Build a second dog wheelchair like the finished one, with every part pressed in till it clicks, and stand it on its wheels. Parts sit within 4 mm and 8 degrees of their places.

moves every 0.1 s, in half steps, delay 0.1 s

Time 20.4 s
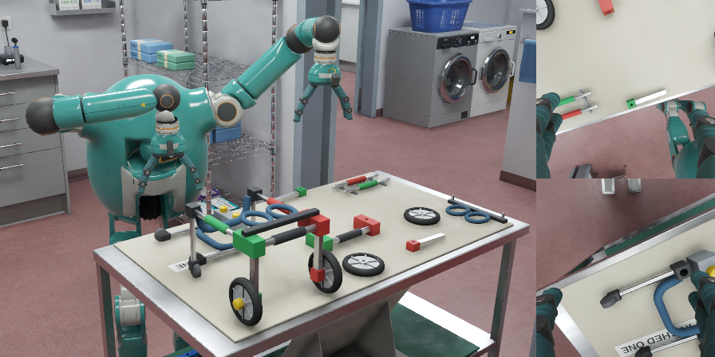C520 R433647654500600500597500526126t500425646i512574647m488574647e359599646 L535608692500600500403500475126t500575645i512426647m488426647e523566764

hold
R500492500e504506500 L499492502
R500472500498500499500e505508503 L498474504498500499500e511490505
R499452502496500498500e507498510 L497452505496500498500e511474510
R501442503e508484517 L499444506e500454509
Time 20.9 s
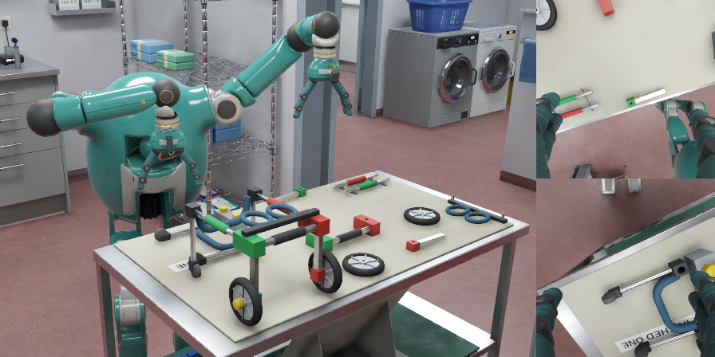C520 R433641654500600499597500526126t500425646i512574647m488574647e360599647 L535602693501600498403500475126t500575645i512426647m488426647e524564766

R499446502e508480521 L500446504e487440505
R500456500e506482525 L500454500e481436502
R501476498e504486529 L503472495e477436498
R502498496504500502500e504508520 L504498491504500502500e483458490
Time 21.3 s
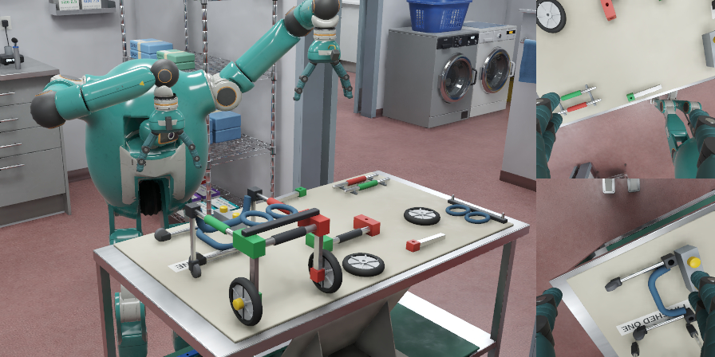C520 R433631654500600498597500526126t500425646i512574647m488574647e361595652 L535592693501600498403501475126t500575645i512426647m488426647e520550766

R499512497e506520507 L503512493
L503512495
hold
hold
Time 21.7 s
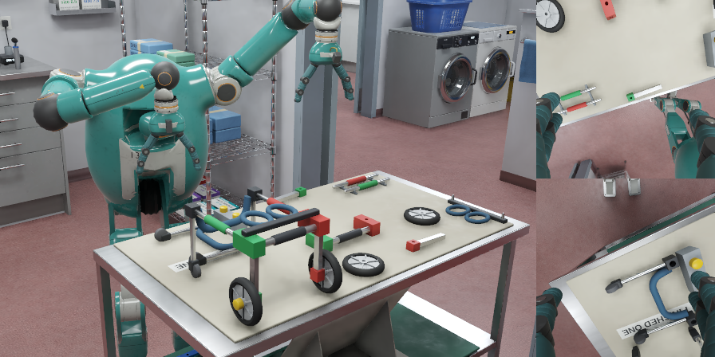C520 R433633654499600500597500526126t500425646i512574647m488574647e362598653 L535594692500600500403500475126t500575645i512426647m488426647e520548764

R501468503490496498500e493460501
R501440503482494496500e485424504
R499426502478492494500e480406510
R498434504480492495500e480414515
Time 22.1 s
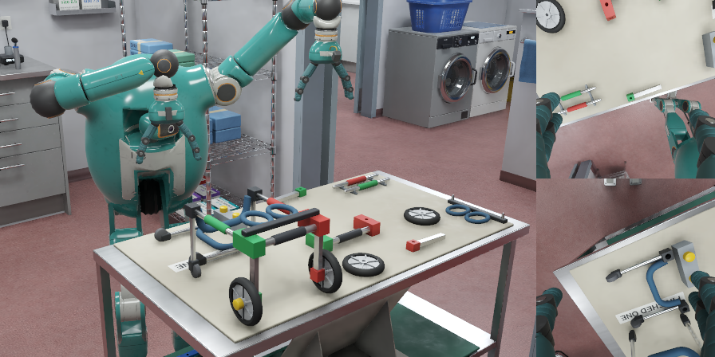C520 R433623654502599490596501529126t500425646i512574647m488574647e360585654 L535594692500600500403500475126t500575645i512426647m488426647e520548764

R499458502486494496500e486446511
R500486500
hold
hold
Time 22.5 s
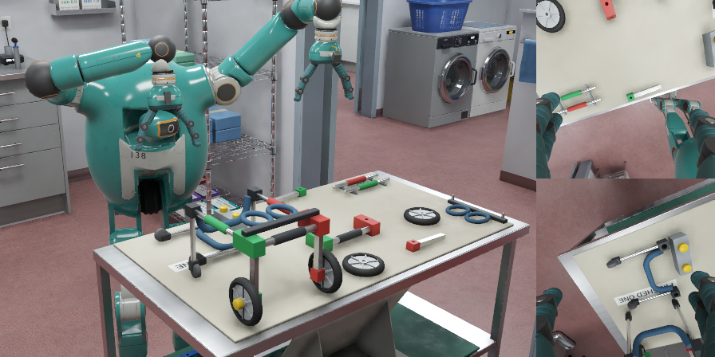C520 R433618654504599484595501532126t500425646i512574647m488574647e358578656 L535594692500600500403500475126t500575645i512426647m488426647e520548764

hold
R499498502
R499498502
R499498502
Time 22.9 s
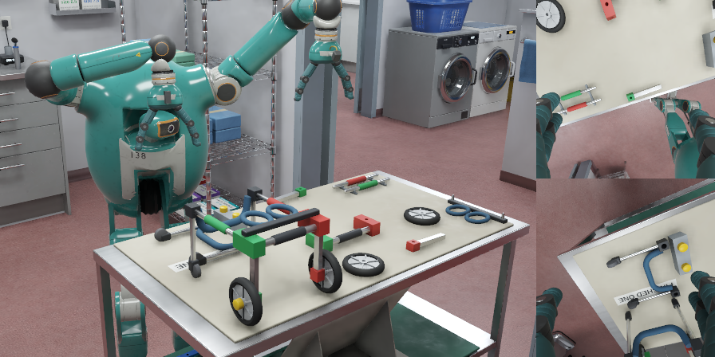C520 R433617654504599484595501532126t500425646i512574647m488574647e358578656 L535594692500600500403500475126t500575645i512426647m488426647e520548764

hold
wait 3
R503500495499500497500
R506500487494502495500
R512500479489502490500
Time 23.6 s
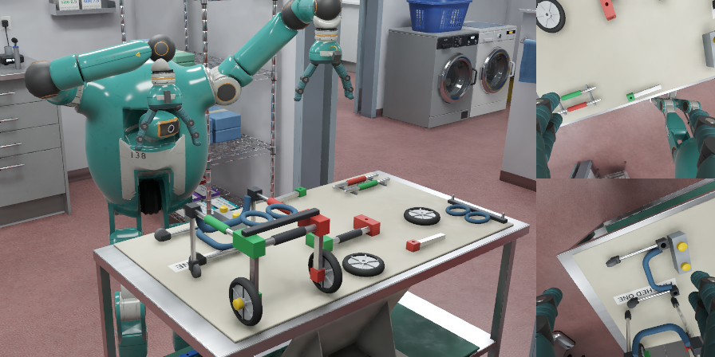C520 R433617653506598482595500531126t500425646i512574647m488574647e358578656 L535594692500600500403500475126t500575645i512426647m488426647e520548764

R516500470486502487500e489494499
R518498462483502483500e487492500
R521494455478500481500e482492500
R525488446473500477500e479492501
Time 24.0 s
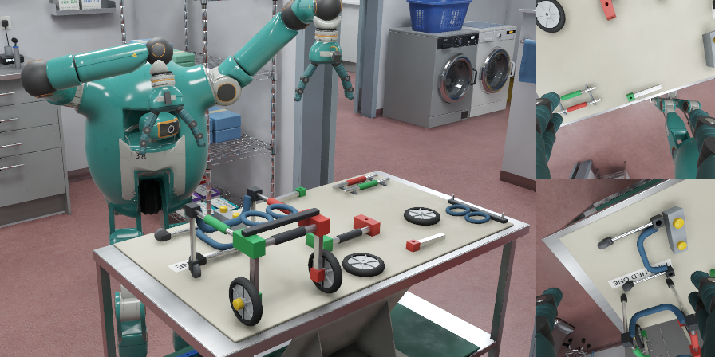C520 R438616645517594470595493531126t500425646i512574647m488574647e355577656 L535594692500600500403500475126t500575645i512426647m488426647e520548764

R528486440470498475500e476494500
R530478437466494473500e473494501
R530472437463490471500e471494502
R531460439459486470500e466492502
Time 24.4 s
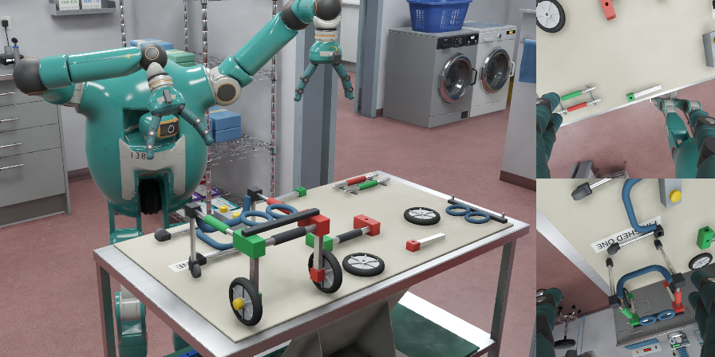C520 R444612631535579450591483537126t500425646i512574647m488574647e349576656 L535594692500600500403500475126t500575645i512426647m488426647e520548764

R529456447456480471500e463494503
R527450455453476474500e461494504
R525442470450470474500e460490506
R522448486451464477500e455494506
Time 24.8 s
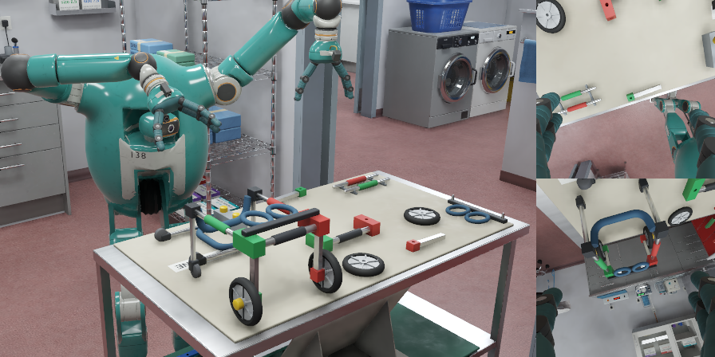C520 R451600620559549436579482559126t500425646i512574647m488574647e342574657 L535594692500600500403500475126t500575645i512426647m488426647e520548764

R518444500449458481500e452492508
R508436515447456486500e449486514
R494444526446454492500e444488516
R482444534446454497500e437484521
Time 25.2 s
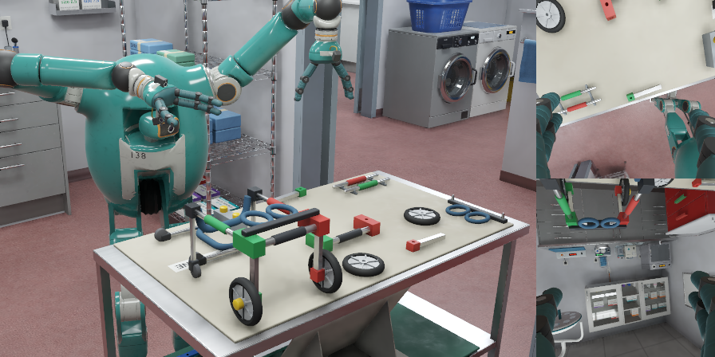C520 R453587623582519446555503584126t500425646i512574647m488574647e331571659 L535594692500600500403500475126t500575645i512426647m488426647e520548764

R464448539446456503500e432482528
R451456543446456508500e426478536
R435472545447458515500e423482541
R422486545445462523500
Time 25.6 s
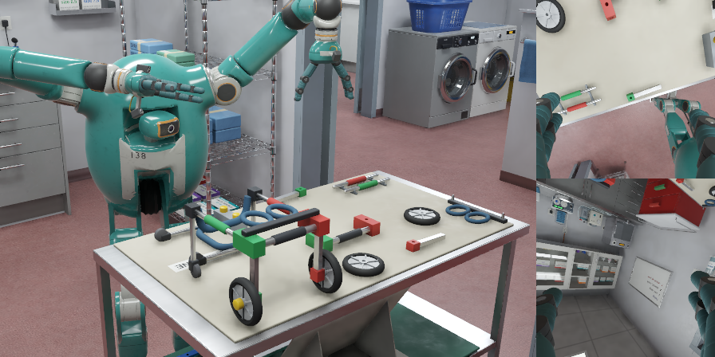C520 R444577632595507470525540588126t500425646i512574647m488574647e315567667 L535594692500600500403500475126t500575645i512426647m488426647e520548764

R408500541447466528500
R394508534449470534500e412502561
R382520526452478537500e415506568
R374534514456484541500e421514569
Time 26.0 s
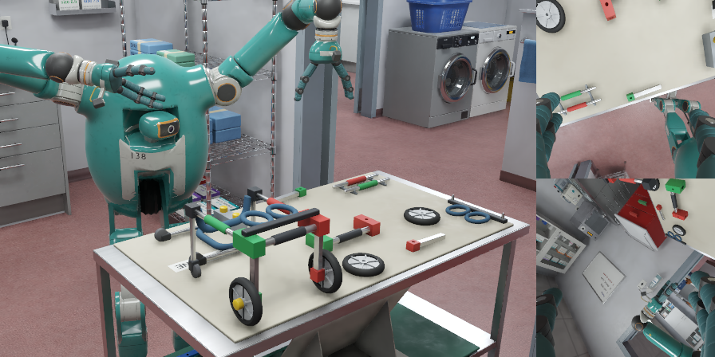C520 R421580640596521485495573568126t500425646i512574647m488574647e297567680 L535594692500600500403500475126t500575645i512426647m488426647e520549764

R370542508459490545500e426518574
R366552499464496549500
R363552496468500549500
R360552492474506552500
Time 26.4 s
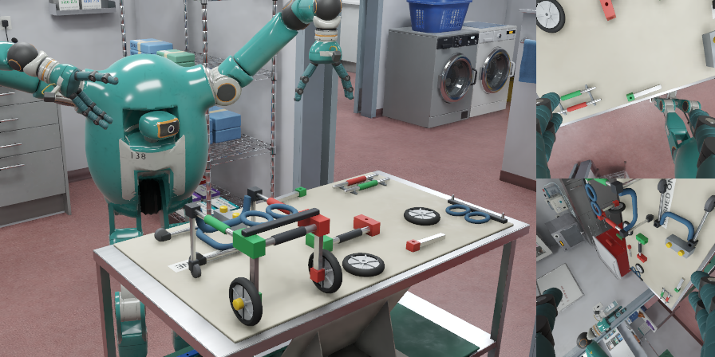C520 R392590641585548479465582546126t500425646i512574647m488574647e282571696 L535594692500600500403500475126t500575645i512426647m488426647e520548764

R358550491478510552500
R360544492482514547500
R364540494486516544500
R371532497489518541500
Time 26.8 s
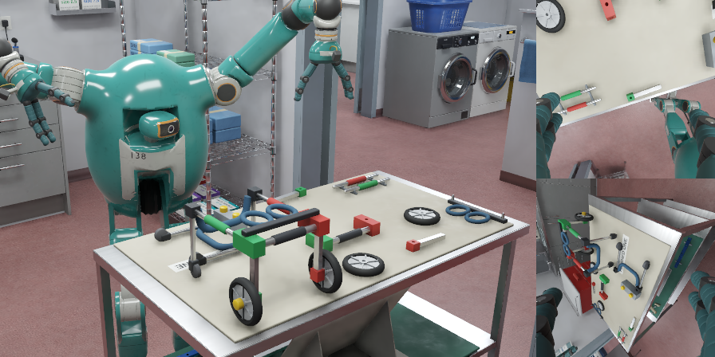C520 R362601639561570464442571539126t500425646i512574647m488574647e274576711 L535594692500600500403500475126t500575645i512426647m488426647e520548764

R380528501493518539500
R392522505496518533500
R404518508497518530500e489518539
R419514508500516524500
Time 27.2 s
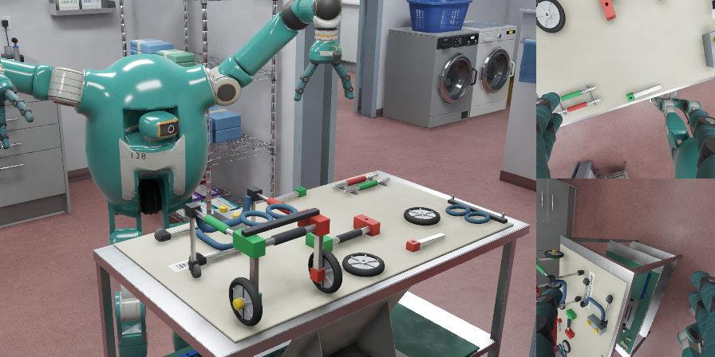C520 R337607640537581454431557545126t500425646i512574647m488574647e270580722 L535594692500600500403500475126t500575645i512426647m488426647e520548764

R434510509500512520500
R450508508500510515500
R468504507500508509500
R485502504500504504500
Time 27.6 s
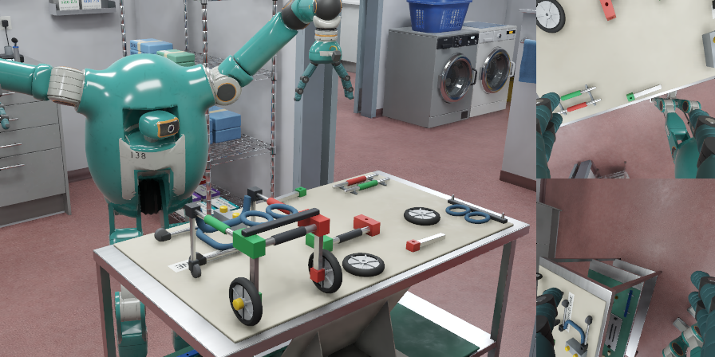C520 R325608641524584452429549551126t500425646i512574647m488574647e270582727 L535594692500600500403500475126t500575645i512426647m488426647e520548764

R496500500
hold
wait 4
R501502498
hold
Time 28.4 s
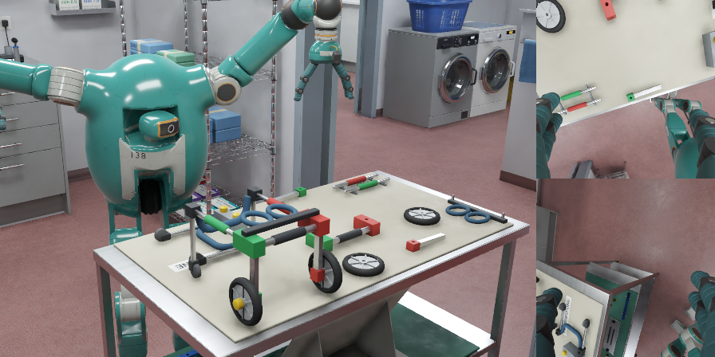C520 R325609641523584451429549551126t500425646i512574647m488574647e270582727 L535594692500600500403500475126t500575645i512426647m488426647e520548764

hold
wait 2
B501503501
B501506503
B502510504
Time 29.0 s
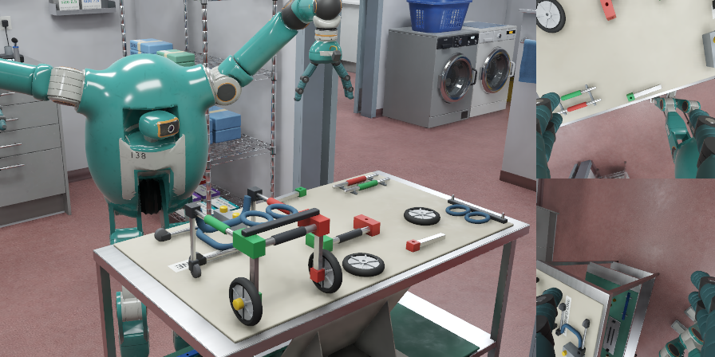C520 R326609641523584452429549551126t500425646i512574647m488574647e271582727 L536593692501600500403500474126t500575645i512426647m488426647e521548765

B503514505
B504517507
B504520509
B505523510
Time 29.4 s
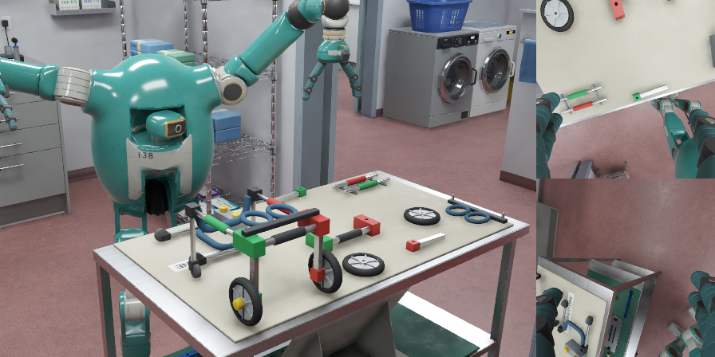C520 R334609640524584452428549549126t500425646i512574647m488574647e279582725 L543594695500600500404500473126t500575645i512426647m488426647e528548768

B506526511
B506529512
B506531513
B507533514
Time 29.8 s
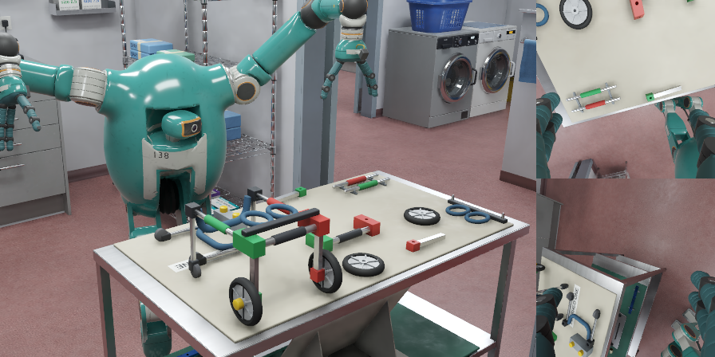C520 R350609638526584453427549547126t500425646i512574647m488574647e292582721 L557594701501600500405500469126t500575645i512426647m488426647e540548773

B507535515
B508537515
R502500501 B508538515
B508539516
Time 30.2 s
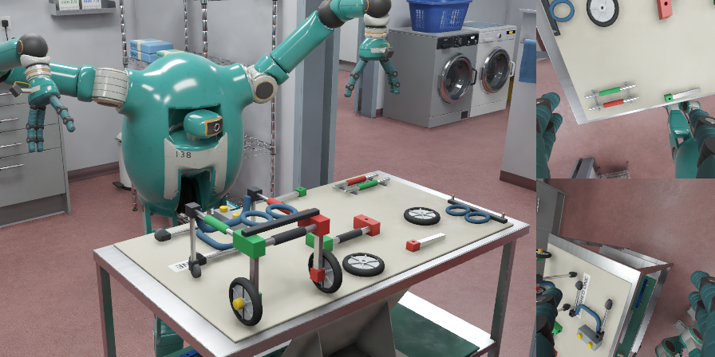C520 R371609637528584454425549544126t500425646i512574647m488574647e310582717 L575594709500600500406500465126t500575645i512426647m488426647e555548780

B508540517
B508540517
B508539516
B508538516
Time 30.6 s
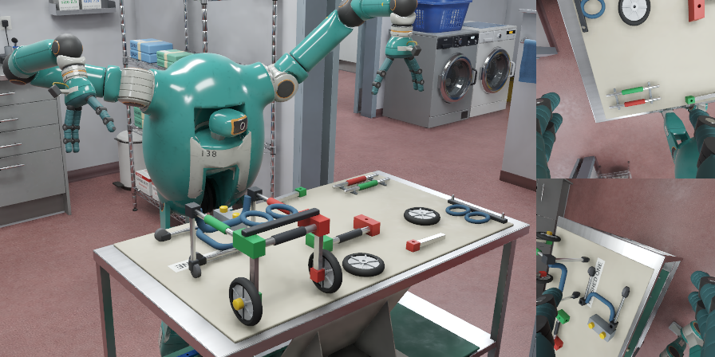C520 R395609637530584455422549540126t500425646i512574647m488574647e330582714 L595594719500600500408500461126t500575645i512426647m488426647e571548789

B508538516
B508537515
B507535515
B507533514
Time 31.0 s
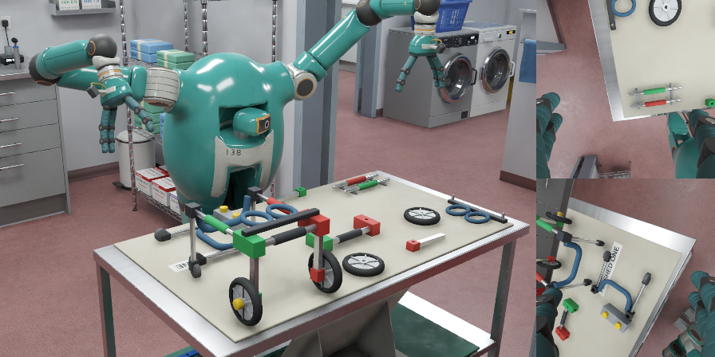C520 R417609638532584457421549536126t500425646i512574647m488574647e348582712 L613594729500600500410500456126t500575645i512426647m488426647e586548798

B506531513
B506529512
B506527511
B505524510
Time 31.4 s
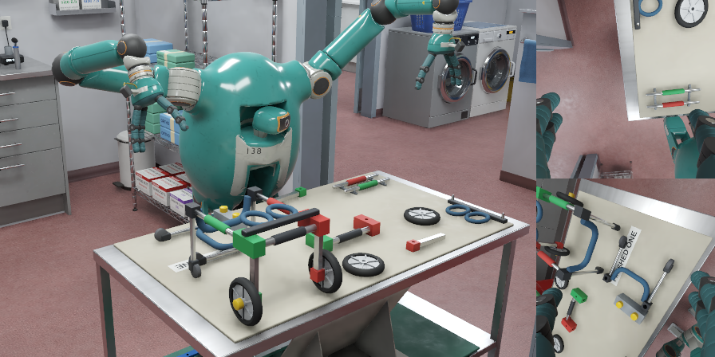C520 R435609640534584458419549533126t500425646i512574647m488574647e363582711 L628594738500600500412500453126t500575645i512426647m488426647e597548805

B504520509
B504517507
B503514505
B502510504
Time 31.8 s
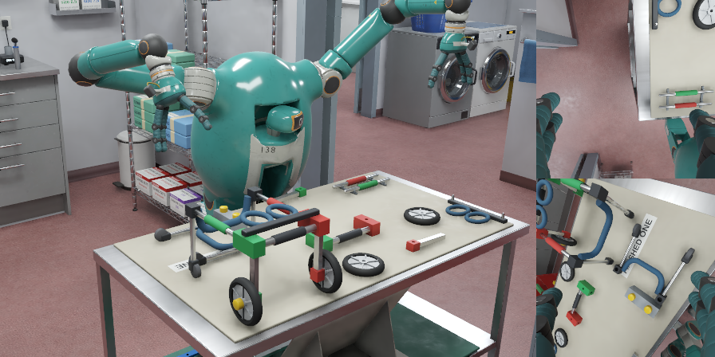C520 R447609641535584459418549531126t500425646i512574647m488574647e372582710 L637594744500600500413500451126t500575645i512426647m488426647e604548810

B501507503
hold
hold
B501501501
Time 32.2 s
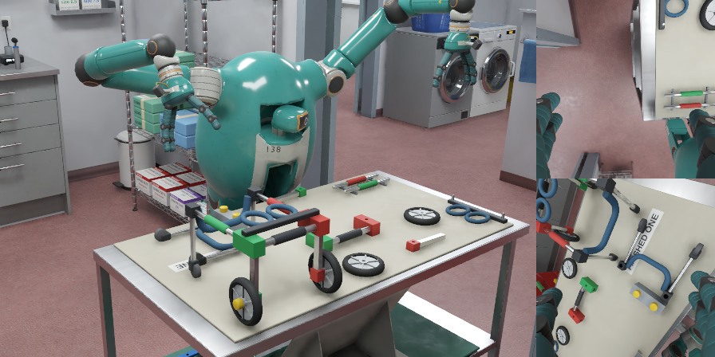C520 R450609642535584459418549531126t500425646i512574647m488574647e374582710 L639594746500600500413500450126t500575645i512426647m488426647e605548811

hold
B501503501
B501504501
B501505502
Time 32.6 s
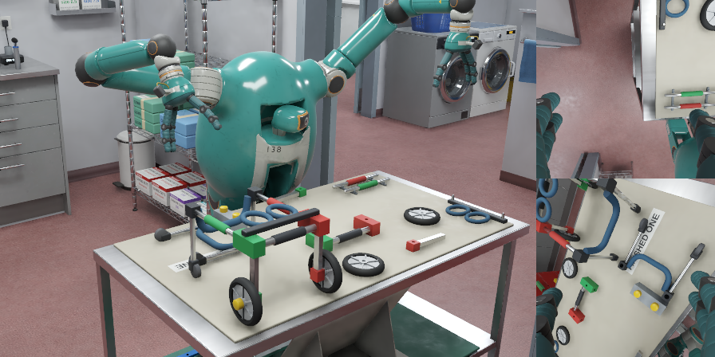C520 R451609641535584459418549530126t500425646i512574647m488574647e375582710 L640594746501600500413500450126t500575645i512426647m488426647e606548812

B501506503
B501507503
B501507503
B502508503
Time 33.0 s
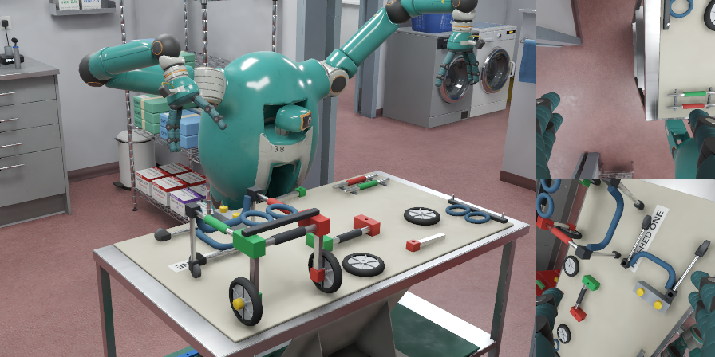C520 R455609642536584460418549530126t500425646i512574647m488574647e378582710 L643594748501600500414500449126t500575645i512426647m488426647e609548814

B502508503
B502509504
B502509504
B502510504
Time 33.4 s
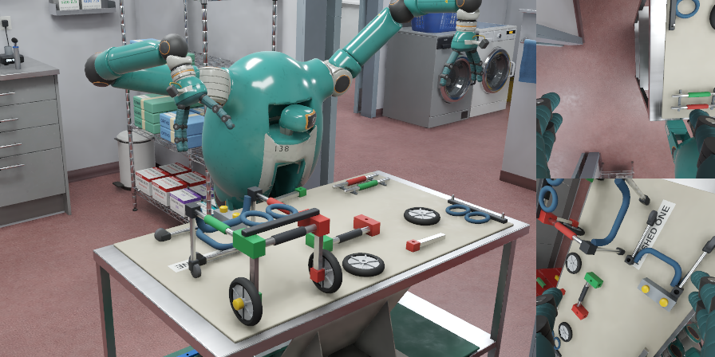C520 R460609643536584460418549529126t500425646i512574647m488574647e383582710 L647594751501600500414500448126t500575645i512426647m488426647e612548816

B502510504
B502511505
B503511505
B503511504
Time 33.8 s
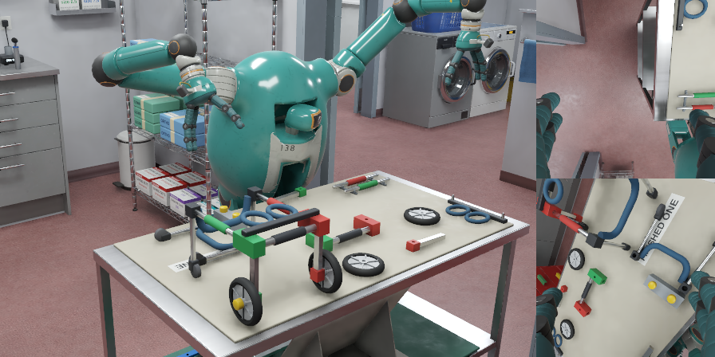C520 R466609644536584460417549528126t500425646i512574647m488574647e388582710 L651594754501600500415500447126t500575645i512426647m488426647e616548819

B502510504
B502510504
B502510505
B502510504
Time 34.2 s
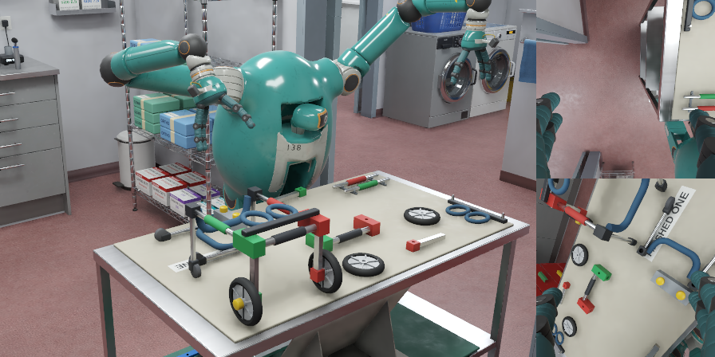C520 R472609645537584461417549527126t500425646i512574647m488574647e393582710 L656594758501600500416500446126t500575645i512426647m488426647e620548822

B502510504
B502510504
B502509504
B502508504
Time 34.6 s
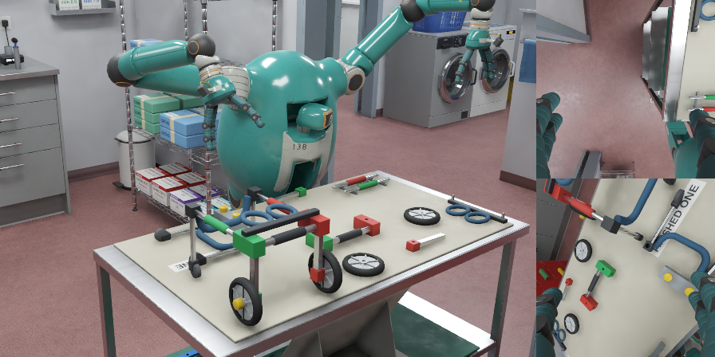C520 R478609646537584461417549526126t500425646i512574647m488574647e398582710 L660594761500600500416500445126t500575645i512426647m488426647e623548825

B502508503
B502508503
B501507503
B501505503
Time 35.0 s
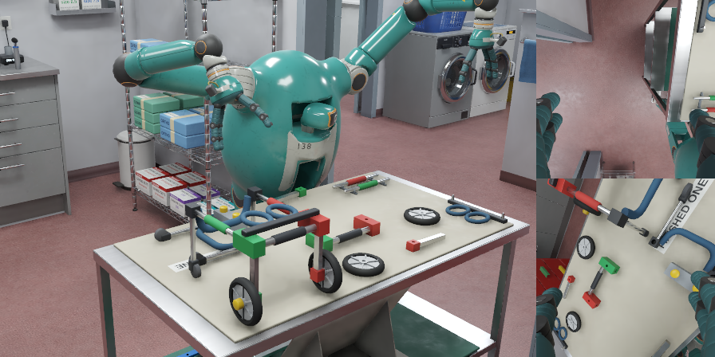C520 R482609647538584462416549525126t500425646i512574647m488574647e402582710 L664594764500600500417500444126t500575645i512426647m488426647e626548827

B501504502
B501504501
B501504501
hold
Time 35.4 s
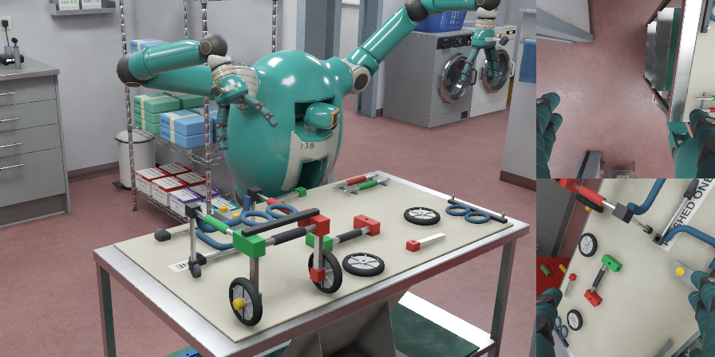C520 R484609647538584462416549524126t500425646i512574647m488574647e404582710 L666594765501600500417500444126t500575645i512426647m488426647e627548828

hold
hold
hold
hold
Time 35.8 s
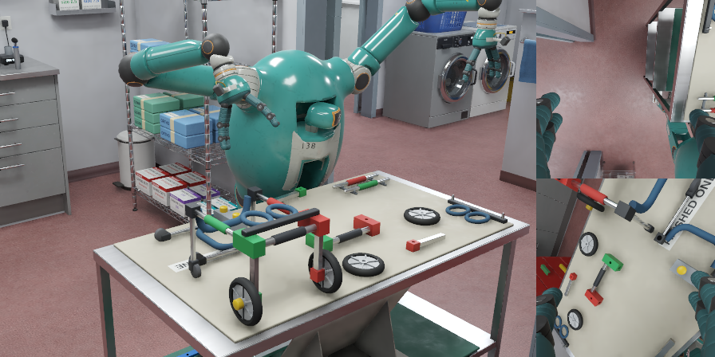C520 R485609647538584462416549524126t500425646i512574647m488574647e404582710 L666594766501600500417500444126t500575645i512426647m488426647e627548828

hold
hold
hold
hold
hold
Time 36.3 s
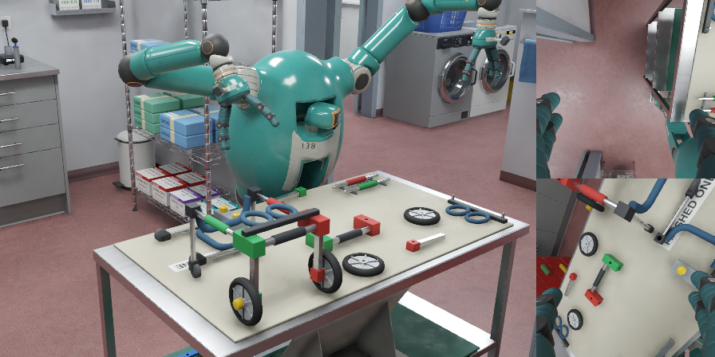C520 R485609648538584462416549524126t500425646i512574647m488574647e404582710 L666594766501600500417500444126t500575645i512426647m488426647e627548828

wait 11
B498500502
B489501510
B478502521
B472502525
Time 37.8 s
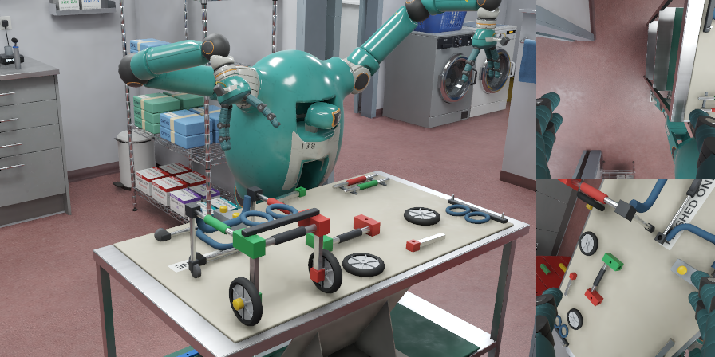C520 R487609648539585463416549523126t500425646i512574647m488574647e404582711 L666594770500600500418500442126t500575645i512426647m488426647e624548835

B478501519
hold
hold
hold
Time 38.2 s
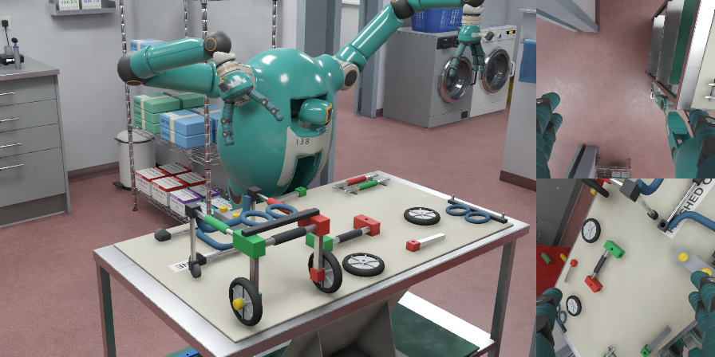C520 R488608656541584464415549519126t500425646i512574647m488574647e403582712 L661593785501600499421500439126t500575645i512426647m488426647e619548844

hold
hold
hold
hold
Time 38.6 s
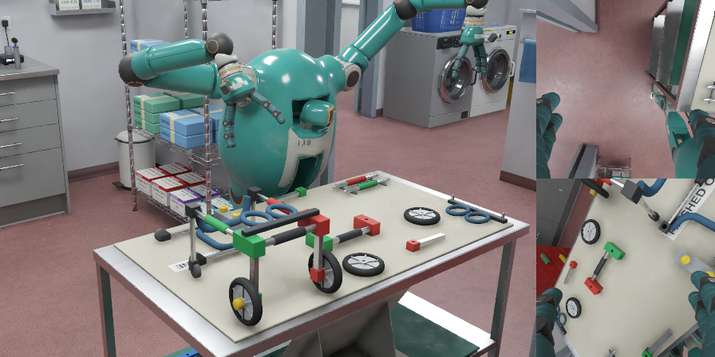C520 R488608655540584464415549519126t500425646i512574647m488574647e404582712 L662593784501600500421500439126t500575645i512426647m488426647e619548844

hold
hold
hold
L485514508488482503500t500492500i500508500m500508500
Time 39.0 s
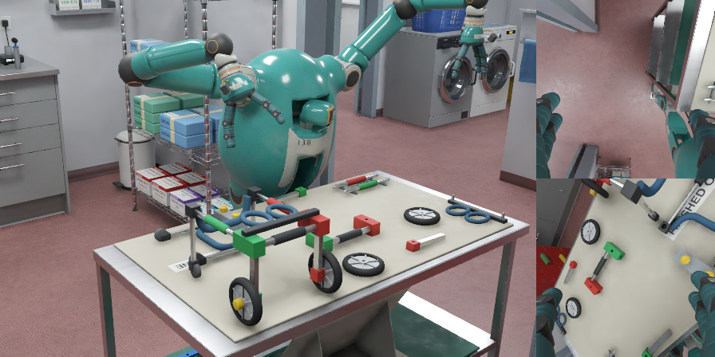C520 R489609654540584464415549519126t500425646i512574647m488574647e404582712 L662594783500600500421500439126t500575645i512426647m488426647e619548844

L473532511480466506500t500488500i500512500m500512500
L470538508478466510500t500489500i500511500m500511500
L473536501483474512500t500491500i500511500m500511500
L474536494485476513500t500493500i500511500m500511500e532570541
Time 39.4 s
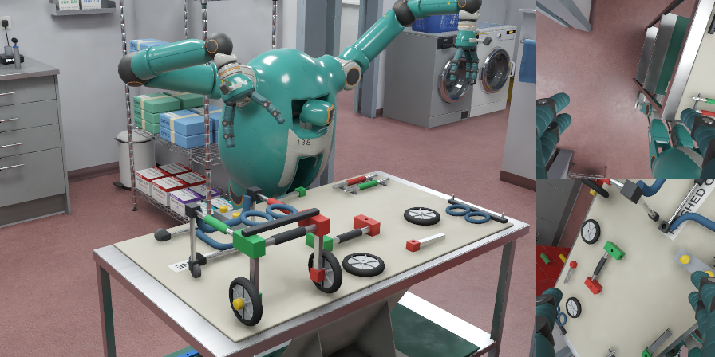C520 R489609654540584464415549519126t500425646i512574647m488574647e404582712 L657600785497599486435488425108t500563646i512438647m488438647e623559857

L471536491488478512500t500494500i500511500m500511500e554610532
L468544483486478516500t500494500i500511500m500511500e560634517
L463566465484476525500t500494500i500511500m500511500e543610507
L460574453485478528500t500493500i500511500m500511500
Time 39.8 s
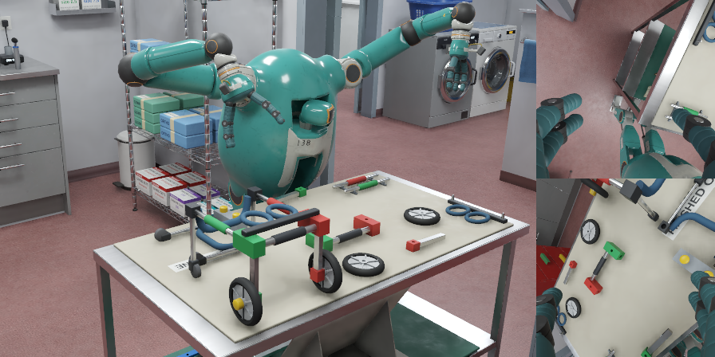C520 R489609654540584465415549519126t500425646i512574647m488574647e404582712 L650609781489596475451473417088t500556646i512451647m488451647e634583862

L469556457493488521500t500492500i500511500m500511500
L482534467497496512500t500491500i500512500m500512500e502486490
L489522471498500508500t500491500i500512500m500512500e515514483
L491524472498500508500t500491500i500512500m500512500e524540476
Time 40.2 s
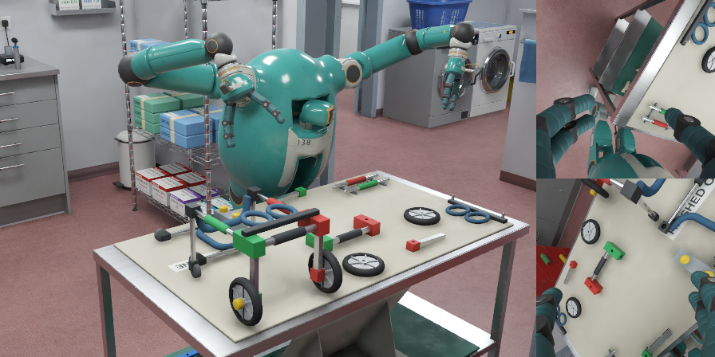C520 R488609654541584464415549519126t500425646i512574647m488574647e404582712 L644619773479593468462463415065t500546646i512464647m488464647e635584860

L491528472500500509500t500491500i500506500m500506500e526548472
L491524472499500506500t500489500i500506500m500506500e523554473
L485540451501504507500t500488500i500504500m500504500e533566445
L479558422504510511500t500491499i500502499m500502499e540578410
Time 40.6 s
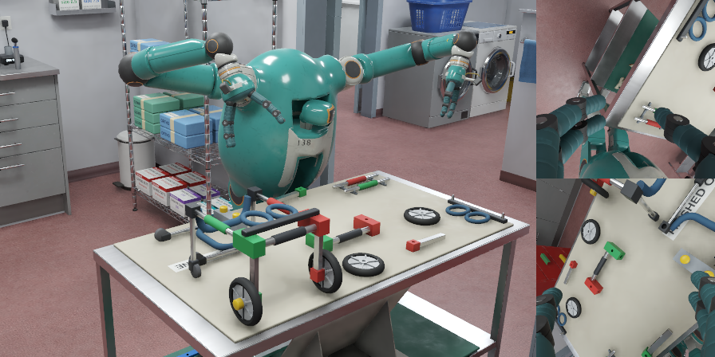C520 R489609654540584465415549519126t500425646i512574647m488574647e404582711 L642626766473591468464460416045t500535646i512473647m488473647e641597852

L479566399507516508500t500486496i500513497m500513497
L480576391511518505500t500495500i500501500m500501500
L481564390510522498500t500487496i500510497m500510497
L483564390511526490500t500502501i500495501m500495501
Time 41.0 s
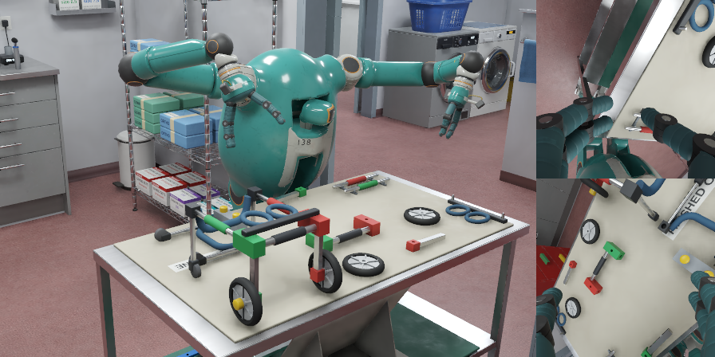C520 R489609654540584464415549519126t500425646i512574647m488574647e404582712 L638640745465591478456463418026t500523644i512480646m488480646e647612825

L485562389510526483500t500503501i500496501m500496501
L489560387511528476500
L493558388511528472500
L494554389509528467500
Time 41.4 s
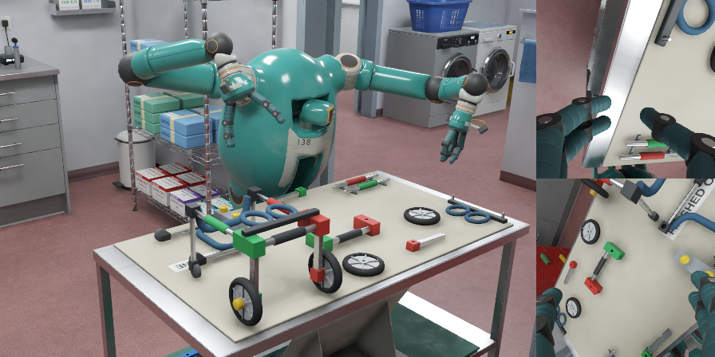C520 R489609654540584464415549519126t500425646i512574647m488574647e404582712 L635653722474596493436478426031t500524645i512477646m488477646e642615794

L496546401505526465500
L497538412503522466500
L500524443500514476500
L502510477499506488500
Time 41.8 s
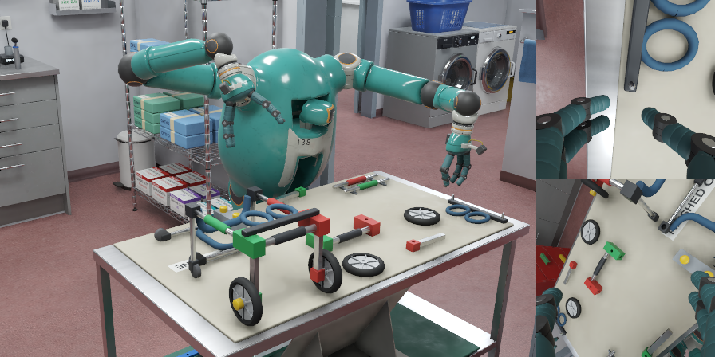C520 R488609654540584464415549519126t500425646i512574647m488574647e404582712 L634662701497600501421498439031t500525645i512476647m488476647e632613775

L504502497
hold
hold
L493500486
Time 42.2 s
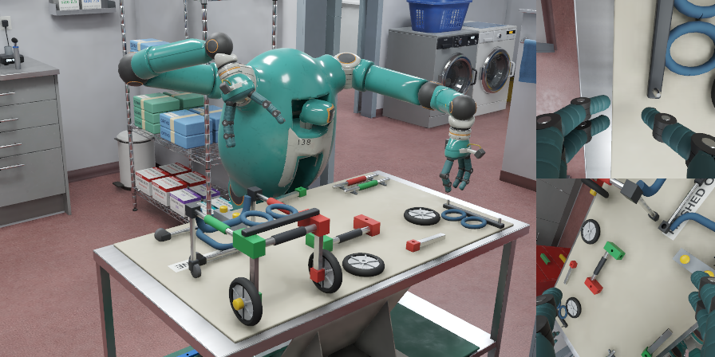C520 R489609654540584464415549519126t500425646i512574647m488574647e404582712 L635663700500600500420500440031t500525645i512476647m488476647e632613774

L487498467
L481496456
L482498454
L487498467
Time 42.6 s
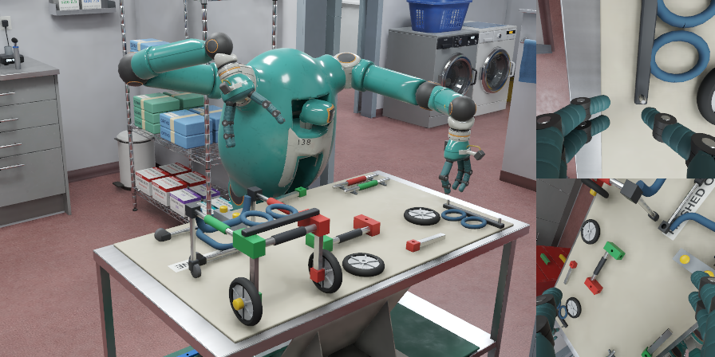C520 R489609654540584464415549519126t500425646i512574647m488574647e404582712 L632662693500600500420500440031t500525645i512476647m488476647e626611766

hold
hold
hold
L500518500
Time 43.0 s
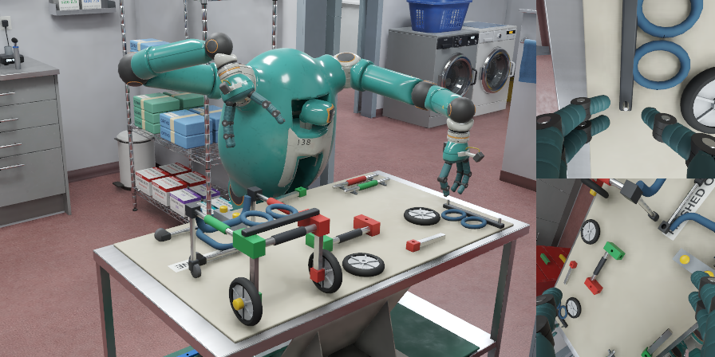C520 R489609654540584464415549519126t500425646i512574647m488574647e404582712 L631662690500600500420500439031t500525645i512476647m488476647e625611765

L498536499
L498544499
L500540500
L500534500t500492497i500507498m500507498
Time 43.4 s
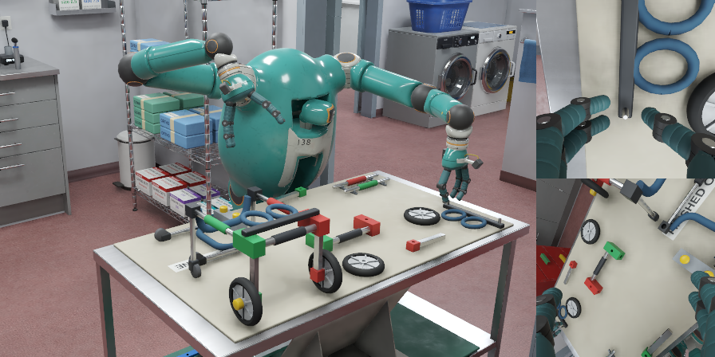C520 R489609654540584464415549519126t500425646i512574647m488574647e404582712 L630669690500600500420500440031t500525645i512476647m488476647e624615765

L500524500t500498500i500502500m500502500
L500512500t500488496i500510497m500510497
Lt500502502i500499501m500499501
Li500498501m500498501
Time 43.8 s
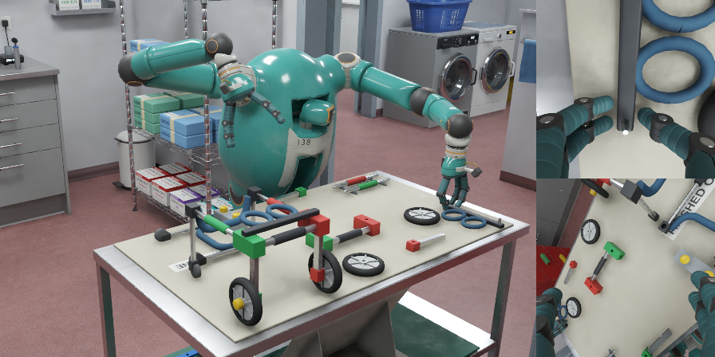C520 R489609654540584464415549519126t500425646i512574647m488574647e404582712 L630673690500600500420500440018t500518643i512482645m488482645e623616765

Lt500505502i500500501m500500501
Li500503501m500503501
hold
Li500504500m500504500
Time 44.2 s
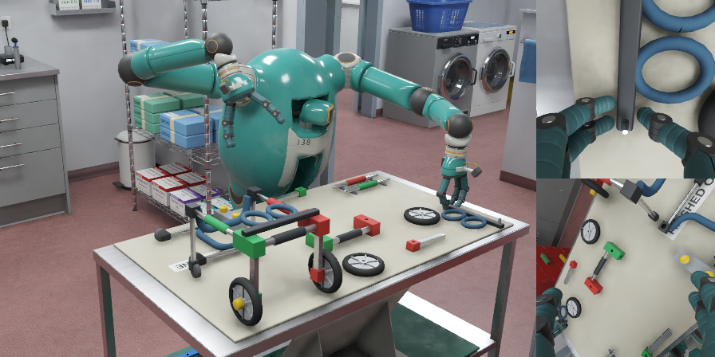C520 R489609654540584464415549519126t500425646i512574647m488574647e404582712 L631673690500600500420500439022t500521645i512482646m488482646e624616765

Li500505500m500505500
Li500505500m500505500
Li500505500m500505500
Li500506500m500506500
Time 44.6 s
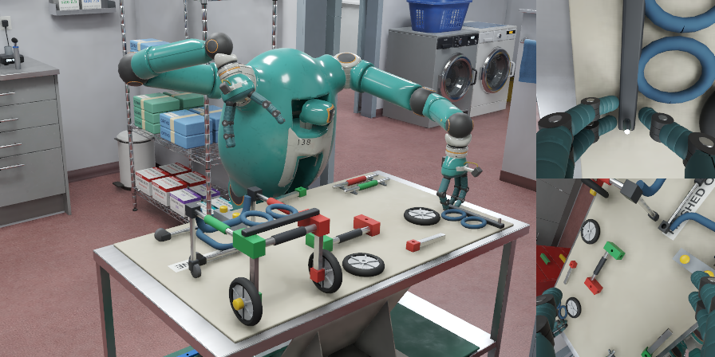C520 R489609654540584464415549519126t500425646i512574647m488574647e404582712 L631673691500600500420500439019t500522645i512486647m488484647e624616765

Li500506499m500507499
Li500506499m500507499
Li500500499m500508499
hold
Lm500508499
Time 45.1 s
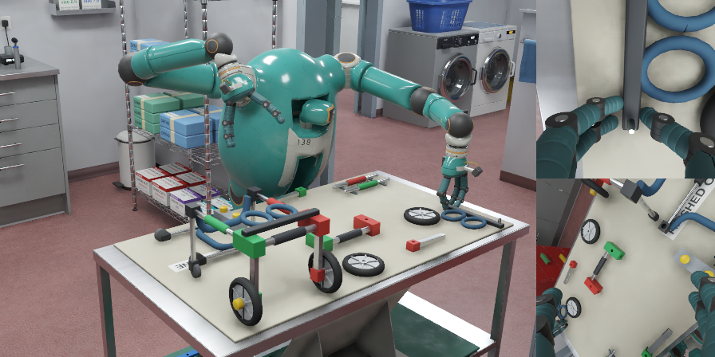C520 R489609654540584464415549519126t500425646i512574647m488574647e404582712 L631673691500600500420501439018t500523645i512489647m488485648e624616765

Lm500509499
hold
Lm500510498
Lt500491497i500506498m500512495
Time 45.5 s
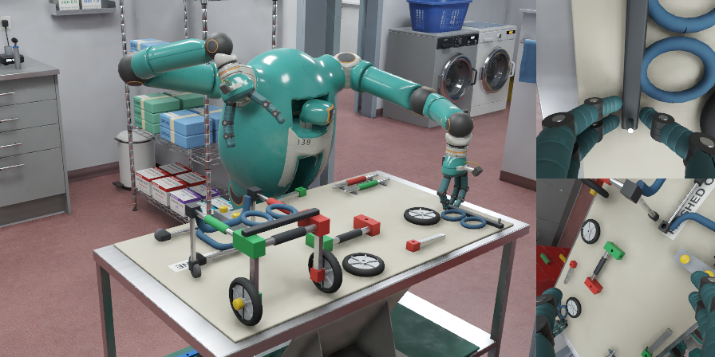C520 R489609654540584464415549519126t500425646i512574647m488574647e404582712 L631672691501600500420501439018t500523645i512488646m488488649e624616765

Lt500474488i500519491m500523488
Lt500461477i500530483m500532480
Lt500459473i500532480m500534478
Lt500460474
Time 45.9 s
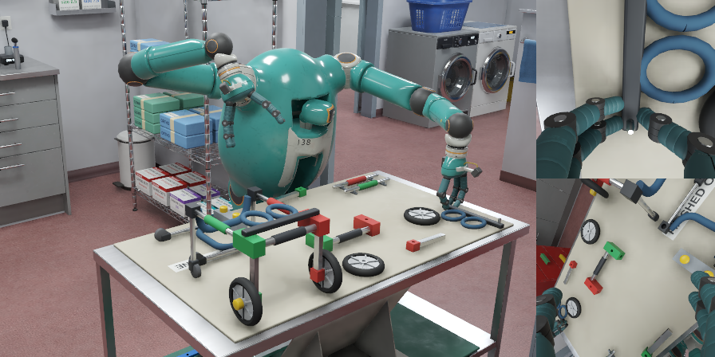C520 R488609654540584464415549519126t500425646i512574647m488574647e404582712 L631673690500600500420500440011t500519644i512491645m488491647e624616765

hold
hold
L498478499
L495454497499496502500
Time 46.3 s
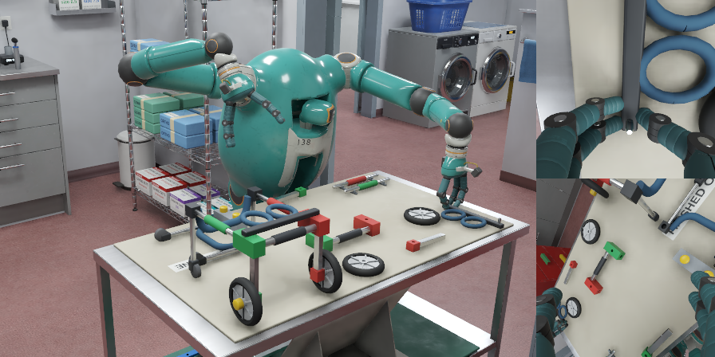C520 R489609654540584464415549519126t500425646i512574647m488574647e404582712 L630672691500600500420500440011t500519644i512490645m488491647e624615765

L481436498500478500500
L459438503500460500500
L428448504500444500500
L405466504500434500500e493508492
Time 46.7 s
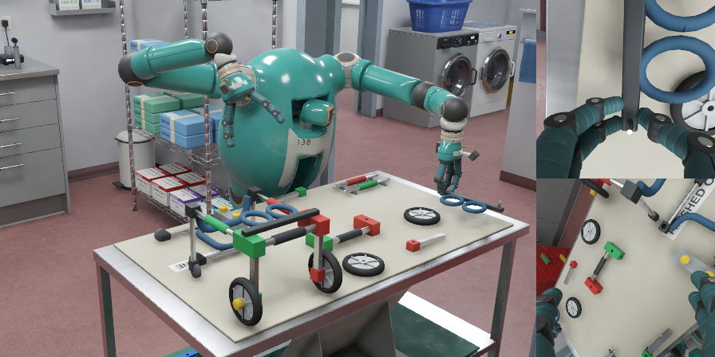C520 R489609654540584464415549519126t500425646i512574647m488574647e404582712 L622659691500600500439500421011t500519644i512490645m488491647e625611765

L392480505500428500500e488508488
L390490504500426500500e485500484
L390492504500424500500e481490480
L387500505501424503500e476490476
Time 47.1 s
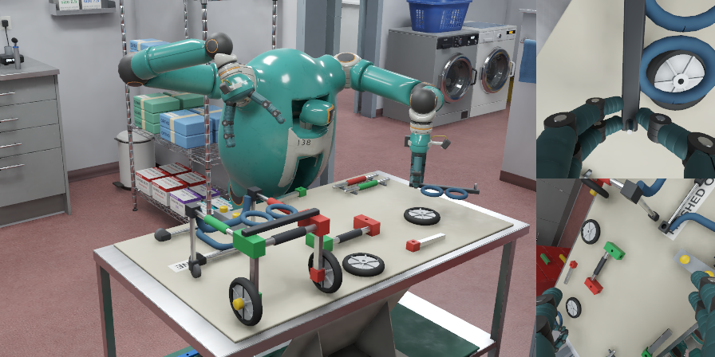C520 R489609654540584464415549519126t500425646i512574647m488574647e404582712 L598656692501600499488499401011t500519644i512491645m488491647e621611762

L389504506501426503500
L391510506502426501500
L400520506500430500500
L414530504500438500500
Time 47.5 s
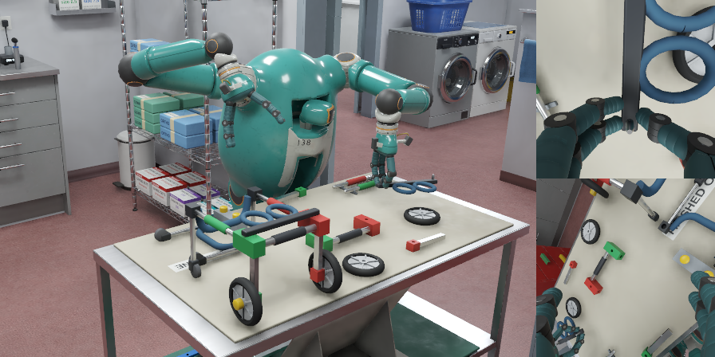C520 R489609654540584464415549519126t500425646i512574647m488574647e404582712 L575658693500600499540499408011t500519644i512491645m488491647e614613756

L444544502502454501500
L471550502502468501500
L489534499500484500500
L497514501
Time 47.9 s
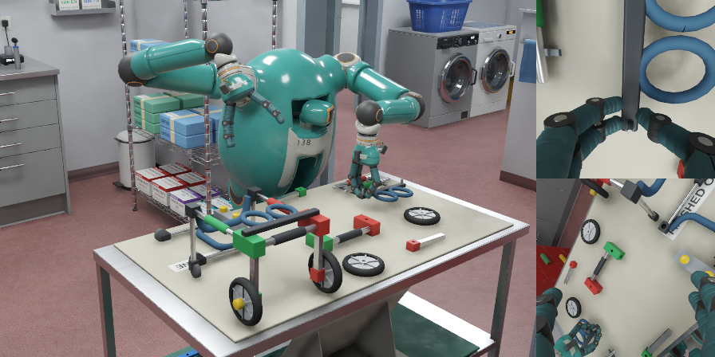C520 R489609654540584464415549519126t500425646i512574647m488574647e404582712 L567667693500600500561500421011t500519644i512491645m488491647e609618754

hold
hold
hold
L500504500502500501500t500461475i500533479m500533479
L499508502504500502500
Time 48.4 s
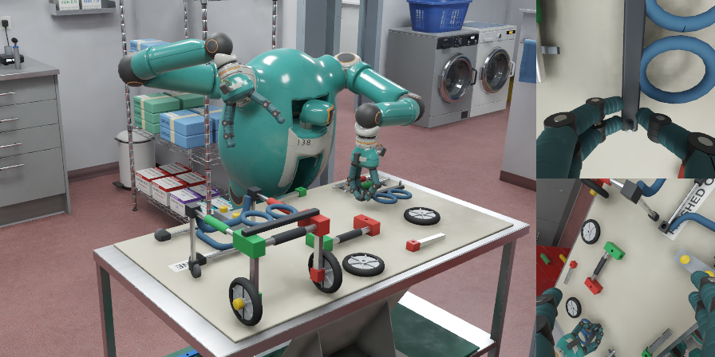C520 R489609654540584464415549519126t500425646i512574647m488574647e404582712 L567668693499600500561501421011t500519644i512491645m488491647e610619754

L498510504505502503500
L498508504506502501500
L499510502
L497510501
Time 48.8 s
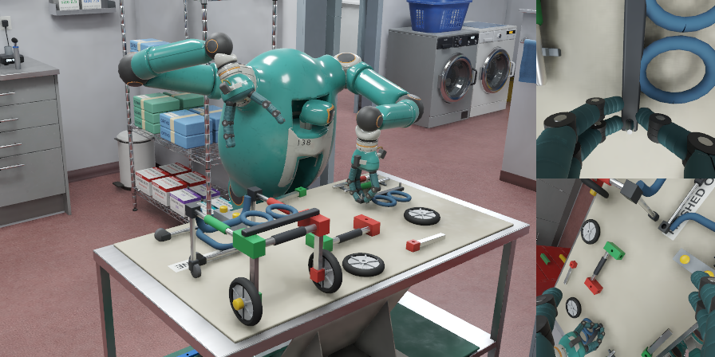C520 R489609654540584464415549519126t500425646i512574647m488574647e404582712 L567670694499600504561504421011t500519644i512491645m488491647e609620753

L500510500
L500510500
L500510500
L500510500
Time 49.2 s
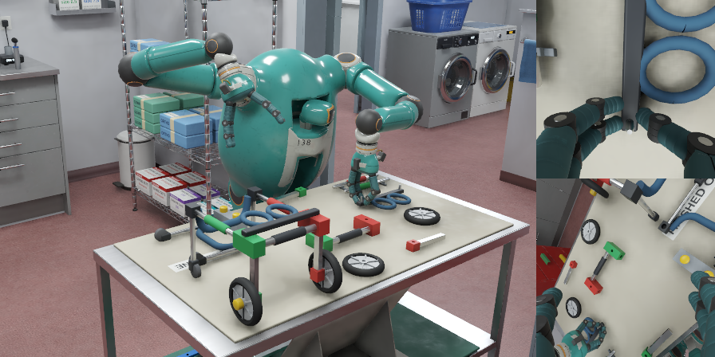C520 R489609654540584464415549519126t500425646i512574647m488574647e404582712 L567672694499600504561504421011t500519644i512491645m488491647e608621754

L500510500
L500510500
L500508500
L500500500
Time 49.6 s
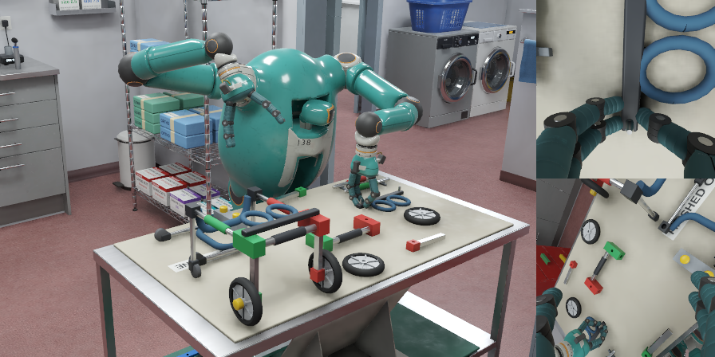C520 R489609654540584464415549519126t500425646i512574647m488574647e404582712 L567673694498600504561504421011t500519644i512491645m488491647e608621754

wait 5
Lt500469483i500526485m500526486
Lt500489496i500510496m500509496
Lt500501500i500499500m500499500
Lt500502500i500498500m500498500
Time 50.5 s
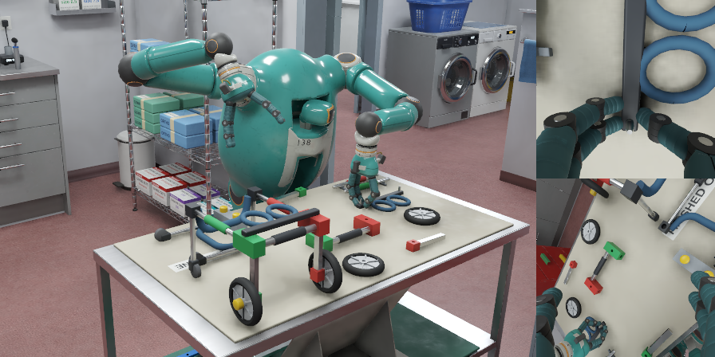C520 R489609654540584464415549519126t500425646i512574647m488574647e404582712 L567673694499600504561504421012t500520644i512490646m488491647e608621754

Lt500503500i500497500m500497500
Lt500503500i500496500m500496500
Lt500508500i500489500m500485499
Lt500507501m500484499
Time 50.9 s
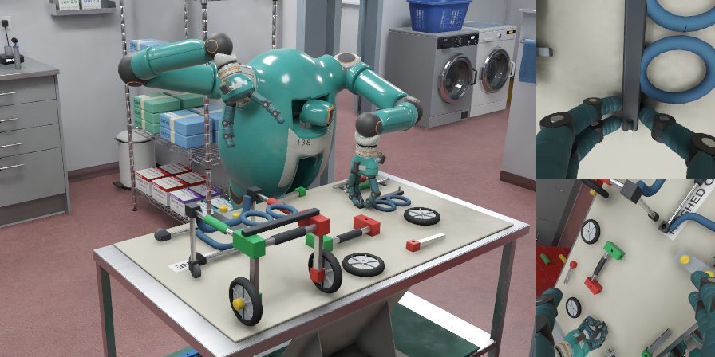C520 R489609654540584464415549519126t500425646i512574647m488574647e404582712 L567673694499600504561504421020t500523644i512486646m488487647e608621754

Lt500508502i500492501m500489500
Lt500506502m500497501
Lt500506501
Lt500506501i500499500m500502500
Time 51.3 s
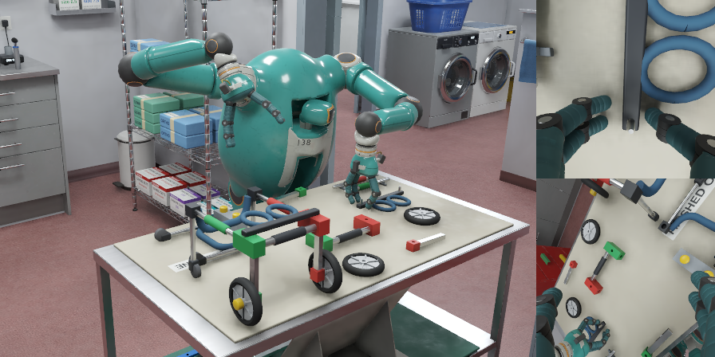C520 R488609654540584464415549519126t500425646i512574647m488574647e404582712 L567673694499600504561504421037t500530645i512477647m488475647e608621754

Lt500506501
hold
hold
hold
hold
hold
hold
hold
hold
hold
hold
hold
Lt500503501
hold
hold
hold
hold
hold
hold
hold
hold
hold
hold
Lt500502500
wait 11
Lt500502501
hold
hold
L501498498
L501468498
L500436496500504500500t500501500
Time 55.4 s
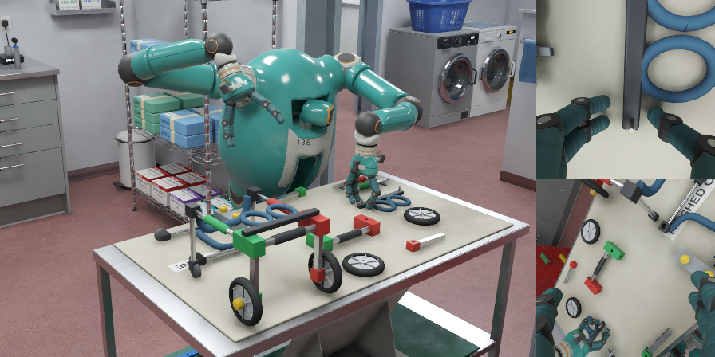C520 R489609654540584464415549519126t500425646i512574647m488574647e404582712 L567672694499600504561504421039t500532646i512476647m488476647e608620753

L497428488498520490500t500497500
L491444476497538479500t500502499i500493500m500493500e471428471
L486474465495552469500t500504499i500490500m500490500e454434465
L484496455494560466500t500504500
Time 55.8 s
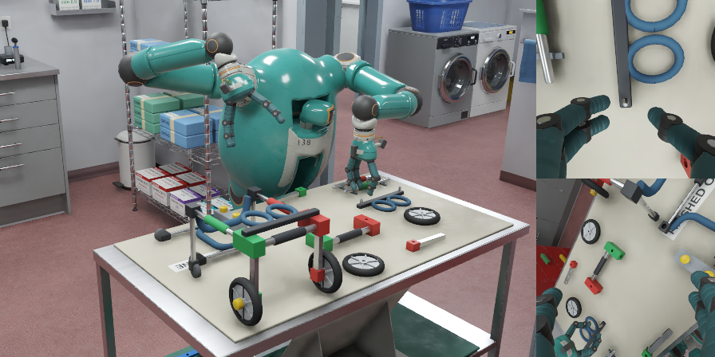C520 R489609654540584464415549519126t500425646i512574647m488574647e404582712 L566659690510600501544496410042t500532646i512474647m488473647e603607748

L481510451494564466500t500502500i500494500
L481512451493564464500
L482512454493564464500
L483512457492562465500
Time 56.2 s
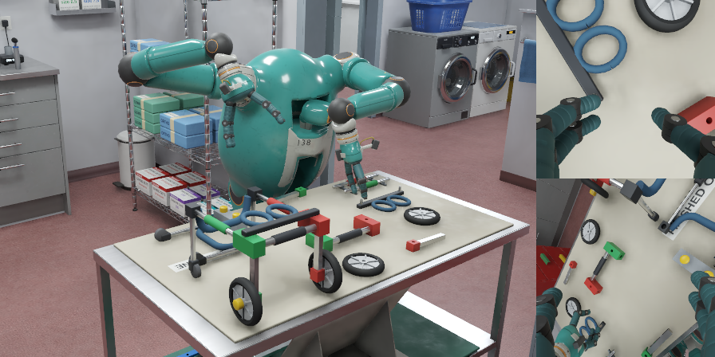C520 R489609654540584464415549519126t500425646i512574647m488574647e404582712 L563661679533593487497487401052t500535646i512466647m488466647e591603743

L483510457492562465500
L483510457492564465500
L484508455494562466500
L485506456493558468500
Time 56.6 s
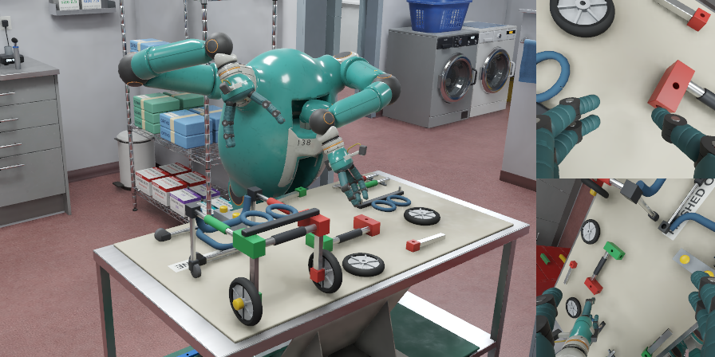C520 R489609654540584464415549519126t500425646i512574647m488574647e404582712 L559663669544582463449489414052t500535646i512466647m488466647e585601741

L485504456494552471500
L486502460496544476500
L489502475497526488500
hold
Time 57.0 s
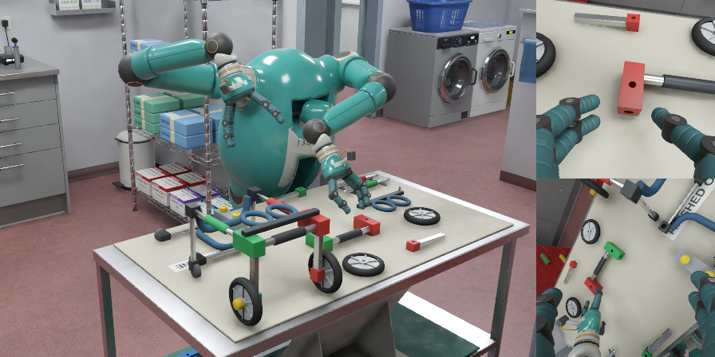C520 R489609654540584464415549519126t500425646i512574647m488574647e404582712 L556663660544571445422500438052t500535646i512466647m488466647e583600741

hold
L502500501
L503502499
L510514493500500500500
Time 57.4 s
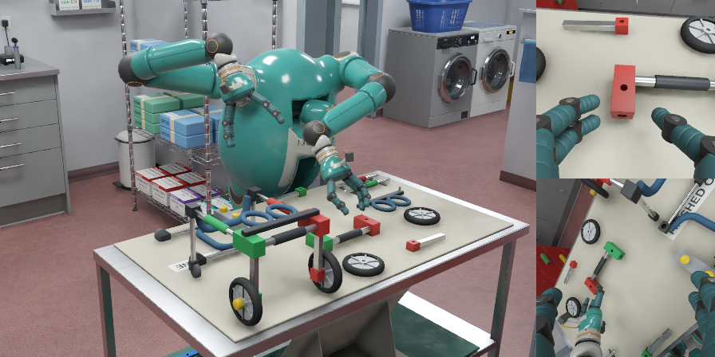C520 R489609654540584464415549519126t500425646i512574647m488574647e404582712 L556663660543571444421500439052t500535646i512466647m488466647e583600741

L517526488500502500500
L519530482t500490498i500507499m500507499
L518528480500502500500t500496500i500503500m500503500
L512524484t500491499i500507499m500507499
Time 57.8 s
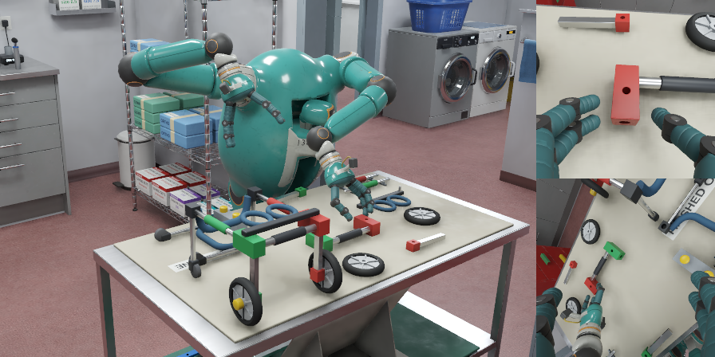C520 R489609654540584464415549519126t500425646i512574647m488574647e404582712 L560668657542571444420500440045t500531645i512469646m488469646e583604741

L510518489t500478493i500519495m500519495
L505508494t500494499i500505499m500505499
Lt500506501i500496501m500496501
Lt500511503i500492502m500492502
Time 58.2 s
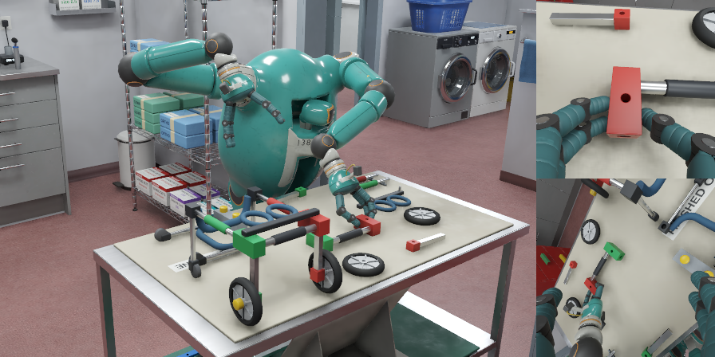C520 R488609654540584464415549519126t500425646i512574647m488574647e404582712 L561671654542571444420500440028t500522643i512477645m488477645e583606741

Lt500497500i500502500m500502500
Lt500475491i500520495m500520495
Lt500498500i500502500m500502500
Lt500502501i500498501m500499501
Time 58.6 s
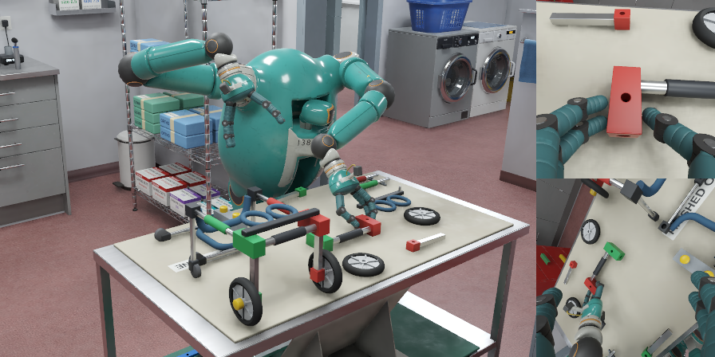C520 R489609654540584464415549519126t500425646i512574647m488574647e404582712 L561671654542571444420500440025t500520643i512478645m488478645e583606741

Lt500485495i500511497m500512497
Lt500467483i500526490m500526490
Lt500460475i500533485m500533485
hold
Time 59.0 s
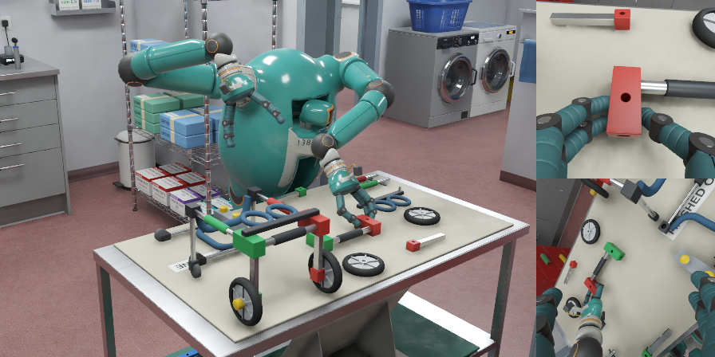C520 R489609654540584464415549519126t500425646i512574647m488574647e404582712 L561671654542571444420500440024t500519644i512479645m488478646e583606741

Li500533485m500534484
Lt500462476
hold
L500496500
L498476499
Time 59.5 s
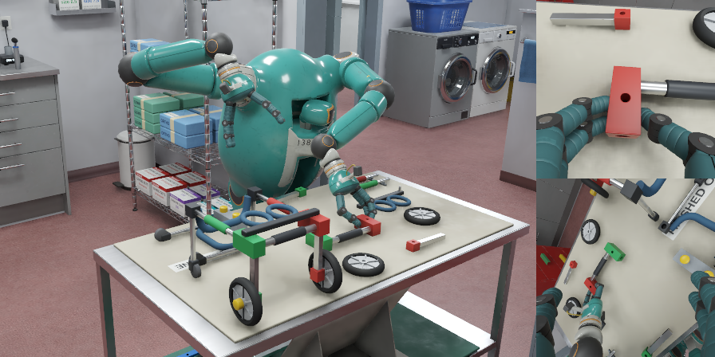C520 R489609654540584464415549519126t500425646i512574647m488574647e404582712 L561671654542571444420500440023t500519643i512479645m488479646e583606741

L498454499499498502500
L494438508504492515500
L489434519512484532500
L481440535518474546500
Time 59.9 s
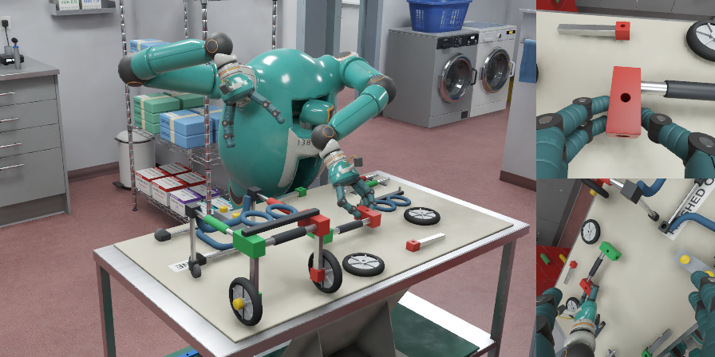C520 R488609654540584464415549519126t500425646i512574647m488574647e404582712 L560661656539575447423496437023t500519643i512479646m488479646e586599741

L472454551523470555500
L468466560526468558500
L468474564525466560500
L467480566524466562500
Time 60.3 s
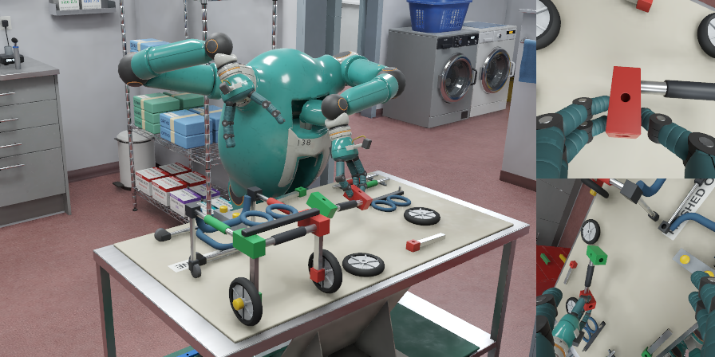C520 R489609654540584464415549519126t500425646i512574647m488574647e404582712 L554652667514594468444481420023t500519643i512479646m488479646e594597744

L469484567524466562500
L469488567525468560500
L466492568527468561500
L466498568526466563500
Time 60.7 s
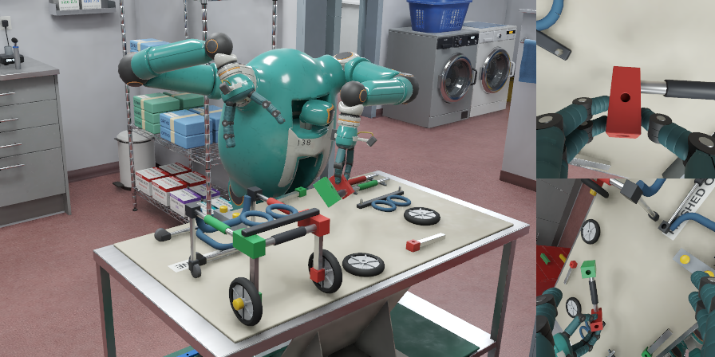C520 R489609654540584465415549519126t500425646i512574647m488574647e404582712 L546649682477596484475479406023t500519643i512479646m488479646e607606750

L466504568525466560500
L469514563523470555500
L474524552521474550500
L484538534515480538500
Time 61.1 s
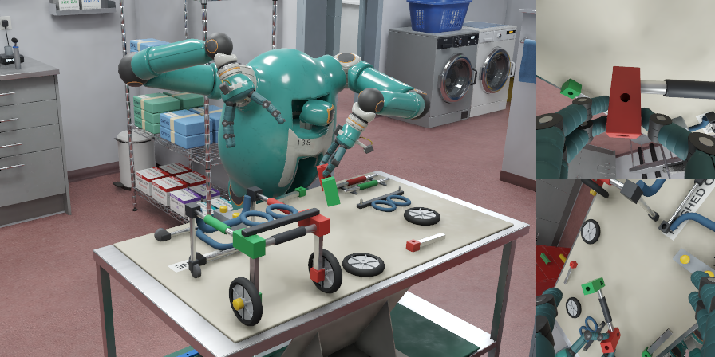C520 R489609654540584464415549519126t500425646i512574647m488574647e404582712 L538651696442581491505492400023t500519643i512479646m488479646e617623760

L492544518510486527500
L497532507505492513500
L499512502500498504500
hold
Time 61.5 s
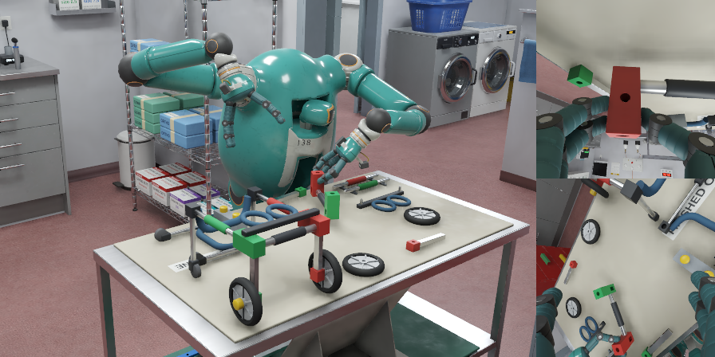C520 R489609654540584464415549519126t500425646i512574647m488574647e404582712 L536658699430571490515500401023t500519643i512479646m488479646e618632766

hold
hold
L500504500
L500506500500502500500
L501508498
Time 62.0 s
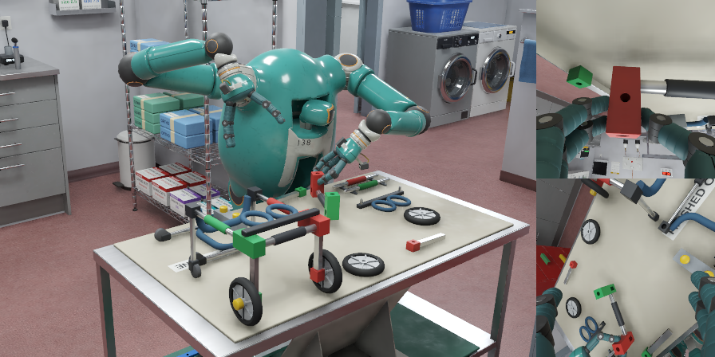C520 R489609654540584464415549519126t500425646i512574647m488574647e404582712 L536658699430571490514500401023t500519643i512479646m488479646e618632766

L499508497500500500500
L501510498
L500508500500500500500
L500508500
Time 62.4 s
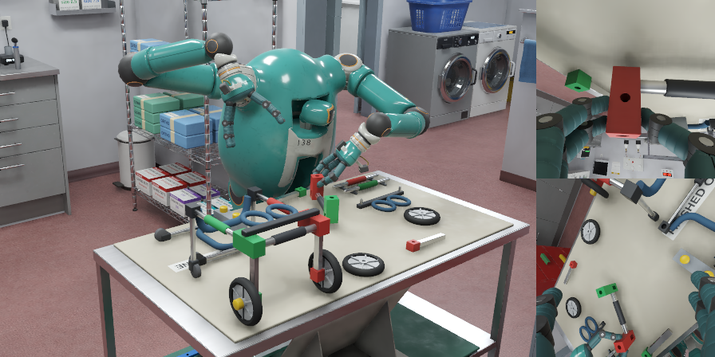C520 R489609654540584464415549519126t500425646i512574647m488574647e404582712 L536660699430571491514501401023t500519643i512479646m488479646e618633766

L500508500
L501508498
L500508500
L500510500
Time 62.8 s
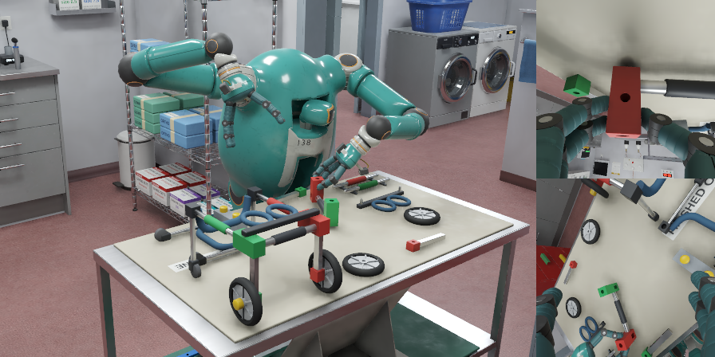C520 R489609654540584464415549519126t500425646i512574647m488574647e404582712 L536662699430571491514501401023t500519643i512479646m488479646e617634766

L500510500
L500508500
L500508500
L500510500
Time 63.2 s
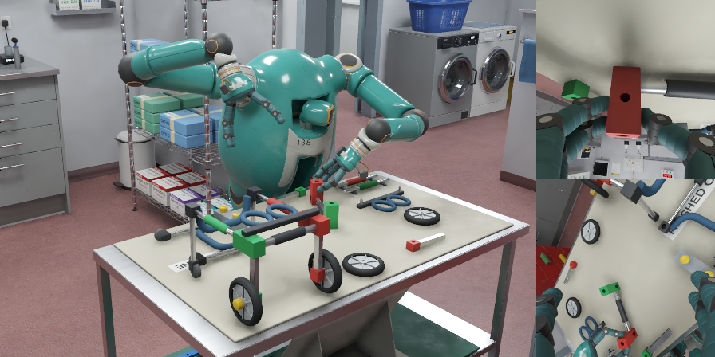C520 R489609654540584464415549519126t500425646i512574647m488574647e404582712 L536664699430570491514501401023t500519643i512479646m488479646e617635766

L500500500
L502498501
hold
Lt500462477i500533484
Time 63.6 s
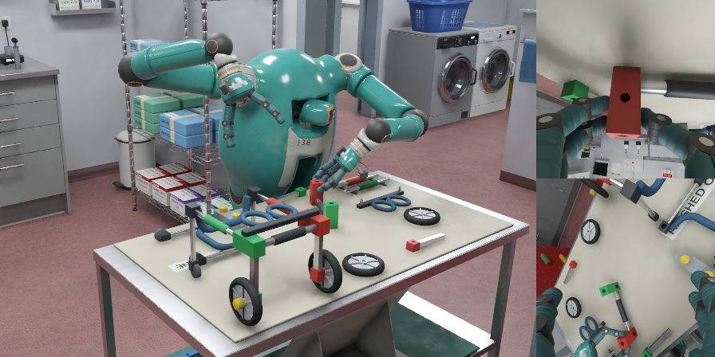C520 R489609654540584465415549519126t500425646i512574647m488574647e404582711 L536664699430571491514501401023t500519643i512479646m488479646e617635766

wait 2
L500500500t500467482i500529487m500529487
Lt500485494i500513496m500513496
Lt500501500i500499500m500499500
Lt500502500i500498500m500498500
Lt500502500i500497500m500497500
Lt500503500i500497500m500497500
Lt500508500i500493500m500494500
Lt500508501i500494500
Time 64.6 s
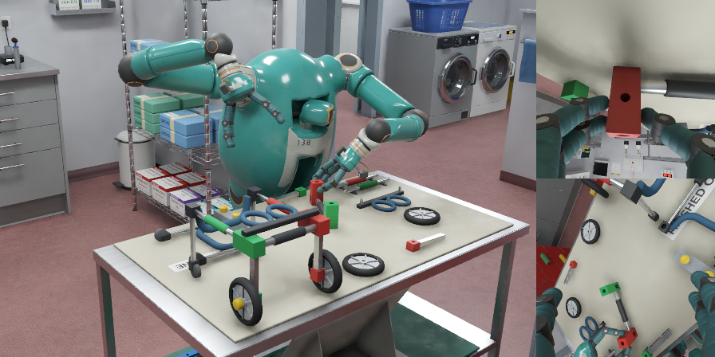C520 R489609654540584464415549519126t500425646i512574647m488574647e404582712 L536664699430571491514501401031t500523644i512475646m488475646e617635766

L500500500502500501500
Lt500503501m500498500
L502498501t500502501i500499501
L517482501
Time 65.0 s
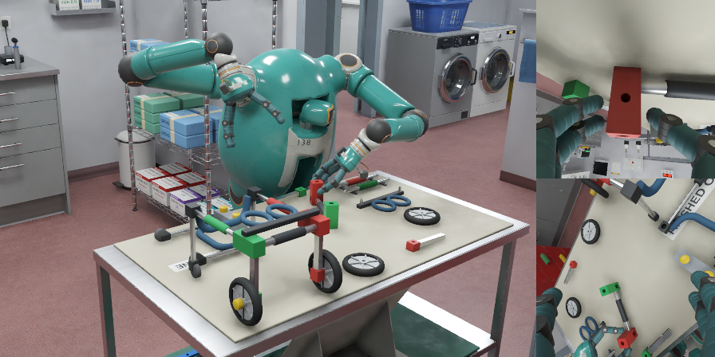C520 R489609654540584464415549519126t500425646i512574647m488574647e404582712 L536664699429570491514502401043t500530645i512470646m488470646e617635766

L540462505501500498500
L559452515502494490500
L569454528507488479500t500498500i500503500m500502501
L570476548513478467500t500495500i500506500m500504501
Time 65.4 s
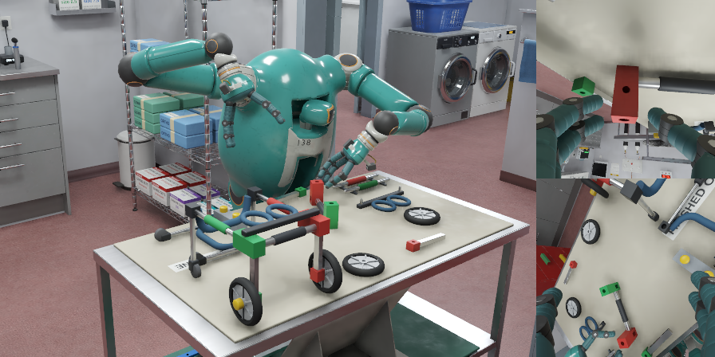C520 R489609654540584464415549519126t500425646i512574647m488574647e404582712 L545656701433574490517502401045t500532645i512469647m488470646e624627770

L568502567518472457500t500495500
L567518578520468452500t500491498i500507498m500506498
L567522578522466448500t500498500i500502500m500502500
L566520575523466451500m500501500
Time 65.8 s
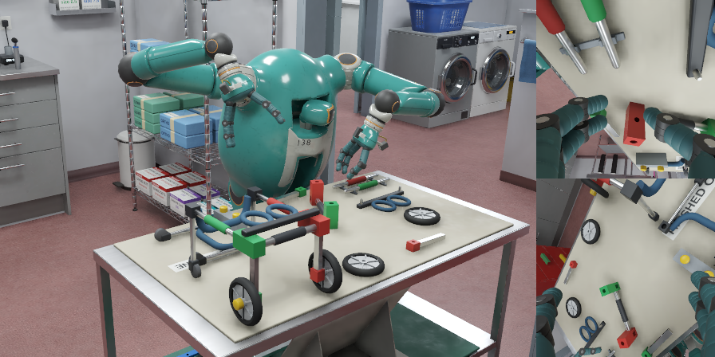C520 R489609654540584464415549519126t500425646i512574647m488574647e404582712 L561657716462592489539505408032t500524645i512476646m488475646e633614776

L563516569521468455500
L559512563519474460500i500499500
L552510553514480469500t500501500
L533506533508488482500
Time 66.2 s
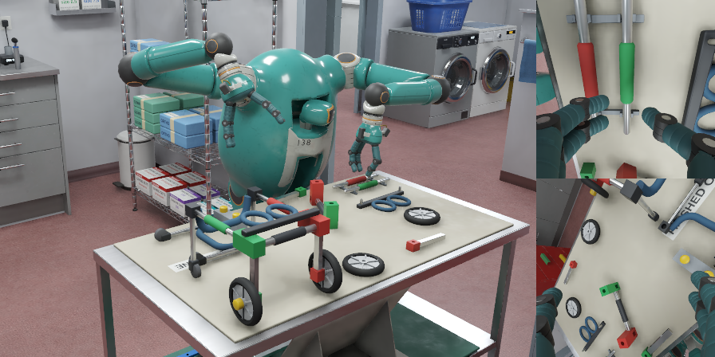C520 R488609654540584464415549519126t500425646i512574647m488574647e404582712 L575661730494600498559502419033t500525645i512475647m488475647e636607779

L512502512
L501500503501500498500
L498500499
hold
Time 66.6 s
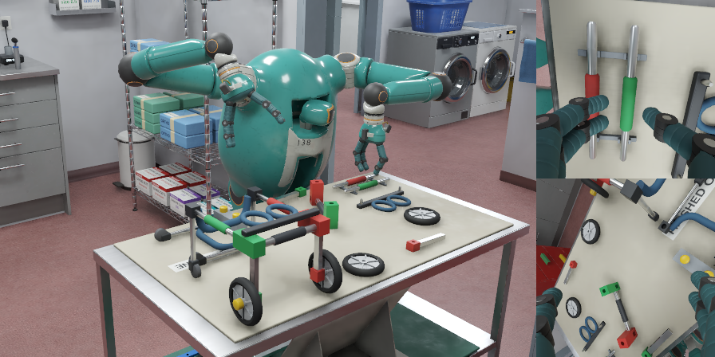C520 R489609654540584464415549519126t500425646i512574647m488574647e404582712 L578661733500600500562500422034t500526645i512475647m488475647e636606779

hold
L503518499500502500500
L506536496500506500500
L504544497
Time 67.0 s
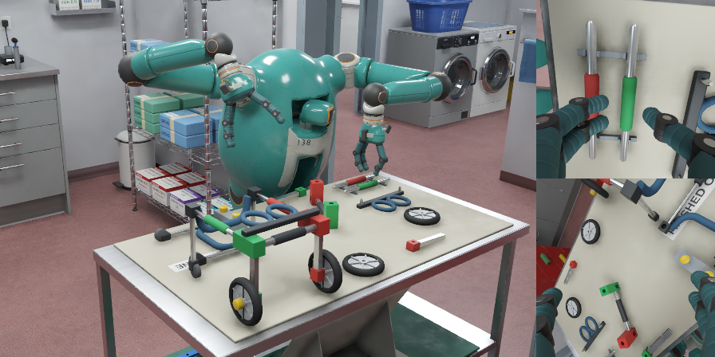C520 R488609654540584464415549519126t500425646i512574647m488574647e404582712 L578664733500600500561500421034t500526645i512475647m488475647e636609780

L503540499t500497500i500503500m500502500
L500534500t500490497i500507498m500508498
L500524500t500498500i500502500m500502500
L500514500t500489497i500509498m500509498
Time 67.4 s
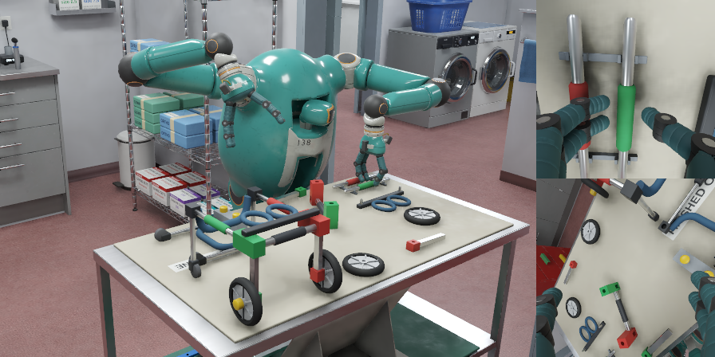C520 R489609654540584464415549519126t500425646i512574647m488574647e404582712 L579672733500600501560501420025t500521644i512479646m488479646e636613780

Lt500503502i500498501m500498501
Li500498501
Lt500500502i500501501m500501501
Lt500496500i500504500m500504500
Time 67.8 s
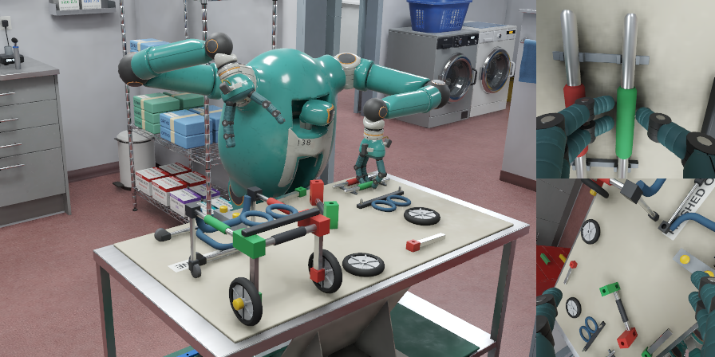C520 R489609654540584464415549519126t500425646i512574647m488574647e404582712 L579673733500600500560500420025t500521645i512479646m488479646e636613780

Li500505500m500505500
Lt500495500i500505500m500505500
Lt500495500i500504500m500504500
Lt500499500i500501500m500501500
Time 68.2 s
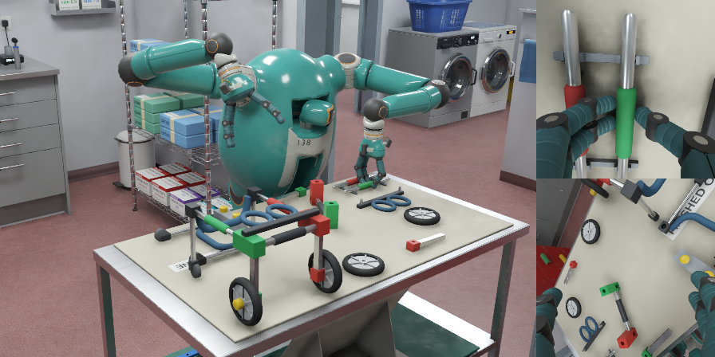C520 R489609654540584464415549519126t500425646i512574647m488574647e404582712 L579673733500600500560500420016t500517646i512484647m488484647e636613780

Lt500484492i500512495m500512495
Lt500469481i500525488m500525488
Lt500459470i500534481m500534481
Lt500461472
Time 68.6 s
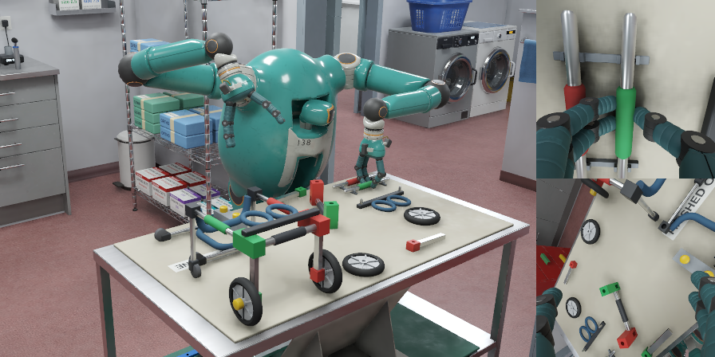C520 R489609654540584464415549519126t500425646i512574647m488574647e404582712 L579673733500600500560500420012t500514644i512485646m488485646e636613780

Lm500534481
Li500534481
hold
L500494500
L500464500
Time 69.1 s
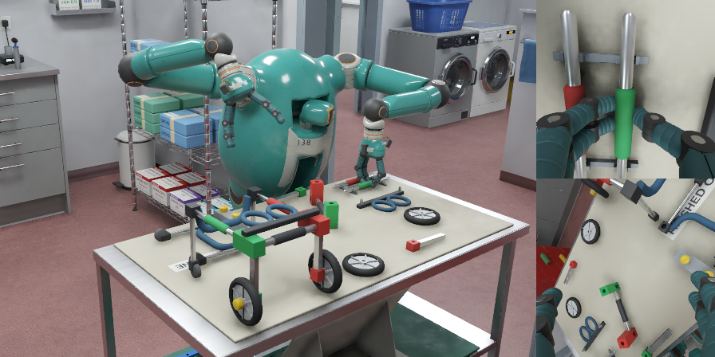C520 R489609654540584464415549519126t500425646i512574647m488574647e404582712 L579672733500600500560500420011t500513644i512485646m488485646e636613780

L505434503
L532428522498492499500
L562438542496482498500
L584450557496476498500
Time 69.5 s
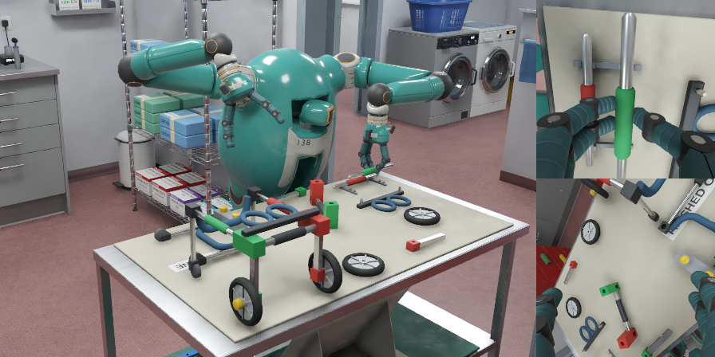C520 R488609654540584465415549519126t500425646i512574647m488574647e404582712 L585659737501600499565498424011t500513644i512485646m488485646e641605788

L593460566496474500500
L597464567494474499500
L597466565495474497500
L598464564495472497500
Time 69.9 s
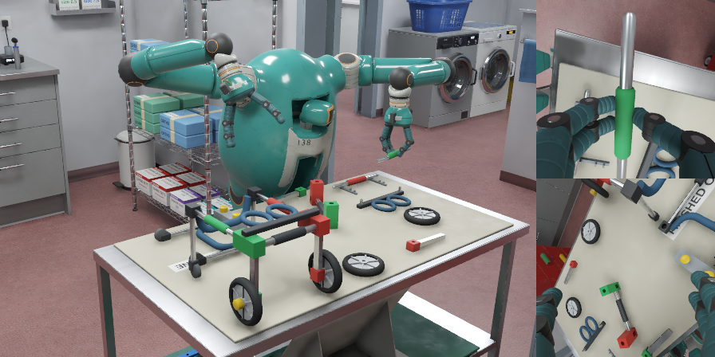C520 R489609654541584465415549519126t500425646i512574647m488574647e404582712 L606650751502600494578495438011t500513644i512485646m488485646e647597815

L597462563495470497500e490446630
L597460563495470497500
L597456561495470497500t500463474m500534480
L596452560495468497500
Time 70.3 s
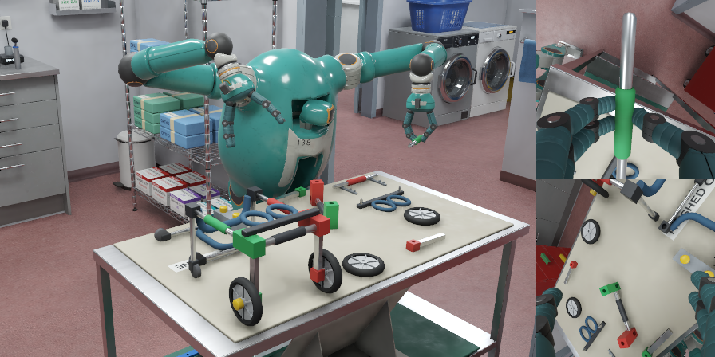C520 R489609654541584464415549519126t500425646i512574647m488574647e404582712 L627642764505599491590491457011t500513644i512485646m488485646e643586842

L594448559495468497500
L591450556495470497500
L587452554495472497500
L576458549495476497500
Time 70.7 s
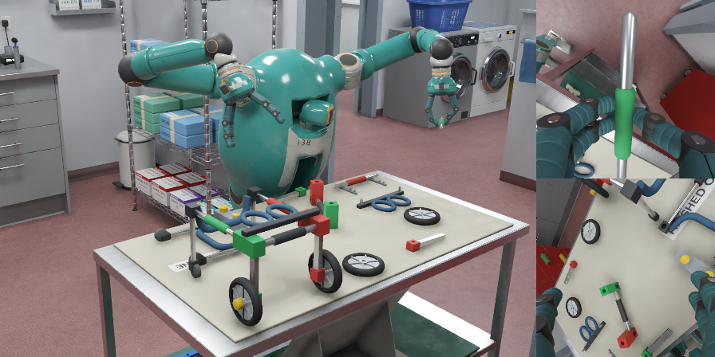C520 R489609654540584464415549519126t500425646i512574647m488574647e404582712 L646631777509599488597489479011t500513644i512485646m488485646e634578858

L565464541496480498500
L537480524498488499500
L514494509
hold
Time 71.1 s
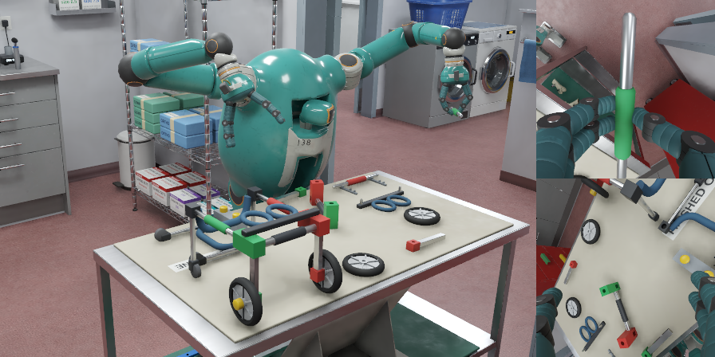C520 R489609654540584464415549519126t500425646i512574647m488574647e404582712 L655626783510599487599488488011t500513644i512485646m488485646e631575862

hold
hold
B500502500
B500504500
B501506500
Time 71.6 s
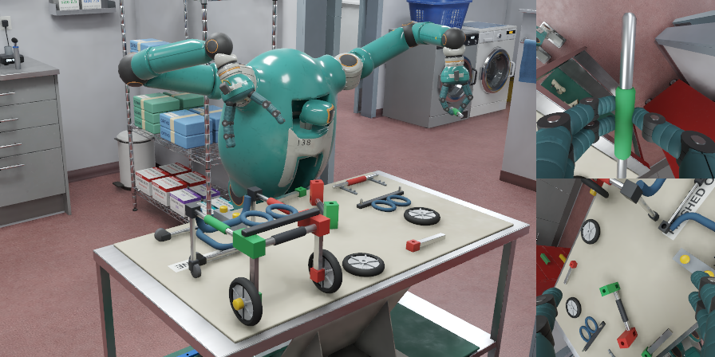C520 R489609654540584465415549519126t500425646i512574647m488574647e404582712 L656626783511599487599488488011t500513644i512485646m488485646e631575863

B501507500
B501509501
B501510501
B501510500
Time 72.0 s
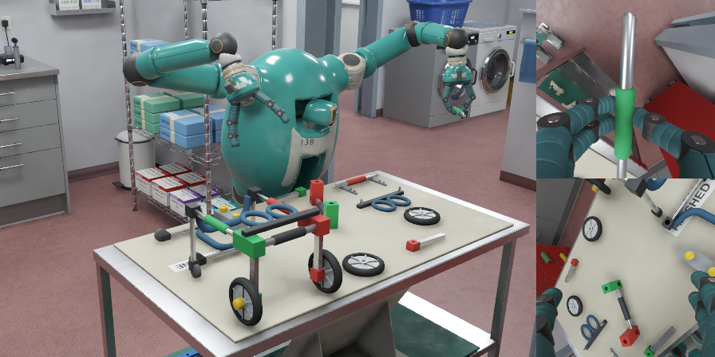C520 R492609656540584465415549519126t500425646i512574647m488574647e408582714 L659626785511599487599488488011t500513644i512485646m488485646e634575865

B501510500
B501509500
B501508501
B500507500
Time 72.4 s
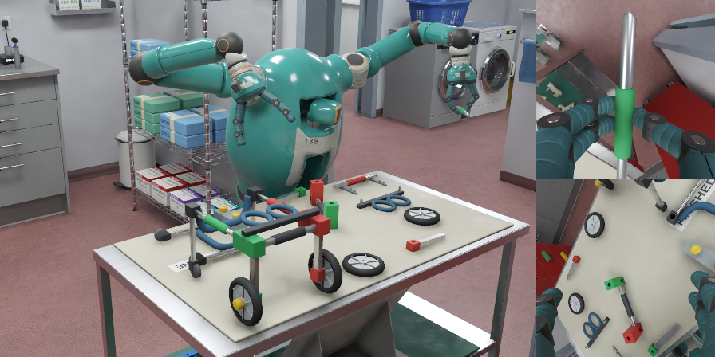C520 R496609659540584465415549519126t500425646i512574647m488574647e411582716 L662626787511599487599488488011t500513644i512485646m488485646e638575867

B500506500
B500504500
hold
hold
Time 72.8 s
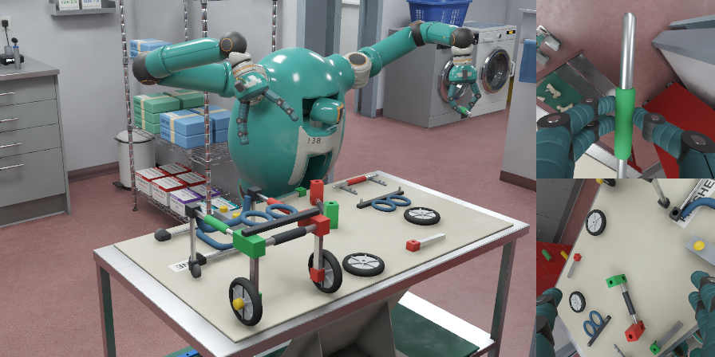C520 R498609660540584465415549519126t500425646i512574647m488574647e412582717 L664626789511599487599488488011t500513644i512485646m488485646e639575868

hold
hold
Lt500463475i500534480m500535480
hold
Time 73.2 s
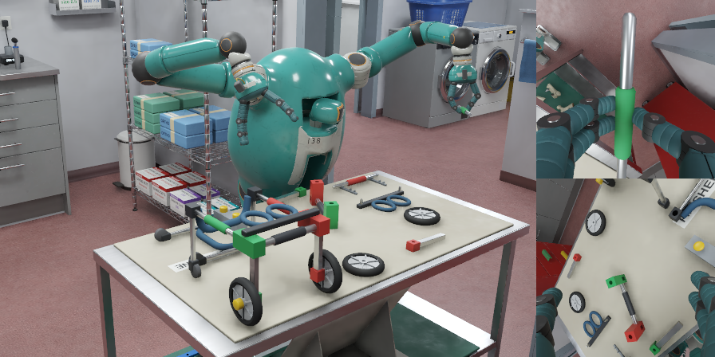C520 R497609660540584465415549519126t500425646i512574647m488574647e412582717 L664626788511599487599488489011t500513644i512485646m488485646e639575868

hold
hold
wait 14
L478490499494500513500
L457482498486500525500
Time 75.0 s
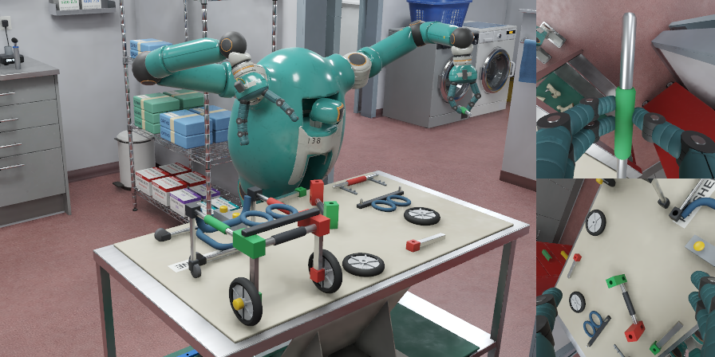C520 R497609660540584465415549519126t500425646i512574647m488574647e412582717 L662626788507599485599491489011t500513644i512485646m488485646e638575869

L440476492481500535500
L428478484479500545500
L419480471476500555500t500464476i500535480m500535479
L412484461476502561500
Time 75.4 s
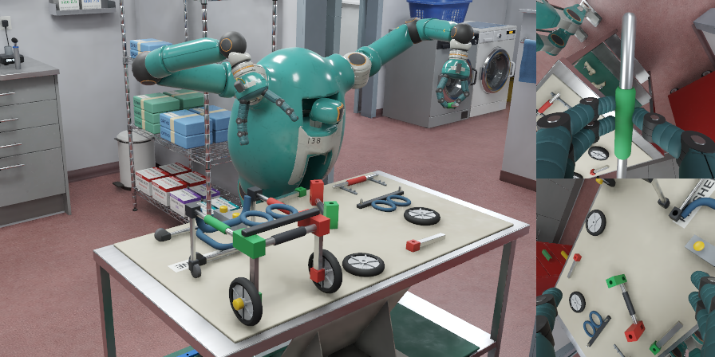C520 R497609660541584465415549519126t500425646i512574647m488574647e412582717 L646621784476593470597521488011t500513644i512485646m488485646e635573872

L410488456479502568500
L416492452482500571500
L424494449486498573500
L431496450489498572500
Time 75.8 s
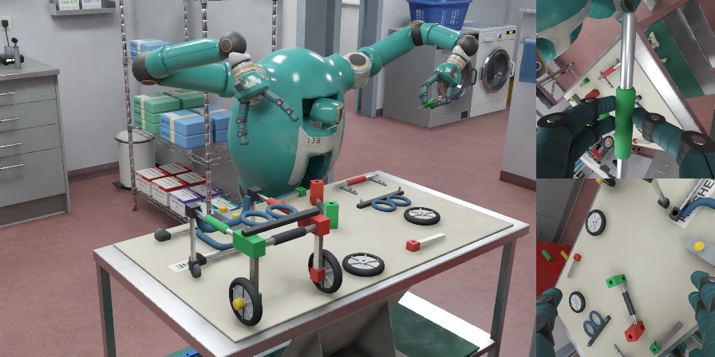C520 R497609660540584465415549519126t500425646i512574647m488574647e412582717 L627618774436565459575563482011t500513644i512485646m488485646e640576868

L437500451493496572500
L443502451497494573500
L449502449499494572500
L451502449501494573500
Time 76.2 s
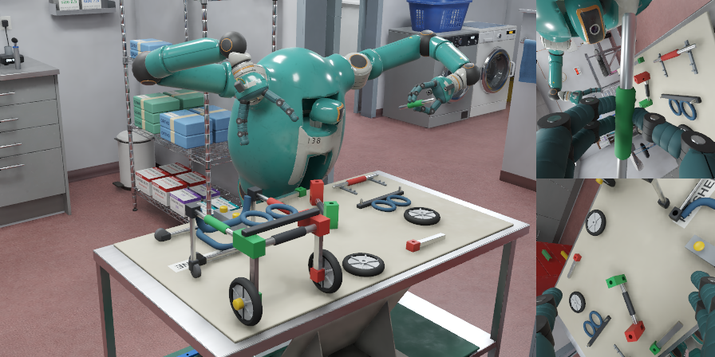C520 R497609660540584465415549519126t500425646i512574647m488574647e412582717 L614617763413522455533593481011t500513644i512485646m488485646e647586859

L456502448504492572500e529560452
L461504446506492571500
L463502443509492570500
L464504441511492571500
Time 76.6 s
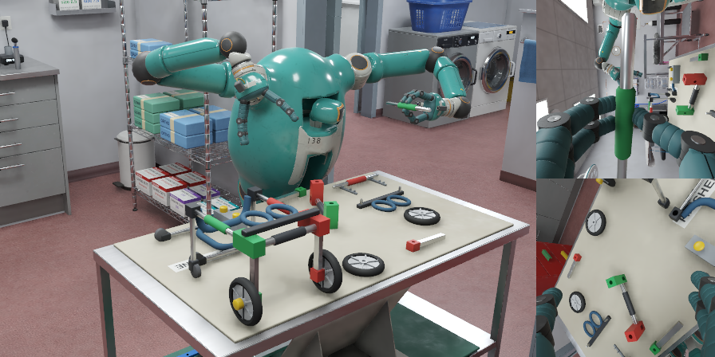C520 R497609660540584465415549519126t500425646i512574647m488574647e412582717 L605617751416477451482597486011t500513644i512485646m488485646e653601849

L465502437514494570500
L465502433516496569500
L465502424521498569500
L462502416526498567500
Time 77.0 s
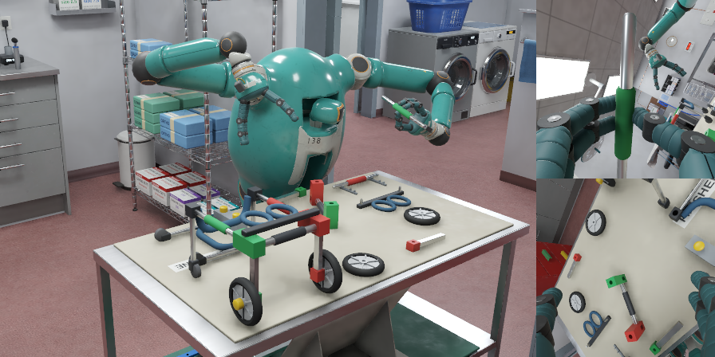C520 R497609660540584465415549519126t500425646i512574647m488574647e412582717 L598617736438445444436576496011t500513644i512485646m488485646e653622836

L459502404530500563500e476590425
L457500398533502557500e469580419
L451500391534504549500e464570417
L450500390537506539500e459558417
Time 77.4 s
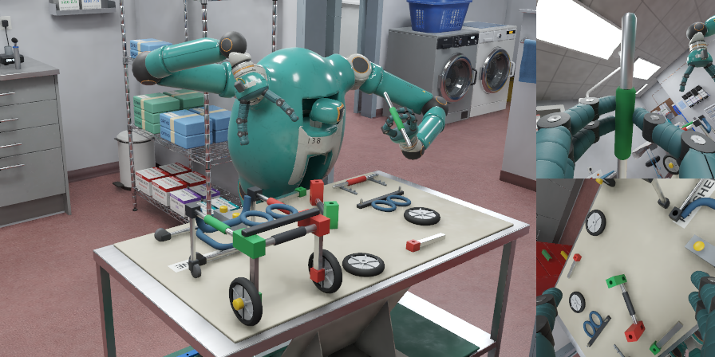C520 R497609660540584465415549519126t500425646i512574647m488574647e412582717 L590617714463438430410541511011t500513644i512485646m488485646e647640819

L445498391537508530500e459544417
L442500393536508521500e458532414
L438500396536508512500e458518414
L433500398536508508500e464496408
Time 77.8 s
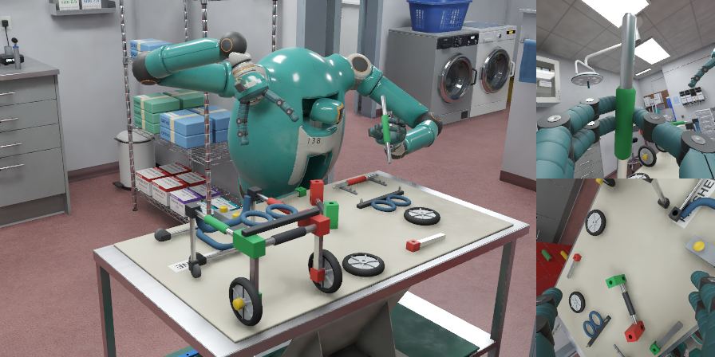C520 R497609660540584465415549519126t500425646i512574647m488574647e412582717 L577617691468453418405519525011t500513644i512485646m488485646e638648801

L427500402535510505500e472462399
L422504406537510502500
L418504411537508497500
L418508415535506496500
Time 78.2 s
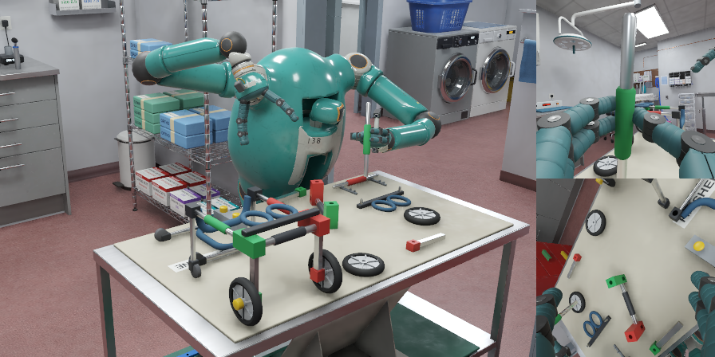C520 R497609660540584464415549519126t500425646i512574647m488574647e412582717 L560619671463474411407508536011t500513644i512485646m488485646e631636779

L420510425531504495500
L427516439531502495500
L447526462527502495500
L466534482521502497500
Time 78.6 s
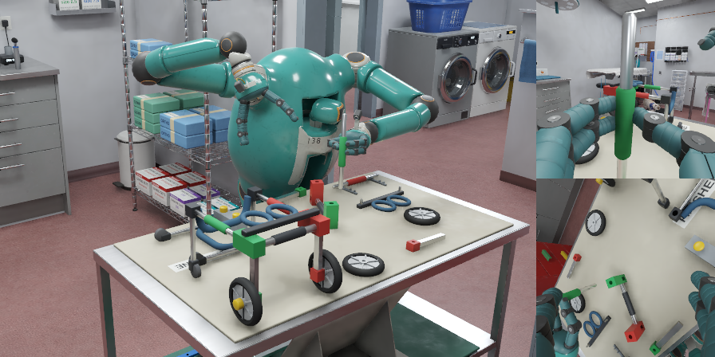C520 R497609659540584465415549519126t500425646i512574647m488574647e412582717 L544623658460495409408502540011t500513644i512485646m488485646e622620763

L486524496513502500500
L496508498
hold
hold
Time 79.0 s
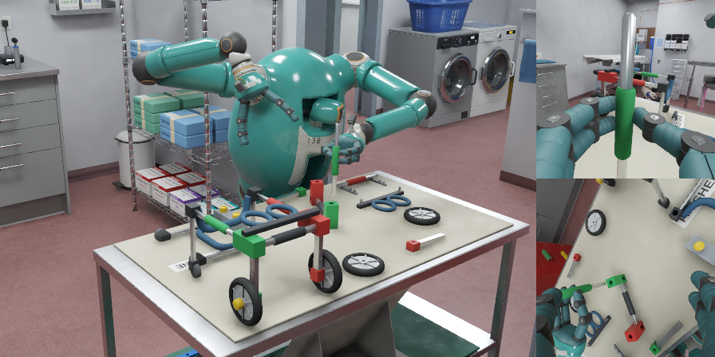C520 R497609660540584465415549519126t500425646i512574647m488574647e412582717 L542627658459500409409500541011t500513644i512485646m488485646e621618761

Lt500464477i500535478m500535478
L499502502
L499508502
L497512501
L497510501
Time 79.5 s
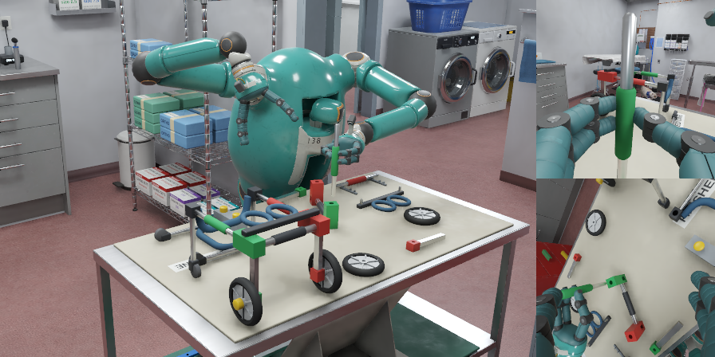C520 R497609660540584465415549519126t500425646i512574647m488574647e412582717 L542628658459500409409500541011t500514644i512486645m488486646e620619761

L497510501
L497510501503498499500
L499512502
L500510500500500500500
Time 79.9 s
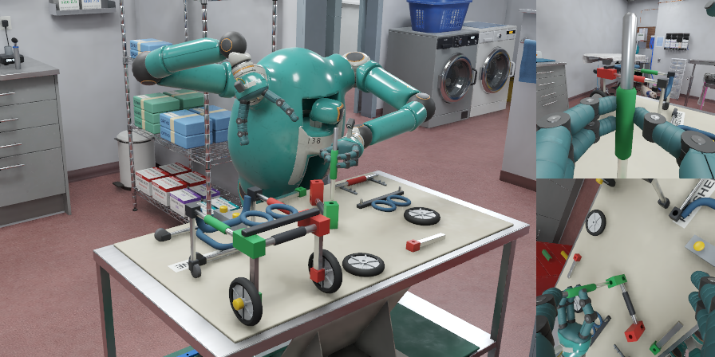C520 R497609660540584465415549519126t500425646i512574647m488574647e412582717 L541630658460501409409500540011t500514644i512486645m488486645e620620761

L500512500
L500510500
L500512500
L500512500
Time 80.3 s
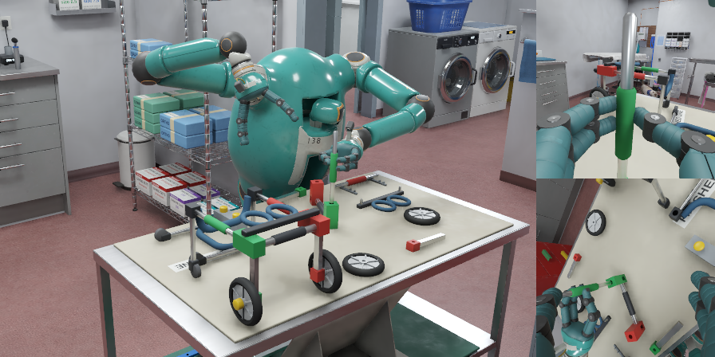C520 R497609660540584465415549519126t500425646i512574647m488574647e412582717 L541632658459501409409500541011t500514644i512486645m488486645e619623762

L500512500
L500512500i500534479m500534479
L500512500
L500510500
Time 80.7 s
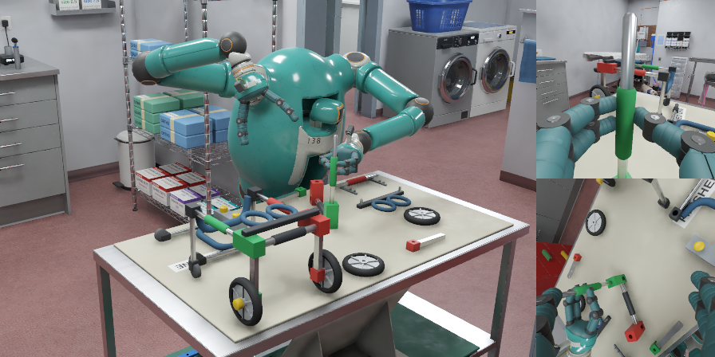C520 R497609660540584465415549519126t500425646i512574647m488574647e412582717 L541635658459501409409500541011t500514644i512486645m488486645e619625762

L500510500
L500512500
L500512500
L500510500
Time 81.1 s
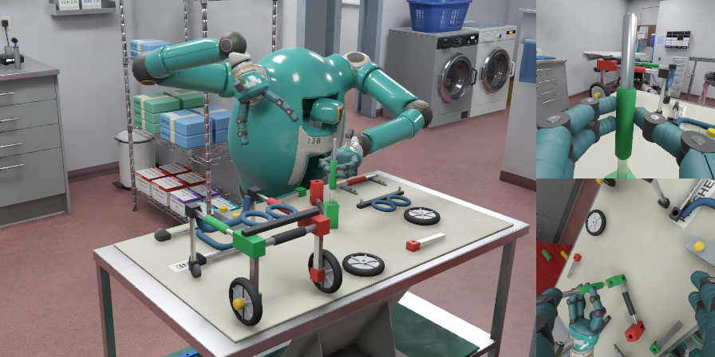C520 R497609660540584465415549519126t500425646i512574647m488574647e412582717 L541637658459500409409500541011t500514644i512486645m488486645e618627762

L502512501
L500500500
L501500498
hold
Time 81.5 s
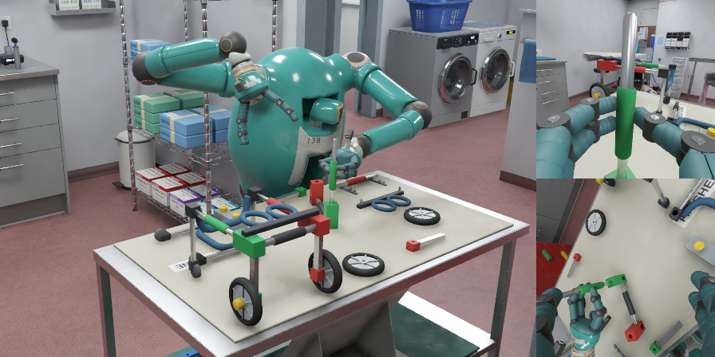C520 R497609660540584465415549519126t500425646i512574647m488574647e412582717 L541637658459501409409500541011t500514644i512486645m488486645e618627762

hold
hold
hold
L502502501
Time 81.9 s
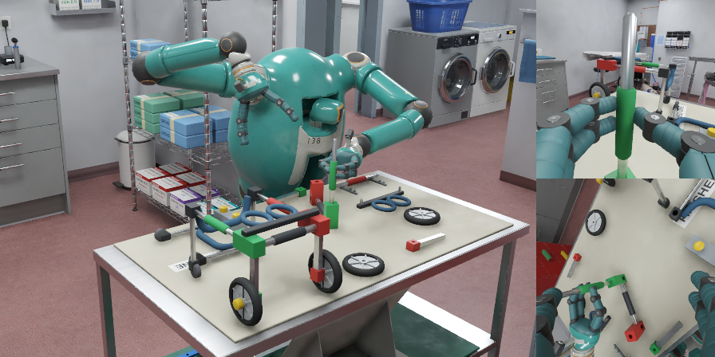C520 R497609660540584465415549519126t500425646i512574647m488574647e412582717 L541637658459501409409500541011t500514644i512486645m488486645e618627762

L502508501
L500512500
L500516500
L500520500
L501524498
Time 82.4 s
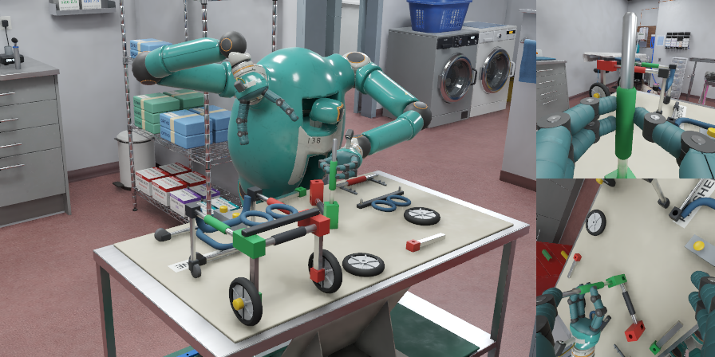C520 R497609660540584464415549519126t500425646i512574647m488574647e412582717 L541637658459500409409500541011t500514644i512486645m488486645e618628763

L501528498t500461471i500532482m500532482
L500532500
L500536500
L503538499
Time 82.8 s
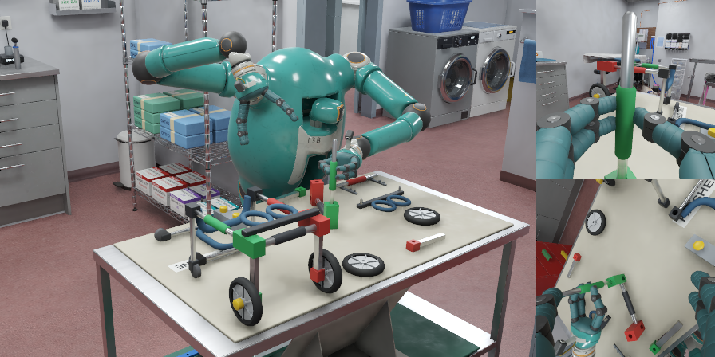C520 R497609660540584465415549519126t500425646i512574647m488574647e412582717 L541638658460499409409501540011t500514644i512485646m488486645e617630763

R500502496 L502502496502500501500
L501502498504500500500
hold
hold
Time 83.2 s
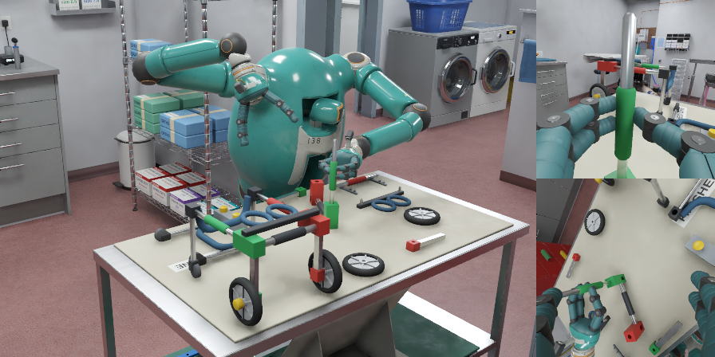C520 R497609659540584465415549519126t500425646i512574647m488574647e412582717 L541638658460500409409500540011t500514644i512485646m488486645e618628763

hold
hold
L501500498
hold
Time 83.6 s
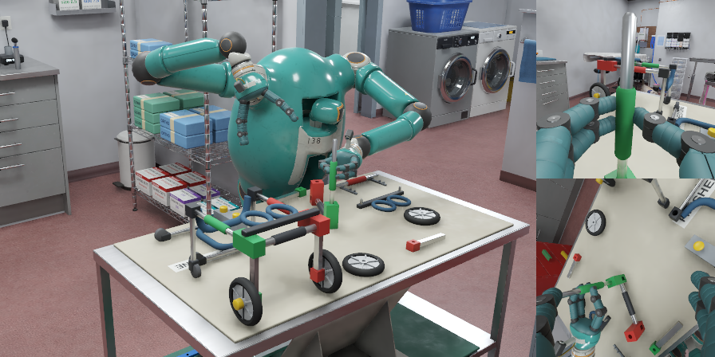C520 R497609660541584464415549519126t500425646i512574647m488574647e412582717 L541638658460500409409500540011t500514644i512485646m488485646e618628763

hold
hold
Rt500502500i500498500m500498500 Lt500466478i500528486m500529486
Rt500505500i500495500m500495500 Lt500484492i500513495m500513495
Lt500501500i500499500m500499500
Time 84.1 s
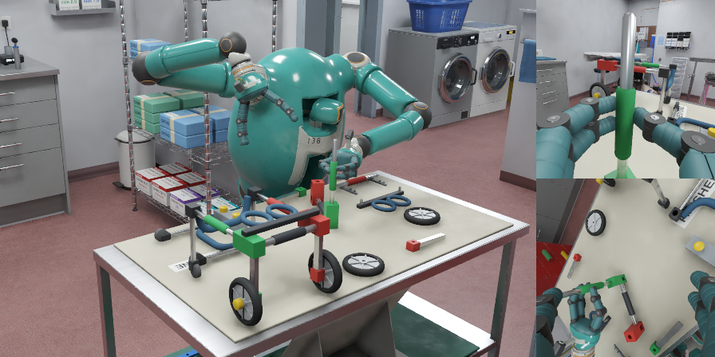C520 R497609660541584464415549519126t500427646i512571647m488571647e412582717 L541637658460500409409500540012t500514644i512485646m488485646e618628763

Rt500504500i500496500m500496500 Lt500502500i500498500m500498500
Rt500503500i500499500m500499500 Lt500502500i500497500m500497500
Rt500516504i500487503m500487503 Lt500503500i500497500m500497500
Rt500502500i500499500m500499500 Lt500507500i500494500m500494500
Rt500518503i500485503m500485503 Lt500508500
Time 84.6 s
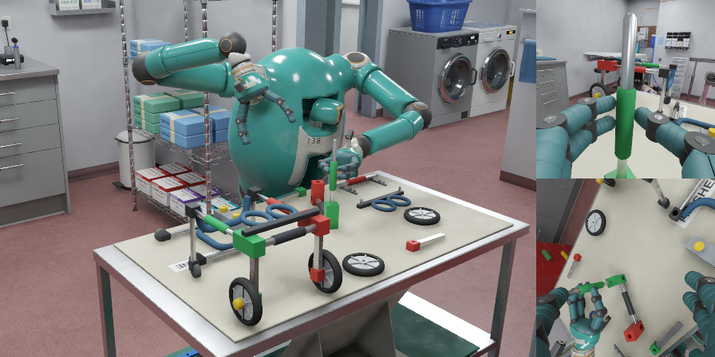C520 R497609660541584464415549519108t500438648i512563648m488563648e412582717 L541637658460500409409500540020t500518644i512481646m488482646e618628763

Rt500493497i500504498m500504498 Lt500506500
Rt500506500i500495500m500495500 Lt500503501
R502502501t500492497i500505497m500505497 L501502503t500503501i500496500m500496500
R520508518505506503500t500505498i500495498m500495498 L511502527t500504501i500495501m500495501
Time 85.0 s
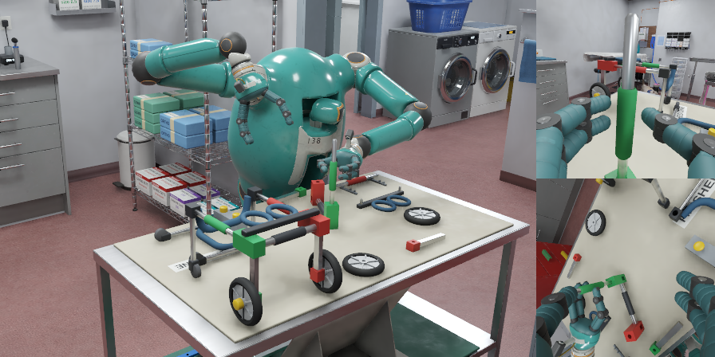C520 R497609660541584465415549519102t500440647i512560648m488560648e412582717 L541637658460500409409500540031t500525645i512477646m488477646e618628763

R541518539512514508500t500509499i500492499m500492499 L526504558501500498500
R561526557517522510500t500512499i500489499m500489499 L541502583485498491500i500497500m500497500
R570530568519526511500i500488500m500488500 L546500594464498483500
R568534567519526511500t500505500i500488500m500488500 L550500592455498479500
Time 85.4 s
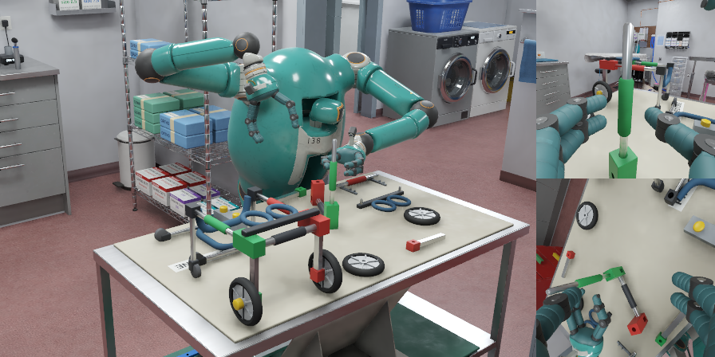C520 R507613669532589469415542533085t500449646i512551646m488551646e420577707 L547638671460495408408508539039t500528646i512472647m488472647e629633775

R563534565519524511500t500504500i500487500m500487500 L551496585451500477500
R558534560519524511500t500505500i500488500m500488500 L550494576454504476500e523578606
R555534557519522511500t500507500i500488500m500488500 L553498571459506474500e522554599
R551532552518522508500t500508500i500488500m500488500 L555500566464506474500e534504573
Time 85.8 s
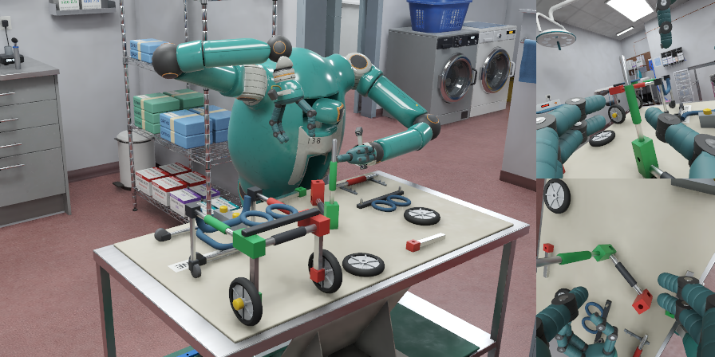C520 R520621683518596477420528553066t500454646i512537646m488537646e437572692 L558637689457472414412535533040t500529646i512472646m488472646e635648796

R552534555518522508500t500509500i500490500m500490500e585478456 L557496566463510471500e552450549
R559546563521524512500t500512500i500495500m500495500e603480453 L569496574460514464500e567408540
R565552573523526513500t500512500i500496500m500496500e619486454 L584492581458520454500
R567556578521528512500t500502500 L593490583461522446500
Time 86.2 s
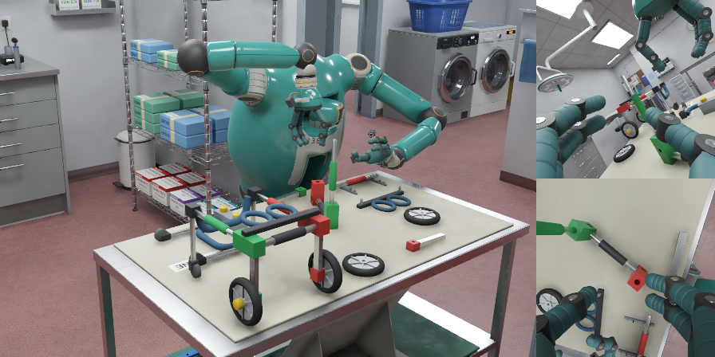C520 R531630696507599489429513569044t500466646i512527647m488527647e458568682 L572636705442463427427564525040t500529646i512472646m488472646e648631807

R566558577518524508500t500513496i500487497m500487497 L597488581467524443500
R565560579513514506500t500504500i500499500m500499500 L599486577473522439500
R562562580507506503500t500517496i500490497m500490497 L600484573480520433500
R562564580t500499501i500505501m500505501e622514499 L603484572486518430500
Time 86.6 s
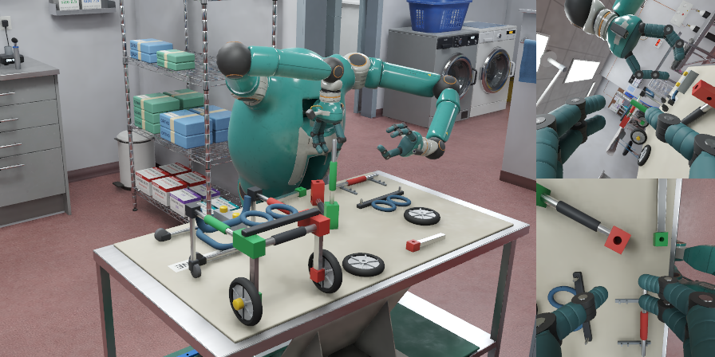C520 R545642713499600499439500579028t500475644i512520646m488520646e485571677 L592634722419479445465592517040t500529646i512472646m488472646e656606819

R560562579t500497501e617518508 L604484571492514428500
R559558576e616526517 L602482570494508427500
R557554573502500496500e606528523 L599482566500502425500
R552546564e592528525 L596484565503496427500
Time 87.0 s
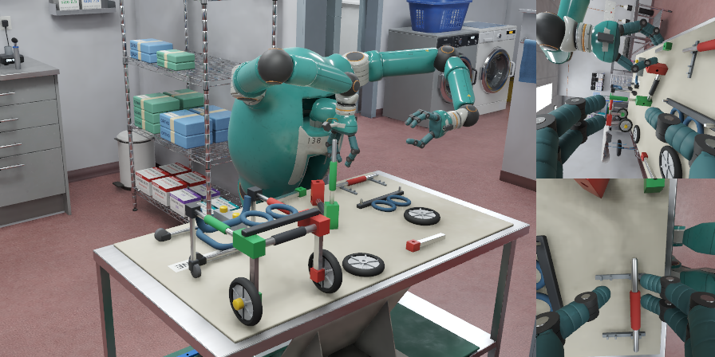C520 R558655730499600500439499579032t500475645i512524646m488524646e510575681 L613631738415522452518598513040t500529646i512472646m488472646e654585836

R541534550t500494500i500507500m500507500 L595484562505492427500
R522518528t500485500i500515500m500515500 L594486564507486428500
R507504508t500494500i500506500m500506500 L592486563507480428500
Rt500490500i500510500m500510500 L588488561506476430500
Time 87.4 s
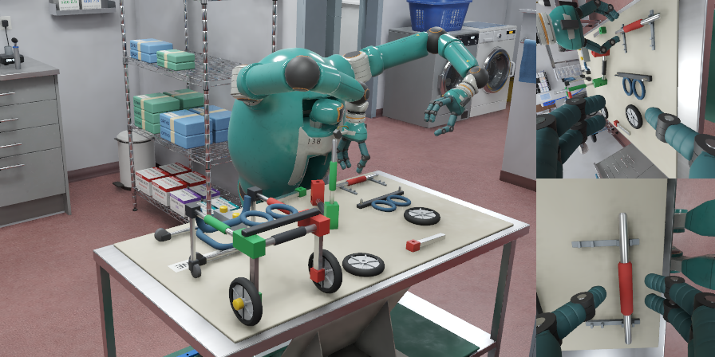C520 R566661738500600500439500579050t500466645i512533646m488533646e520579684 L634629752443563447563575521040t500529646i512472646m488472646e647577855

R498500499500500500500t500497500i500504500m500504500 L588490561505474432500
R500500500 L590492562504470434500
Rt500503500i500498500m500498500 L588492561502466435500
Rt500513498i500489499m500489499 L582492560498464437500
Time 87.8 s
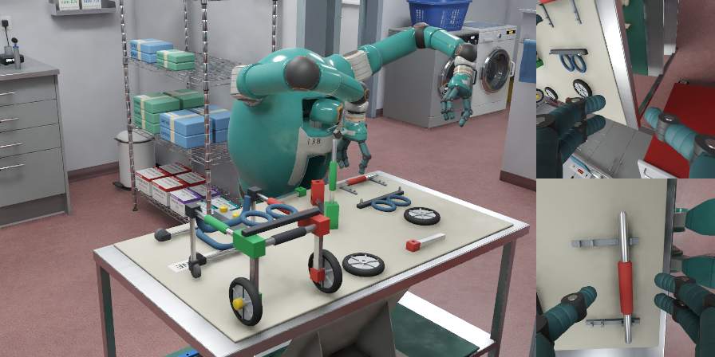C520 R565661738500600500439500579059t500462645i512537646m488537646e520579684 L654628765492581443584537539040t500529646i512472646m488472646e637578872

Rt500505500i500495500m500495500 L574494559497466441500e457518559
Rt500504500i500490500m500490500 L562496551496470447500e465520547
Rt500503501i500496501m500496501 L547496537495476458500e474512532
Ri500496501m500496501 L524498520498488477500
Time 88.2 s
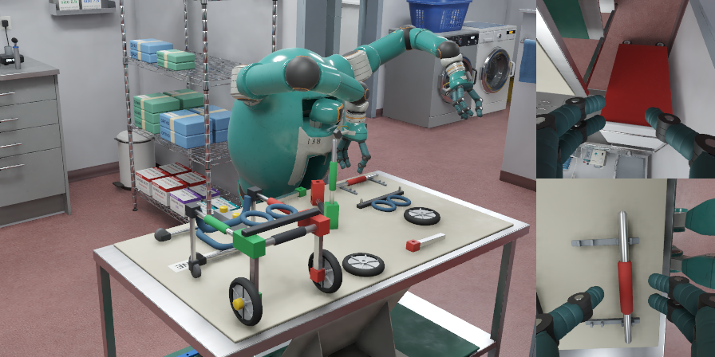C520 R565661738500600500439500579043t500469645i512529646m488529646e520578684 L670626776537574444581504559040t500529646i512472646m488472646e630581882

Rt500504500i500497500m500497500
Rt500511497i500490498m500490498
Rt500501500i500499500m500499500
R502504501i500501500m500501500
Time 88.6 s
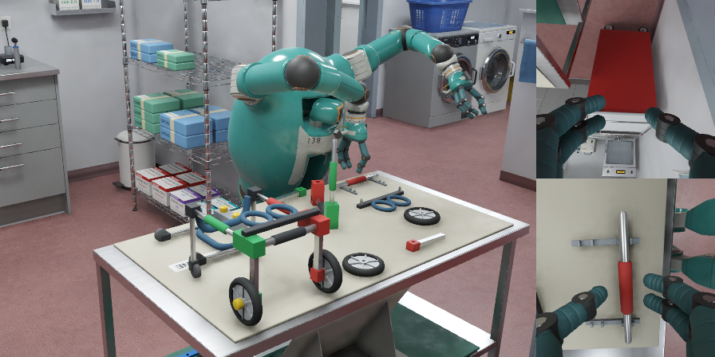C520 R565661738500600500439500579028t500477644i512522646m488522646e520578684 L672626778544571445579499561040t500529646i512472646m488472646e629581883

R505520503t500496502
R507536503
R505542503500502500500
R503540504t500502500i500499500m500499500
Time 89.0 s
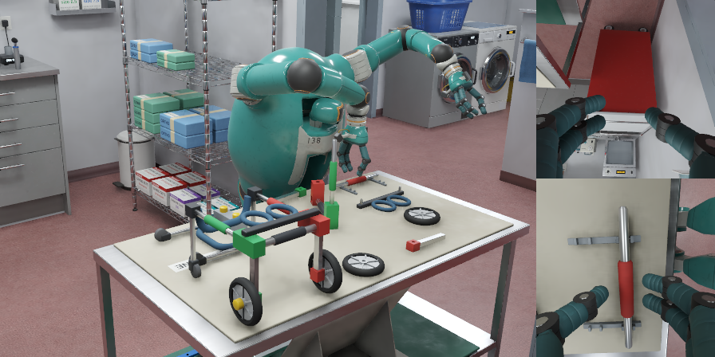C520 R567667739500600500439500580034t500474646i512525646m488525646e522583685 L672626778544571445579499561040t500529646i512472646m488472646e629581883

R501532503t500513496i500491498m500491498 L500498500
R500524500t500502499i500499500m500499500
R500512500t500514495i500489497m500489497
Rt500495502i500502501m500502501
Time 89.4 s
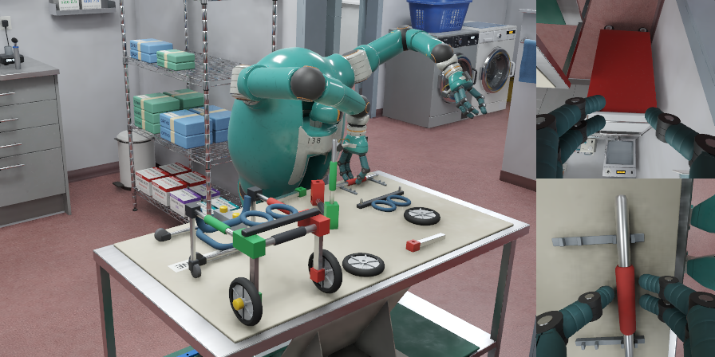C520 R567673739500600500440500580024t500480644i512521646m488521646e524586685 L672626778544571445579499561040t500529646i512472646m488472646e629581883

hold
Rt500497502i500502501m500502501
Rt500519493i500486496m500486496
Rt500501500i500500501m500500501
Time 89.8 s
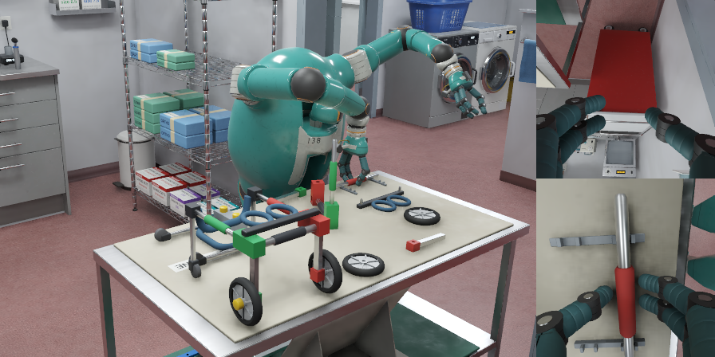C520 R567673739500600500440500580025t500479645i512521646m488521646e524586685 L672626778544571445579499561040t500529646i512472646m488472646e629581883

Rt500499501i500497501m500497501
Rt500511496i500491497m500491497
Rt500530484i500476489m500476489
Rt500540472i500468482m500468482
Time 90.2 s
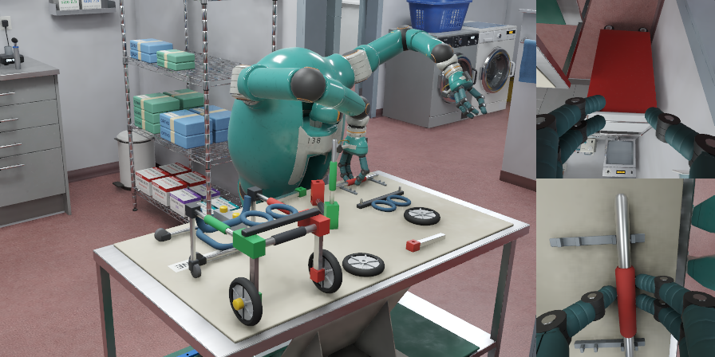C520 R567673739500600500440500580014t500485644i512516646m488516646e524586685 L672626778544571445579499561040t500529646i512472646m488472646e629581883

Rt500537474
Rt500537474i500468482m500468482
Rt500536475
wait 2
R500478500
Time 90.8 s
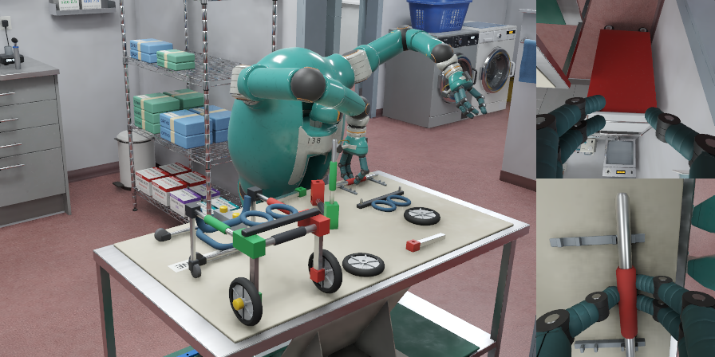C520 R567673739500600500440500580011t500487643i512515645m488515645e524586685 L672626778544571445579499561040t500529646i512472646m488472646e629581883

R501452498502502501500
R496434494506510507500 L500500500
R490428489512520517500
R481420480520534529500
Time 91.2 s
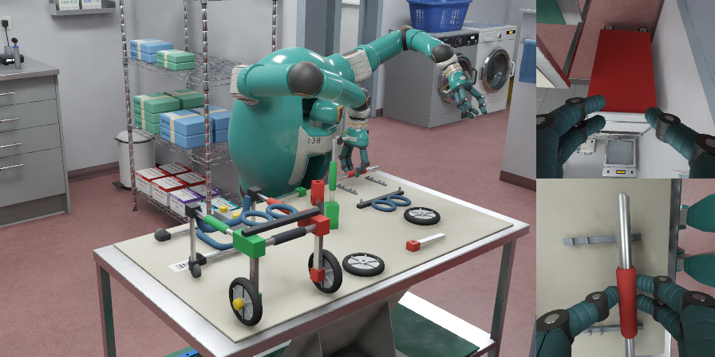C520 R566662739496600503444495583011t500487643i512515645m488515645e519580684 L672626778544571445579499561040t500529646i512472646m488472646e629581883

R472414474528542535500
R465416471531546539500
R459420470532548541500
R457424469533550542500
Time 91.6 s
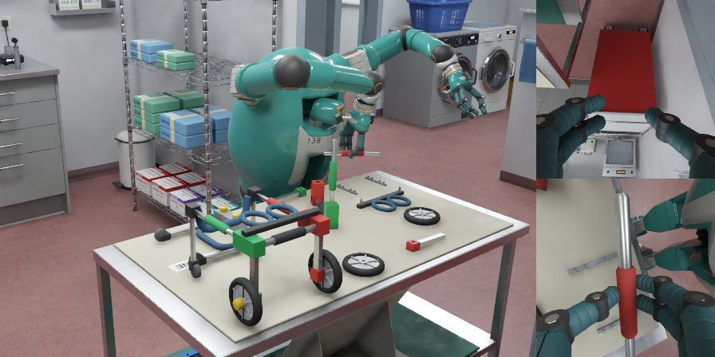C520 R559644734476593527477467592011t500487643i512515645m488515645e508577680 L672626778544571445579499561040t500529646i512472646m488472646e629581883

R457428469532550541500
R456434471532550541500
R454438472532548541500
R454444470532548541500
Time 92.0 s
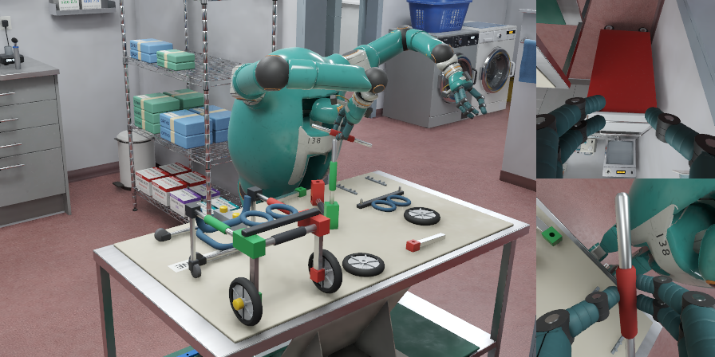C520 R550628728467574559523446581011t500487643i512515645m488515645e495578676 L672626778544571445579499561040t500529646i512472646m488472646e629581883

R454448470532548541500
R455454468532550539500
R456460466532550539500
R459470461532548541500
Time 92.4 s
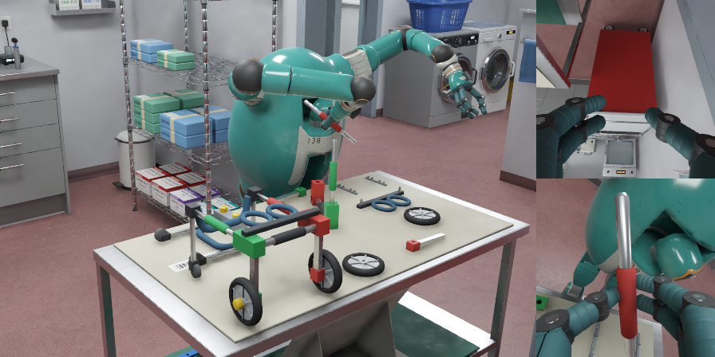C520 R541617721476548585564443551011t500487643i512515645m488515645e478580675 L672626778544571445579499561040t500529646i512472646m488472646e629581883

R462478458532548541500
R469492453532548539500e432508508
R478504448532548539500
R490520445530548540500
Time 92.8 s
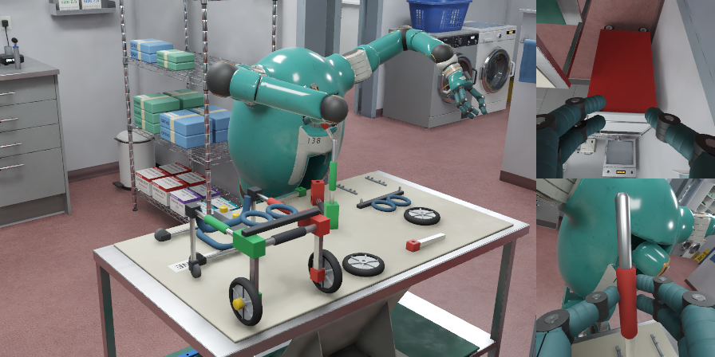C520 R534613712499521598591459510011t500487643i512515645m488515645e464582676 L672626778544571445579499561040t500529646i512472646m488472646e629582883

R499530446531548539500
R503540451530544536500
R506544459525538532500
R507548475518528524500
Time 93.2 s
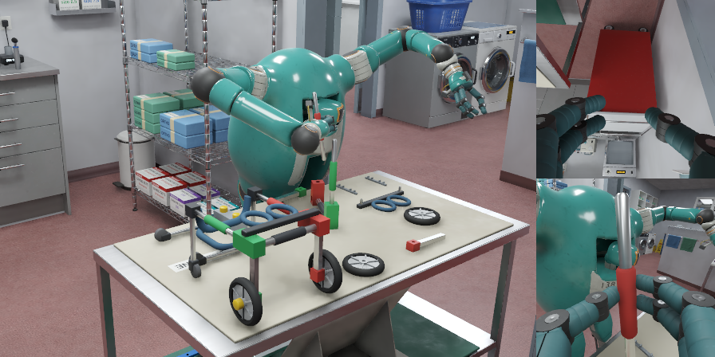C520 R534619700529503596595487471011t500487643i512515645m488515645e457587677 L672626778544571445579499561040t500529646i512472646m488472646e629582883

R506548487512520517500
R502530496505510509500
R500510500501504503500
hold
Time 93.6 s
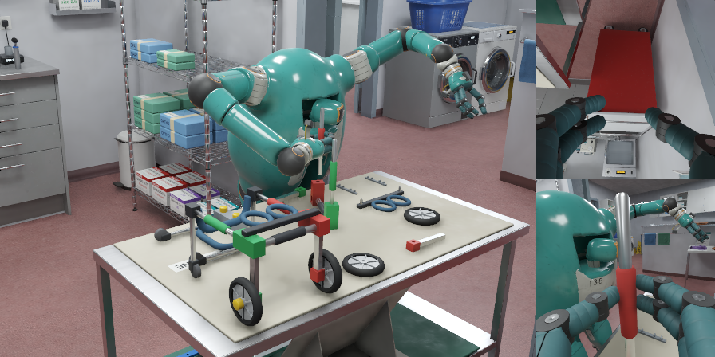C520 R535627698541500591591500459011t500487643i512515645m488515645e456589677 L672626778544571445579499561040t500529646i512472646m488472646e629582883

hold
hold
R498502499
R496506498
R497510496
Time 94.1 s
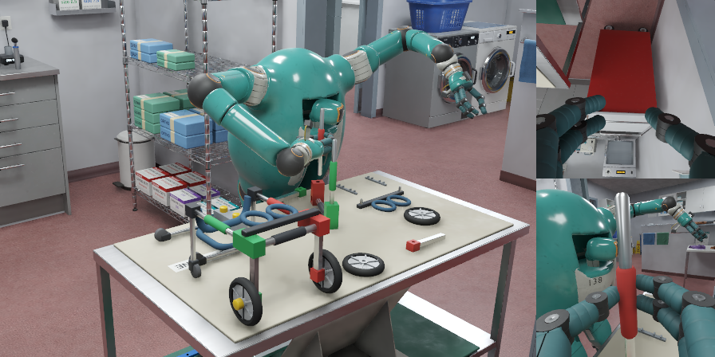C520 R535628697541500591591500459011t500487643i512515645m488515645e455590677 L672626778544571445579499561040t500529646i512472646m488472646e629582883

R499510497
R498510499499500502500
R498510499
R498510499t500535476i500467482m500467482
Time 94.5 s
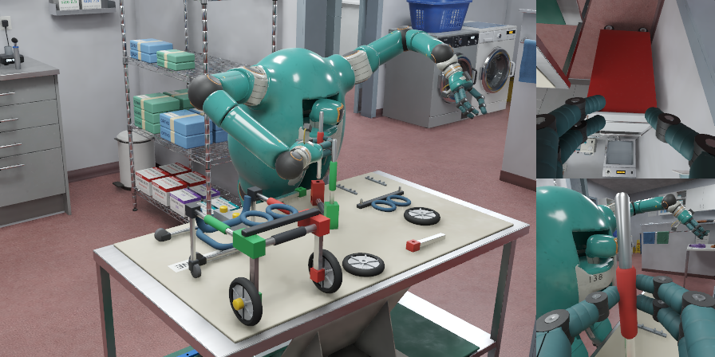C520 R534630697541501591591500459011t500487643i512515645m488515645e456590677 L672626778544571445579499561040t500529646i512472646m488472646e629582883

R498510499
R500510500
R500512500
R500512500
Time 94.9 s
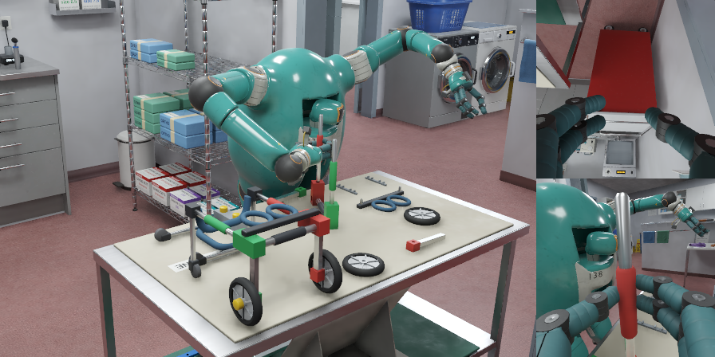C520 R534632697541501591591500459011t500487643i512515645m488515645e456592676 L672626778544571445579499561040t500529646i512472646m488472646e629582883

R500512500
R500512500
R500512500
R500510500
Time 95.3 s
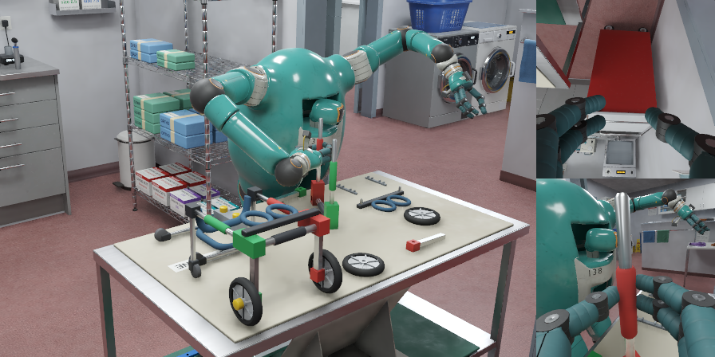C520 R534635697541501591591500459011t500487643i512515645m488515645e457593676 L672626778544571445579499561040t500529646i512472646m488472646e629582883

R500510500
R500512500
R500512500
R500512500
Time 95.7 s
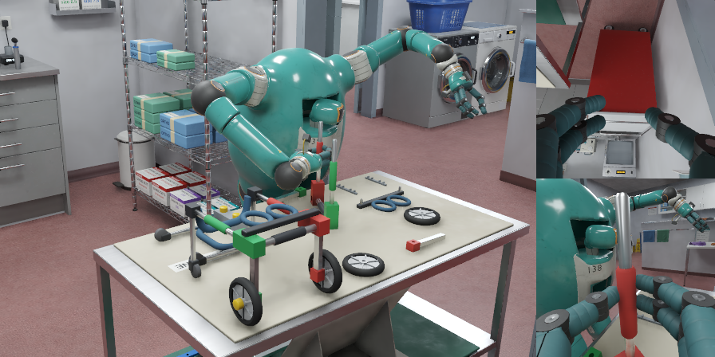C520 R534637697541501591591501459011t500487643i512515645m488515645e458594676 L672626778544571445579499561040t500529646i512472646m488472646e629582883

R500510500
R500500500
hold
hold
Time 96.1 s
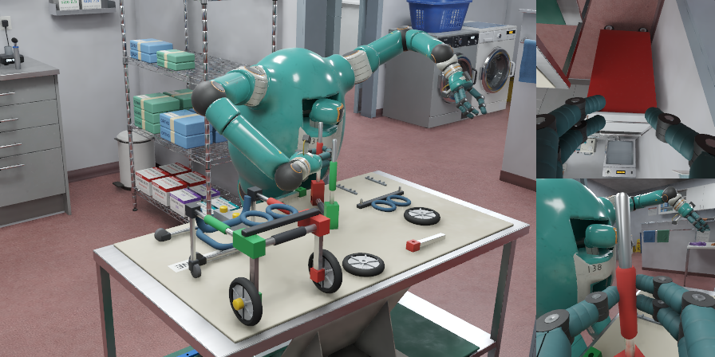C520 R534637697541501591591500459011t500487643i512515645m488515645e458594676 L672626778544571445579499561040t500529646i512472646m488472646e629582883

hold
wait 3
R500504500
R500510500
R500514500
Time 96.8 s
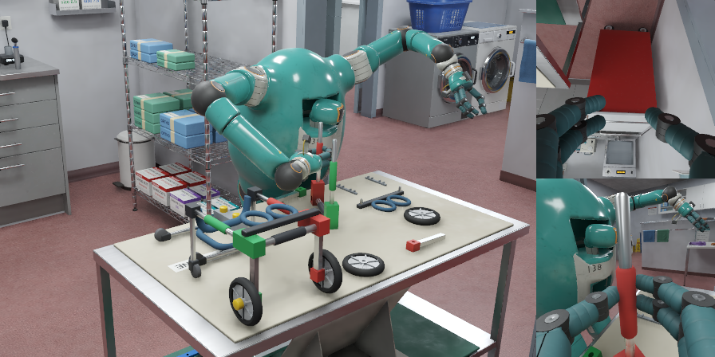C520 R534637697541501591591500459011t500487643i512515645m488515645e458594676 L672626778544571445579499561040t500529646i512472646m488472646e629582883

R498518499
R499522497
R499524497499500502500t500536474i500468483m500469483
R498528499
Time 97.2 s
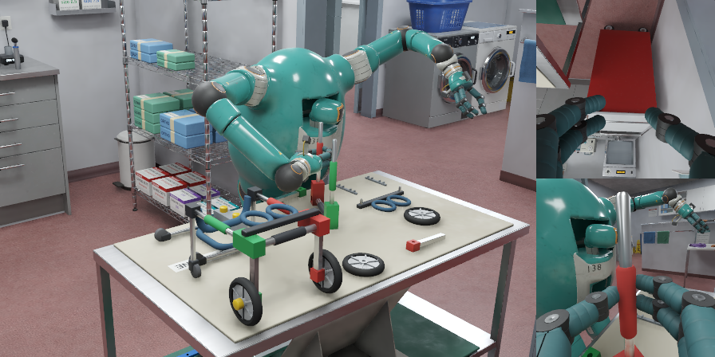C520 R535638697541500591591499459011t500487643i512515645m488515645e459595675 L672626778544571445579499561040t500529646i512472646m488472646e629582883

R498532499
R499500497499500502500 L501500498
hold
hold
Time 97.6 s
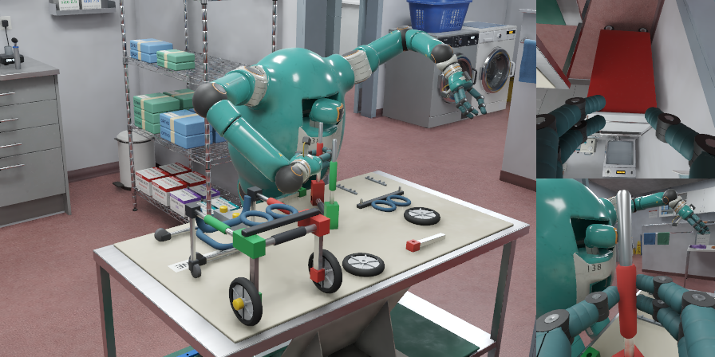C520 R534638697541500591591500459011t500487643i512516646m488515645e458595675 L672627778543571445579499561040t500529646i512472646m488472646e629582883

hold
L500500500
hold
R500502500499500502500t500526485i500478490m500478490
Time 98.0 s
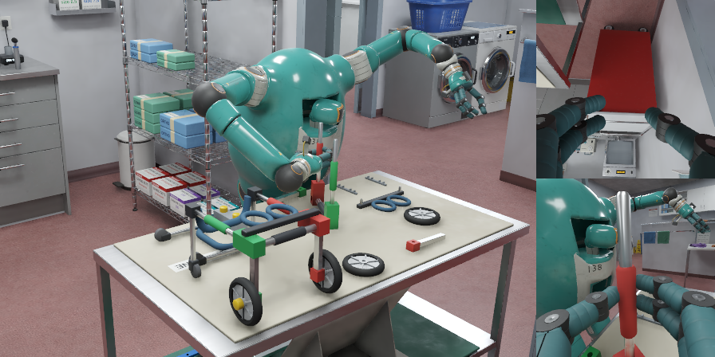C520 R534638697541500591591500459011t500487643i512516646m488515645e458595675 L672626778544571445579499561040t500529646i512472646m488472646e629582883

Rt500507497i500494498m500494498
Rt500499500i500501500m500501500
Rt500498500i500502500m500502500
Rt500497500i500503500m500503500
Rt500495500i500505500m500505500
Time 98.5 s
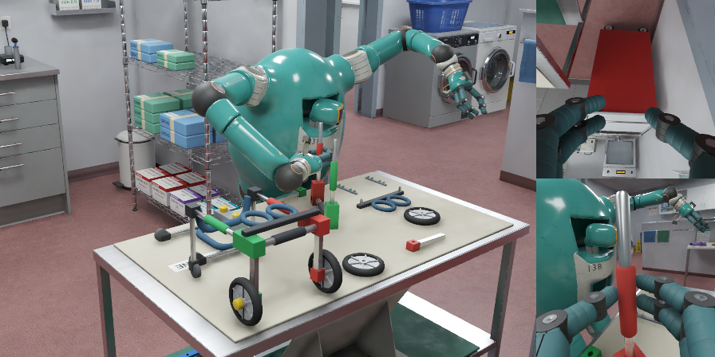C520 R534638697541501591591500459017t500484643i512518646m488518646e458595675 L672626778544571445579499561040t500529646i512472646m488472646e629582883

R500500500t500491501i500507500m500507500
Rt500492502
Rt500494502
Rm500502501
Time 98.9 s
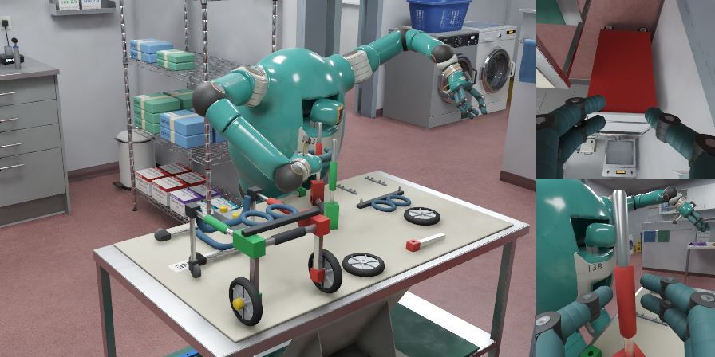C520 R534638697541501591591500459031t500476645i512524646m488524646e458595676 L672626778544571445579499561040t500529646i512472646m488472646e629582883

R496500489t500496501i500503501m500503501
R483500461t500496500
R471504435498506504500t500497500m500502500
R462514425494524508500
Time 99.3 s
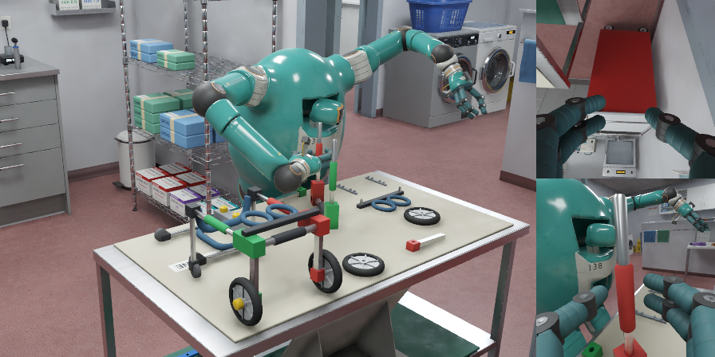C520 R532638692541501591591500459038t500472646i512527647m488527647e458596675 L672626778544571445579499561040t500529646i512472646m488472646e629582883

R457528431489542515500t500495500i500505500m500505500
R455544455484556519500t500494500i500507500m500507500
R458556472483562523500m500506500
R471558467483566523500
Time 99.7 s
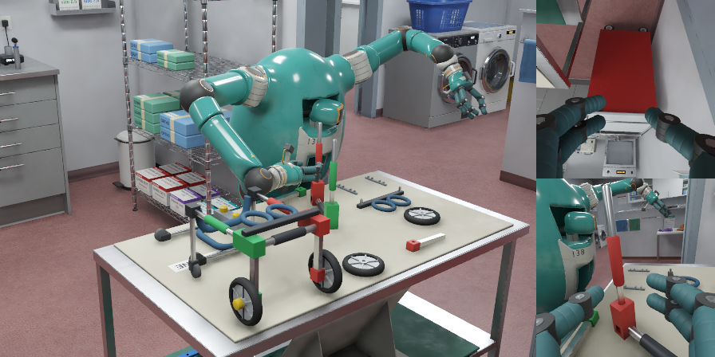C520 R524645679568514572572505431048t500467646i512532647m488532647e442591683 L672626778544571445579499561040t500529646i512472646m488472646e629582883

R488554450483566523500
R510544432483562523500
R526534421484558521500
R534526423485550517500
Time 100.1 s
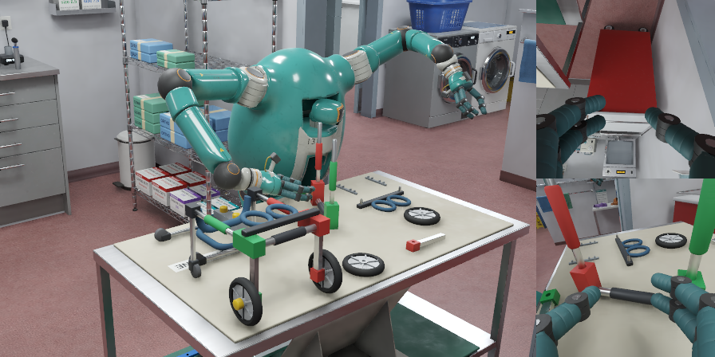C520 R523656666589534532532504405051t500465646i512534647m488534647e433587690 L672626778544571445579499561040t500529646i512472646m488472646e629582883

R530518435489538515500
R520508463494520508500
hold
R500500500
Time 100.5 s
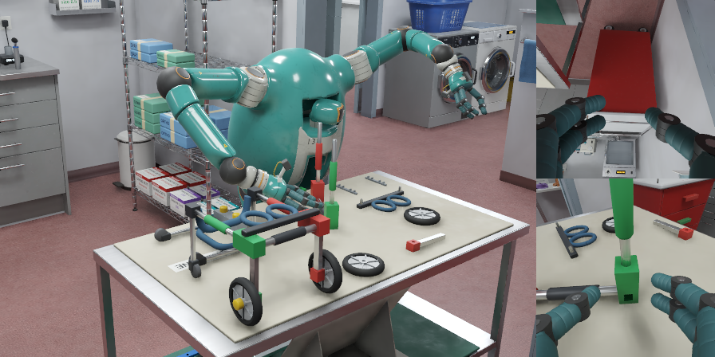C520 R528660654590543509510500401051t500465646i512534647m488534647e434587689 L672626778544571445579499561040t500529646i512472646m488472646e629582883

hold
R504502500
R522510501500498500500
R536516504500496500500t500502500i500499500m500499500e528508478
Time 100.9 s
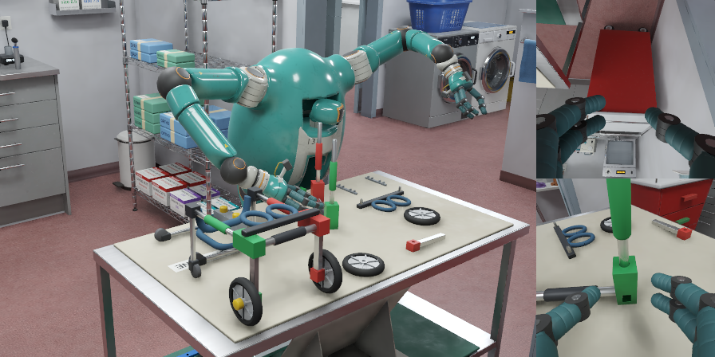C520 R529660654590543510511499401051t500465646i512534647m488534647e435588688 L672626778544571445579499561040t500529646i512472646m488472646e629582883

R540518505500496500500t500510498i500492499m500492499
R536516504t500504500i500495500m500495500
R529516505t500512497i500490498m500491498
R521510503t500498501i500499500m500499500
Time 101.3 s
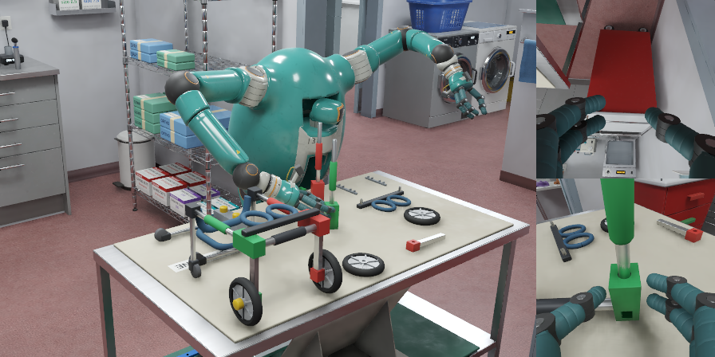C520 R537664655590543511513499401039t500472645i512528646m488528646e441590684 L672626778544571445579499561040t500529646i512472646m488472646e629582883

R511506501i500501500m500501500
R504502500
hold
Rt500505500i500496500m500496500
hold
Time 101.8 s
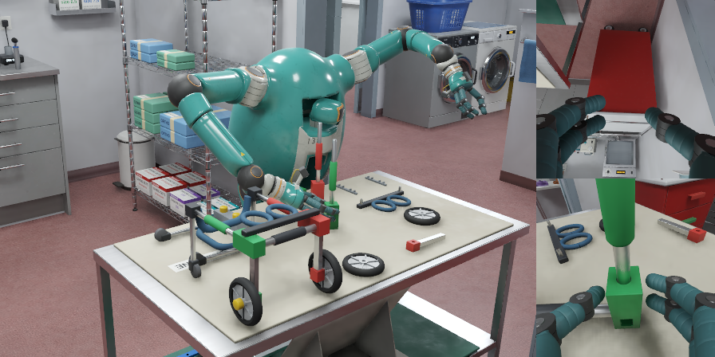C520 R539665655590543511513499401041t500470646i512528646m488529646e441591683 L672626778544571445579499561040t500529646i512472646m488472646e629582883

Rt500505500
Rt500505500i500496500m500496500
Rt500505500i500496500m500496500
Rt500505500i500496501
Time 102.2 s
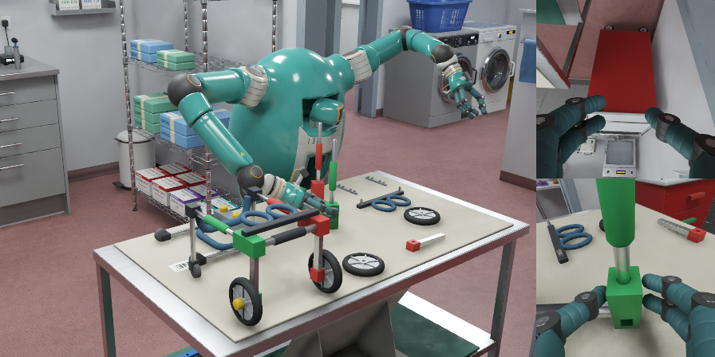C520 R539665655590543511513499401030t500476646i512523646m488524646e441591683 L672626778544571445579499561040t500529646i512472646m488472646e629582883

Rt500499500i500496501m500496501
Rt500512496i500492498m500492498
Rt500529486i500479491m500479492
Rt500542473i500469483m500469484
Rt500542472i500467483m500468484
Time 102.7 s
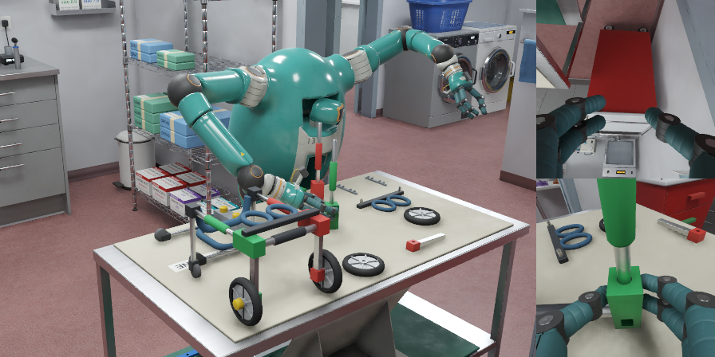C520 R539665655590543511513499401023t500480645i512520646m488520646e441591683 L672626778544571445579499561040t500529646i512472646m488472646e629582883

Rt500542472i500466483m500467483
hold
Rt500541473
hold
R499492502
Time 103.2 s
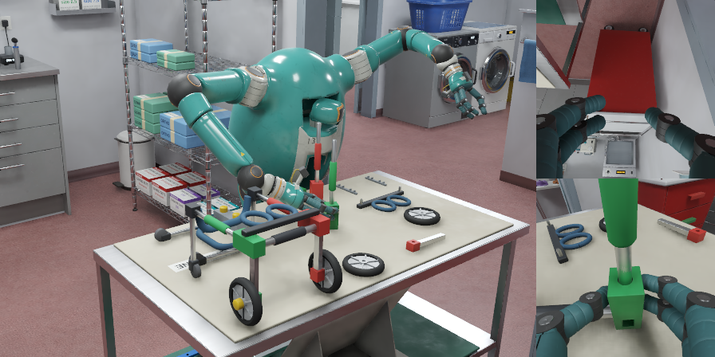C520 R539665655590543511513499401023t500480644i512520646m488520646e441591683 L672626778544571445579499561040t500529646i512472646m488472646e629582883

R499470502501498498500
R499450502497496496500
R500440500486486496500
R502440501476474495500
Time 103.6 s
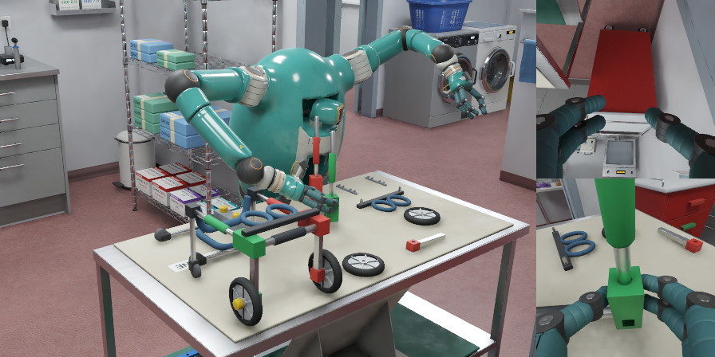C520 R539656656590542513517494402023t500480644i512520646m488520646e439587686 L672626778544571445579499561040t500529646i512472646m488472646e629582883

R502438501464462492500
R502436501455454488500
R503436504452450484500
R506436505453448482500
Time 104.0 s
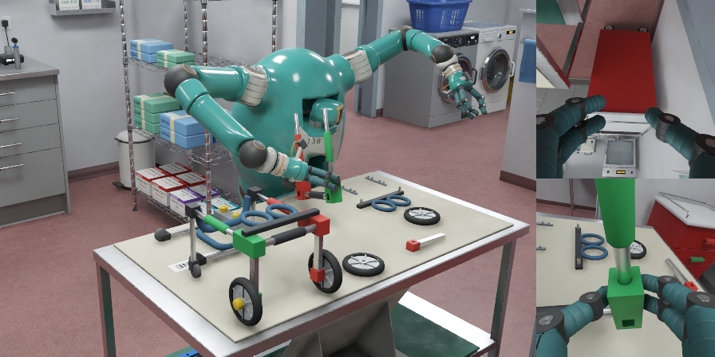C520 R539642656587541528544462419023t500480644i512520646m488520646e440585686 L672626778544571445579499561040t500529646i512472646m488472646e629582883

R506438505453448482500
R507438503452450480500
R506440505454450481500
R507442508455448479500e531490486
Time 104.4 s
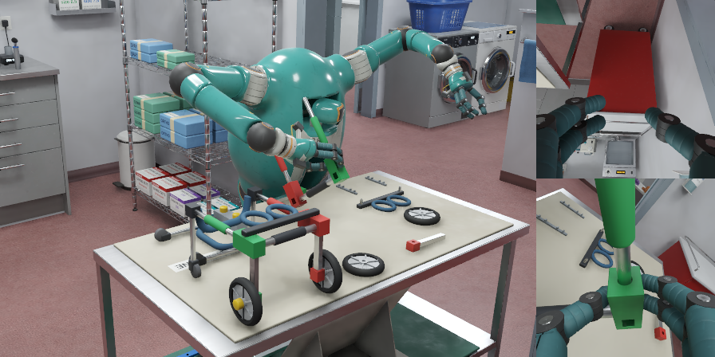C520 R540629658579543545560432459023t500480644i512520646m488520646e444583683 L672626778544571445579499561040t500529646i512472646m488472646e629582883

R509446509456448477500e535486486
R509448509458448476500
R511450510459448474500
R512454512459446474500
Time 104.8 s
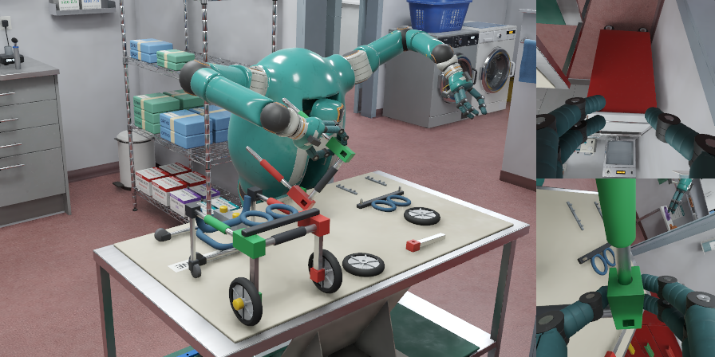C520 R542618661567547558553415508023t500480644i512520646m488520646e452581680 L672626778544571445579499561040t500529646i512472646m488472646e629582883

R513458515460446472500
R515460516460446472500 L500500500
R516468518463446471500
R518474522465444471500
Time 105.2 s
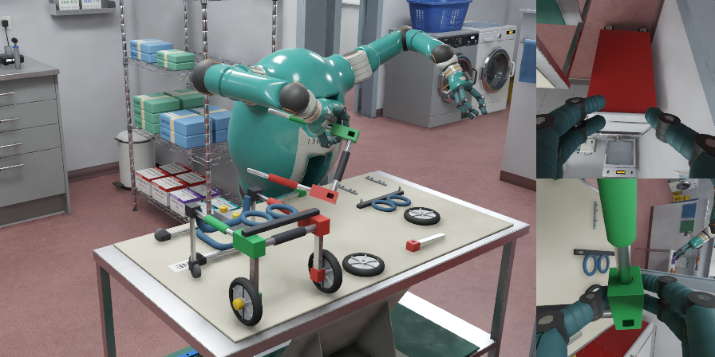C520 R545610664551553567523416549023t500480644i512520646m488520646e461580677 L672626778544571445579499561040t500529646i512472646m488472646e629582883

R522484524465442471500
R524494524467442471500
R523504526468442470500
R525514527471442469500e542498495
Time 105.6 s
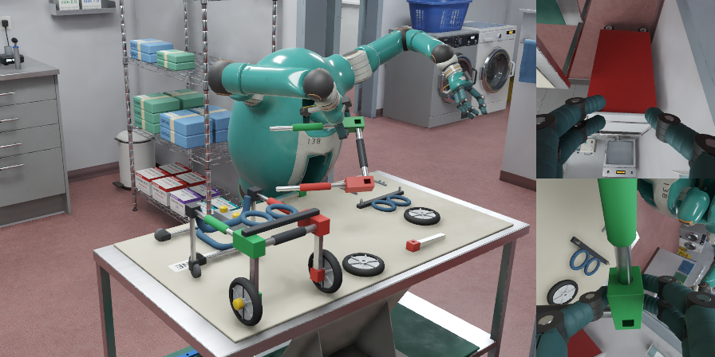C520 R549609670534561571479431569023t500480644i512520646m488520646e471580675 L672626778544571445579499561040t500529646i512472646m488472646e629582883

R525522527472440469500
R526528525471438471500
R526534525474438470500
R526538525476438471500
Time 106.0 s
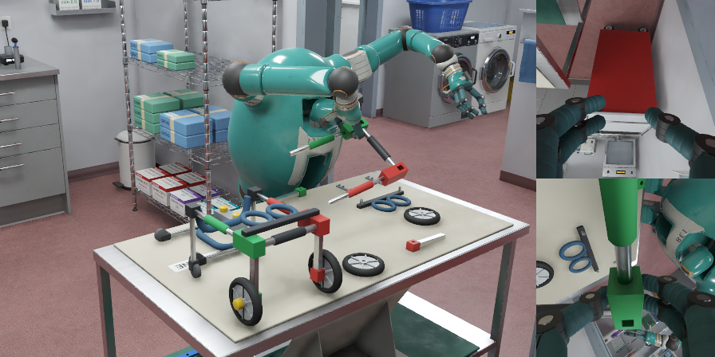C520 R554615675517570569436454561023t500480644i512520646m488520646e481582674 L672626778544571445579499561040t500529646i512472646m488472646e629582883

R524544524476436471500
R524548524478434472500
R526550525481434474500
R528554526483434475500
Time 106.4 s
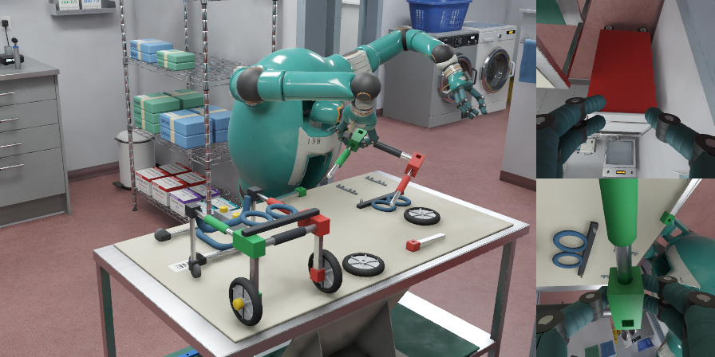C520 R559626681499579561407478528023t500480644i512520646m488520646e490586674 L672626778544571445579499561040t500529646i512472646m488472646e629582883

R528558526485432475500e543516502
R526562525486430478500e544518505
R526566525486430478500e546522506
R525566523489432482500t500541474i500466482m500466483e543526507
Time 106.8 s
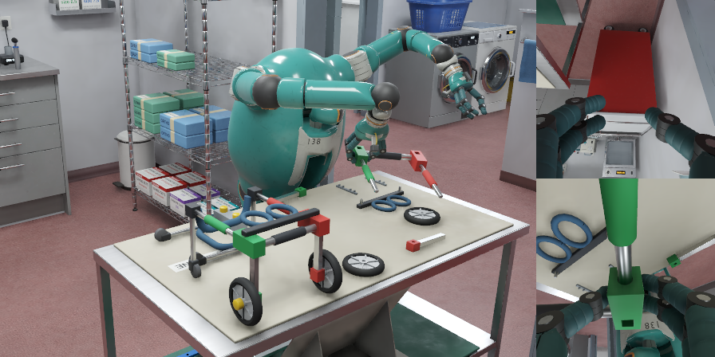C520 R564639686484586548402494479023t500480644i512520646m488520646e501590674 L672626778544571445579499561040t500529646i512472646m488472646e629582883

R522566519492438485500e540526508
R518564517493446488500
R512552512495458491500
R506544507498472495500
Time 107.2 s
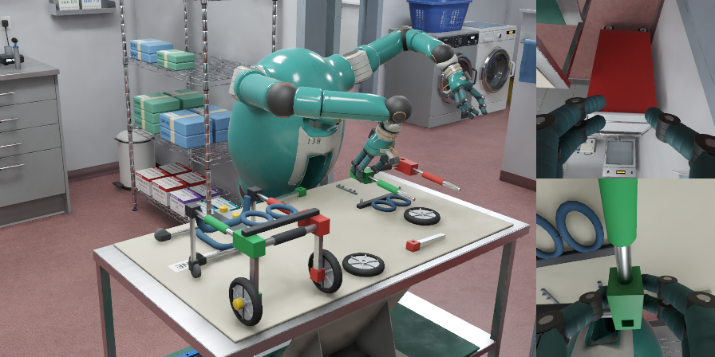C520 R568653689474590535418499442023t500480645i512520646m488520646e509596676 L672626778544571445579499561040t500529646i512472646m488472646e629582883

R502524501500488496500
hold
R500496500499500497500
hold
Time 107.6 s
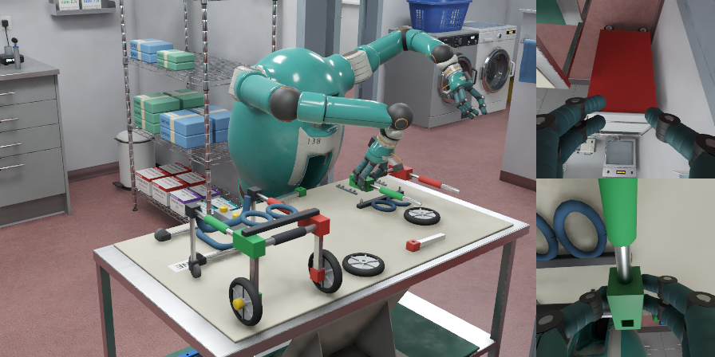C520 R568656689474591532422499438023t500480645i512520646m488520646e509597676 L672626778544571445579499561040t500529646i512472646m488472646e629582883

R500498500501500498500
hold
hold
R501502498
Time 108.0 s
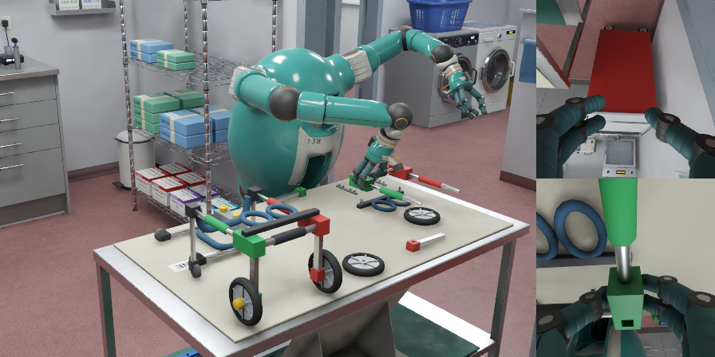C520 R568656689474591533422500438023t500480645i512520646m488520646e509597676 L672626778544571445579499561040t500529646i512472646m488472646e629582883

R503508499
R502510501
R500508500504500497500
R501508498
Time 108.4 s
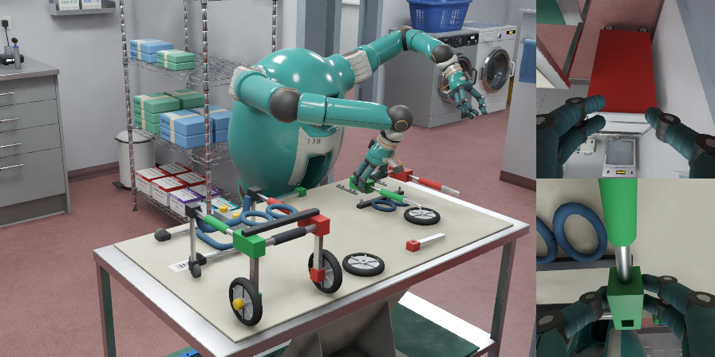C520 R568658689474591533422500438023t500480645i512520646m488520646e509598676 L672626778544571445579499561040t500529646i512472646m488472646e629582883

R501508498
R502510501
R500510500
R501508498
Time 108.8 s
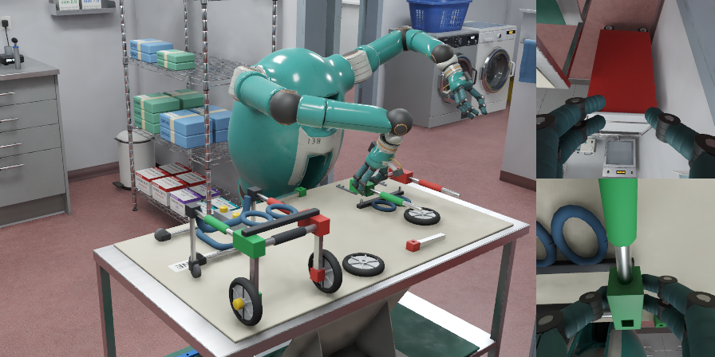C520 R569661689474591534422501438023t500480645i512520646m488520646e509600676 L672626778544571445579499561040t500529646i512472646m488472646e629582883

R501508498
R501508498
R500508500501498498500
R502508501
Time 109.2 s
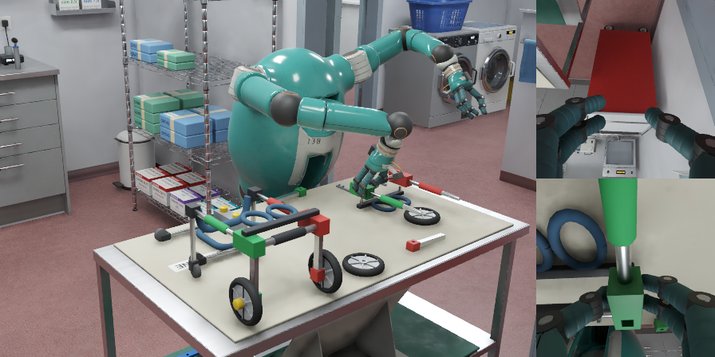C520 R569663689474591534422501437023t500480645i512520646m488520646e510601676 L672626778544571445579499561040t500529646i512472646m488472646e629582883

R500510500
R500510500
R500510500
R502510501
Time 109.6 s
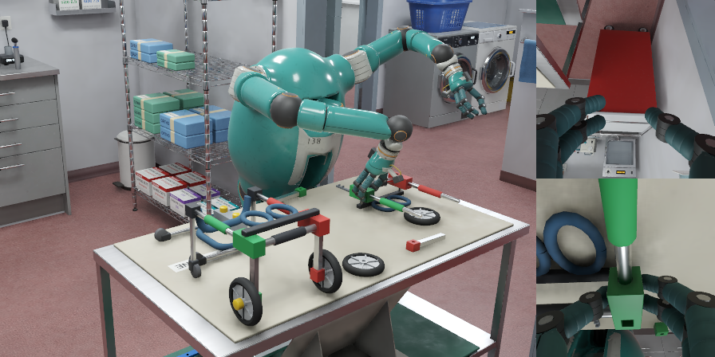C520 R569665689474591533422501437023t500480645i512520646m488520646e510602677 L672626778544571445579499561040t500529646i512472646m488472646e629582883

R500510500
R500508500
R500508500
R502508501
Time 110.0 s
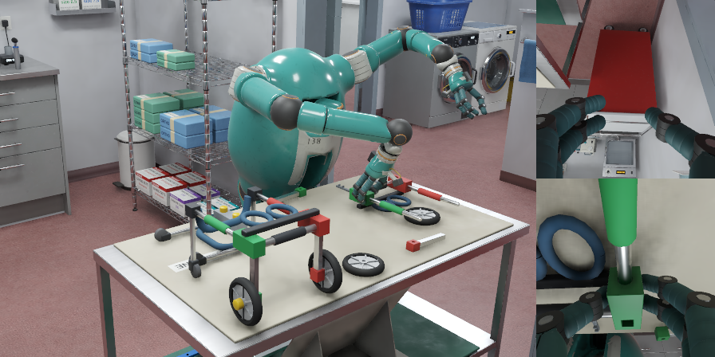C520 R569667689474591534422501437023t500480645i512520646m488520646e510603677 L672626778544571445579499561040t500529646i512472646m488472646e629582883

R500510500
R500510500
R500510500t500540475i500465481m500466482
R500498500 L500500500
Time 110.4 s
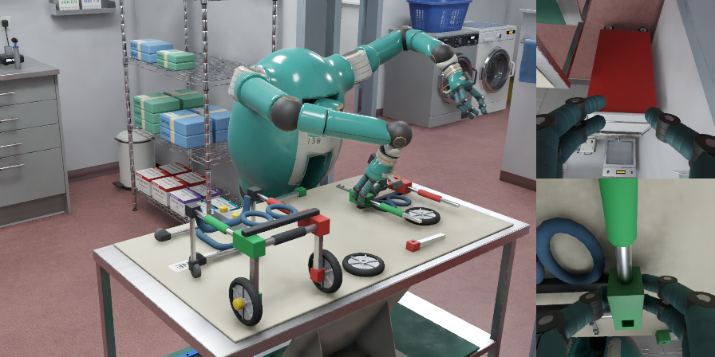C520 R569669689474591534422502437023t500480644i512520646m488520646e510604677 L672626778544571445579499561040t500529646i512472646m488472646e629581883

hold
hold
hold
hold
hold
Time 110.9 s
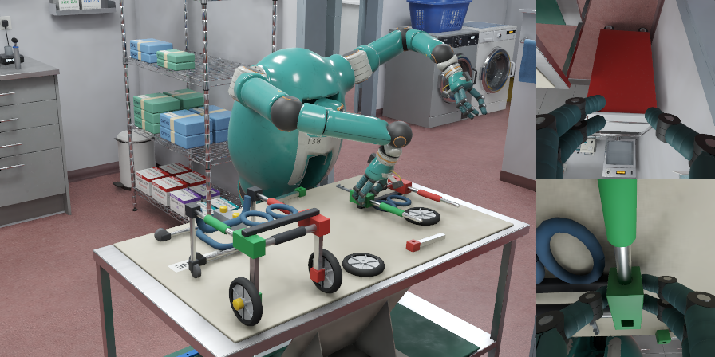C520 R569669689474591533422501437023t500480645i512520646m488520646e510604677 L672626778544571445579499561040t500529646i512472646m488472646e629582883

R500502500500500500500t500537479i500468484m500469485
Rt500518493i500485495m500485495
Rt500499500i500500501m500500501
Rt500498500i500502500m500501500
Rt500498500i500503500m500503500
Rt500497499i500503499m500503499
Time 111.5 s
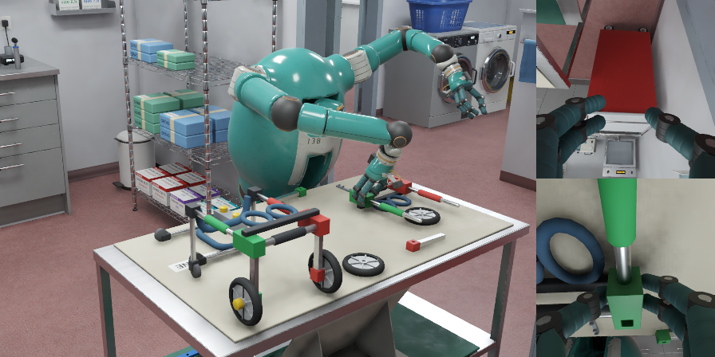C520 R569669689474591534422501437028t500477645i512523646m488522646e510604677 L672626778544571445579499561040t500529646i512472646m488472646e629582883

Rt500493500i500506500m500507500
Ri500506500
Rt500495501
hold
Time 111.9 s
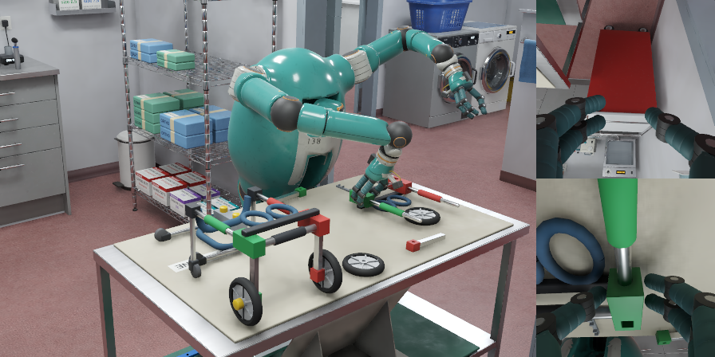C520 R569669689474591534422501437040t500471645i512528646m488528646e510604677 L672626778544571445579499561040t500529646i512472646m488472646e629582883

R500498500t500497500i500503500m500502500
R505480494t500495500i500505500m500505500
R512454484
R524438491492500494500
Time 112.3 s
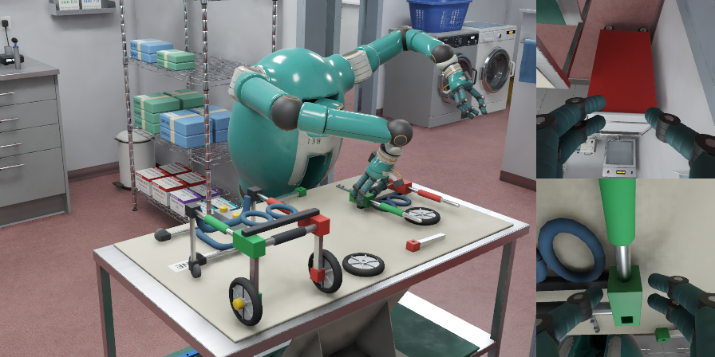C520 R570664687475591534422501437049t500466645i512532646m488532646e511602677 L672626778544571445579499561040t500529646i512472646m488472646e629582883

R532438511482502487500t500498500m500502500
R539452540472502480500t500490500i500510500m500510500
R543474569464500472500t500482500i500518500m500518500
R541484577463500471500t500476500i500525500m500525500
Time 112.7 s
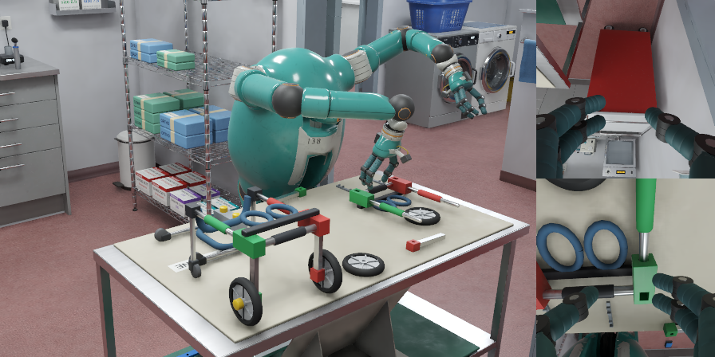C520 R578655695488598515422500437066t500457646i512541646m488541646e511593677 L672626778544571445579499561040t500529646i512472646m488472646e629582883

R539484569470500475500t500474500i500527500m500527500
R527488546481500484500t500478501i500522501m500522501
Ri500517500m500517500
Rt500491499
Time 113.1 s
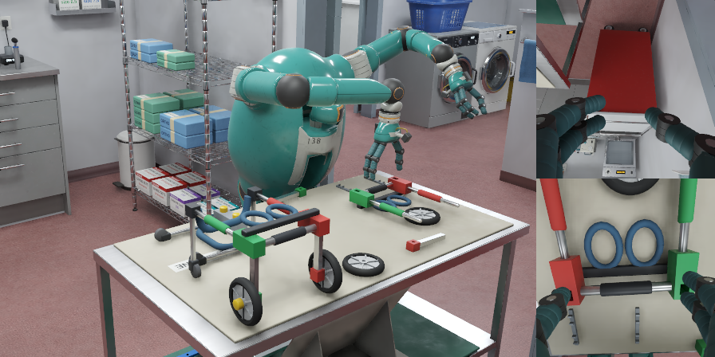C520 R584652704500600499422499437124t500429646i512571647m488571647e514589679 L672626778544571445579499561040t500529646i512472646m488472646e629582883

hold
hold
hold
R499516502501500498500
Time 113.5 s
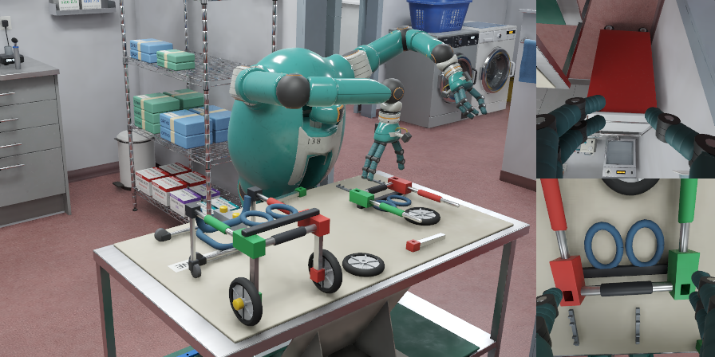C520 R584652704500600500422500437126t500425645i512574647m488574647e514589679 L672626778544571445579499561040t500529646i512472646m488472646e629582883

R498534504501498498500
R499536502
R500526500
R500514500
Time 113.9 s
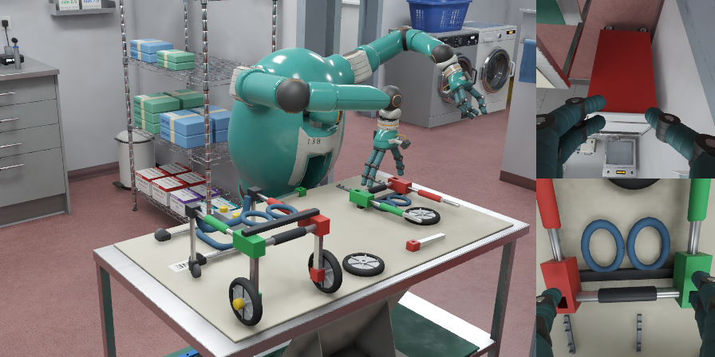C520 R584659704500600500422500437126t500425645i512574647m488574647e514593678 L672626778544571445579499561040t500529646i512472646m488472646e629582883

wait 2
R500500500
hold
R500504500
R500508500
R500512500
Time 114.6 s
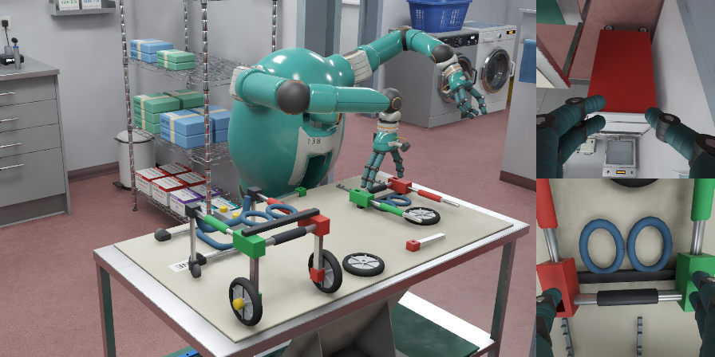C520 R584660705500600500422500437126t500425645i512574647m488574647e514594678 L672626778544571445579499561040t500529646i512472646m488472646e629582883

R500512500
R500510500
R500510500
R500512500
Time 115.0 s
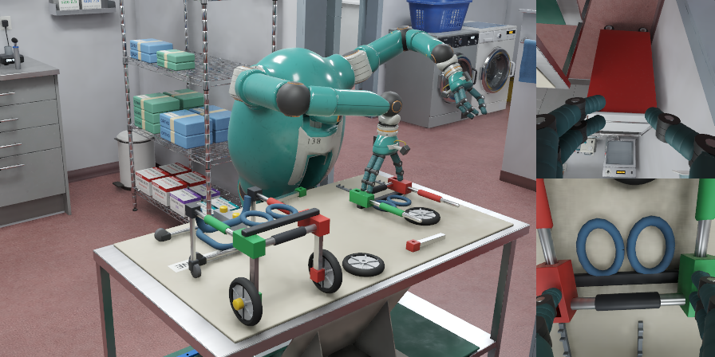C520 R584662705500600500422500437126t500425645i512575647m488575647e514595678 L672626778544571445579499561040t500529646i512472646m488472646e629582883

R500514500i500499500m500499500
R498518499t500500501
R498522499i500498500
R497526501t500501501m500497501
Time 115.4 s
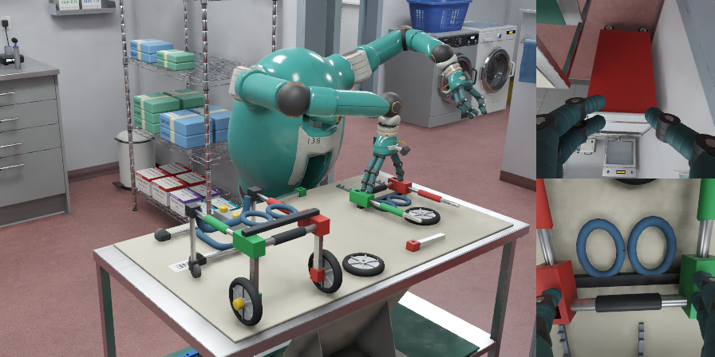C520 R584663705501600500422500437126t500424645i512576646m488576646e514595678 L672626778544571445579499561040t500529646i512472646m488472646e629581883

R499528502i500497501
R498532499
R498536499i500496502m500495502
Ri500495502
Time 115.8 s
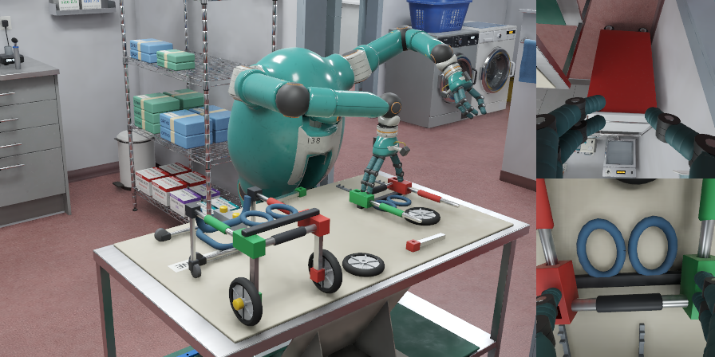C520 R584663705501600500422501437126t500424645i512577645m488577645e514596678 L672626778544571445579499561040t500529646i512472646m488472646e629581883

R504502497500500500500m500494503 L504502497
R499502497502500501500t500503501i500493503m500493503
Rm500493503
Ri500495502
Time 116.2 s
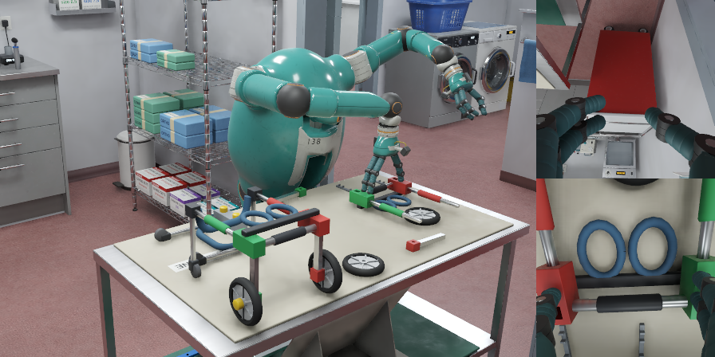C520 R584662704501600500422501437126t500424645i512574646m488575646e514595678 L672627778544571445579499561040t500529646i512472646m488472646e629582883

Rt500503501
R500506500500500500500
Rt500503501i500495502
R496486503502500501500t500506500i500494500m500494500
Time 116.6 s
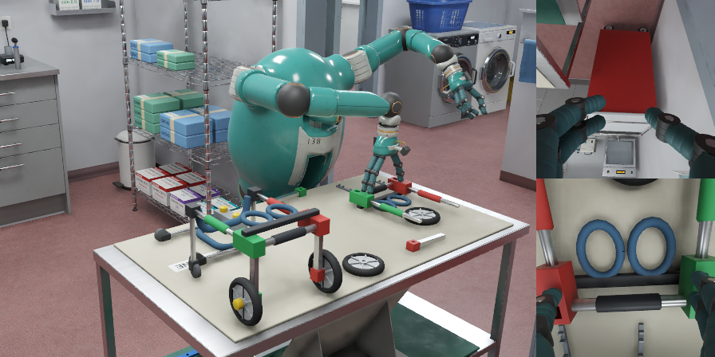C520 R584662704501600500422500437126t500425645i512573647m488574647e514595678 L672626778544571445579499561040t500529646i512472646m488472646e629582883

R495456502i500495500m500495500
R506442487500512500500t500504500i500497499m500497499
R519452469499534502500t500503500i500497499m500497499
R532482451501552503500t500509503i500493502m500493502
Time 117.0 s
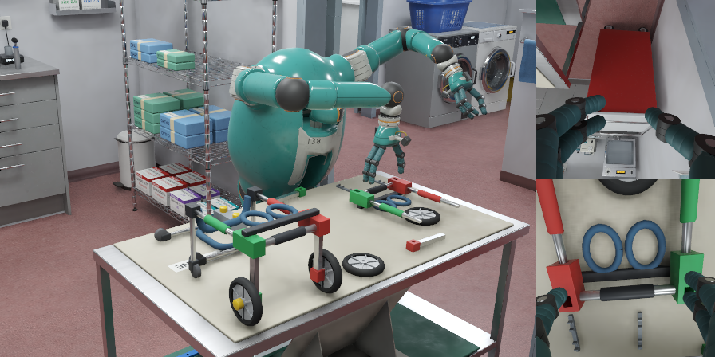C520 R585653702500600500416500446119t500431646i512567647m488567647e514590679 L672626778544571445579499561040t500529646i512472646m488472646e629582883

R543514436500562500500t500531504i500477504m500477504
R546534429500566500500t500506501i500494501m500494501
R546536429500566500500t500519501i500483501m500483501
R546530431498564499500t500484496i500512497m500512497
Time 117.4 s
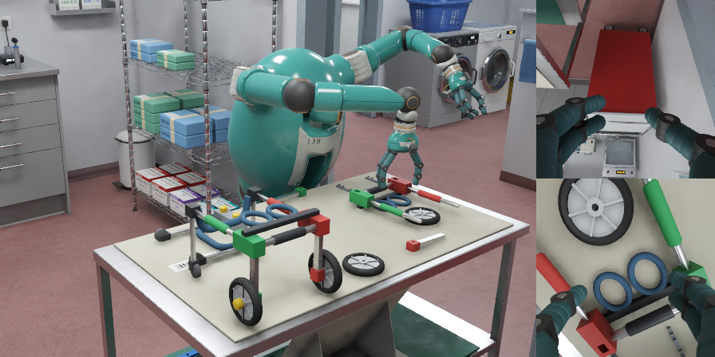C520 R595657687499600501400499491088t500448649i512553649m488553649e521594682 L672626778544571445579499561040t500529646i512472646m488472646e629582883

R544528434497562501500
R542524438497554501500
R541520440498546499500t500493498
R530514454498532499500
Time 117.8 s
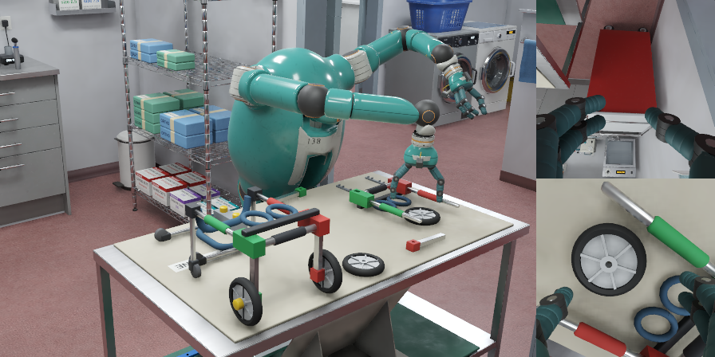C520 R604662674499600501405499531112t500435646i512564647m488564647e532598688 L672626778544571445579499561040t500529646i512472646m488472646e629582883

R512506479
hold
R498500499498500499500
R500502500
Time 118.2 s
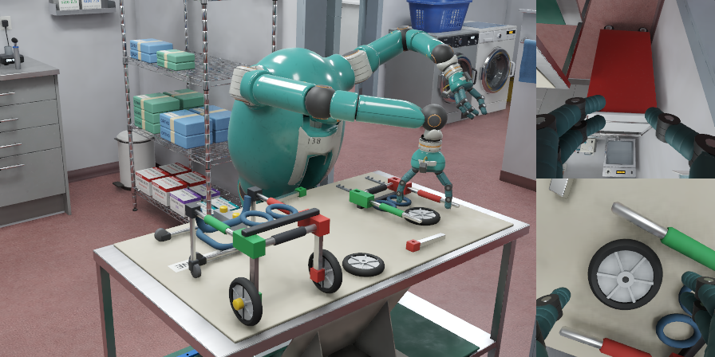C520 R606662671499600500407499537114t500434646i512564647m488565647e534599690 L672626778544571445579499561040t500529646i512472646m488472646e629582883

hold
hold
R500516500
R500532500
R500542500
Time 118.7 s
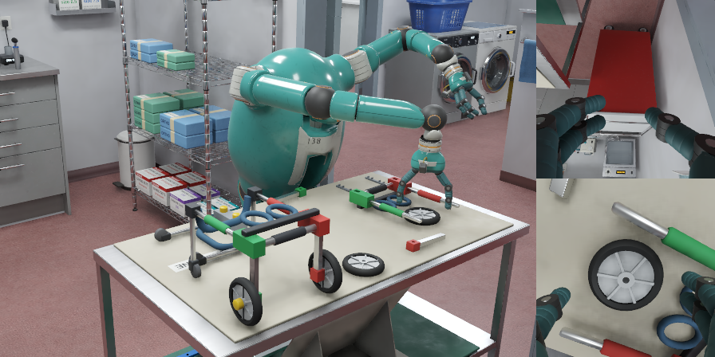C520 R606665671499600500407499537114t500434645i512564647m488565647e534601690 L672626778544571445579499561040t500529646i512472646m488472646e629582883

R503538499t500503500i500498500m500498500
R500530500t500509501i500495501m500495501
R500522500t500502500i500498500m500498500
R500512500t500509501i500494501m500494501
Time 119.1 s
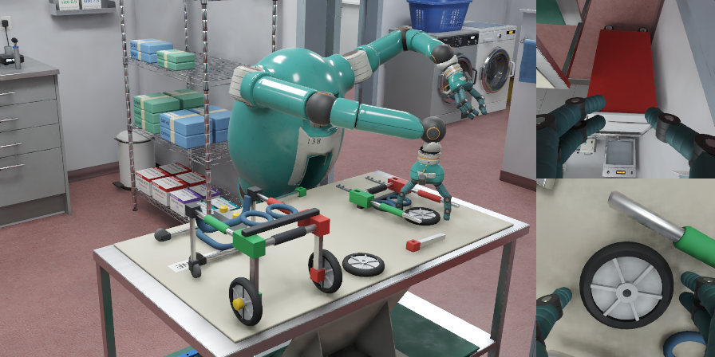C520 R606672671499600500407499537106t500439646i512562647m488562647e535605691 L672626778544571445579499561040t500529646i512472646m488472646e629582883

Rt500497500i500501500m500501500
Ri500502499m500501499
Rt500500499i500499499m500498499
Rt500503499i500497499
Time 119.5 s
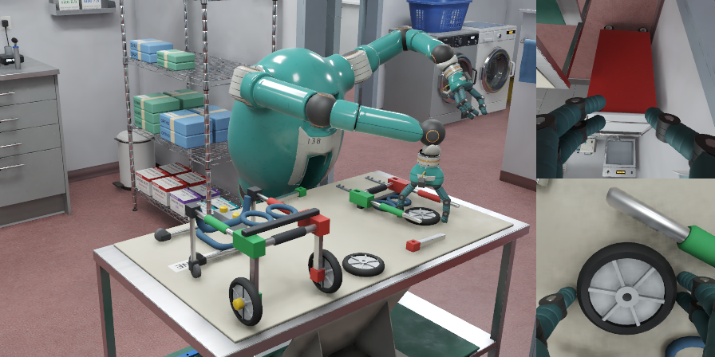C520 R606673671500600500407500537106t500438646i512561647m488561647e535605691 L672626778544571445579499561040t500529646i512472646m488472646e629582883

Rt500505500i500496500m500496500
Rt500504500i500495500m500495500
Ri500495500m500495500
Ri500495500m500495500
Rt500499500i500499500m500499500
Rt500518501i500486501m500486501
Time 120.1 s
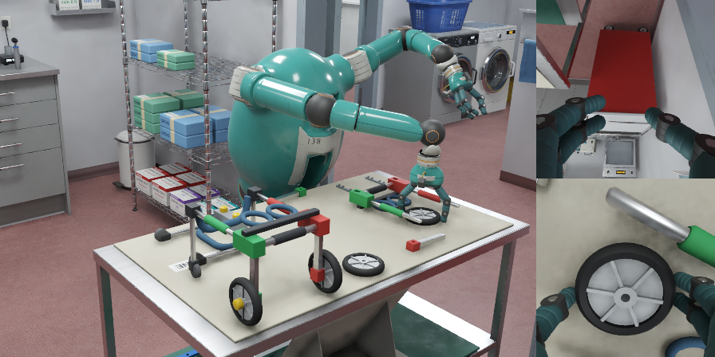C520 R606673671500600500407500537096t500442645i512555646m488555646e535605691 L672626778544571445579499561040t500529646i512472646m488472646e629582883

Rt500539497i500471499m500471499
Rt500553489i500459495m500460495
hold
Rt500553487i500457493m500458493
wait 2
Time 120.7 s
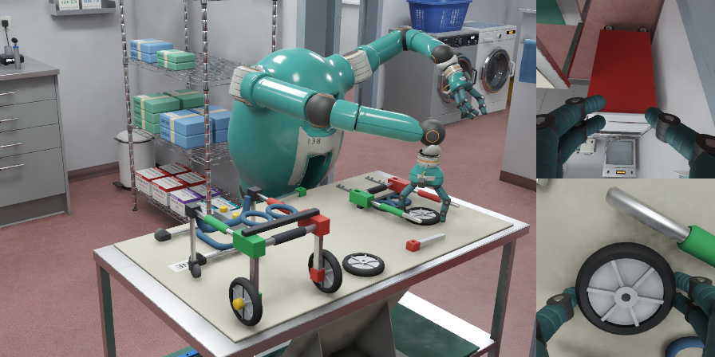C520 R606673671500600500407500537091t500446646i512554647m488553647e535605691 L672626778544571445579499561040t500529646i512472646m488472646e629582883

hold
R500476500
R500448500
R500428500
R500430500
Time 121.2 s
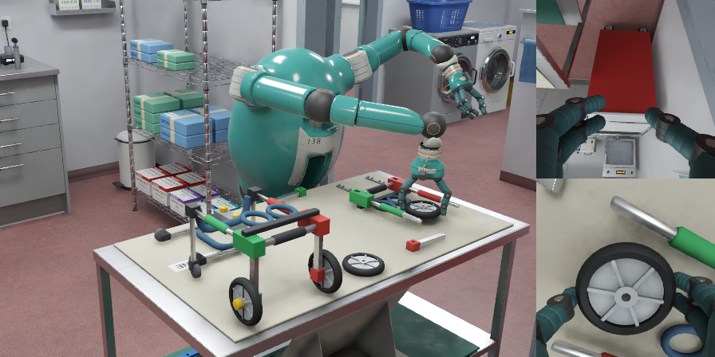C520 R606664671500600500407500537091t500446646i512554647m488553647e534600690 L672626778544571445579499561040t500529646i512472646m488472646e629582883

R500454500
R500484500
hold
hold
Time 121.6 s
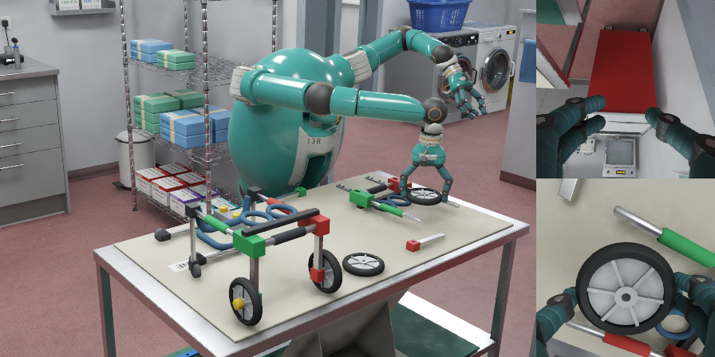C520 R606658671499600500407500537091t500446646i512554647m488553647e534597690 L672627778544571445579499561040t500529646i512472646m488472646e629582883

hold
B499498500
B498494500
B497489500
R496498498501502498500 L496498498 B496484500
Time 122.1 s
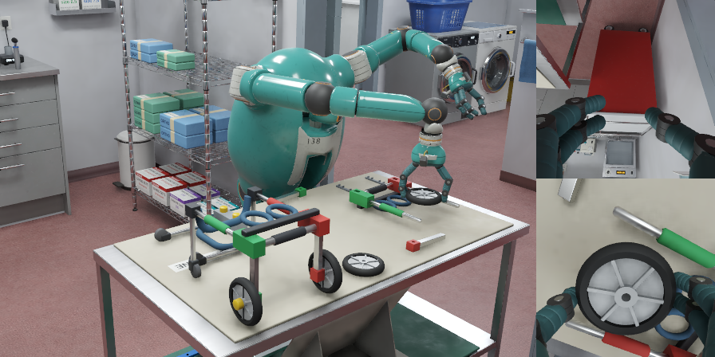C520 R605658671499600500407499537091t500446646i512554647m488553647e532597690 L671627778543571445579499561040t500529646i512472646m488472646e627582882

B495480500
R498500499 B494477500
B493474500
B492471500
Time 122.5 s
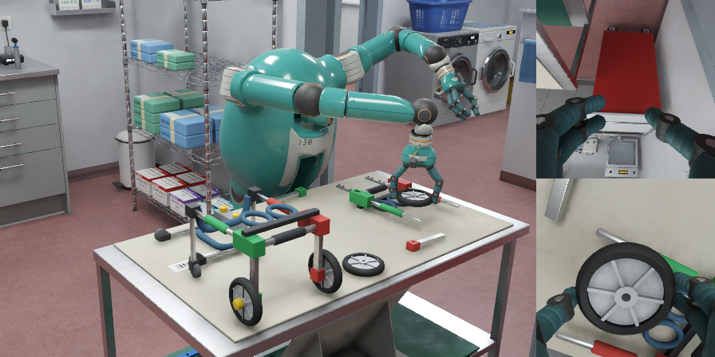C520 R596658667500600500407500538091t500446646i512554647m488553647e522597685 L662626774544571445579499561040t500529646i512472646m488472646e618582878

B491468500
B490465500
B490464500
B490463500
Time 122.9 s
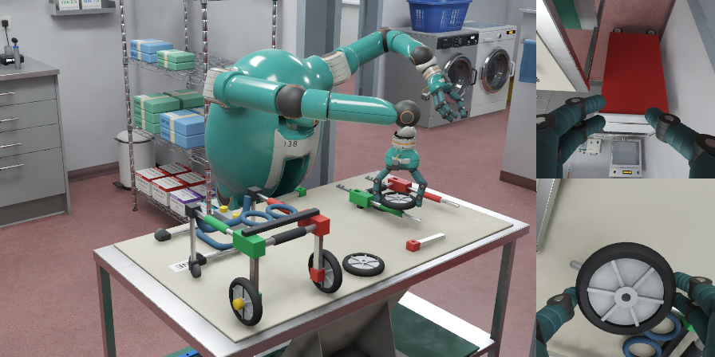C520 R582658661500600500407500538091t500446646i512554647m488553647e508597679 L649626768544571445579499561040t500529646i512472646m488472646e604582872

B490462500
B490461500
B490462500
B490463500
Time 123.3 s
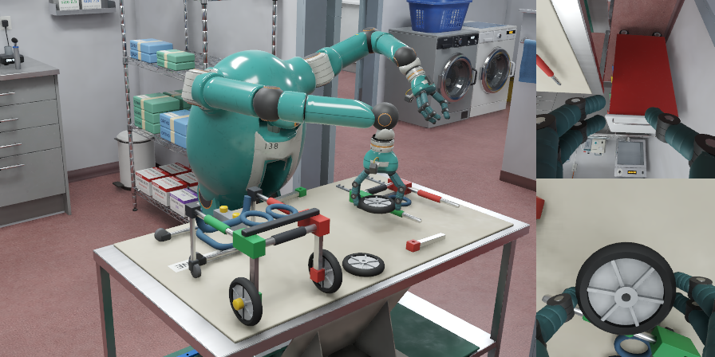C520 R567658654500600500407500538091t500446646i512554647m488553647e493597673 L633626761544571445579499561040t500529646i512472646m488472646e588582865

B490465501
B491467501
B491469500
B492472500
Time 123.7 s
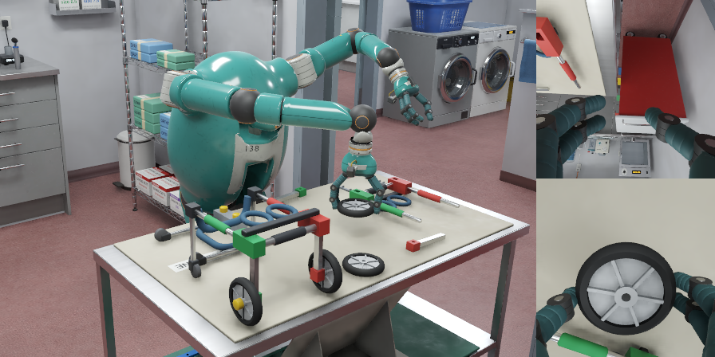C520 R553658649500600500407500538091t500446646i512554647m488553647e479597667 L619626756544571445579499561040t500529646i512472646m488472646e574582860

B493475500
B495479500
B496483500
B496487500
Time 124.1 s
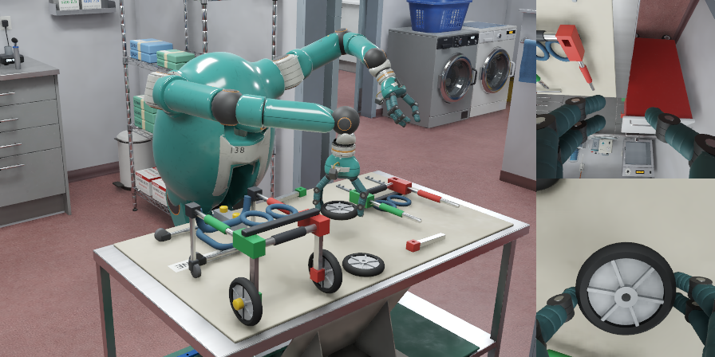C520 R543658644500600500407500538091t500446646i512554647m488553647e470597663 L609626751544571445579499561040t500529646i512472646m488472646e565582856

B497491500
hold
hold
hold
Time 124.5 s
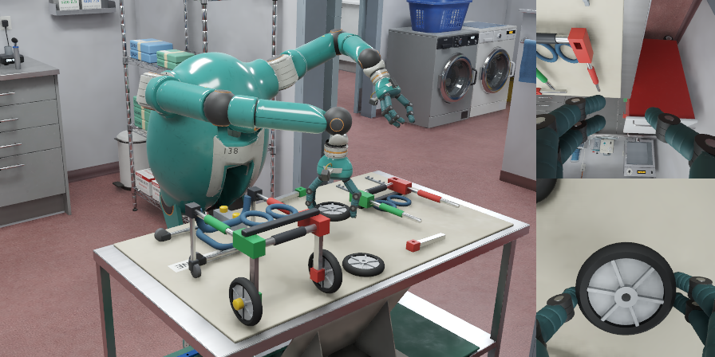C520 R540658643500600500407500538091t500446646i512554647m488553647e468597662 L606626750544571445579499561040t500529646i512472646m488472646e563582855

R491500520500490500500
R473500543501480498500
R461500559501470498500
R455500572501462498500
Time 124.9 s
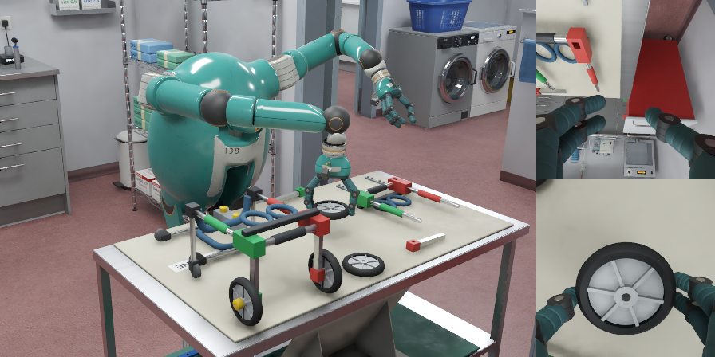C520 R537658649501600500404501528091t500446646i512554647m488553647e461596657 L606626750544571445579499561040t500529646i512472646m488472646e563582855

R451500585501452498500
R444502597501444498500
R438502604501440498500
R438502605501438498500
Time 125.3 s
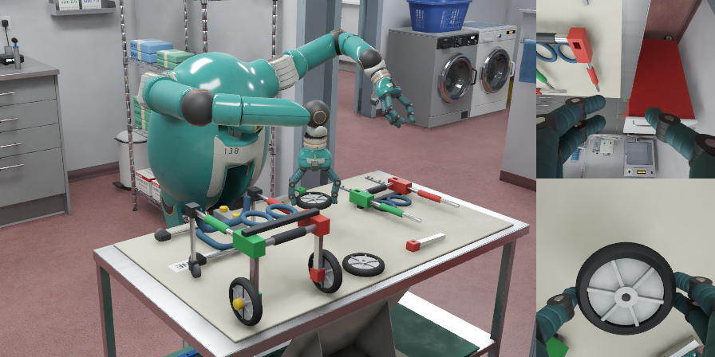C520 R526659668502600500400502492091t500446646i512554647m488553647e450594651 L606626750544571445579499561040t500529646i512472646m488472646e563582855

R438502605501438498500
R440502604503440499500
R444500595503444499500
R449500586501452498500
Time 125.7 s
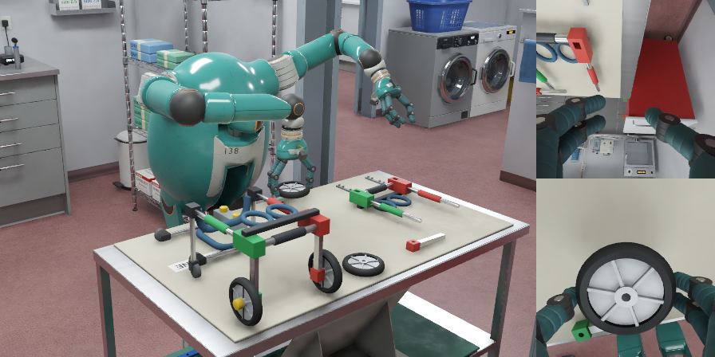C520 R512659690504600502414504449091t500446646i512554647m488553647e447594650 L606626750544571445579499561040t500529646i512472646m488472646e563582855

R457502573500462500500e509494504
R466502559502470501500e513494506
R482500534502484501500
hold
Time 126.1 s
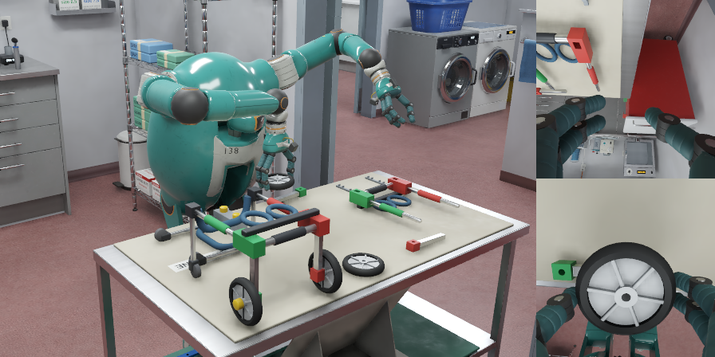C520 R504660705504600503430505428091t500446646i512554647m488553647e449593651 L606627750544571445579499561040t500529646i512472646m488472646e563582855

R500498500
hold
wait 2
R523504513
R545506526
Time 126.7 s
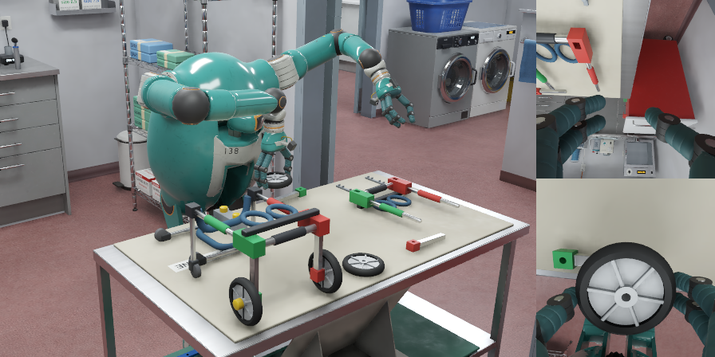C520 R504660705504600503430505429091t500446646i512554647m488553647e451593652 L606626750544571445579499561040t500529646i512472646m488472646e563582855

R561508535498500499500
R565508537
R561510535498500499500
R553512529
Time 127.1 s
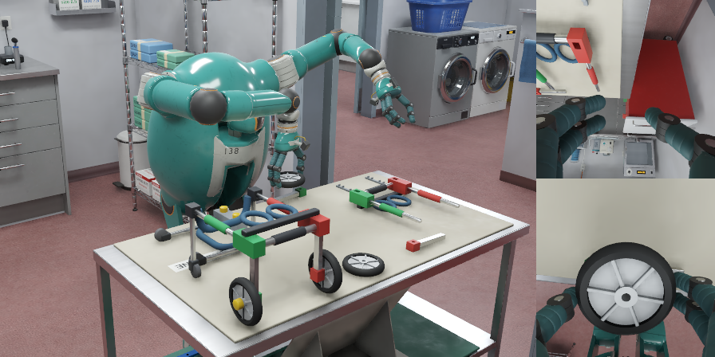C520 R517662712503600502430504429091t500446646i512554647m488553647e464595659 L606626750544571445579499562040t500529646i512472646m488472646e563582855

R534518518
R514524507
R504518502
hold
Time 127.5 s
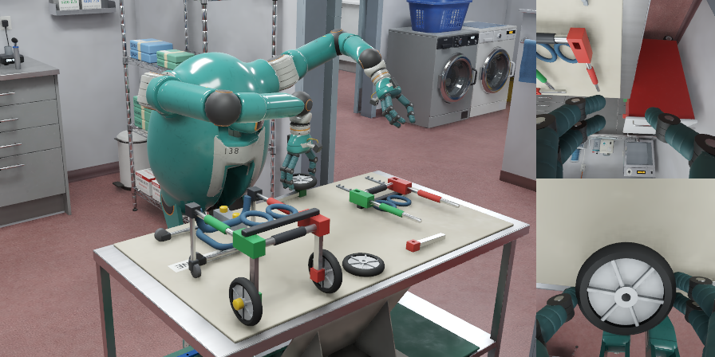C520 R523666716503600502430504428091t500446646i512554647m488553647e468598662 L606626750544571445579499561040t500529646i512472646m488472646e563582855

hold
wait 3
R498498499
hold
hold
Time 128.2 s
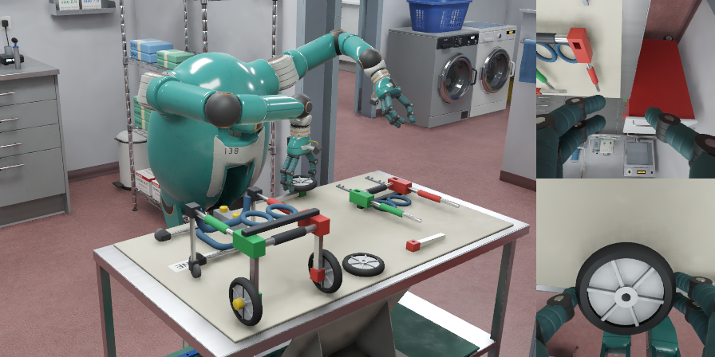C520 R523666716504600502430504428091t500446646i512554647m488553647e468598662 L606626750544571445579499561040t500529646i512472646m488472646e563582855

R500500500
hold
R500502500
R500506500
R500510500
R500510500
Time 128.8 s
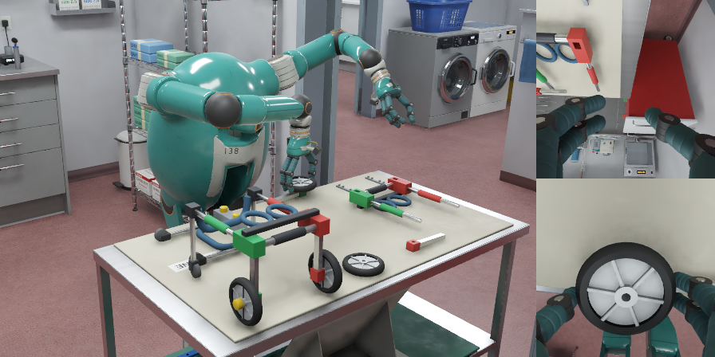C520 R523667716504600502430504428091t500446646i512554647m488553647e468599662 L606626750544571445579499561040t500529646i512472646m488472646e563582855

R500510500
R499510502
R500500500
hold
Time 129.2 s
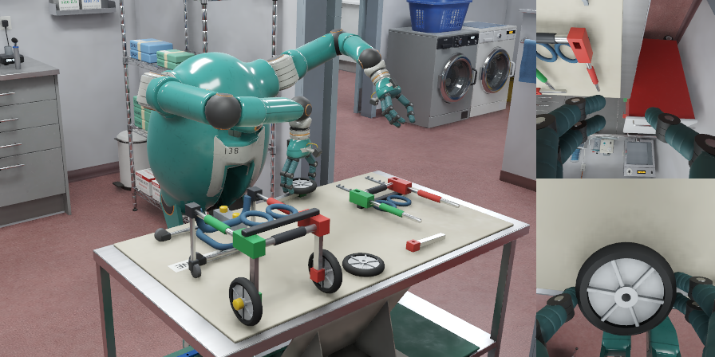C520 R523668716504600502430504428091t500446646i512554647m488553647e468599662 L606626750544571445579499561040t500529646i512472646m488472646e563582855

R500500500
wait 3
Rt500545491i500463495m500463495
Rt500520500i500484500m500484500
R498500499t500499500i500501500m500501500
Rt500498500i500502500m500502500
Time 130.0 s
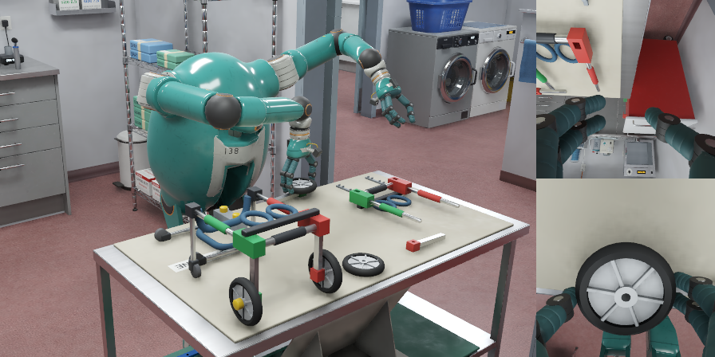C520 R523668716504600502430504428093t500444645i512554647m488554647e468599662 L606626750544571445579499561040t500529646i512472646m488472646e563582855

Rt500498500i500503500m500503500
Rt500497500i500503500m500503500
Rt500494500i500506500m500506500
Rt500496500i500504500m500504500
Rt500499500i500501500m500501500
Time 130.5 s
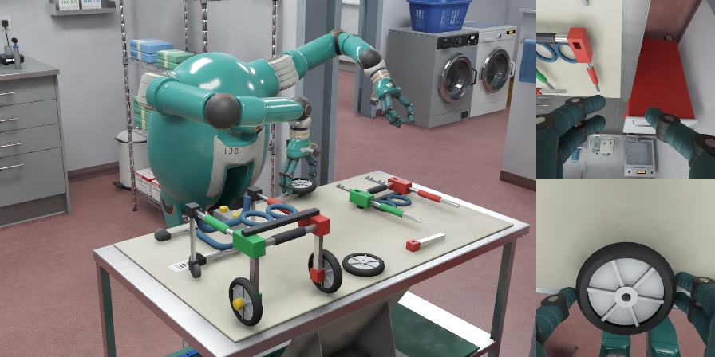C520 R523668716504600502430504428104t500439645i512560647m488559647e468599662 L606626750544571445579499561040t500529646i512472646m488472646e563582855

hold
R500498500
R500474500t500501500
R496444498
R481430484497492501500
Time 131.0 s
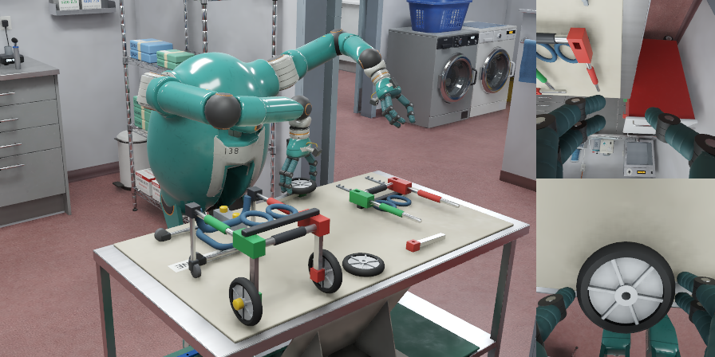C520 R522664716504600502430504428103t500439645i512560647m488559647e467596662 L606626750544571445579499561040t500529646i512472646m488472646e563582855

R463434465497484501500t500503500i500498500m500498500
R442454444499478502500t500511500i500489500m500489500
R426480428499472502500t500511500i500488500m500488500
R417498417499468502500t500509500i500488500m500488500
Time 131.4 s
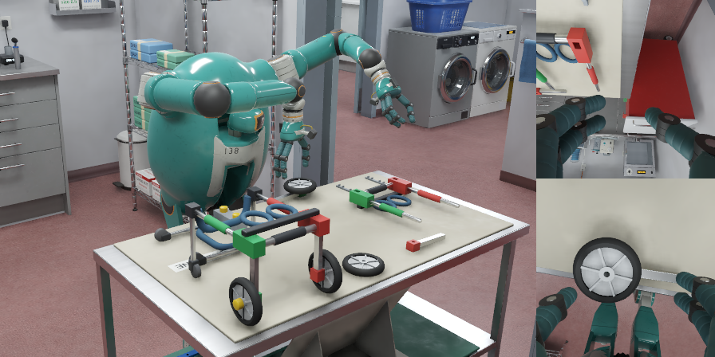C520 R513652707503600501440503420091t500445645i512554647m488554647e454590654 L606626750544571445579499561040t500529646i512472646m488472646e563582855

R417502417499466502500t500505500i500488500m500488500
R417504417498466504500t500504500i500488500m500488500
R420506416498464504500t500505500i500488500m500488500
R422506413498462504500t500507500i500488500m500488500e386496484
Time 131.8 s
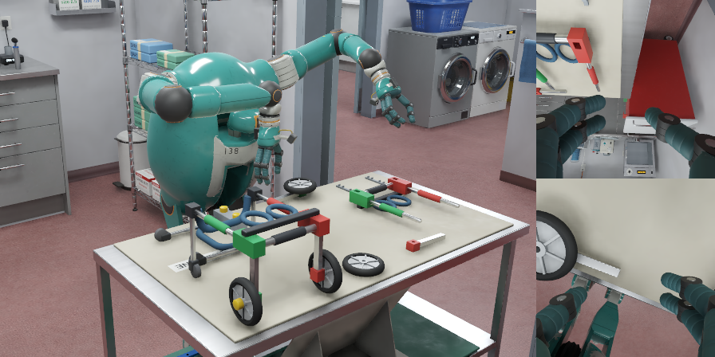C520 R495653689502600501462502408070t500453645i512540647m488540647e429591645 L606626750544571445579499561040t500529646i512472646m488472646e563582855

R423504413498460504500t500509500i500488500m500488500e389492492
R427502415498460504500t500510500i500494500m500495500e394490501
R430500419498462504500t500512500i500495500m500495500
R437494427497468501500t500512500i500496500m500496500
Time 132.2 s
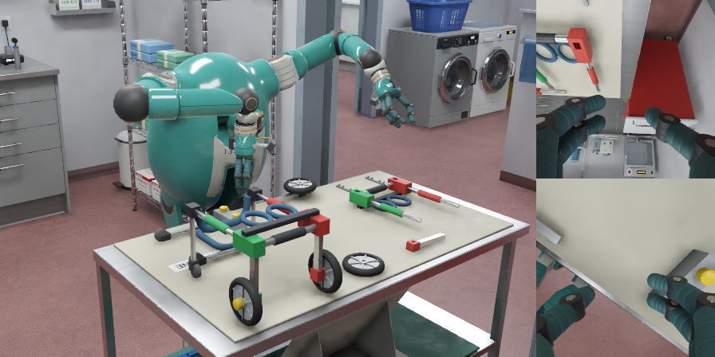C520 R479654670501600500489501401049t500463646i512529647m488529647e406589645 L606626750544571445579499561040t500529646i512472646m488472646e563581855

R445498439499474502500t500507499i500493499m500492499
R463498461499484502500t500501500i500498500m500498500
Rt500507499i500495499m500495499
Rt500522493i500485495m500485495
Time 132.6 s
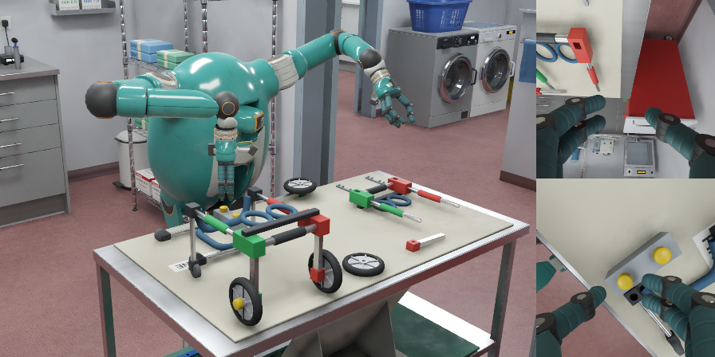C520 R469653659500600500505500400036t500471645i512524646m488524646e395588647 L606626750544571445579499561040t500529646i512472646m488472646e563581855

R502500501t500501500i500500501m500501500
Rt500496501i500505501m500505501
hold
R499502502
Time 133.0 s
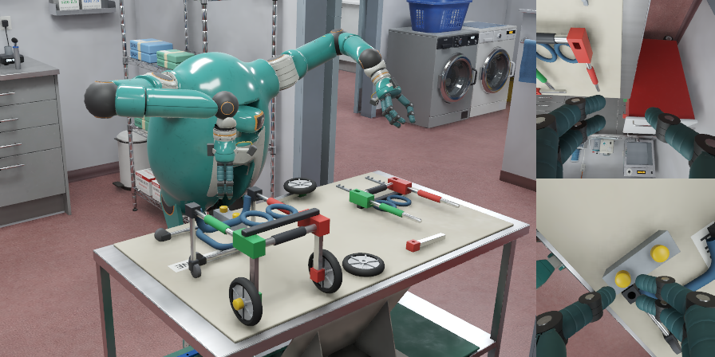C520 R469653659500600500505500400029t500476644i512522646m488522646e396588647 L606626750544571445579499561040t500529646i512472646m488472646e563581855

R498508504
R498514504
R498518504
R497518505
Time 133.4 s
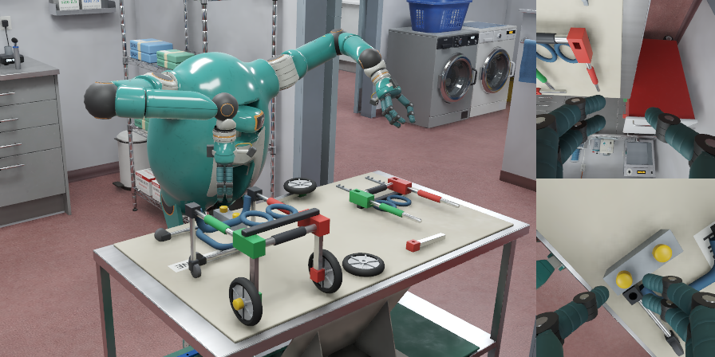C520 R469655660500600500505500400033t500474645i512525646m488524646e396590647 L606626750544571445579499561040t500529646i512472646m488472646e563581855

R497518505
R498518504
R499524502
R499524502
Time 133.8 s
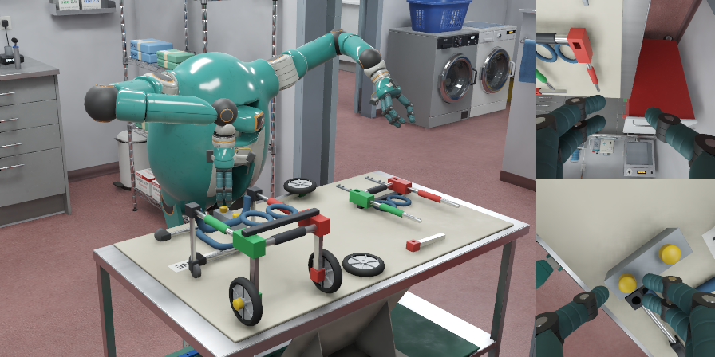C520 R469659661500600499505499400033t500474645i512525646m488524646e396592647 L606626750544571445579499561040t500529646i512472646m488472646e563581855

R498514499
R500504500
R500500500
hold
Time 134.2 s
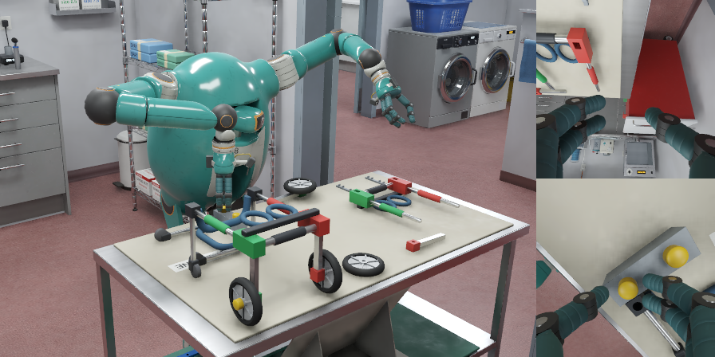C520 R468662661500600500505500400033t500474645i512525646m488524646e396593647 L606626750544571445579499561040t500529646i512472646m488472646e563581855

hold
R500502500
R500506500
R500508500
R500506500
R500506500
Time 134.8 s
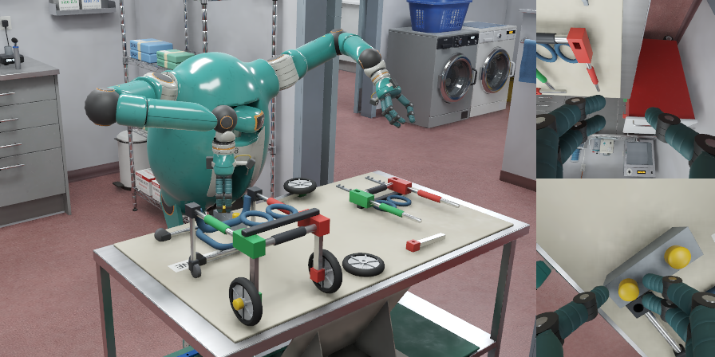C520 R468663661500600500505500400033t500474645i512525646m488524646e396593647 L606626750544571445579499561040t500529646i512472646m488472646e563581855

R500506500
R500506500
R500506500
R500500500
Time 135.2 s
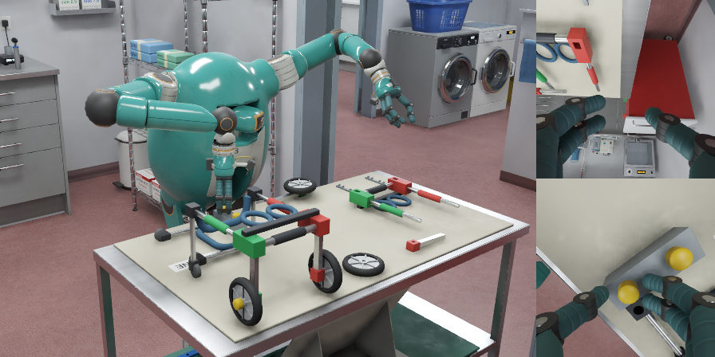C520 R468664661500600499505499400033t500474645i512525646m488524646e396593647 L606626750544571445579499561040t500529646i512472646m488472646e563581855

Rm500501501
Ri500500501
hold
Rm500501500
Rm500501500
hold
R500500500503500499500
Rt500504501i500495500m500495500
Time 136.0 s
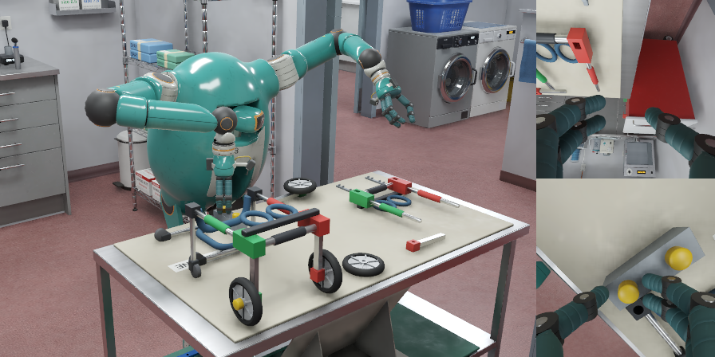C520 R468663661500600500505500400034t500474645i512525647m488525647e396593647 L606626750544571445579499561040t500529646i512472646m488472646e563581855

hold
R500500500i500494500m500495500
Rt500505500i500494500m500495500
Rt500506500i500494500m500495500
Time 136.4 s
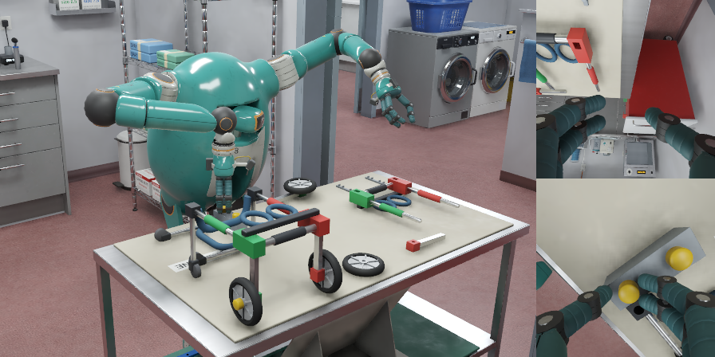C520 R468663661500600501505500400024t500479646i512519647m488520647e396593647 L606626750544571445579499561040t500529646i512472646m488472646e563581855

Rt500506500i500494500m500495500
Rt500506500i500494500m500494500
Rt500506500i500494500m500494500
Rt500502499i500498499m500498499
Rt500519490i500485493m500485493
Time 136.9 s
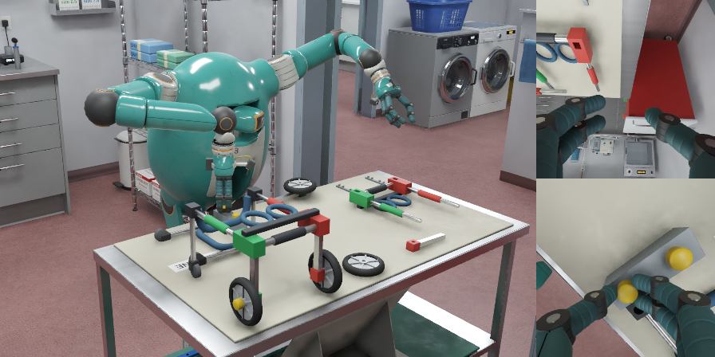C520 R468663661500600501505500400013t500484647i512514648m488515648e396593647 L606626750544571445579499561040t500529646i512472646m488472646e563581855

Rt500534478i500473485m500473485
Rt500541469i500467480m500466480
Rt500540471
Rm500466480
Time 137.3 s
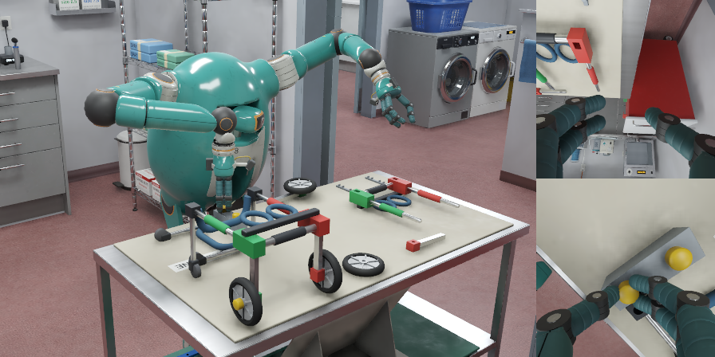C520 R468663661500600500505500400009t500487644i512512646m488515646e396593647 L606626750544571445579499561040t500529646i512472646m488472646e563581855

Rt500538473
hold
hold
R500476500
R501454503
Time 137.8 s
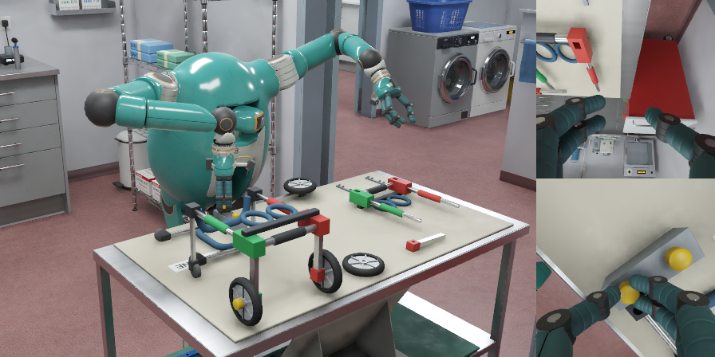C520 R469662661500600500505500400009t500487644i512512646m488515646e395593647 L606626750544571445579499561040t500529646i512472646m488472646e563581855

R509438509500496500500
R521438521502492501500
R548450544503486499500
R569470565501482498500
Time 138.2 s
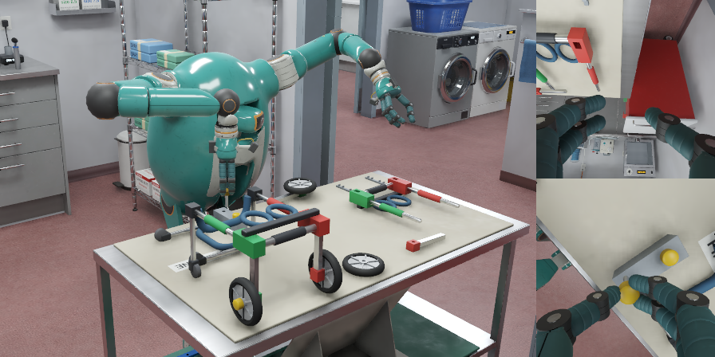C520 R473649666501600501511501401008t500487644i512511646m488515646e401589646 L606626750544571445579499561040t500529646i512472646m488472646e563581855

R580486579501476498500e607500488
R580492584501474498500e614500496
R579492586501472498500e616502503
R578492587502470496500e616502512
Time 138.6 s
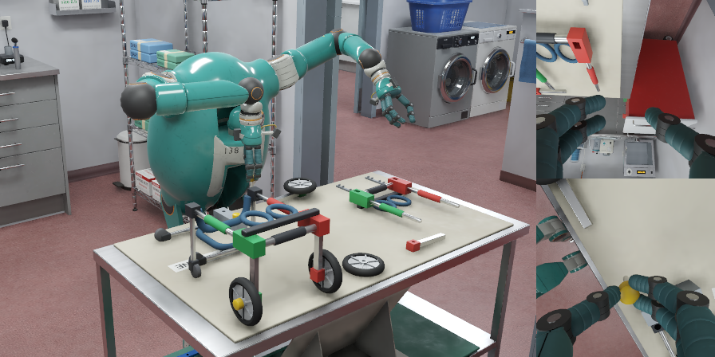C520 R490647683501600501529501404008t500487644i512511646m488515646e425589645 L606626750544571445579499562040t500529646i512472646m488472646e563581855

R578488587502472496500e613498522
R577484587502472496500e611494532
R577482587502472496500
R576486582501474498500
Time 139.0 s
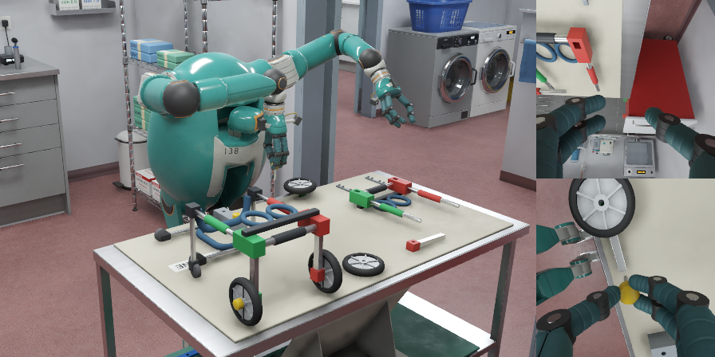C520 R507644702503600502549501413008t500487644i512511646m488515646e449588651 L606627750544571445579499562040t500529646i512472646m488472646e563582855

R574492574501478498500i500468481m500465479
R565504564501482498500
R546524544502486496500
R526538525502490496500
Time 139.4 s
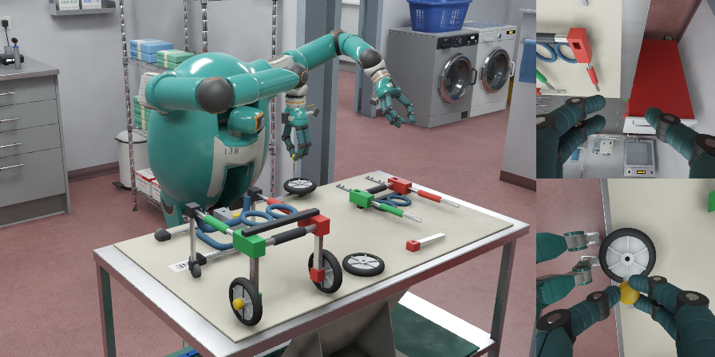C520 R521645716503600503561501420008t500487644i512511646m488515646e465589661 L606626750544571445579499562040t500529646i512472646m488472646e563582855

R510528511
R503510504500498500500
hold
hold
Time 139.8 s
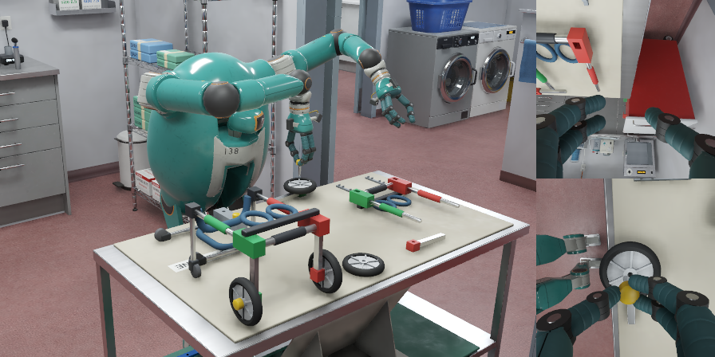C520 R522649717503600503563501422008t500487644i512511646m488515646e467592662 L606626750544571445579499561040t500529646i512472646m488472646e563582855

hold
R499502497499500497500
R500506496498500495500
R497510496496500494500
R497510496495500496500
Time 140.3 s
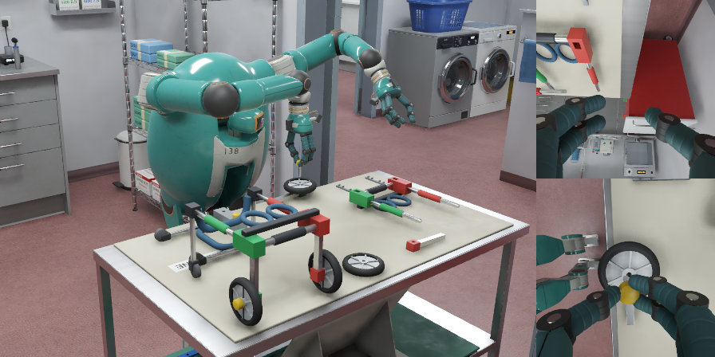C520 R522650717506600502563498422008t500487644i512511646m488515646e466592661 L606626750544571445579499561040t500529646i512472646m488472646e563582855

R499510497497502496500
R499510497497502496500
R499510497
R500510500t500537474
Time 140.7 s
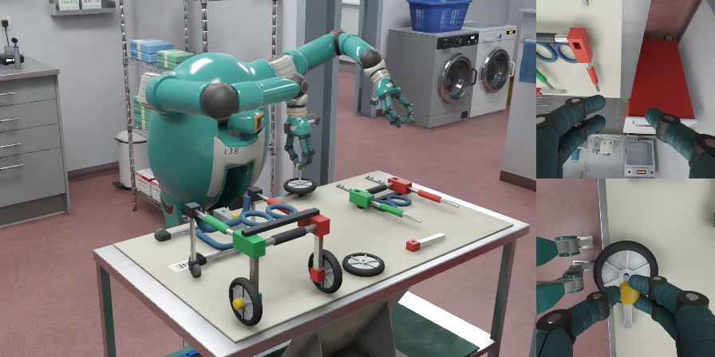C520 R522652716509600500562494422008t500487644i512511646m488515646e466593661 L606626750544571445579499561040t500529646i512472646m488472646e563582855

R502512501
R502512501
R500510500
R500510500
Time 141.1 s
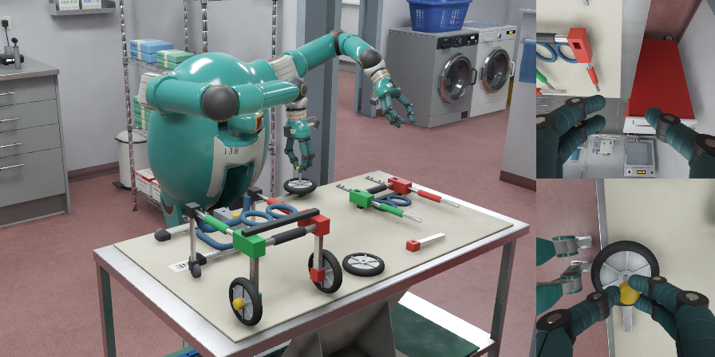C520 R522654716509600500562494422008t500487644i512511646m488515646e466594661 L606626750544571445579499561040t500529646i512472646m488472646e563582855

R500512500
R500512500
R500512500
R500512500
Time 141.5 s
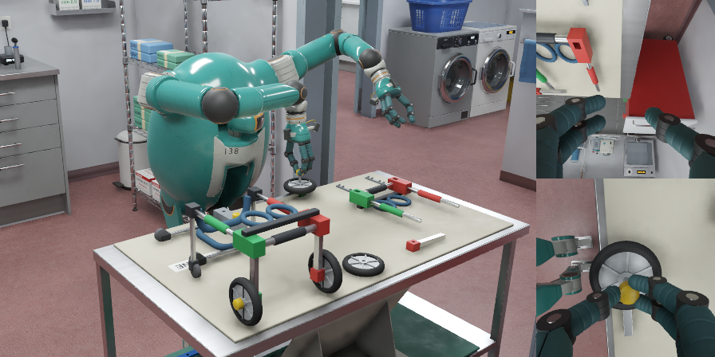C520 R522657716509600500562494422008t500487644i512511646m488515646e466595661 L606626750544571445579499561040t500529646i512472646m488472646e563582855

R500512500
R502510501
R502510501m500464478
R500512500
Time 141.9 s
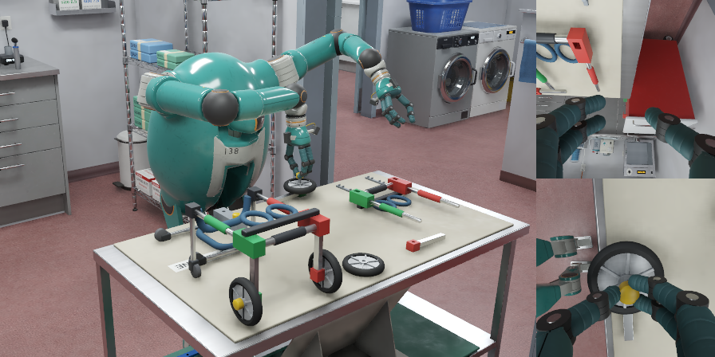C520 R522659716509600500562494422008t500487644i512511646m488515646e467597661 L606626750544571445579499561040t500529646i512472646m488472646e563582855

R499514502
R499512502
R500510500
R500512500
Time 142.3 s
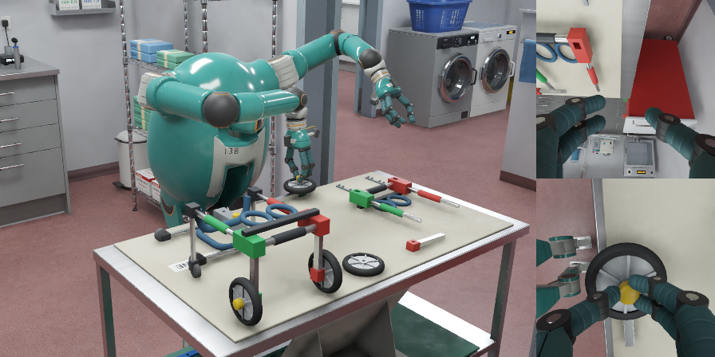C520 R522662716509600500562494422008t500487644i512511646m488514646e467598661 L606626750544571445579499561040t500529646i512472646m488472646e563582855

R500512500
R500500500
hold
hold
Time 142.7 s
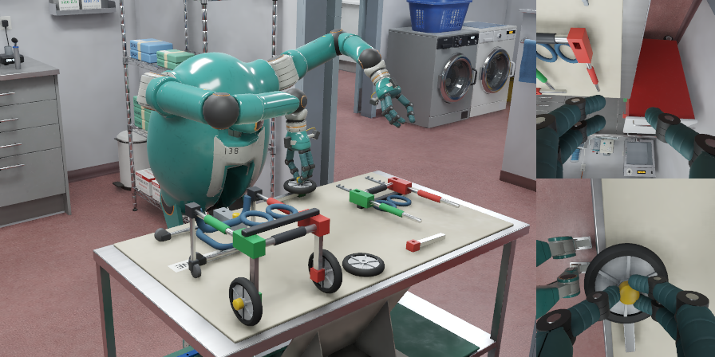C520 R522662716509600500562494422008t500487644i512511646m488514646e467599661 L606627750544571445579499561040t500529646i512472646m488472646e563582855

hold
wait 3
R498504499
R498508499
R500512500
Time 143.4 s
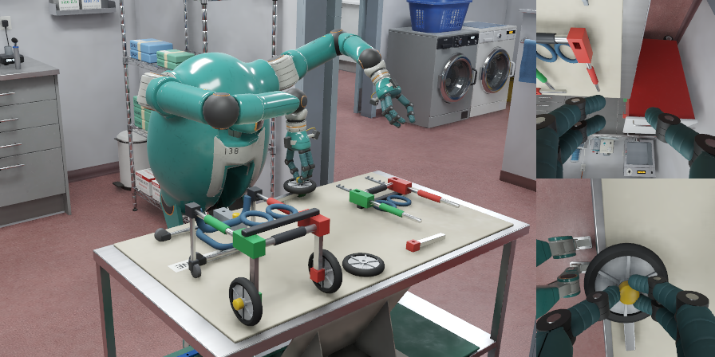C520 R522662716509600500562494422008t500487644i512511646m488514646e467599661 L606626750544571445579499561040t500529646i512472646m488472646e563582855

R498518499
R498520499
R498524499t500538472m500467481
R496528498
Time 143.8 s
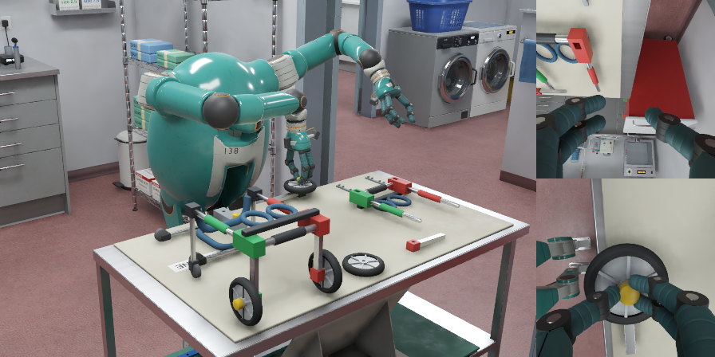C520 R522663716509600500562494422008t500488644i512511646m488515646e467599661 L606626750544571445579499561040t500529646i512472646m488472646e563582855

R497530496
R497530496
R499500497500500500500
hold
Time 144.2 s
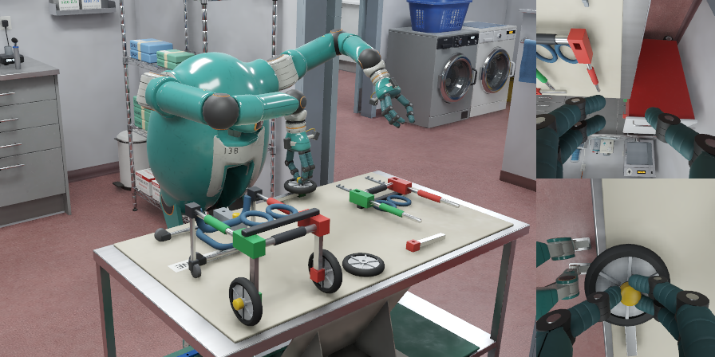C520 R522663717510600499562493422008t500489643i512511646m488516645e467599661 L606627750544571445579499561040t500529646i512472646m488472646e563582855

L501498498
hold
hold
hold
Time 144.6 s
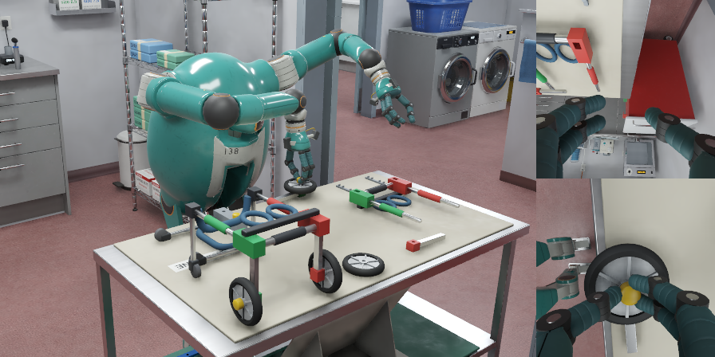C520 R522663716510599499562493422008t500489643i512511646m488516646e467599661 L606626750544571445579499561040t500529646i512472646m488472646e563582855

R499480497501500503500
R499458497503502504500
R504450497508514506500
R504460497516530512500t500533479i500471484m500468484
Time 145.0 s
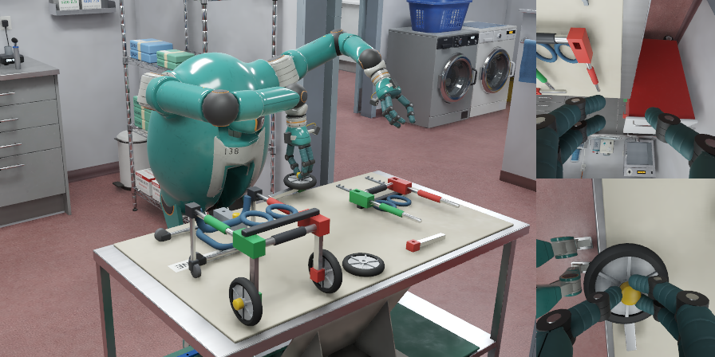C520 R522656716507600502559497419008t500489643i512511646m488516646e466596661 L606626750544571445579499561040t500529646i512472646m488472646e563582855

R507468494524546520500t500530481i500474486m500470486
R509476491527554523500t500533477i500471483m500467483
R511480490527558528500t500537473i500468480m500464480
R511482490526560530500
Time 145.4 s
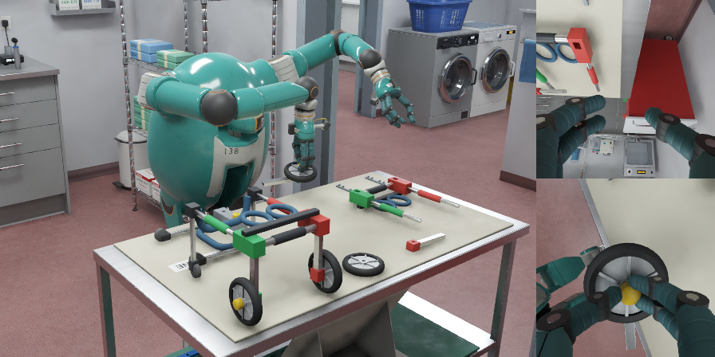C520 R524650715495598520523521405008t500489643i512511646m488516646e466597660 L606627750544571445579499561040t500529646i512472646m488472646e563582855

R512484493525560532500i500468481
R512486493524560533500
R512486493523558535500
R512486493522558537500
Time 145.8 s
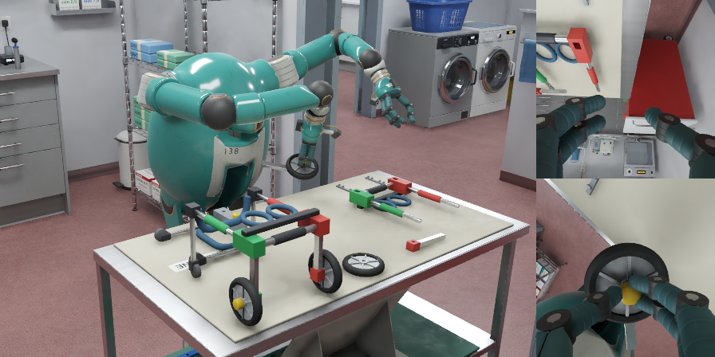C520 R526647714485590542474537411008t500489643i512511646m488516646e466600660 L606627750544571445579499561040t500529646i512472646m488472646e563582855

R512488493519556540500
R511488492518556542500
R511488492520554542500
R511488492519554544500
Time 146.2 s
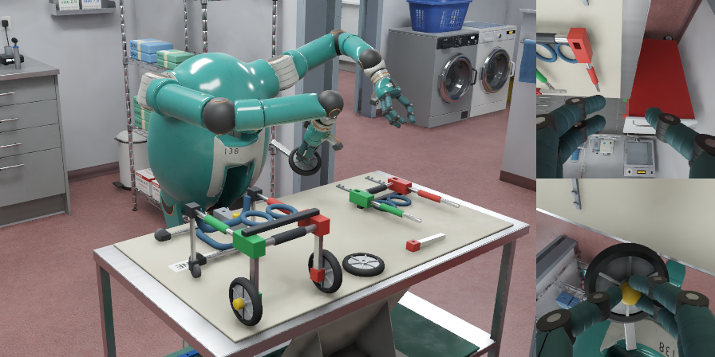C520 R529643712482576562430534437008t500489643i512511646m488516646e466603661 L606627750544571445579499561040t500529646i512472646m488472646e563582855

R511488492518552546500
R511488492517550548500
R512488493517550548500
R512488493518548551500
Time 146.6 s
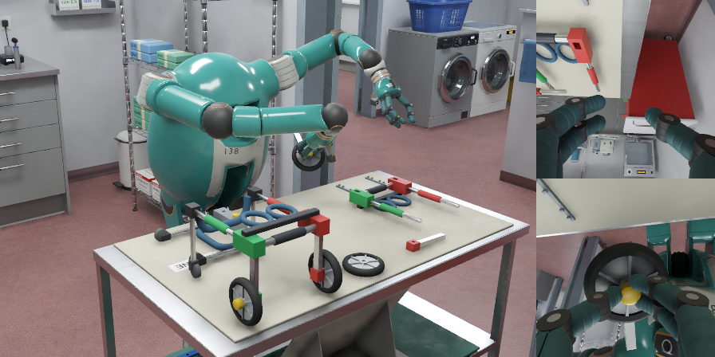C520 R531640711484561578404510473008t500489643i512511646m488516646e466606660 L606627750544571445579499561040t500529646i512472646m488472646e563582855

R511488490520546551500
R511488492519546553500e488508492
R511488492519544553500e485506491
R511488490519542553500
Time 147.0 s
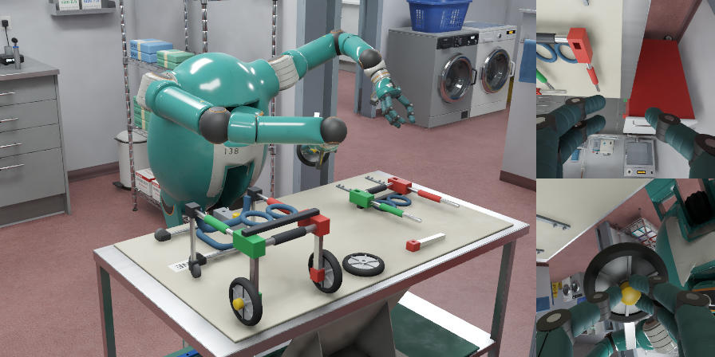C520 R534637709493543590404474505008t500489643i512511646m488516646e464608659 L606626750544571445579499561040t500529646i512472646m488472646e563582855

R511490490522540557500
R511490490524540558500
R510488487524538558500
R510488487524536558500
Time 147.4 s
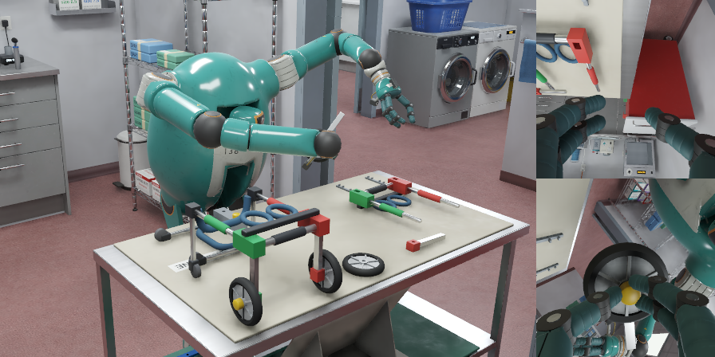C520 R537635707505527596428434522008t500489643i512511646m488516646e459611657 L606627750544571445579499561040t500529646i512472646m488472646e563582855

R512488488527534557500
R511490490527534557500
R512490488528532557500
R512488488530530558500
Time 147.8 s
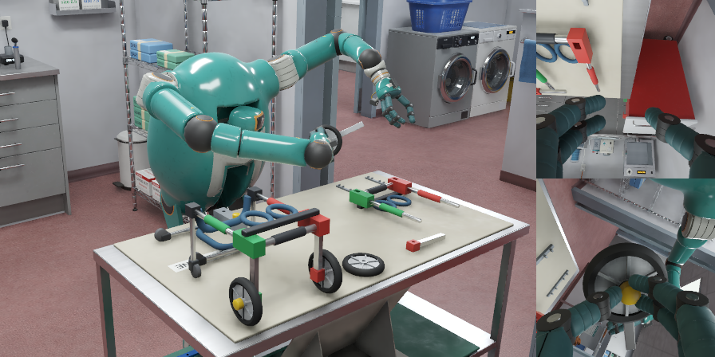C520 R540632704521513597468407519008t500489643i512511646m488516646e454612654 L606627750544571445579499561040t500529646i512472646m488472646e563582855

R513490486533530557500
R513488486533530557500
R513490486535528558500e473490487
R513490486537526557500
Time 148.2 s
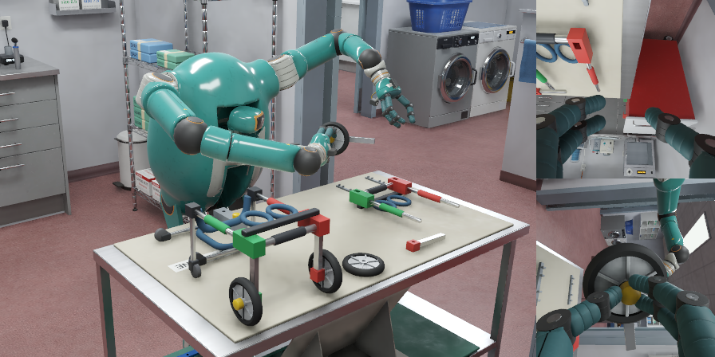C520 R543629701539502592512401497008t500489643i512511646m488516646e447612651 L606627750544571445579499561040t500529646i512472646m488472646e563582855

R516490485538526555500
R516492485541524554500
R517490483542524553500t500536474m500464479
R517492483542524553500
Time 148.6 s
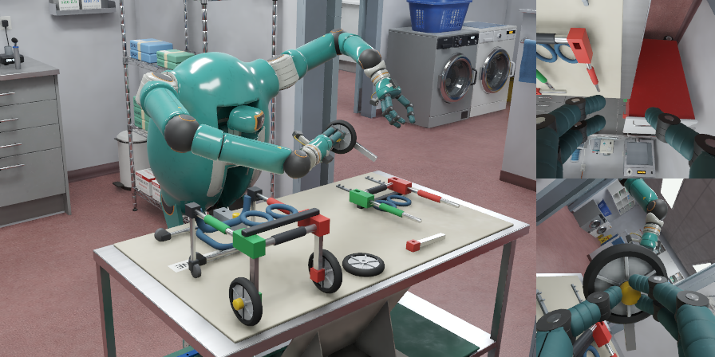C520 R547627698556495583546419464008t500489643i512511646m488516646e442610649 L606627750544571445579499561040t500529646i512472646m488472646e563581855

R517492483544522552500
R517494483547522551500
R517496483548522549500
R517498483547522546500
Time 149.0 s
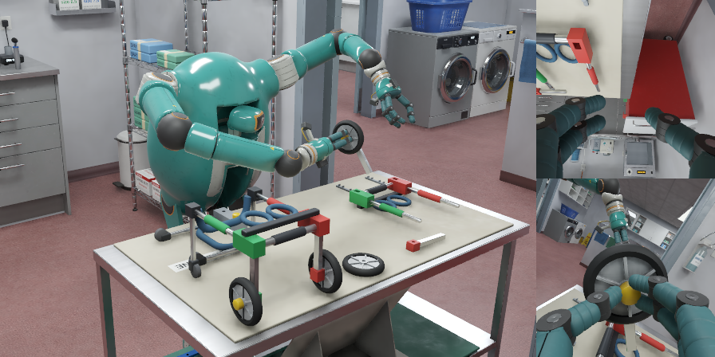C520 R551626694571493570561458433008t500489643i512511646m488516646e438608647 L606627750544571445579499561040t500529646i512472646m488472646e563581855

R514504484544520543500
R510510489542518537500
R505520494533514529500
R504524497523510517500
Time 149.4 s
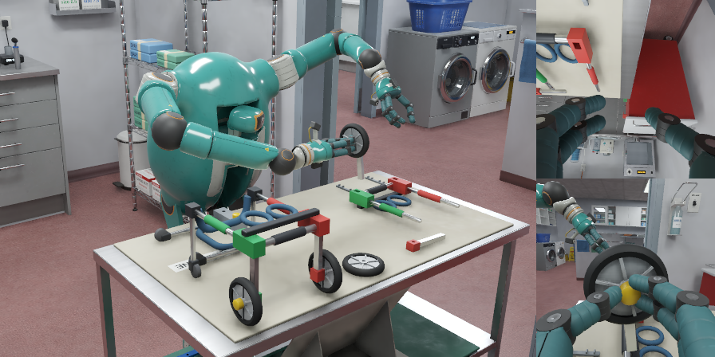C520 R554629691581495558558498418008t500489643i512511646m488516646e435609646 L606627750544571445579499561040t500529646i512472646m488472646e563581855

R503516499
R500506500504502502500
hold
hold
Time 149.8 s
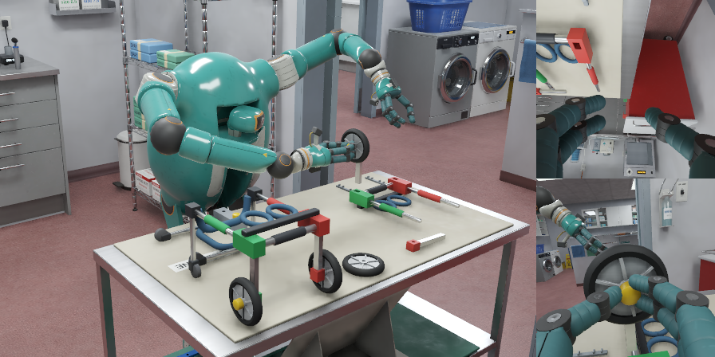C520 R554631690583495555556504417008t500489643i512511646m488516646e435611646 L606627750544571445579499561040t500529646i512472646m488472646e563581855

R500500500
hold
hold
hold
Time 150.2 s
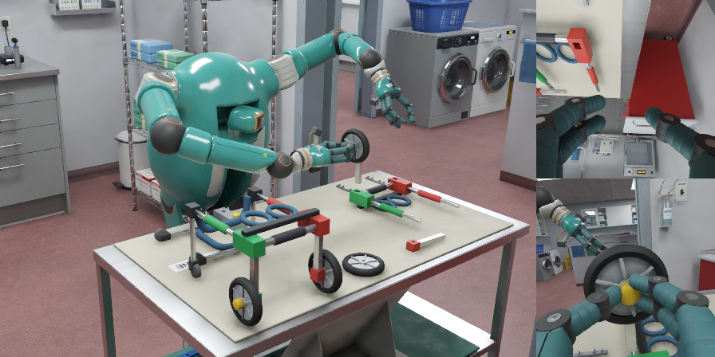C520 R554631690583495555556504417008t500489643i512511646m488516646e435611647 L606627750544571445579499561040t500529646i512472646m488472646e563581855

hold
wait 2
R499502497
R498504495499500502500
R499506493499502502500
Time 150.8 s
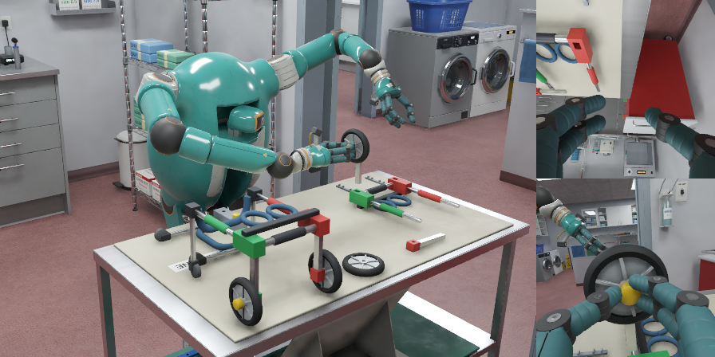C520 R554631690583495556556504417008t500489643i512511646m488516646e435611646 L606627750544571445579499561040t500529646i512472646m488472646e563581855

R499506493
R496508494499502502500
R496506494
R498506495499502502500
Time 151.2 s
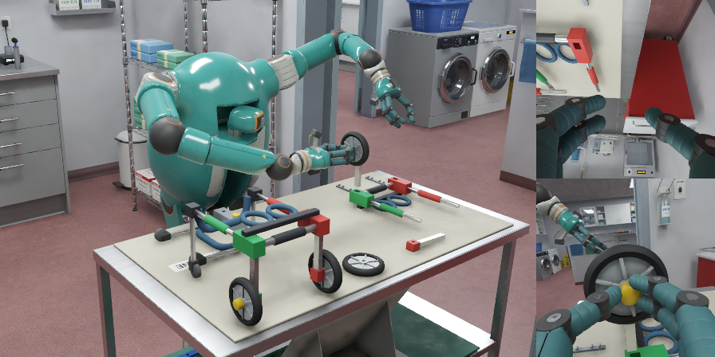C520 R553633689584497554554504416008t500489643i512511646m488516646e434611646 L606627750544571445579499561040t500529646i512472646m488472646e563581855

R498506495
R499508497500502500500
R498508499
R500510500
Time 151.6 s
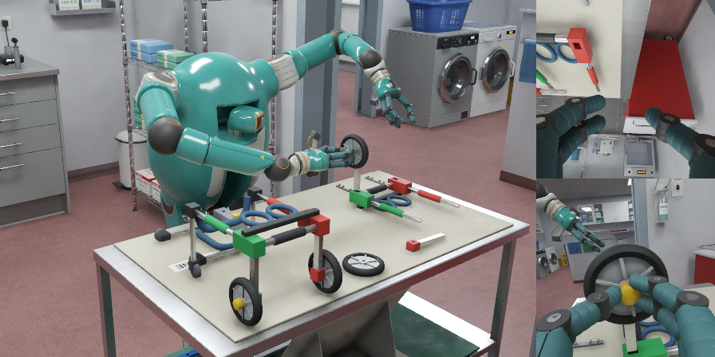C520 R553635688585498553553504416008t500489643i512511646m488516646e433612646 L606627750544571445579499561040t500529646i512472646m488472646e563581855

R500510500
R500512500
R500514500
R502498501
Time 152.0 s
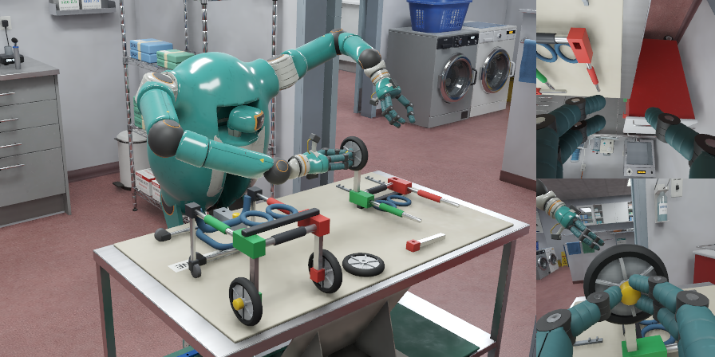C520 R553636688584497553554504416008t500489643i512511646m488516646e433613647 L606626750544571445579499561040t500529646i512472646m488472646e563581855

R502498501
hold
hold
hold
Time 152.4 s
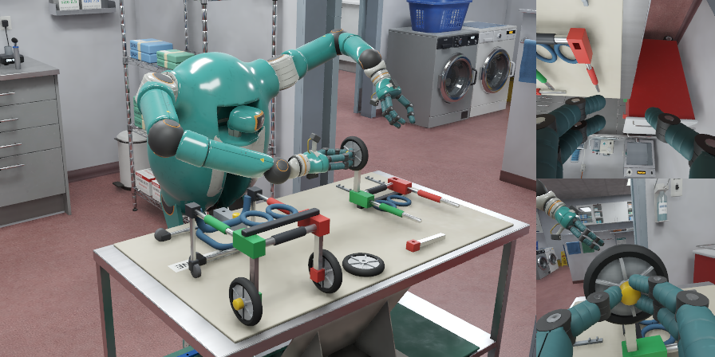C520 R553636688585498553553504416008t500489643i512511646m488516646e433613646 L606627750544571445579499561040t500529646i512472646m488472646e563581855

hold
R500492500
R500484500
hold
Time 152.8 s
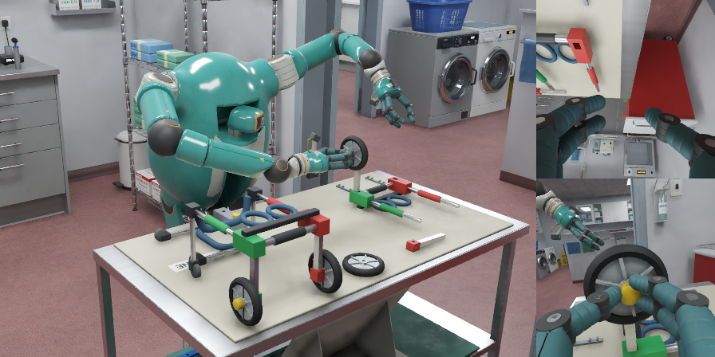C520 R553634688585498553553504415008t500489643i512511646m488516646e433612646 L606627750544571445579499561040t500529646i512472646m488472646e563581855

hold
R500500500
hold
Rt500536475m500463478
R500502500
R502504501498500499500
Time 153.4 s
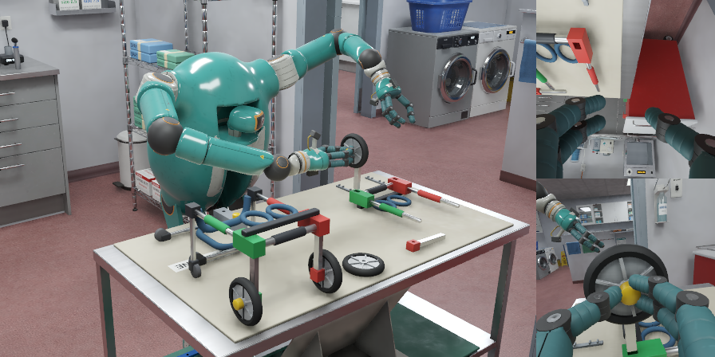C520 R553634688585498553553504416008t500489643i512511646m488516646e433611646 L606627750544571445579499561040t500529646i512472646m488472646e563581855

R502506501
R500506500
R500510500501502498500
R500510500
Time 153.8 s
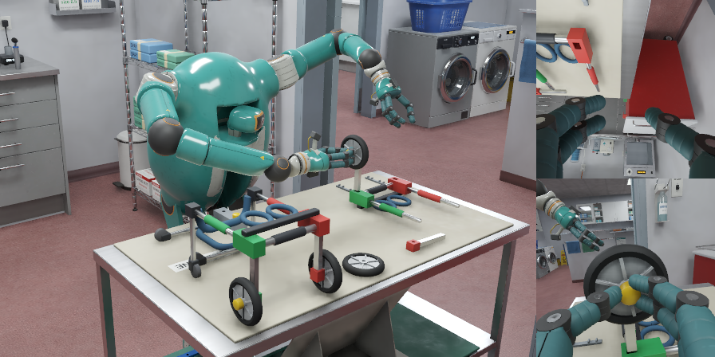C520 R553635688585498553553503415008t500489643i512511646m488516646e433613646 L606627750544571445579499561040t500529646i512472646m488472646e563581855

R500512500
R501510498
R500512500
R498512499
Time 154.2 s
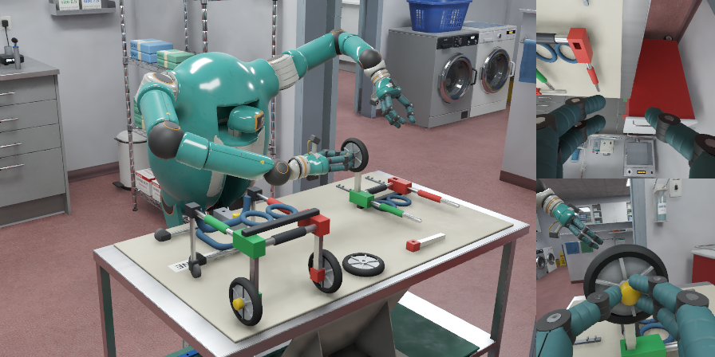C520 R553637688585497553553503415008t500489643i512511646m488516646e433615647 L606627750544571445579499561040t500529646i512472646m488472646e563581855

R498512499
R500512500
R500512500
R500512500
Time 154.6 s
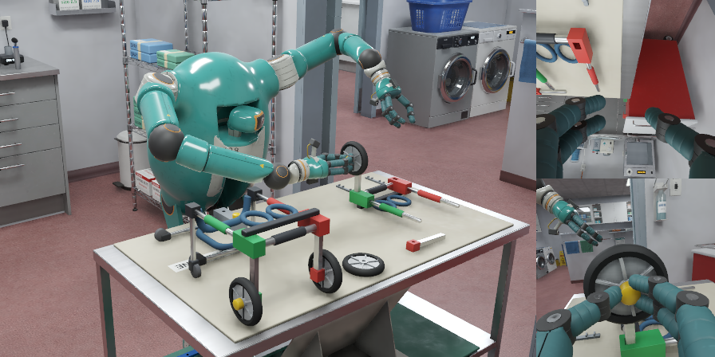C520 R553640688585497553553503415008t500489643i512511646m488516646e434617647 L606627750544571445579499561040t500529646i512472646m488472646e563581855

R500510500
R500510500
hold
R500500500
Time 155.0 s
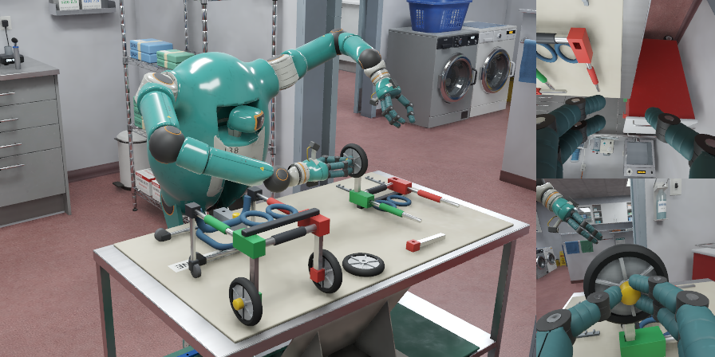C520 R553641688585496553553503415008t500489643i512511646m488516646e434618647 L606626750544571445579499561040t500529646i512472646m488472646e563581855

hold
hold
hold
R500500500
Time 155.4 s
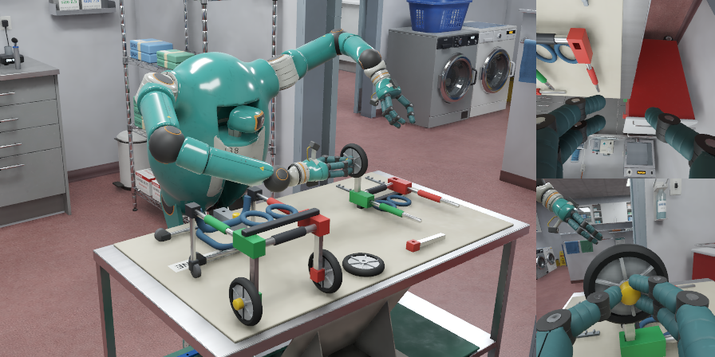C520 R553641688585497553553503415008t500489643i512511646m488516646e434617647 L606627750544571445579499561040t500529646i512472646m488472646e563581855

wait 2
R500506500
R500510500
R500514500
R502516501
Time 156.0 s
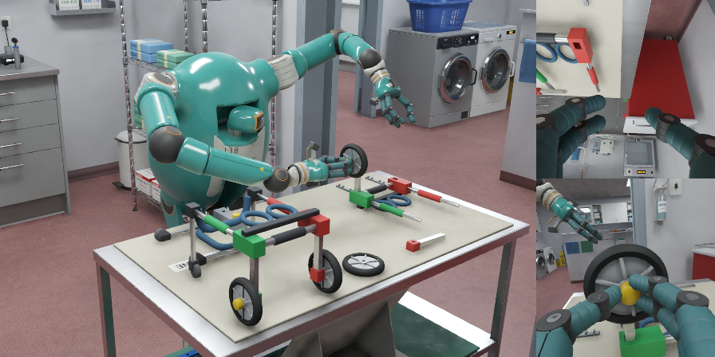C520 R553641688585496553553503415008t500489643i512511646m488516646e434618647 L606626750544571445579499561040t500529646i512472646m488472646e563581855

R502520501
R502524501
R502528501
R504530502t500537473m500465481
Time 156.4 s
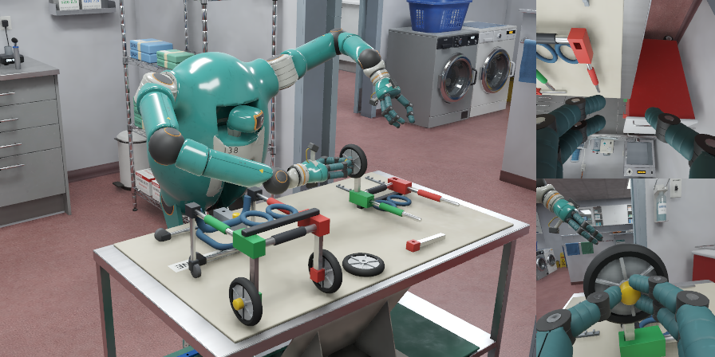C520 R552642687585495553553502415008t500489643i512511646m488516646e434619648 L606627750544571445579499561040t500529646i512472646m488472646e563581855

R504534502
R504538497
R504502497500500500500 L504502497
hold
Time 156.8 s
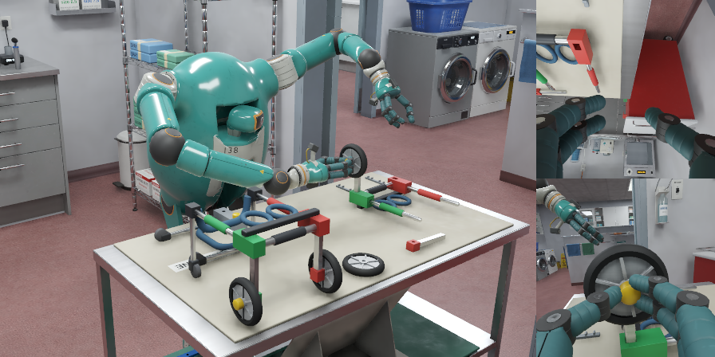C520 R553642688584494553553502415008t500489643i512511646m488516646e434619648 L606627750544571445579499561040t500529646i512472646m488472646e563581855

hold
hold
hold
hold
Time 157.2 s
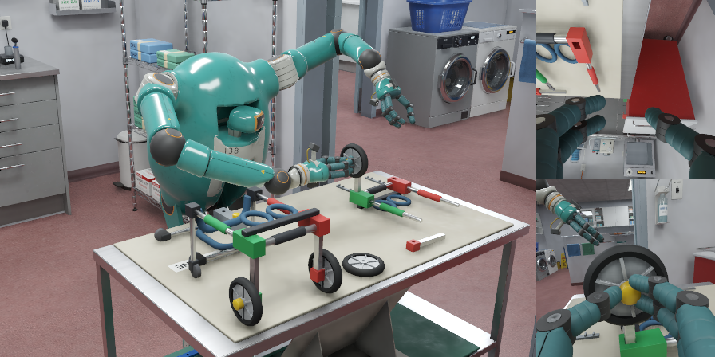C520 R553641688584494553553502416008t500489643i512511646m488516646e434619648 L606627750544571445579499561040t500529646i512472646m488472646e563581855

R501500498
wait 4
R500500500
hold
hold
hold
R500500500500500500500t500524486i500479490m500477490
Rt500504498i500496499m500496499
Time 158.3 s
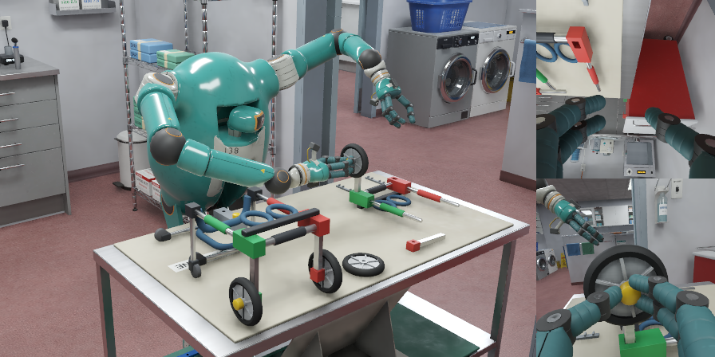C520 R553641688584495553553502415008t500489643i512511646m488516646e434619648 L606627750544571445579499561040t500529646i512472646m488472646e563581855

Rt500499500i500501500m500501500
Rt500498500i500502500m500502500
Rt500497500i500503500m500503500
Rt500494500i500509499m500505499
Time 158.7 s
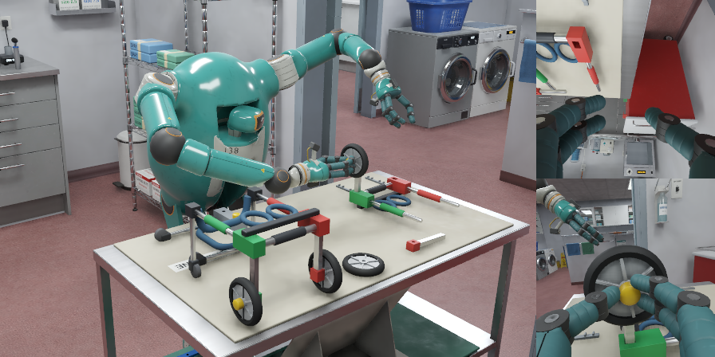C520 R553641688584495553553502415013t500486643i512514647m488519647e434619648 L606627750544571445579499561040t500529646i512472646m488472646e563581855

Rt500490501i500511499m500506499
Rt500489502i500511500m500504500
Rt500489502i500505500m500501500
Rt500491502i500501500
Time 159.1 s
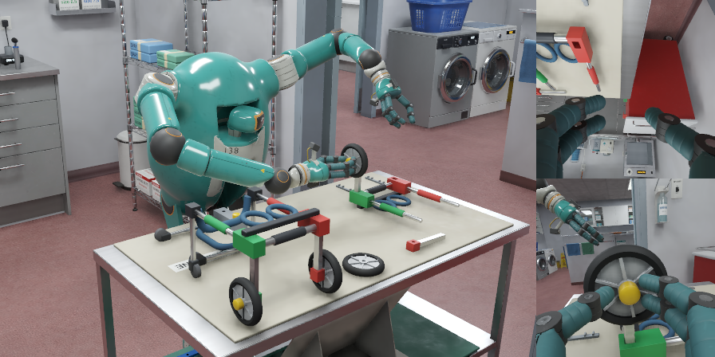C520 R553641688585495553553502415030t500477644i512524646m488524646e434619648 L606627750544571445579499561040t500529646i512472646m488472646e563581855

Rt500493502
Ri500499500
hold
Rt500499501
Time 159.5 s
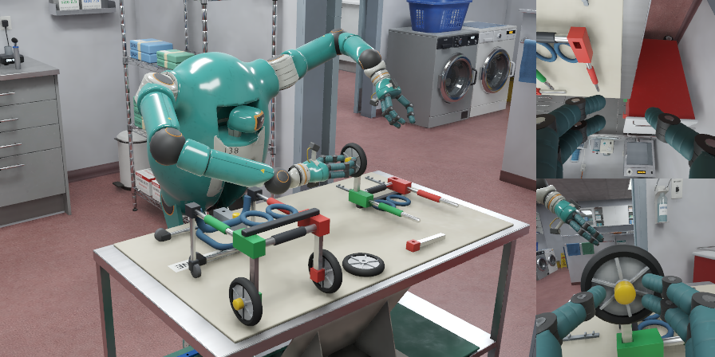C520 R553641688584495553553502415036t500470646i512524646m488524646e434619648 L606627750544571445579499561040t500529646i512472646m488472646e563581855

hold
R489502495t500496500i500504500m500504500
R460506477
R432506457493496501500t500500499
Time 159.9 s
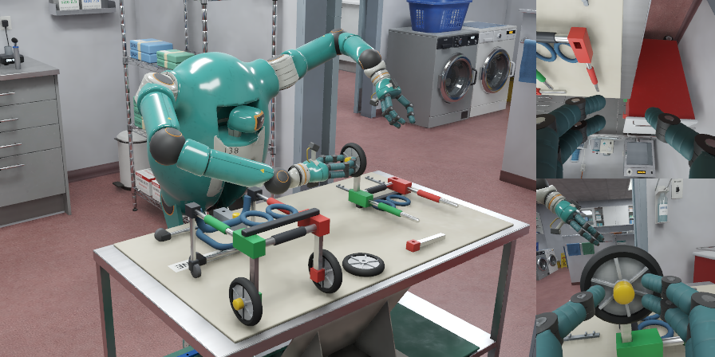C520 R551641687584495553554502416040t500468646i512525646m488525646e431618647 L606627750544571445579499561040t500529646i512472646m488472646e563581855

R411498445477486502500t500503499
R401484443462476506500
R395476442452470508500
R392468443447466510500
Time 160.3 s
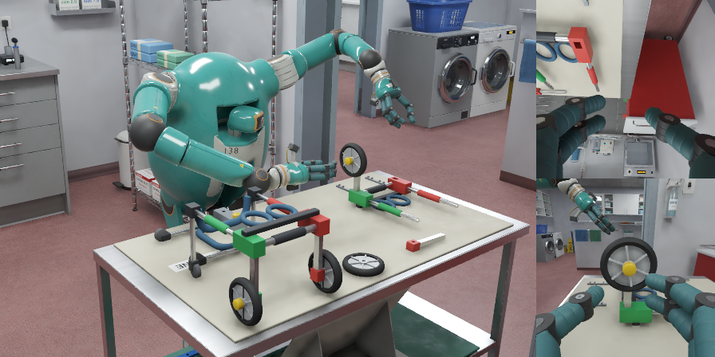C520 R532640676578508562563487423041t500470645i512528646m488528646e418599644 L606627750544571445579499561040t500529646i512472646m488472646e563581855

R391464445444464511500
R391462445444464511500
R391464445444464511500
R393462446442464510500
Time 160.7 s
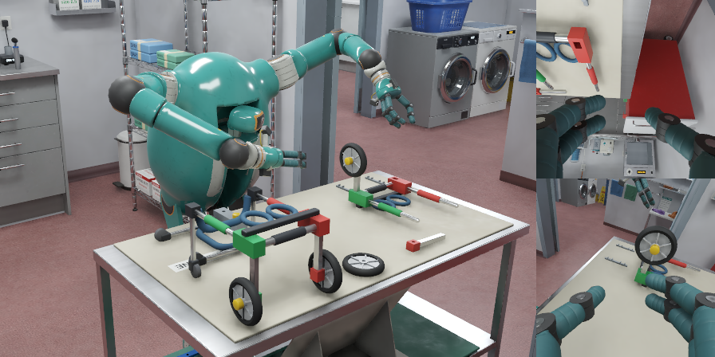C520 R508633664560540570580467451040t500470645i512528646m488528646e407579647 L606627750544571445579499561040t500529646i512472646m488472646e563581855

R393462446442464510500
R392462447442464510500
R392462447440464510500
R392462447440464510500e446460535
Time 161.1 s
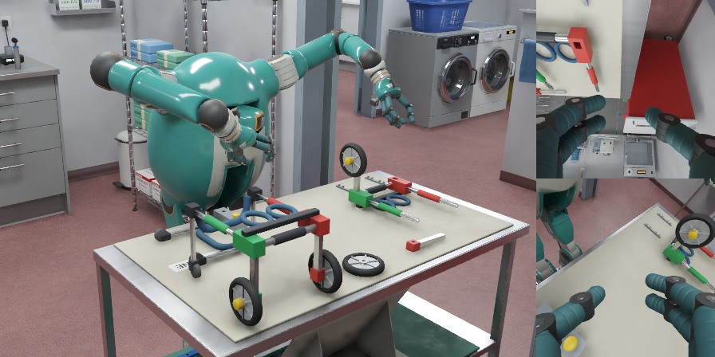C520 R485626653539571558591459489040t500470645i512528646m488528646e395568654 L606627750544571445579499561040t500529646i512472646m488472646e563581855

R392462447442464510500
R393462450442464510500
R393466450444464511500
R393464450444466511500
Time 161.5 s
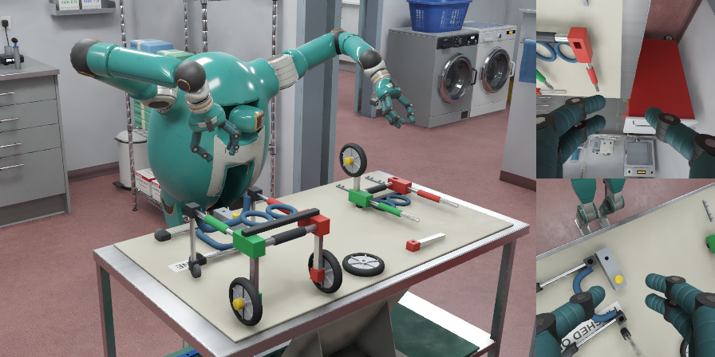C520 R461619642522593531591469527040t500470645i512528646m488528646e381565661 L606627750544571445579499561040t500529646i512472646m488472646e563581855

R395464451447468510500
R400468453449470509500
R413474459454472509500
R433480469465478508500
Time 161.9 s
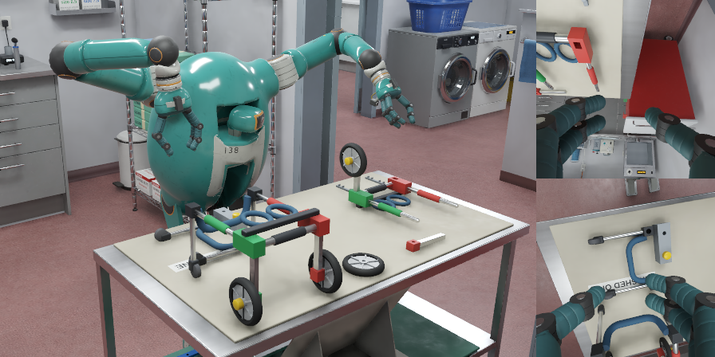C520 R439612631513599497583491555040t500470645i512528646m488528646e366571669 L606627750544571445579499561040t500529646i512472646m488472646e563581855

R466488484482488505500
hold
hold
hold
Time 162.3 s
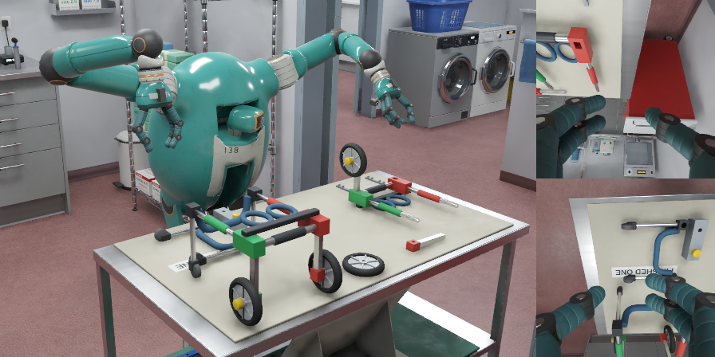C520 R433610628511599486579500562040t500470645i512528646m488528646e363572671 L606627750544571445579499561040t500529646i512472646m488472646e563581855

hold
hold
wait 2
B503500500
B513500500
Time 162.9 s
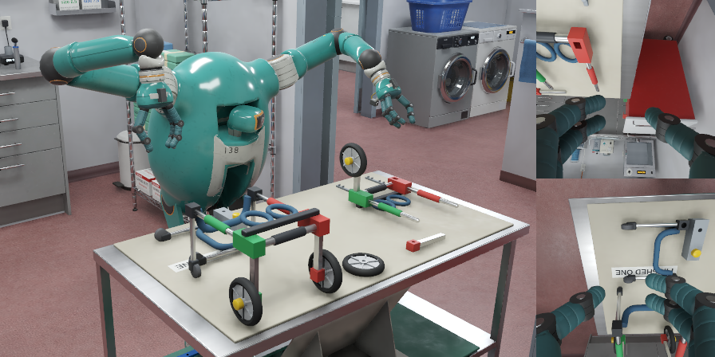C520 R433610628510599487579500562040t500470645i512528646m488528646e363572670 L606627750544571445579499561040t500529646i512472646m488472646e563581854

R503502499 B529500501
L505504494 B543500501
B551499501
B551499501
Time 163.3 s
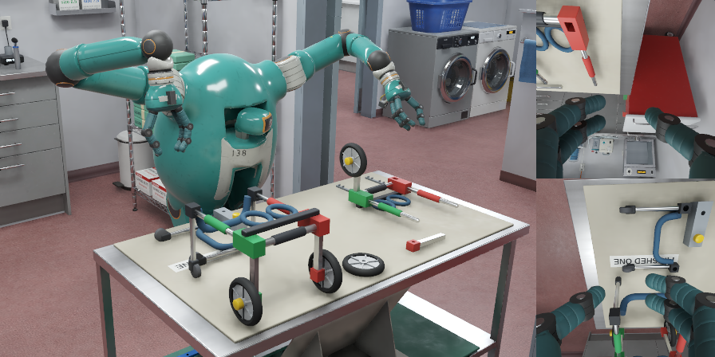C520 R443611615510599487578500562040t500470645i512528646m488528646e374572657 L616627737544571445579499562040t500529646i512472646m488472646e573581842

B543500501
B529500500
B512500500
hold
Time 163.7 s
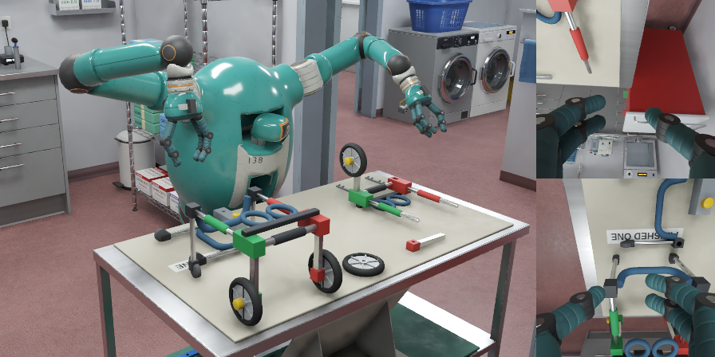C520 R453611604510599487578500562040t500470645i512528646m488528646e382572646 L625627726544571445579499562040t500529646i512472646m488472646e581581831

hold
hold
hold
hold
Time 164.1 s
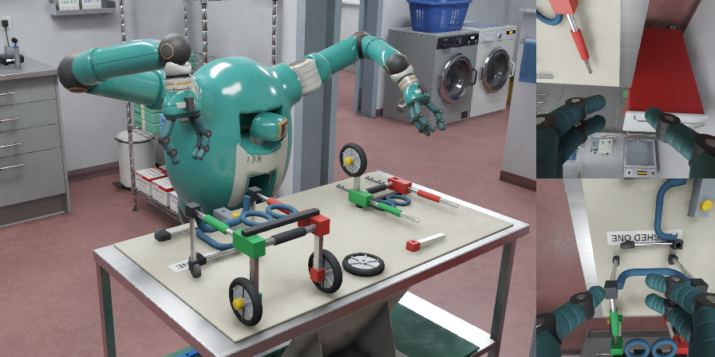C520 R451610605510599487578500562040t500470645i512528646m488528646e382572647 L624627728544571445579499562040t500529646i512472646m488472646e581581832

hold
hold
hold
hold
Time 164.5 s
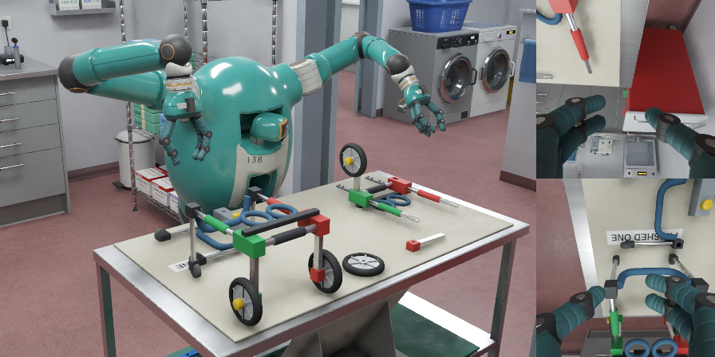C520 R451610605510599487578500562040t500470645i512528646m488528646e382572647 L624627728544571445579499562040t500529646i512472646m488472646e581581832

L494512466508514497500t500496500i500504500m500504500
L486526431515530496500t500494499
L481536407522540495500t500480493i500515496m500515496
L480538396526546492500t500495498i500503499m500504499
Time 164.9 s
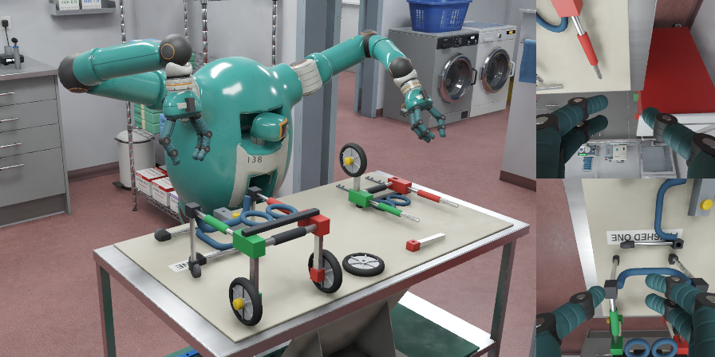C520 R451610605510599487578500562040t500470645i512528646m488528646e382572647 L622632716536575445588492546027t500521644i512477646m488477646e590578821

L476542387527550490500t500504502i500499501m500499501
L475544384528552491500t500510504
L475544383528554491500e544486355
L475544383530556492500
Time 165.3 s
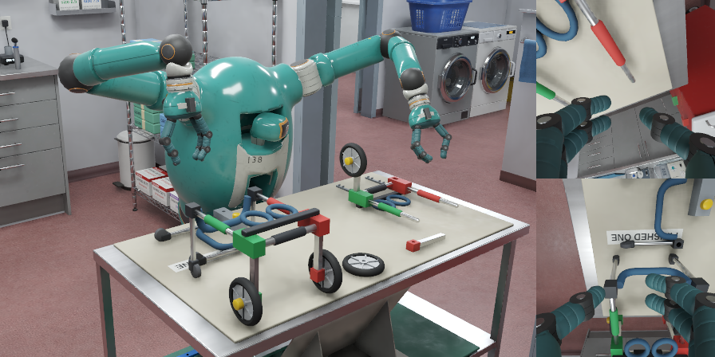C520 R451610605510599487578500562040t500470645i512528646m488528646e382572647 L616641691521585451598480506031t500524646i512477647m488477647e602574792

L475542383528556491500
L475544383528556491500
L475542383529554489500
L474542382529554489500
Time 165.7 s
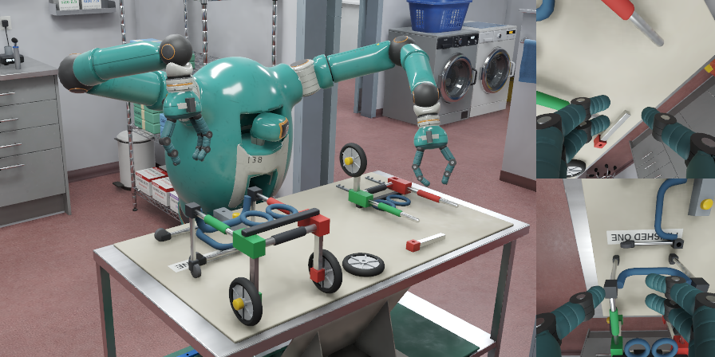C520 R451610605510599487578500562040t500470645i512528646m488528646e382572647 L611650666509593465590478462031t500525646i512476647m488476647e603578758

L476542387527550490500
L478540395524546491500
L481534409520540494500
L484526422516534494500
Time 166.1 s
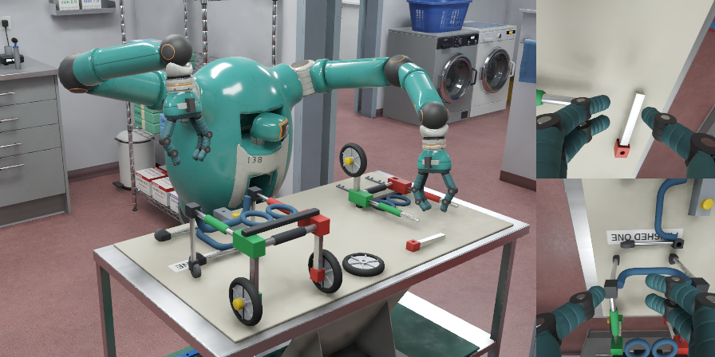C520 R451610605510599487578500562040t500470645i512528646m488528646e382572647 L606659644504598481570484431031t500525646i512476647m488476647e591589727

L489520444511524494500
L494510471
hold
hold
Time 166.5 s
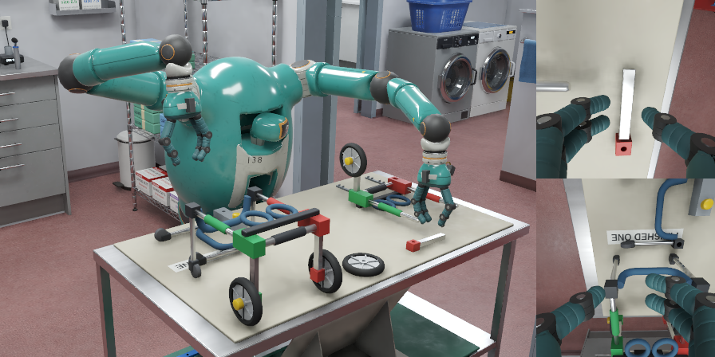C520 R451610605510599487578500562040t500470645i512528646m488528646e382572647 L604662637504599486562487423032t500525646i512476647m488476647e582594716

hold
hold
L497516492500502500500
L493532486500504500500
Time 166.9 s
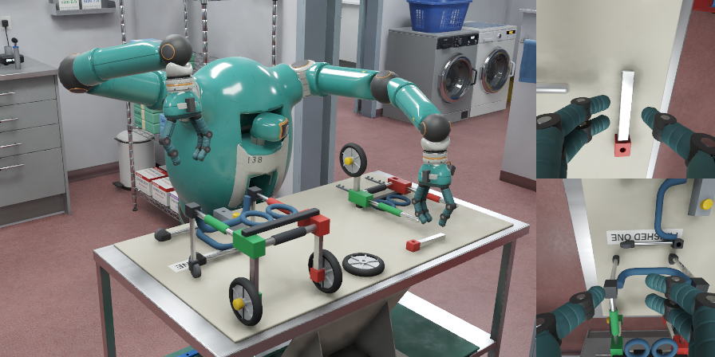C520 R451610605510599487578500562040t500470645i512528646m488528646e382572647 L604663636505599486562486423032t500525646i512476647m488476647e582595716

L493542488500504500500
L498538490t500499500i500501500m500501500
L501532494t500492498i500505499m500506499
L500524496t500498500i500502500m500502500
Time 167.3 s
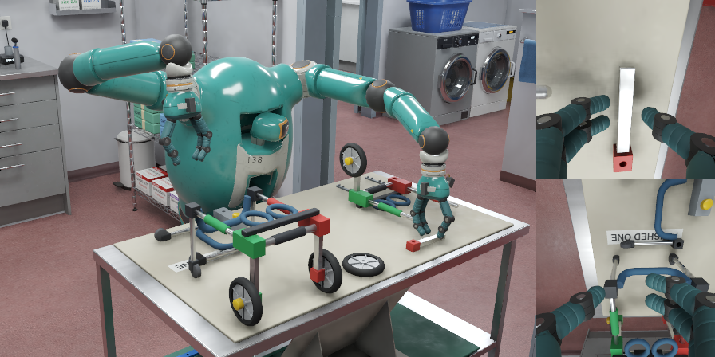C520 R451610605510599487578500562040t500470645i512528646m488528646e382572647 L603671634504599486560486421029t500523645i512477647m488478647e579601713

L501512498t500490497i500507498m500508498
L500504500500502500500t500502500i500499500m500499500
Lt500503501
Lt500499502i500502501m500502501
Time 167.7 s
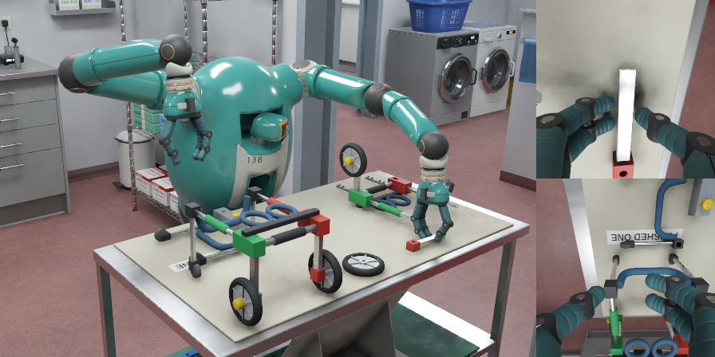C520 R451610605510599487578500562040t500470645i512528646m488528646e382572647 L603672634504599486560486421023t500520645i512481646m488480646e578602712

Lt500497501
Lt500495500i500503501
Lt500494500i500505500m500505500
Lt500495500i500505500m500505500
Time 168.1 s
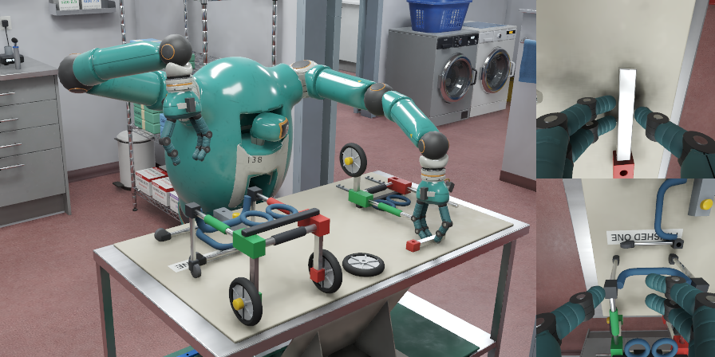C520 R451610605510599487578500562040t500470645i512528646m488528646e382572647 L603672634504599486560486421016t500516646i512483647m488484647e578602712

Lt500495500i500505500m500505500
L500502500t500492497i500506498m500506498
Lt500475487i500519492m500519491
Lt500462473i500530483m500531482
Lt500459469i500533481m500534480
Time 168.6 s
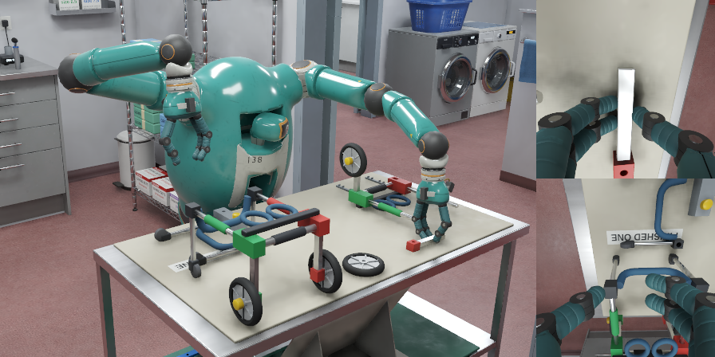C520 R451610605510599487578500562040t500470645i512528646m488528646e382572647 L603672634504599486560486421010t500513645i512485646m488486647e578602712

Li500534481m500535480
Lt500461471
Li500534480m500535479
Lt500462472
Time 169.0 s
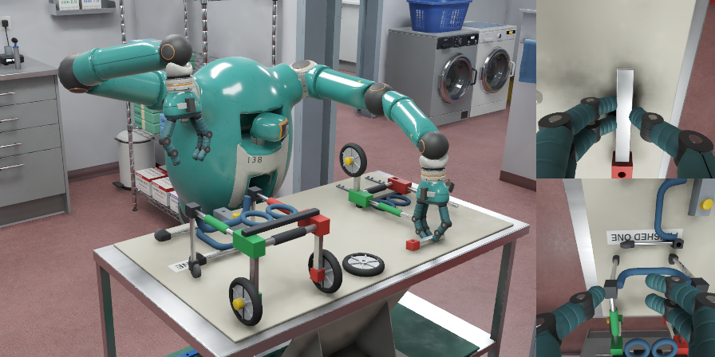C520 R451610605510599487578500562040t500470645i512528646m488528646e382572647 L603672634504599486560486421009t500512644i512485646m488486647e578602712

hold
L501498498
L501480498
L498458499
L484444501500498500500
L463448503
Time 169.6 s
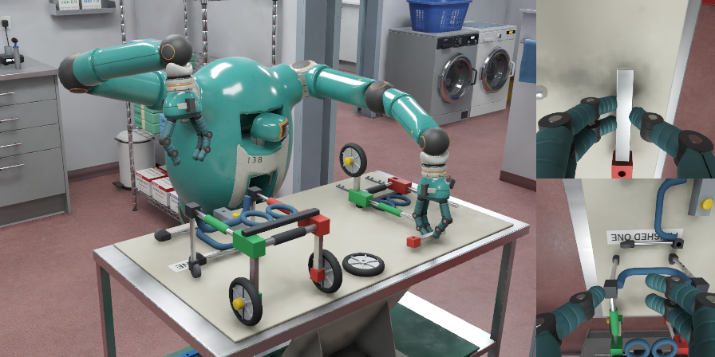C520 R452610605510599487578500562040t500470645i512528646m488528646e382572647 L603667634504599486560486421009t500512644i512485646m488486647e579597713

L433470506500498500500
L405492509
L392498509500498500500e501460507
L390494508
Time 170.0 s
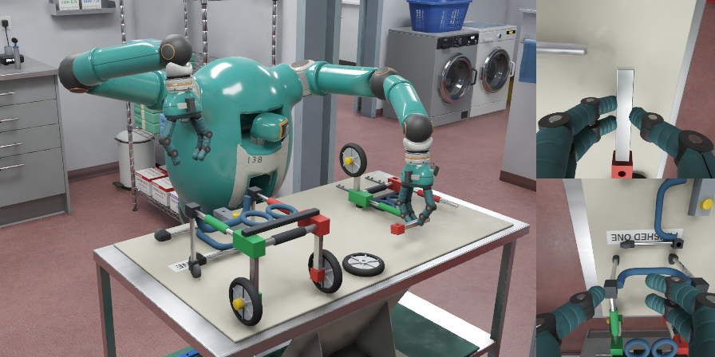C520 R451610605510599487578500562040t500470645i512528646m488528646e382572647 L587661635505599486561486422009t500512644i512485646m488486647e582589717

L396494509
L410502509502498501500
L443520504
L471540502
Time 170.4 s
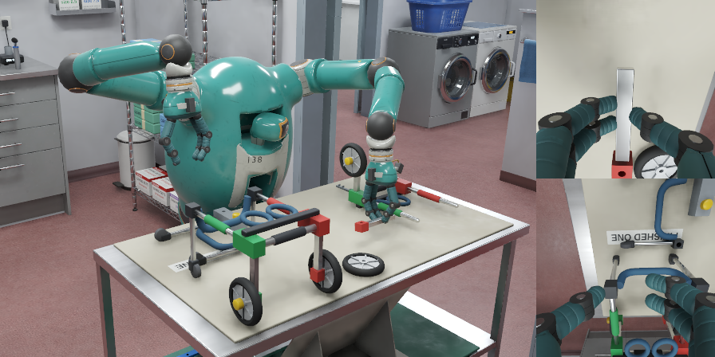C520 R451610605510599487578500562040t500470645i512528646m488528646e382572647 L566661637506599486562486423009t500512644i512485646m488486647e579584715

L490532502499500502500
L497512501
hold
hold
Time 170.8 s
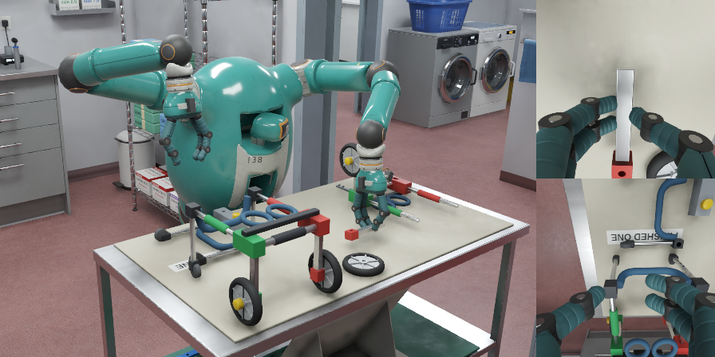C520 R452610605510599487578500562040t500470645i512528646m488528646e382572647 L564666637505599486562486423009t500512644i512485646m488486647e579587714

hold
L501502498503500504500
L501504498505500504500
L501506498506502505500
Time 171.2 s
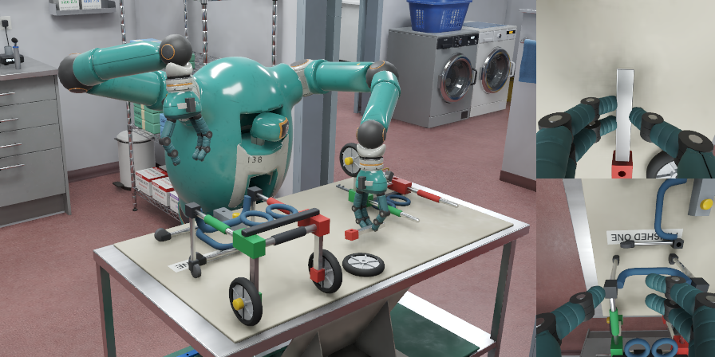C520 R451610605510599487578500562040t500470645i512528646m488528646e382572647 L564667637504599487562488423009t500512644i512485646m488486647e578588714

L501506498506502505500
L503506499506500507500t500463473m500536478
L502506501506500507500
L501506498506500505500
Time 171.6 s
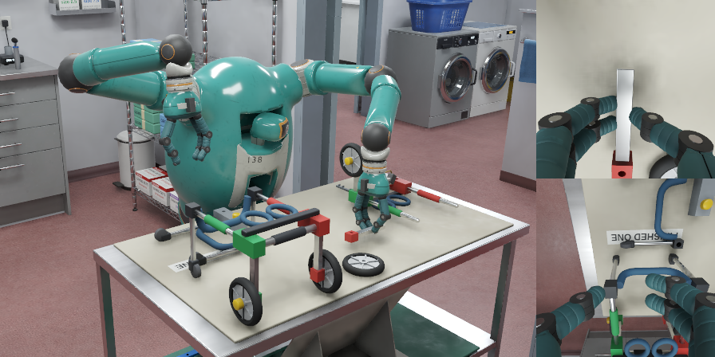C520 R451610605510599487578500562040t500470645i512528646m488528646e382572647 L565668637499600492562494422009t500512644i512485646m488486647e577591712

L501508498505500504500
L501510498
L500512500502500501500
L500510500
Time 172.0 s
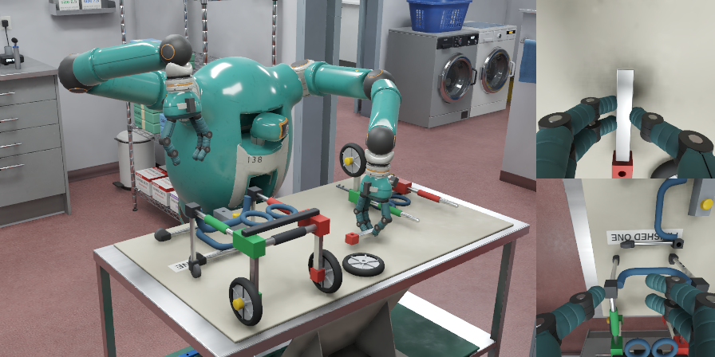C520 R451610605510599487578500562040t500470645i512528646m488528646e382572647 L565670637496600494562498422009t500512644i512486646m488486647e576593711

L500510500
L500508500
L499510502
L500510500
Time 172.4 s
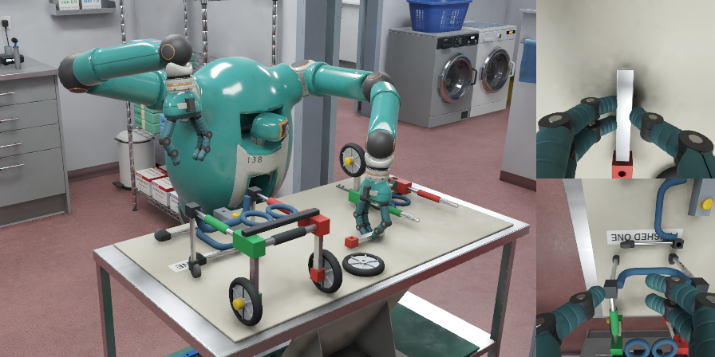C520 R451610605510599487578500562040t500470645i512528646m488528646e382572647 L565672637497600495562498422009t500512644i512486646m488486647e576594711

L500510500
L500500500
hold
hold
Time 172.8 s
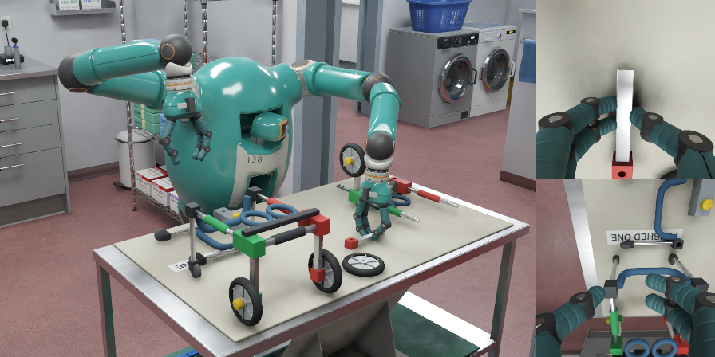C520 R451610605510599487578500562040t500470645i512528646m488528646e382572647 L565673637497600495562498422009t500512644i512486646m488486647e576595711

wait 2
Lt500463474i500535479
Rt500497500i500503500m500503500 Lt500467479i500531483m500532482
Rt500492500i500509500m500509500 Lt500485493i500514494m500514494
Lt500501500i500499500m500499500
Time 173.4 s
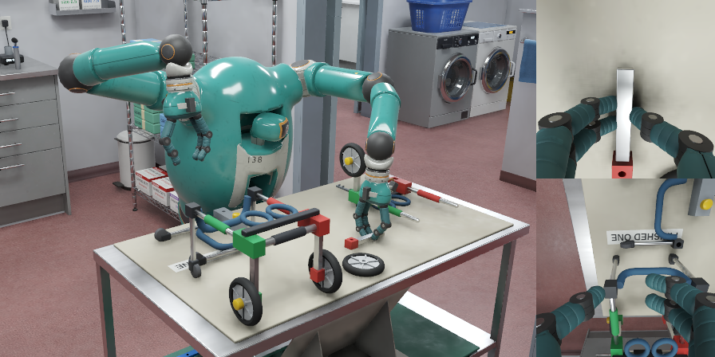C520 R451610605510599487578500562043t500469645i512529646m488529646e382572647 L565673637497600495562498422009t500512644i512485646m488486647e576595711

Lt500502500i500498500m500498500
Lt500503500i500497500m500497500
Lt500503500i500497500m500497500
Lt500507500i500494500m500494500
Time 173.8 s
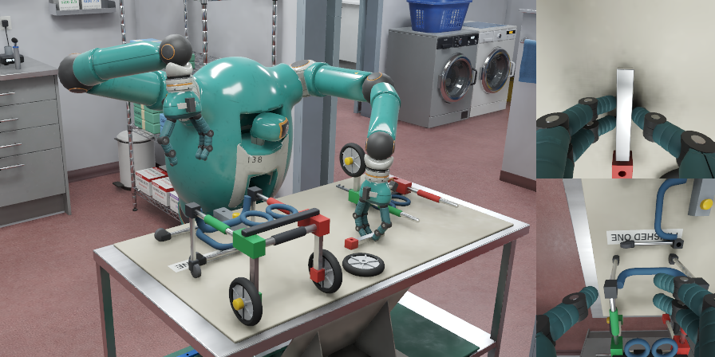C520 R451610605510599487578500562056t500463645i512536646m488536646e382572647 L565673637497600495562498422016t500515645i512482647m488483647e576595711

Lt500507501i500496500m500495500
Li500496500m500497500
hold
R502500501t500497500i500502500m500503500 L500498500t500503500i500497500m500498500
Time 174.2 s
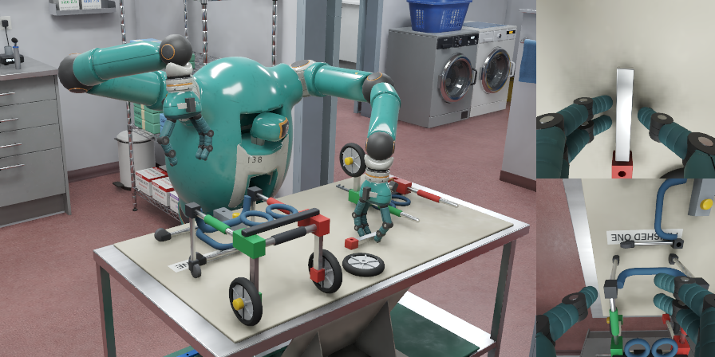C520 R451610605510599487578500562057t500463645i512537646m488536646e382572647 L565673637497600495562498422027t500522645i512478646m488478647e576595711

R528498506500496500500t500489500i500511500m500511500 L501474503t500503500
R562496514500492500500t500481500i500519500m500519500 L503442504
R592494521500490500500t500475500i500525500m500525500 L517424521
R607494526500488500500i500520500m500520500 L531428543499500497500
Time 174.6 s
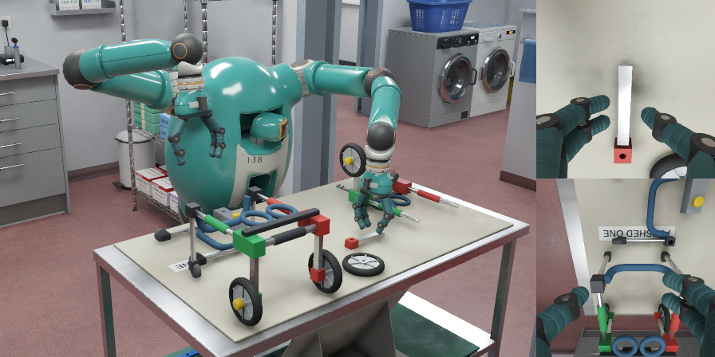C520 R463610607511599487575500566091t500445646i512553647m488553647e389567643 L566663639497600495562498422032t500525645i512476647m488476647e578588714

R617500528502484501500 L547442566
R622506526502484501500t500496500e598458469 L555458585499500497500
R623518520500484500500t500498500e603464473 L561470597499500497500
R622528513500482500500e604476476 L560472599497500496500
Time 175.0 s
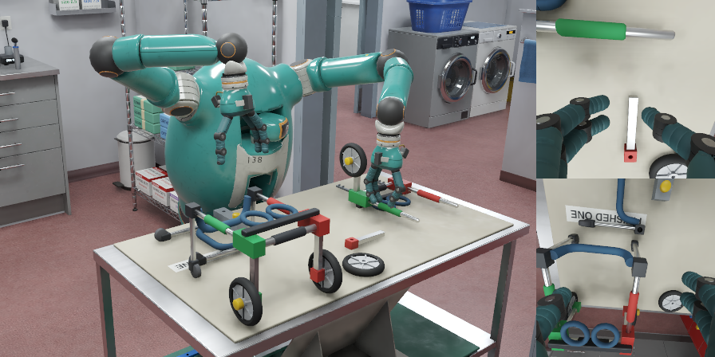C520 R489611613511599489568501574113t500434646i512565647m488565647e410559636 L577653656499600493562495422032t500525645i512476647m488476647e591578731

R616542503501482498500e606490477 L557472600497500496500
R611554494501482498500 L555474601499500497500
R603566486500482500500 L552472602500500496500
R600574480500482500500 L549472602500500496500
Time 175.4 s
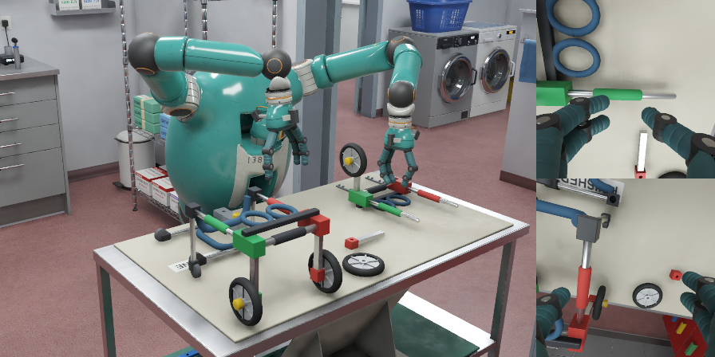C520 R513622612512599491557500582114t500434646i512565647m488565647e433559631 L589647677502600491562491422032t500525645i512476647m488476647e600573754

R594578473501484498500 L549470602499500497500e514482612
R590580469501486498500 L547470603499500497500e505484613
R586584467500486500500 L544468604498500495500
R583586464498486499500 L542466604
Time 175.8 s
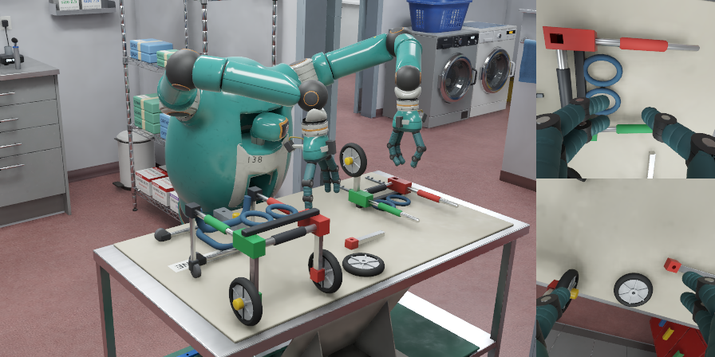C520 R533639606512599494547500588114t500434646i512565647m488565647e454570629 L599640700506599489562488422032t500525645i512476647m488476647e602570779

R581586463498486499500 L542464604499500497500
R578582461498488499500 L540462603498500495500
R568574463500490500500 L539462600498500495500
R557564467500492500500 L538464597500500496500
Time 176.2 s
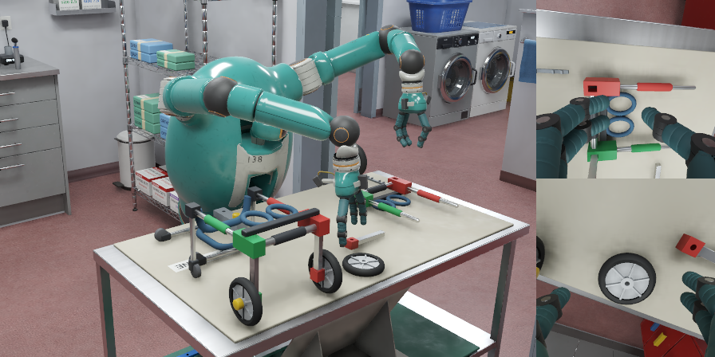C520 R549657599513599495539499592114t500434646i512565647m488565647e475587633 L608632722509599487561484423032t500525645i512476647m488476647e597572804

R536540479498494499500 L537468586499500497500
R513516491 L532474573499500497500
L521482545
L508494517
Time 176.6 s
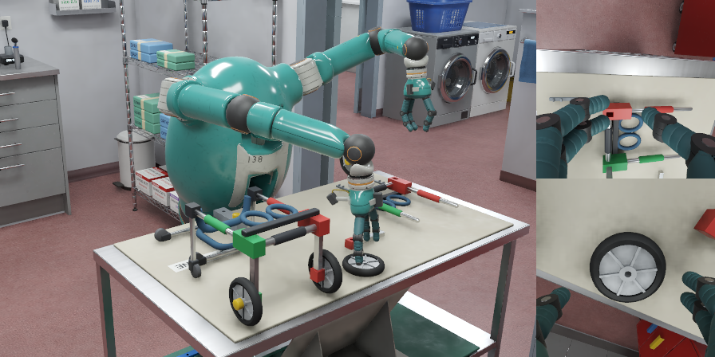C520 R554662596513599495536500593114t500434646i512565647m488565647e483594637 L614627737511598486561482423032t500525645i512476647m488476647e591575817

hold
hold
L500500500
hold
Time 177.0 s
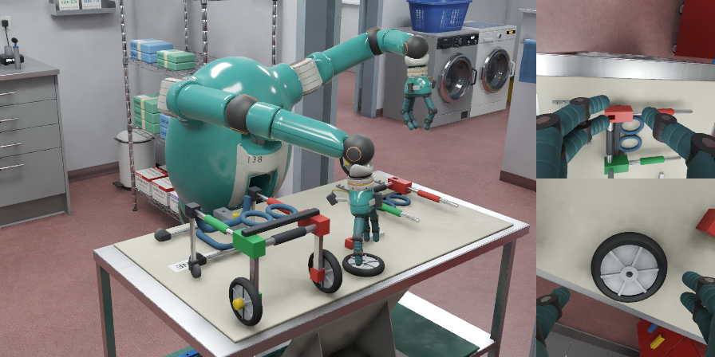C520 R554662596513599495537500593114t500434646i512565647m488565647e482594637 L615627737511598486561483423032t500525645i512476647m488476647e591575817

hold
hold
R500498500
hold
hold
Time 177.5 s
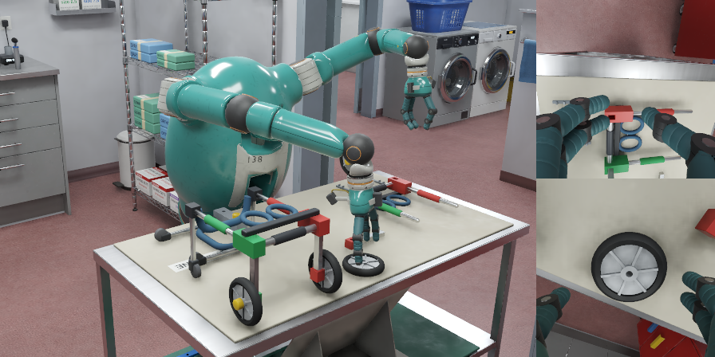C520 R554662596513599495537500593114t500434646i512565647m488565647e482594637 L614627737511598486561483423032t500525645i512476647m488476647e591575817

hold
R497518505
R493532510
R494540508
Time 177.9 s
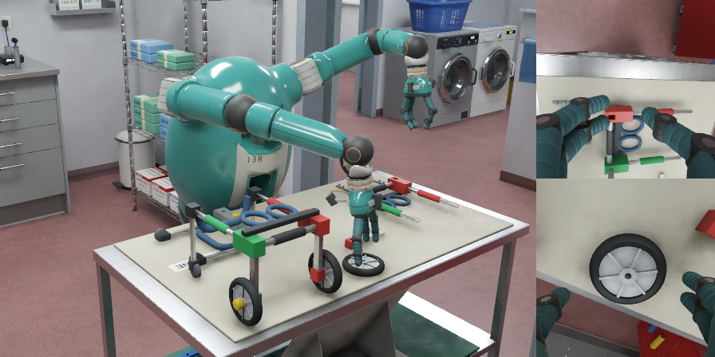C520 R553665597513599495537500593114t500434646i512565647m488565647e481595636 L614627737511598486561483423032t500525645i512476647m488476647e591575817

R501536503t500502500
R504532502t500510501i500493501m500493501
R503524499t500502500i500498500m500498500
Rt500513502i500490502m500490502
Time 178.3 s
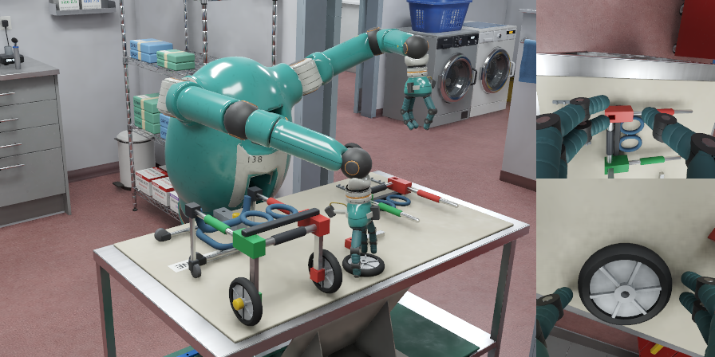C520 R554672597513599495537500593105t500439646i512561647m488561647e482599636 L615627737511598486561483423032t500525645i512476647m488476647e591575817

R500504500t500497499i500501499m500501499
hold
Ri500498499m500498499
hold
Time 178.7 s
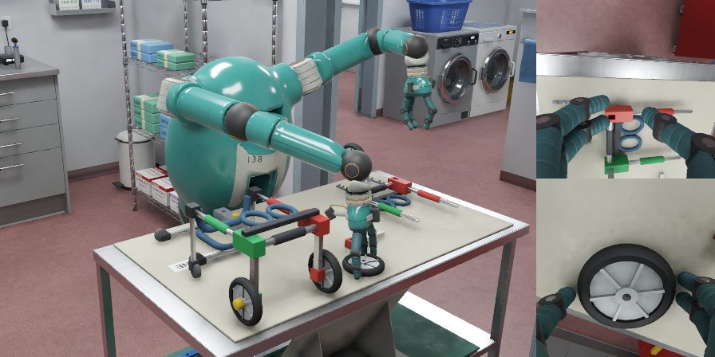C520 R554672597513599495537500593105t500437645i512559647m488559647e482599636 L614627737511598486561483423032t500525645i512476647m488476647e591575817

Ri500495500m500495500
Rt500499500i500495500m500495500
Ri500495500m500495500
Ri500495500m500495500
Ri500495500m500495500
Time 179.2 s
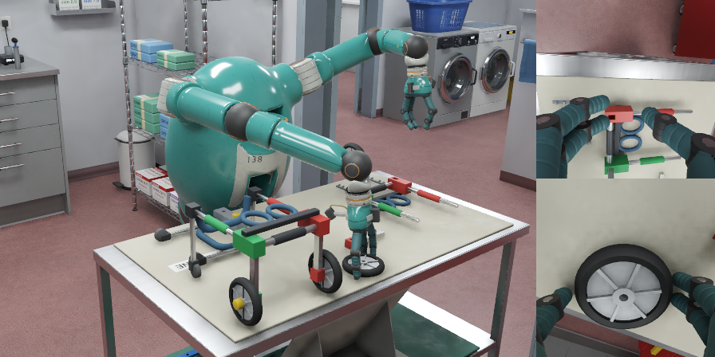C520 R554672597513599495537500593101t500436645i512553646m488553646e482599636 L614627737511598486561483423032t500525645i512476647m488476647e591575817

R500500500i500495500m500495500
Ri500495500m500495500
Ri500495500m500495500
Ri500499500m500499500
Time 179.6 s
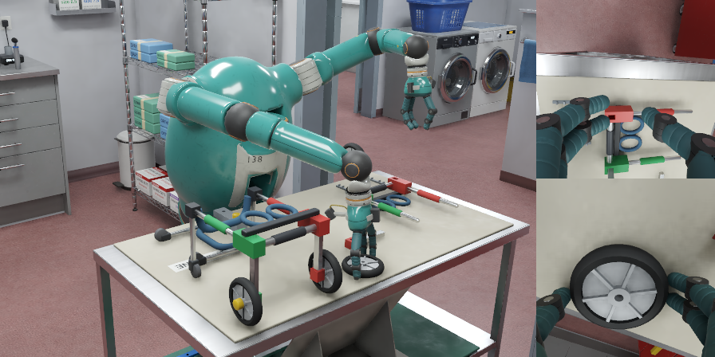C520 R554672597513599495537500593097t500435645i512549646m488549646e482599636 L614627737511598486561483423032t500525645i512476647m488476647e591575817

Rt500525501i500487500m500487500
Rt500546497i500472497m500472497
Rt500559489i500460492m500460492
Rt500555490i500458492m500458492
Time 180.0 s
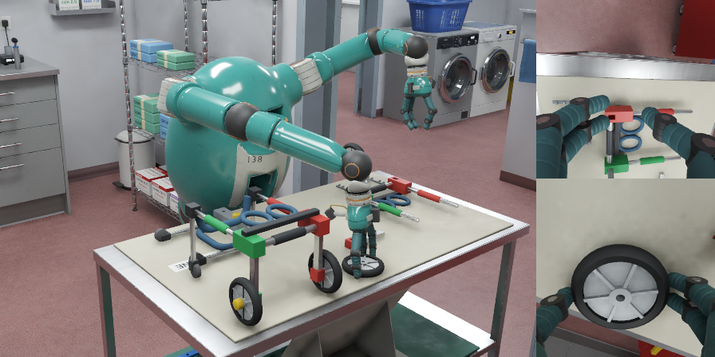C520 R554672597513599495537500593091t500441645i512549646m488549646e482599636 L614627737511598486561483423032t500525645i512476647m488476647e591575817

Rt500556488i500456490m500456490
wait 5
R500502500
hold
hold
R502482501
R502462501500498500500
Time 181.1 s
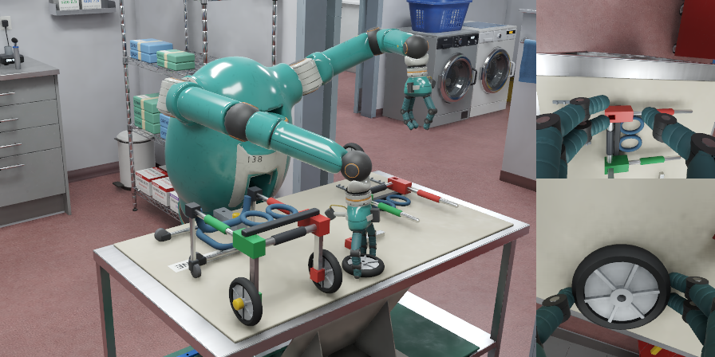C520 R554672598513599495537500593091t500441645i512549646m488549646e482599636 L614627737511598486561483423032t500525645i512476647m488476647e591575817

R505448504500488500500
R507452512499476502500
R515468525499462502500
R525484536501450503500
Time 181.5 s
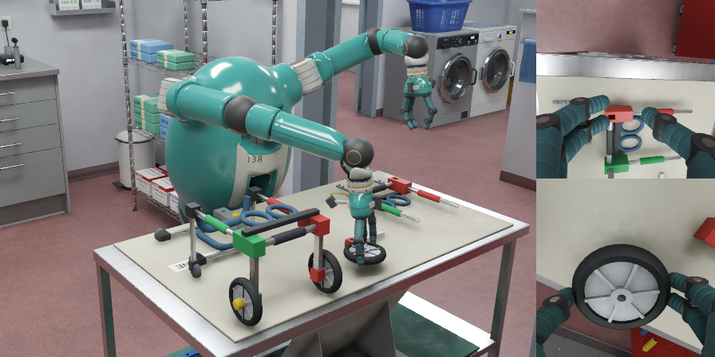C520 R555662599513599496525501597091t500441645i512549646m488549646e482594636 L614627737511598486561483423032t500525645i512476647m488476647e591575817

R529494542500442504500
R529496542500442504500
R526494539499446502500
R523494535499452502500
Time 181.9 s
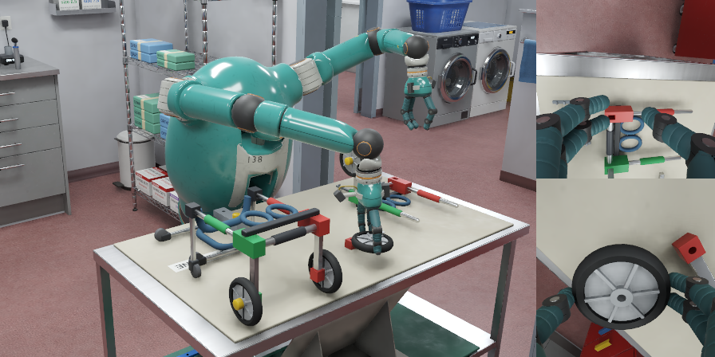C520 R561661608511599501484501599091t500441645i512549646m488549646e488595641 L615627737511598486561483423032t500525645i512476647m488476647e591575817

R521490532499458502500
R520490529499466502500
R512494517499482502500
hold
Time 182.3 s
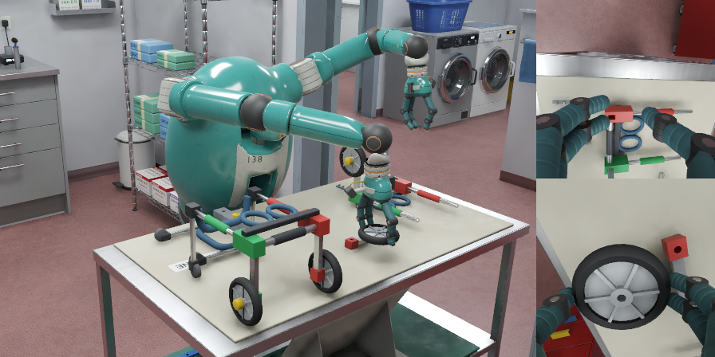C520 R565659615509600503457501590091t500441645i512549646m488549646e493596645 L614627737511598486561483423032t500525645i512476647m488476647e591575817

R500500500500500500500
hold
R497500501
R483502512
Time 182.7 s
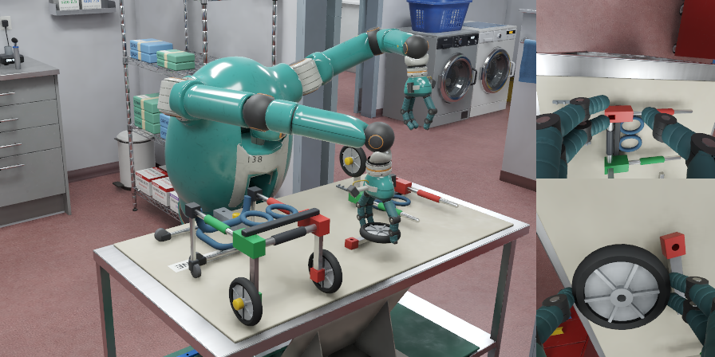C520 R565659615509600503456501590091t500441645i512549646m488549646e492595645 L614627737511598486561483423032t500525645i512476647m488476647e591575817

R466504526
R451504534
R446506539502500501500
R451510539e450470470
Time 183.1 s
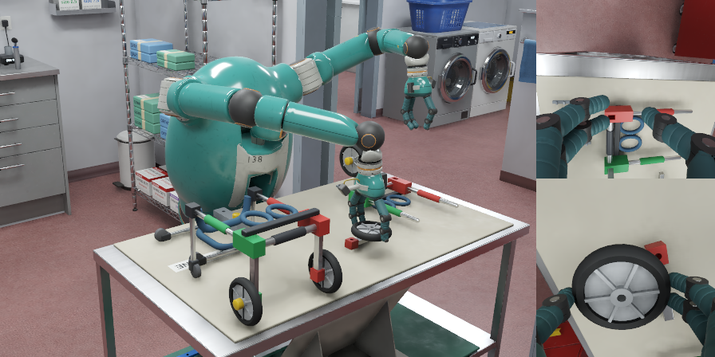C520 R557660621509600503456501590091t500441645i512549646m488549646e479589635 L614627737511598486561483423032t500525645i512476647m488476647e591575817

R460514534
R475518519
R490522507
R499518502
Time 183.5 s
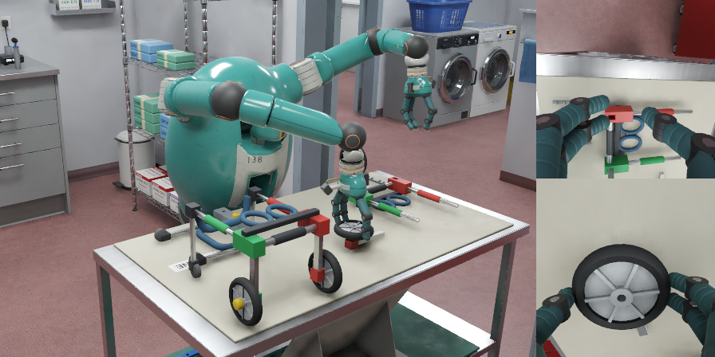C520 R550663626509600503456501590091t500441645i512549646m488549646e474586632 L614627737511598486561483423032t500525645i512476647m488476647e591575817

hold
hold
hold
hold
R499502502
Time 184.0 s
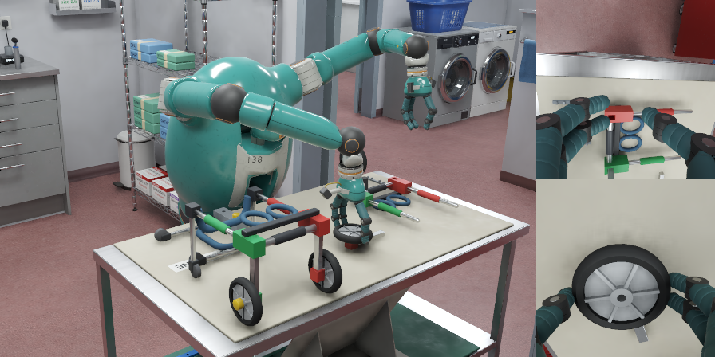C520 R550665626508600504456500590091t500441645i512549646m488549646e474587632 L614627737511598486561483423032t500525645i512476647m488476647e591575817

R497506501
R498510499
R501510498
R500510500
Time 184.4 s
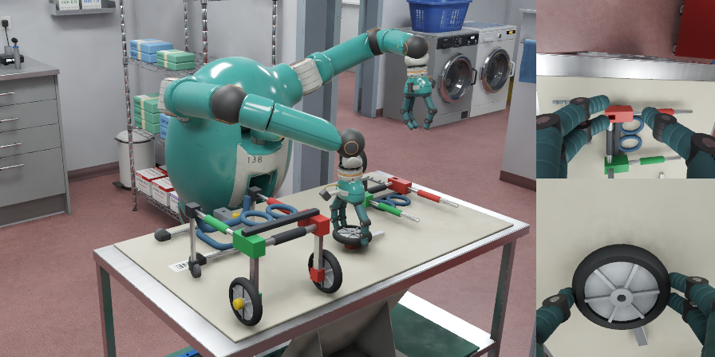C520 R550667626508600504456500590091t500441645i512549646m488549646e474588632 L614627737511598486561483423032t500525645i512476647m488476647e591575817

R500500500
hold
hold
hold
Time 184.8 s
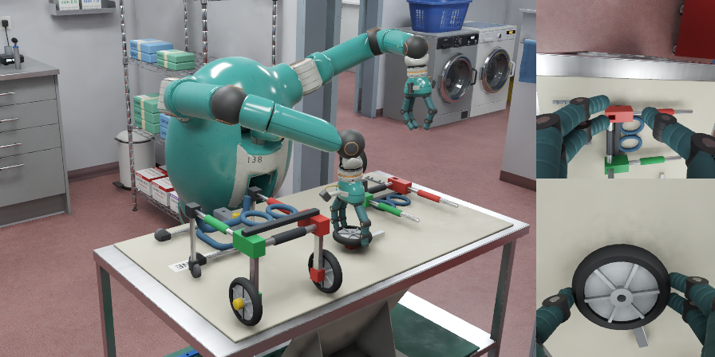C520 R550667626508600504456500590091t500441645i512549646m488549646e474588632 L614627737511598486561483423032t500525645i512476647m488476647e591575817

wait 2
Rt500552492i500459492m500459492 Lt500501500i500499500m500499500
Rt500524501i500481499m500481499
Rt500499500i500500501m500500501
Rt500498500i500502500m500502500
Rt500498500i500503500m500503500
Rt500497500i500503500m500503500
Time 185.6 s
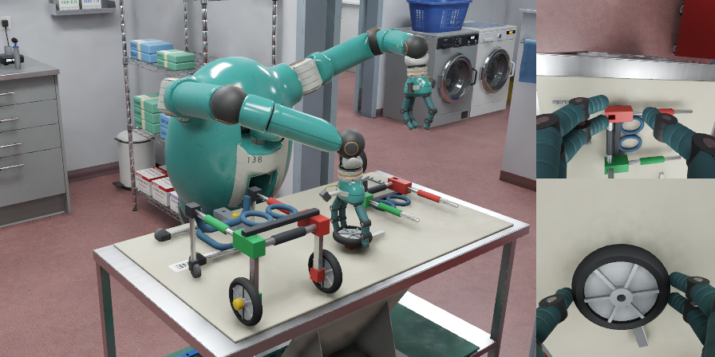C520 R550667626508600504456500590097t500438644i512552647m488552647e474588632 L614627737511598486561483423034t500526645i512475647m488475647e591575817

Ri500506500m500506500
Rt500501501i500505500m500505500
Rt500504501i500503500
Rt500505501m500501500
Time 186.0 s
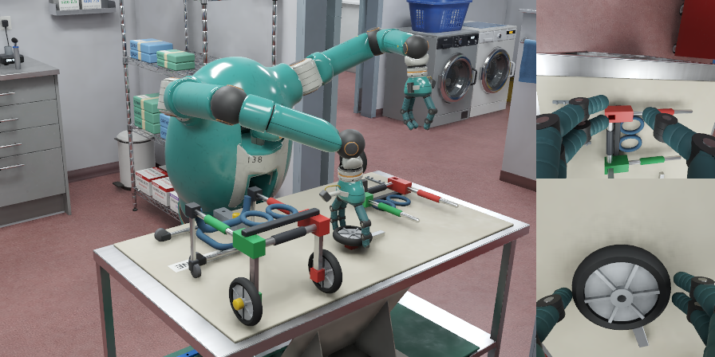C520 R550667626508600504456500590102t500438645i512557647m488557647e474588632 L614627737511598486561483423034t500526645i512475647m488475647e591575817

Rt500502500i500502500m500502500
R498476499t500497500i500505500m500505500 L481496489501514498500
R495440497t500497500 L455490473504534495500
R475418493497494501500 L427484457508550493500
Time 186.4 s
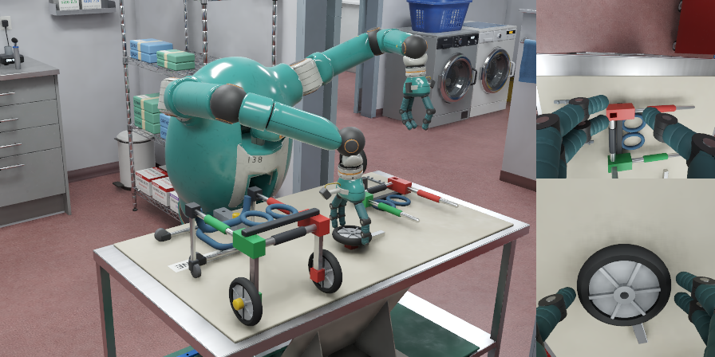C520 R550661626508600503456501590106t500438645i512561647m488561647e473585632 L610626735511598486551483416034t500526645i512475647m488475647e592575816

R449418487497486501500 L408482451508558493500
R424422482496480500500 L397482447508564493500
R406430478495478502500 L392484447508566493500
R397438479495476502500 L390488447508568493500e516464424
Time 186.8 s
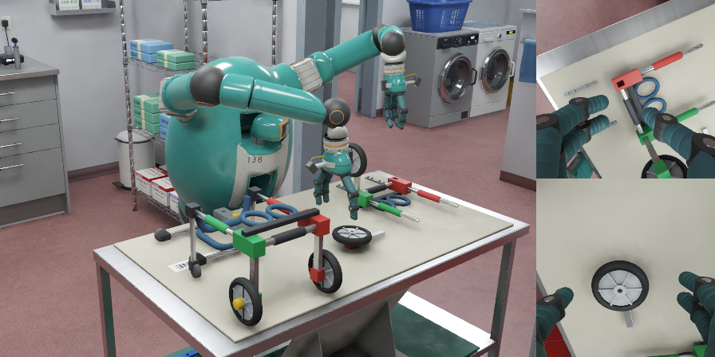C520 R535644623508600501445504583107t500437645i512562647m488562647e457574628 L589622724511599487507487401034t500526645i512475647m488475647e596570804

R393442479495474502500 L388492448508570493500
R391442482493472501500 L389496448508570493500
R392444485493470501500 L389498448507570494500
R391446487492468503500e392476514 L388502448509570495500e493464382
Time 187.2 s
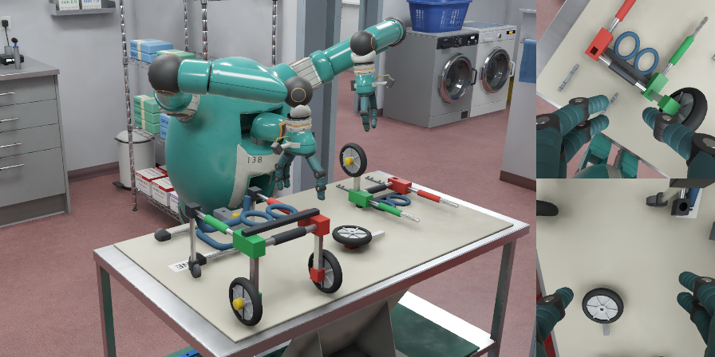C520 R512632619508600497429508570107t500437645i512562647m488562647e433568627 L565621712511599488456494410034t500526645i512475647m488475647e598562783

R389448488492466503500 L388504448509570495500e483464380
R385454491492464503500 L390508447506572496500e473474377
R383462492492462503500 L392512447506572496500e465484376
R380480488492460503500 L393516446508572497500e458496372
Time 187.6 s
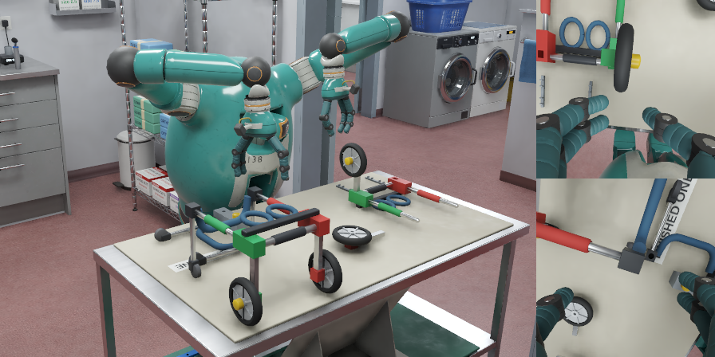C520 R487622617508599492413511548107t500437645i512562647m488562647e409566633 L541623701509599489417501445034t500526645i512475647m488475647e592556756

R381496482492460503500 L395518442508570497500e447500376
R384510474490464502500 L396522440506570496500
R389520468492468503500 L398528439506572496500
R403520468494472504500 L400530436507572499500
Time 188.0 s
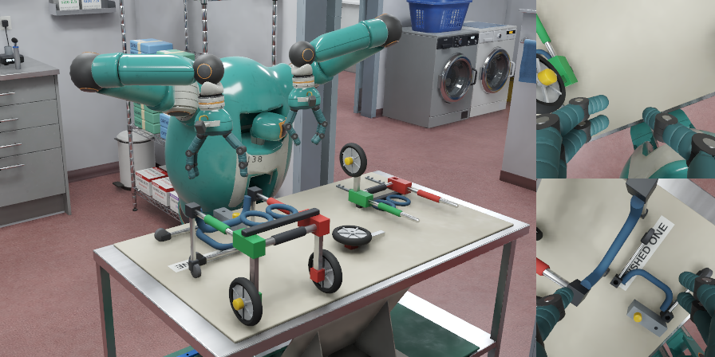C520 R462624611510599488403513522107t500437645i512562647m488562647e386572643 L519627688507599491400507495034t500526645i512475647m488475647e579558729

R418518468495478502500 L403534433507570499500e426534404
R445512476497486501500 L407538430506570501500e421536414
R476506491 L410542427504568500500
L417544423504568500500
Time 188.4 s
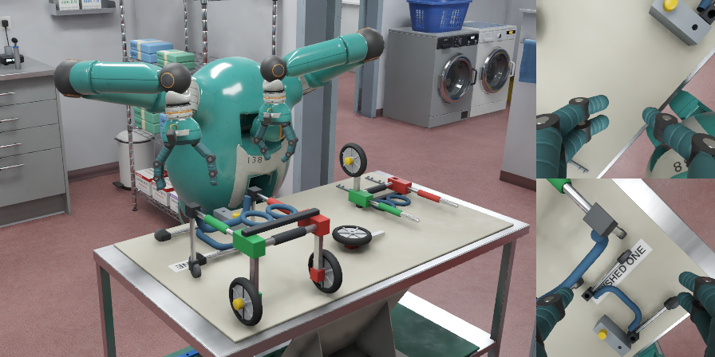C520 R450626607511598487401512511107t500437645i512562647m488562647e378576649 L498635673504600494411506545034t500526645i512475647m488475647e562566710

R502500501499500502500 L422550422506566501500
L429552420505564503500
L436556419504562502500
L447552424504558502500
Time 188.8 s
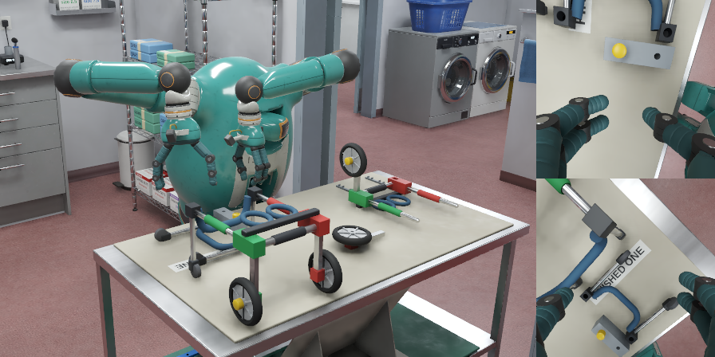C520 R450626607510599486401512511107t500437645i512562647m488562647e378576649 L482646657501600498442502581034t500526645i512475647m488475647e544580698

L460546435504552502500
L478530457502534501500
L496512480
R502500501 L503500495497502501500
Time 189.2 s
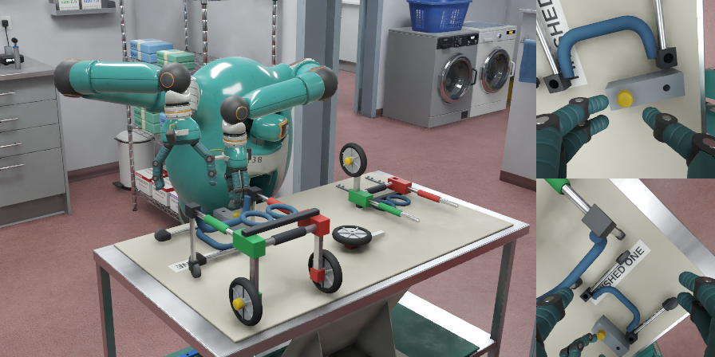C520 R450626607510599486401512511107t500437645i512562647m488562647e378576649 L477653647501600501465500594034t500526645i512475647m488475647e533587695

hold
L500500500
L501514503
L501534507
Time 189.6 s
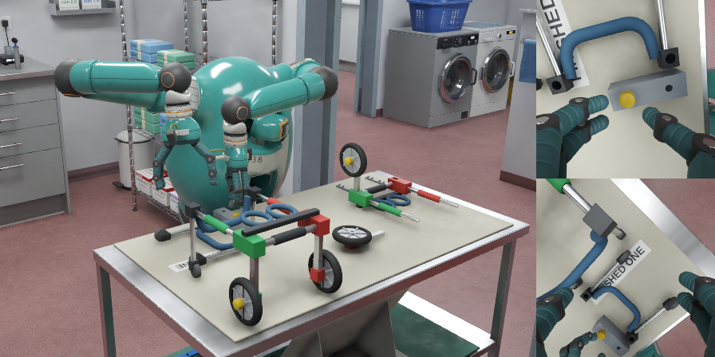C520 R450626607510599486401512511107t500437645i512562647m488562647e378576649 L477654647500600500465500594034t500526645i512475647m488475647e534588695

L501542507
L501536503
L500522500
hold
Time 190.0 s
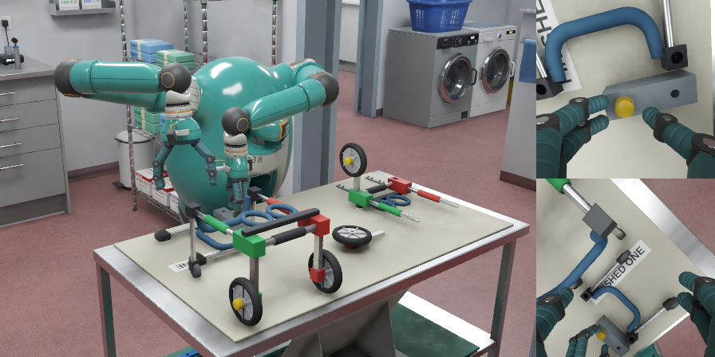C520 R450626607510599486401512511107t500437645i512562647m488562647e378576649 L477661648500600500465500594034t500526645i512475647m488475647e534592695

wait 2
L500500500
L500502500
L500506500
L500508500
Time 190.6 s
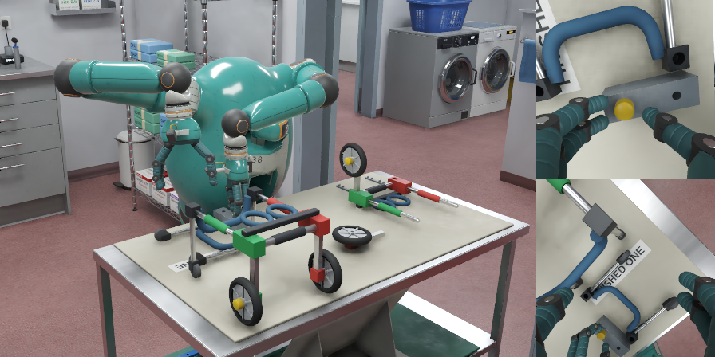C520 R450626607510599486401512511107t500437645i512562647m488562647e378576649 L477662648500600500465500594034t500526645i512475647m488475647e534592695

L500506500
L500506500
L500506500
L500506500
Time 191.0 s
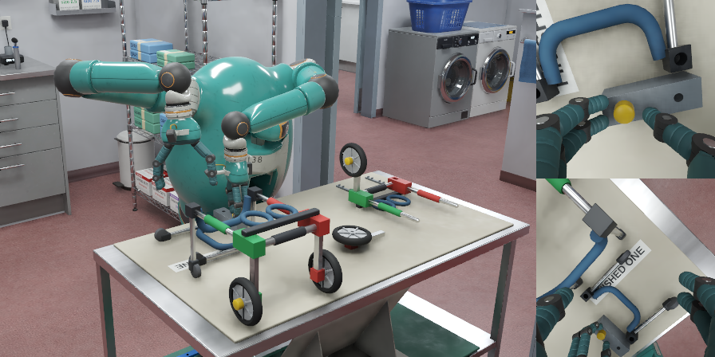C520 R450626607510599486401512511107t500437645i512562647m488562647e378576649 L477663648500600500465500594034t500526645i512475647m488476647e534593695

L500500500
Lm500499500
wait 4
L500498500
L498498499t500496500i500504500m500504500
Lt500495500i500505500m500505500
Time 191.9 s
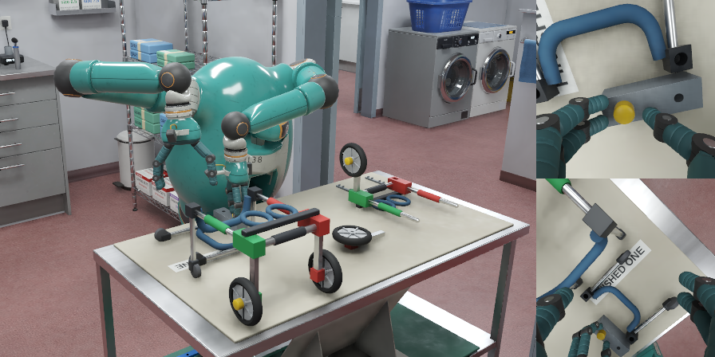C520 R450626607510599486401512511107t500437645i512562647m488562647e378576649 L477663648500600500465500594033t500525645i512475647m488475647e534593694

Lt500495500i500505500m500505500
Lt500495500i500505500m500505500
Lt500495500i500505500m500505500
Lt500495500i500505500m500505500
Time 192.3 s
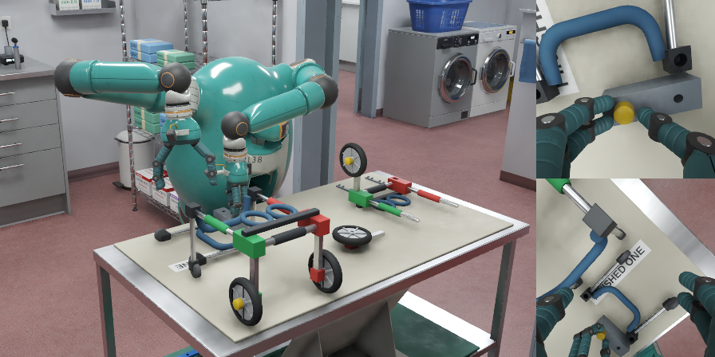C520 R450626607510599486401512511107t500437645i512562647m488562647e378576649 L477663648500600500465500594020t500519645i512481647m488482647e534593694

Lt500495500i500505500m500505500
Lt500495500i500505500m500505500
Lt500501500i500505500m500501500
Lt500501500i500505500
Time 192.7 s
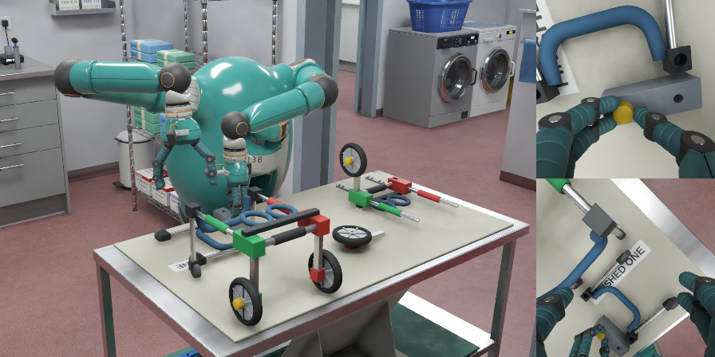C520 R450626607510599486401512511107t500437645i512562647m488562647e378576649 L477663648500600500465500594014t500516646i512486647m488484647e534593694

Lt500482492i500512495m500514494
Lt500466481i500522489m500526488
Lt500466480i500522488m500526487
Lt500469481i500522488m500526487
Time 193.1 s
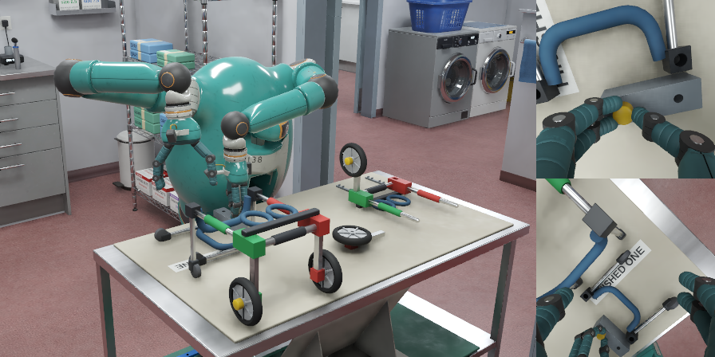C520 R450626607510599486401512511107t500437645i512562647m488562647e378576649 L477663648500600500465500594009t500513645i512489646m488485647e534593694

Lt500470482m500527487
hold
hold
L499476502
L502454501
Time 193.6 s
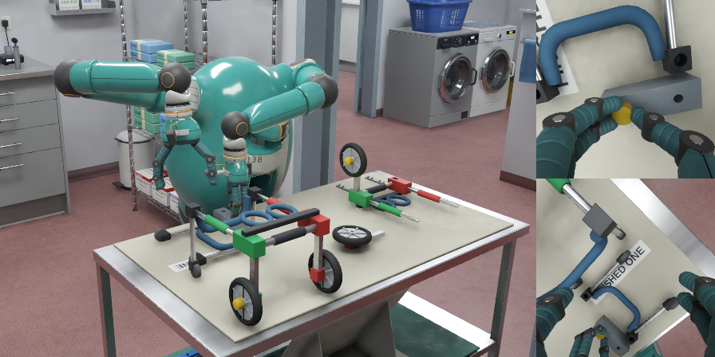C520 R450626607510599486401512511107t500437645i512562647m488562647e378576649 L477663648500600500465500594009t500513645i512489646m488485647e534592695

L510436498502498501500
L525434494502496501500
L559452483500492500500
L589476475499488502500
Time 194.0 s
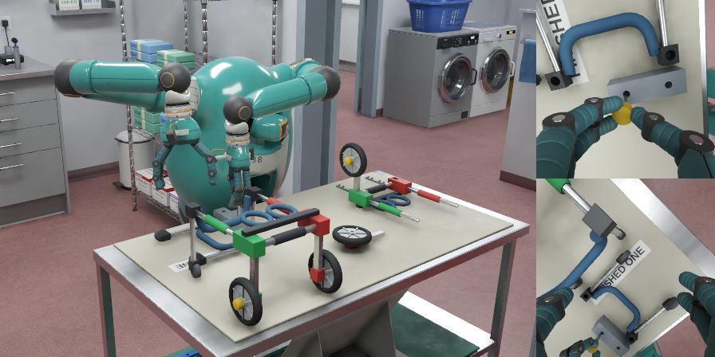C520 R450626607510599486401512511107t500437645i512562647m488562647e378576649 L480649647500600500463500593009t500513645i512489646m488485647e539585696

L609490469499486502500
L615494467499488502500
L615494467499488502500
L613494467500486500500
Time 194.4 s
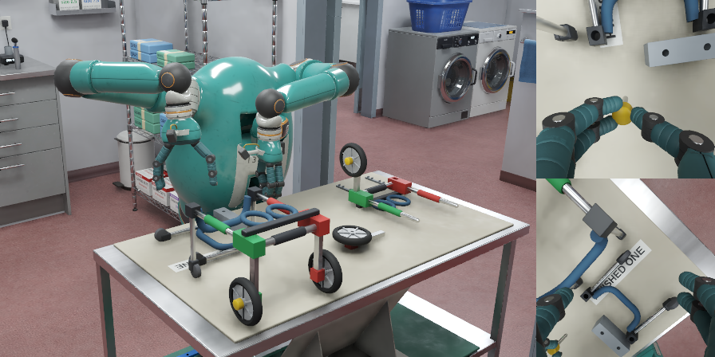C520 R450626607510599486401512511107t500437645i512562647m488562647e378576649 L503647641498600499454500589009t500513645i512489646m488485647e553586700

L613492467500486500500
L613490467499486502500
L612486468497486501500
L609486469497488501500
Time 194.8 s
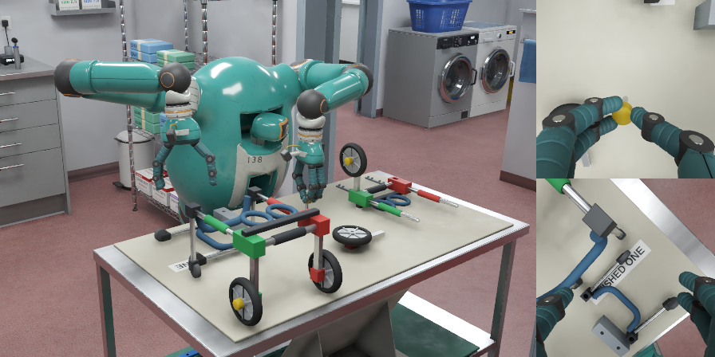C520 R450626607510599486401512511107t500437645i512562647m488562647e378576649 L528645634497600498445500584009t500513645i512489646m488485647e561587703

L601492472500490500500
L587500474500490500500
L559520483498492499500t500469481i500524487m500529485
L533538491498494499500t500471483i500522488m500528486
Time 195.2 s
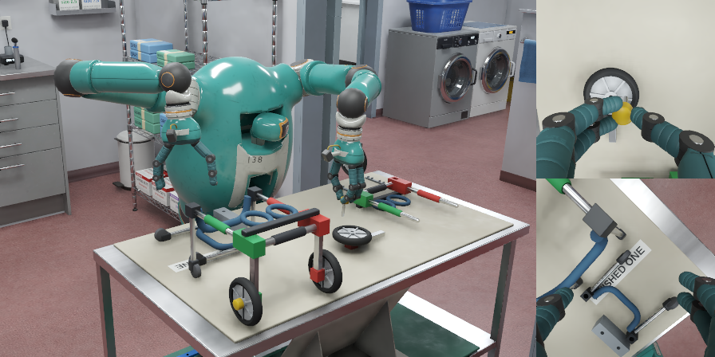C520 R450626607510599486401512511107t500437645i512562647m488562647e378576649 L548644628496600498439500579009t500513645i512489646m488485647e563589703

L512530497
L504510497
hold
hold
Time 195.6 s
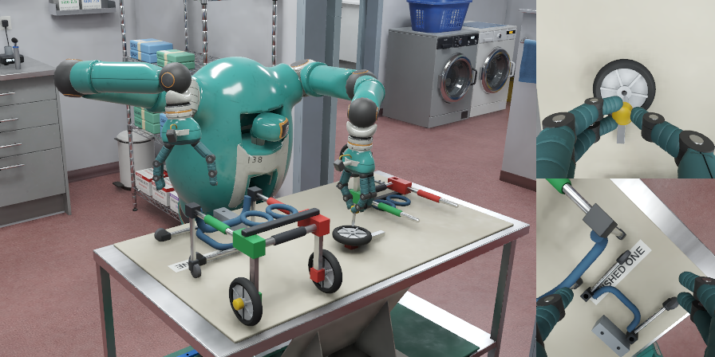C520 R450626607510599486401512511107t500437645i512562647m488562647e378576649 L551649627497600497437500578009t500513645i512489646m488485647e563591703

L499502502
L497506501498500499500
L498510499497500496500
L498510499495500496500
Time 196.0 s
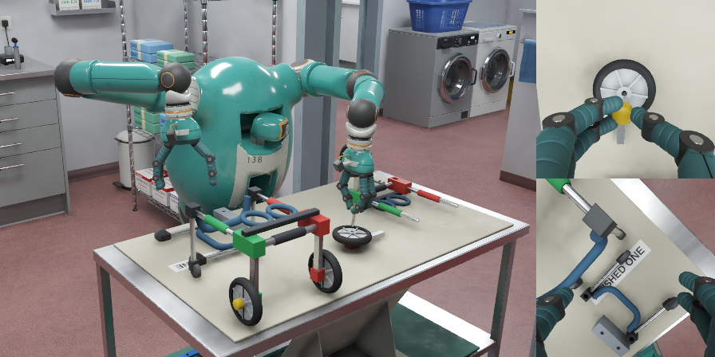C520 R450626607510599486401512511107t500437645i512562647m488562647e378576649 L551650627497600496437501578009t500513645i512489646m488485647e564591703

L497510501495500496500
L499512502
L500512500498500499500
L498512499
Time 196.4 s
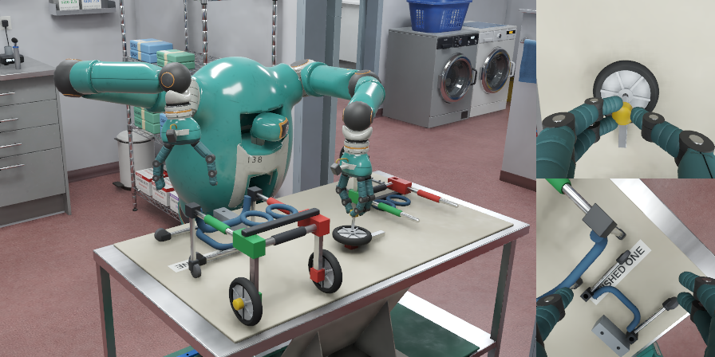C520 R450626607510599486401512511107t500437645i512562647m488562647e378576649 L550652627500600494437505578009t500513645i512489646m488485647e565592704

L498510499
L500512500
L500512500
L500512500
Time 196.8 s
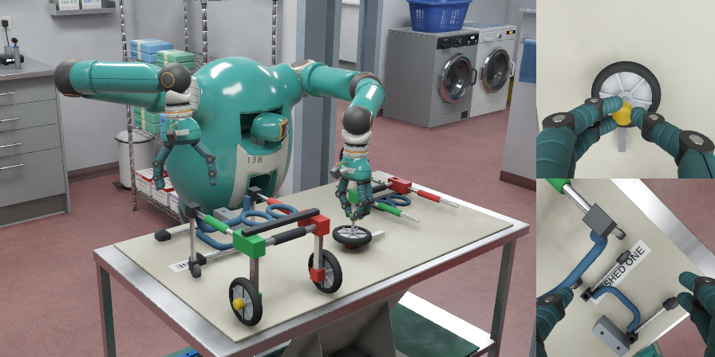C520 R450626607510599486401512511107t500437645i512562647m488562647e378576649 L550655627500600493437505578009t500513645i512489646m488485647e565593704

L498512499
L498512499
L500512500
L500510500
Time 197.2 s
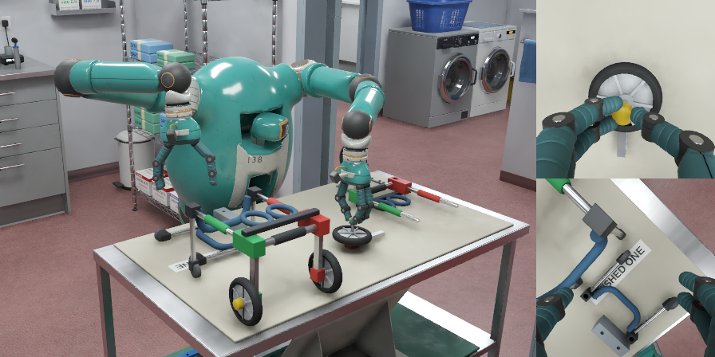C520 R450626607510599486401512511107t500437645i512562647m488562647e378576649 L550657627500600493437505578009t500513645i512489646m488485647e565595704

L500510500
L500512500
L500500500t500466479i500526485m500532483
Lt500466478i500527485m500532482
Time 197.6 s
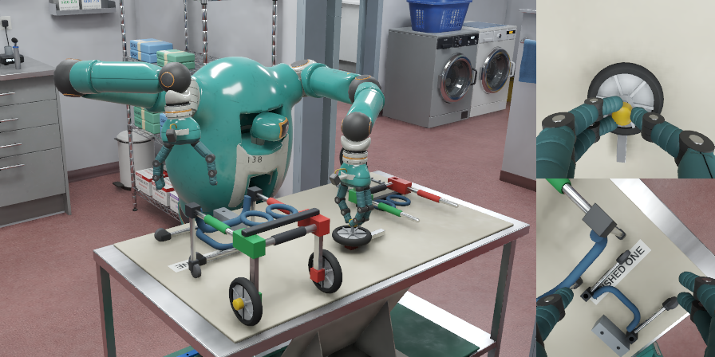C520 R450626607510599486401512511107t500437645i512562647m488562647e378576649 L550658627500600493437505578009t500513644i512489646m488485647e565595704

hold
hold
hold
hold
L502502501t500470482i500524487m500530485
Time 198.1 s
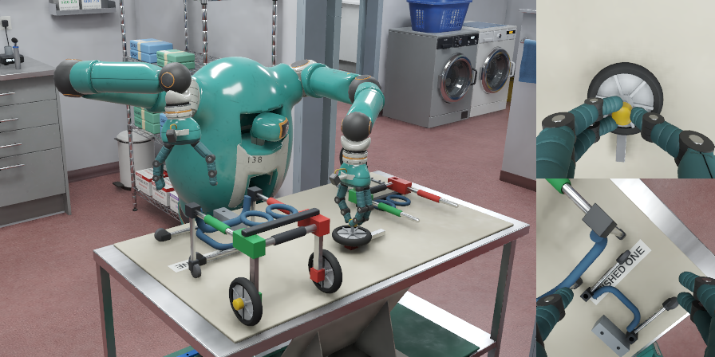C520 R450626607510599486401512511107t500437645i512562647m488562647e378576649 L550658627500600493437505578008t500513644i512489646m488485646e565595704

L502506501t500472484i500522488m500528486
L502510501t500471483i500523488
L500514500t500467479i500526485m500532483
L500520500t500463475i500529483m500535480
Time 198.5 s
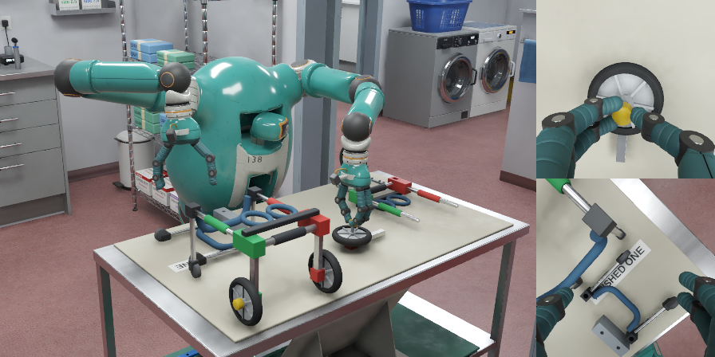C520 R450626607510599486401512511107t500437645i512562647m488562647e378576649 L550658627500600493437506578008t500513644i512489646m488485647e565595704

L502524501t500462473i500531481m500537478
L501528503
L501532503t500462472m500536480
L501536503
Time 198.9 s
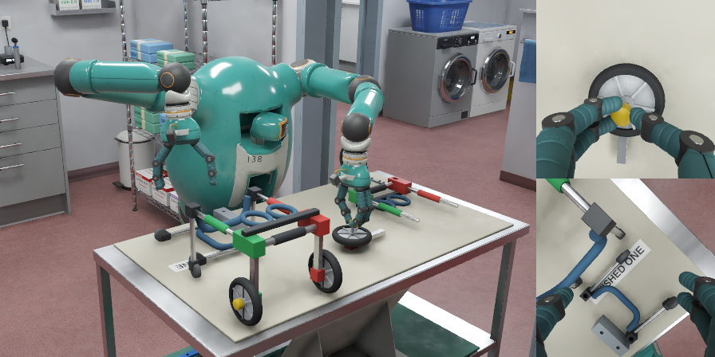C520 R450626607510599486401512511107t500437645i512562647m488562647e378576649 L550658627500600492437506578008t500511643i512488646m488484646e565595704

L501540503
R502502496 L501500498500500500500
Lt500466476
hold
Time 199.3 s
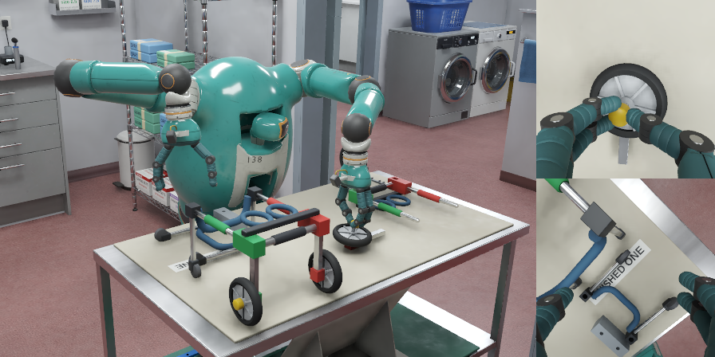C520 R450627607510599487401511511107t500437645i512562647m488562647e378576649 L550659626500600492437507578007t500509641i512488646m488482647e566596704

R499494502
hold
hold
L500504500t500469479i500529484m500535482
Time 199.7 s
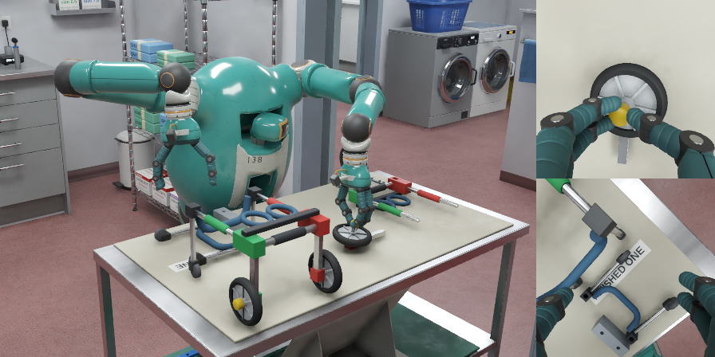C520 R450626607510598486401512511107t500437645i512562647m488562647e378576649 L550659626500600492437507578007t500509642i512488646m488482647e566595704

L500508500t500473484i500525487m500531485
L499512502
L499516502t500470481i500528485m500534483
L500520500502500501500t500466476i500531482m500537480
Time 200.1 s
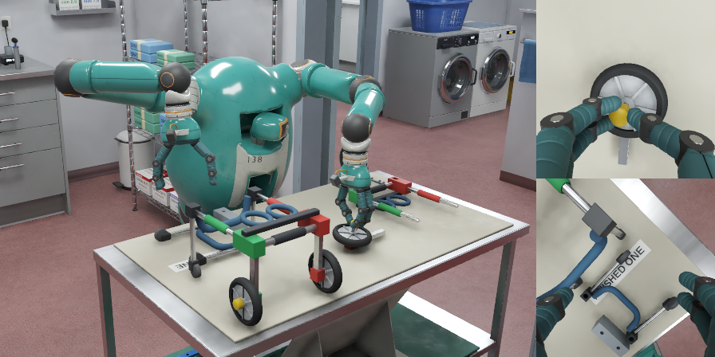C520 R450626607510598486401512511107t500437645i512562647m488562647e378576649 L550659626500600491437507578007t500509642i512487646m488482647e566595704

L500524500t500465475i500532481m500539479
L499528502
L499532502t500466476i500533481
L498536504
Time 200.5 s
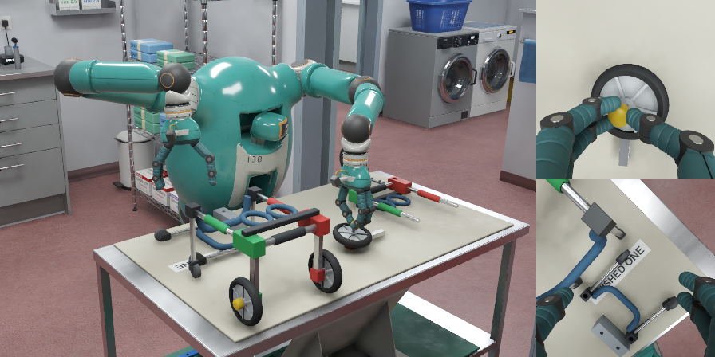C520 R450626607510599486401512511107t500437645i512562647m488562647e378576649 L550659626501600491437508577006t500508641i512487646m488481647e565596704

L498540504
L497542505
L497542507t500471480i500535480m500542477
L497530505t500479487i500524486m500549473
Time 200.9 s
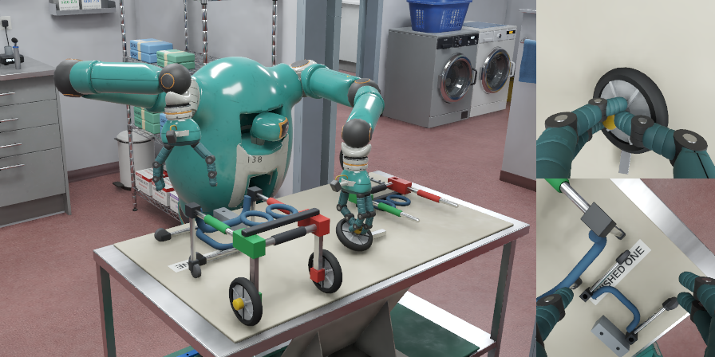C520 R450627607510599486401512511107t500437645i512562647m488562647e378576649 L551662626501600491437508577000t500496634i512497642m488473650e565598704

L497530505t500481489i500522487m500548474
L497534505
hold
hold
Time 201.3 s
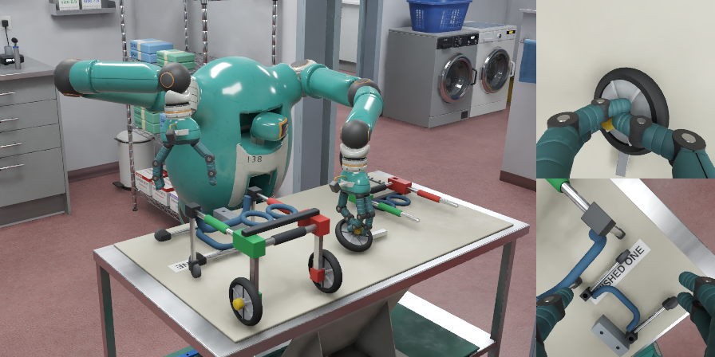C520 R450626607510599486401512511107t500437645i512562647m488562647e378576649 L550663626501599490437509577000t500496634i512497642m488473650e565598704

hold
L500532504
L498530504
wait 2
L501502498500500500500
hold
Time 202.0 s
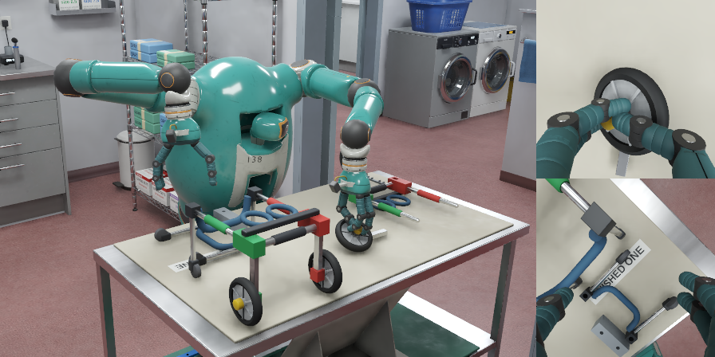C520 R450626607510599486401512511107t500437645i512562647m488562647e378576649 L550662626501600490437508577000t500496634i512497642m488473650e565597704

Lt500481487i500518489m500549474
hold
hold
L500500500
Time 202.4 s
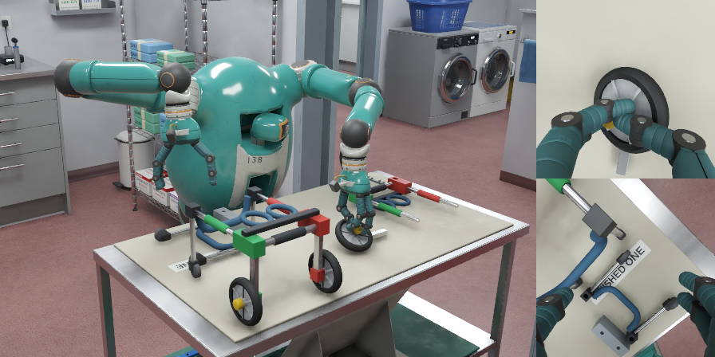C520 R450626607510598486401512511107t500437645i512562647m488562647e378576649 L550662625502600490437509577000t500497635i512501641m488473650e565597704

hold
Lt500481486i500516490
Lt500480485i500516489
Lt500484488i500513492m500540482
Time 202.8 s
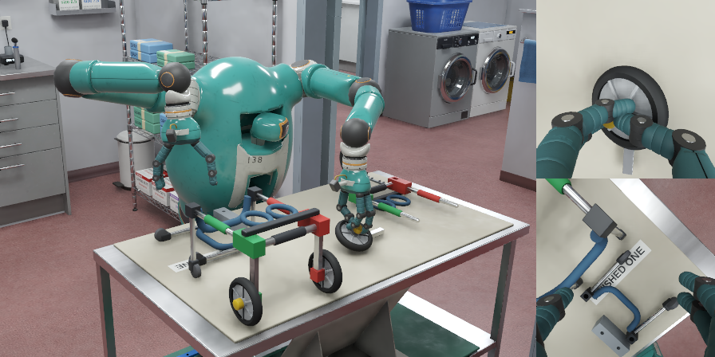C520 R450626607510598486401512511107t500437645i512562647m488562647e378576649 L550662625501600490437508577000t500497635i512501641m488474650e565597704

Lt500495496i500504498m500517496
Lt500502499i500498501m500499500
Lt500504499i500496501m500498499
Lt500505500i500494501m500498499
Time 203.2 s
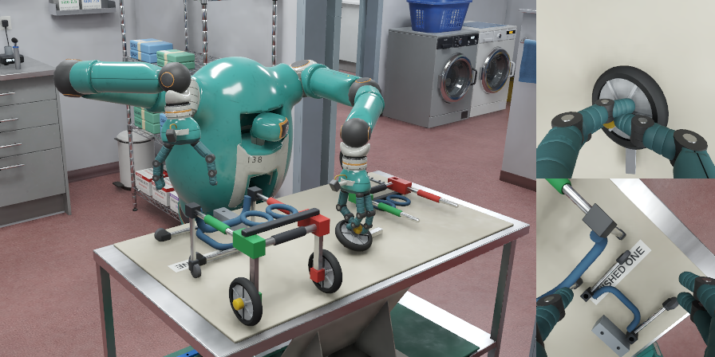C520 R450626607510598486401512511107t500437645i512562647m488562647e378576649 L550662625501600490437508577000t500499634i512500641m488471651e565597704

Lt500506501i500493502m500498499
Lt500516506i500481505m500499498
Lt500520508i500479506m500504496
Lt500519508i500478506m500508495
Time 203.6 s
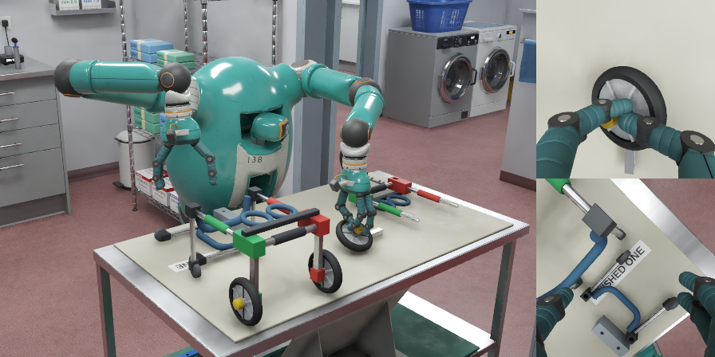C520 R450626607510598486401512511107t500437645i512562647m488562647e378576649 L550662625501600490437508577010t500507636i512494642m488465650e565597704

Lt500516507i500479505m500513495
L500504500t500508504i500491502m500507499
L499506506504500502500i500498501
L496510514509502504500t500501501i500502499
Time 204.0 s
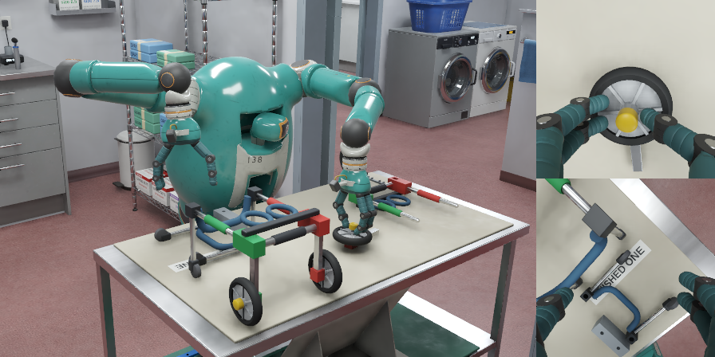C520 R450626607510599486401512511107t500437645i512562647m488562647e378576649 L550662625501600490437508577033t500525644i512474648m488476645e565597704

L497504512t500500501i500502499
L500496504504500502500t500493498i500510497m500506498
L502494501t500479492i500520493m500517494
Lt500469485i500527489m500525490
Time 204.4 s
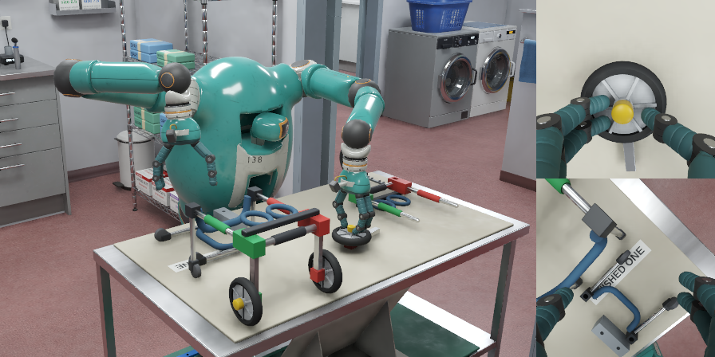C520 R450626607510599486401512511107t500437645i512562647m488562647e378576649 L550662627499600494437504578025t500521644i512480646m488480645e565597704

Lt500507504i500494502m500495503
Lt500496500i500505499m500503500
Lt500480491i500518493m500516494
Lt500464476i500531484m500529485
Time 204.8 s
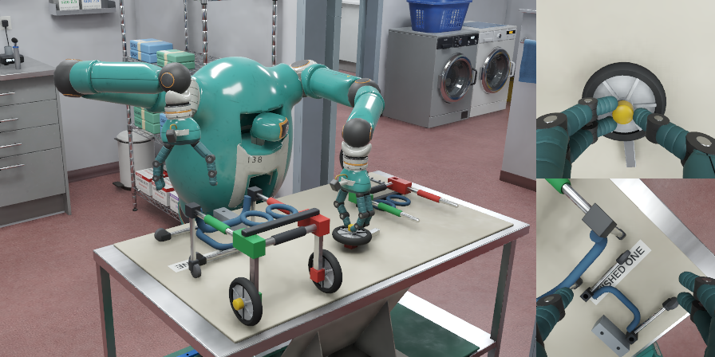C520 R450626607510599486401512511107t500437645i512562647m488562647e378576649 L550662627499600495437504578014t500515643i512485645m488484645e565597704

hold
Lt500466477i500530484m500530485
hold
hold
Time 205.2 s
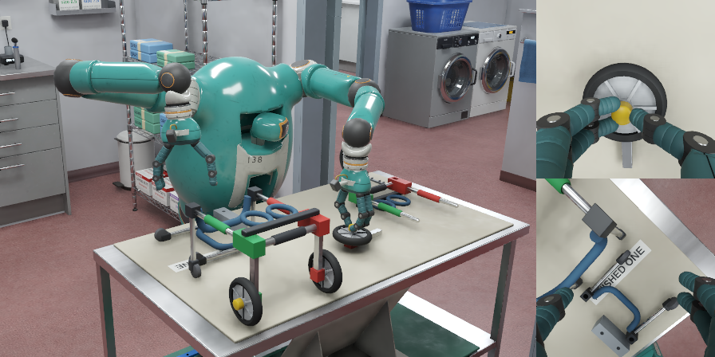C520 R450626607510599486401512511107t500437645i512562647m488562647e378576649 L550662627499600494437504578009t500512642i512487644m488486644e565597704

L500504500m500530484
L500508500
L500512500
L500514500
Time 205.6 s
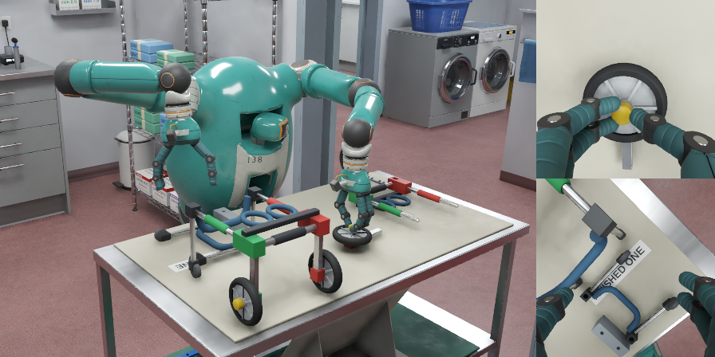C520 R450626607510599486401512511107t500437645i512562647m488562647e378576649 L550662627499600494437504578009t500512642i512487645m488486645e565598704

L502518501
L502522501
L502524501
hold
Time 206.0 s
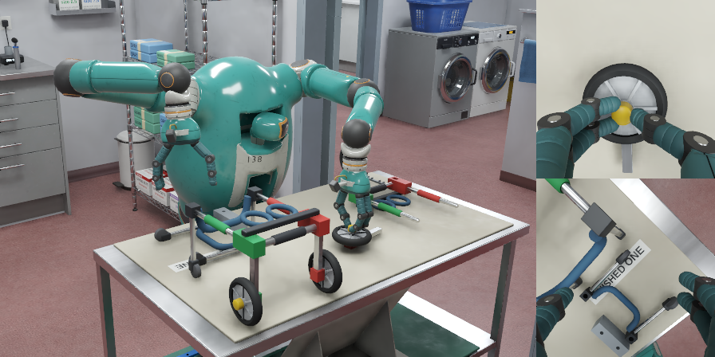C520 R450626607510599486401512511107t500437645i512562647m488562647e378576649 L550662627500600494437505578009t500512642i512487645m488486644e565598703

hold
L504520502
L504518502
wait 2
L504496502t500482491i500516494m500516494
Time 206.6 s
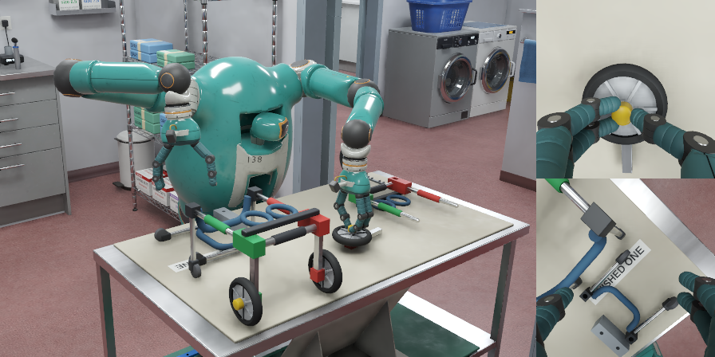C520 R450626607510599486401512511107t500437645i512562647m488562647e378576649 L550662627500600494437505578009t500512642i512487645m488486644e565598703

L504476500t500500499i500501500m500501500
L504460500505502504500t500501500i500499500m500499500
L504454500506506507500t500502500i500498500m500498500
L502472501t500502500i500497500m500497500
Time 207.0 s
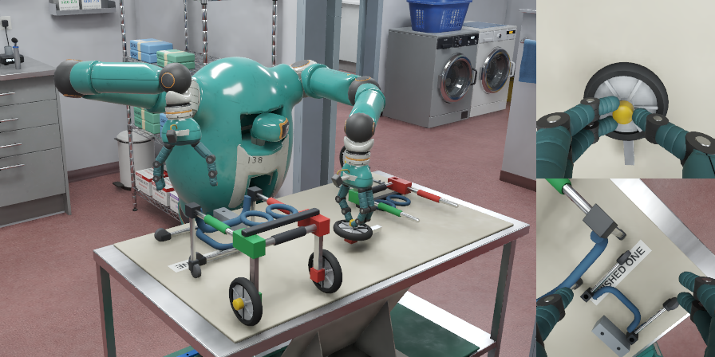C520 R450626607510598486401512511107t500437645i512562647m488562647e378576649 L551656627497600497439501579014t500515642i512485645m488484645e564595703

L500490500503502504500t500506501i500492500m500494500
L500502500502500501500t500507502i500492501m500493501
Lt500507502i500493501m500494501
Lt500505502i500496501m500496501
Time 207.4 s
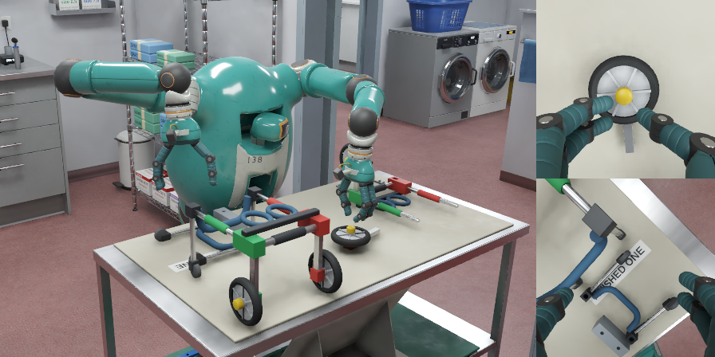C520 R450626607510599486401512511107t500437645i512562647m488562647e378576649 L551654627496600498440499580027t500522644i512478646m488478646e563594703

Lt500504502
Lt500503501
Li500499500m500499500
L498500499500490500500
L496498498500476500500
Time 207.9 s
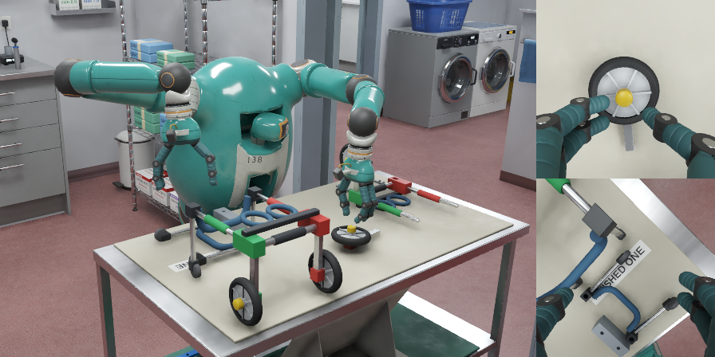C520 R450626607510599486401512511107t500437645i512562647m488562647e378576649 L551654627496600498439499579033t500526645i512476646m488476646e563594703

L496496498500466500500
L498496499500460500500
L498496499500456500500
L496496498501456498500
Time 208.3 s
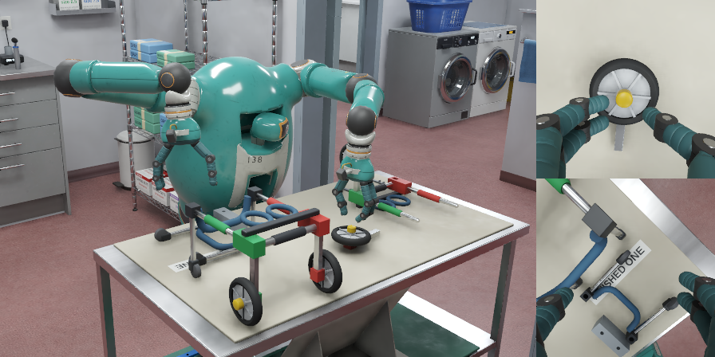C520 R450626607510599486401512511107t500437645i512562647m488562647e378576649 L550653627497600496420500561034t500526645i512475646m488475646e563593703

L496496498501462498500
L495496497500470500500
L496498498500482500500
hold
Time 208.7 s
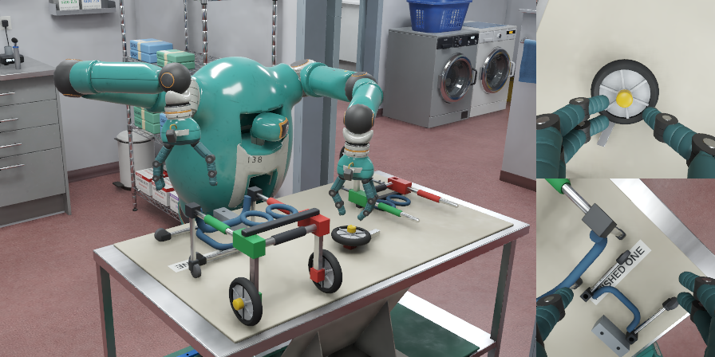C520 R450626607510599486401512511107t500437645i512562647m488562647e378576649 L549652627498600496408500538034t500526645i512475646m488475646e562592702

L500500500500498500500
hold
hold
L502484501500508500500
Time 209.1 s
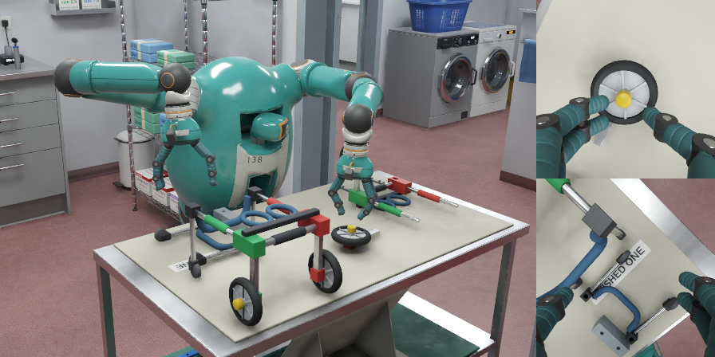C520 R450626607510599486401512511107t500437645i512562647m488562647e378576649 L549652627498600496407500536034t500526645i512475646m488475646e562592702

L502470501500516500500
L502474501500524500500
L502494501500528500500
L502516501500526500500
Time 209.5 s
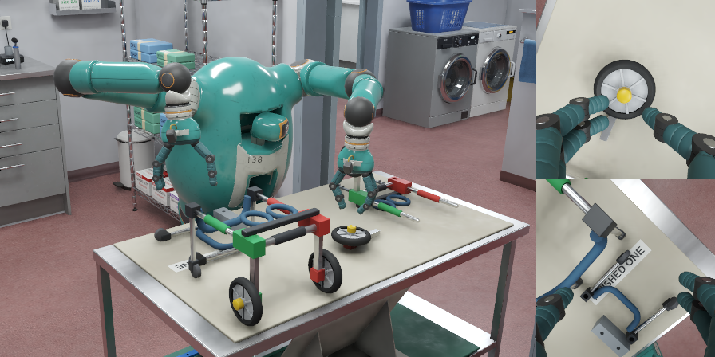C520 R450626607510599486401512511107t500437645i512562647m488562647e378576649 L550648627498600496413500548034t500526645i512475646m488475646e562590703

L500530500500520500500
L500524500500512500500
L500510500
hold
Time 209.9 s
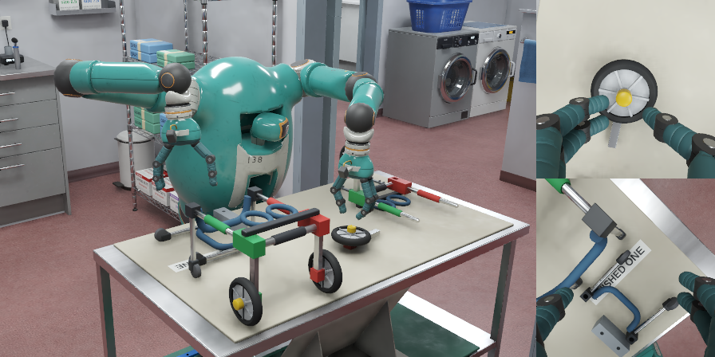C520 R450626607510599486401512511107t500437645i512562647m488562647e378576649 L550652627497600496419500559034t500526645i512475646m488475646e563593703

hold
L500512500499512502500
L500526500499524502500
L498536499500522500500
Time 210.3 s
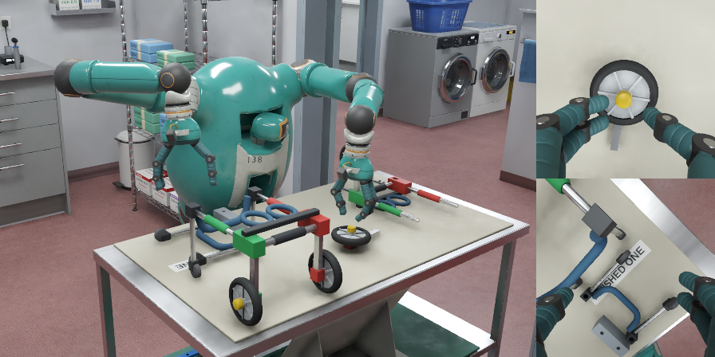C520 R450626607510599486401512511107t500437645i512562647m488562647e378576649 L550655627496600496425500566034t500526645i512475646m488475646e563594703

L498538499500516500500
L499532497500508500500t500491497i500507498m500507498
L501524498t500498500i500502500m500502500
L500514500t500487496i500510498m500510498
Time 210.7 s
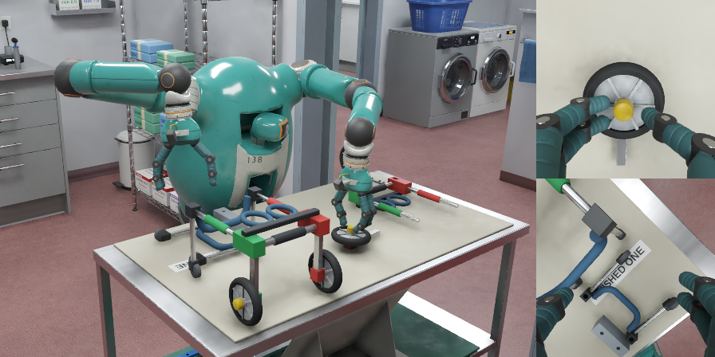C520 R450626607510599486401512511107t500437645i512562647m488562647e378576649 L550662626496600497430500571025t500521644i512479645m488479646e562598702

L499506502t500502501i500499501m500499501
Li500498501m500498501
L500500500t500501502i500501501m500501501
Lm500504500
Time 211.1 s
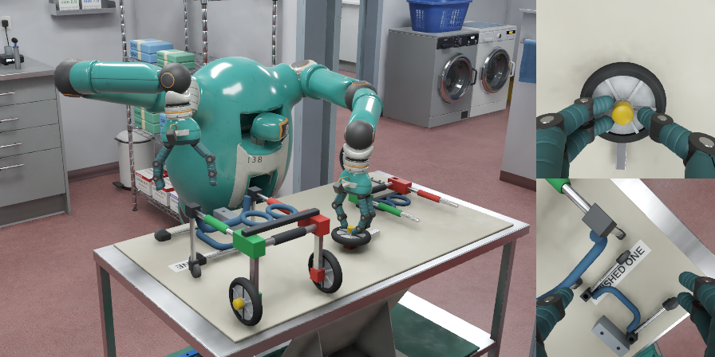C520 R450626607510599486401512511107t500437645i512562647m488562647e378576649 L550662627496600497430500571025t500522645i512479646m488479646e562599702

Li500504500m500504500
Lt500496500i500504500m500504500
Lt500496500i500504500m500504500
Lt500496500i500504500m500504500
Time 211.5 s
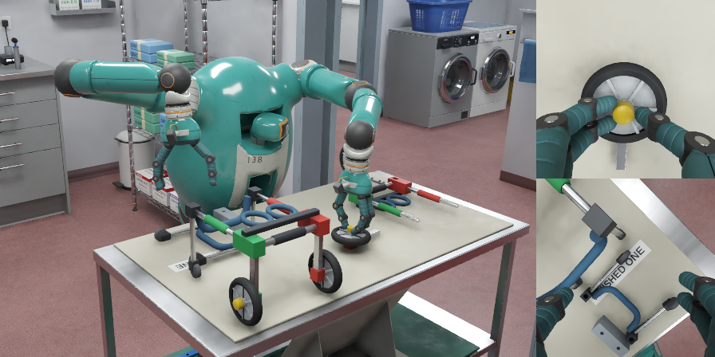C520 R450626607510599486401512511107t500437645i512562647m488562647e378576649 L550662626496600497429500571016t500517645i512484647m488484646e562599702

Lt500501500i500499500m500504500
Lt500492497i500506498m500506498
Lt500476488i500519492m500518492
Lt500463476i500530484m500528484
Lt500470482i500525488m500523488
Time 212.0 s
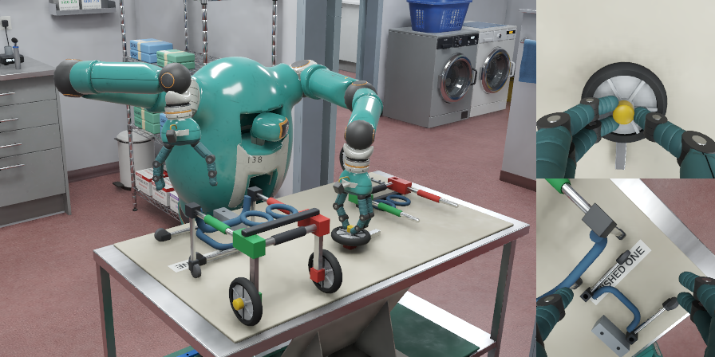C520 R450626607510599486401512511107t500437645i512562647m488562647e378576649 L550662626496600497430500571010t500514644i512485646m488487646e562599702

Li500526488
Li500526487m500524488
Lt500471483i500527487
Lt500470481i500528486m500525487
L500496500t500469481m500526487
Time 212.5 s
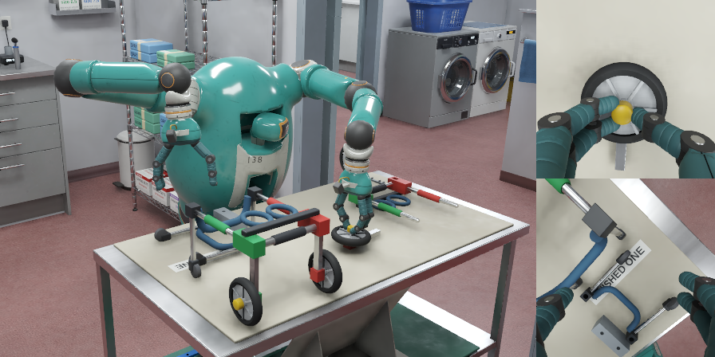C520 R450626607510599486401512511107t500437645i512562647m488562647e378576649 L550662626496600497430500571009t500513644i512485646m488488646e562599702

L500476500t500468480i500529485m500526486
L500454500500498500500t500468479i500530484m500527485
L505446504505484504500t500467479m500528485
L510452511508466511500t500465476i500532482m500529483
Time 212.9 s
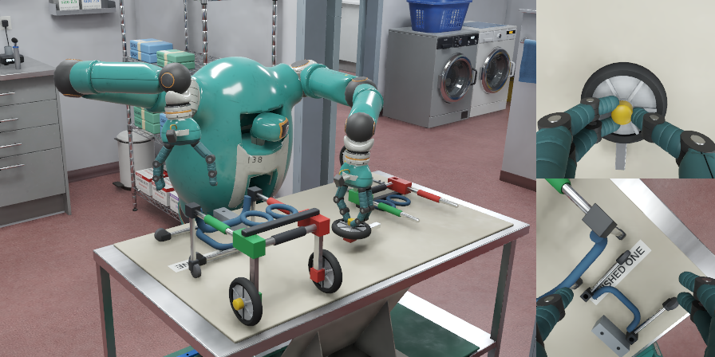C520 R450626607510599486401512511107t500437645i512562647m488562647e378576649 L550655627495600497426498568009t500513644i512485646m488488646e562595702

L518458522513448515500t500463473i500535480m500532481
L528460531516438518500
L532462539518434519500t500463474m500532482
L534464545520432518500
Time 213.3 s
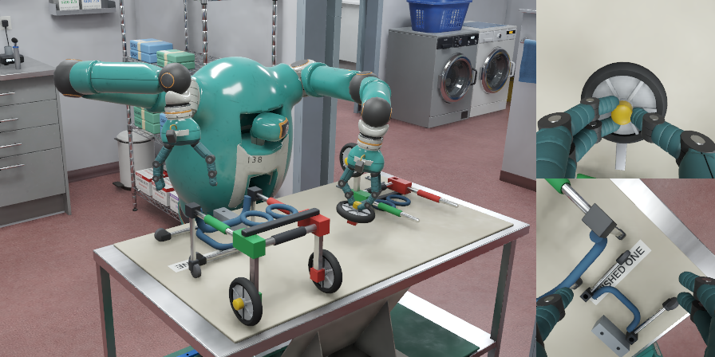C520 R450626607510599486401512511107t500437645i512562647m488562647e378576649 L555646633482598503406482530009t500512643i512485646m488488646e568592706

L536468546523432517500
L536470546525434516500
L535472547527434517500
L533472547527434517500
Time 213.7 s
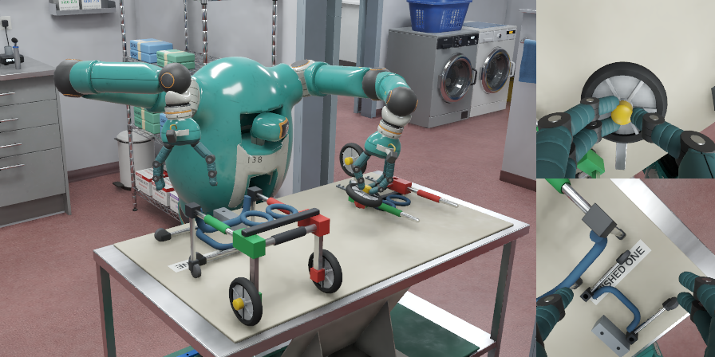C520 R450626607510599486401512511107t500437645i512562647m488562647e378576649 L562639643467594508407469478009t500512643i512485646m488488646e578590713

L535474547530434516500
L533476547533436515500
L532478546534438516500
L533478547537438515500e533492542
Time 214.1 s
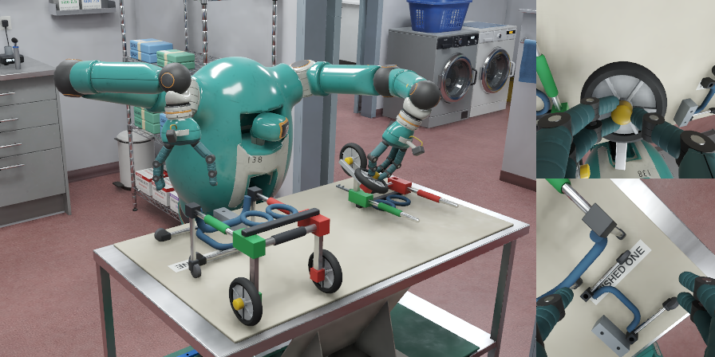C520 R450626607510599486401512511107t500437645i512562647m488562647e378576649 L569634653452587509433470432009t500512643i512485646m488488646e587590722

L533480547537438515500
L531480547539440516500
L531482547541442517500
L531482547542442515500
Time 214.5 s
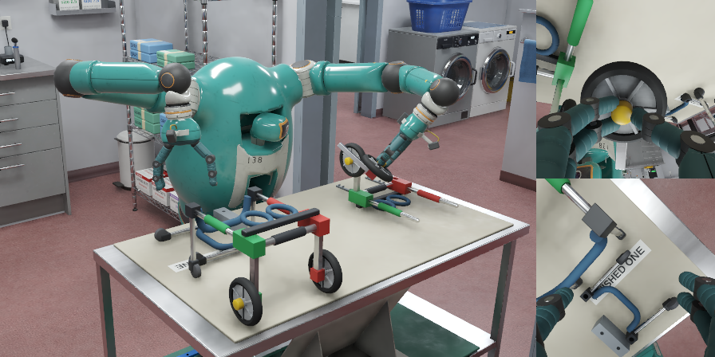C520 R450626607510599486401512511107t500437645i512562647m488562647e378576649 L575630663438578508474488404009t500512643i512485646m488488646e594589731

L531482547543442516500
L531484547545444517500
L529486547547446518500
L529486547549448518500
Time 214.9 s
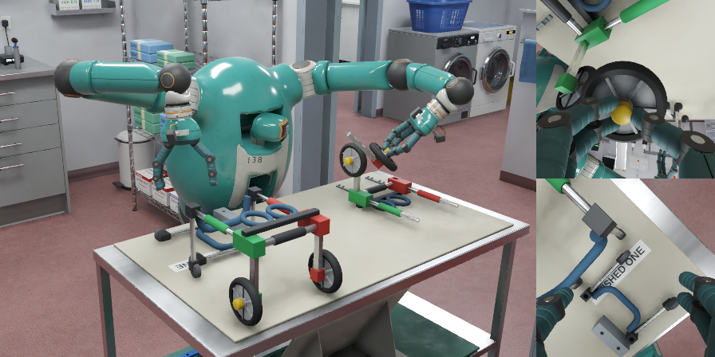C520 R450626607510599486401512511107t500437645i512562647m488562647e378576649 L581626673427568503515520403009t500512643i512485646m488488646e600589742

L529488547549448518500
L529488547548450520500
L526488548550452521500
L525490549552452522500
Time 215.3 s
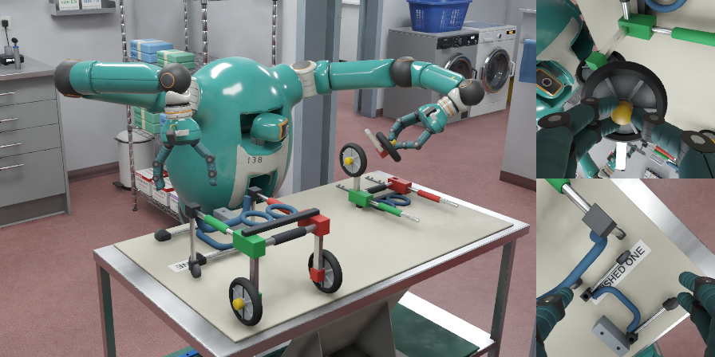C520 R450626607510599486401512511107t500437645i512562647m488562647e378576649 L587623683418556496541556428009t500512643i512485646m488488646e604590753

L525490549553454523500e510488553
L525490549553456525500e509490553
L526490548554456525500t500464475i500535479m500532481
L525492549554458525500
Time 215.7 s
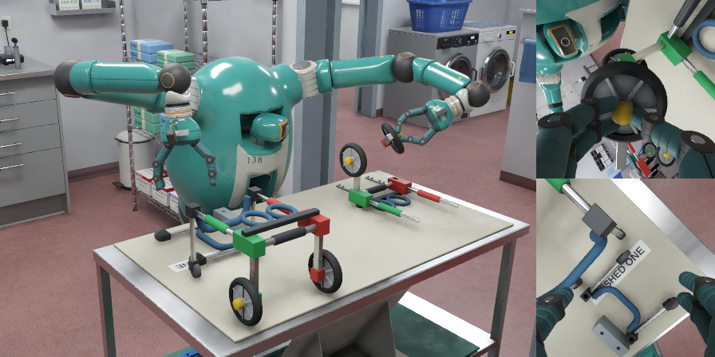C520 R450626607510599486401512511107t500437645i512562647m488562647e378576649 L592621694411544487546584472009t500512643i512485646m488488646e606588765

L523494550554460527500
L523496550554460530500
L523496550555462533500
L521496550555464534500
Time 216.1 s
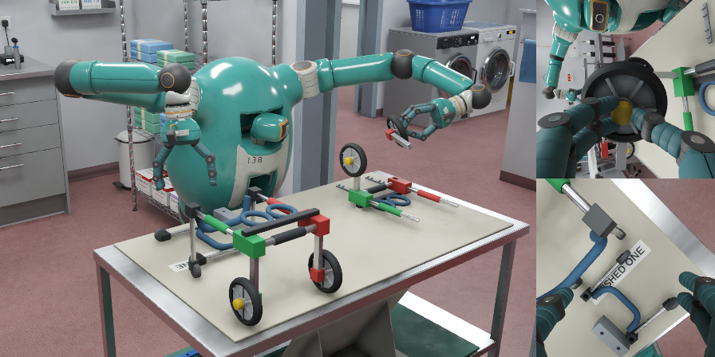C520 R450626607510599486401512511107t500437645i512562647m488562647e378576649 L597620704409532475527594520009t500512643i512485646m488488646e607588777

L518498551555466534500
L518500551555468534500
L518502552554470536500
L516506551552470540500
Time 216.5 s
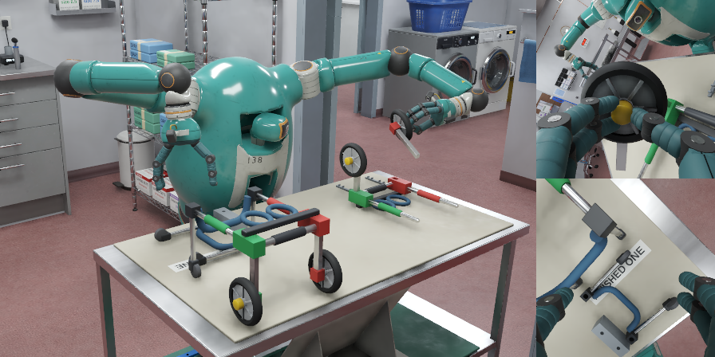C520 R450626607510599486401512511107t500437645i512562647m488562647e378576649 L601619715409520463494580559009t500512643i512485646m488488646e606587789

L514508551553470542500e487488547
L510510549553472542500e488492545
L507512545550474543500e485494546
L507520543550476545500
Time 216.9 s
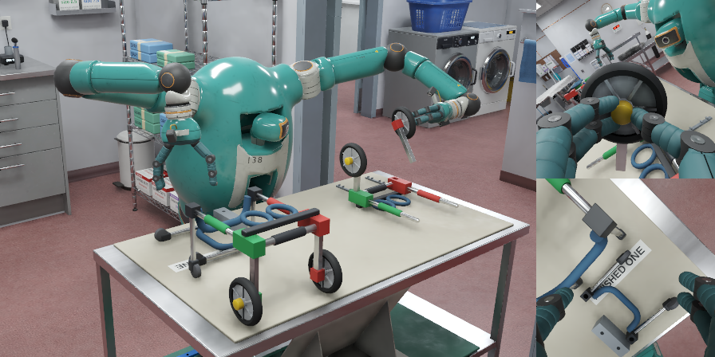C520 R450627607510599486401512511107t500437645i512562647m488562647e378576649 L604622725414509450458545579009t500512643i512485646m488488646e603586799

L504522535546478544500
L500530524539482538500
L500534513529486531500
L499534506520490523500
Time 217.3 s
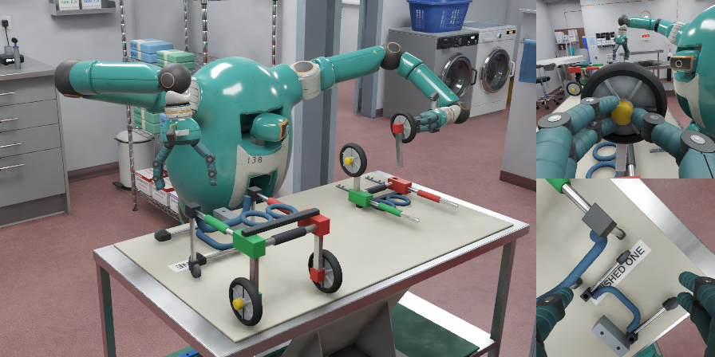C520 R450626607510599486401512511107t500437645i512562647m488562647e378576649 L604627730421501439439507579009t500512643i512485646m488488646e601586804

L499524502
hold
R500500500 L500500500500500500500
hold
L500500500
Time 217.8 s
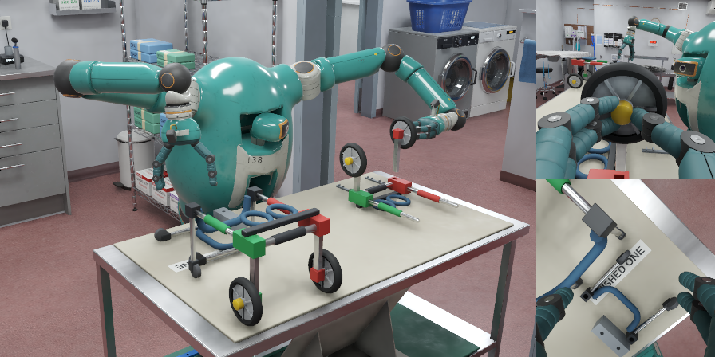C520 R450626607510599486401512511107t500437645i512562647m488562647e378576649 L604630731422500438438500578009t500512643i512485646m488488646e601587804

L500504500
L502506501t500465476i500536478
L503508499499500502500
L503508499
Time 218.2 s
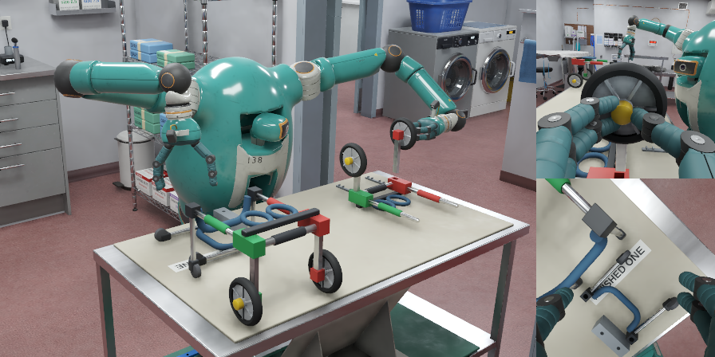C520 R450626607510599486401512511107t500437645i512562647m488562647e378576649 L605631731422499438438500578009t500512643i512486646m488488646e602588803

L502508501499498502500
L504508502
L502508501
L502508501501500503500
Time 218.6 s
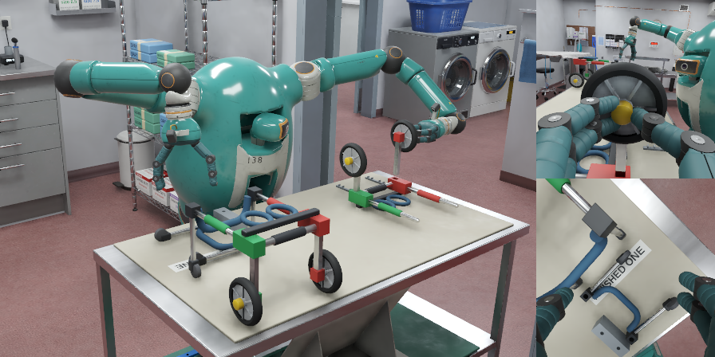C520 R450626607510599486401512511107t500437645i512562647m488562647e378576649 L605633731422499437437500578009t500512643i512486646m488488646e602589802

L500510500
L500510500
L500510500
L500510500
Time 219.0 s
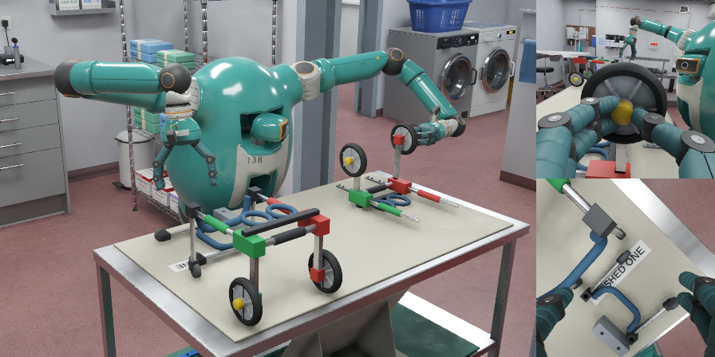C520 R450626607510599486401512511107t500437645i512562647m488562647e378576649 L605635731422498437437499578009t500512643i512486646m488488646e603590801

L500512500
L500512500
L500510500
L500510500
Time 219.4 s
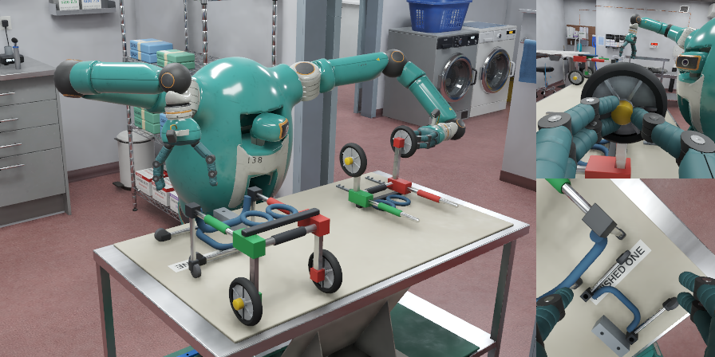C520 R450626607510599486401512511107t500437645i512562647m488562647e378576649 L605638731422498437437499578009t500512644i512486646m488488646e603592800

L500512500
L500512500
L500510500
L500510500
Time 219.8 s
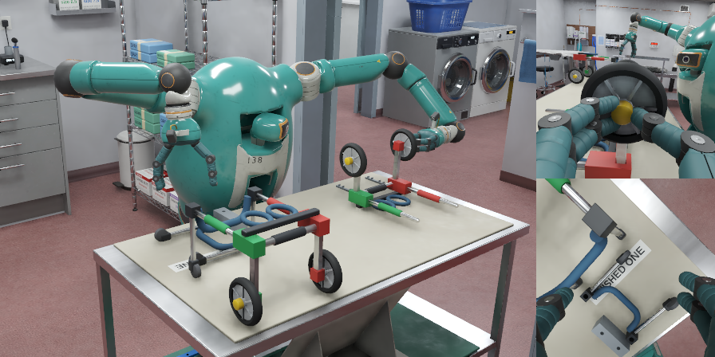C520 R450626607510599486401512511107t500437645i512562647m488562647e378576649 L605640731423498437437499578009t500512644i512486646m488488646e604593799

L500512500
L500512500
hold
L498498499
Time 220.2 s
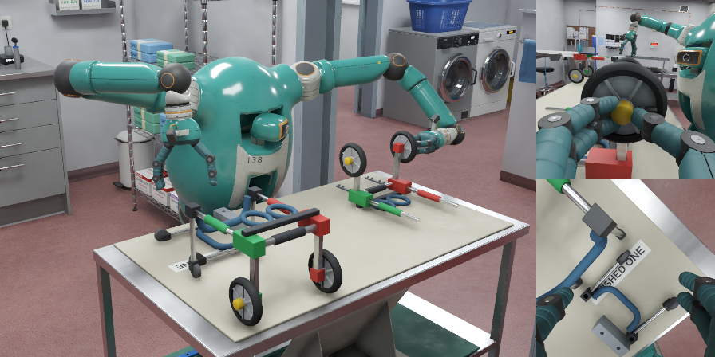C520 R450626607510599486401512511107t500437645i512562647m488562647e378576649 L606642731423497437437499578009t500513644i512486646m488488646e604594798

L498498499
hold
hold
hold
hold
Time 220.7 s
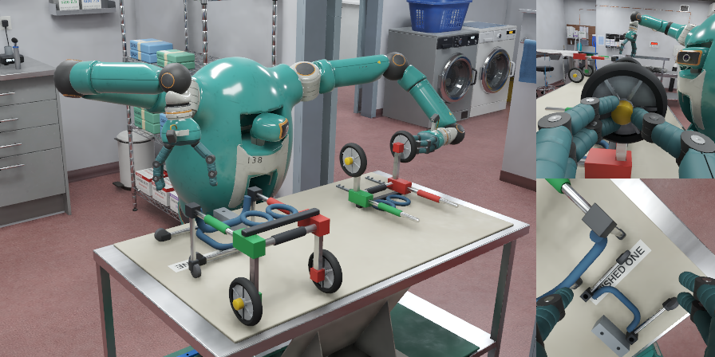C520 R450626607510599486401512511107t500437645i512562647m488562647e378576649 L605641731423498437437499578009t500513644i512486646m488488646e604594799

L500502500
L500506500t500465477m500532480
L500510500
L500514500
L498516499
L498520499
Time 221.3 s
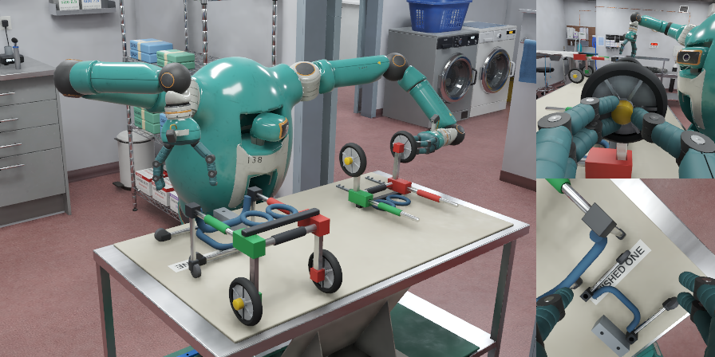C520 R450626607510599486401512511107t500437645i512562647m488562647e378576649 L606642731423497437437499577008t500513644i512486646m488489645e604594798

L496522498t500463472i500533481m500530482
L498526499
L503530499
R505500498 L504502497503500499500
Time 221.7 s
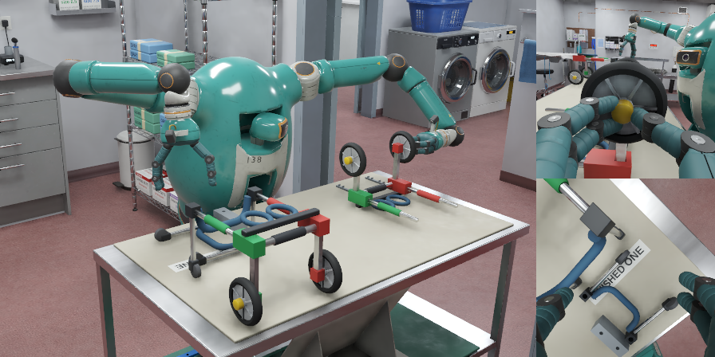C520 R449627607510599486401512511107t500437645i512562647m488562647e378576649 L605642731422496437437500578008t500512643i512485646m488490645e605595798

L503500499
R503498499
hold
hold
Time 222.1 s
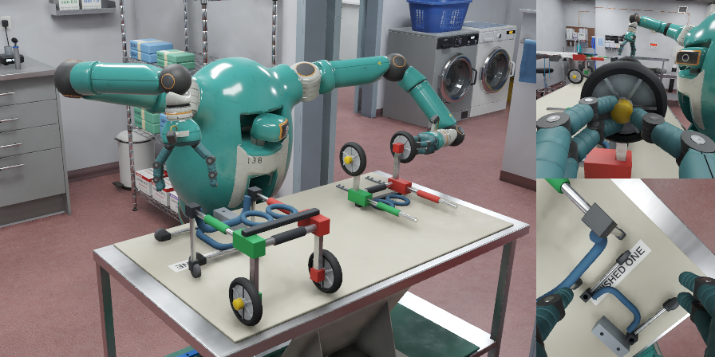C520 R450627607510599486401512511107t500437645i512562647m488562647e378576649 L605642731422497437437500578007t500512643i512484646m488491645e604594799

hold
L502500501
hold
Lt500464474i500535481m500528483
hold
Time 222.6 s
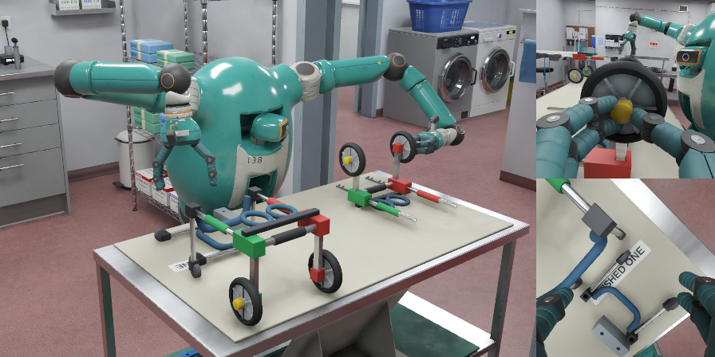C520 R450627607510599486401512511107t500437645i512562647m488562647e378576649 L605642731422498437437500578007t500512643i512484646m488491645e604594799

L500500500
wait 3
Lt500470481i500529486m500524487
Lt500487494i500512496m500510496
Lt500501500i500499500m500499500
Lt500502500i500498500m500498500
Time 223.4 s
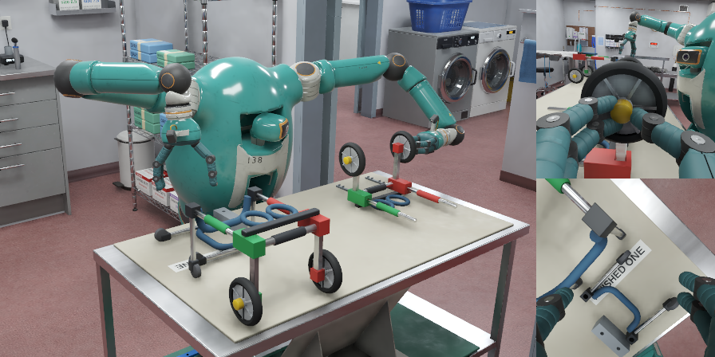C520 R450626607510599486401512511107t500437645i512562647m488562647e378576649 L605642731422498437437500578009t500513643i512483647m488490645e604594799

Lt500503500i500497500m500497500
Lt500503500i500497500m500496500
Lt500509501i500495500m500489501
Lt500511502i500495500m500487501
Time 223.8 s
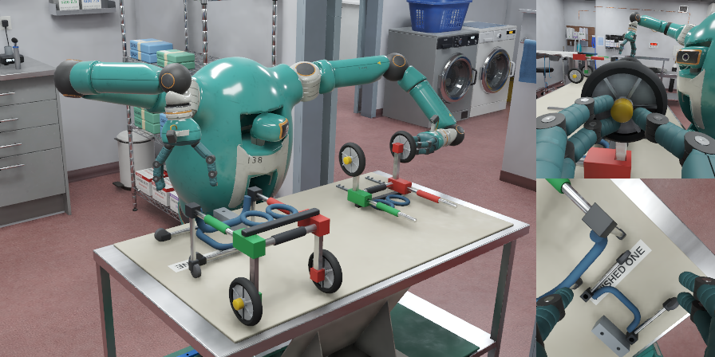C520 R450627607510599486401512511107t500437645i512562647m488562647e378576649 L605642731422497437437499578018t500517643i512479647m488485645e604594799

Lt500512502i500497500m500488501
Lt500510502i500499500m500495501
Lt500508502i500501500m500500501
Lt500499500i500504499m500503500
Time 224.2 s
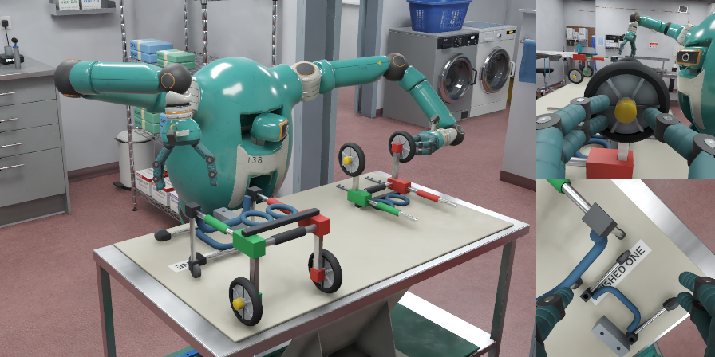C520 R450627607510599486401512511107t500437645i512562647m488562647e378576649 L605642731422497437437500578035t500528645i512476647m488475647e604594799

Lt500484496i500512497m500510497
Lt500473490i500519493m500518494
Lt500474489i500518493m500518493
Lt500509503i500491502m500493502
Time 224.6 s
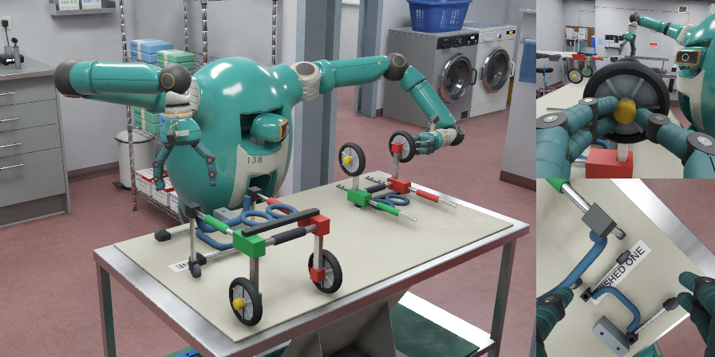C520 R450627607510599486401512511107t500437645i512562647m488562647e378576649 L605642731422497437437499578011t500515642i512485644m488489643e604594799

Lt500513504i500490502m500486504
Lt500514505i500489503m500484505
Lt500511503i500495501m500493502
Li500499500m500498500
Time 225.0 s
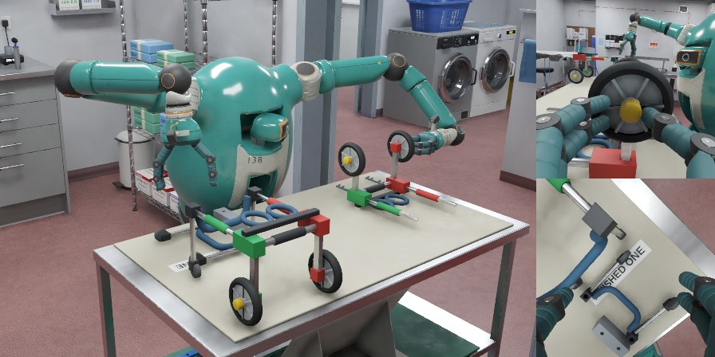C520 R450627607510599486401512511107t500437645i512562647m488562647e378576649 L605642731422497437437500578035t500527646i512475647m488475647e604594799

Li500502500m500501500
hold
Lt500501500
R505516509501492503500t500511500i500492500m500492500 L513500510t500505500i500496500m500495500
R511544527503478504500t500514500i500489500m500489500 L538502531503500499500t500505499m500494500
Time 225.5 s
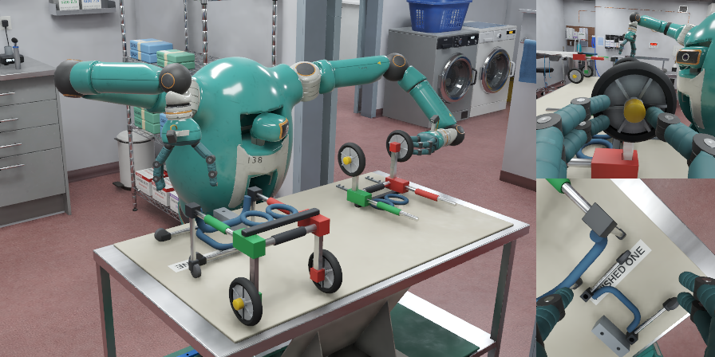C520 R450627607510599486401512510107t500437645i512562647m488562647e378576649 L606642731422497437437500578036t500530647i512476647m488476647e604595798

R520568542506460507500i500489500m500489500 L556498541501504489500t500501499m500496500
R525584551508444511500i500489500m500489500 L553488538497516472500t500497499
R527590557509436513500t500503500i500489500m500489500 L536472523494528455500
R525594556509434513500t500503500i500489500m500489500 L518458508495534445500
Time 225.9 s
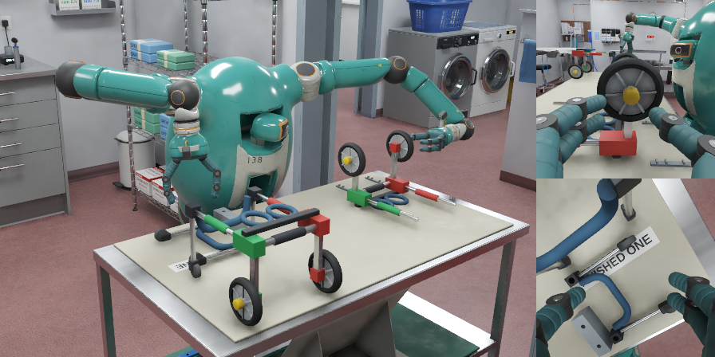C520 R455642616507600493403505478081t500450645i512548647m488548647e382577645 L616641739418508443444508582042t500531646i512472647m488471647e605595795

R524586553508440511500t500505500i500488500m500488500 L504450500493536439500
R521578550507452510500t500508500i500488500m500488500 L497450496493536439500t500499500
R514554535504470506500t500499500i500507500m500507500 L496454494493536439500
R508526517502486501500 L496456494493538439500
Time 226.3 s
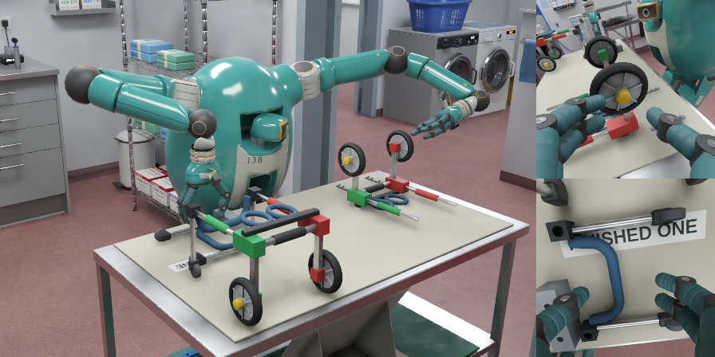C520 R459660628499600500419499442061t500456645i512535647m488535647e390578638 L616631739417543464476531592041t500530646i512472647m488471647e603584797

Rt500498500i500509500m500509500 L494456493495538440500
Rt500501500 L492458494495536440500
Rt500504500i500497500m500497500 L490462493493536439500
Rt500520497i500485498m500485498 L492464494493536439500
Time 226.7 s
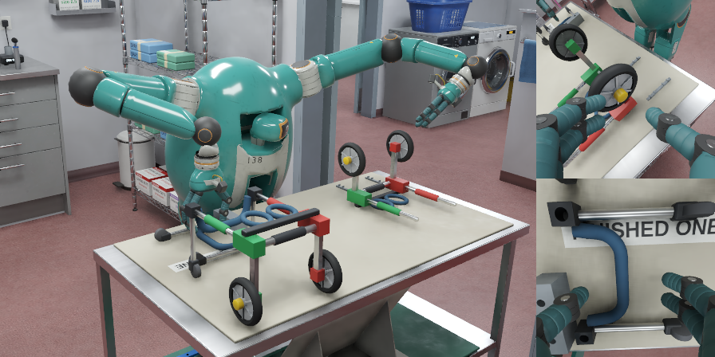C520 R460662629500600500421500439073t500454646i512545647m488545647e390578638 L616623738437576482517537591040t500529646i512472647m488471647e599577803

Rt500505500i500496500m500496500 L492466494493536439500
Rt500506500i500495500m500495500 L492468494493536439500
Rt500497501 L493470497495536440500
L494472499494536442500
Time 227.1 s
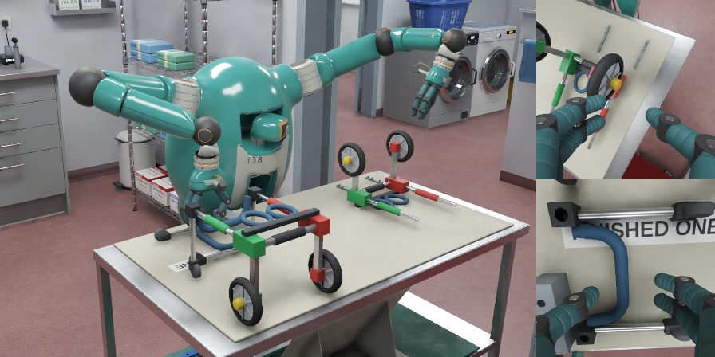C520 R460662628500600500421500439056t500464645i512537647m488537647e390578638 L615616737473596489555524580040t500529646i512472647m488471647e595574809

Rt500505500i500495500m500495500 L496472500494532446500
Rt500505500i500495500m500495500 L498470499495528454500
Ri500495500m500495500 L500476500497520468500
Rt500505500i500495500m500495500 L500488500
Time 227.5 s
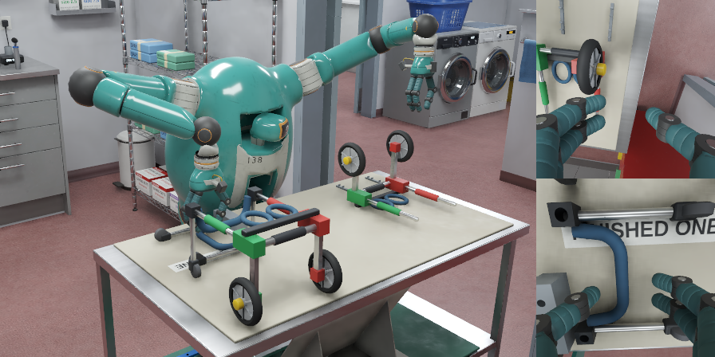C520 R460661628500600500421500439049t500467645i512533647m488533647e390578638 L615610737508599488577501564040t500529646i512472647m488471647e593573814

Ri500495500m500495500 L500498500499502497500
Rt500511497i500491498m500491498
Rt500502500i500497500m500497500 L500500500
R500508504t500513496i500489497m500489497
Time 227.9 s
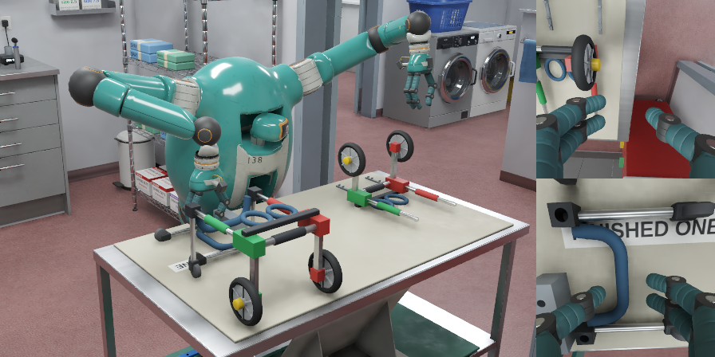C520 R460662628500600500421500439034t500475644i512526646m488526646e390578638 L615609737512599487578499562040t500529646i512472647m488471647e592573814

R502526510t500496502i500502501m500502501
R501540512500502500500t500500501i500499500m500499500e513502491
R501542507t500495502i500503501m500503501
R502536505t500503500i500498500m500498500
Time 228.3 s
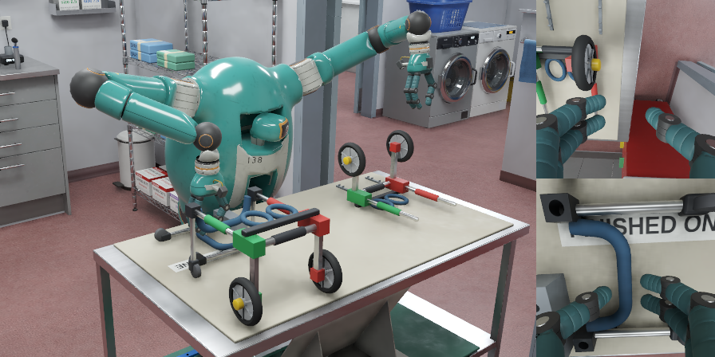C520 R460667630500600500420500440031t500475645i512524646m488524646e392579636 L615609737511599487578499562040t500529646i512472647m488471647e592573814

R498532504t500517495i500487497m500488497
R500520500t500506498i500496499m500496499
Rt500518493i500485496m500485496
Rt500491503i500505502m500505502
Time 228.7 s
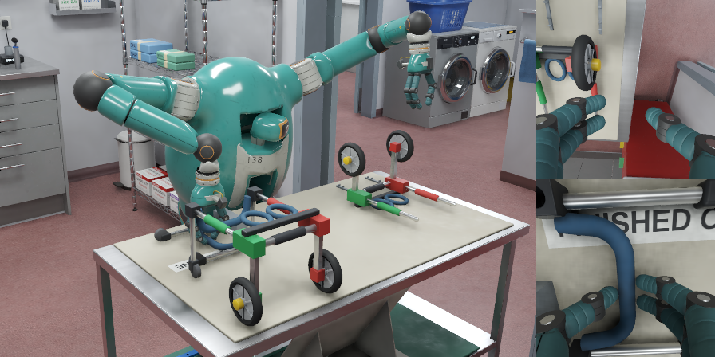C520 R460673631500600500420500440015t500485643i512517645m488517645e394581635 L615609737511599487578499562040t500529646i512472647m488471647e592573814

Rt500493503m500504502
Rt500509497i500492498m500493498
R500502500t500530484i500476490m500477490
Rt500540473i500467483m500467483
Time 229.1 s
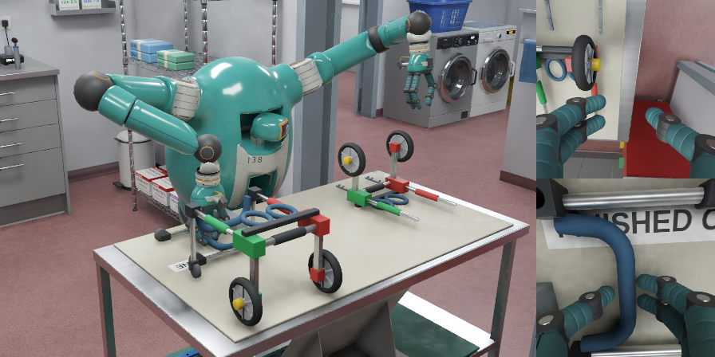C520 R460673631500600500420500440013t500485643i512516645m488516645e394581635 L615609737511599487578499562040t500529646i512472647m488471647e592573814

R500500500t500534476
Rt500534476i500469483m500470484
Rt500534477
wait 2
R500476500
R502452501
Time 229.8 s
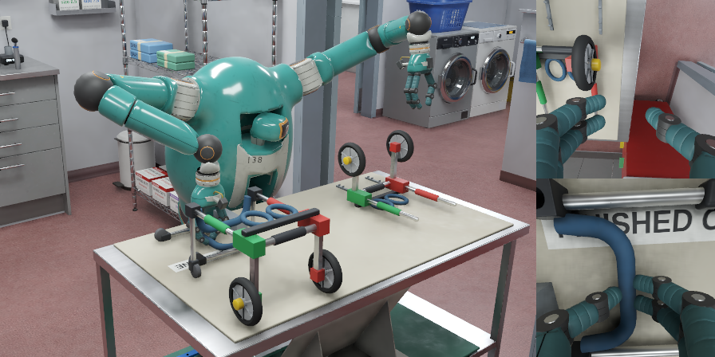C520 R460673631500600500420500440009t500488642i512515645m488514645e393580635 L615609737511599487578499562040t500529646i512472647m488471647e592573814

R509434513500496500500
R520424529500492500500
R535418547500488500500
R546418561500486500500
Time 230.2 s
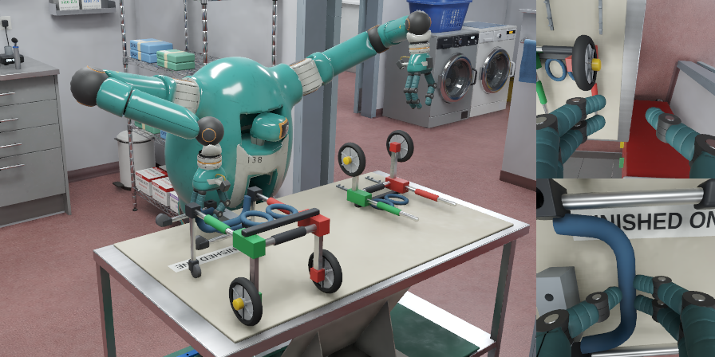C520 R463658635500600500422500437009t500488642i512515645m488514645e392576637 L615609737511599487578499562040t500529646i512472647m488471647e592573814

R556420570500484500500e551466484
R559420572500484500500e561458482
R565424570502482501500e576454483
R572430567502480501500
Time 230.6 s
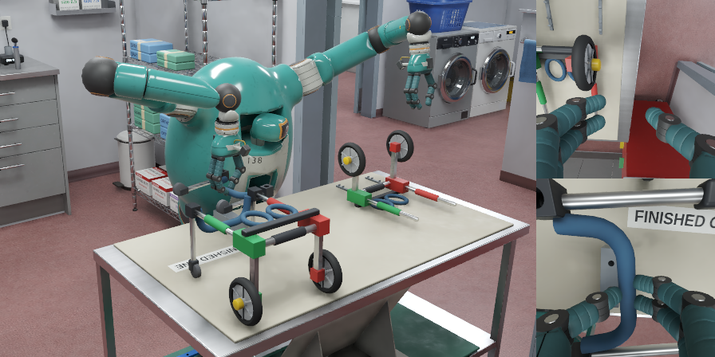C520 R475641650500600499431500428009t500488642i512515645m488514645e405568633 L615609737511599487578499562040t500529646i512472647m488471647e592573814

R587452554502478501500
R599476538500476500500
R597522505500474500500
R585564474503476499500e588526482
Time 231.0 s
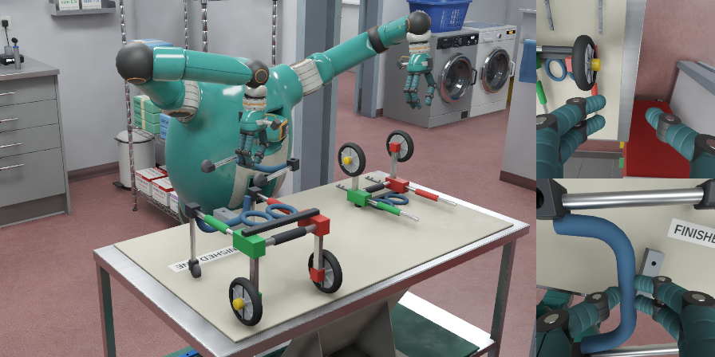C520 R494632660500600499444499417009t500488642i512515645m488514645e429563629 L615609737511599487578499562040t500529646i512472647m488471647e592574814

R571588456503480499500
R560594453501482498500
R546594458499484497500
R537590464498486499500
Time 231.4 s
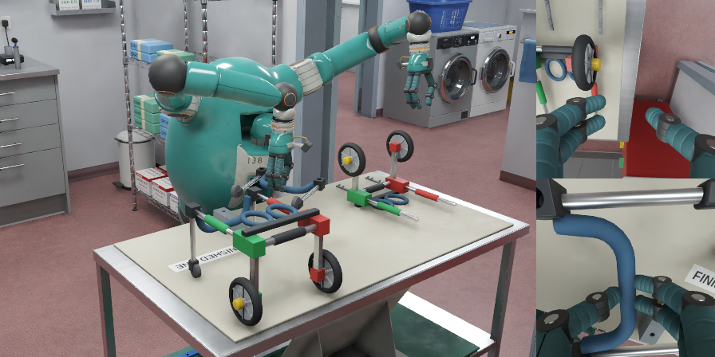C520 R509651652499600501457500410009t500488642i512515645m488514645e443574625 L615609737511599487578499562040t500529646i512472647m488471647e592574814

R523580473498490499500
R512566484498494499500e520532494
R503538493499496497500
hold
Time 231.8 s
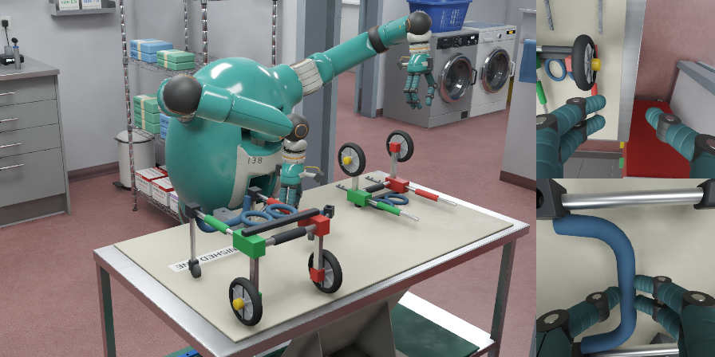C520 R514666647499600500463500407009t500488642i512515645m488514645e448581624 L615609737511599487578499562040t500529646i512472647m488471647e592574814

R498500499500500500500
hold
R500500500
hold
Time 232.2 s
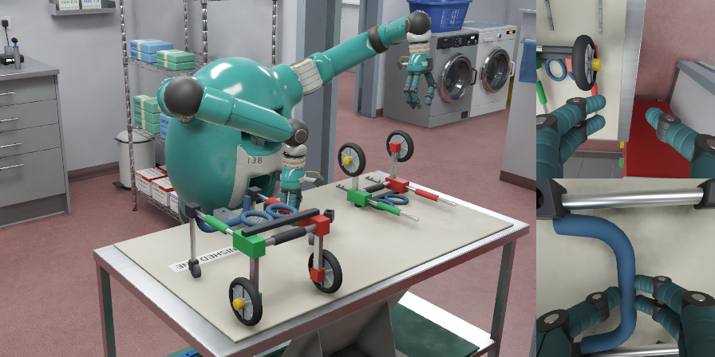C520 R514667647500600500463500407009t500488642i512515645m488514645e448581624 L615609737511599487578499562040t500529646i512472647m488471647e592574814

R501502503
R501506503497500501500
R502508501496500503500
R500508500
R500508500497500501500t500533478m500469483
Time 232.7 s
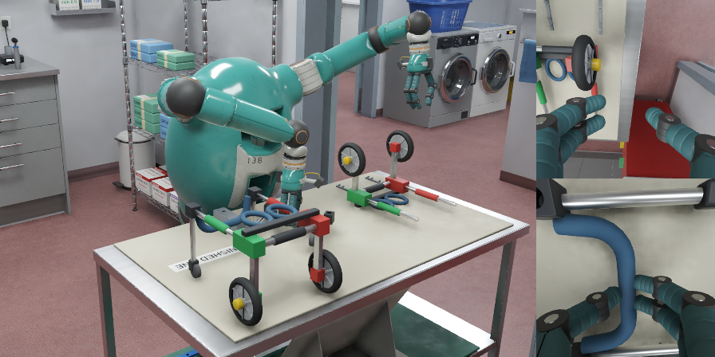C520 R514668647499600498463498407009t500488642i512515645m488514645e450582624 L615609737511599487578499562040t500529646i512472647m488471647e592574814

R499508502
R499508502499500502500
R500508500
R500508500
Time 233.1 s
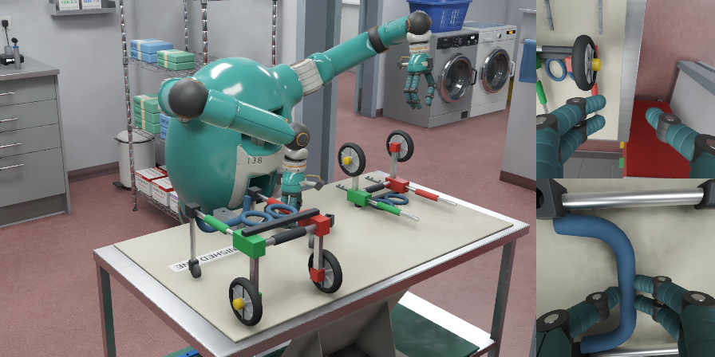C520 R514670647498600498463497407009t500488642i512515645m488514645e451583624 L615609737511599487578499562040t500529646i512472647m488471647e592574814

R500508500
R500510500
R500510500
R500508500
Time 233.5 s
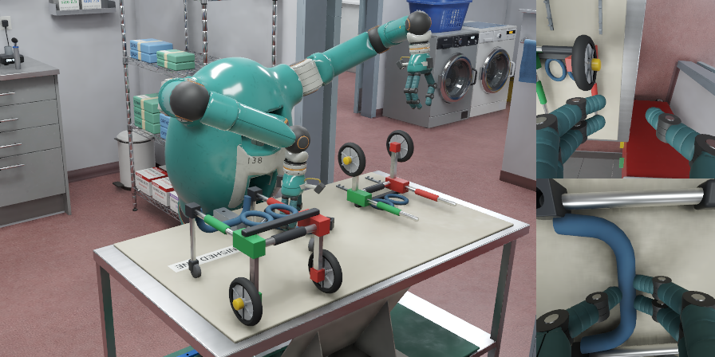C520 R514673647498600498463497407009t500488642i512515645m488514645e451584624 L615609737511599487578499562040t500529646i512472647m488471647e592574814

R500508500
R500500500
hold
hold
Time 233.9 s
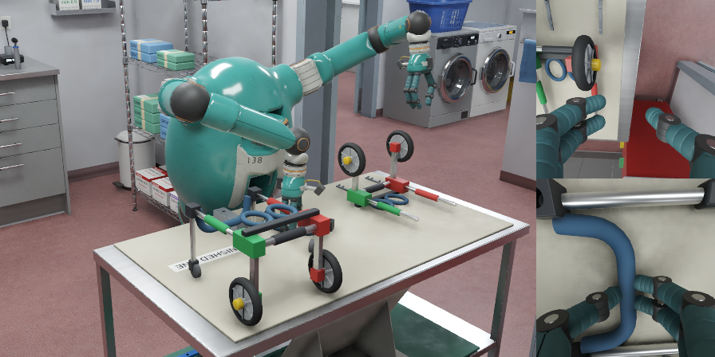C520 R514673647498600498463497407009t500488642i512515645m488514645e451584624 L615609737511599487578499562040t500529646i512472647m488471647e592574814

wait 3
Rt500523488i500478490m500479490
Rt500506498i500495498m500495498
Rt500499500i500501500m500501500
Rt500498500i500502500m500502500
Rt500497500i500503500m500503500
Rt500495500i500505500m500505500
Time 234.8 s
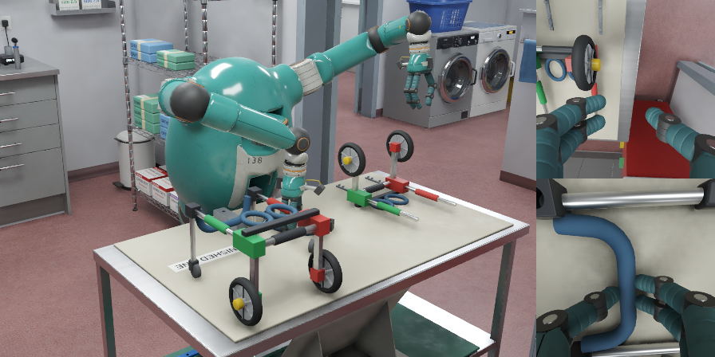C520 R514673647498600498463497407015t500485643i512517645m488517645e451584624 L615609737511599487578499562040t500529646i512472647m488471647e592574814

Rt500490502i500508501m500508501
Rt500490502
Rm500505501
Rt500496501
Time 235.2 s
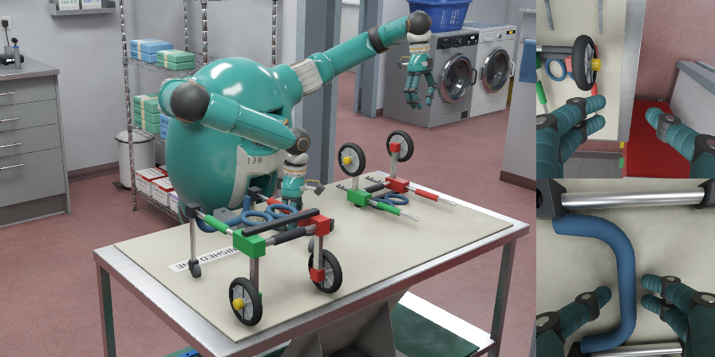C520 R514673647498600498463497407032t500475645i512525646m488524646e451584624 L615609737511599487578499562040t500529646i512472647m488471647e592574814

R500494500t500497501i500502501m500502501
R502478501i500502500
R502460501
R500448500i500501500m500501500
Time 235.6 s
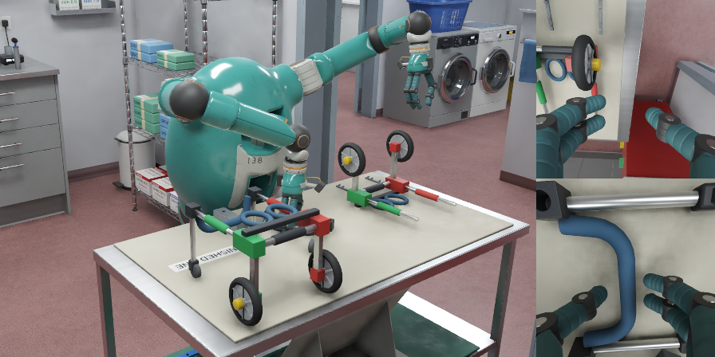C520 R514669647498600497463497407037t500472645i512526646m488526647e450582624 L615609737511599487578499562040t500529646i512472647m488471647e592574814

R500450500
R502470501
hold
R500500500
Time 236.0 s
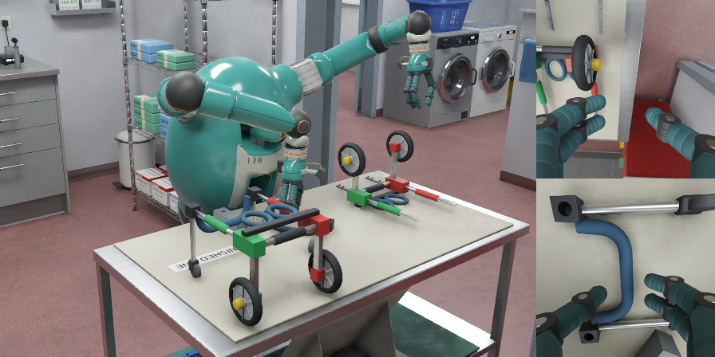C520 R514662648498600498463497407038t500472646i512527647m488527647e449579625 L615609737511599487578499562040t500529646i512472647m488471647e592574814

hold
B499501500
B494506500
B486515500
B478523500
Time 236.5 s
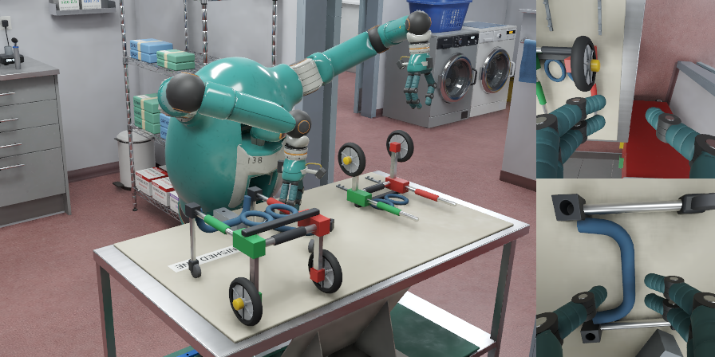C520 R514662650498600498463497407038t500472646i512527647m488527647e450579628 L615609740511599488578499562040t500529646i512472647m488471647e593574818

B474527501
B474527501
B478523500
B486515500
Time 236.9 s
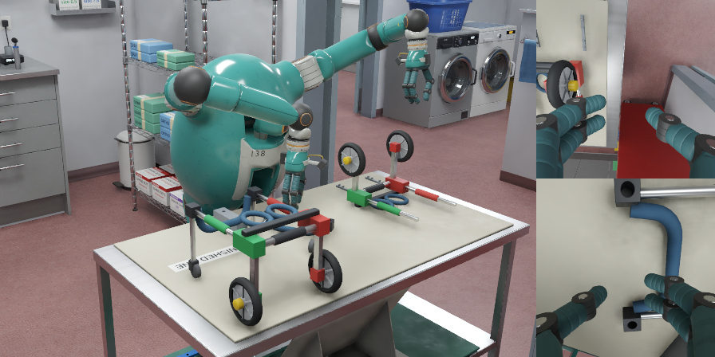C520 R517661667498600497464497407038t500472646i512527647m488527647e452579644 L617609757511598487578499562040t500529646i512472647m488471647e595574833

hold
hold
hold
hold
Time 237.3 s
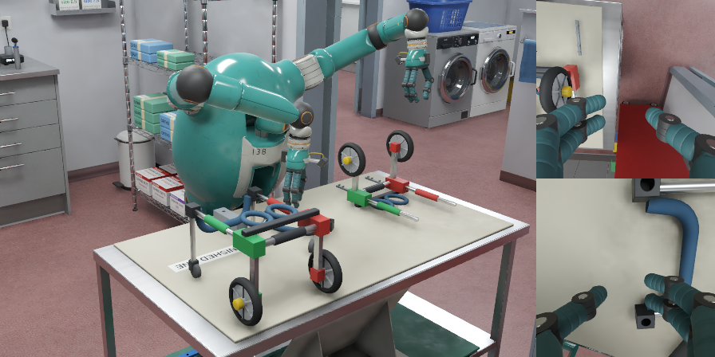C520 R517662668498600498464497407038t500472646i512527647m488527647e452579645 L618609758511599487578499562040t500529646i512472647m488471647e595574835

hold
hold
hold
hold
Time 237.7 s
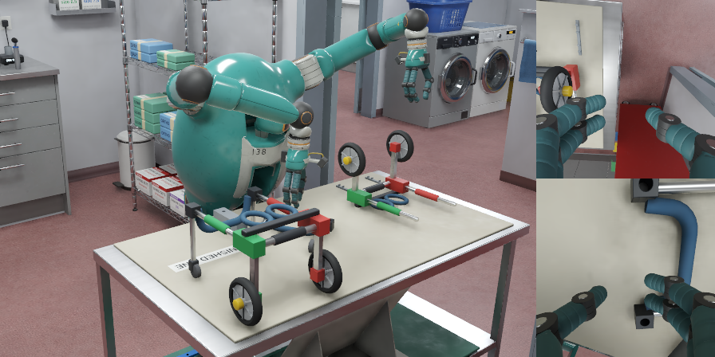C520 R517662668498600498464497407038t500472646i512527647m488527647e452579645 L618609758511599487578499562040t500529646i512472647m488471647e595574835

hold
hold
R501498536493518497500
R504498572486538496500
R511498595482552492500
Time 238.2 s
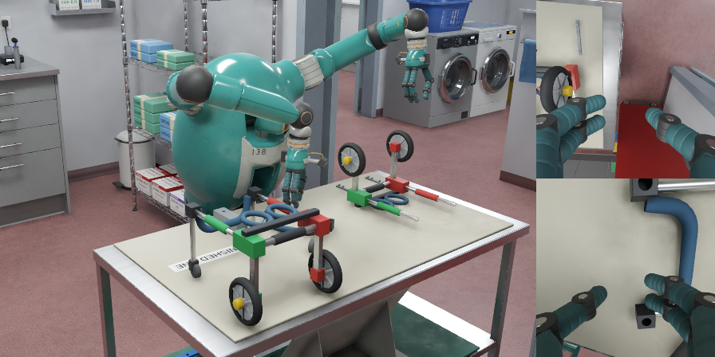C520 R517662673499600495455494411038t500472646i512527647m488527647e456577647 L618609758511599487578499562040t500529646i512472647m488471647e595574835

R518498603482560487500
R526498605482566481500e602478550
R535498600484568477500e609478564
R544498591486568474500
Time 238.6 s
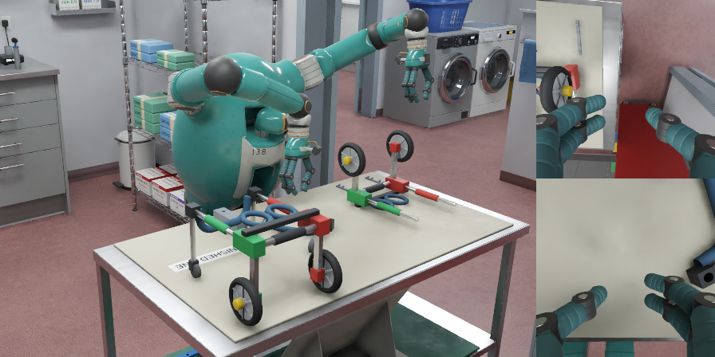C520 R522661695503598481421491440038t500472646i512527647m488527647e478572657 L618609758511599487578499563040t500529646i512472647m488471647e595574835

R552496582488566470500
R558498574491566467500
R565498564495564464500
R572498554498562462500
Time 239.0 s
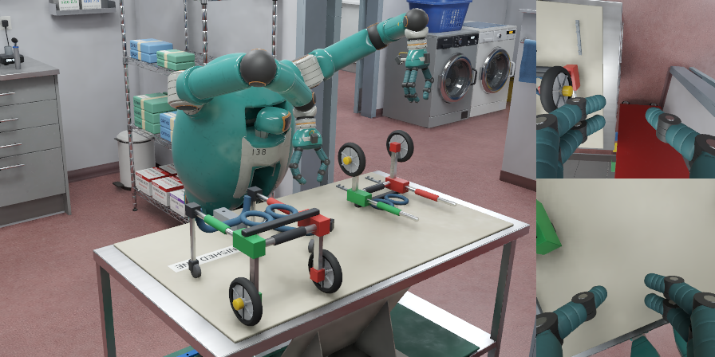C520 R533661711512594468402507484038t500472646i512527647m488527647e496573673 L618609758511599487578499563040t500529646i512472647m488471647e595574835

R579498544500562458500e551508566
R586498533502560457500e543510560
R590498524505558456500
R591500514510554456500
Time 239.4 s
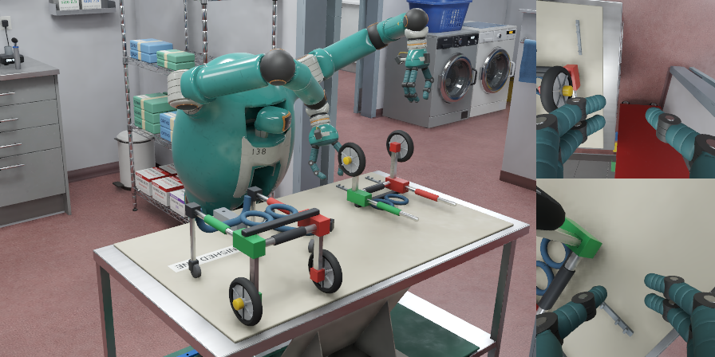C520 R551660720524589460411536527038t500472646i512527647m488527647e506576686 L618609758511599487578499563040t500529646i512472647m488471647e595573835

R591498503511550457500
R586498496512544459500
R571500494512536466500
R540500494507520479500
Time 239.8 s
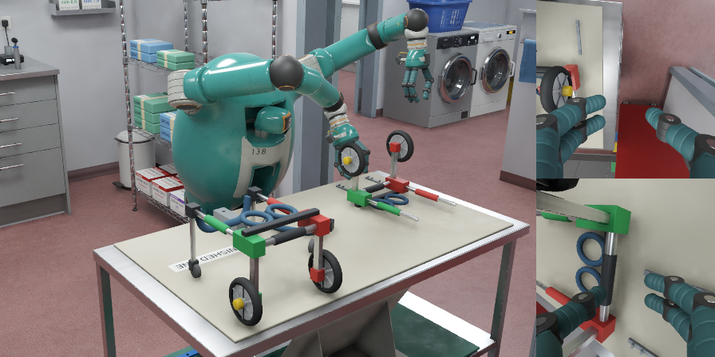C520 R570660720535583457440555558038t500472646i512527647m488527647e510581691 L618609758511599487578499562040t500529646i512472647m488471647e595573835

R514500498
hold
hold
R498500499
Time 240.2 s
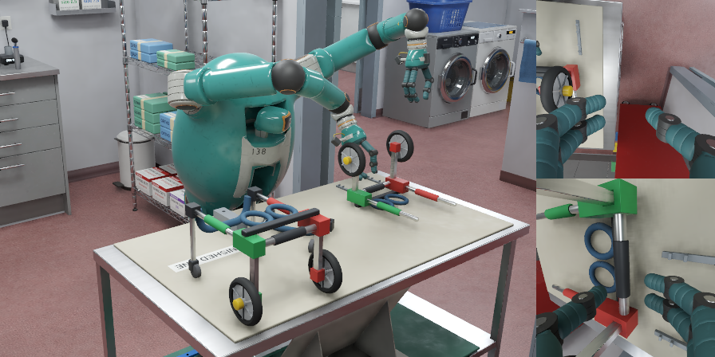C520 R574660720537582456447557563038t500472646i512527647m488527647e510582691 L618609758511599487578499562040t500529646i512472647m488471647e595573835

hold
R503506493500502500500
R510520483
R515532476
R515534476
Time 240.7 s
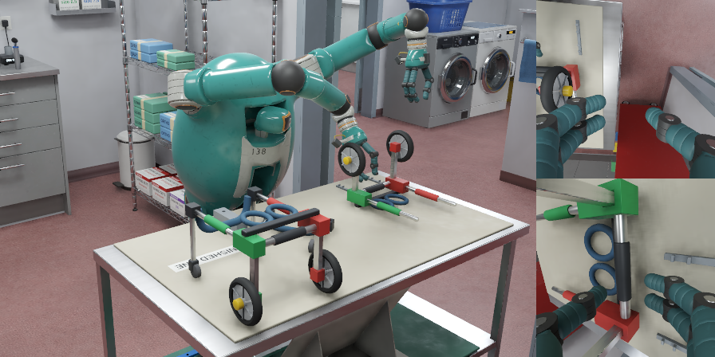C520 R575663717537582456448557563038t500472646i512527647m488527647e511585690 L618609758511599487578499563040t500529646i512472647m488471647e595573835

R514530480500502500500t500504499i500497499m500497499
R511526485t500514496i500489497m500489497
R508516493t500506499i500495499m500495499
Rt500515495i500488497m500488497
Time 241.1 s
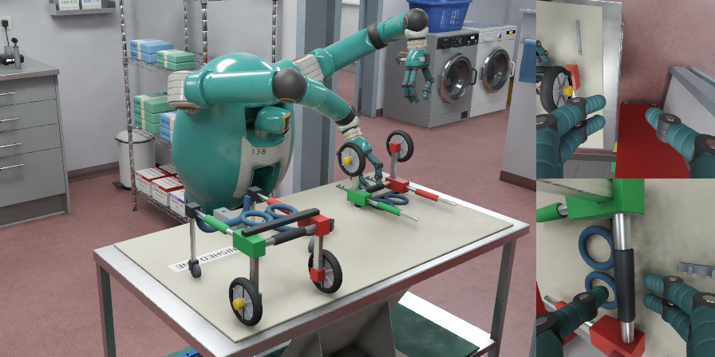C520 R578669714536582456448557564025t500480644i512521645m488522645e511589690 L618609758511599487578499563040t500529646i512472647m488471647e595573835

R501502498t500493503i500504502m500504502
Rt500494503i500500502m500500502
Rt500503500i500498500m500498500
Rt500525489i500482493m500482493
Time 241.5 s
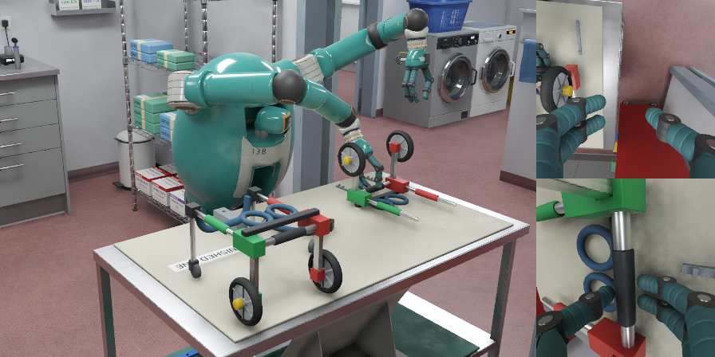C520 R578669713536582456448557564026t500477646i512521646m488521647e511589690 L618609758511599487578499563040t500529646i512472647m488471647e595573835

Rt500540476i500470485m500470485
Rt500502499i500499500m500499500
Rt500517493i500487496m500486496
Rt500531481i500475488m500474488
Rt500538474i500469484m500469484
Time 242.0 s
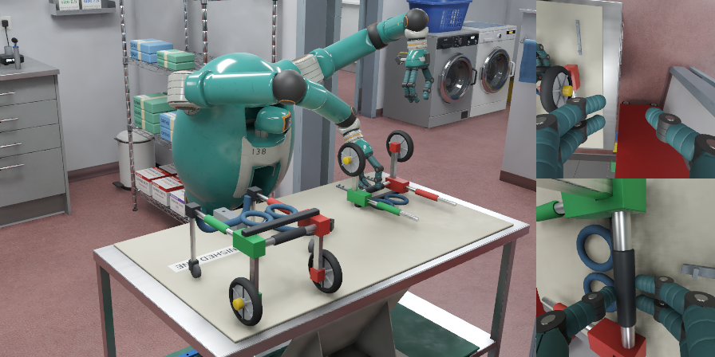C520 R578669713536582456448557564015t500484644i512515645m488515645e511589690 L618609758511599487578499562040t500529646i512472647m488471647e595573835

Rt500538474
Rt500538474m500469484
Ri500469484
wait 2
R500476500
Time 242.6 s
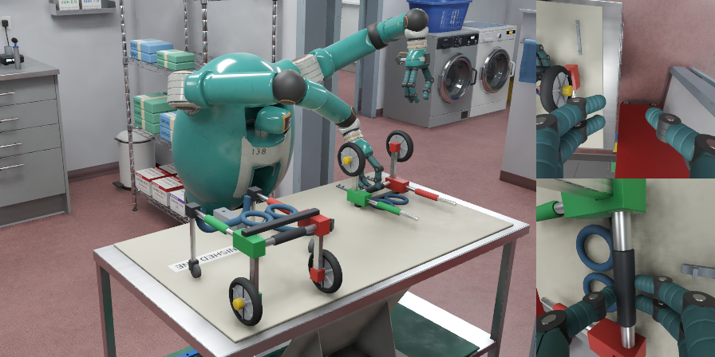C520 R578669713536582456448557564014t500484643i512515645m488515645e511589690 L618609758511599487578499562040t500529646i512472647m488471647e595573835

R500450500e495462497
R501424498
R497410501500500500500
R490402489505506504500
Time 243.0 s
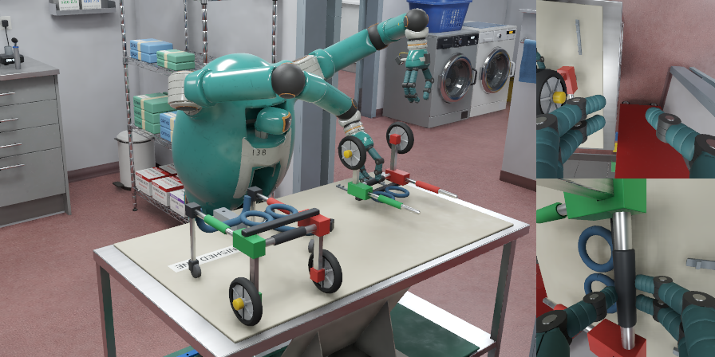C520 R578658713536582456448557564014t500485643i512515645m488515645e509580688 L618609758511599487578499562040t500529646i512472647m488471647e595574835

R479408479513514510500
R467414467519522516500
R458416458521524516500
R453424454524524515500
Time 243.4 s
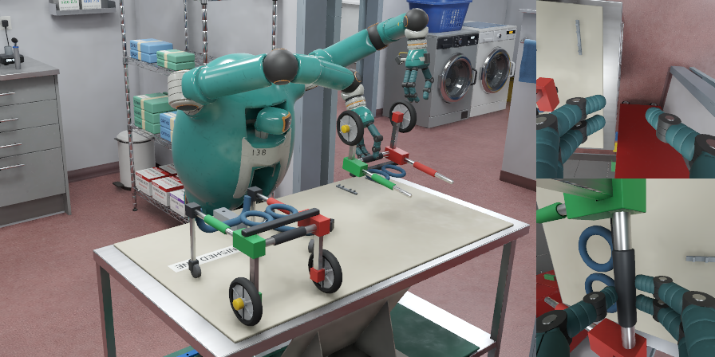C520 R572639708524590463451544575014t500485643i512515645m488515645e502571681 L618609758511599487578499562040t500529646i512472647m488471647e595574835

R453428454525524514500
R454432452525524512500
R454436452525524512500
R453440454524524511500
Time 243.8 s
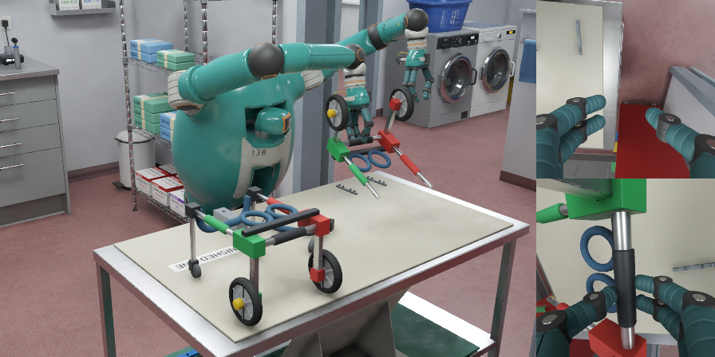C520 R562625699509597479462523590014t500484643i512515645m488515645e492568670 L618609758511599487578499562040t500529646i512472647m488471647e595574835

R455442455524524509500
R455444455525524507500
R455448455527524508500
R455452455526524506500
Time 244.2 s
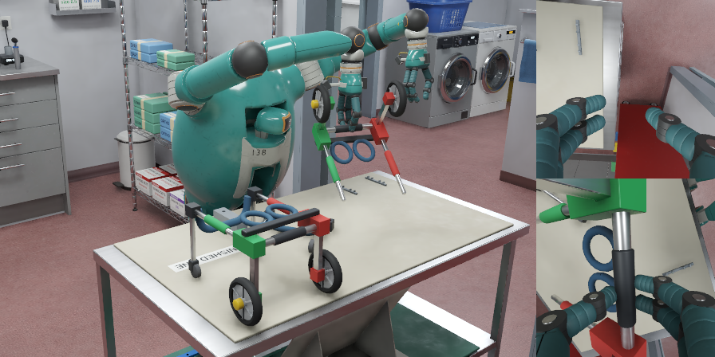C520 R552613689501600498478502598014t500484644i512515645m488515645e482566662 L618609758511599487578499562040t500529646i512472647m488471647e595574835

R456454453527524504500
R455456455527524504500
R455460455527522504500
R455464455526522501500
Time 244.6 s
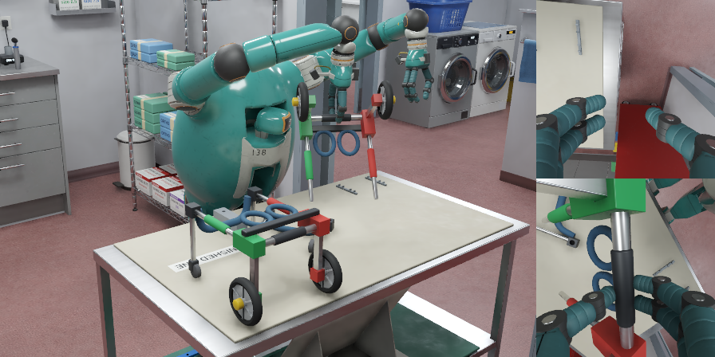C520 R542604680499598520496480598014t500483644i512514644m488514644e471568655 L618609758511599487578499562040t500529646i512472647m488471647e595574835

R453468454527524499500i500472485m500472485
R453474454527524499500
R452478451526524497500
R454486452526524497500
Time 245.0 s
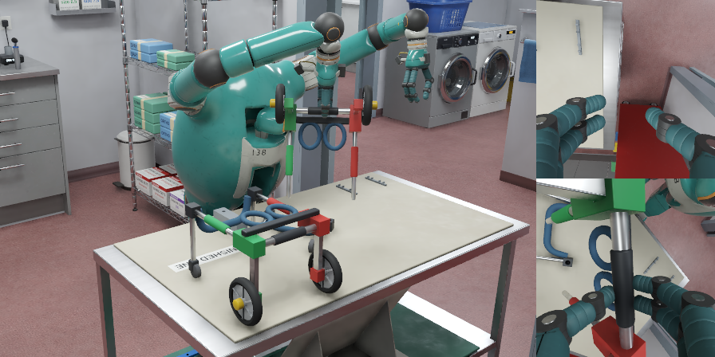C520 R532598671505591540512459591014t500482645i512513644m488513644e457571649 L618609758511599487578499562040t500529646i512472647m488471647e595574835

R453494454527522495500t500541471i500473486m500473486
R454506456525522494500
R458516463523522493500
R472532476518516495500
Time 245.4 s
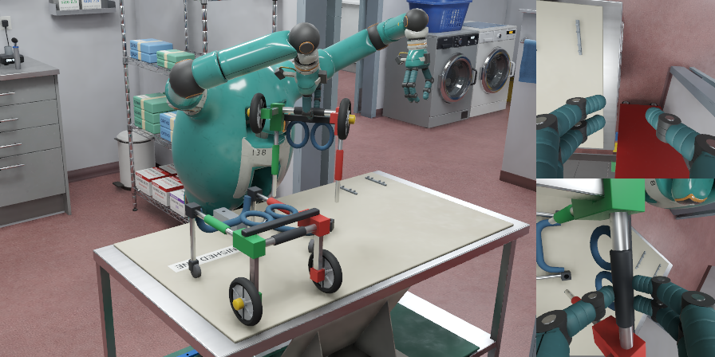C520 R523598661518581556524441577014t500482645i512513644m488513644e443578644 L618609758511599487578499562040t500529646i512472647m488471647e595574835

R484538486511512496500
R495526496
hold
hold
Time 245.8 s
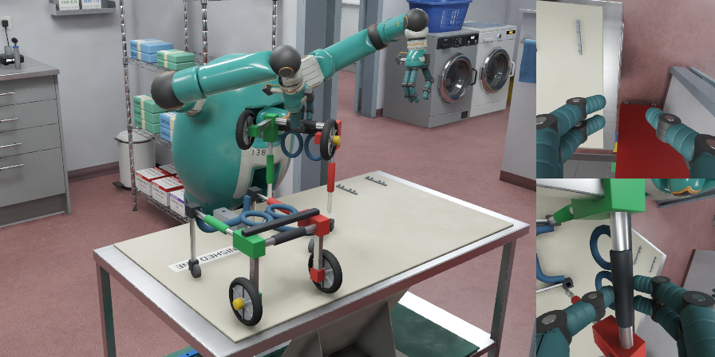C520 R520604658524576561528434570014t500482645i512513644m488513644e437582643 L618609758511599487578499562040t500529646i512472647m488471647e595574835

R500496500499500502500
hold
R500498500
R501500503
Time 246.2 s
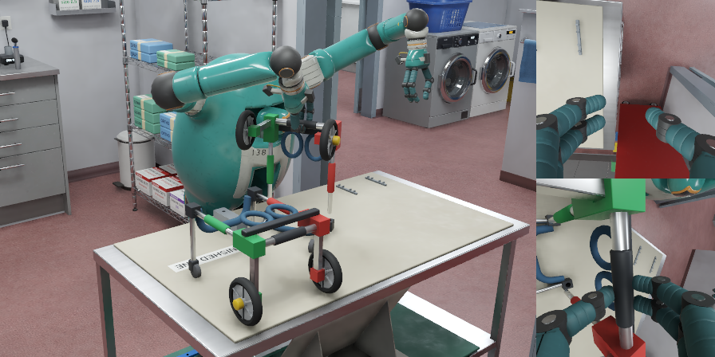C520 R520604658524575561528434570014t500482645i512513644m488513644e437582643 L618609758511599487578499562040t500529646i512472647m488471647e595574835

R500504504i500474487m500474487e499496502
R500506504500498500500e497498501
R499506502502498501500e500502500
R501510503e503506499
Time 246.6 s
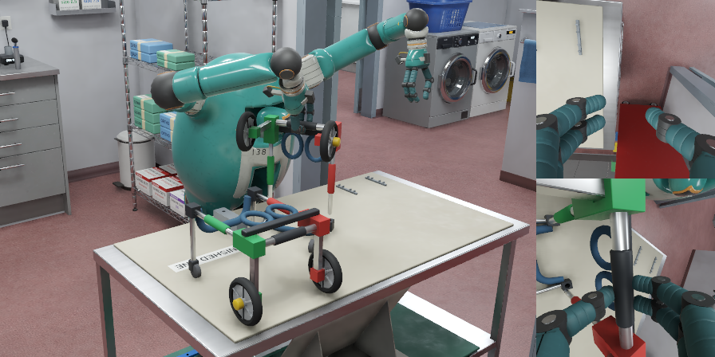C520 R520605659524575562527434570014t500482645i512513644m488513644e437583643 L618609758511599487578499562040t500529646i512472647m488471647e595574835

R501506503e500502500
R500508504500498500500e500502500
R500510504e498506499
R499506502e498502499
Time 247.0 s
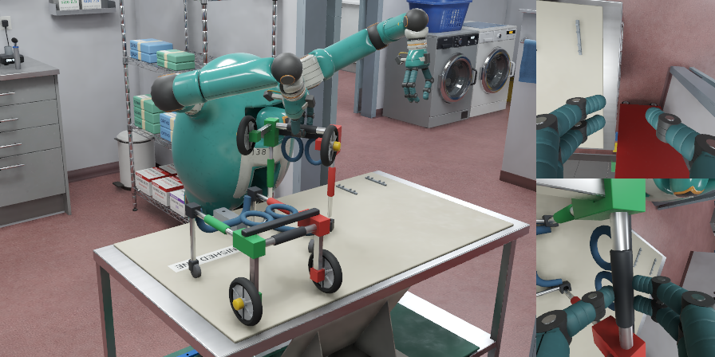C520 R520608660523574563527433569014t500482645i512513644m488513644e437584643 L618609758511599487578499563040t500529646i512472647m488471647e595574835

R500508500499500502500e500502500
R500506500
R500506500
R498510499
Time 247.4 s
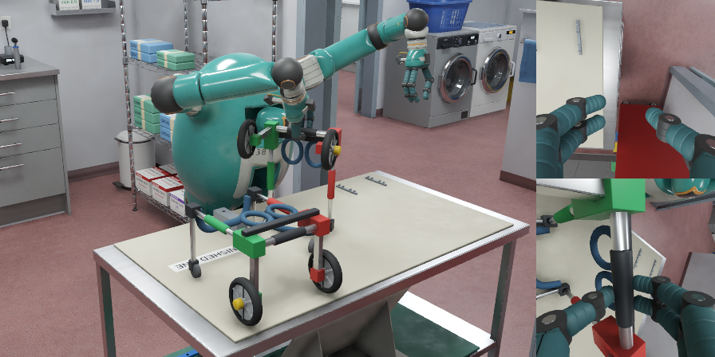C520 R521610660523574563527432569014t500482645i512513644m488513644e437585643 L618609758511599487578499563040t500529646i512472647m488471647e595573835

R498508499t500541470i500474488m500474488
R500504500
R500506500
R500506500
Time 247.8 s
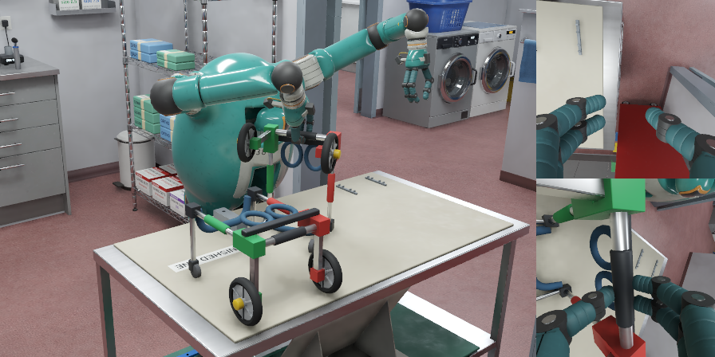C520 R521612660523574564527432569014t500482645i512513644m488513644e437586642 L618609758511599487578499562040t500529646i512472647m488471647e595574835

R500508500
R500506500
R497508501
R499506502
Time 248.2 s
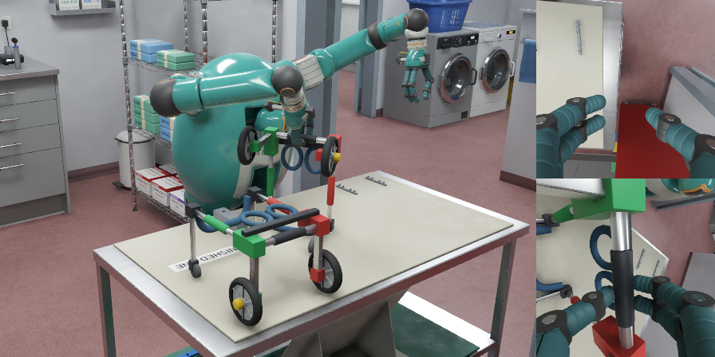C520 R521614660523574564527432569014t500482645i512513644m488513644e436586642 L618609758511599487578499562040t500529646i512472647m488471647e595573835

R500510500
R501510498
R501496498
hold
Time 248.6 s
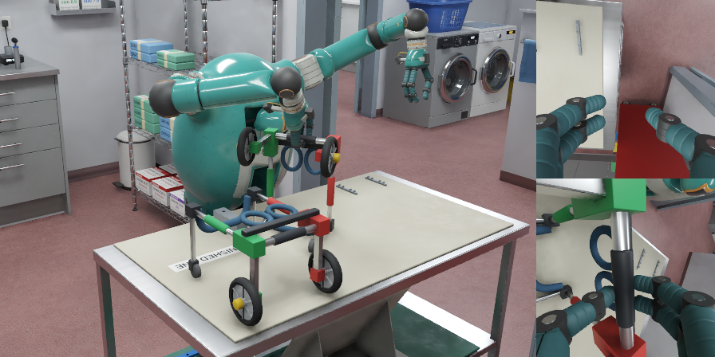C520 R520615660523574564527432569014t500483645i512513644m488513644e436586642 L618609758511599487578499563040t500529646i512472647m488471647e595573835

hold
hold
hold
hold
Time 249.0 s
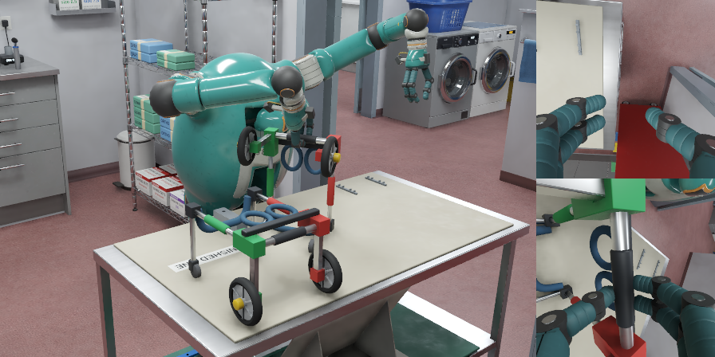C520 R521614660523574564527432569014t500483645i512513644m488513644e436586642 L618609758511599487578499562040t500529646i512472647m488471647e595574835

R500502500500500500500t500535477i500479491m500479491
Rt500515493i500491497m500491497
Rt500499500i500500501m500500501
Rt500498500i500502500m500502500
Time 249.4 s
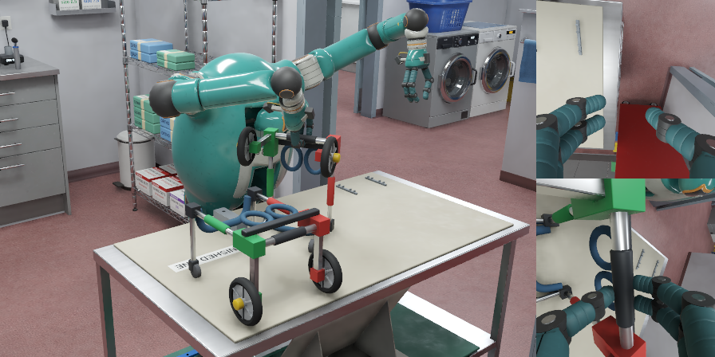C520 R520614660523573564527432568016t500481645i512514644m488514644e436587642 L618609758511599487578499563040t500529646i512472647m488471647e595573835

Rt500498500i500503500m500503500
Rt500497500i500504500m500504500
Rt500494500i500508501m500508501
Rt500494500i500508501m500508501
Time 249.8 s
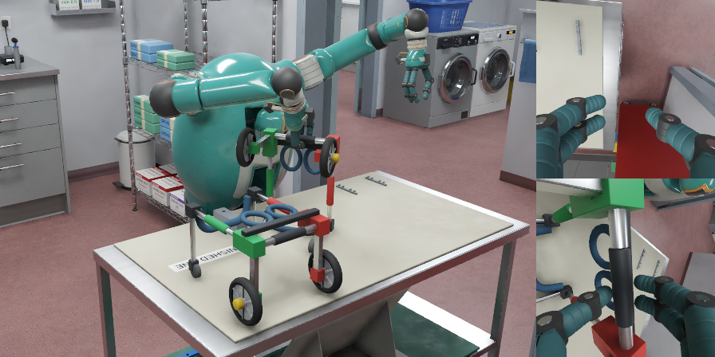C520 R521615660523574564527432569024t500477645i512518645m488518645e436587642 L618609758511599487578499563040t500529646i512472647m488471647e595574835

Rt500496500i500507501m500507501
Ri500504501m500504501
R499496497i500503501
R493476481
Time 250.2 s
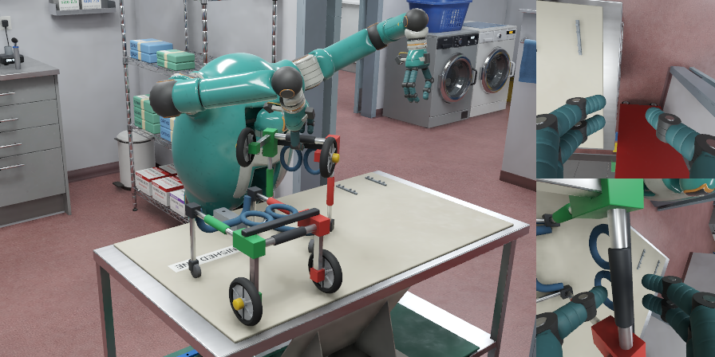C520 R520614660523574564527432569035t500473645i512525646m488525646e436586642 L618609758511599487578499562040t500529646i512472647m488471647e595574835

R486454463497500501500
R489452471479500508500m500501500
R495464496455500516500t500503500i500497500m500498500
R503476517442502521500t500511500i500489500m500489500
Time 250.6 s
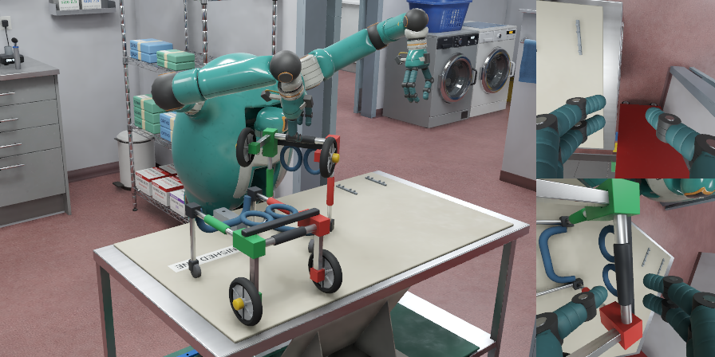C520 R518606655518584551530446578035t500473645i512525646m488525646e439579644 L618609758511599487578499562040t500529646i512472647m488471647e595574835

R506482525439502522500t500511500i500489500
R505486527444500520500t500511500i500489500m500489500
R504486524452500517500t500504499i500497499m500497499
R502492514469500510500t500517493i500487495m500487495
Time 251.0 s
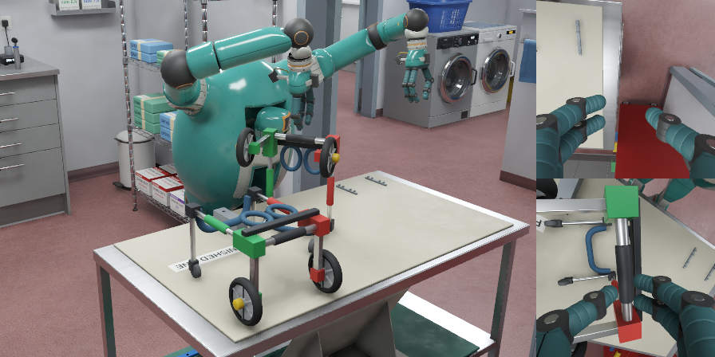C520 R519603659505599513536486592012t500485645i512514646m488514646e445567648 L618609758511599487578499563040t500529646i512472647m488471647e595574835

R502496505t500502500i500499500m500499500
Rt500515494i500488496m500489496
Rt500495504i500503503m500504503
R500502500t500506497i500495498m500495498
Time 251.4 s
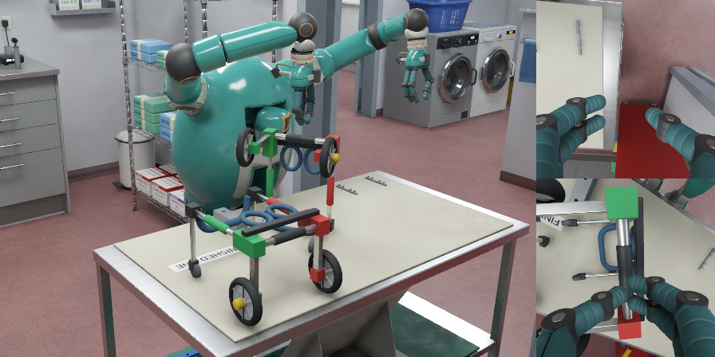C520 R519603660503600508536492593000t500496642i512506644m488507644e446566649 L618609758511599487578499562040t500529646i512472647m488471647e595574835

R497512501t500492504i500504503m500504503
R495526502503498499500
R496530503i500504502
R499524502
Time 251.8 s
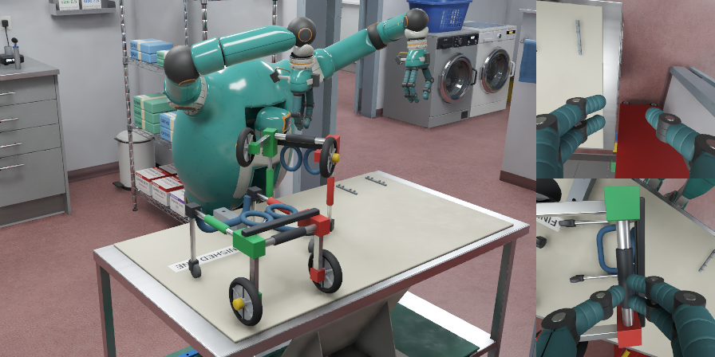C520 R518607660504600509536490593004t500489645i512510647m488510646e444568648 L618609758511599487578499562040t500529646i512472647m488471647e595574835

R501514503
hold
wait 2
R500502500
R500506500
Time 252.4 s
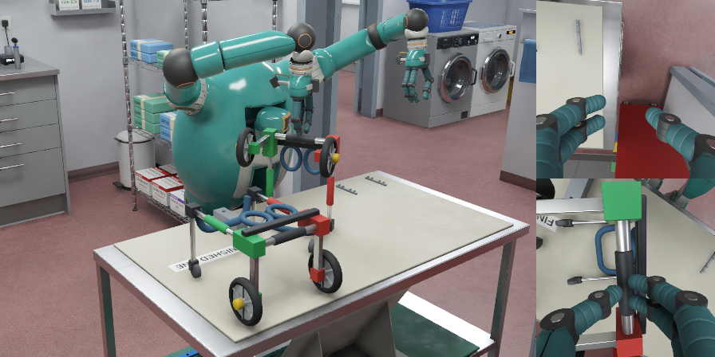C520 R519609660504600509536490593005t500488646i512511647m488510647e444569648 L618609758511599487578499563040t500529646i512472647m488471647e595574835

R500510500
R498512499
R498512499
R500512500
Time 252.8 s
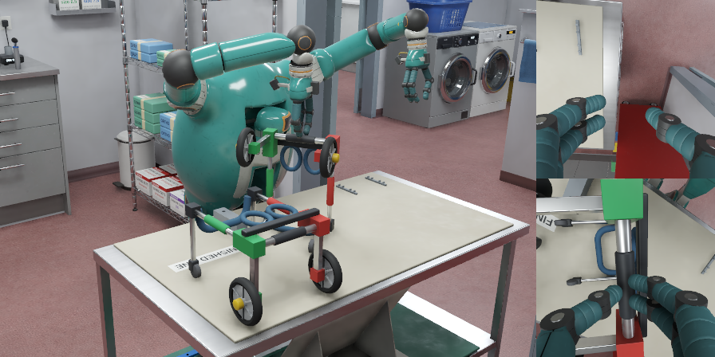C520 R518611660504600509535490593006t500488646i512511646m488511647e444570647 L618609758511599487578499563040t500529646i512472647m488471647e595573835

R500514500
R501518498
R499520497
R500522496
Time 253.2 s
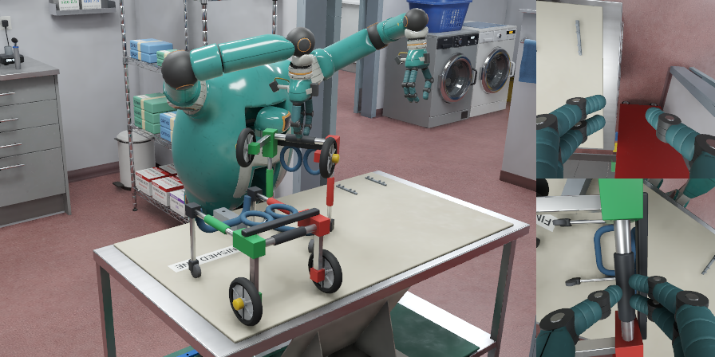C520 R519612661504600509535490593007t500488645i512512646m488512647e444570647 L618609758511599487578499563040t500529646i512472647m488471647e595573835

R500526496
R500530496501500503500
R500534496i500500501
R502502496500500500500t500505499i500496499m500496499 L502500496
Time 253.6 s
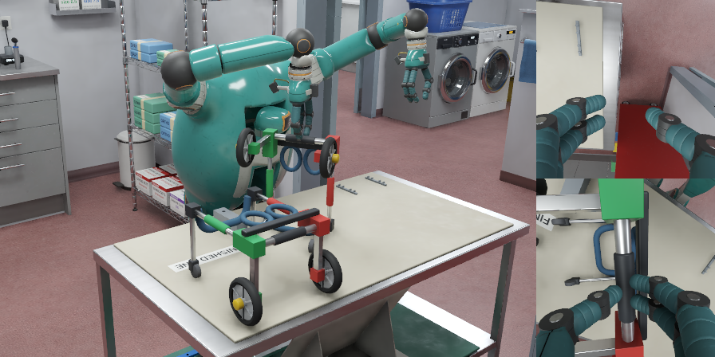C520 R519612661505599509535490593007t500488645i512512646m488512646e443571647 L617609759511599487578499562040t500529646i512472647m488471647e595573835

R502500496499500502500
R501504498t500505498
Rm500495498
hold
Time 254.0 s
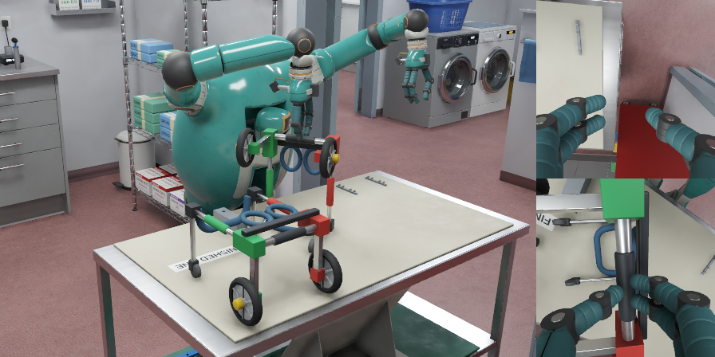C520 R519612661504600509535490593006t500489645i512513647m488512647e444570647 L618609758511599487578499562040t500529646i512472647m488471647e595574835

hold
R499498497501500503500t500503499i500497499m500497499
R499494497t500501500i500499500m500499500
Rt500498500i500501500m500501500
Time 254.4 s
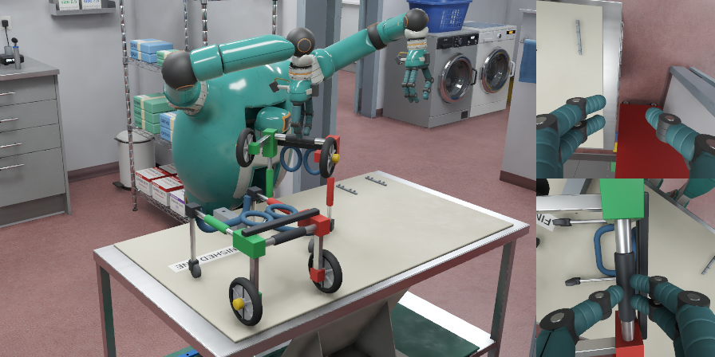C520 R519611661503600509535490593004t500491644i512512646m488511646e444570647 L618609758511599487578499563040t500529646i512472647m488471647e595574835

Rt500496500i500504500m500503500
R500508500t500495500i500505500m500505500
R501518503t500495500i500504500 L500502500
R501522503t500489501i500510500m500510500
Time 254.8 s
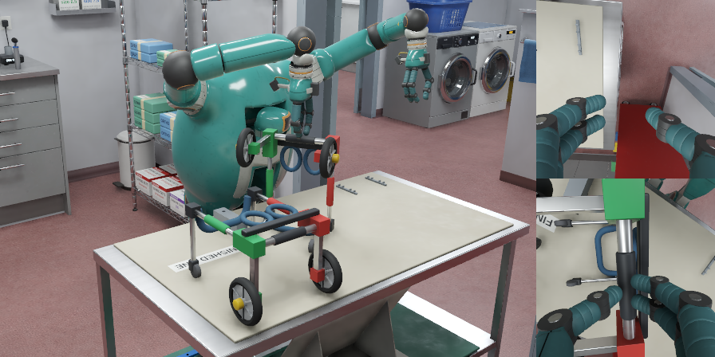C520 R518612660503600509535490593011t500487644i512515646m488514646e444571647 L618609758511599487578499562040t500529646i512472647m488471647e595574835

R500522500t500489501i500509500m500511500
Rt500490501i500509500m500510500
Rt500496500i500503500m500503500
Rt500499500
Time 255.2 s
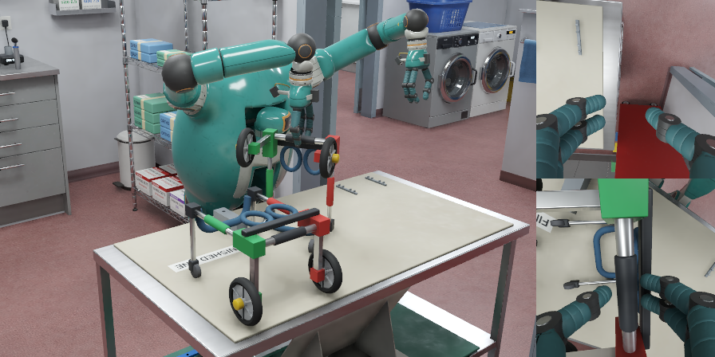C520 R518615661503600509535490593033t500475645i512525646m488525646e444572646 L618609758511599487578499562040t500529646i512472647m488471647e595574835

Rt500505500i500496500m500496500
Ri500496500m500496500
Rt500505500i500496500m500496500
Rt500505500i500496500m500496500
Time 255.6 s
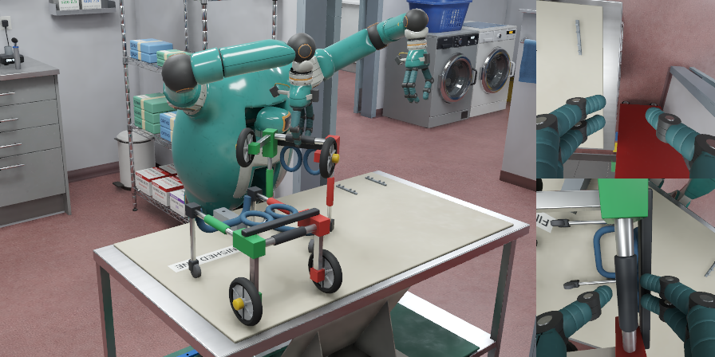C520 R519615661503600509535490593025t500479645i512521646m488522646e444572646 L618609758511599487578499563040t500529646i512472647m488471647e595574835

Rt500505500i500496500m500496500
Rt500505500i500496500m500496500
Rt500505500i500499500m500496500
Rt500507497i500494498m500495498
Rt500524488i500481493m500482493
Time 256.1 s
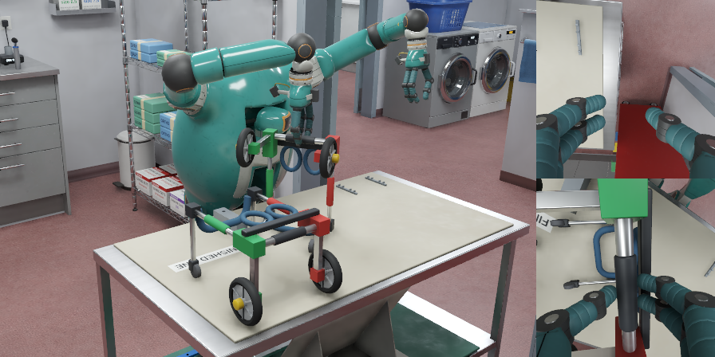C520 R519615661503600509535490593018t500484646i512519647m488518647e444572646 L618609758511599487578499563040t500529646i512472647m488471647e595574835

Rt500536475i500469485m500470485
Rt500539471i500466482m500467482
Rt500539472i500466482m500466482
hold
hold
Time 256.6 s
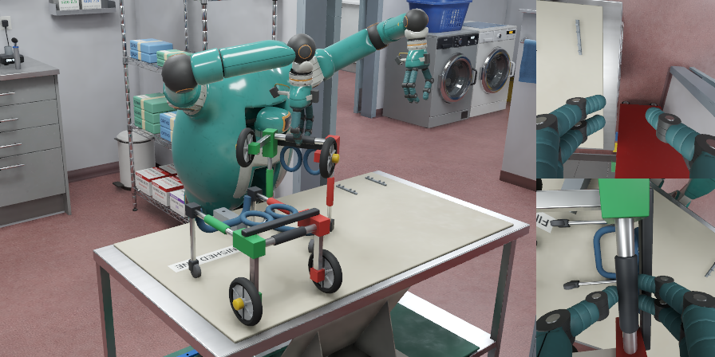C520 R518615661503600509535490593013t500487644i512517646m488517646e444572646 L618609758511599487578499562040t500529646i512472647m488471647e595574835

hold
hold
hold
R502496501
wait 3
R500482500
R500464500
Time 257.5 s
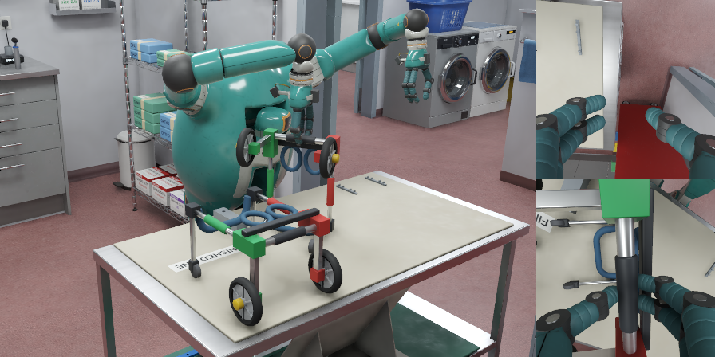C520 R519615660503600509535490593014t500486644i512517646m488517646e444572647 L618609758511599487578499562040t500529646i512472647m488471647e595574835

R499448502
R499438502
R500440500t500540471m500469484
R500448500t500541470i500469484
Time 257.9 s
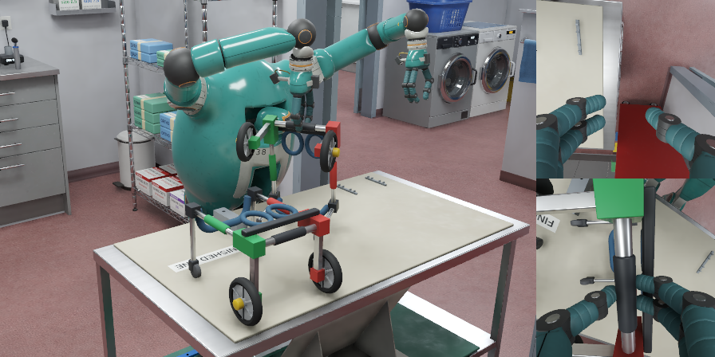C520 R519603661504599510535489593014t500485645i512515645m488515645e445567648 L618609758511599487578499563040t500529646i512472647m488471647e595574835

R500470500
R500486500
hold
hold
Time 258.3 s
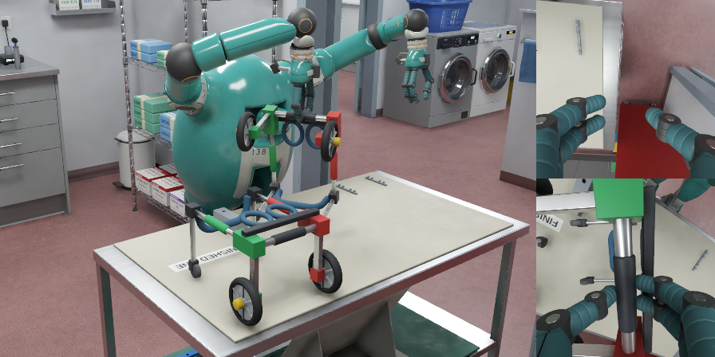C520 R519600661503599510535489593014t500485645i512516645m488515645e446566649 L618610758511599487578499563040t500529646i512472647m488471647e595574835

hold
hold
R500498500
R500498500497502501500
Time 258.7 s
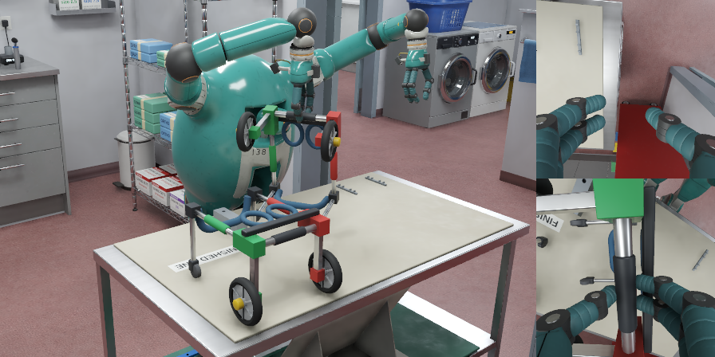C520 R519600661503599510535489593014t500485645i512515645m488515645e446566649 L618609758511599487578499562040t500529646i512472647m488471647e595574835

hold
R499496502
hold
hold
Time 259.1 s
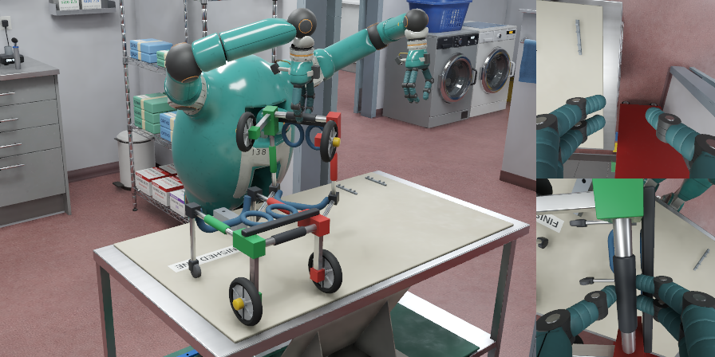C520 R519600661503599510536490593014t500485645i512516645m488515645e446566649 L618609758511599487578499562040t500529646i512472647m488471647e595574835

hold
hold
R516488514501500498500
R532480530506500496500
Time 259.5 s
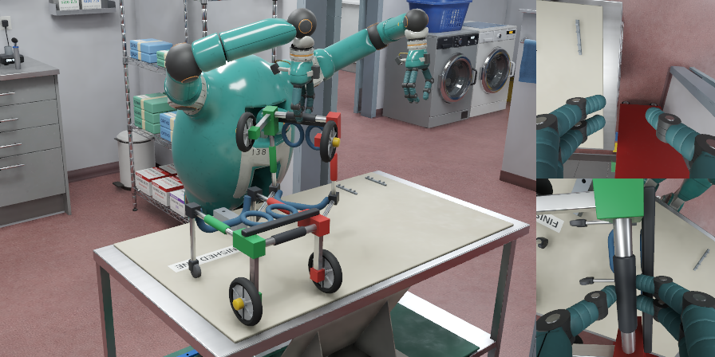C520 R520600661504599510536489593014t500485645i512516645m488515645e447566649 L618609758511599487578499562040t500529646i512472647m488471647e595574835

R550474545511498496500
R560474552513500495500
R567476560516500494500
R568478563519500493500
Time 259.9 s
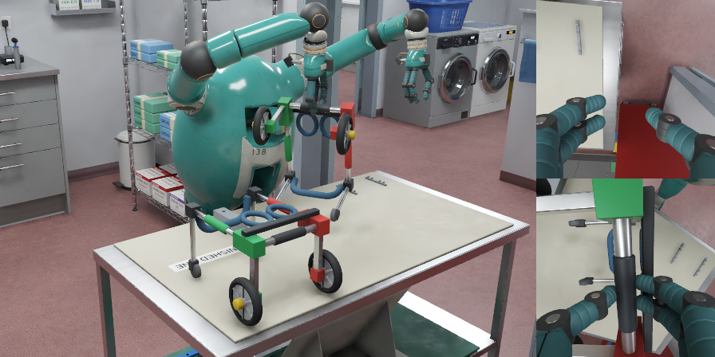C520 R532595673507598521535478591014t500485645i512516645m488515645e458565652 L618610758511599487578499563040t500529646i512472647m488471647e595574835

R572482564519500491500
R572486564519500491500
R572490564519500491500
R572494564519500491500
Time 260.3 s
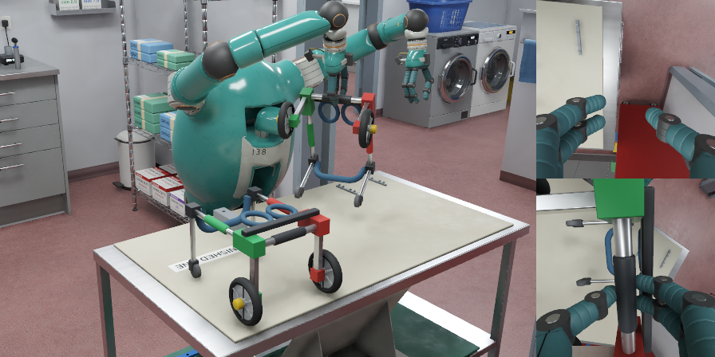C520 R548593687513593535533462587014t500485645i512515645m488515645e471566656 L618610758511599487578499563040t500529646i512472647m488471647e595574835

R571500566519500491500
R572504564519500491500
R572508564519500491500
R572510564519500493500
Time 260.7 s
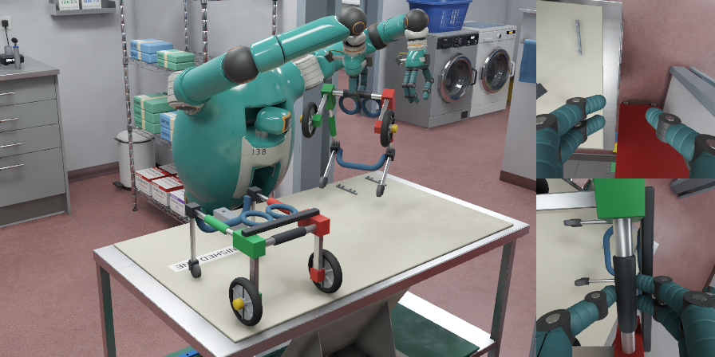C520 R563594701518585549530448580013t500485645i512515645m488515645e483570662 L618610758511599487578499563040t500529646i512472647m488471647e595574835

R568514563519500493500
R565516559517502492500t500541469i500470485m500470485
R556518550514502493500
R545516541511500494500
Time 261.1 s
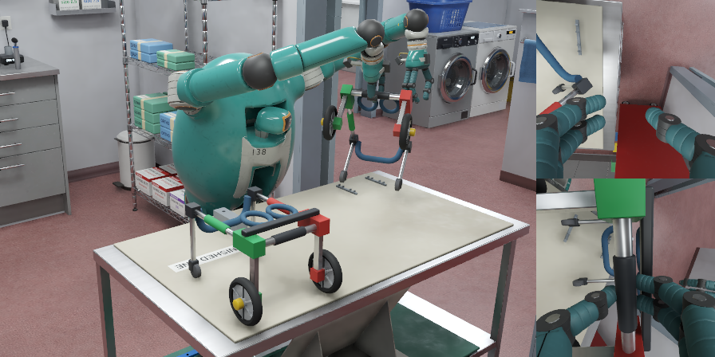C520 R577598714522578559528437573013t500485645i512516645m488516645e494575669 L618610758511599487578499563040t500529646i512472647m488471647e595574835

R525508523509500495500
hold
Ri500468484
hold
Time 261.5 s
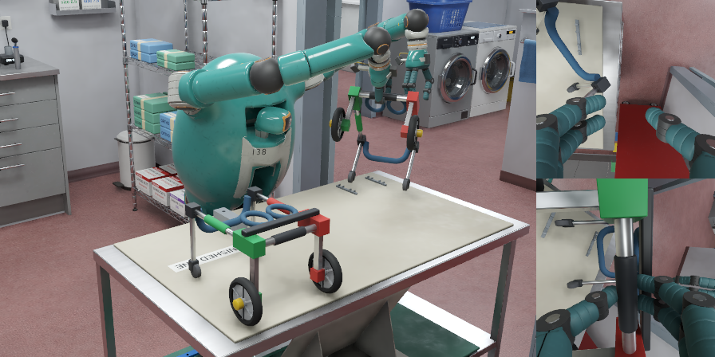C520 R581600717523575562527434570013t500486644i512516646m488516646e496577671 L618609758511599487578499562040t500529646i512472647m488471647e595574835

hold
R500498500t500539471i500467483m500468483
R497502496504500497500
R493512486513500495500
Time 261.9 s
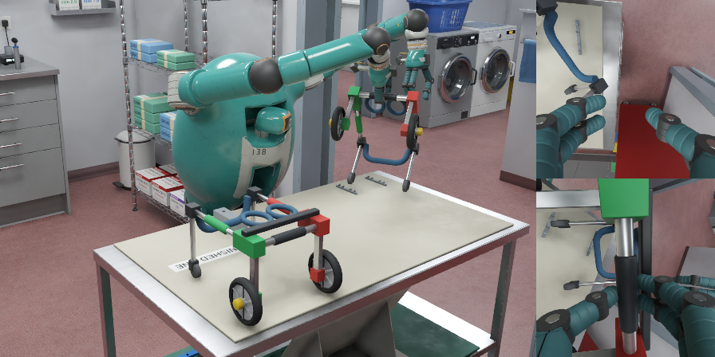C520 R581600717524575562527433570013t500486644i512517646m488517646e496578670 L618610758511599487578499563040t500529646i512472647m488471647e595574835

R488522474521500492500
R485532466529502489500
R482534458533502487500
R477534445533500487500
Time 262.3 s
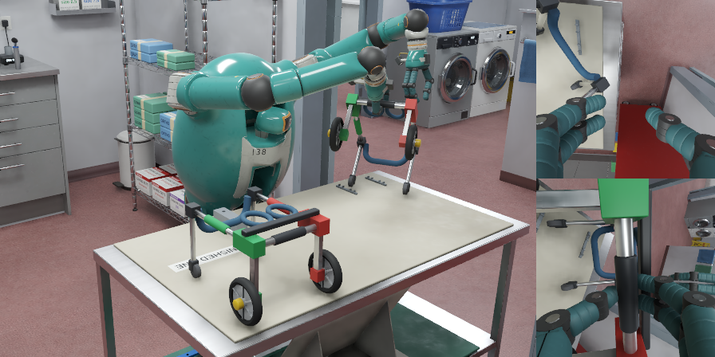C520 R578606710530559575522419555013t500487644i512517646m488517646e489591660 L618610758511599487578499562040t500529646i512472647m488471647e595574835

R473534435533500487500
R475542431532500488500
R477548432530500488500t500537473i500465481m500466482
R477554436529498489500
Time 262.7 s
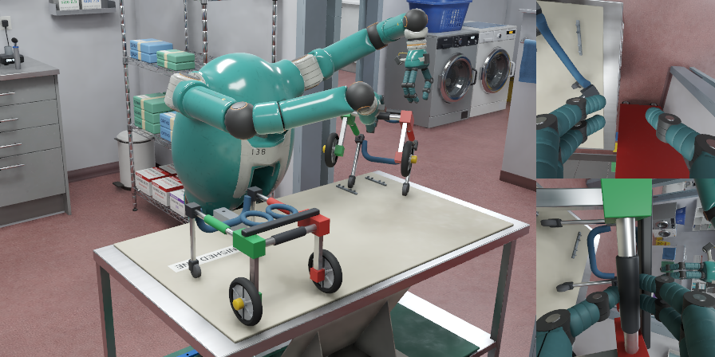C520 R572612696535537586513407534013t500488643i512518646m488518646e479607653 L617609758511599487578499562040t500529646i512472647m488471647e595573835

R479560442529498489500
R481564447528500491500
R483568452528500491500
R486568458528498491500t500535475m500464481
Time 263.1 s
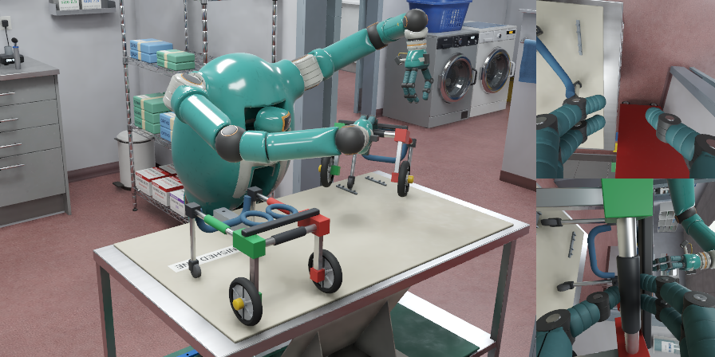C520 R567622681537513592504401512013t500489643i512518646m488519646e475621653 L617610758511599487578499562040t500529646i512472647m488471647e595574835

R489564471523498493500t500536474i500465481m500465482
R492542479519498493500
R491526482511498494500i500467483m500467483
R494514493
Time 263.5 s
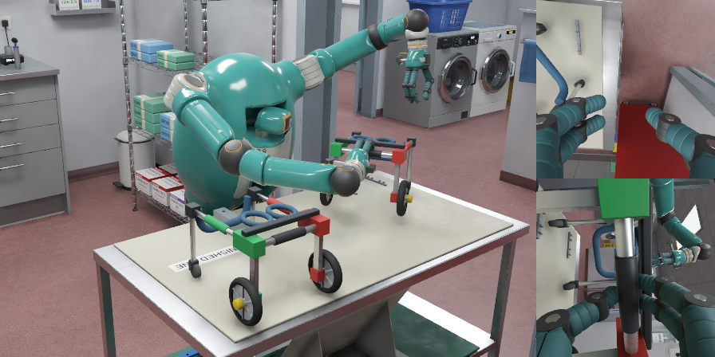C520 R565633675537497593498400498013t500487643i512517646m488517646e477629657 L618609758511599487578499563040t500529646i512472647m488471647e595574835

hold
R500498504499498502500
hold
hold
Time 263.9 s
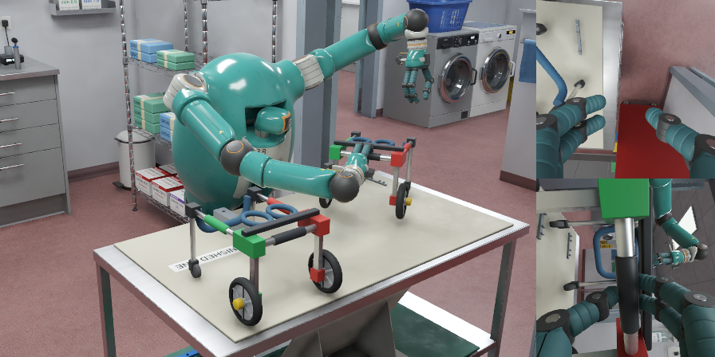C520 R564633675537497593498400497013t500487643i512517646m488518646e478629657 L618609758511599487578499563040t500529646i512472647m488471647e595574835

R501502503
R500504500500500500500
R500508500
R500512500
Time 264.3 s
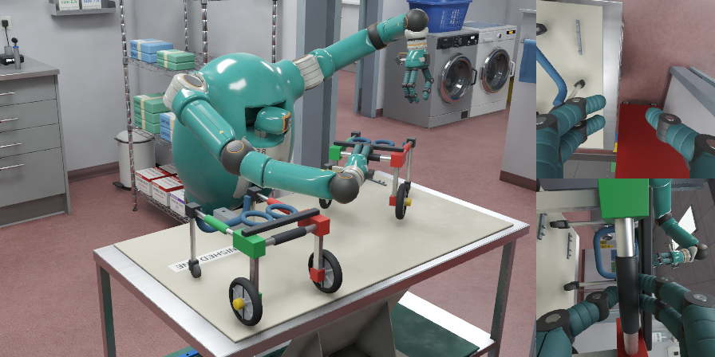C520 R564634675537496593498400496013t500487643i512517646m488518646e478629658 L618609758511599487578499562040t500529646i512472647m488471647e595574835

R501512503500500500500
R503494504
hold
hold
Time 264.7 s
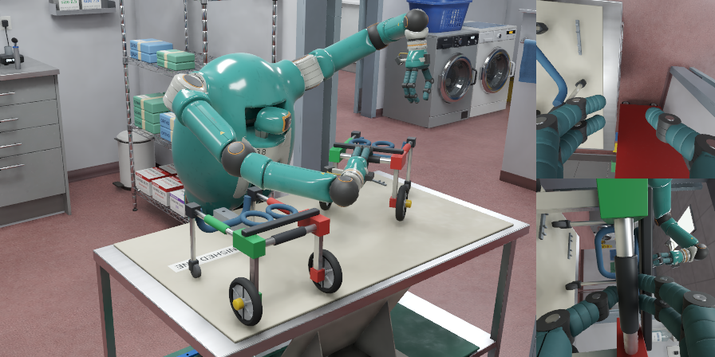C520 R565634675537495593498400496013t500487644i512517646m488517646e478630658 L618610758511599487578499562040t500529646i512472647m488471647e595574835

Rt500538472m500468484
hold
R498498499
hold
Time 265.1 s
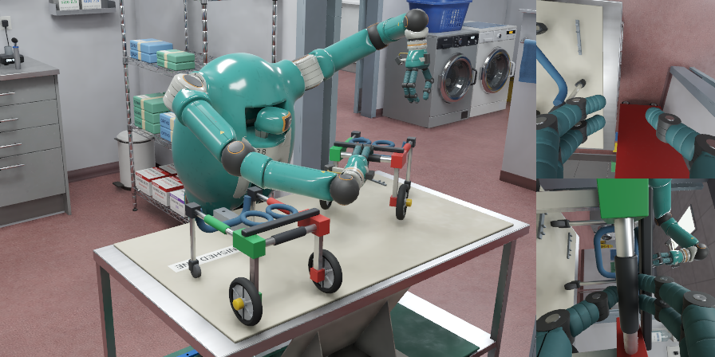C520 R565634675537496593498400496013t500487643i512517646m488517646e478630658 L618609758511599487578499562040t500529646i512472647m488471647e595574835

Rt500529482i500476490m500477490
R500500500t500509496i500493498m500493498
Rt500499500i500501500m500501500
Rt500498500i500502500m500502500
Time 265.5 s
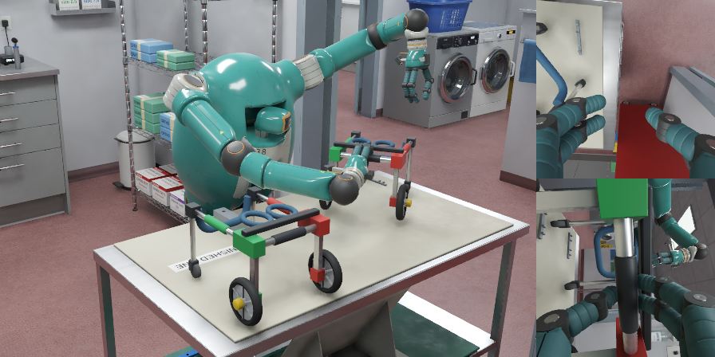C520 R564634675537496593498400496016t500484644i512517646m488518646e478630658 L618609758511599487578499562040t500529646i512472647m488471647e595574835

Rt500498500i500504500m500504500
Rt500497500i500505500m500505500
R501498503t500493500i500508500m500506500
Rt500492500i500509501m500507501
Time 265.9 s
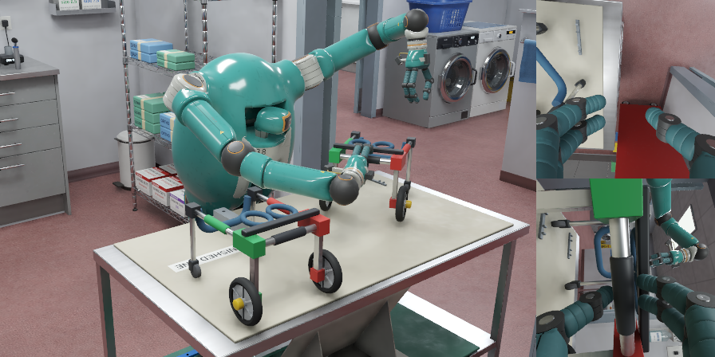C520 R564634675537496593498400496024t500479645i512520645m488521645e478630658 L618609758511599487578499562040t500529646i512472647m488471647e595574835

Rt500492501i500509502m500507502
Rt500496500i500505501
R496502494t500493500i500505500m500506500
R486504463t500496501i500503500m500504500
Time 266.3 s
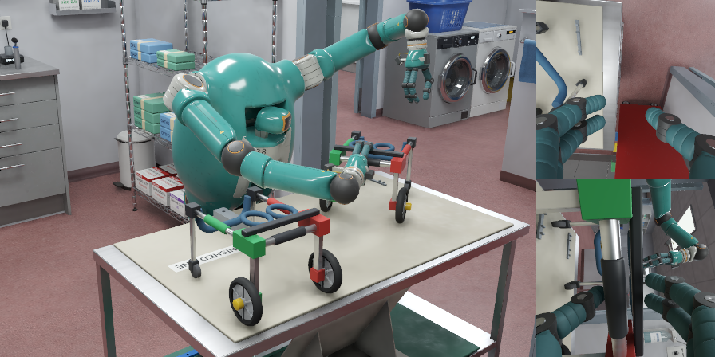C520 R564634675537496593498400496041t500470645i512528647m488528647e478629658 L618610758511599487578499563040t500529646i512472647m488471647e595574835

R470502433496500503500
R445498428478498505500m500501500
R425492434461496508500t500501500
R411488454455496507500
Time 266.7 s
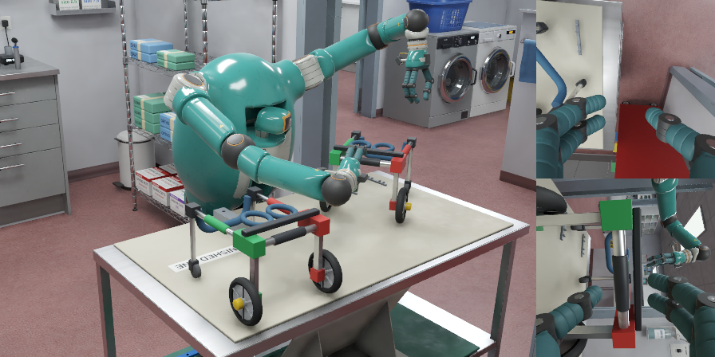C520 R554634661536511593501401511046t500468646i512530647m488530647e474622653 L618610758511599487578499562040t500529646i512472647m488471647e595574835

R408488475456498508500
R401488480454498509500
R392484476449496509500
R383484472447496510500
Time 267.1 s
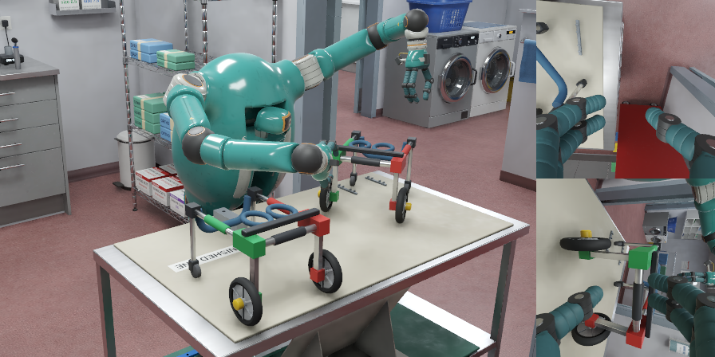C520 R532632655532544584507411545045t500468646i512530647m488530647e448614643 L618610758511599487578499562040t500529646i512472647m488471647e595574835

R379484470447496510500
R378484467447494510500
R381486467446494512500
R382486465446496512500
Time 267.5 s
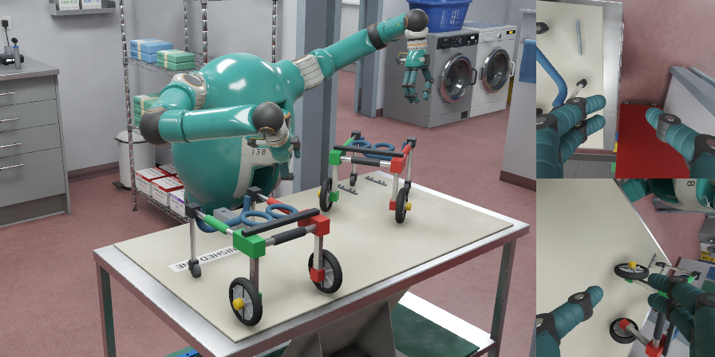C520 R506630648526576560512436576045t500468646i512530647m488531647e424600642 L618610758511599487578499562040t500529646i512472647m488471647e595574835

R383486463447496510500
R384486461447496510500
R384488461448496511500
R385490462451496510500
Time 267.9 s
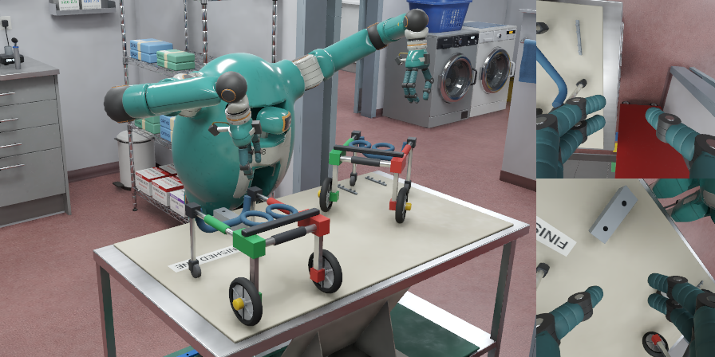C520 R481627639518595525513472595045t500468646i512530647m488531647e402588650 L618610758511599487578499562040t500529646i512472647m488471647e595574835

R387490463452496508500
R394490466454496509500
R407492472460498510500
R431494481471498506500
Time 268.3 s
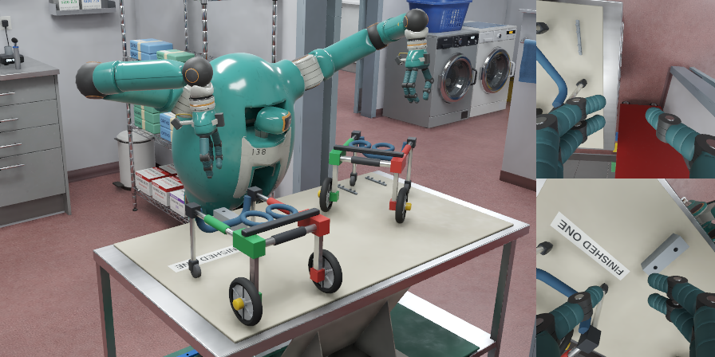C520 R458626631512599493512506599045t500468646i512530647m488531647e384577666 L618609758511599487578499562040t500529646i512472647m488471647e595574835

R467498491485498504500
R493500497
hold
hold
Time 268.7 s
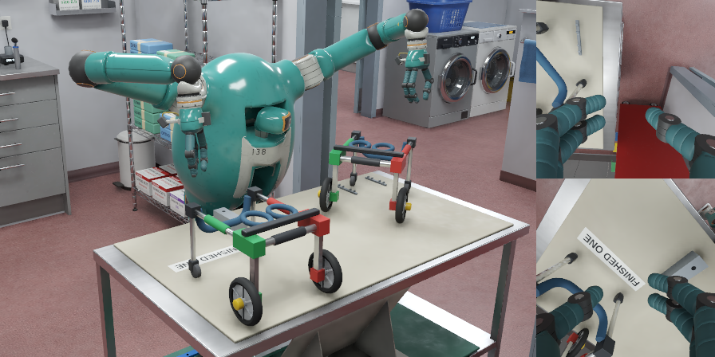C520 R454626629510599486511513599045t500468646i512530647m488531647e381574671 L618610758511599487578499563040t500529646i512472647m488471647e595574835

hold
hold
hold
hold
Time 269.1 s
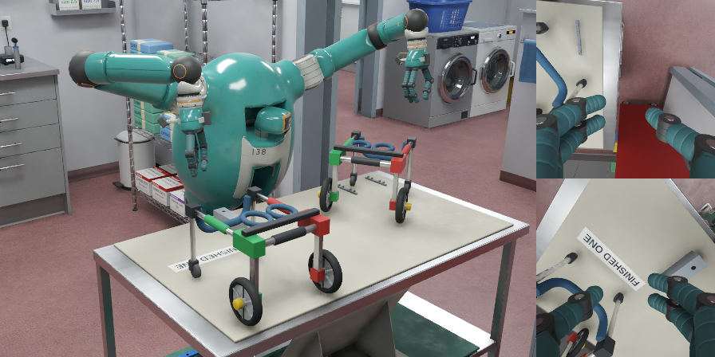C520 R454626629510599486511513599045t500468646i512530647m488531647e381574671 L618609758511599487578499562040t500529646i512472647m488471647e595574835

hold
hold
hold
hold
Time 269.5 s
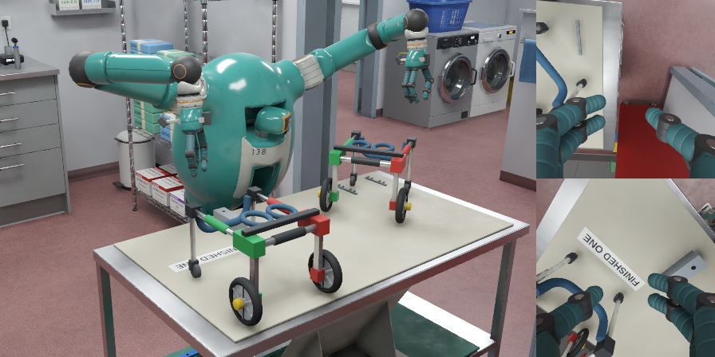C520 R454626629510599486511513599045t500468646i512530647m488531647e381574670 L618609758511599487578499562040t500529646i512472647m488471647e595574835

hold
hold
hold
hold
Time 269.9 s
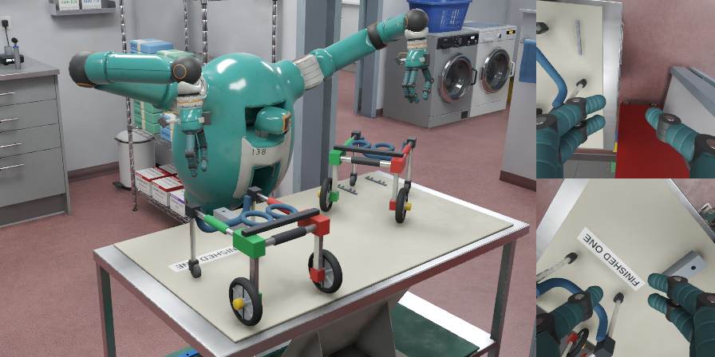C520 R454626629510599486511513599045t500468646i512530647m488531647e381574670 L618609758511599487578499562040t500529646i512472647m488471647e595574835

done
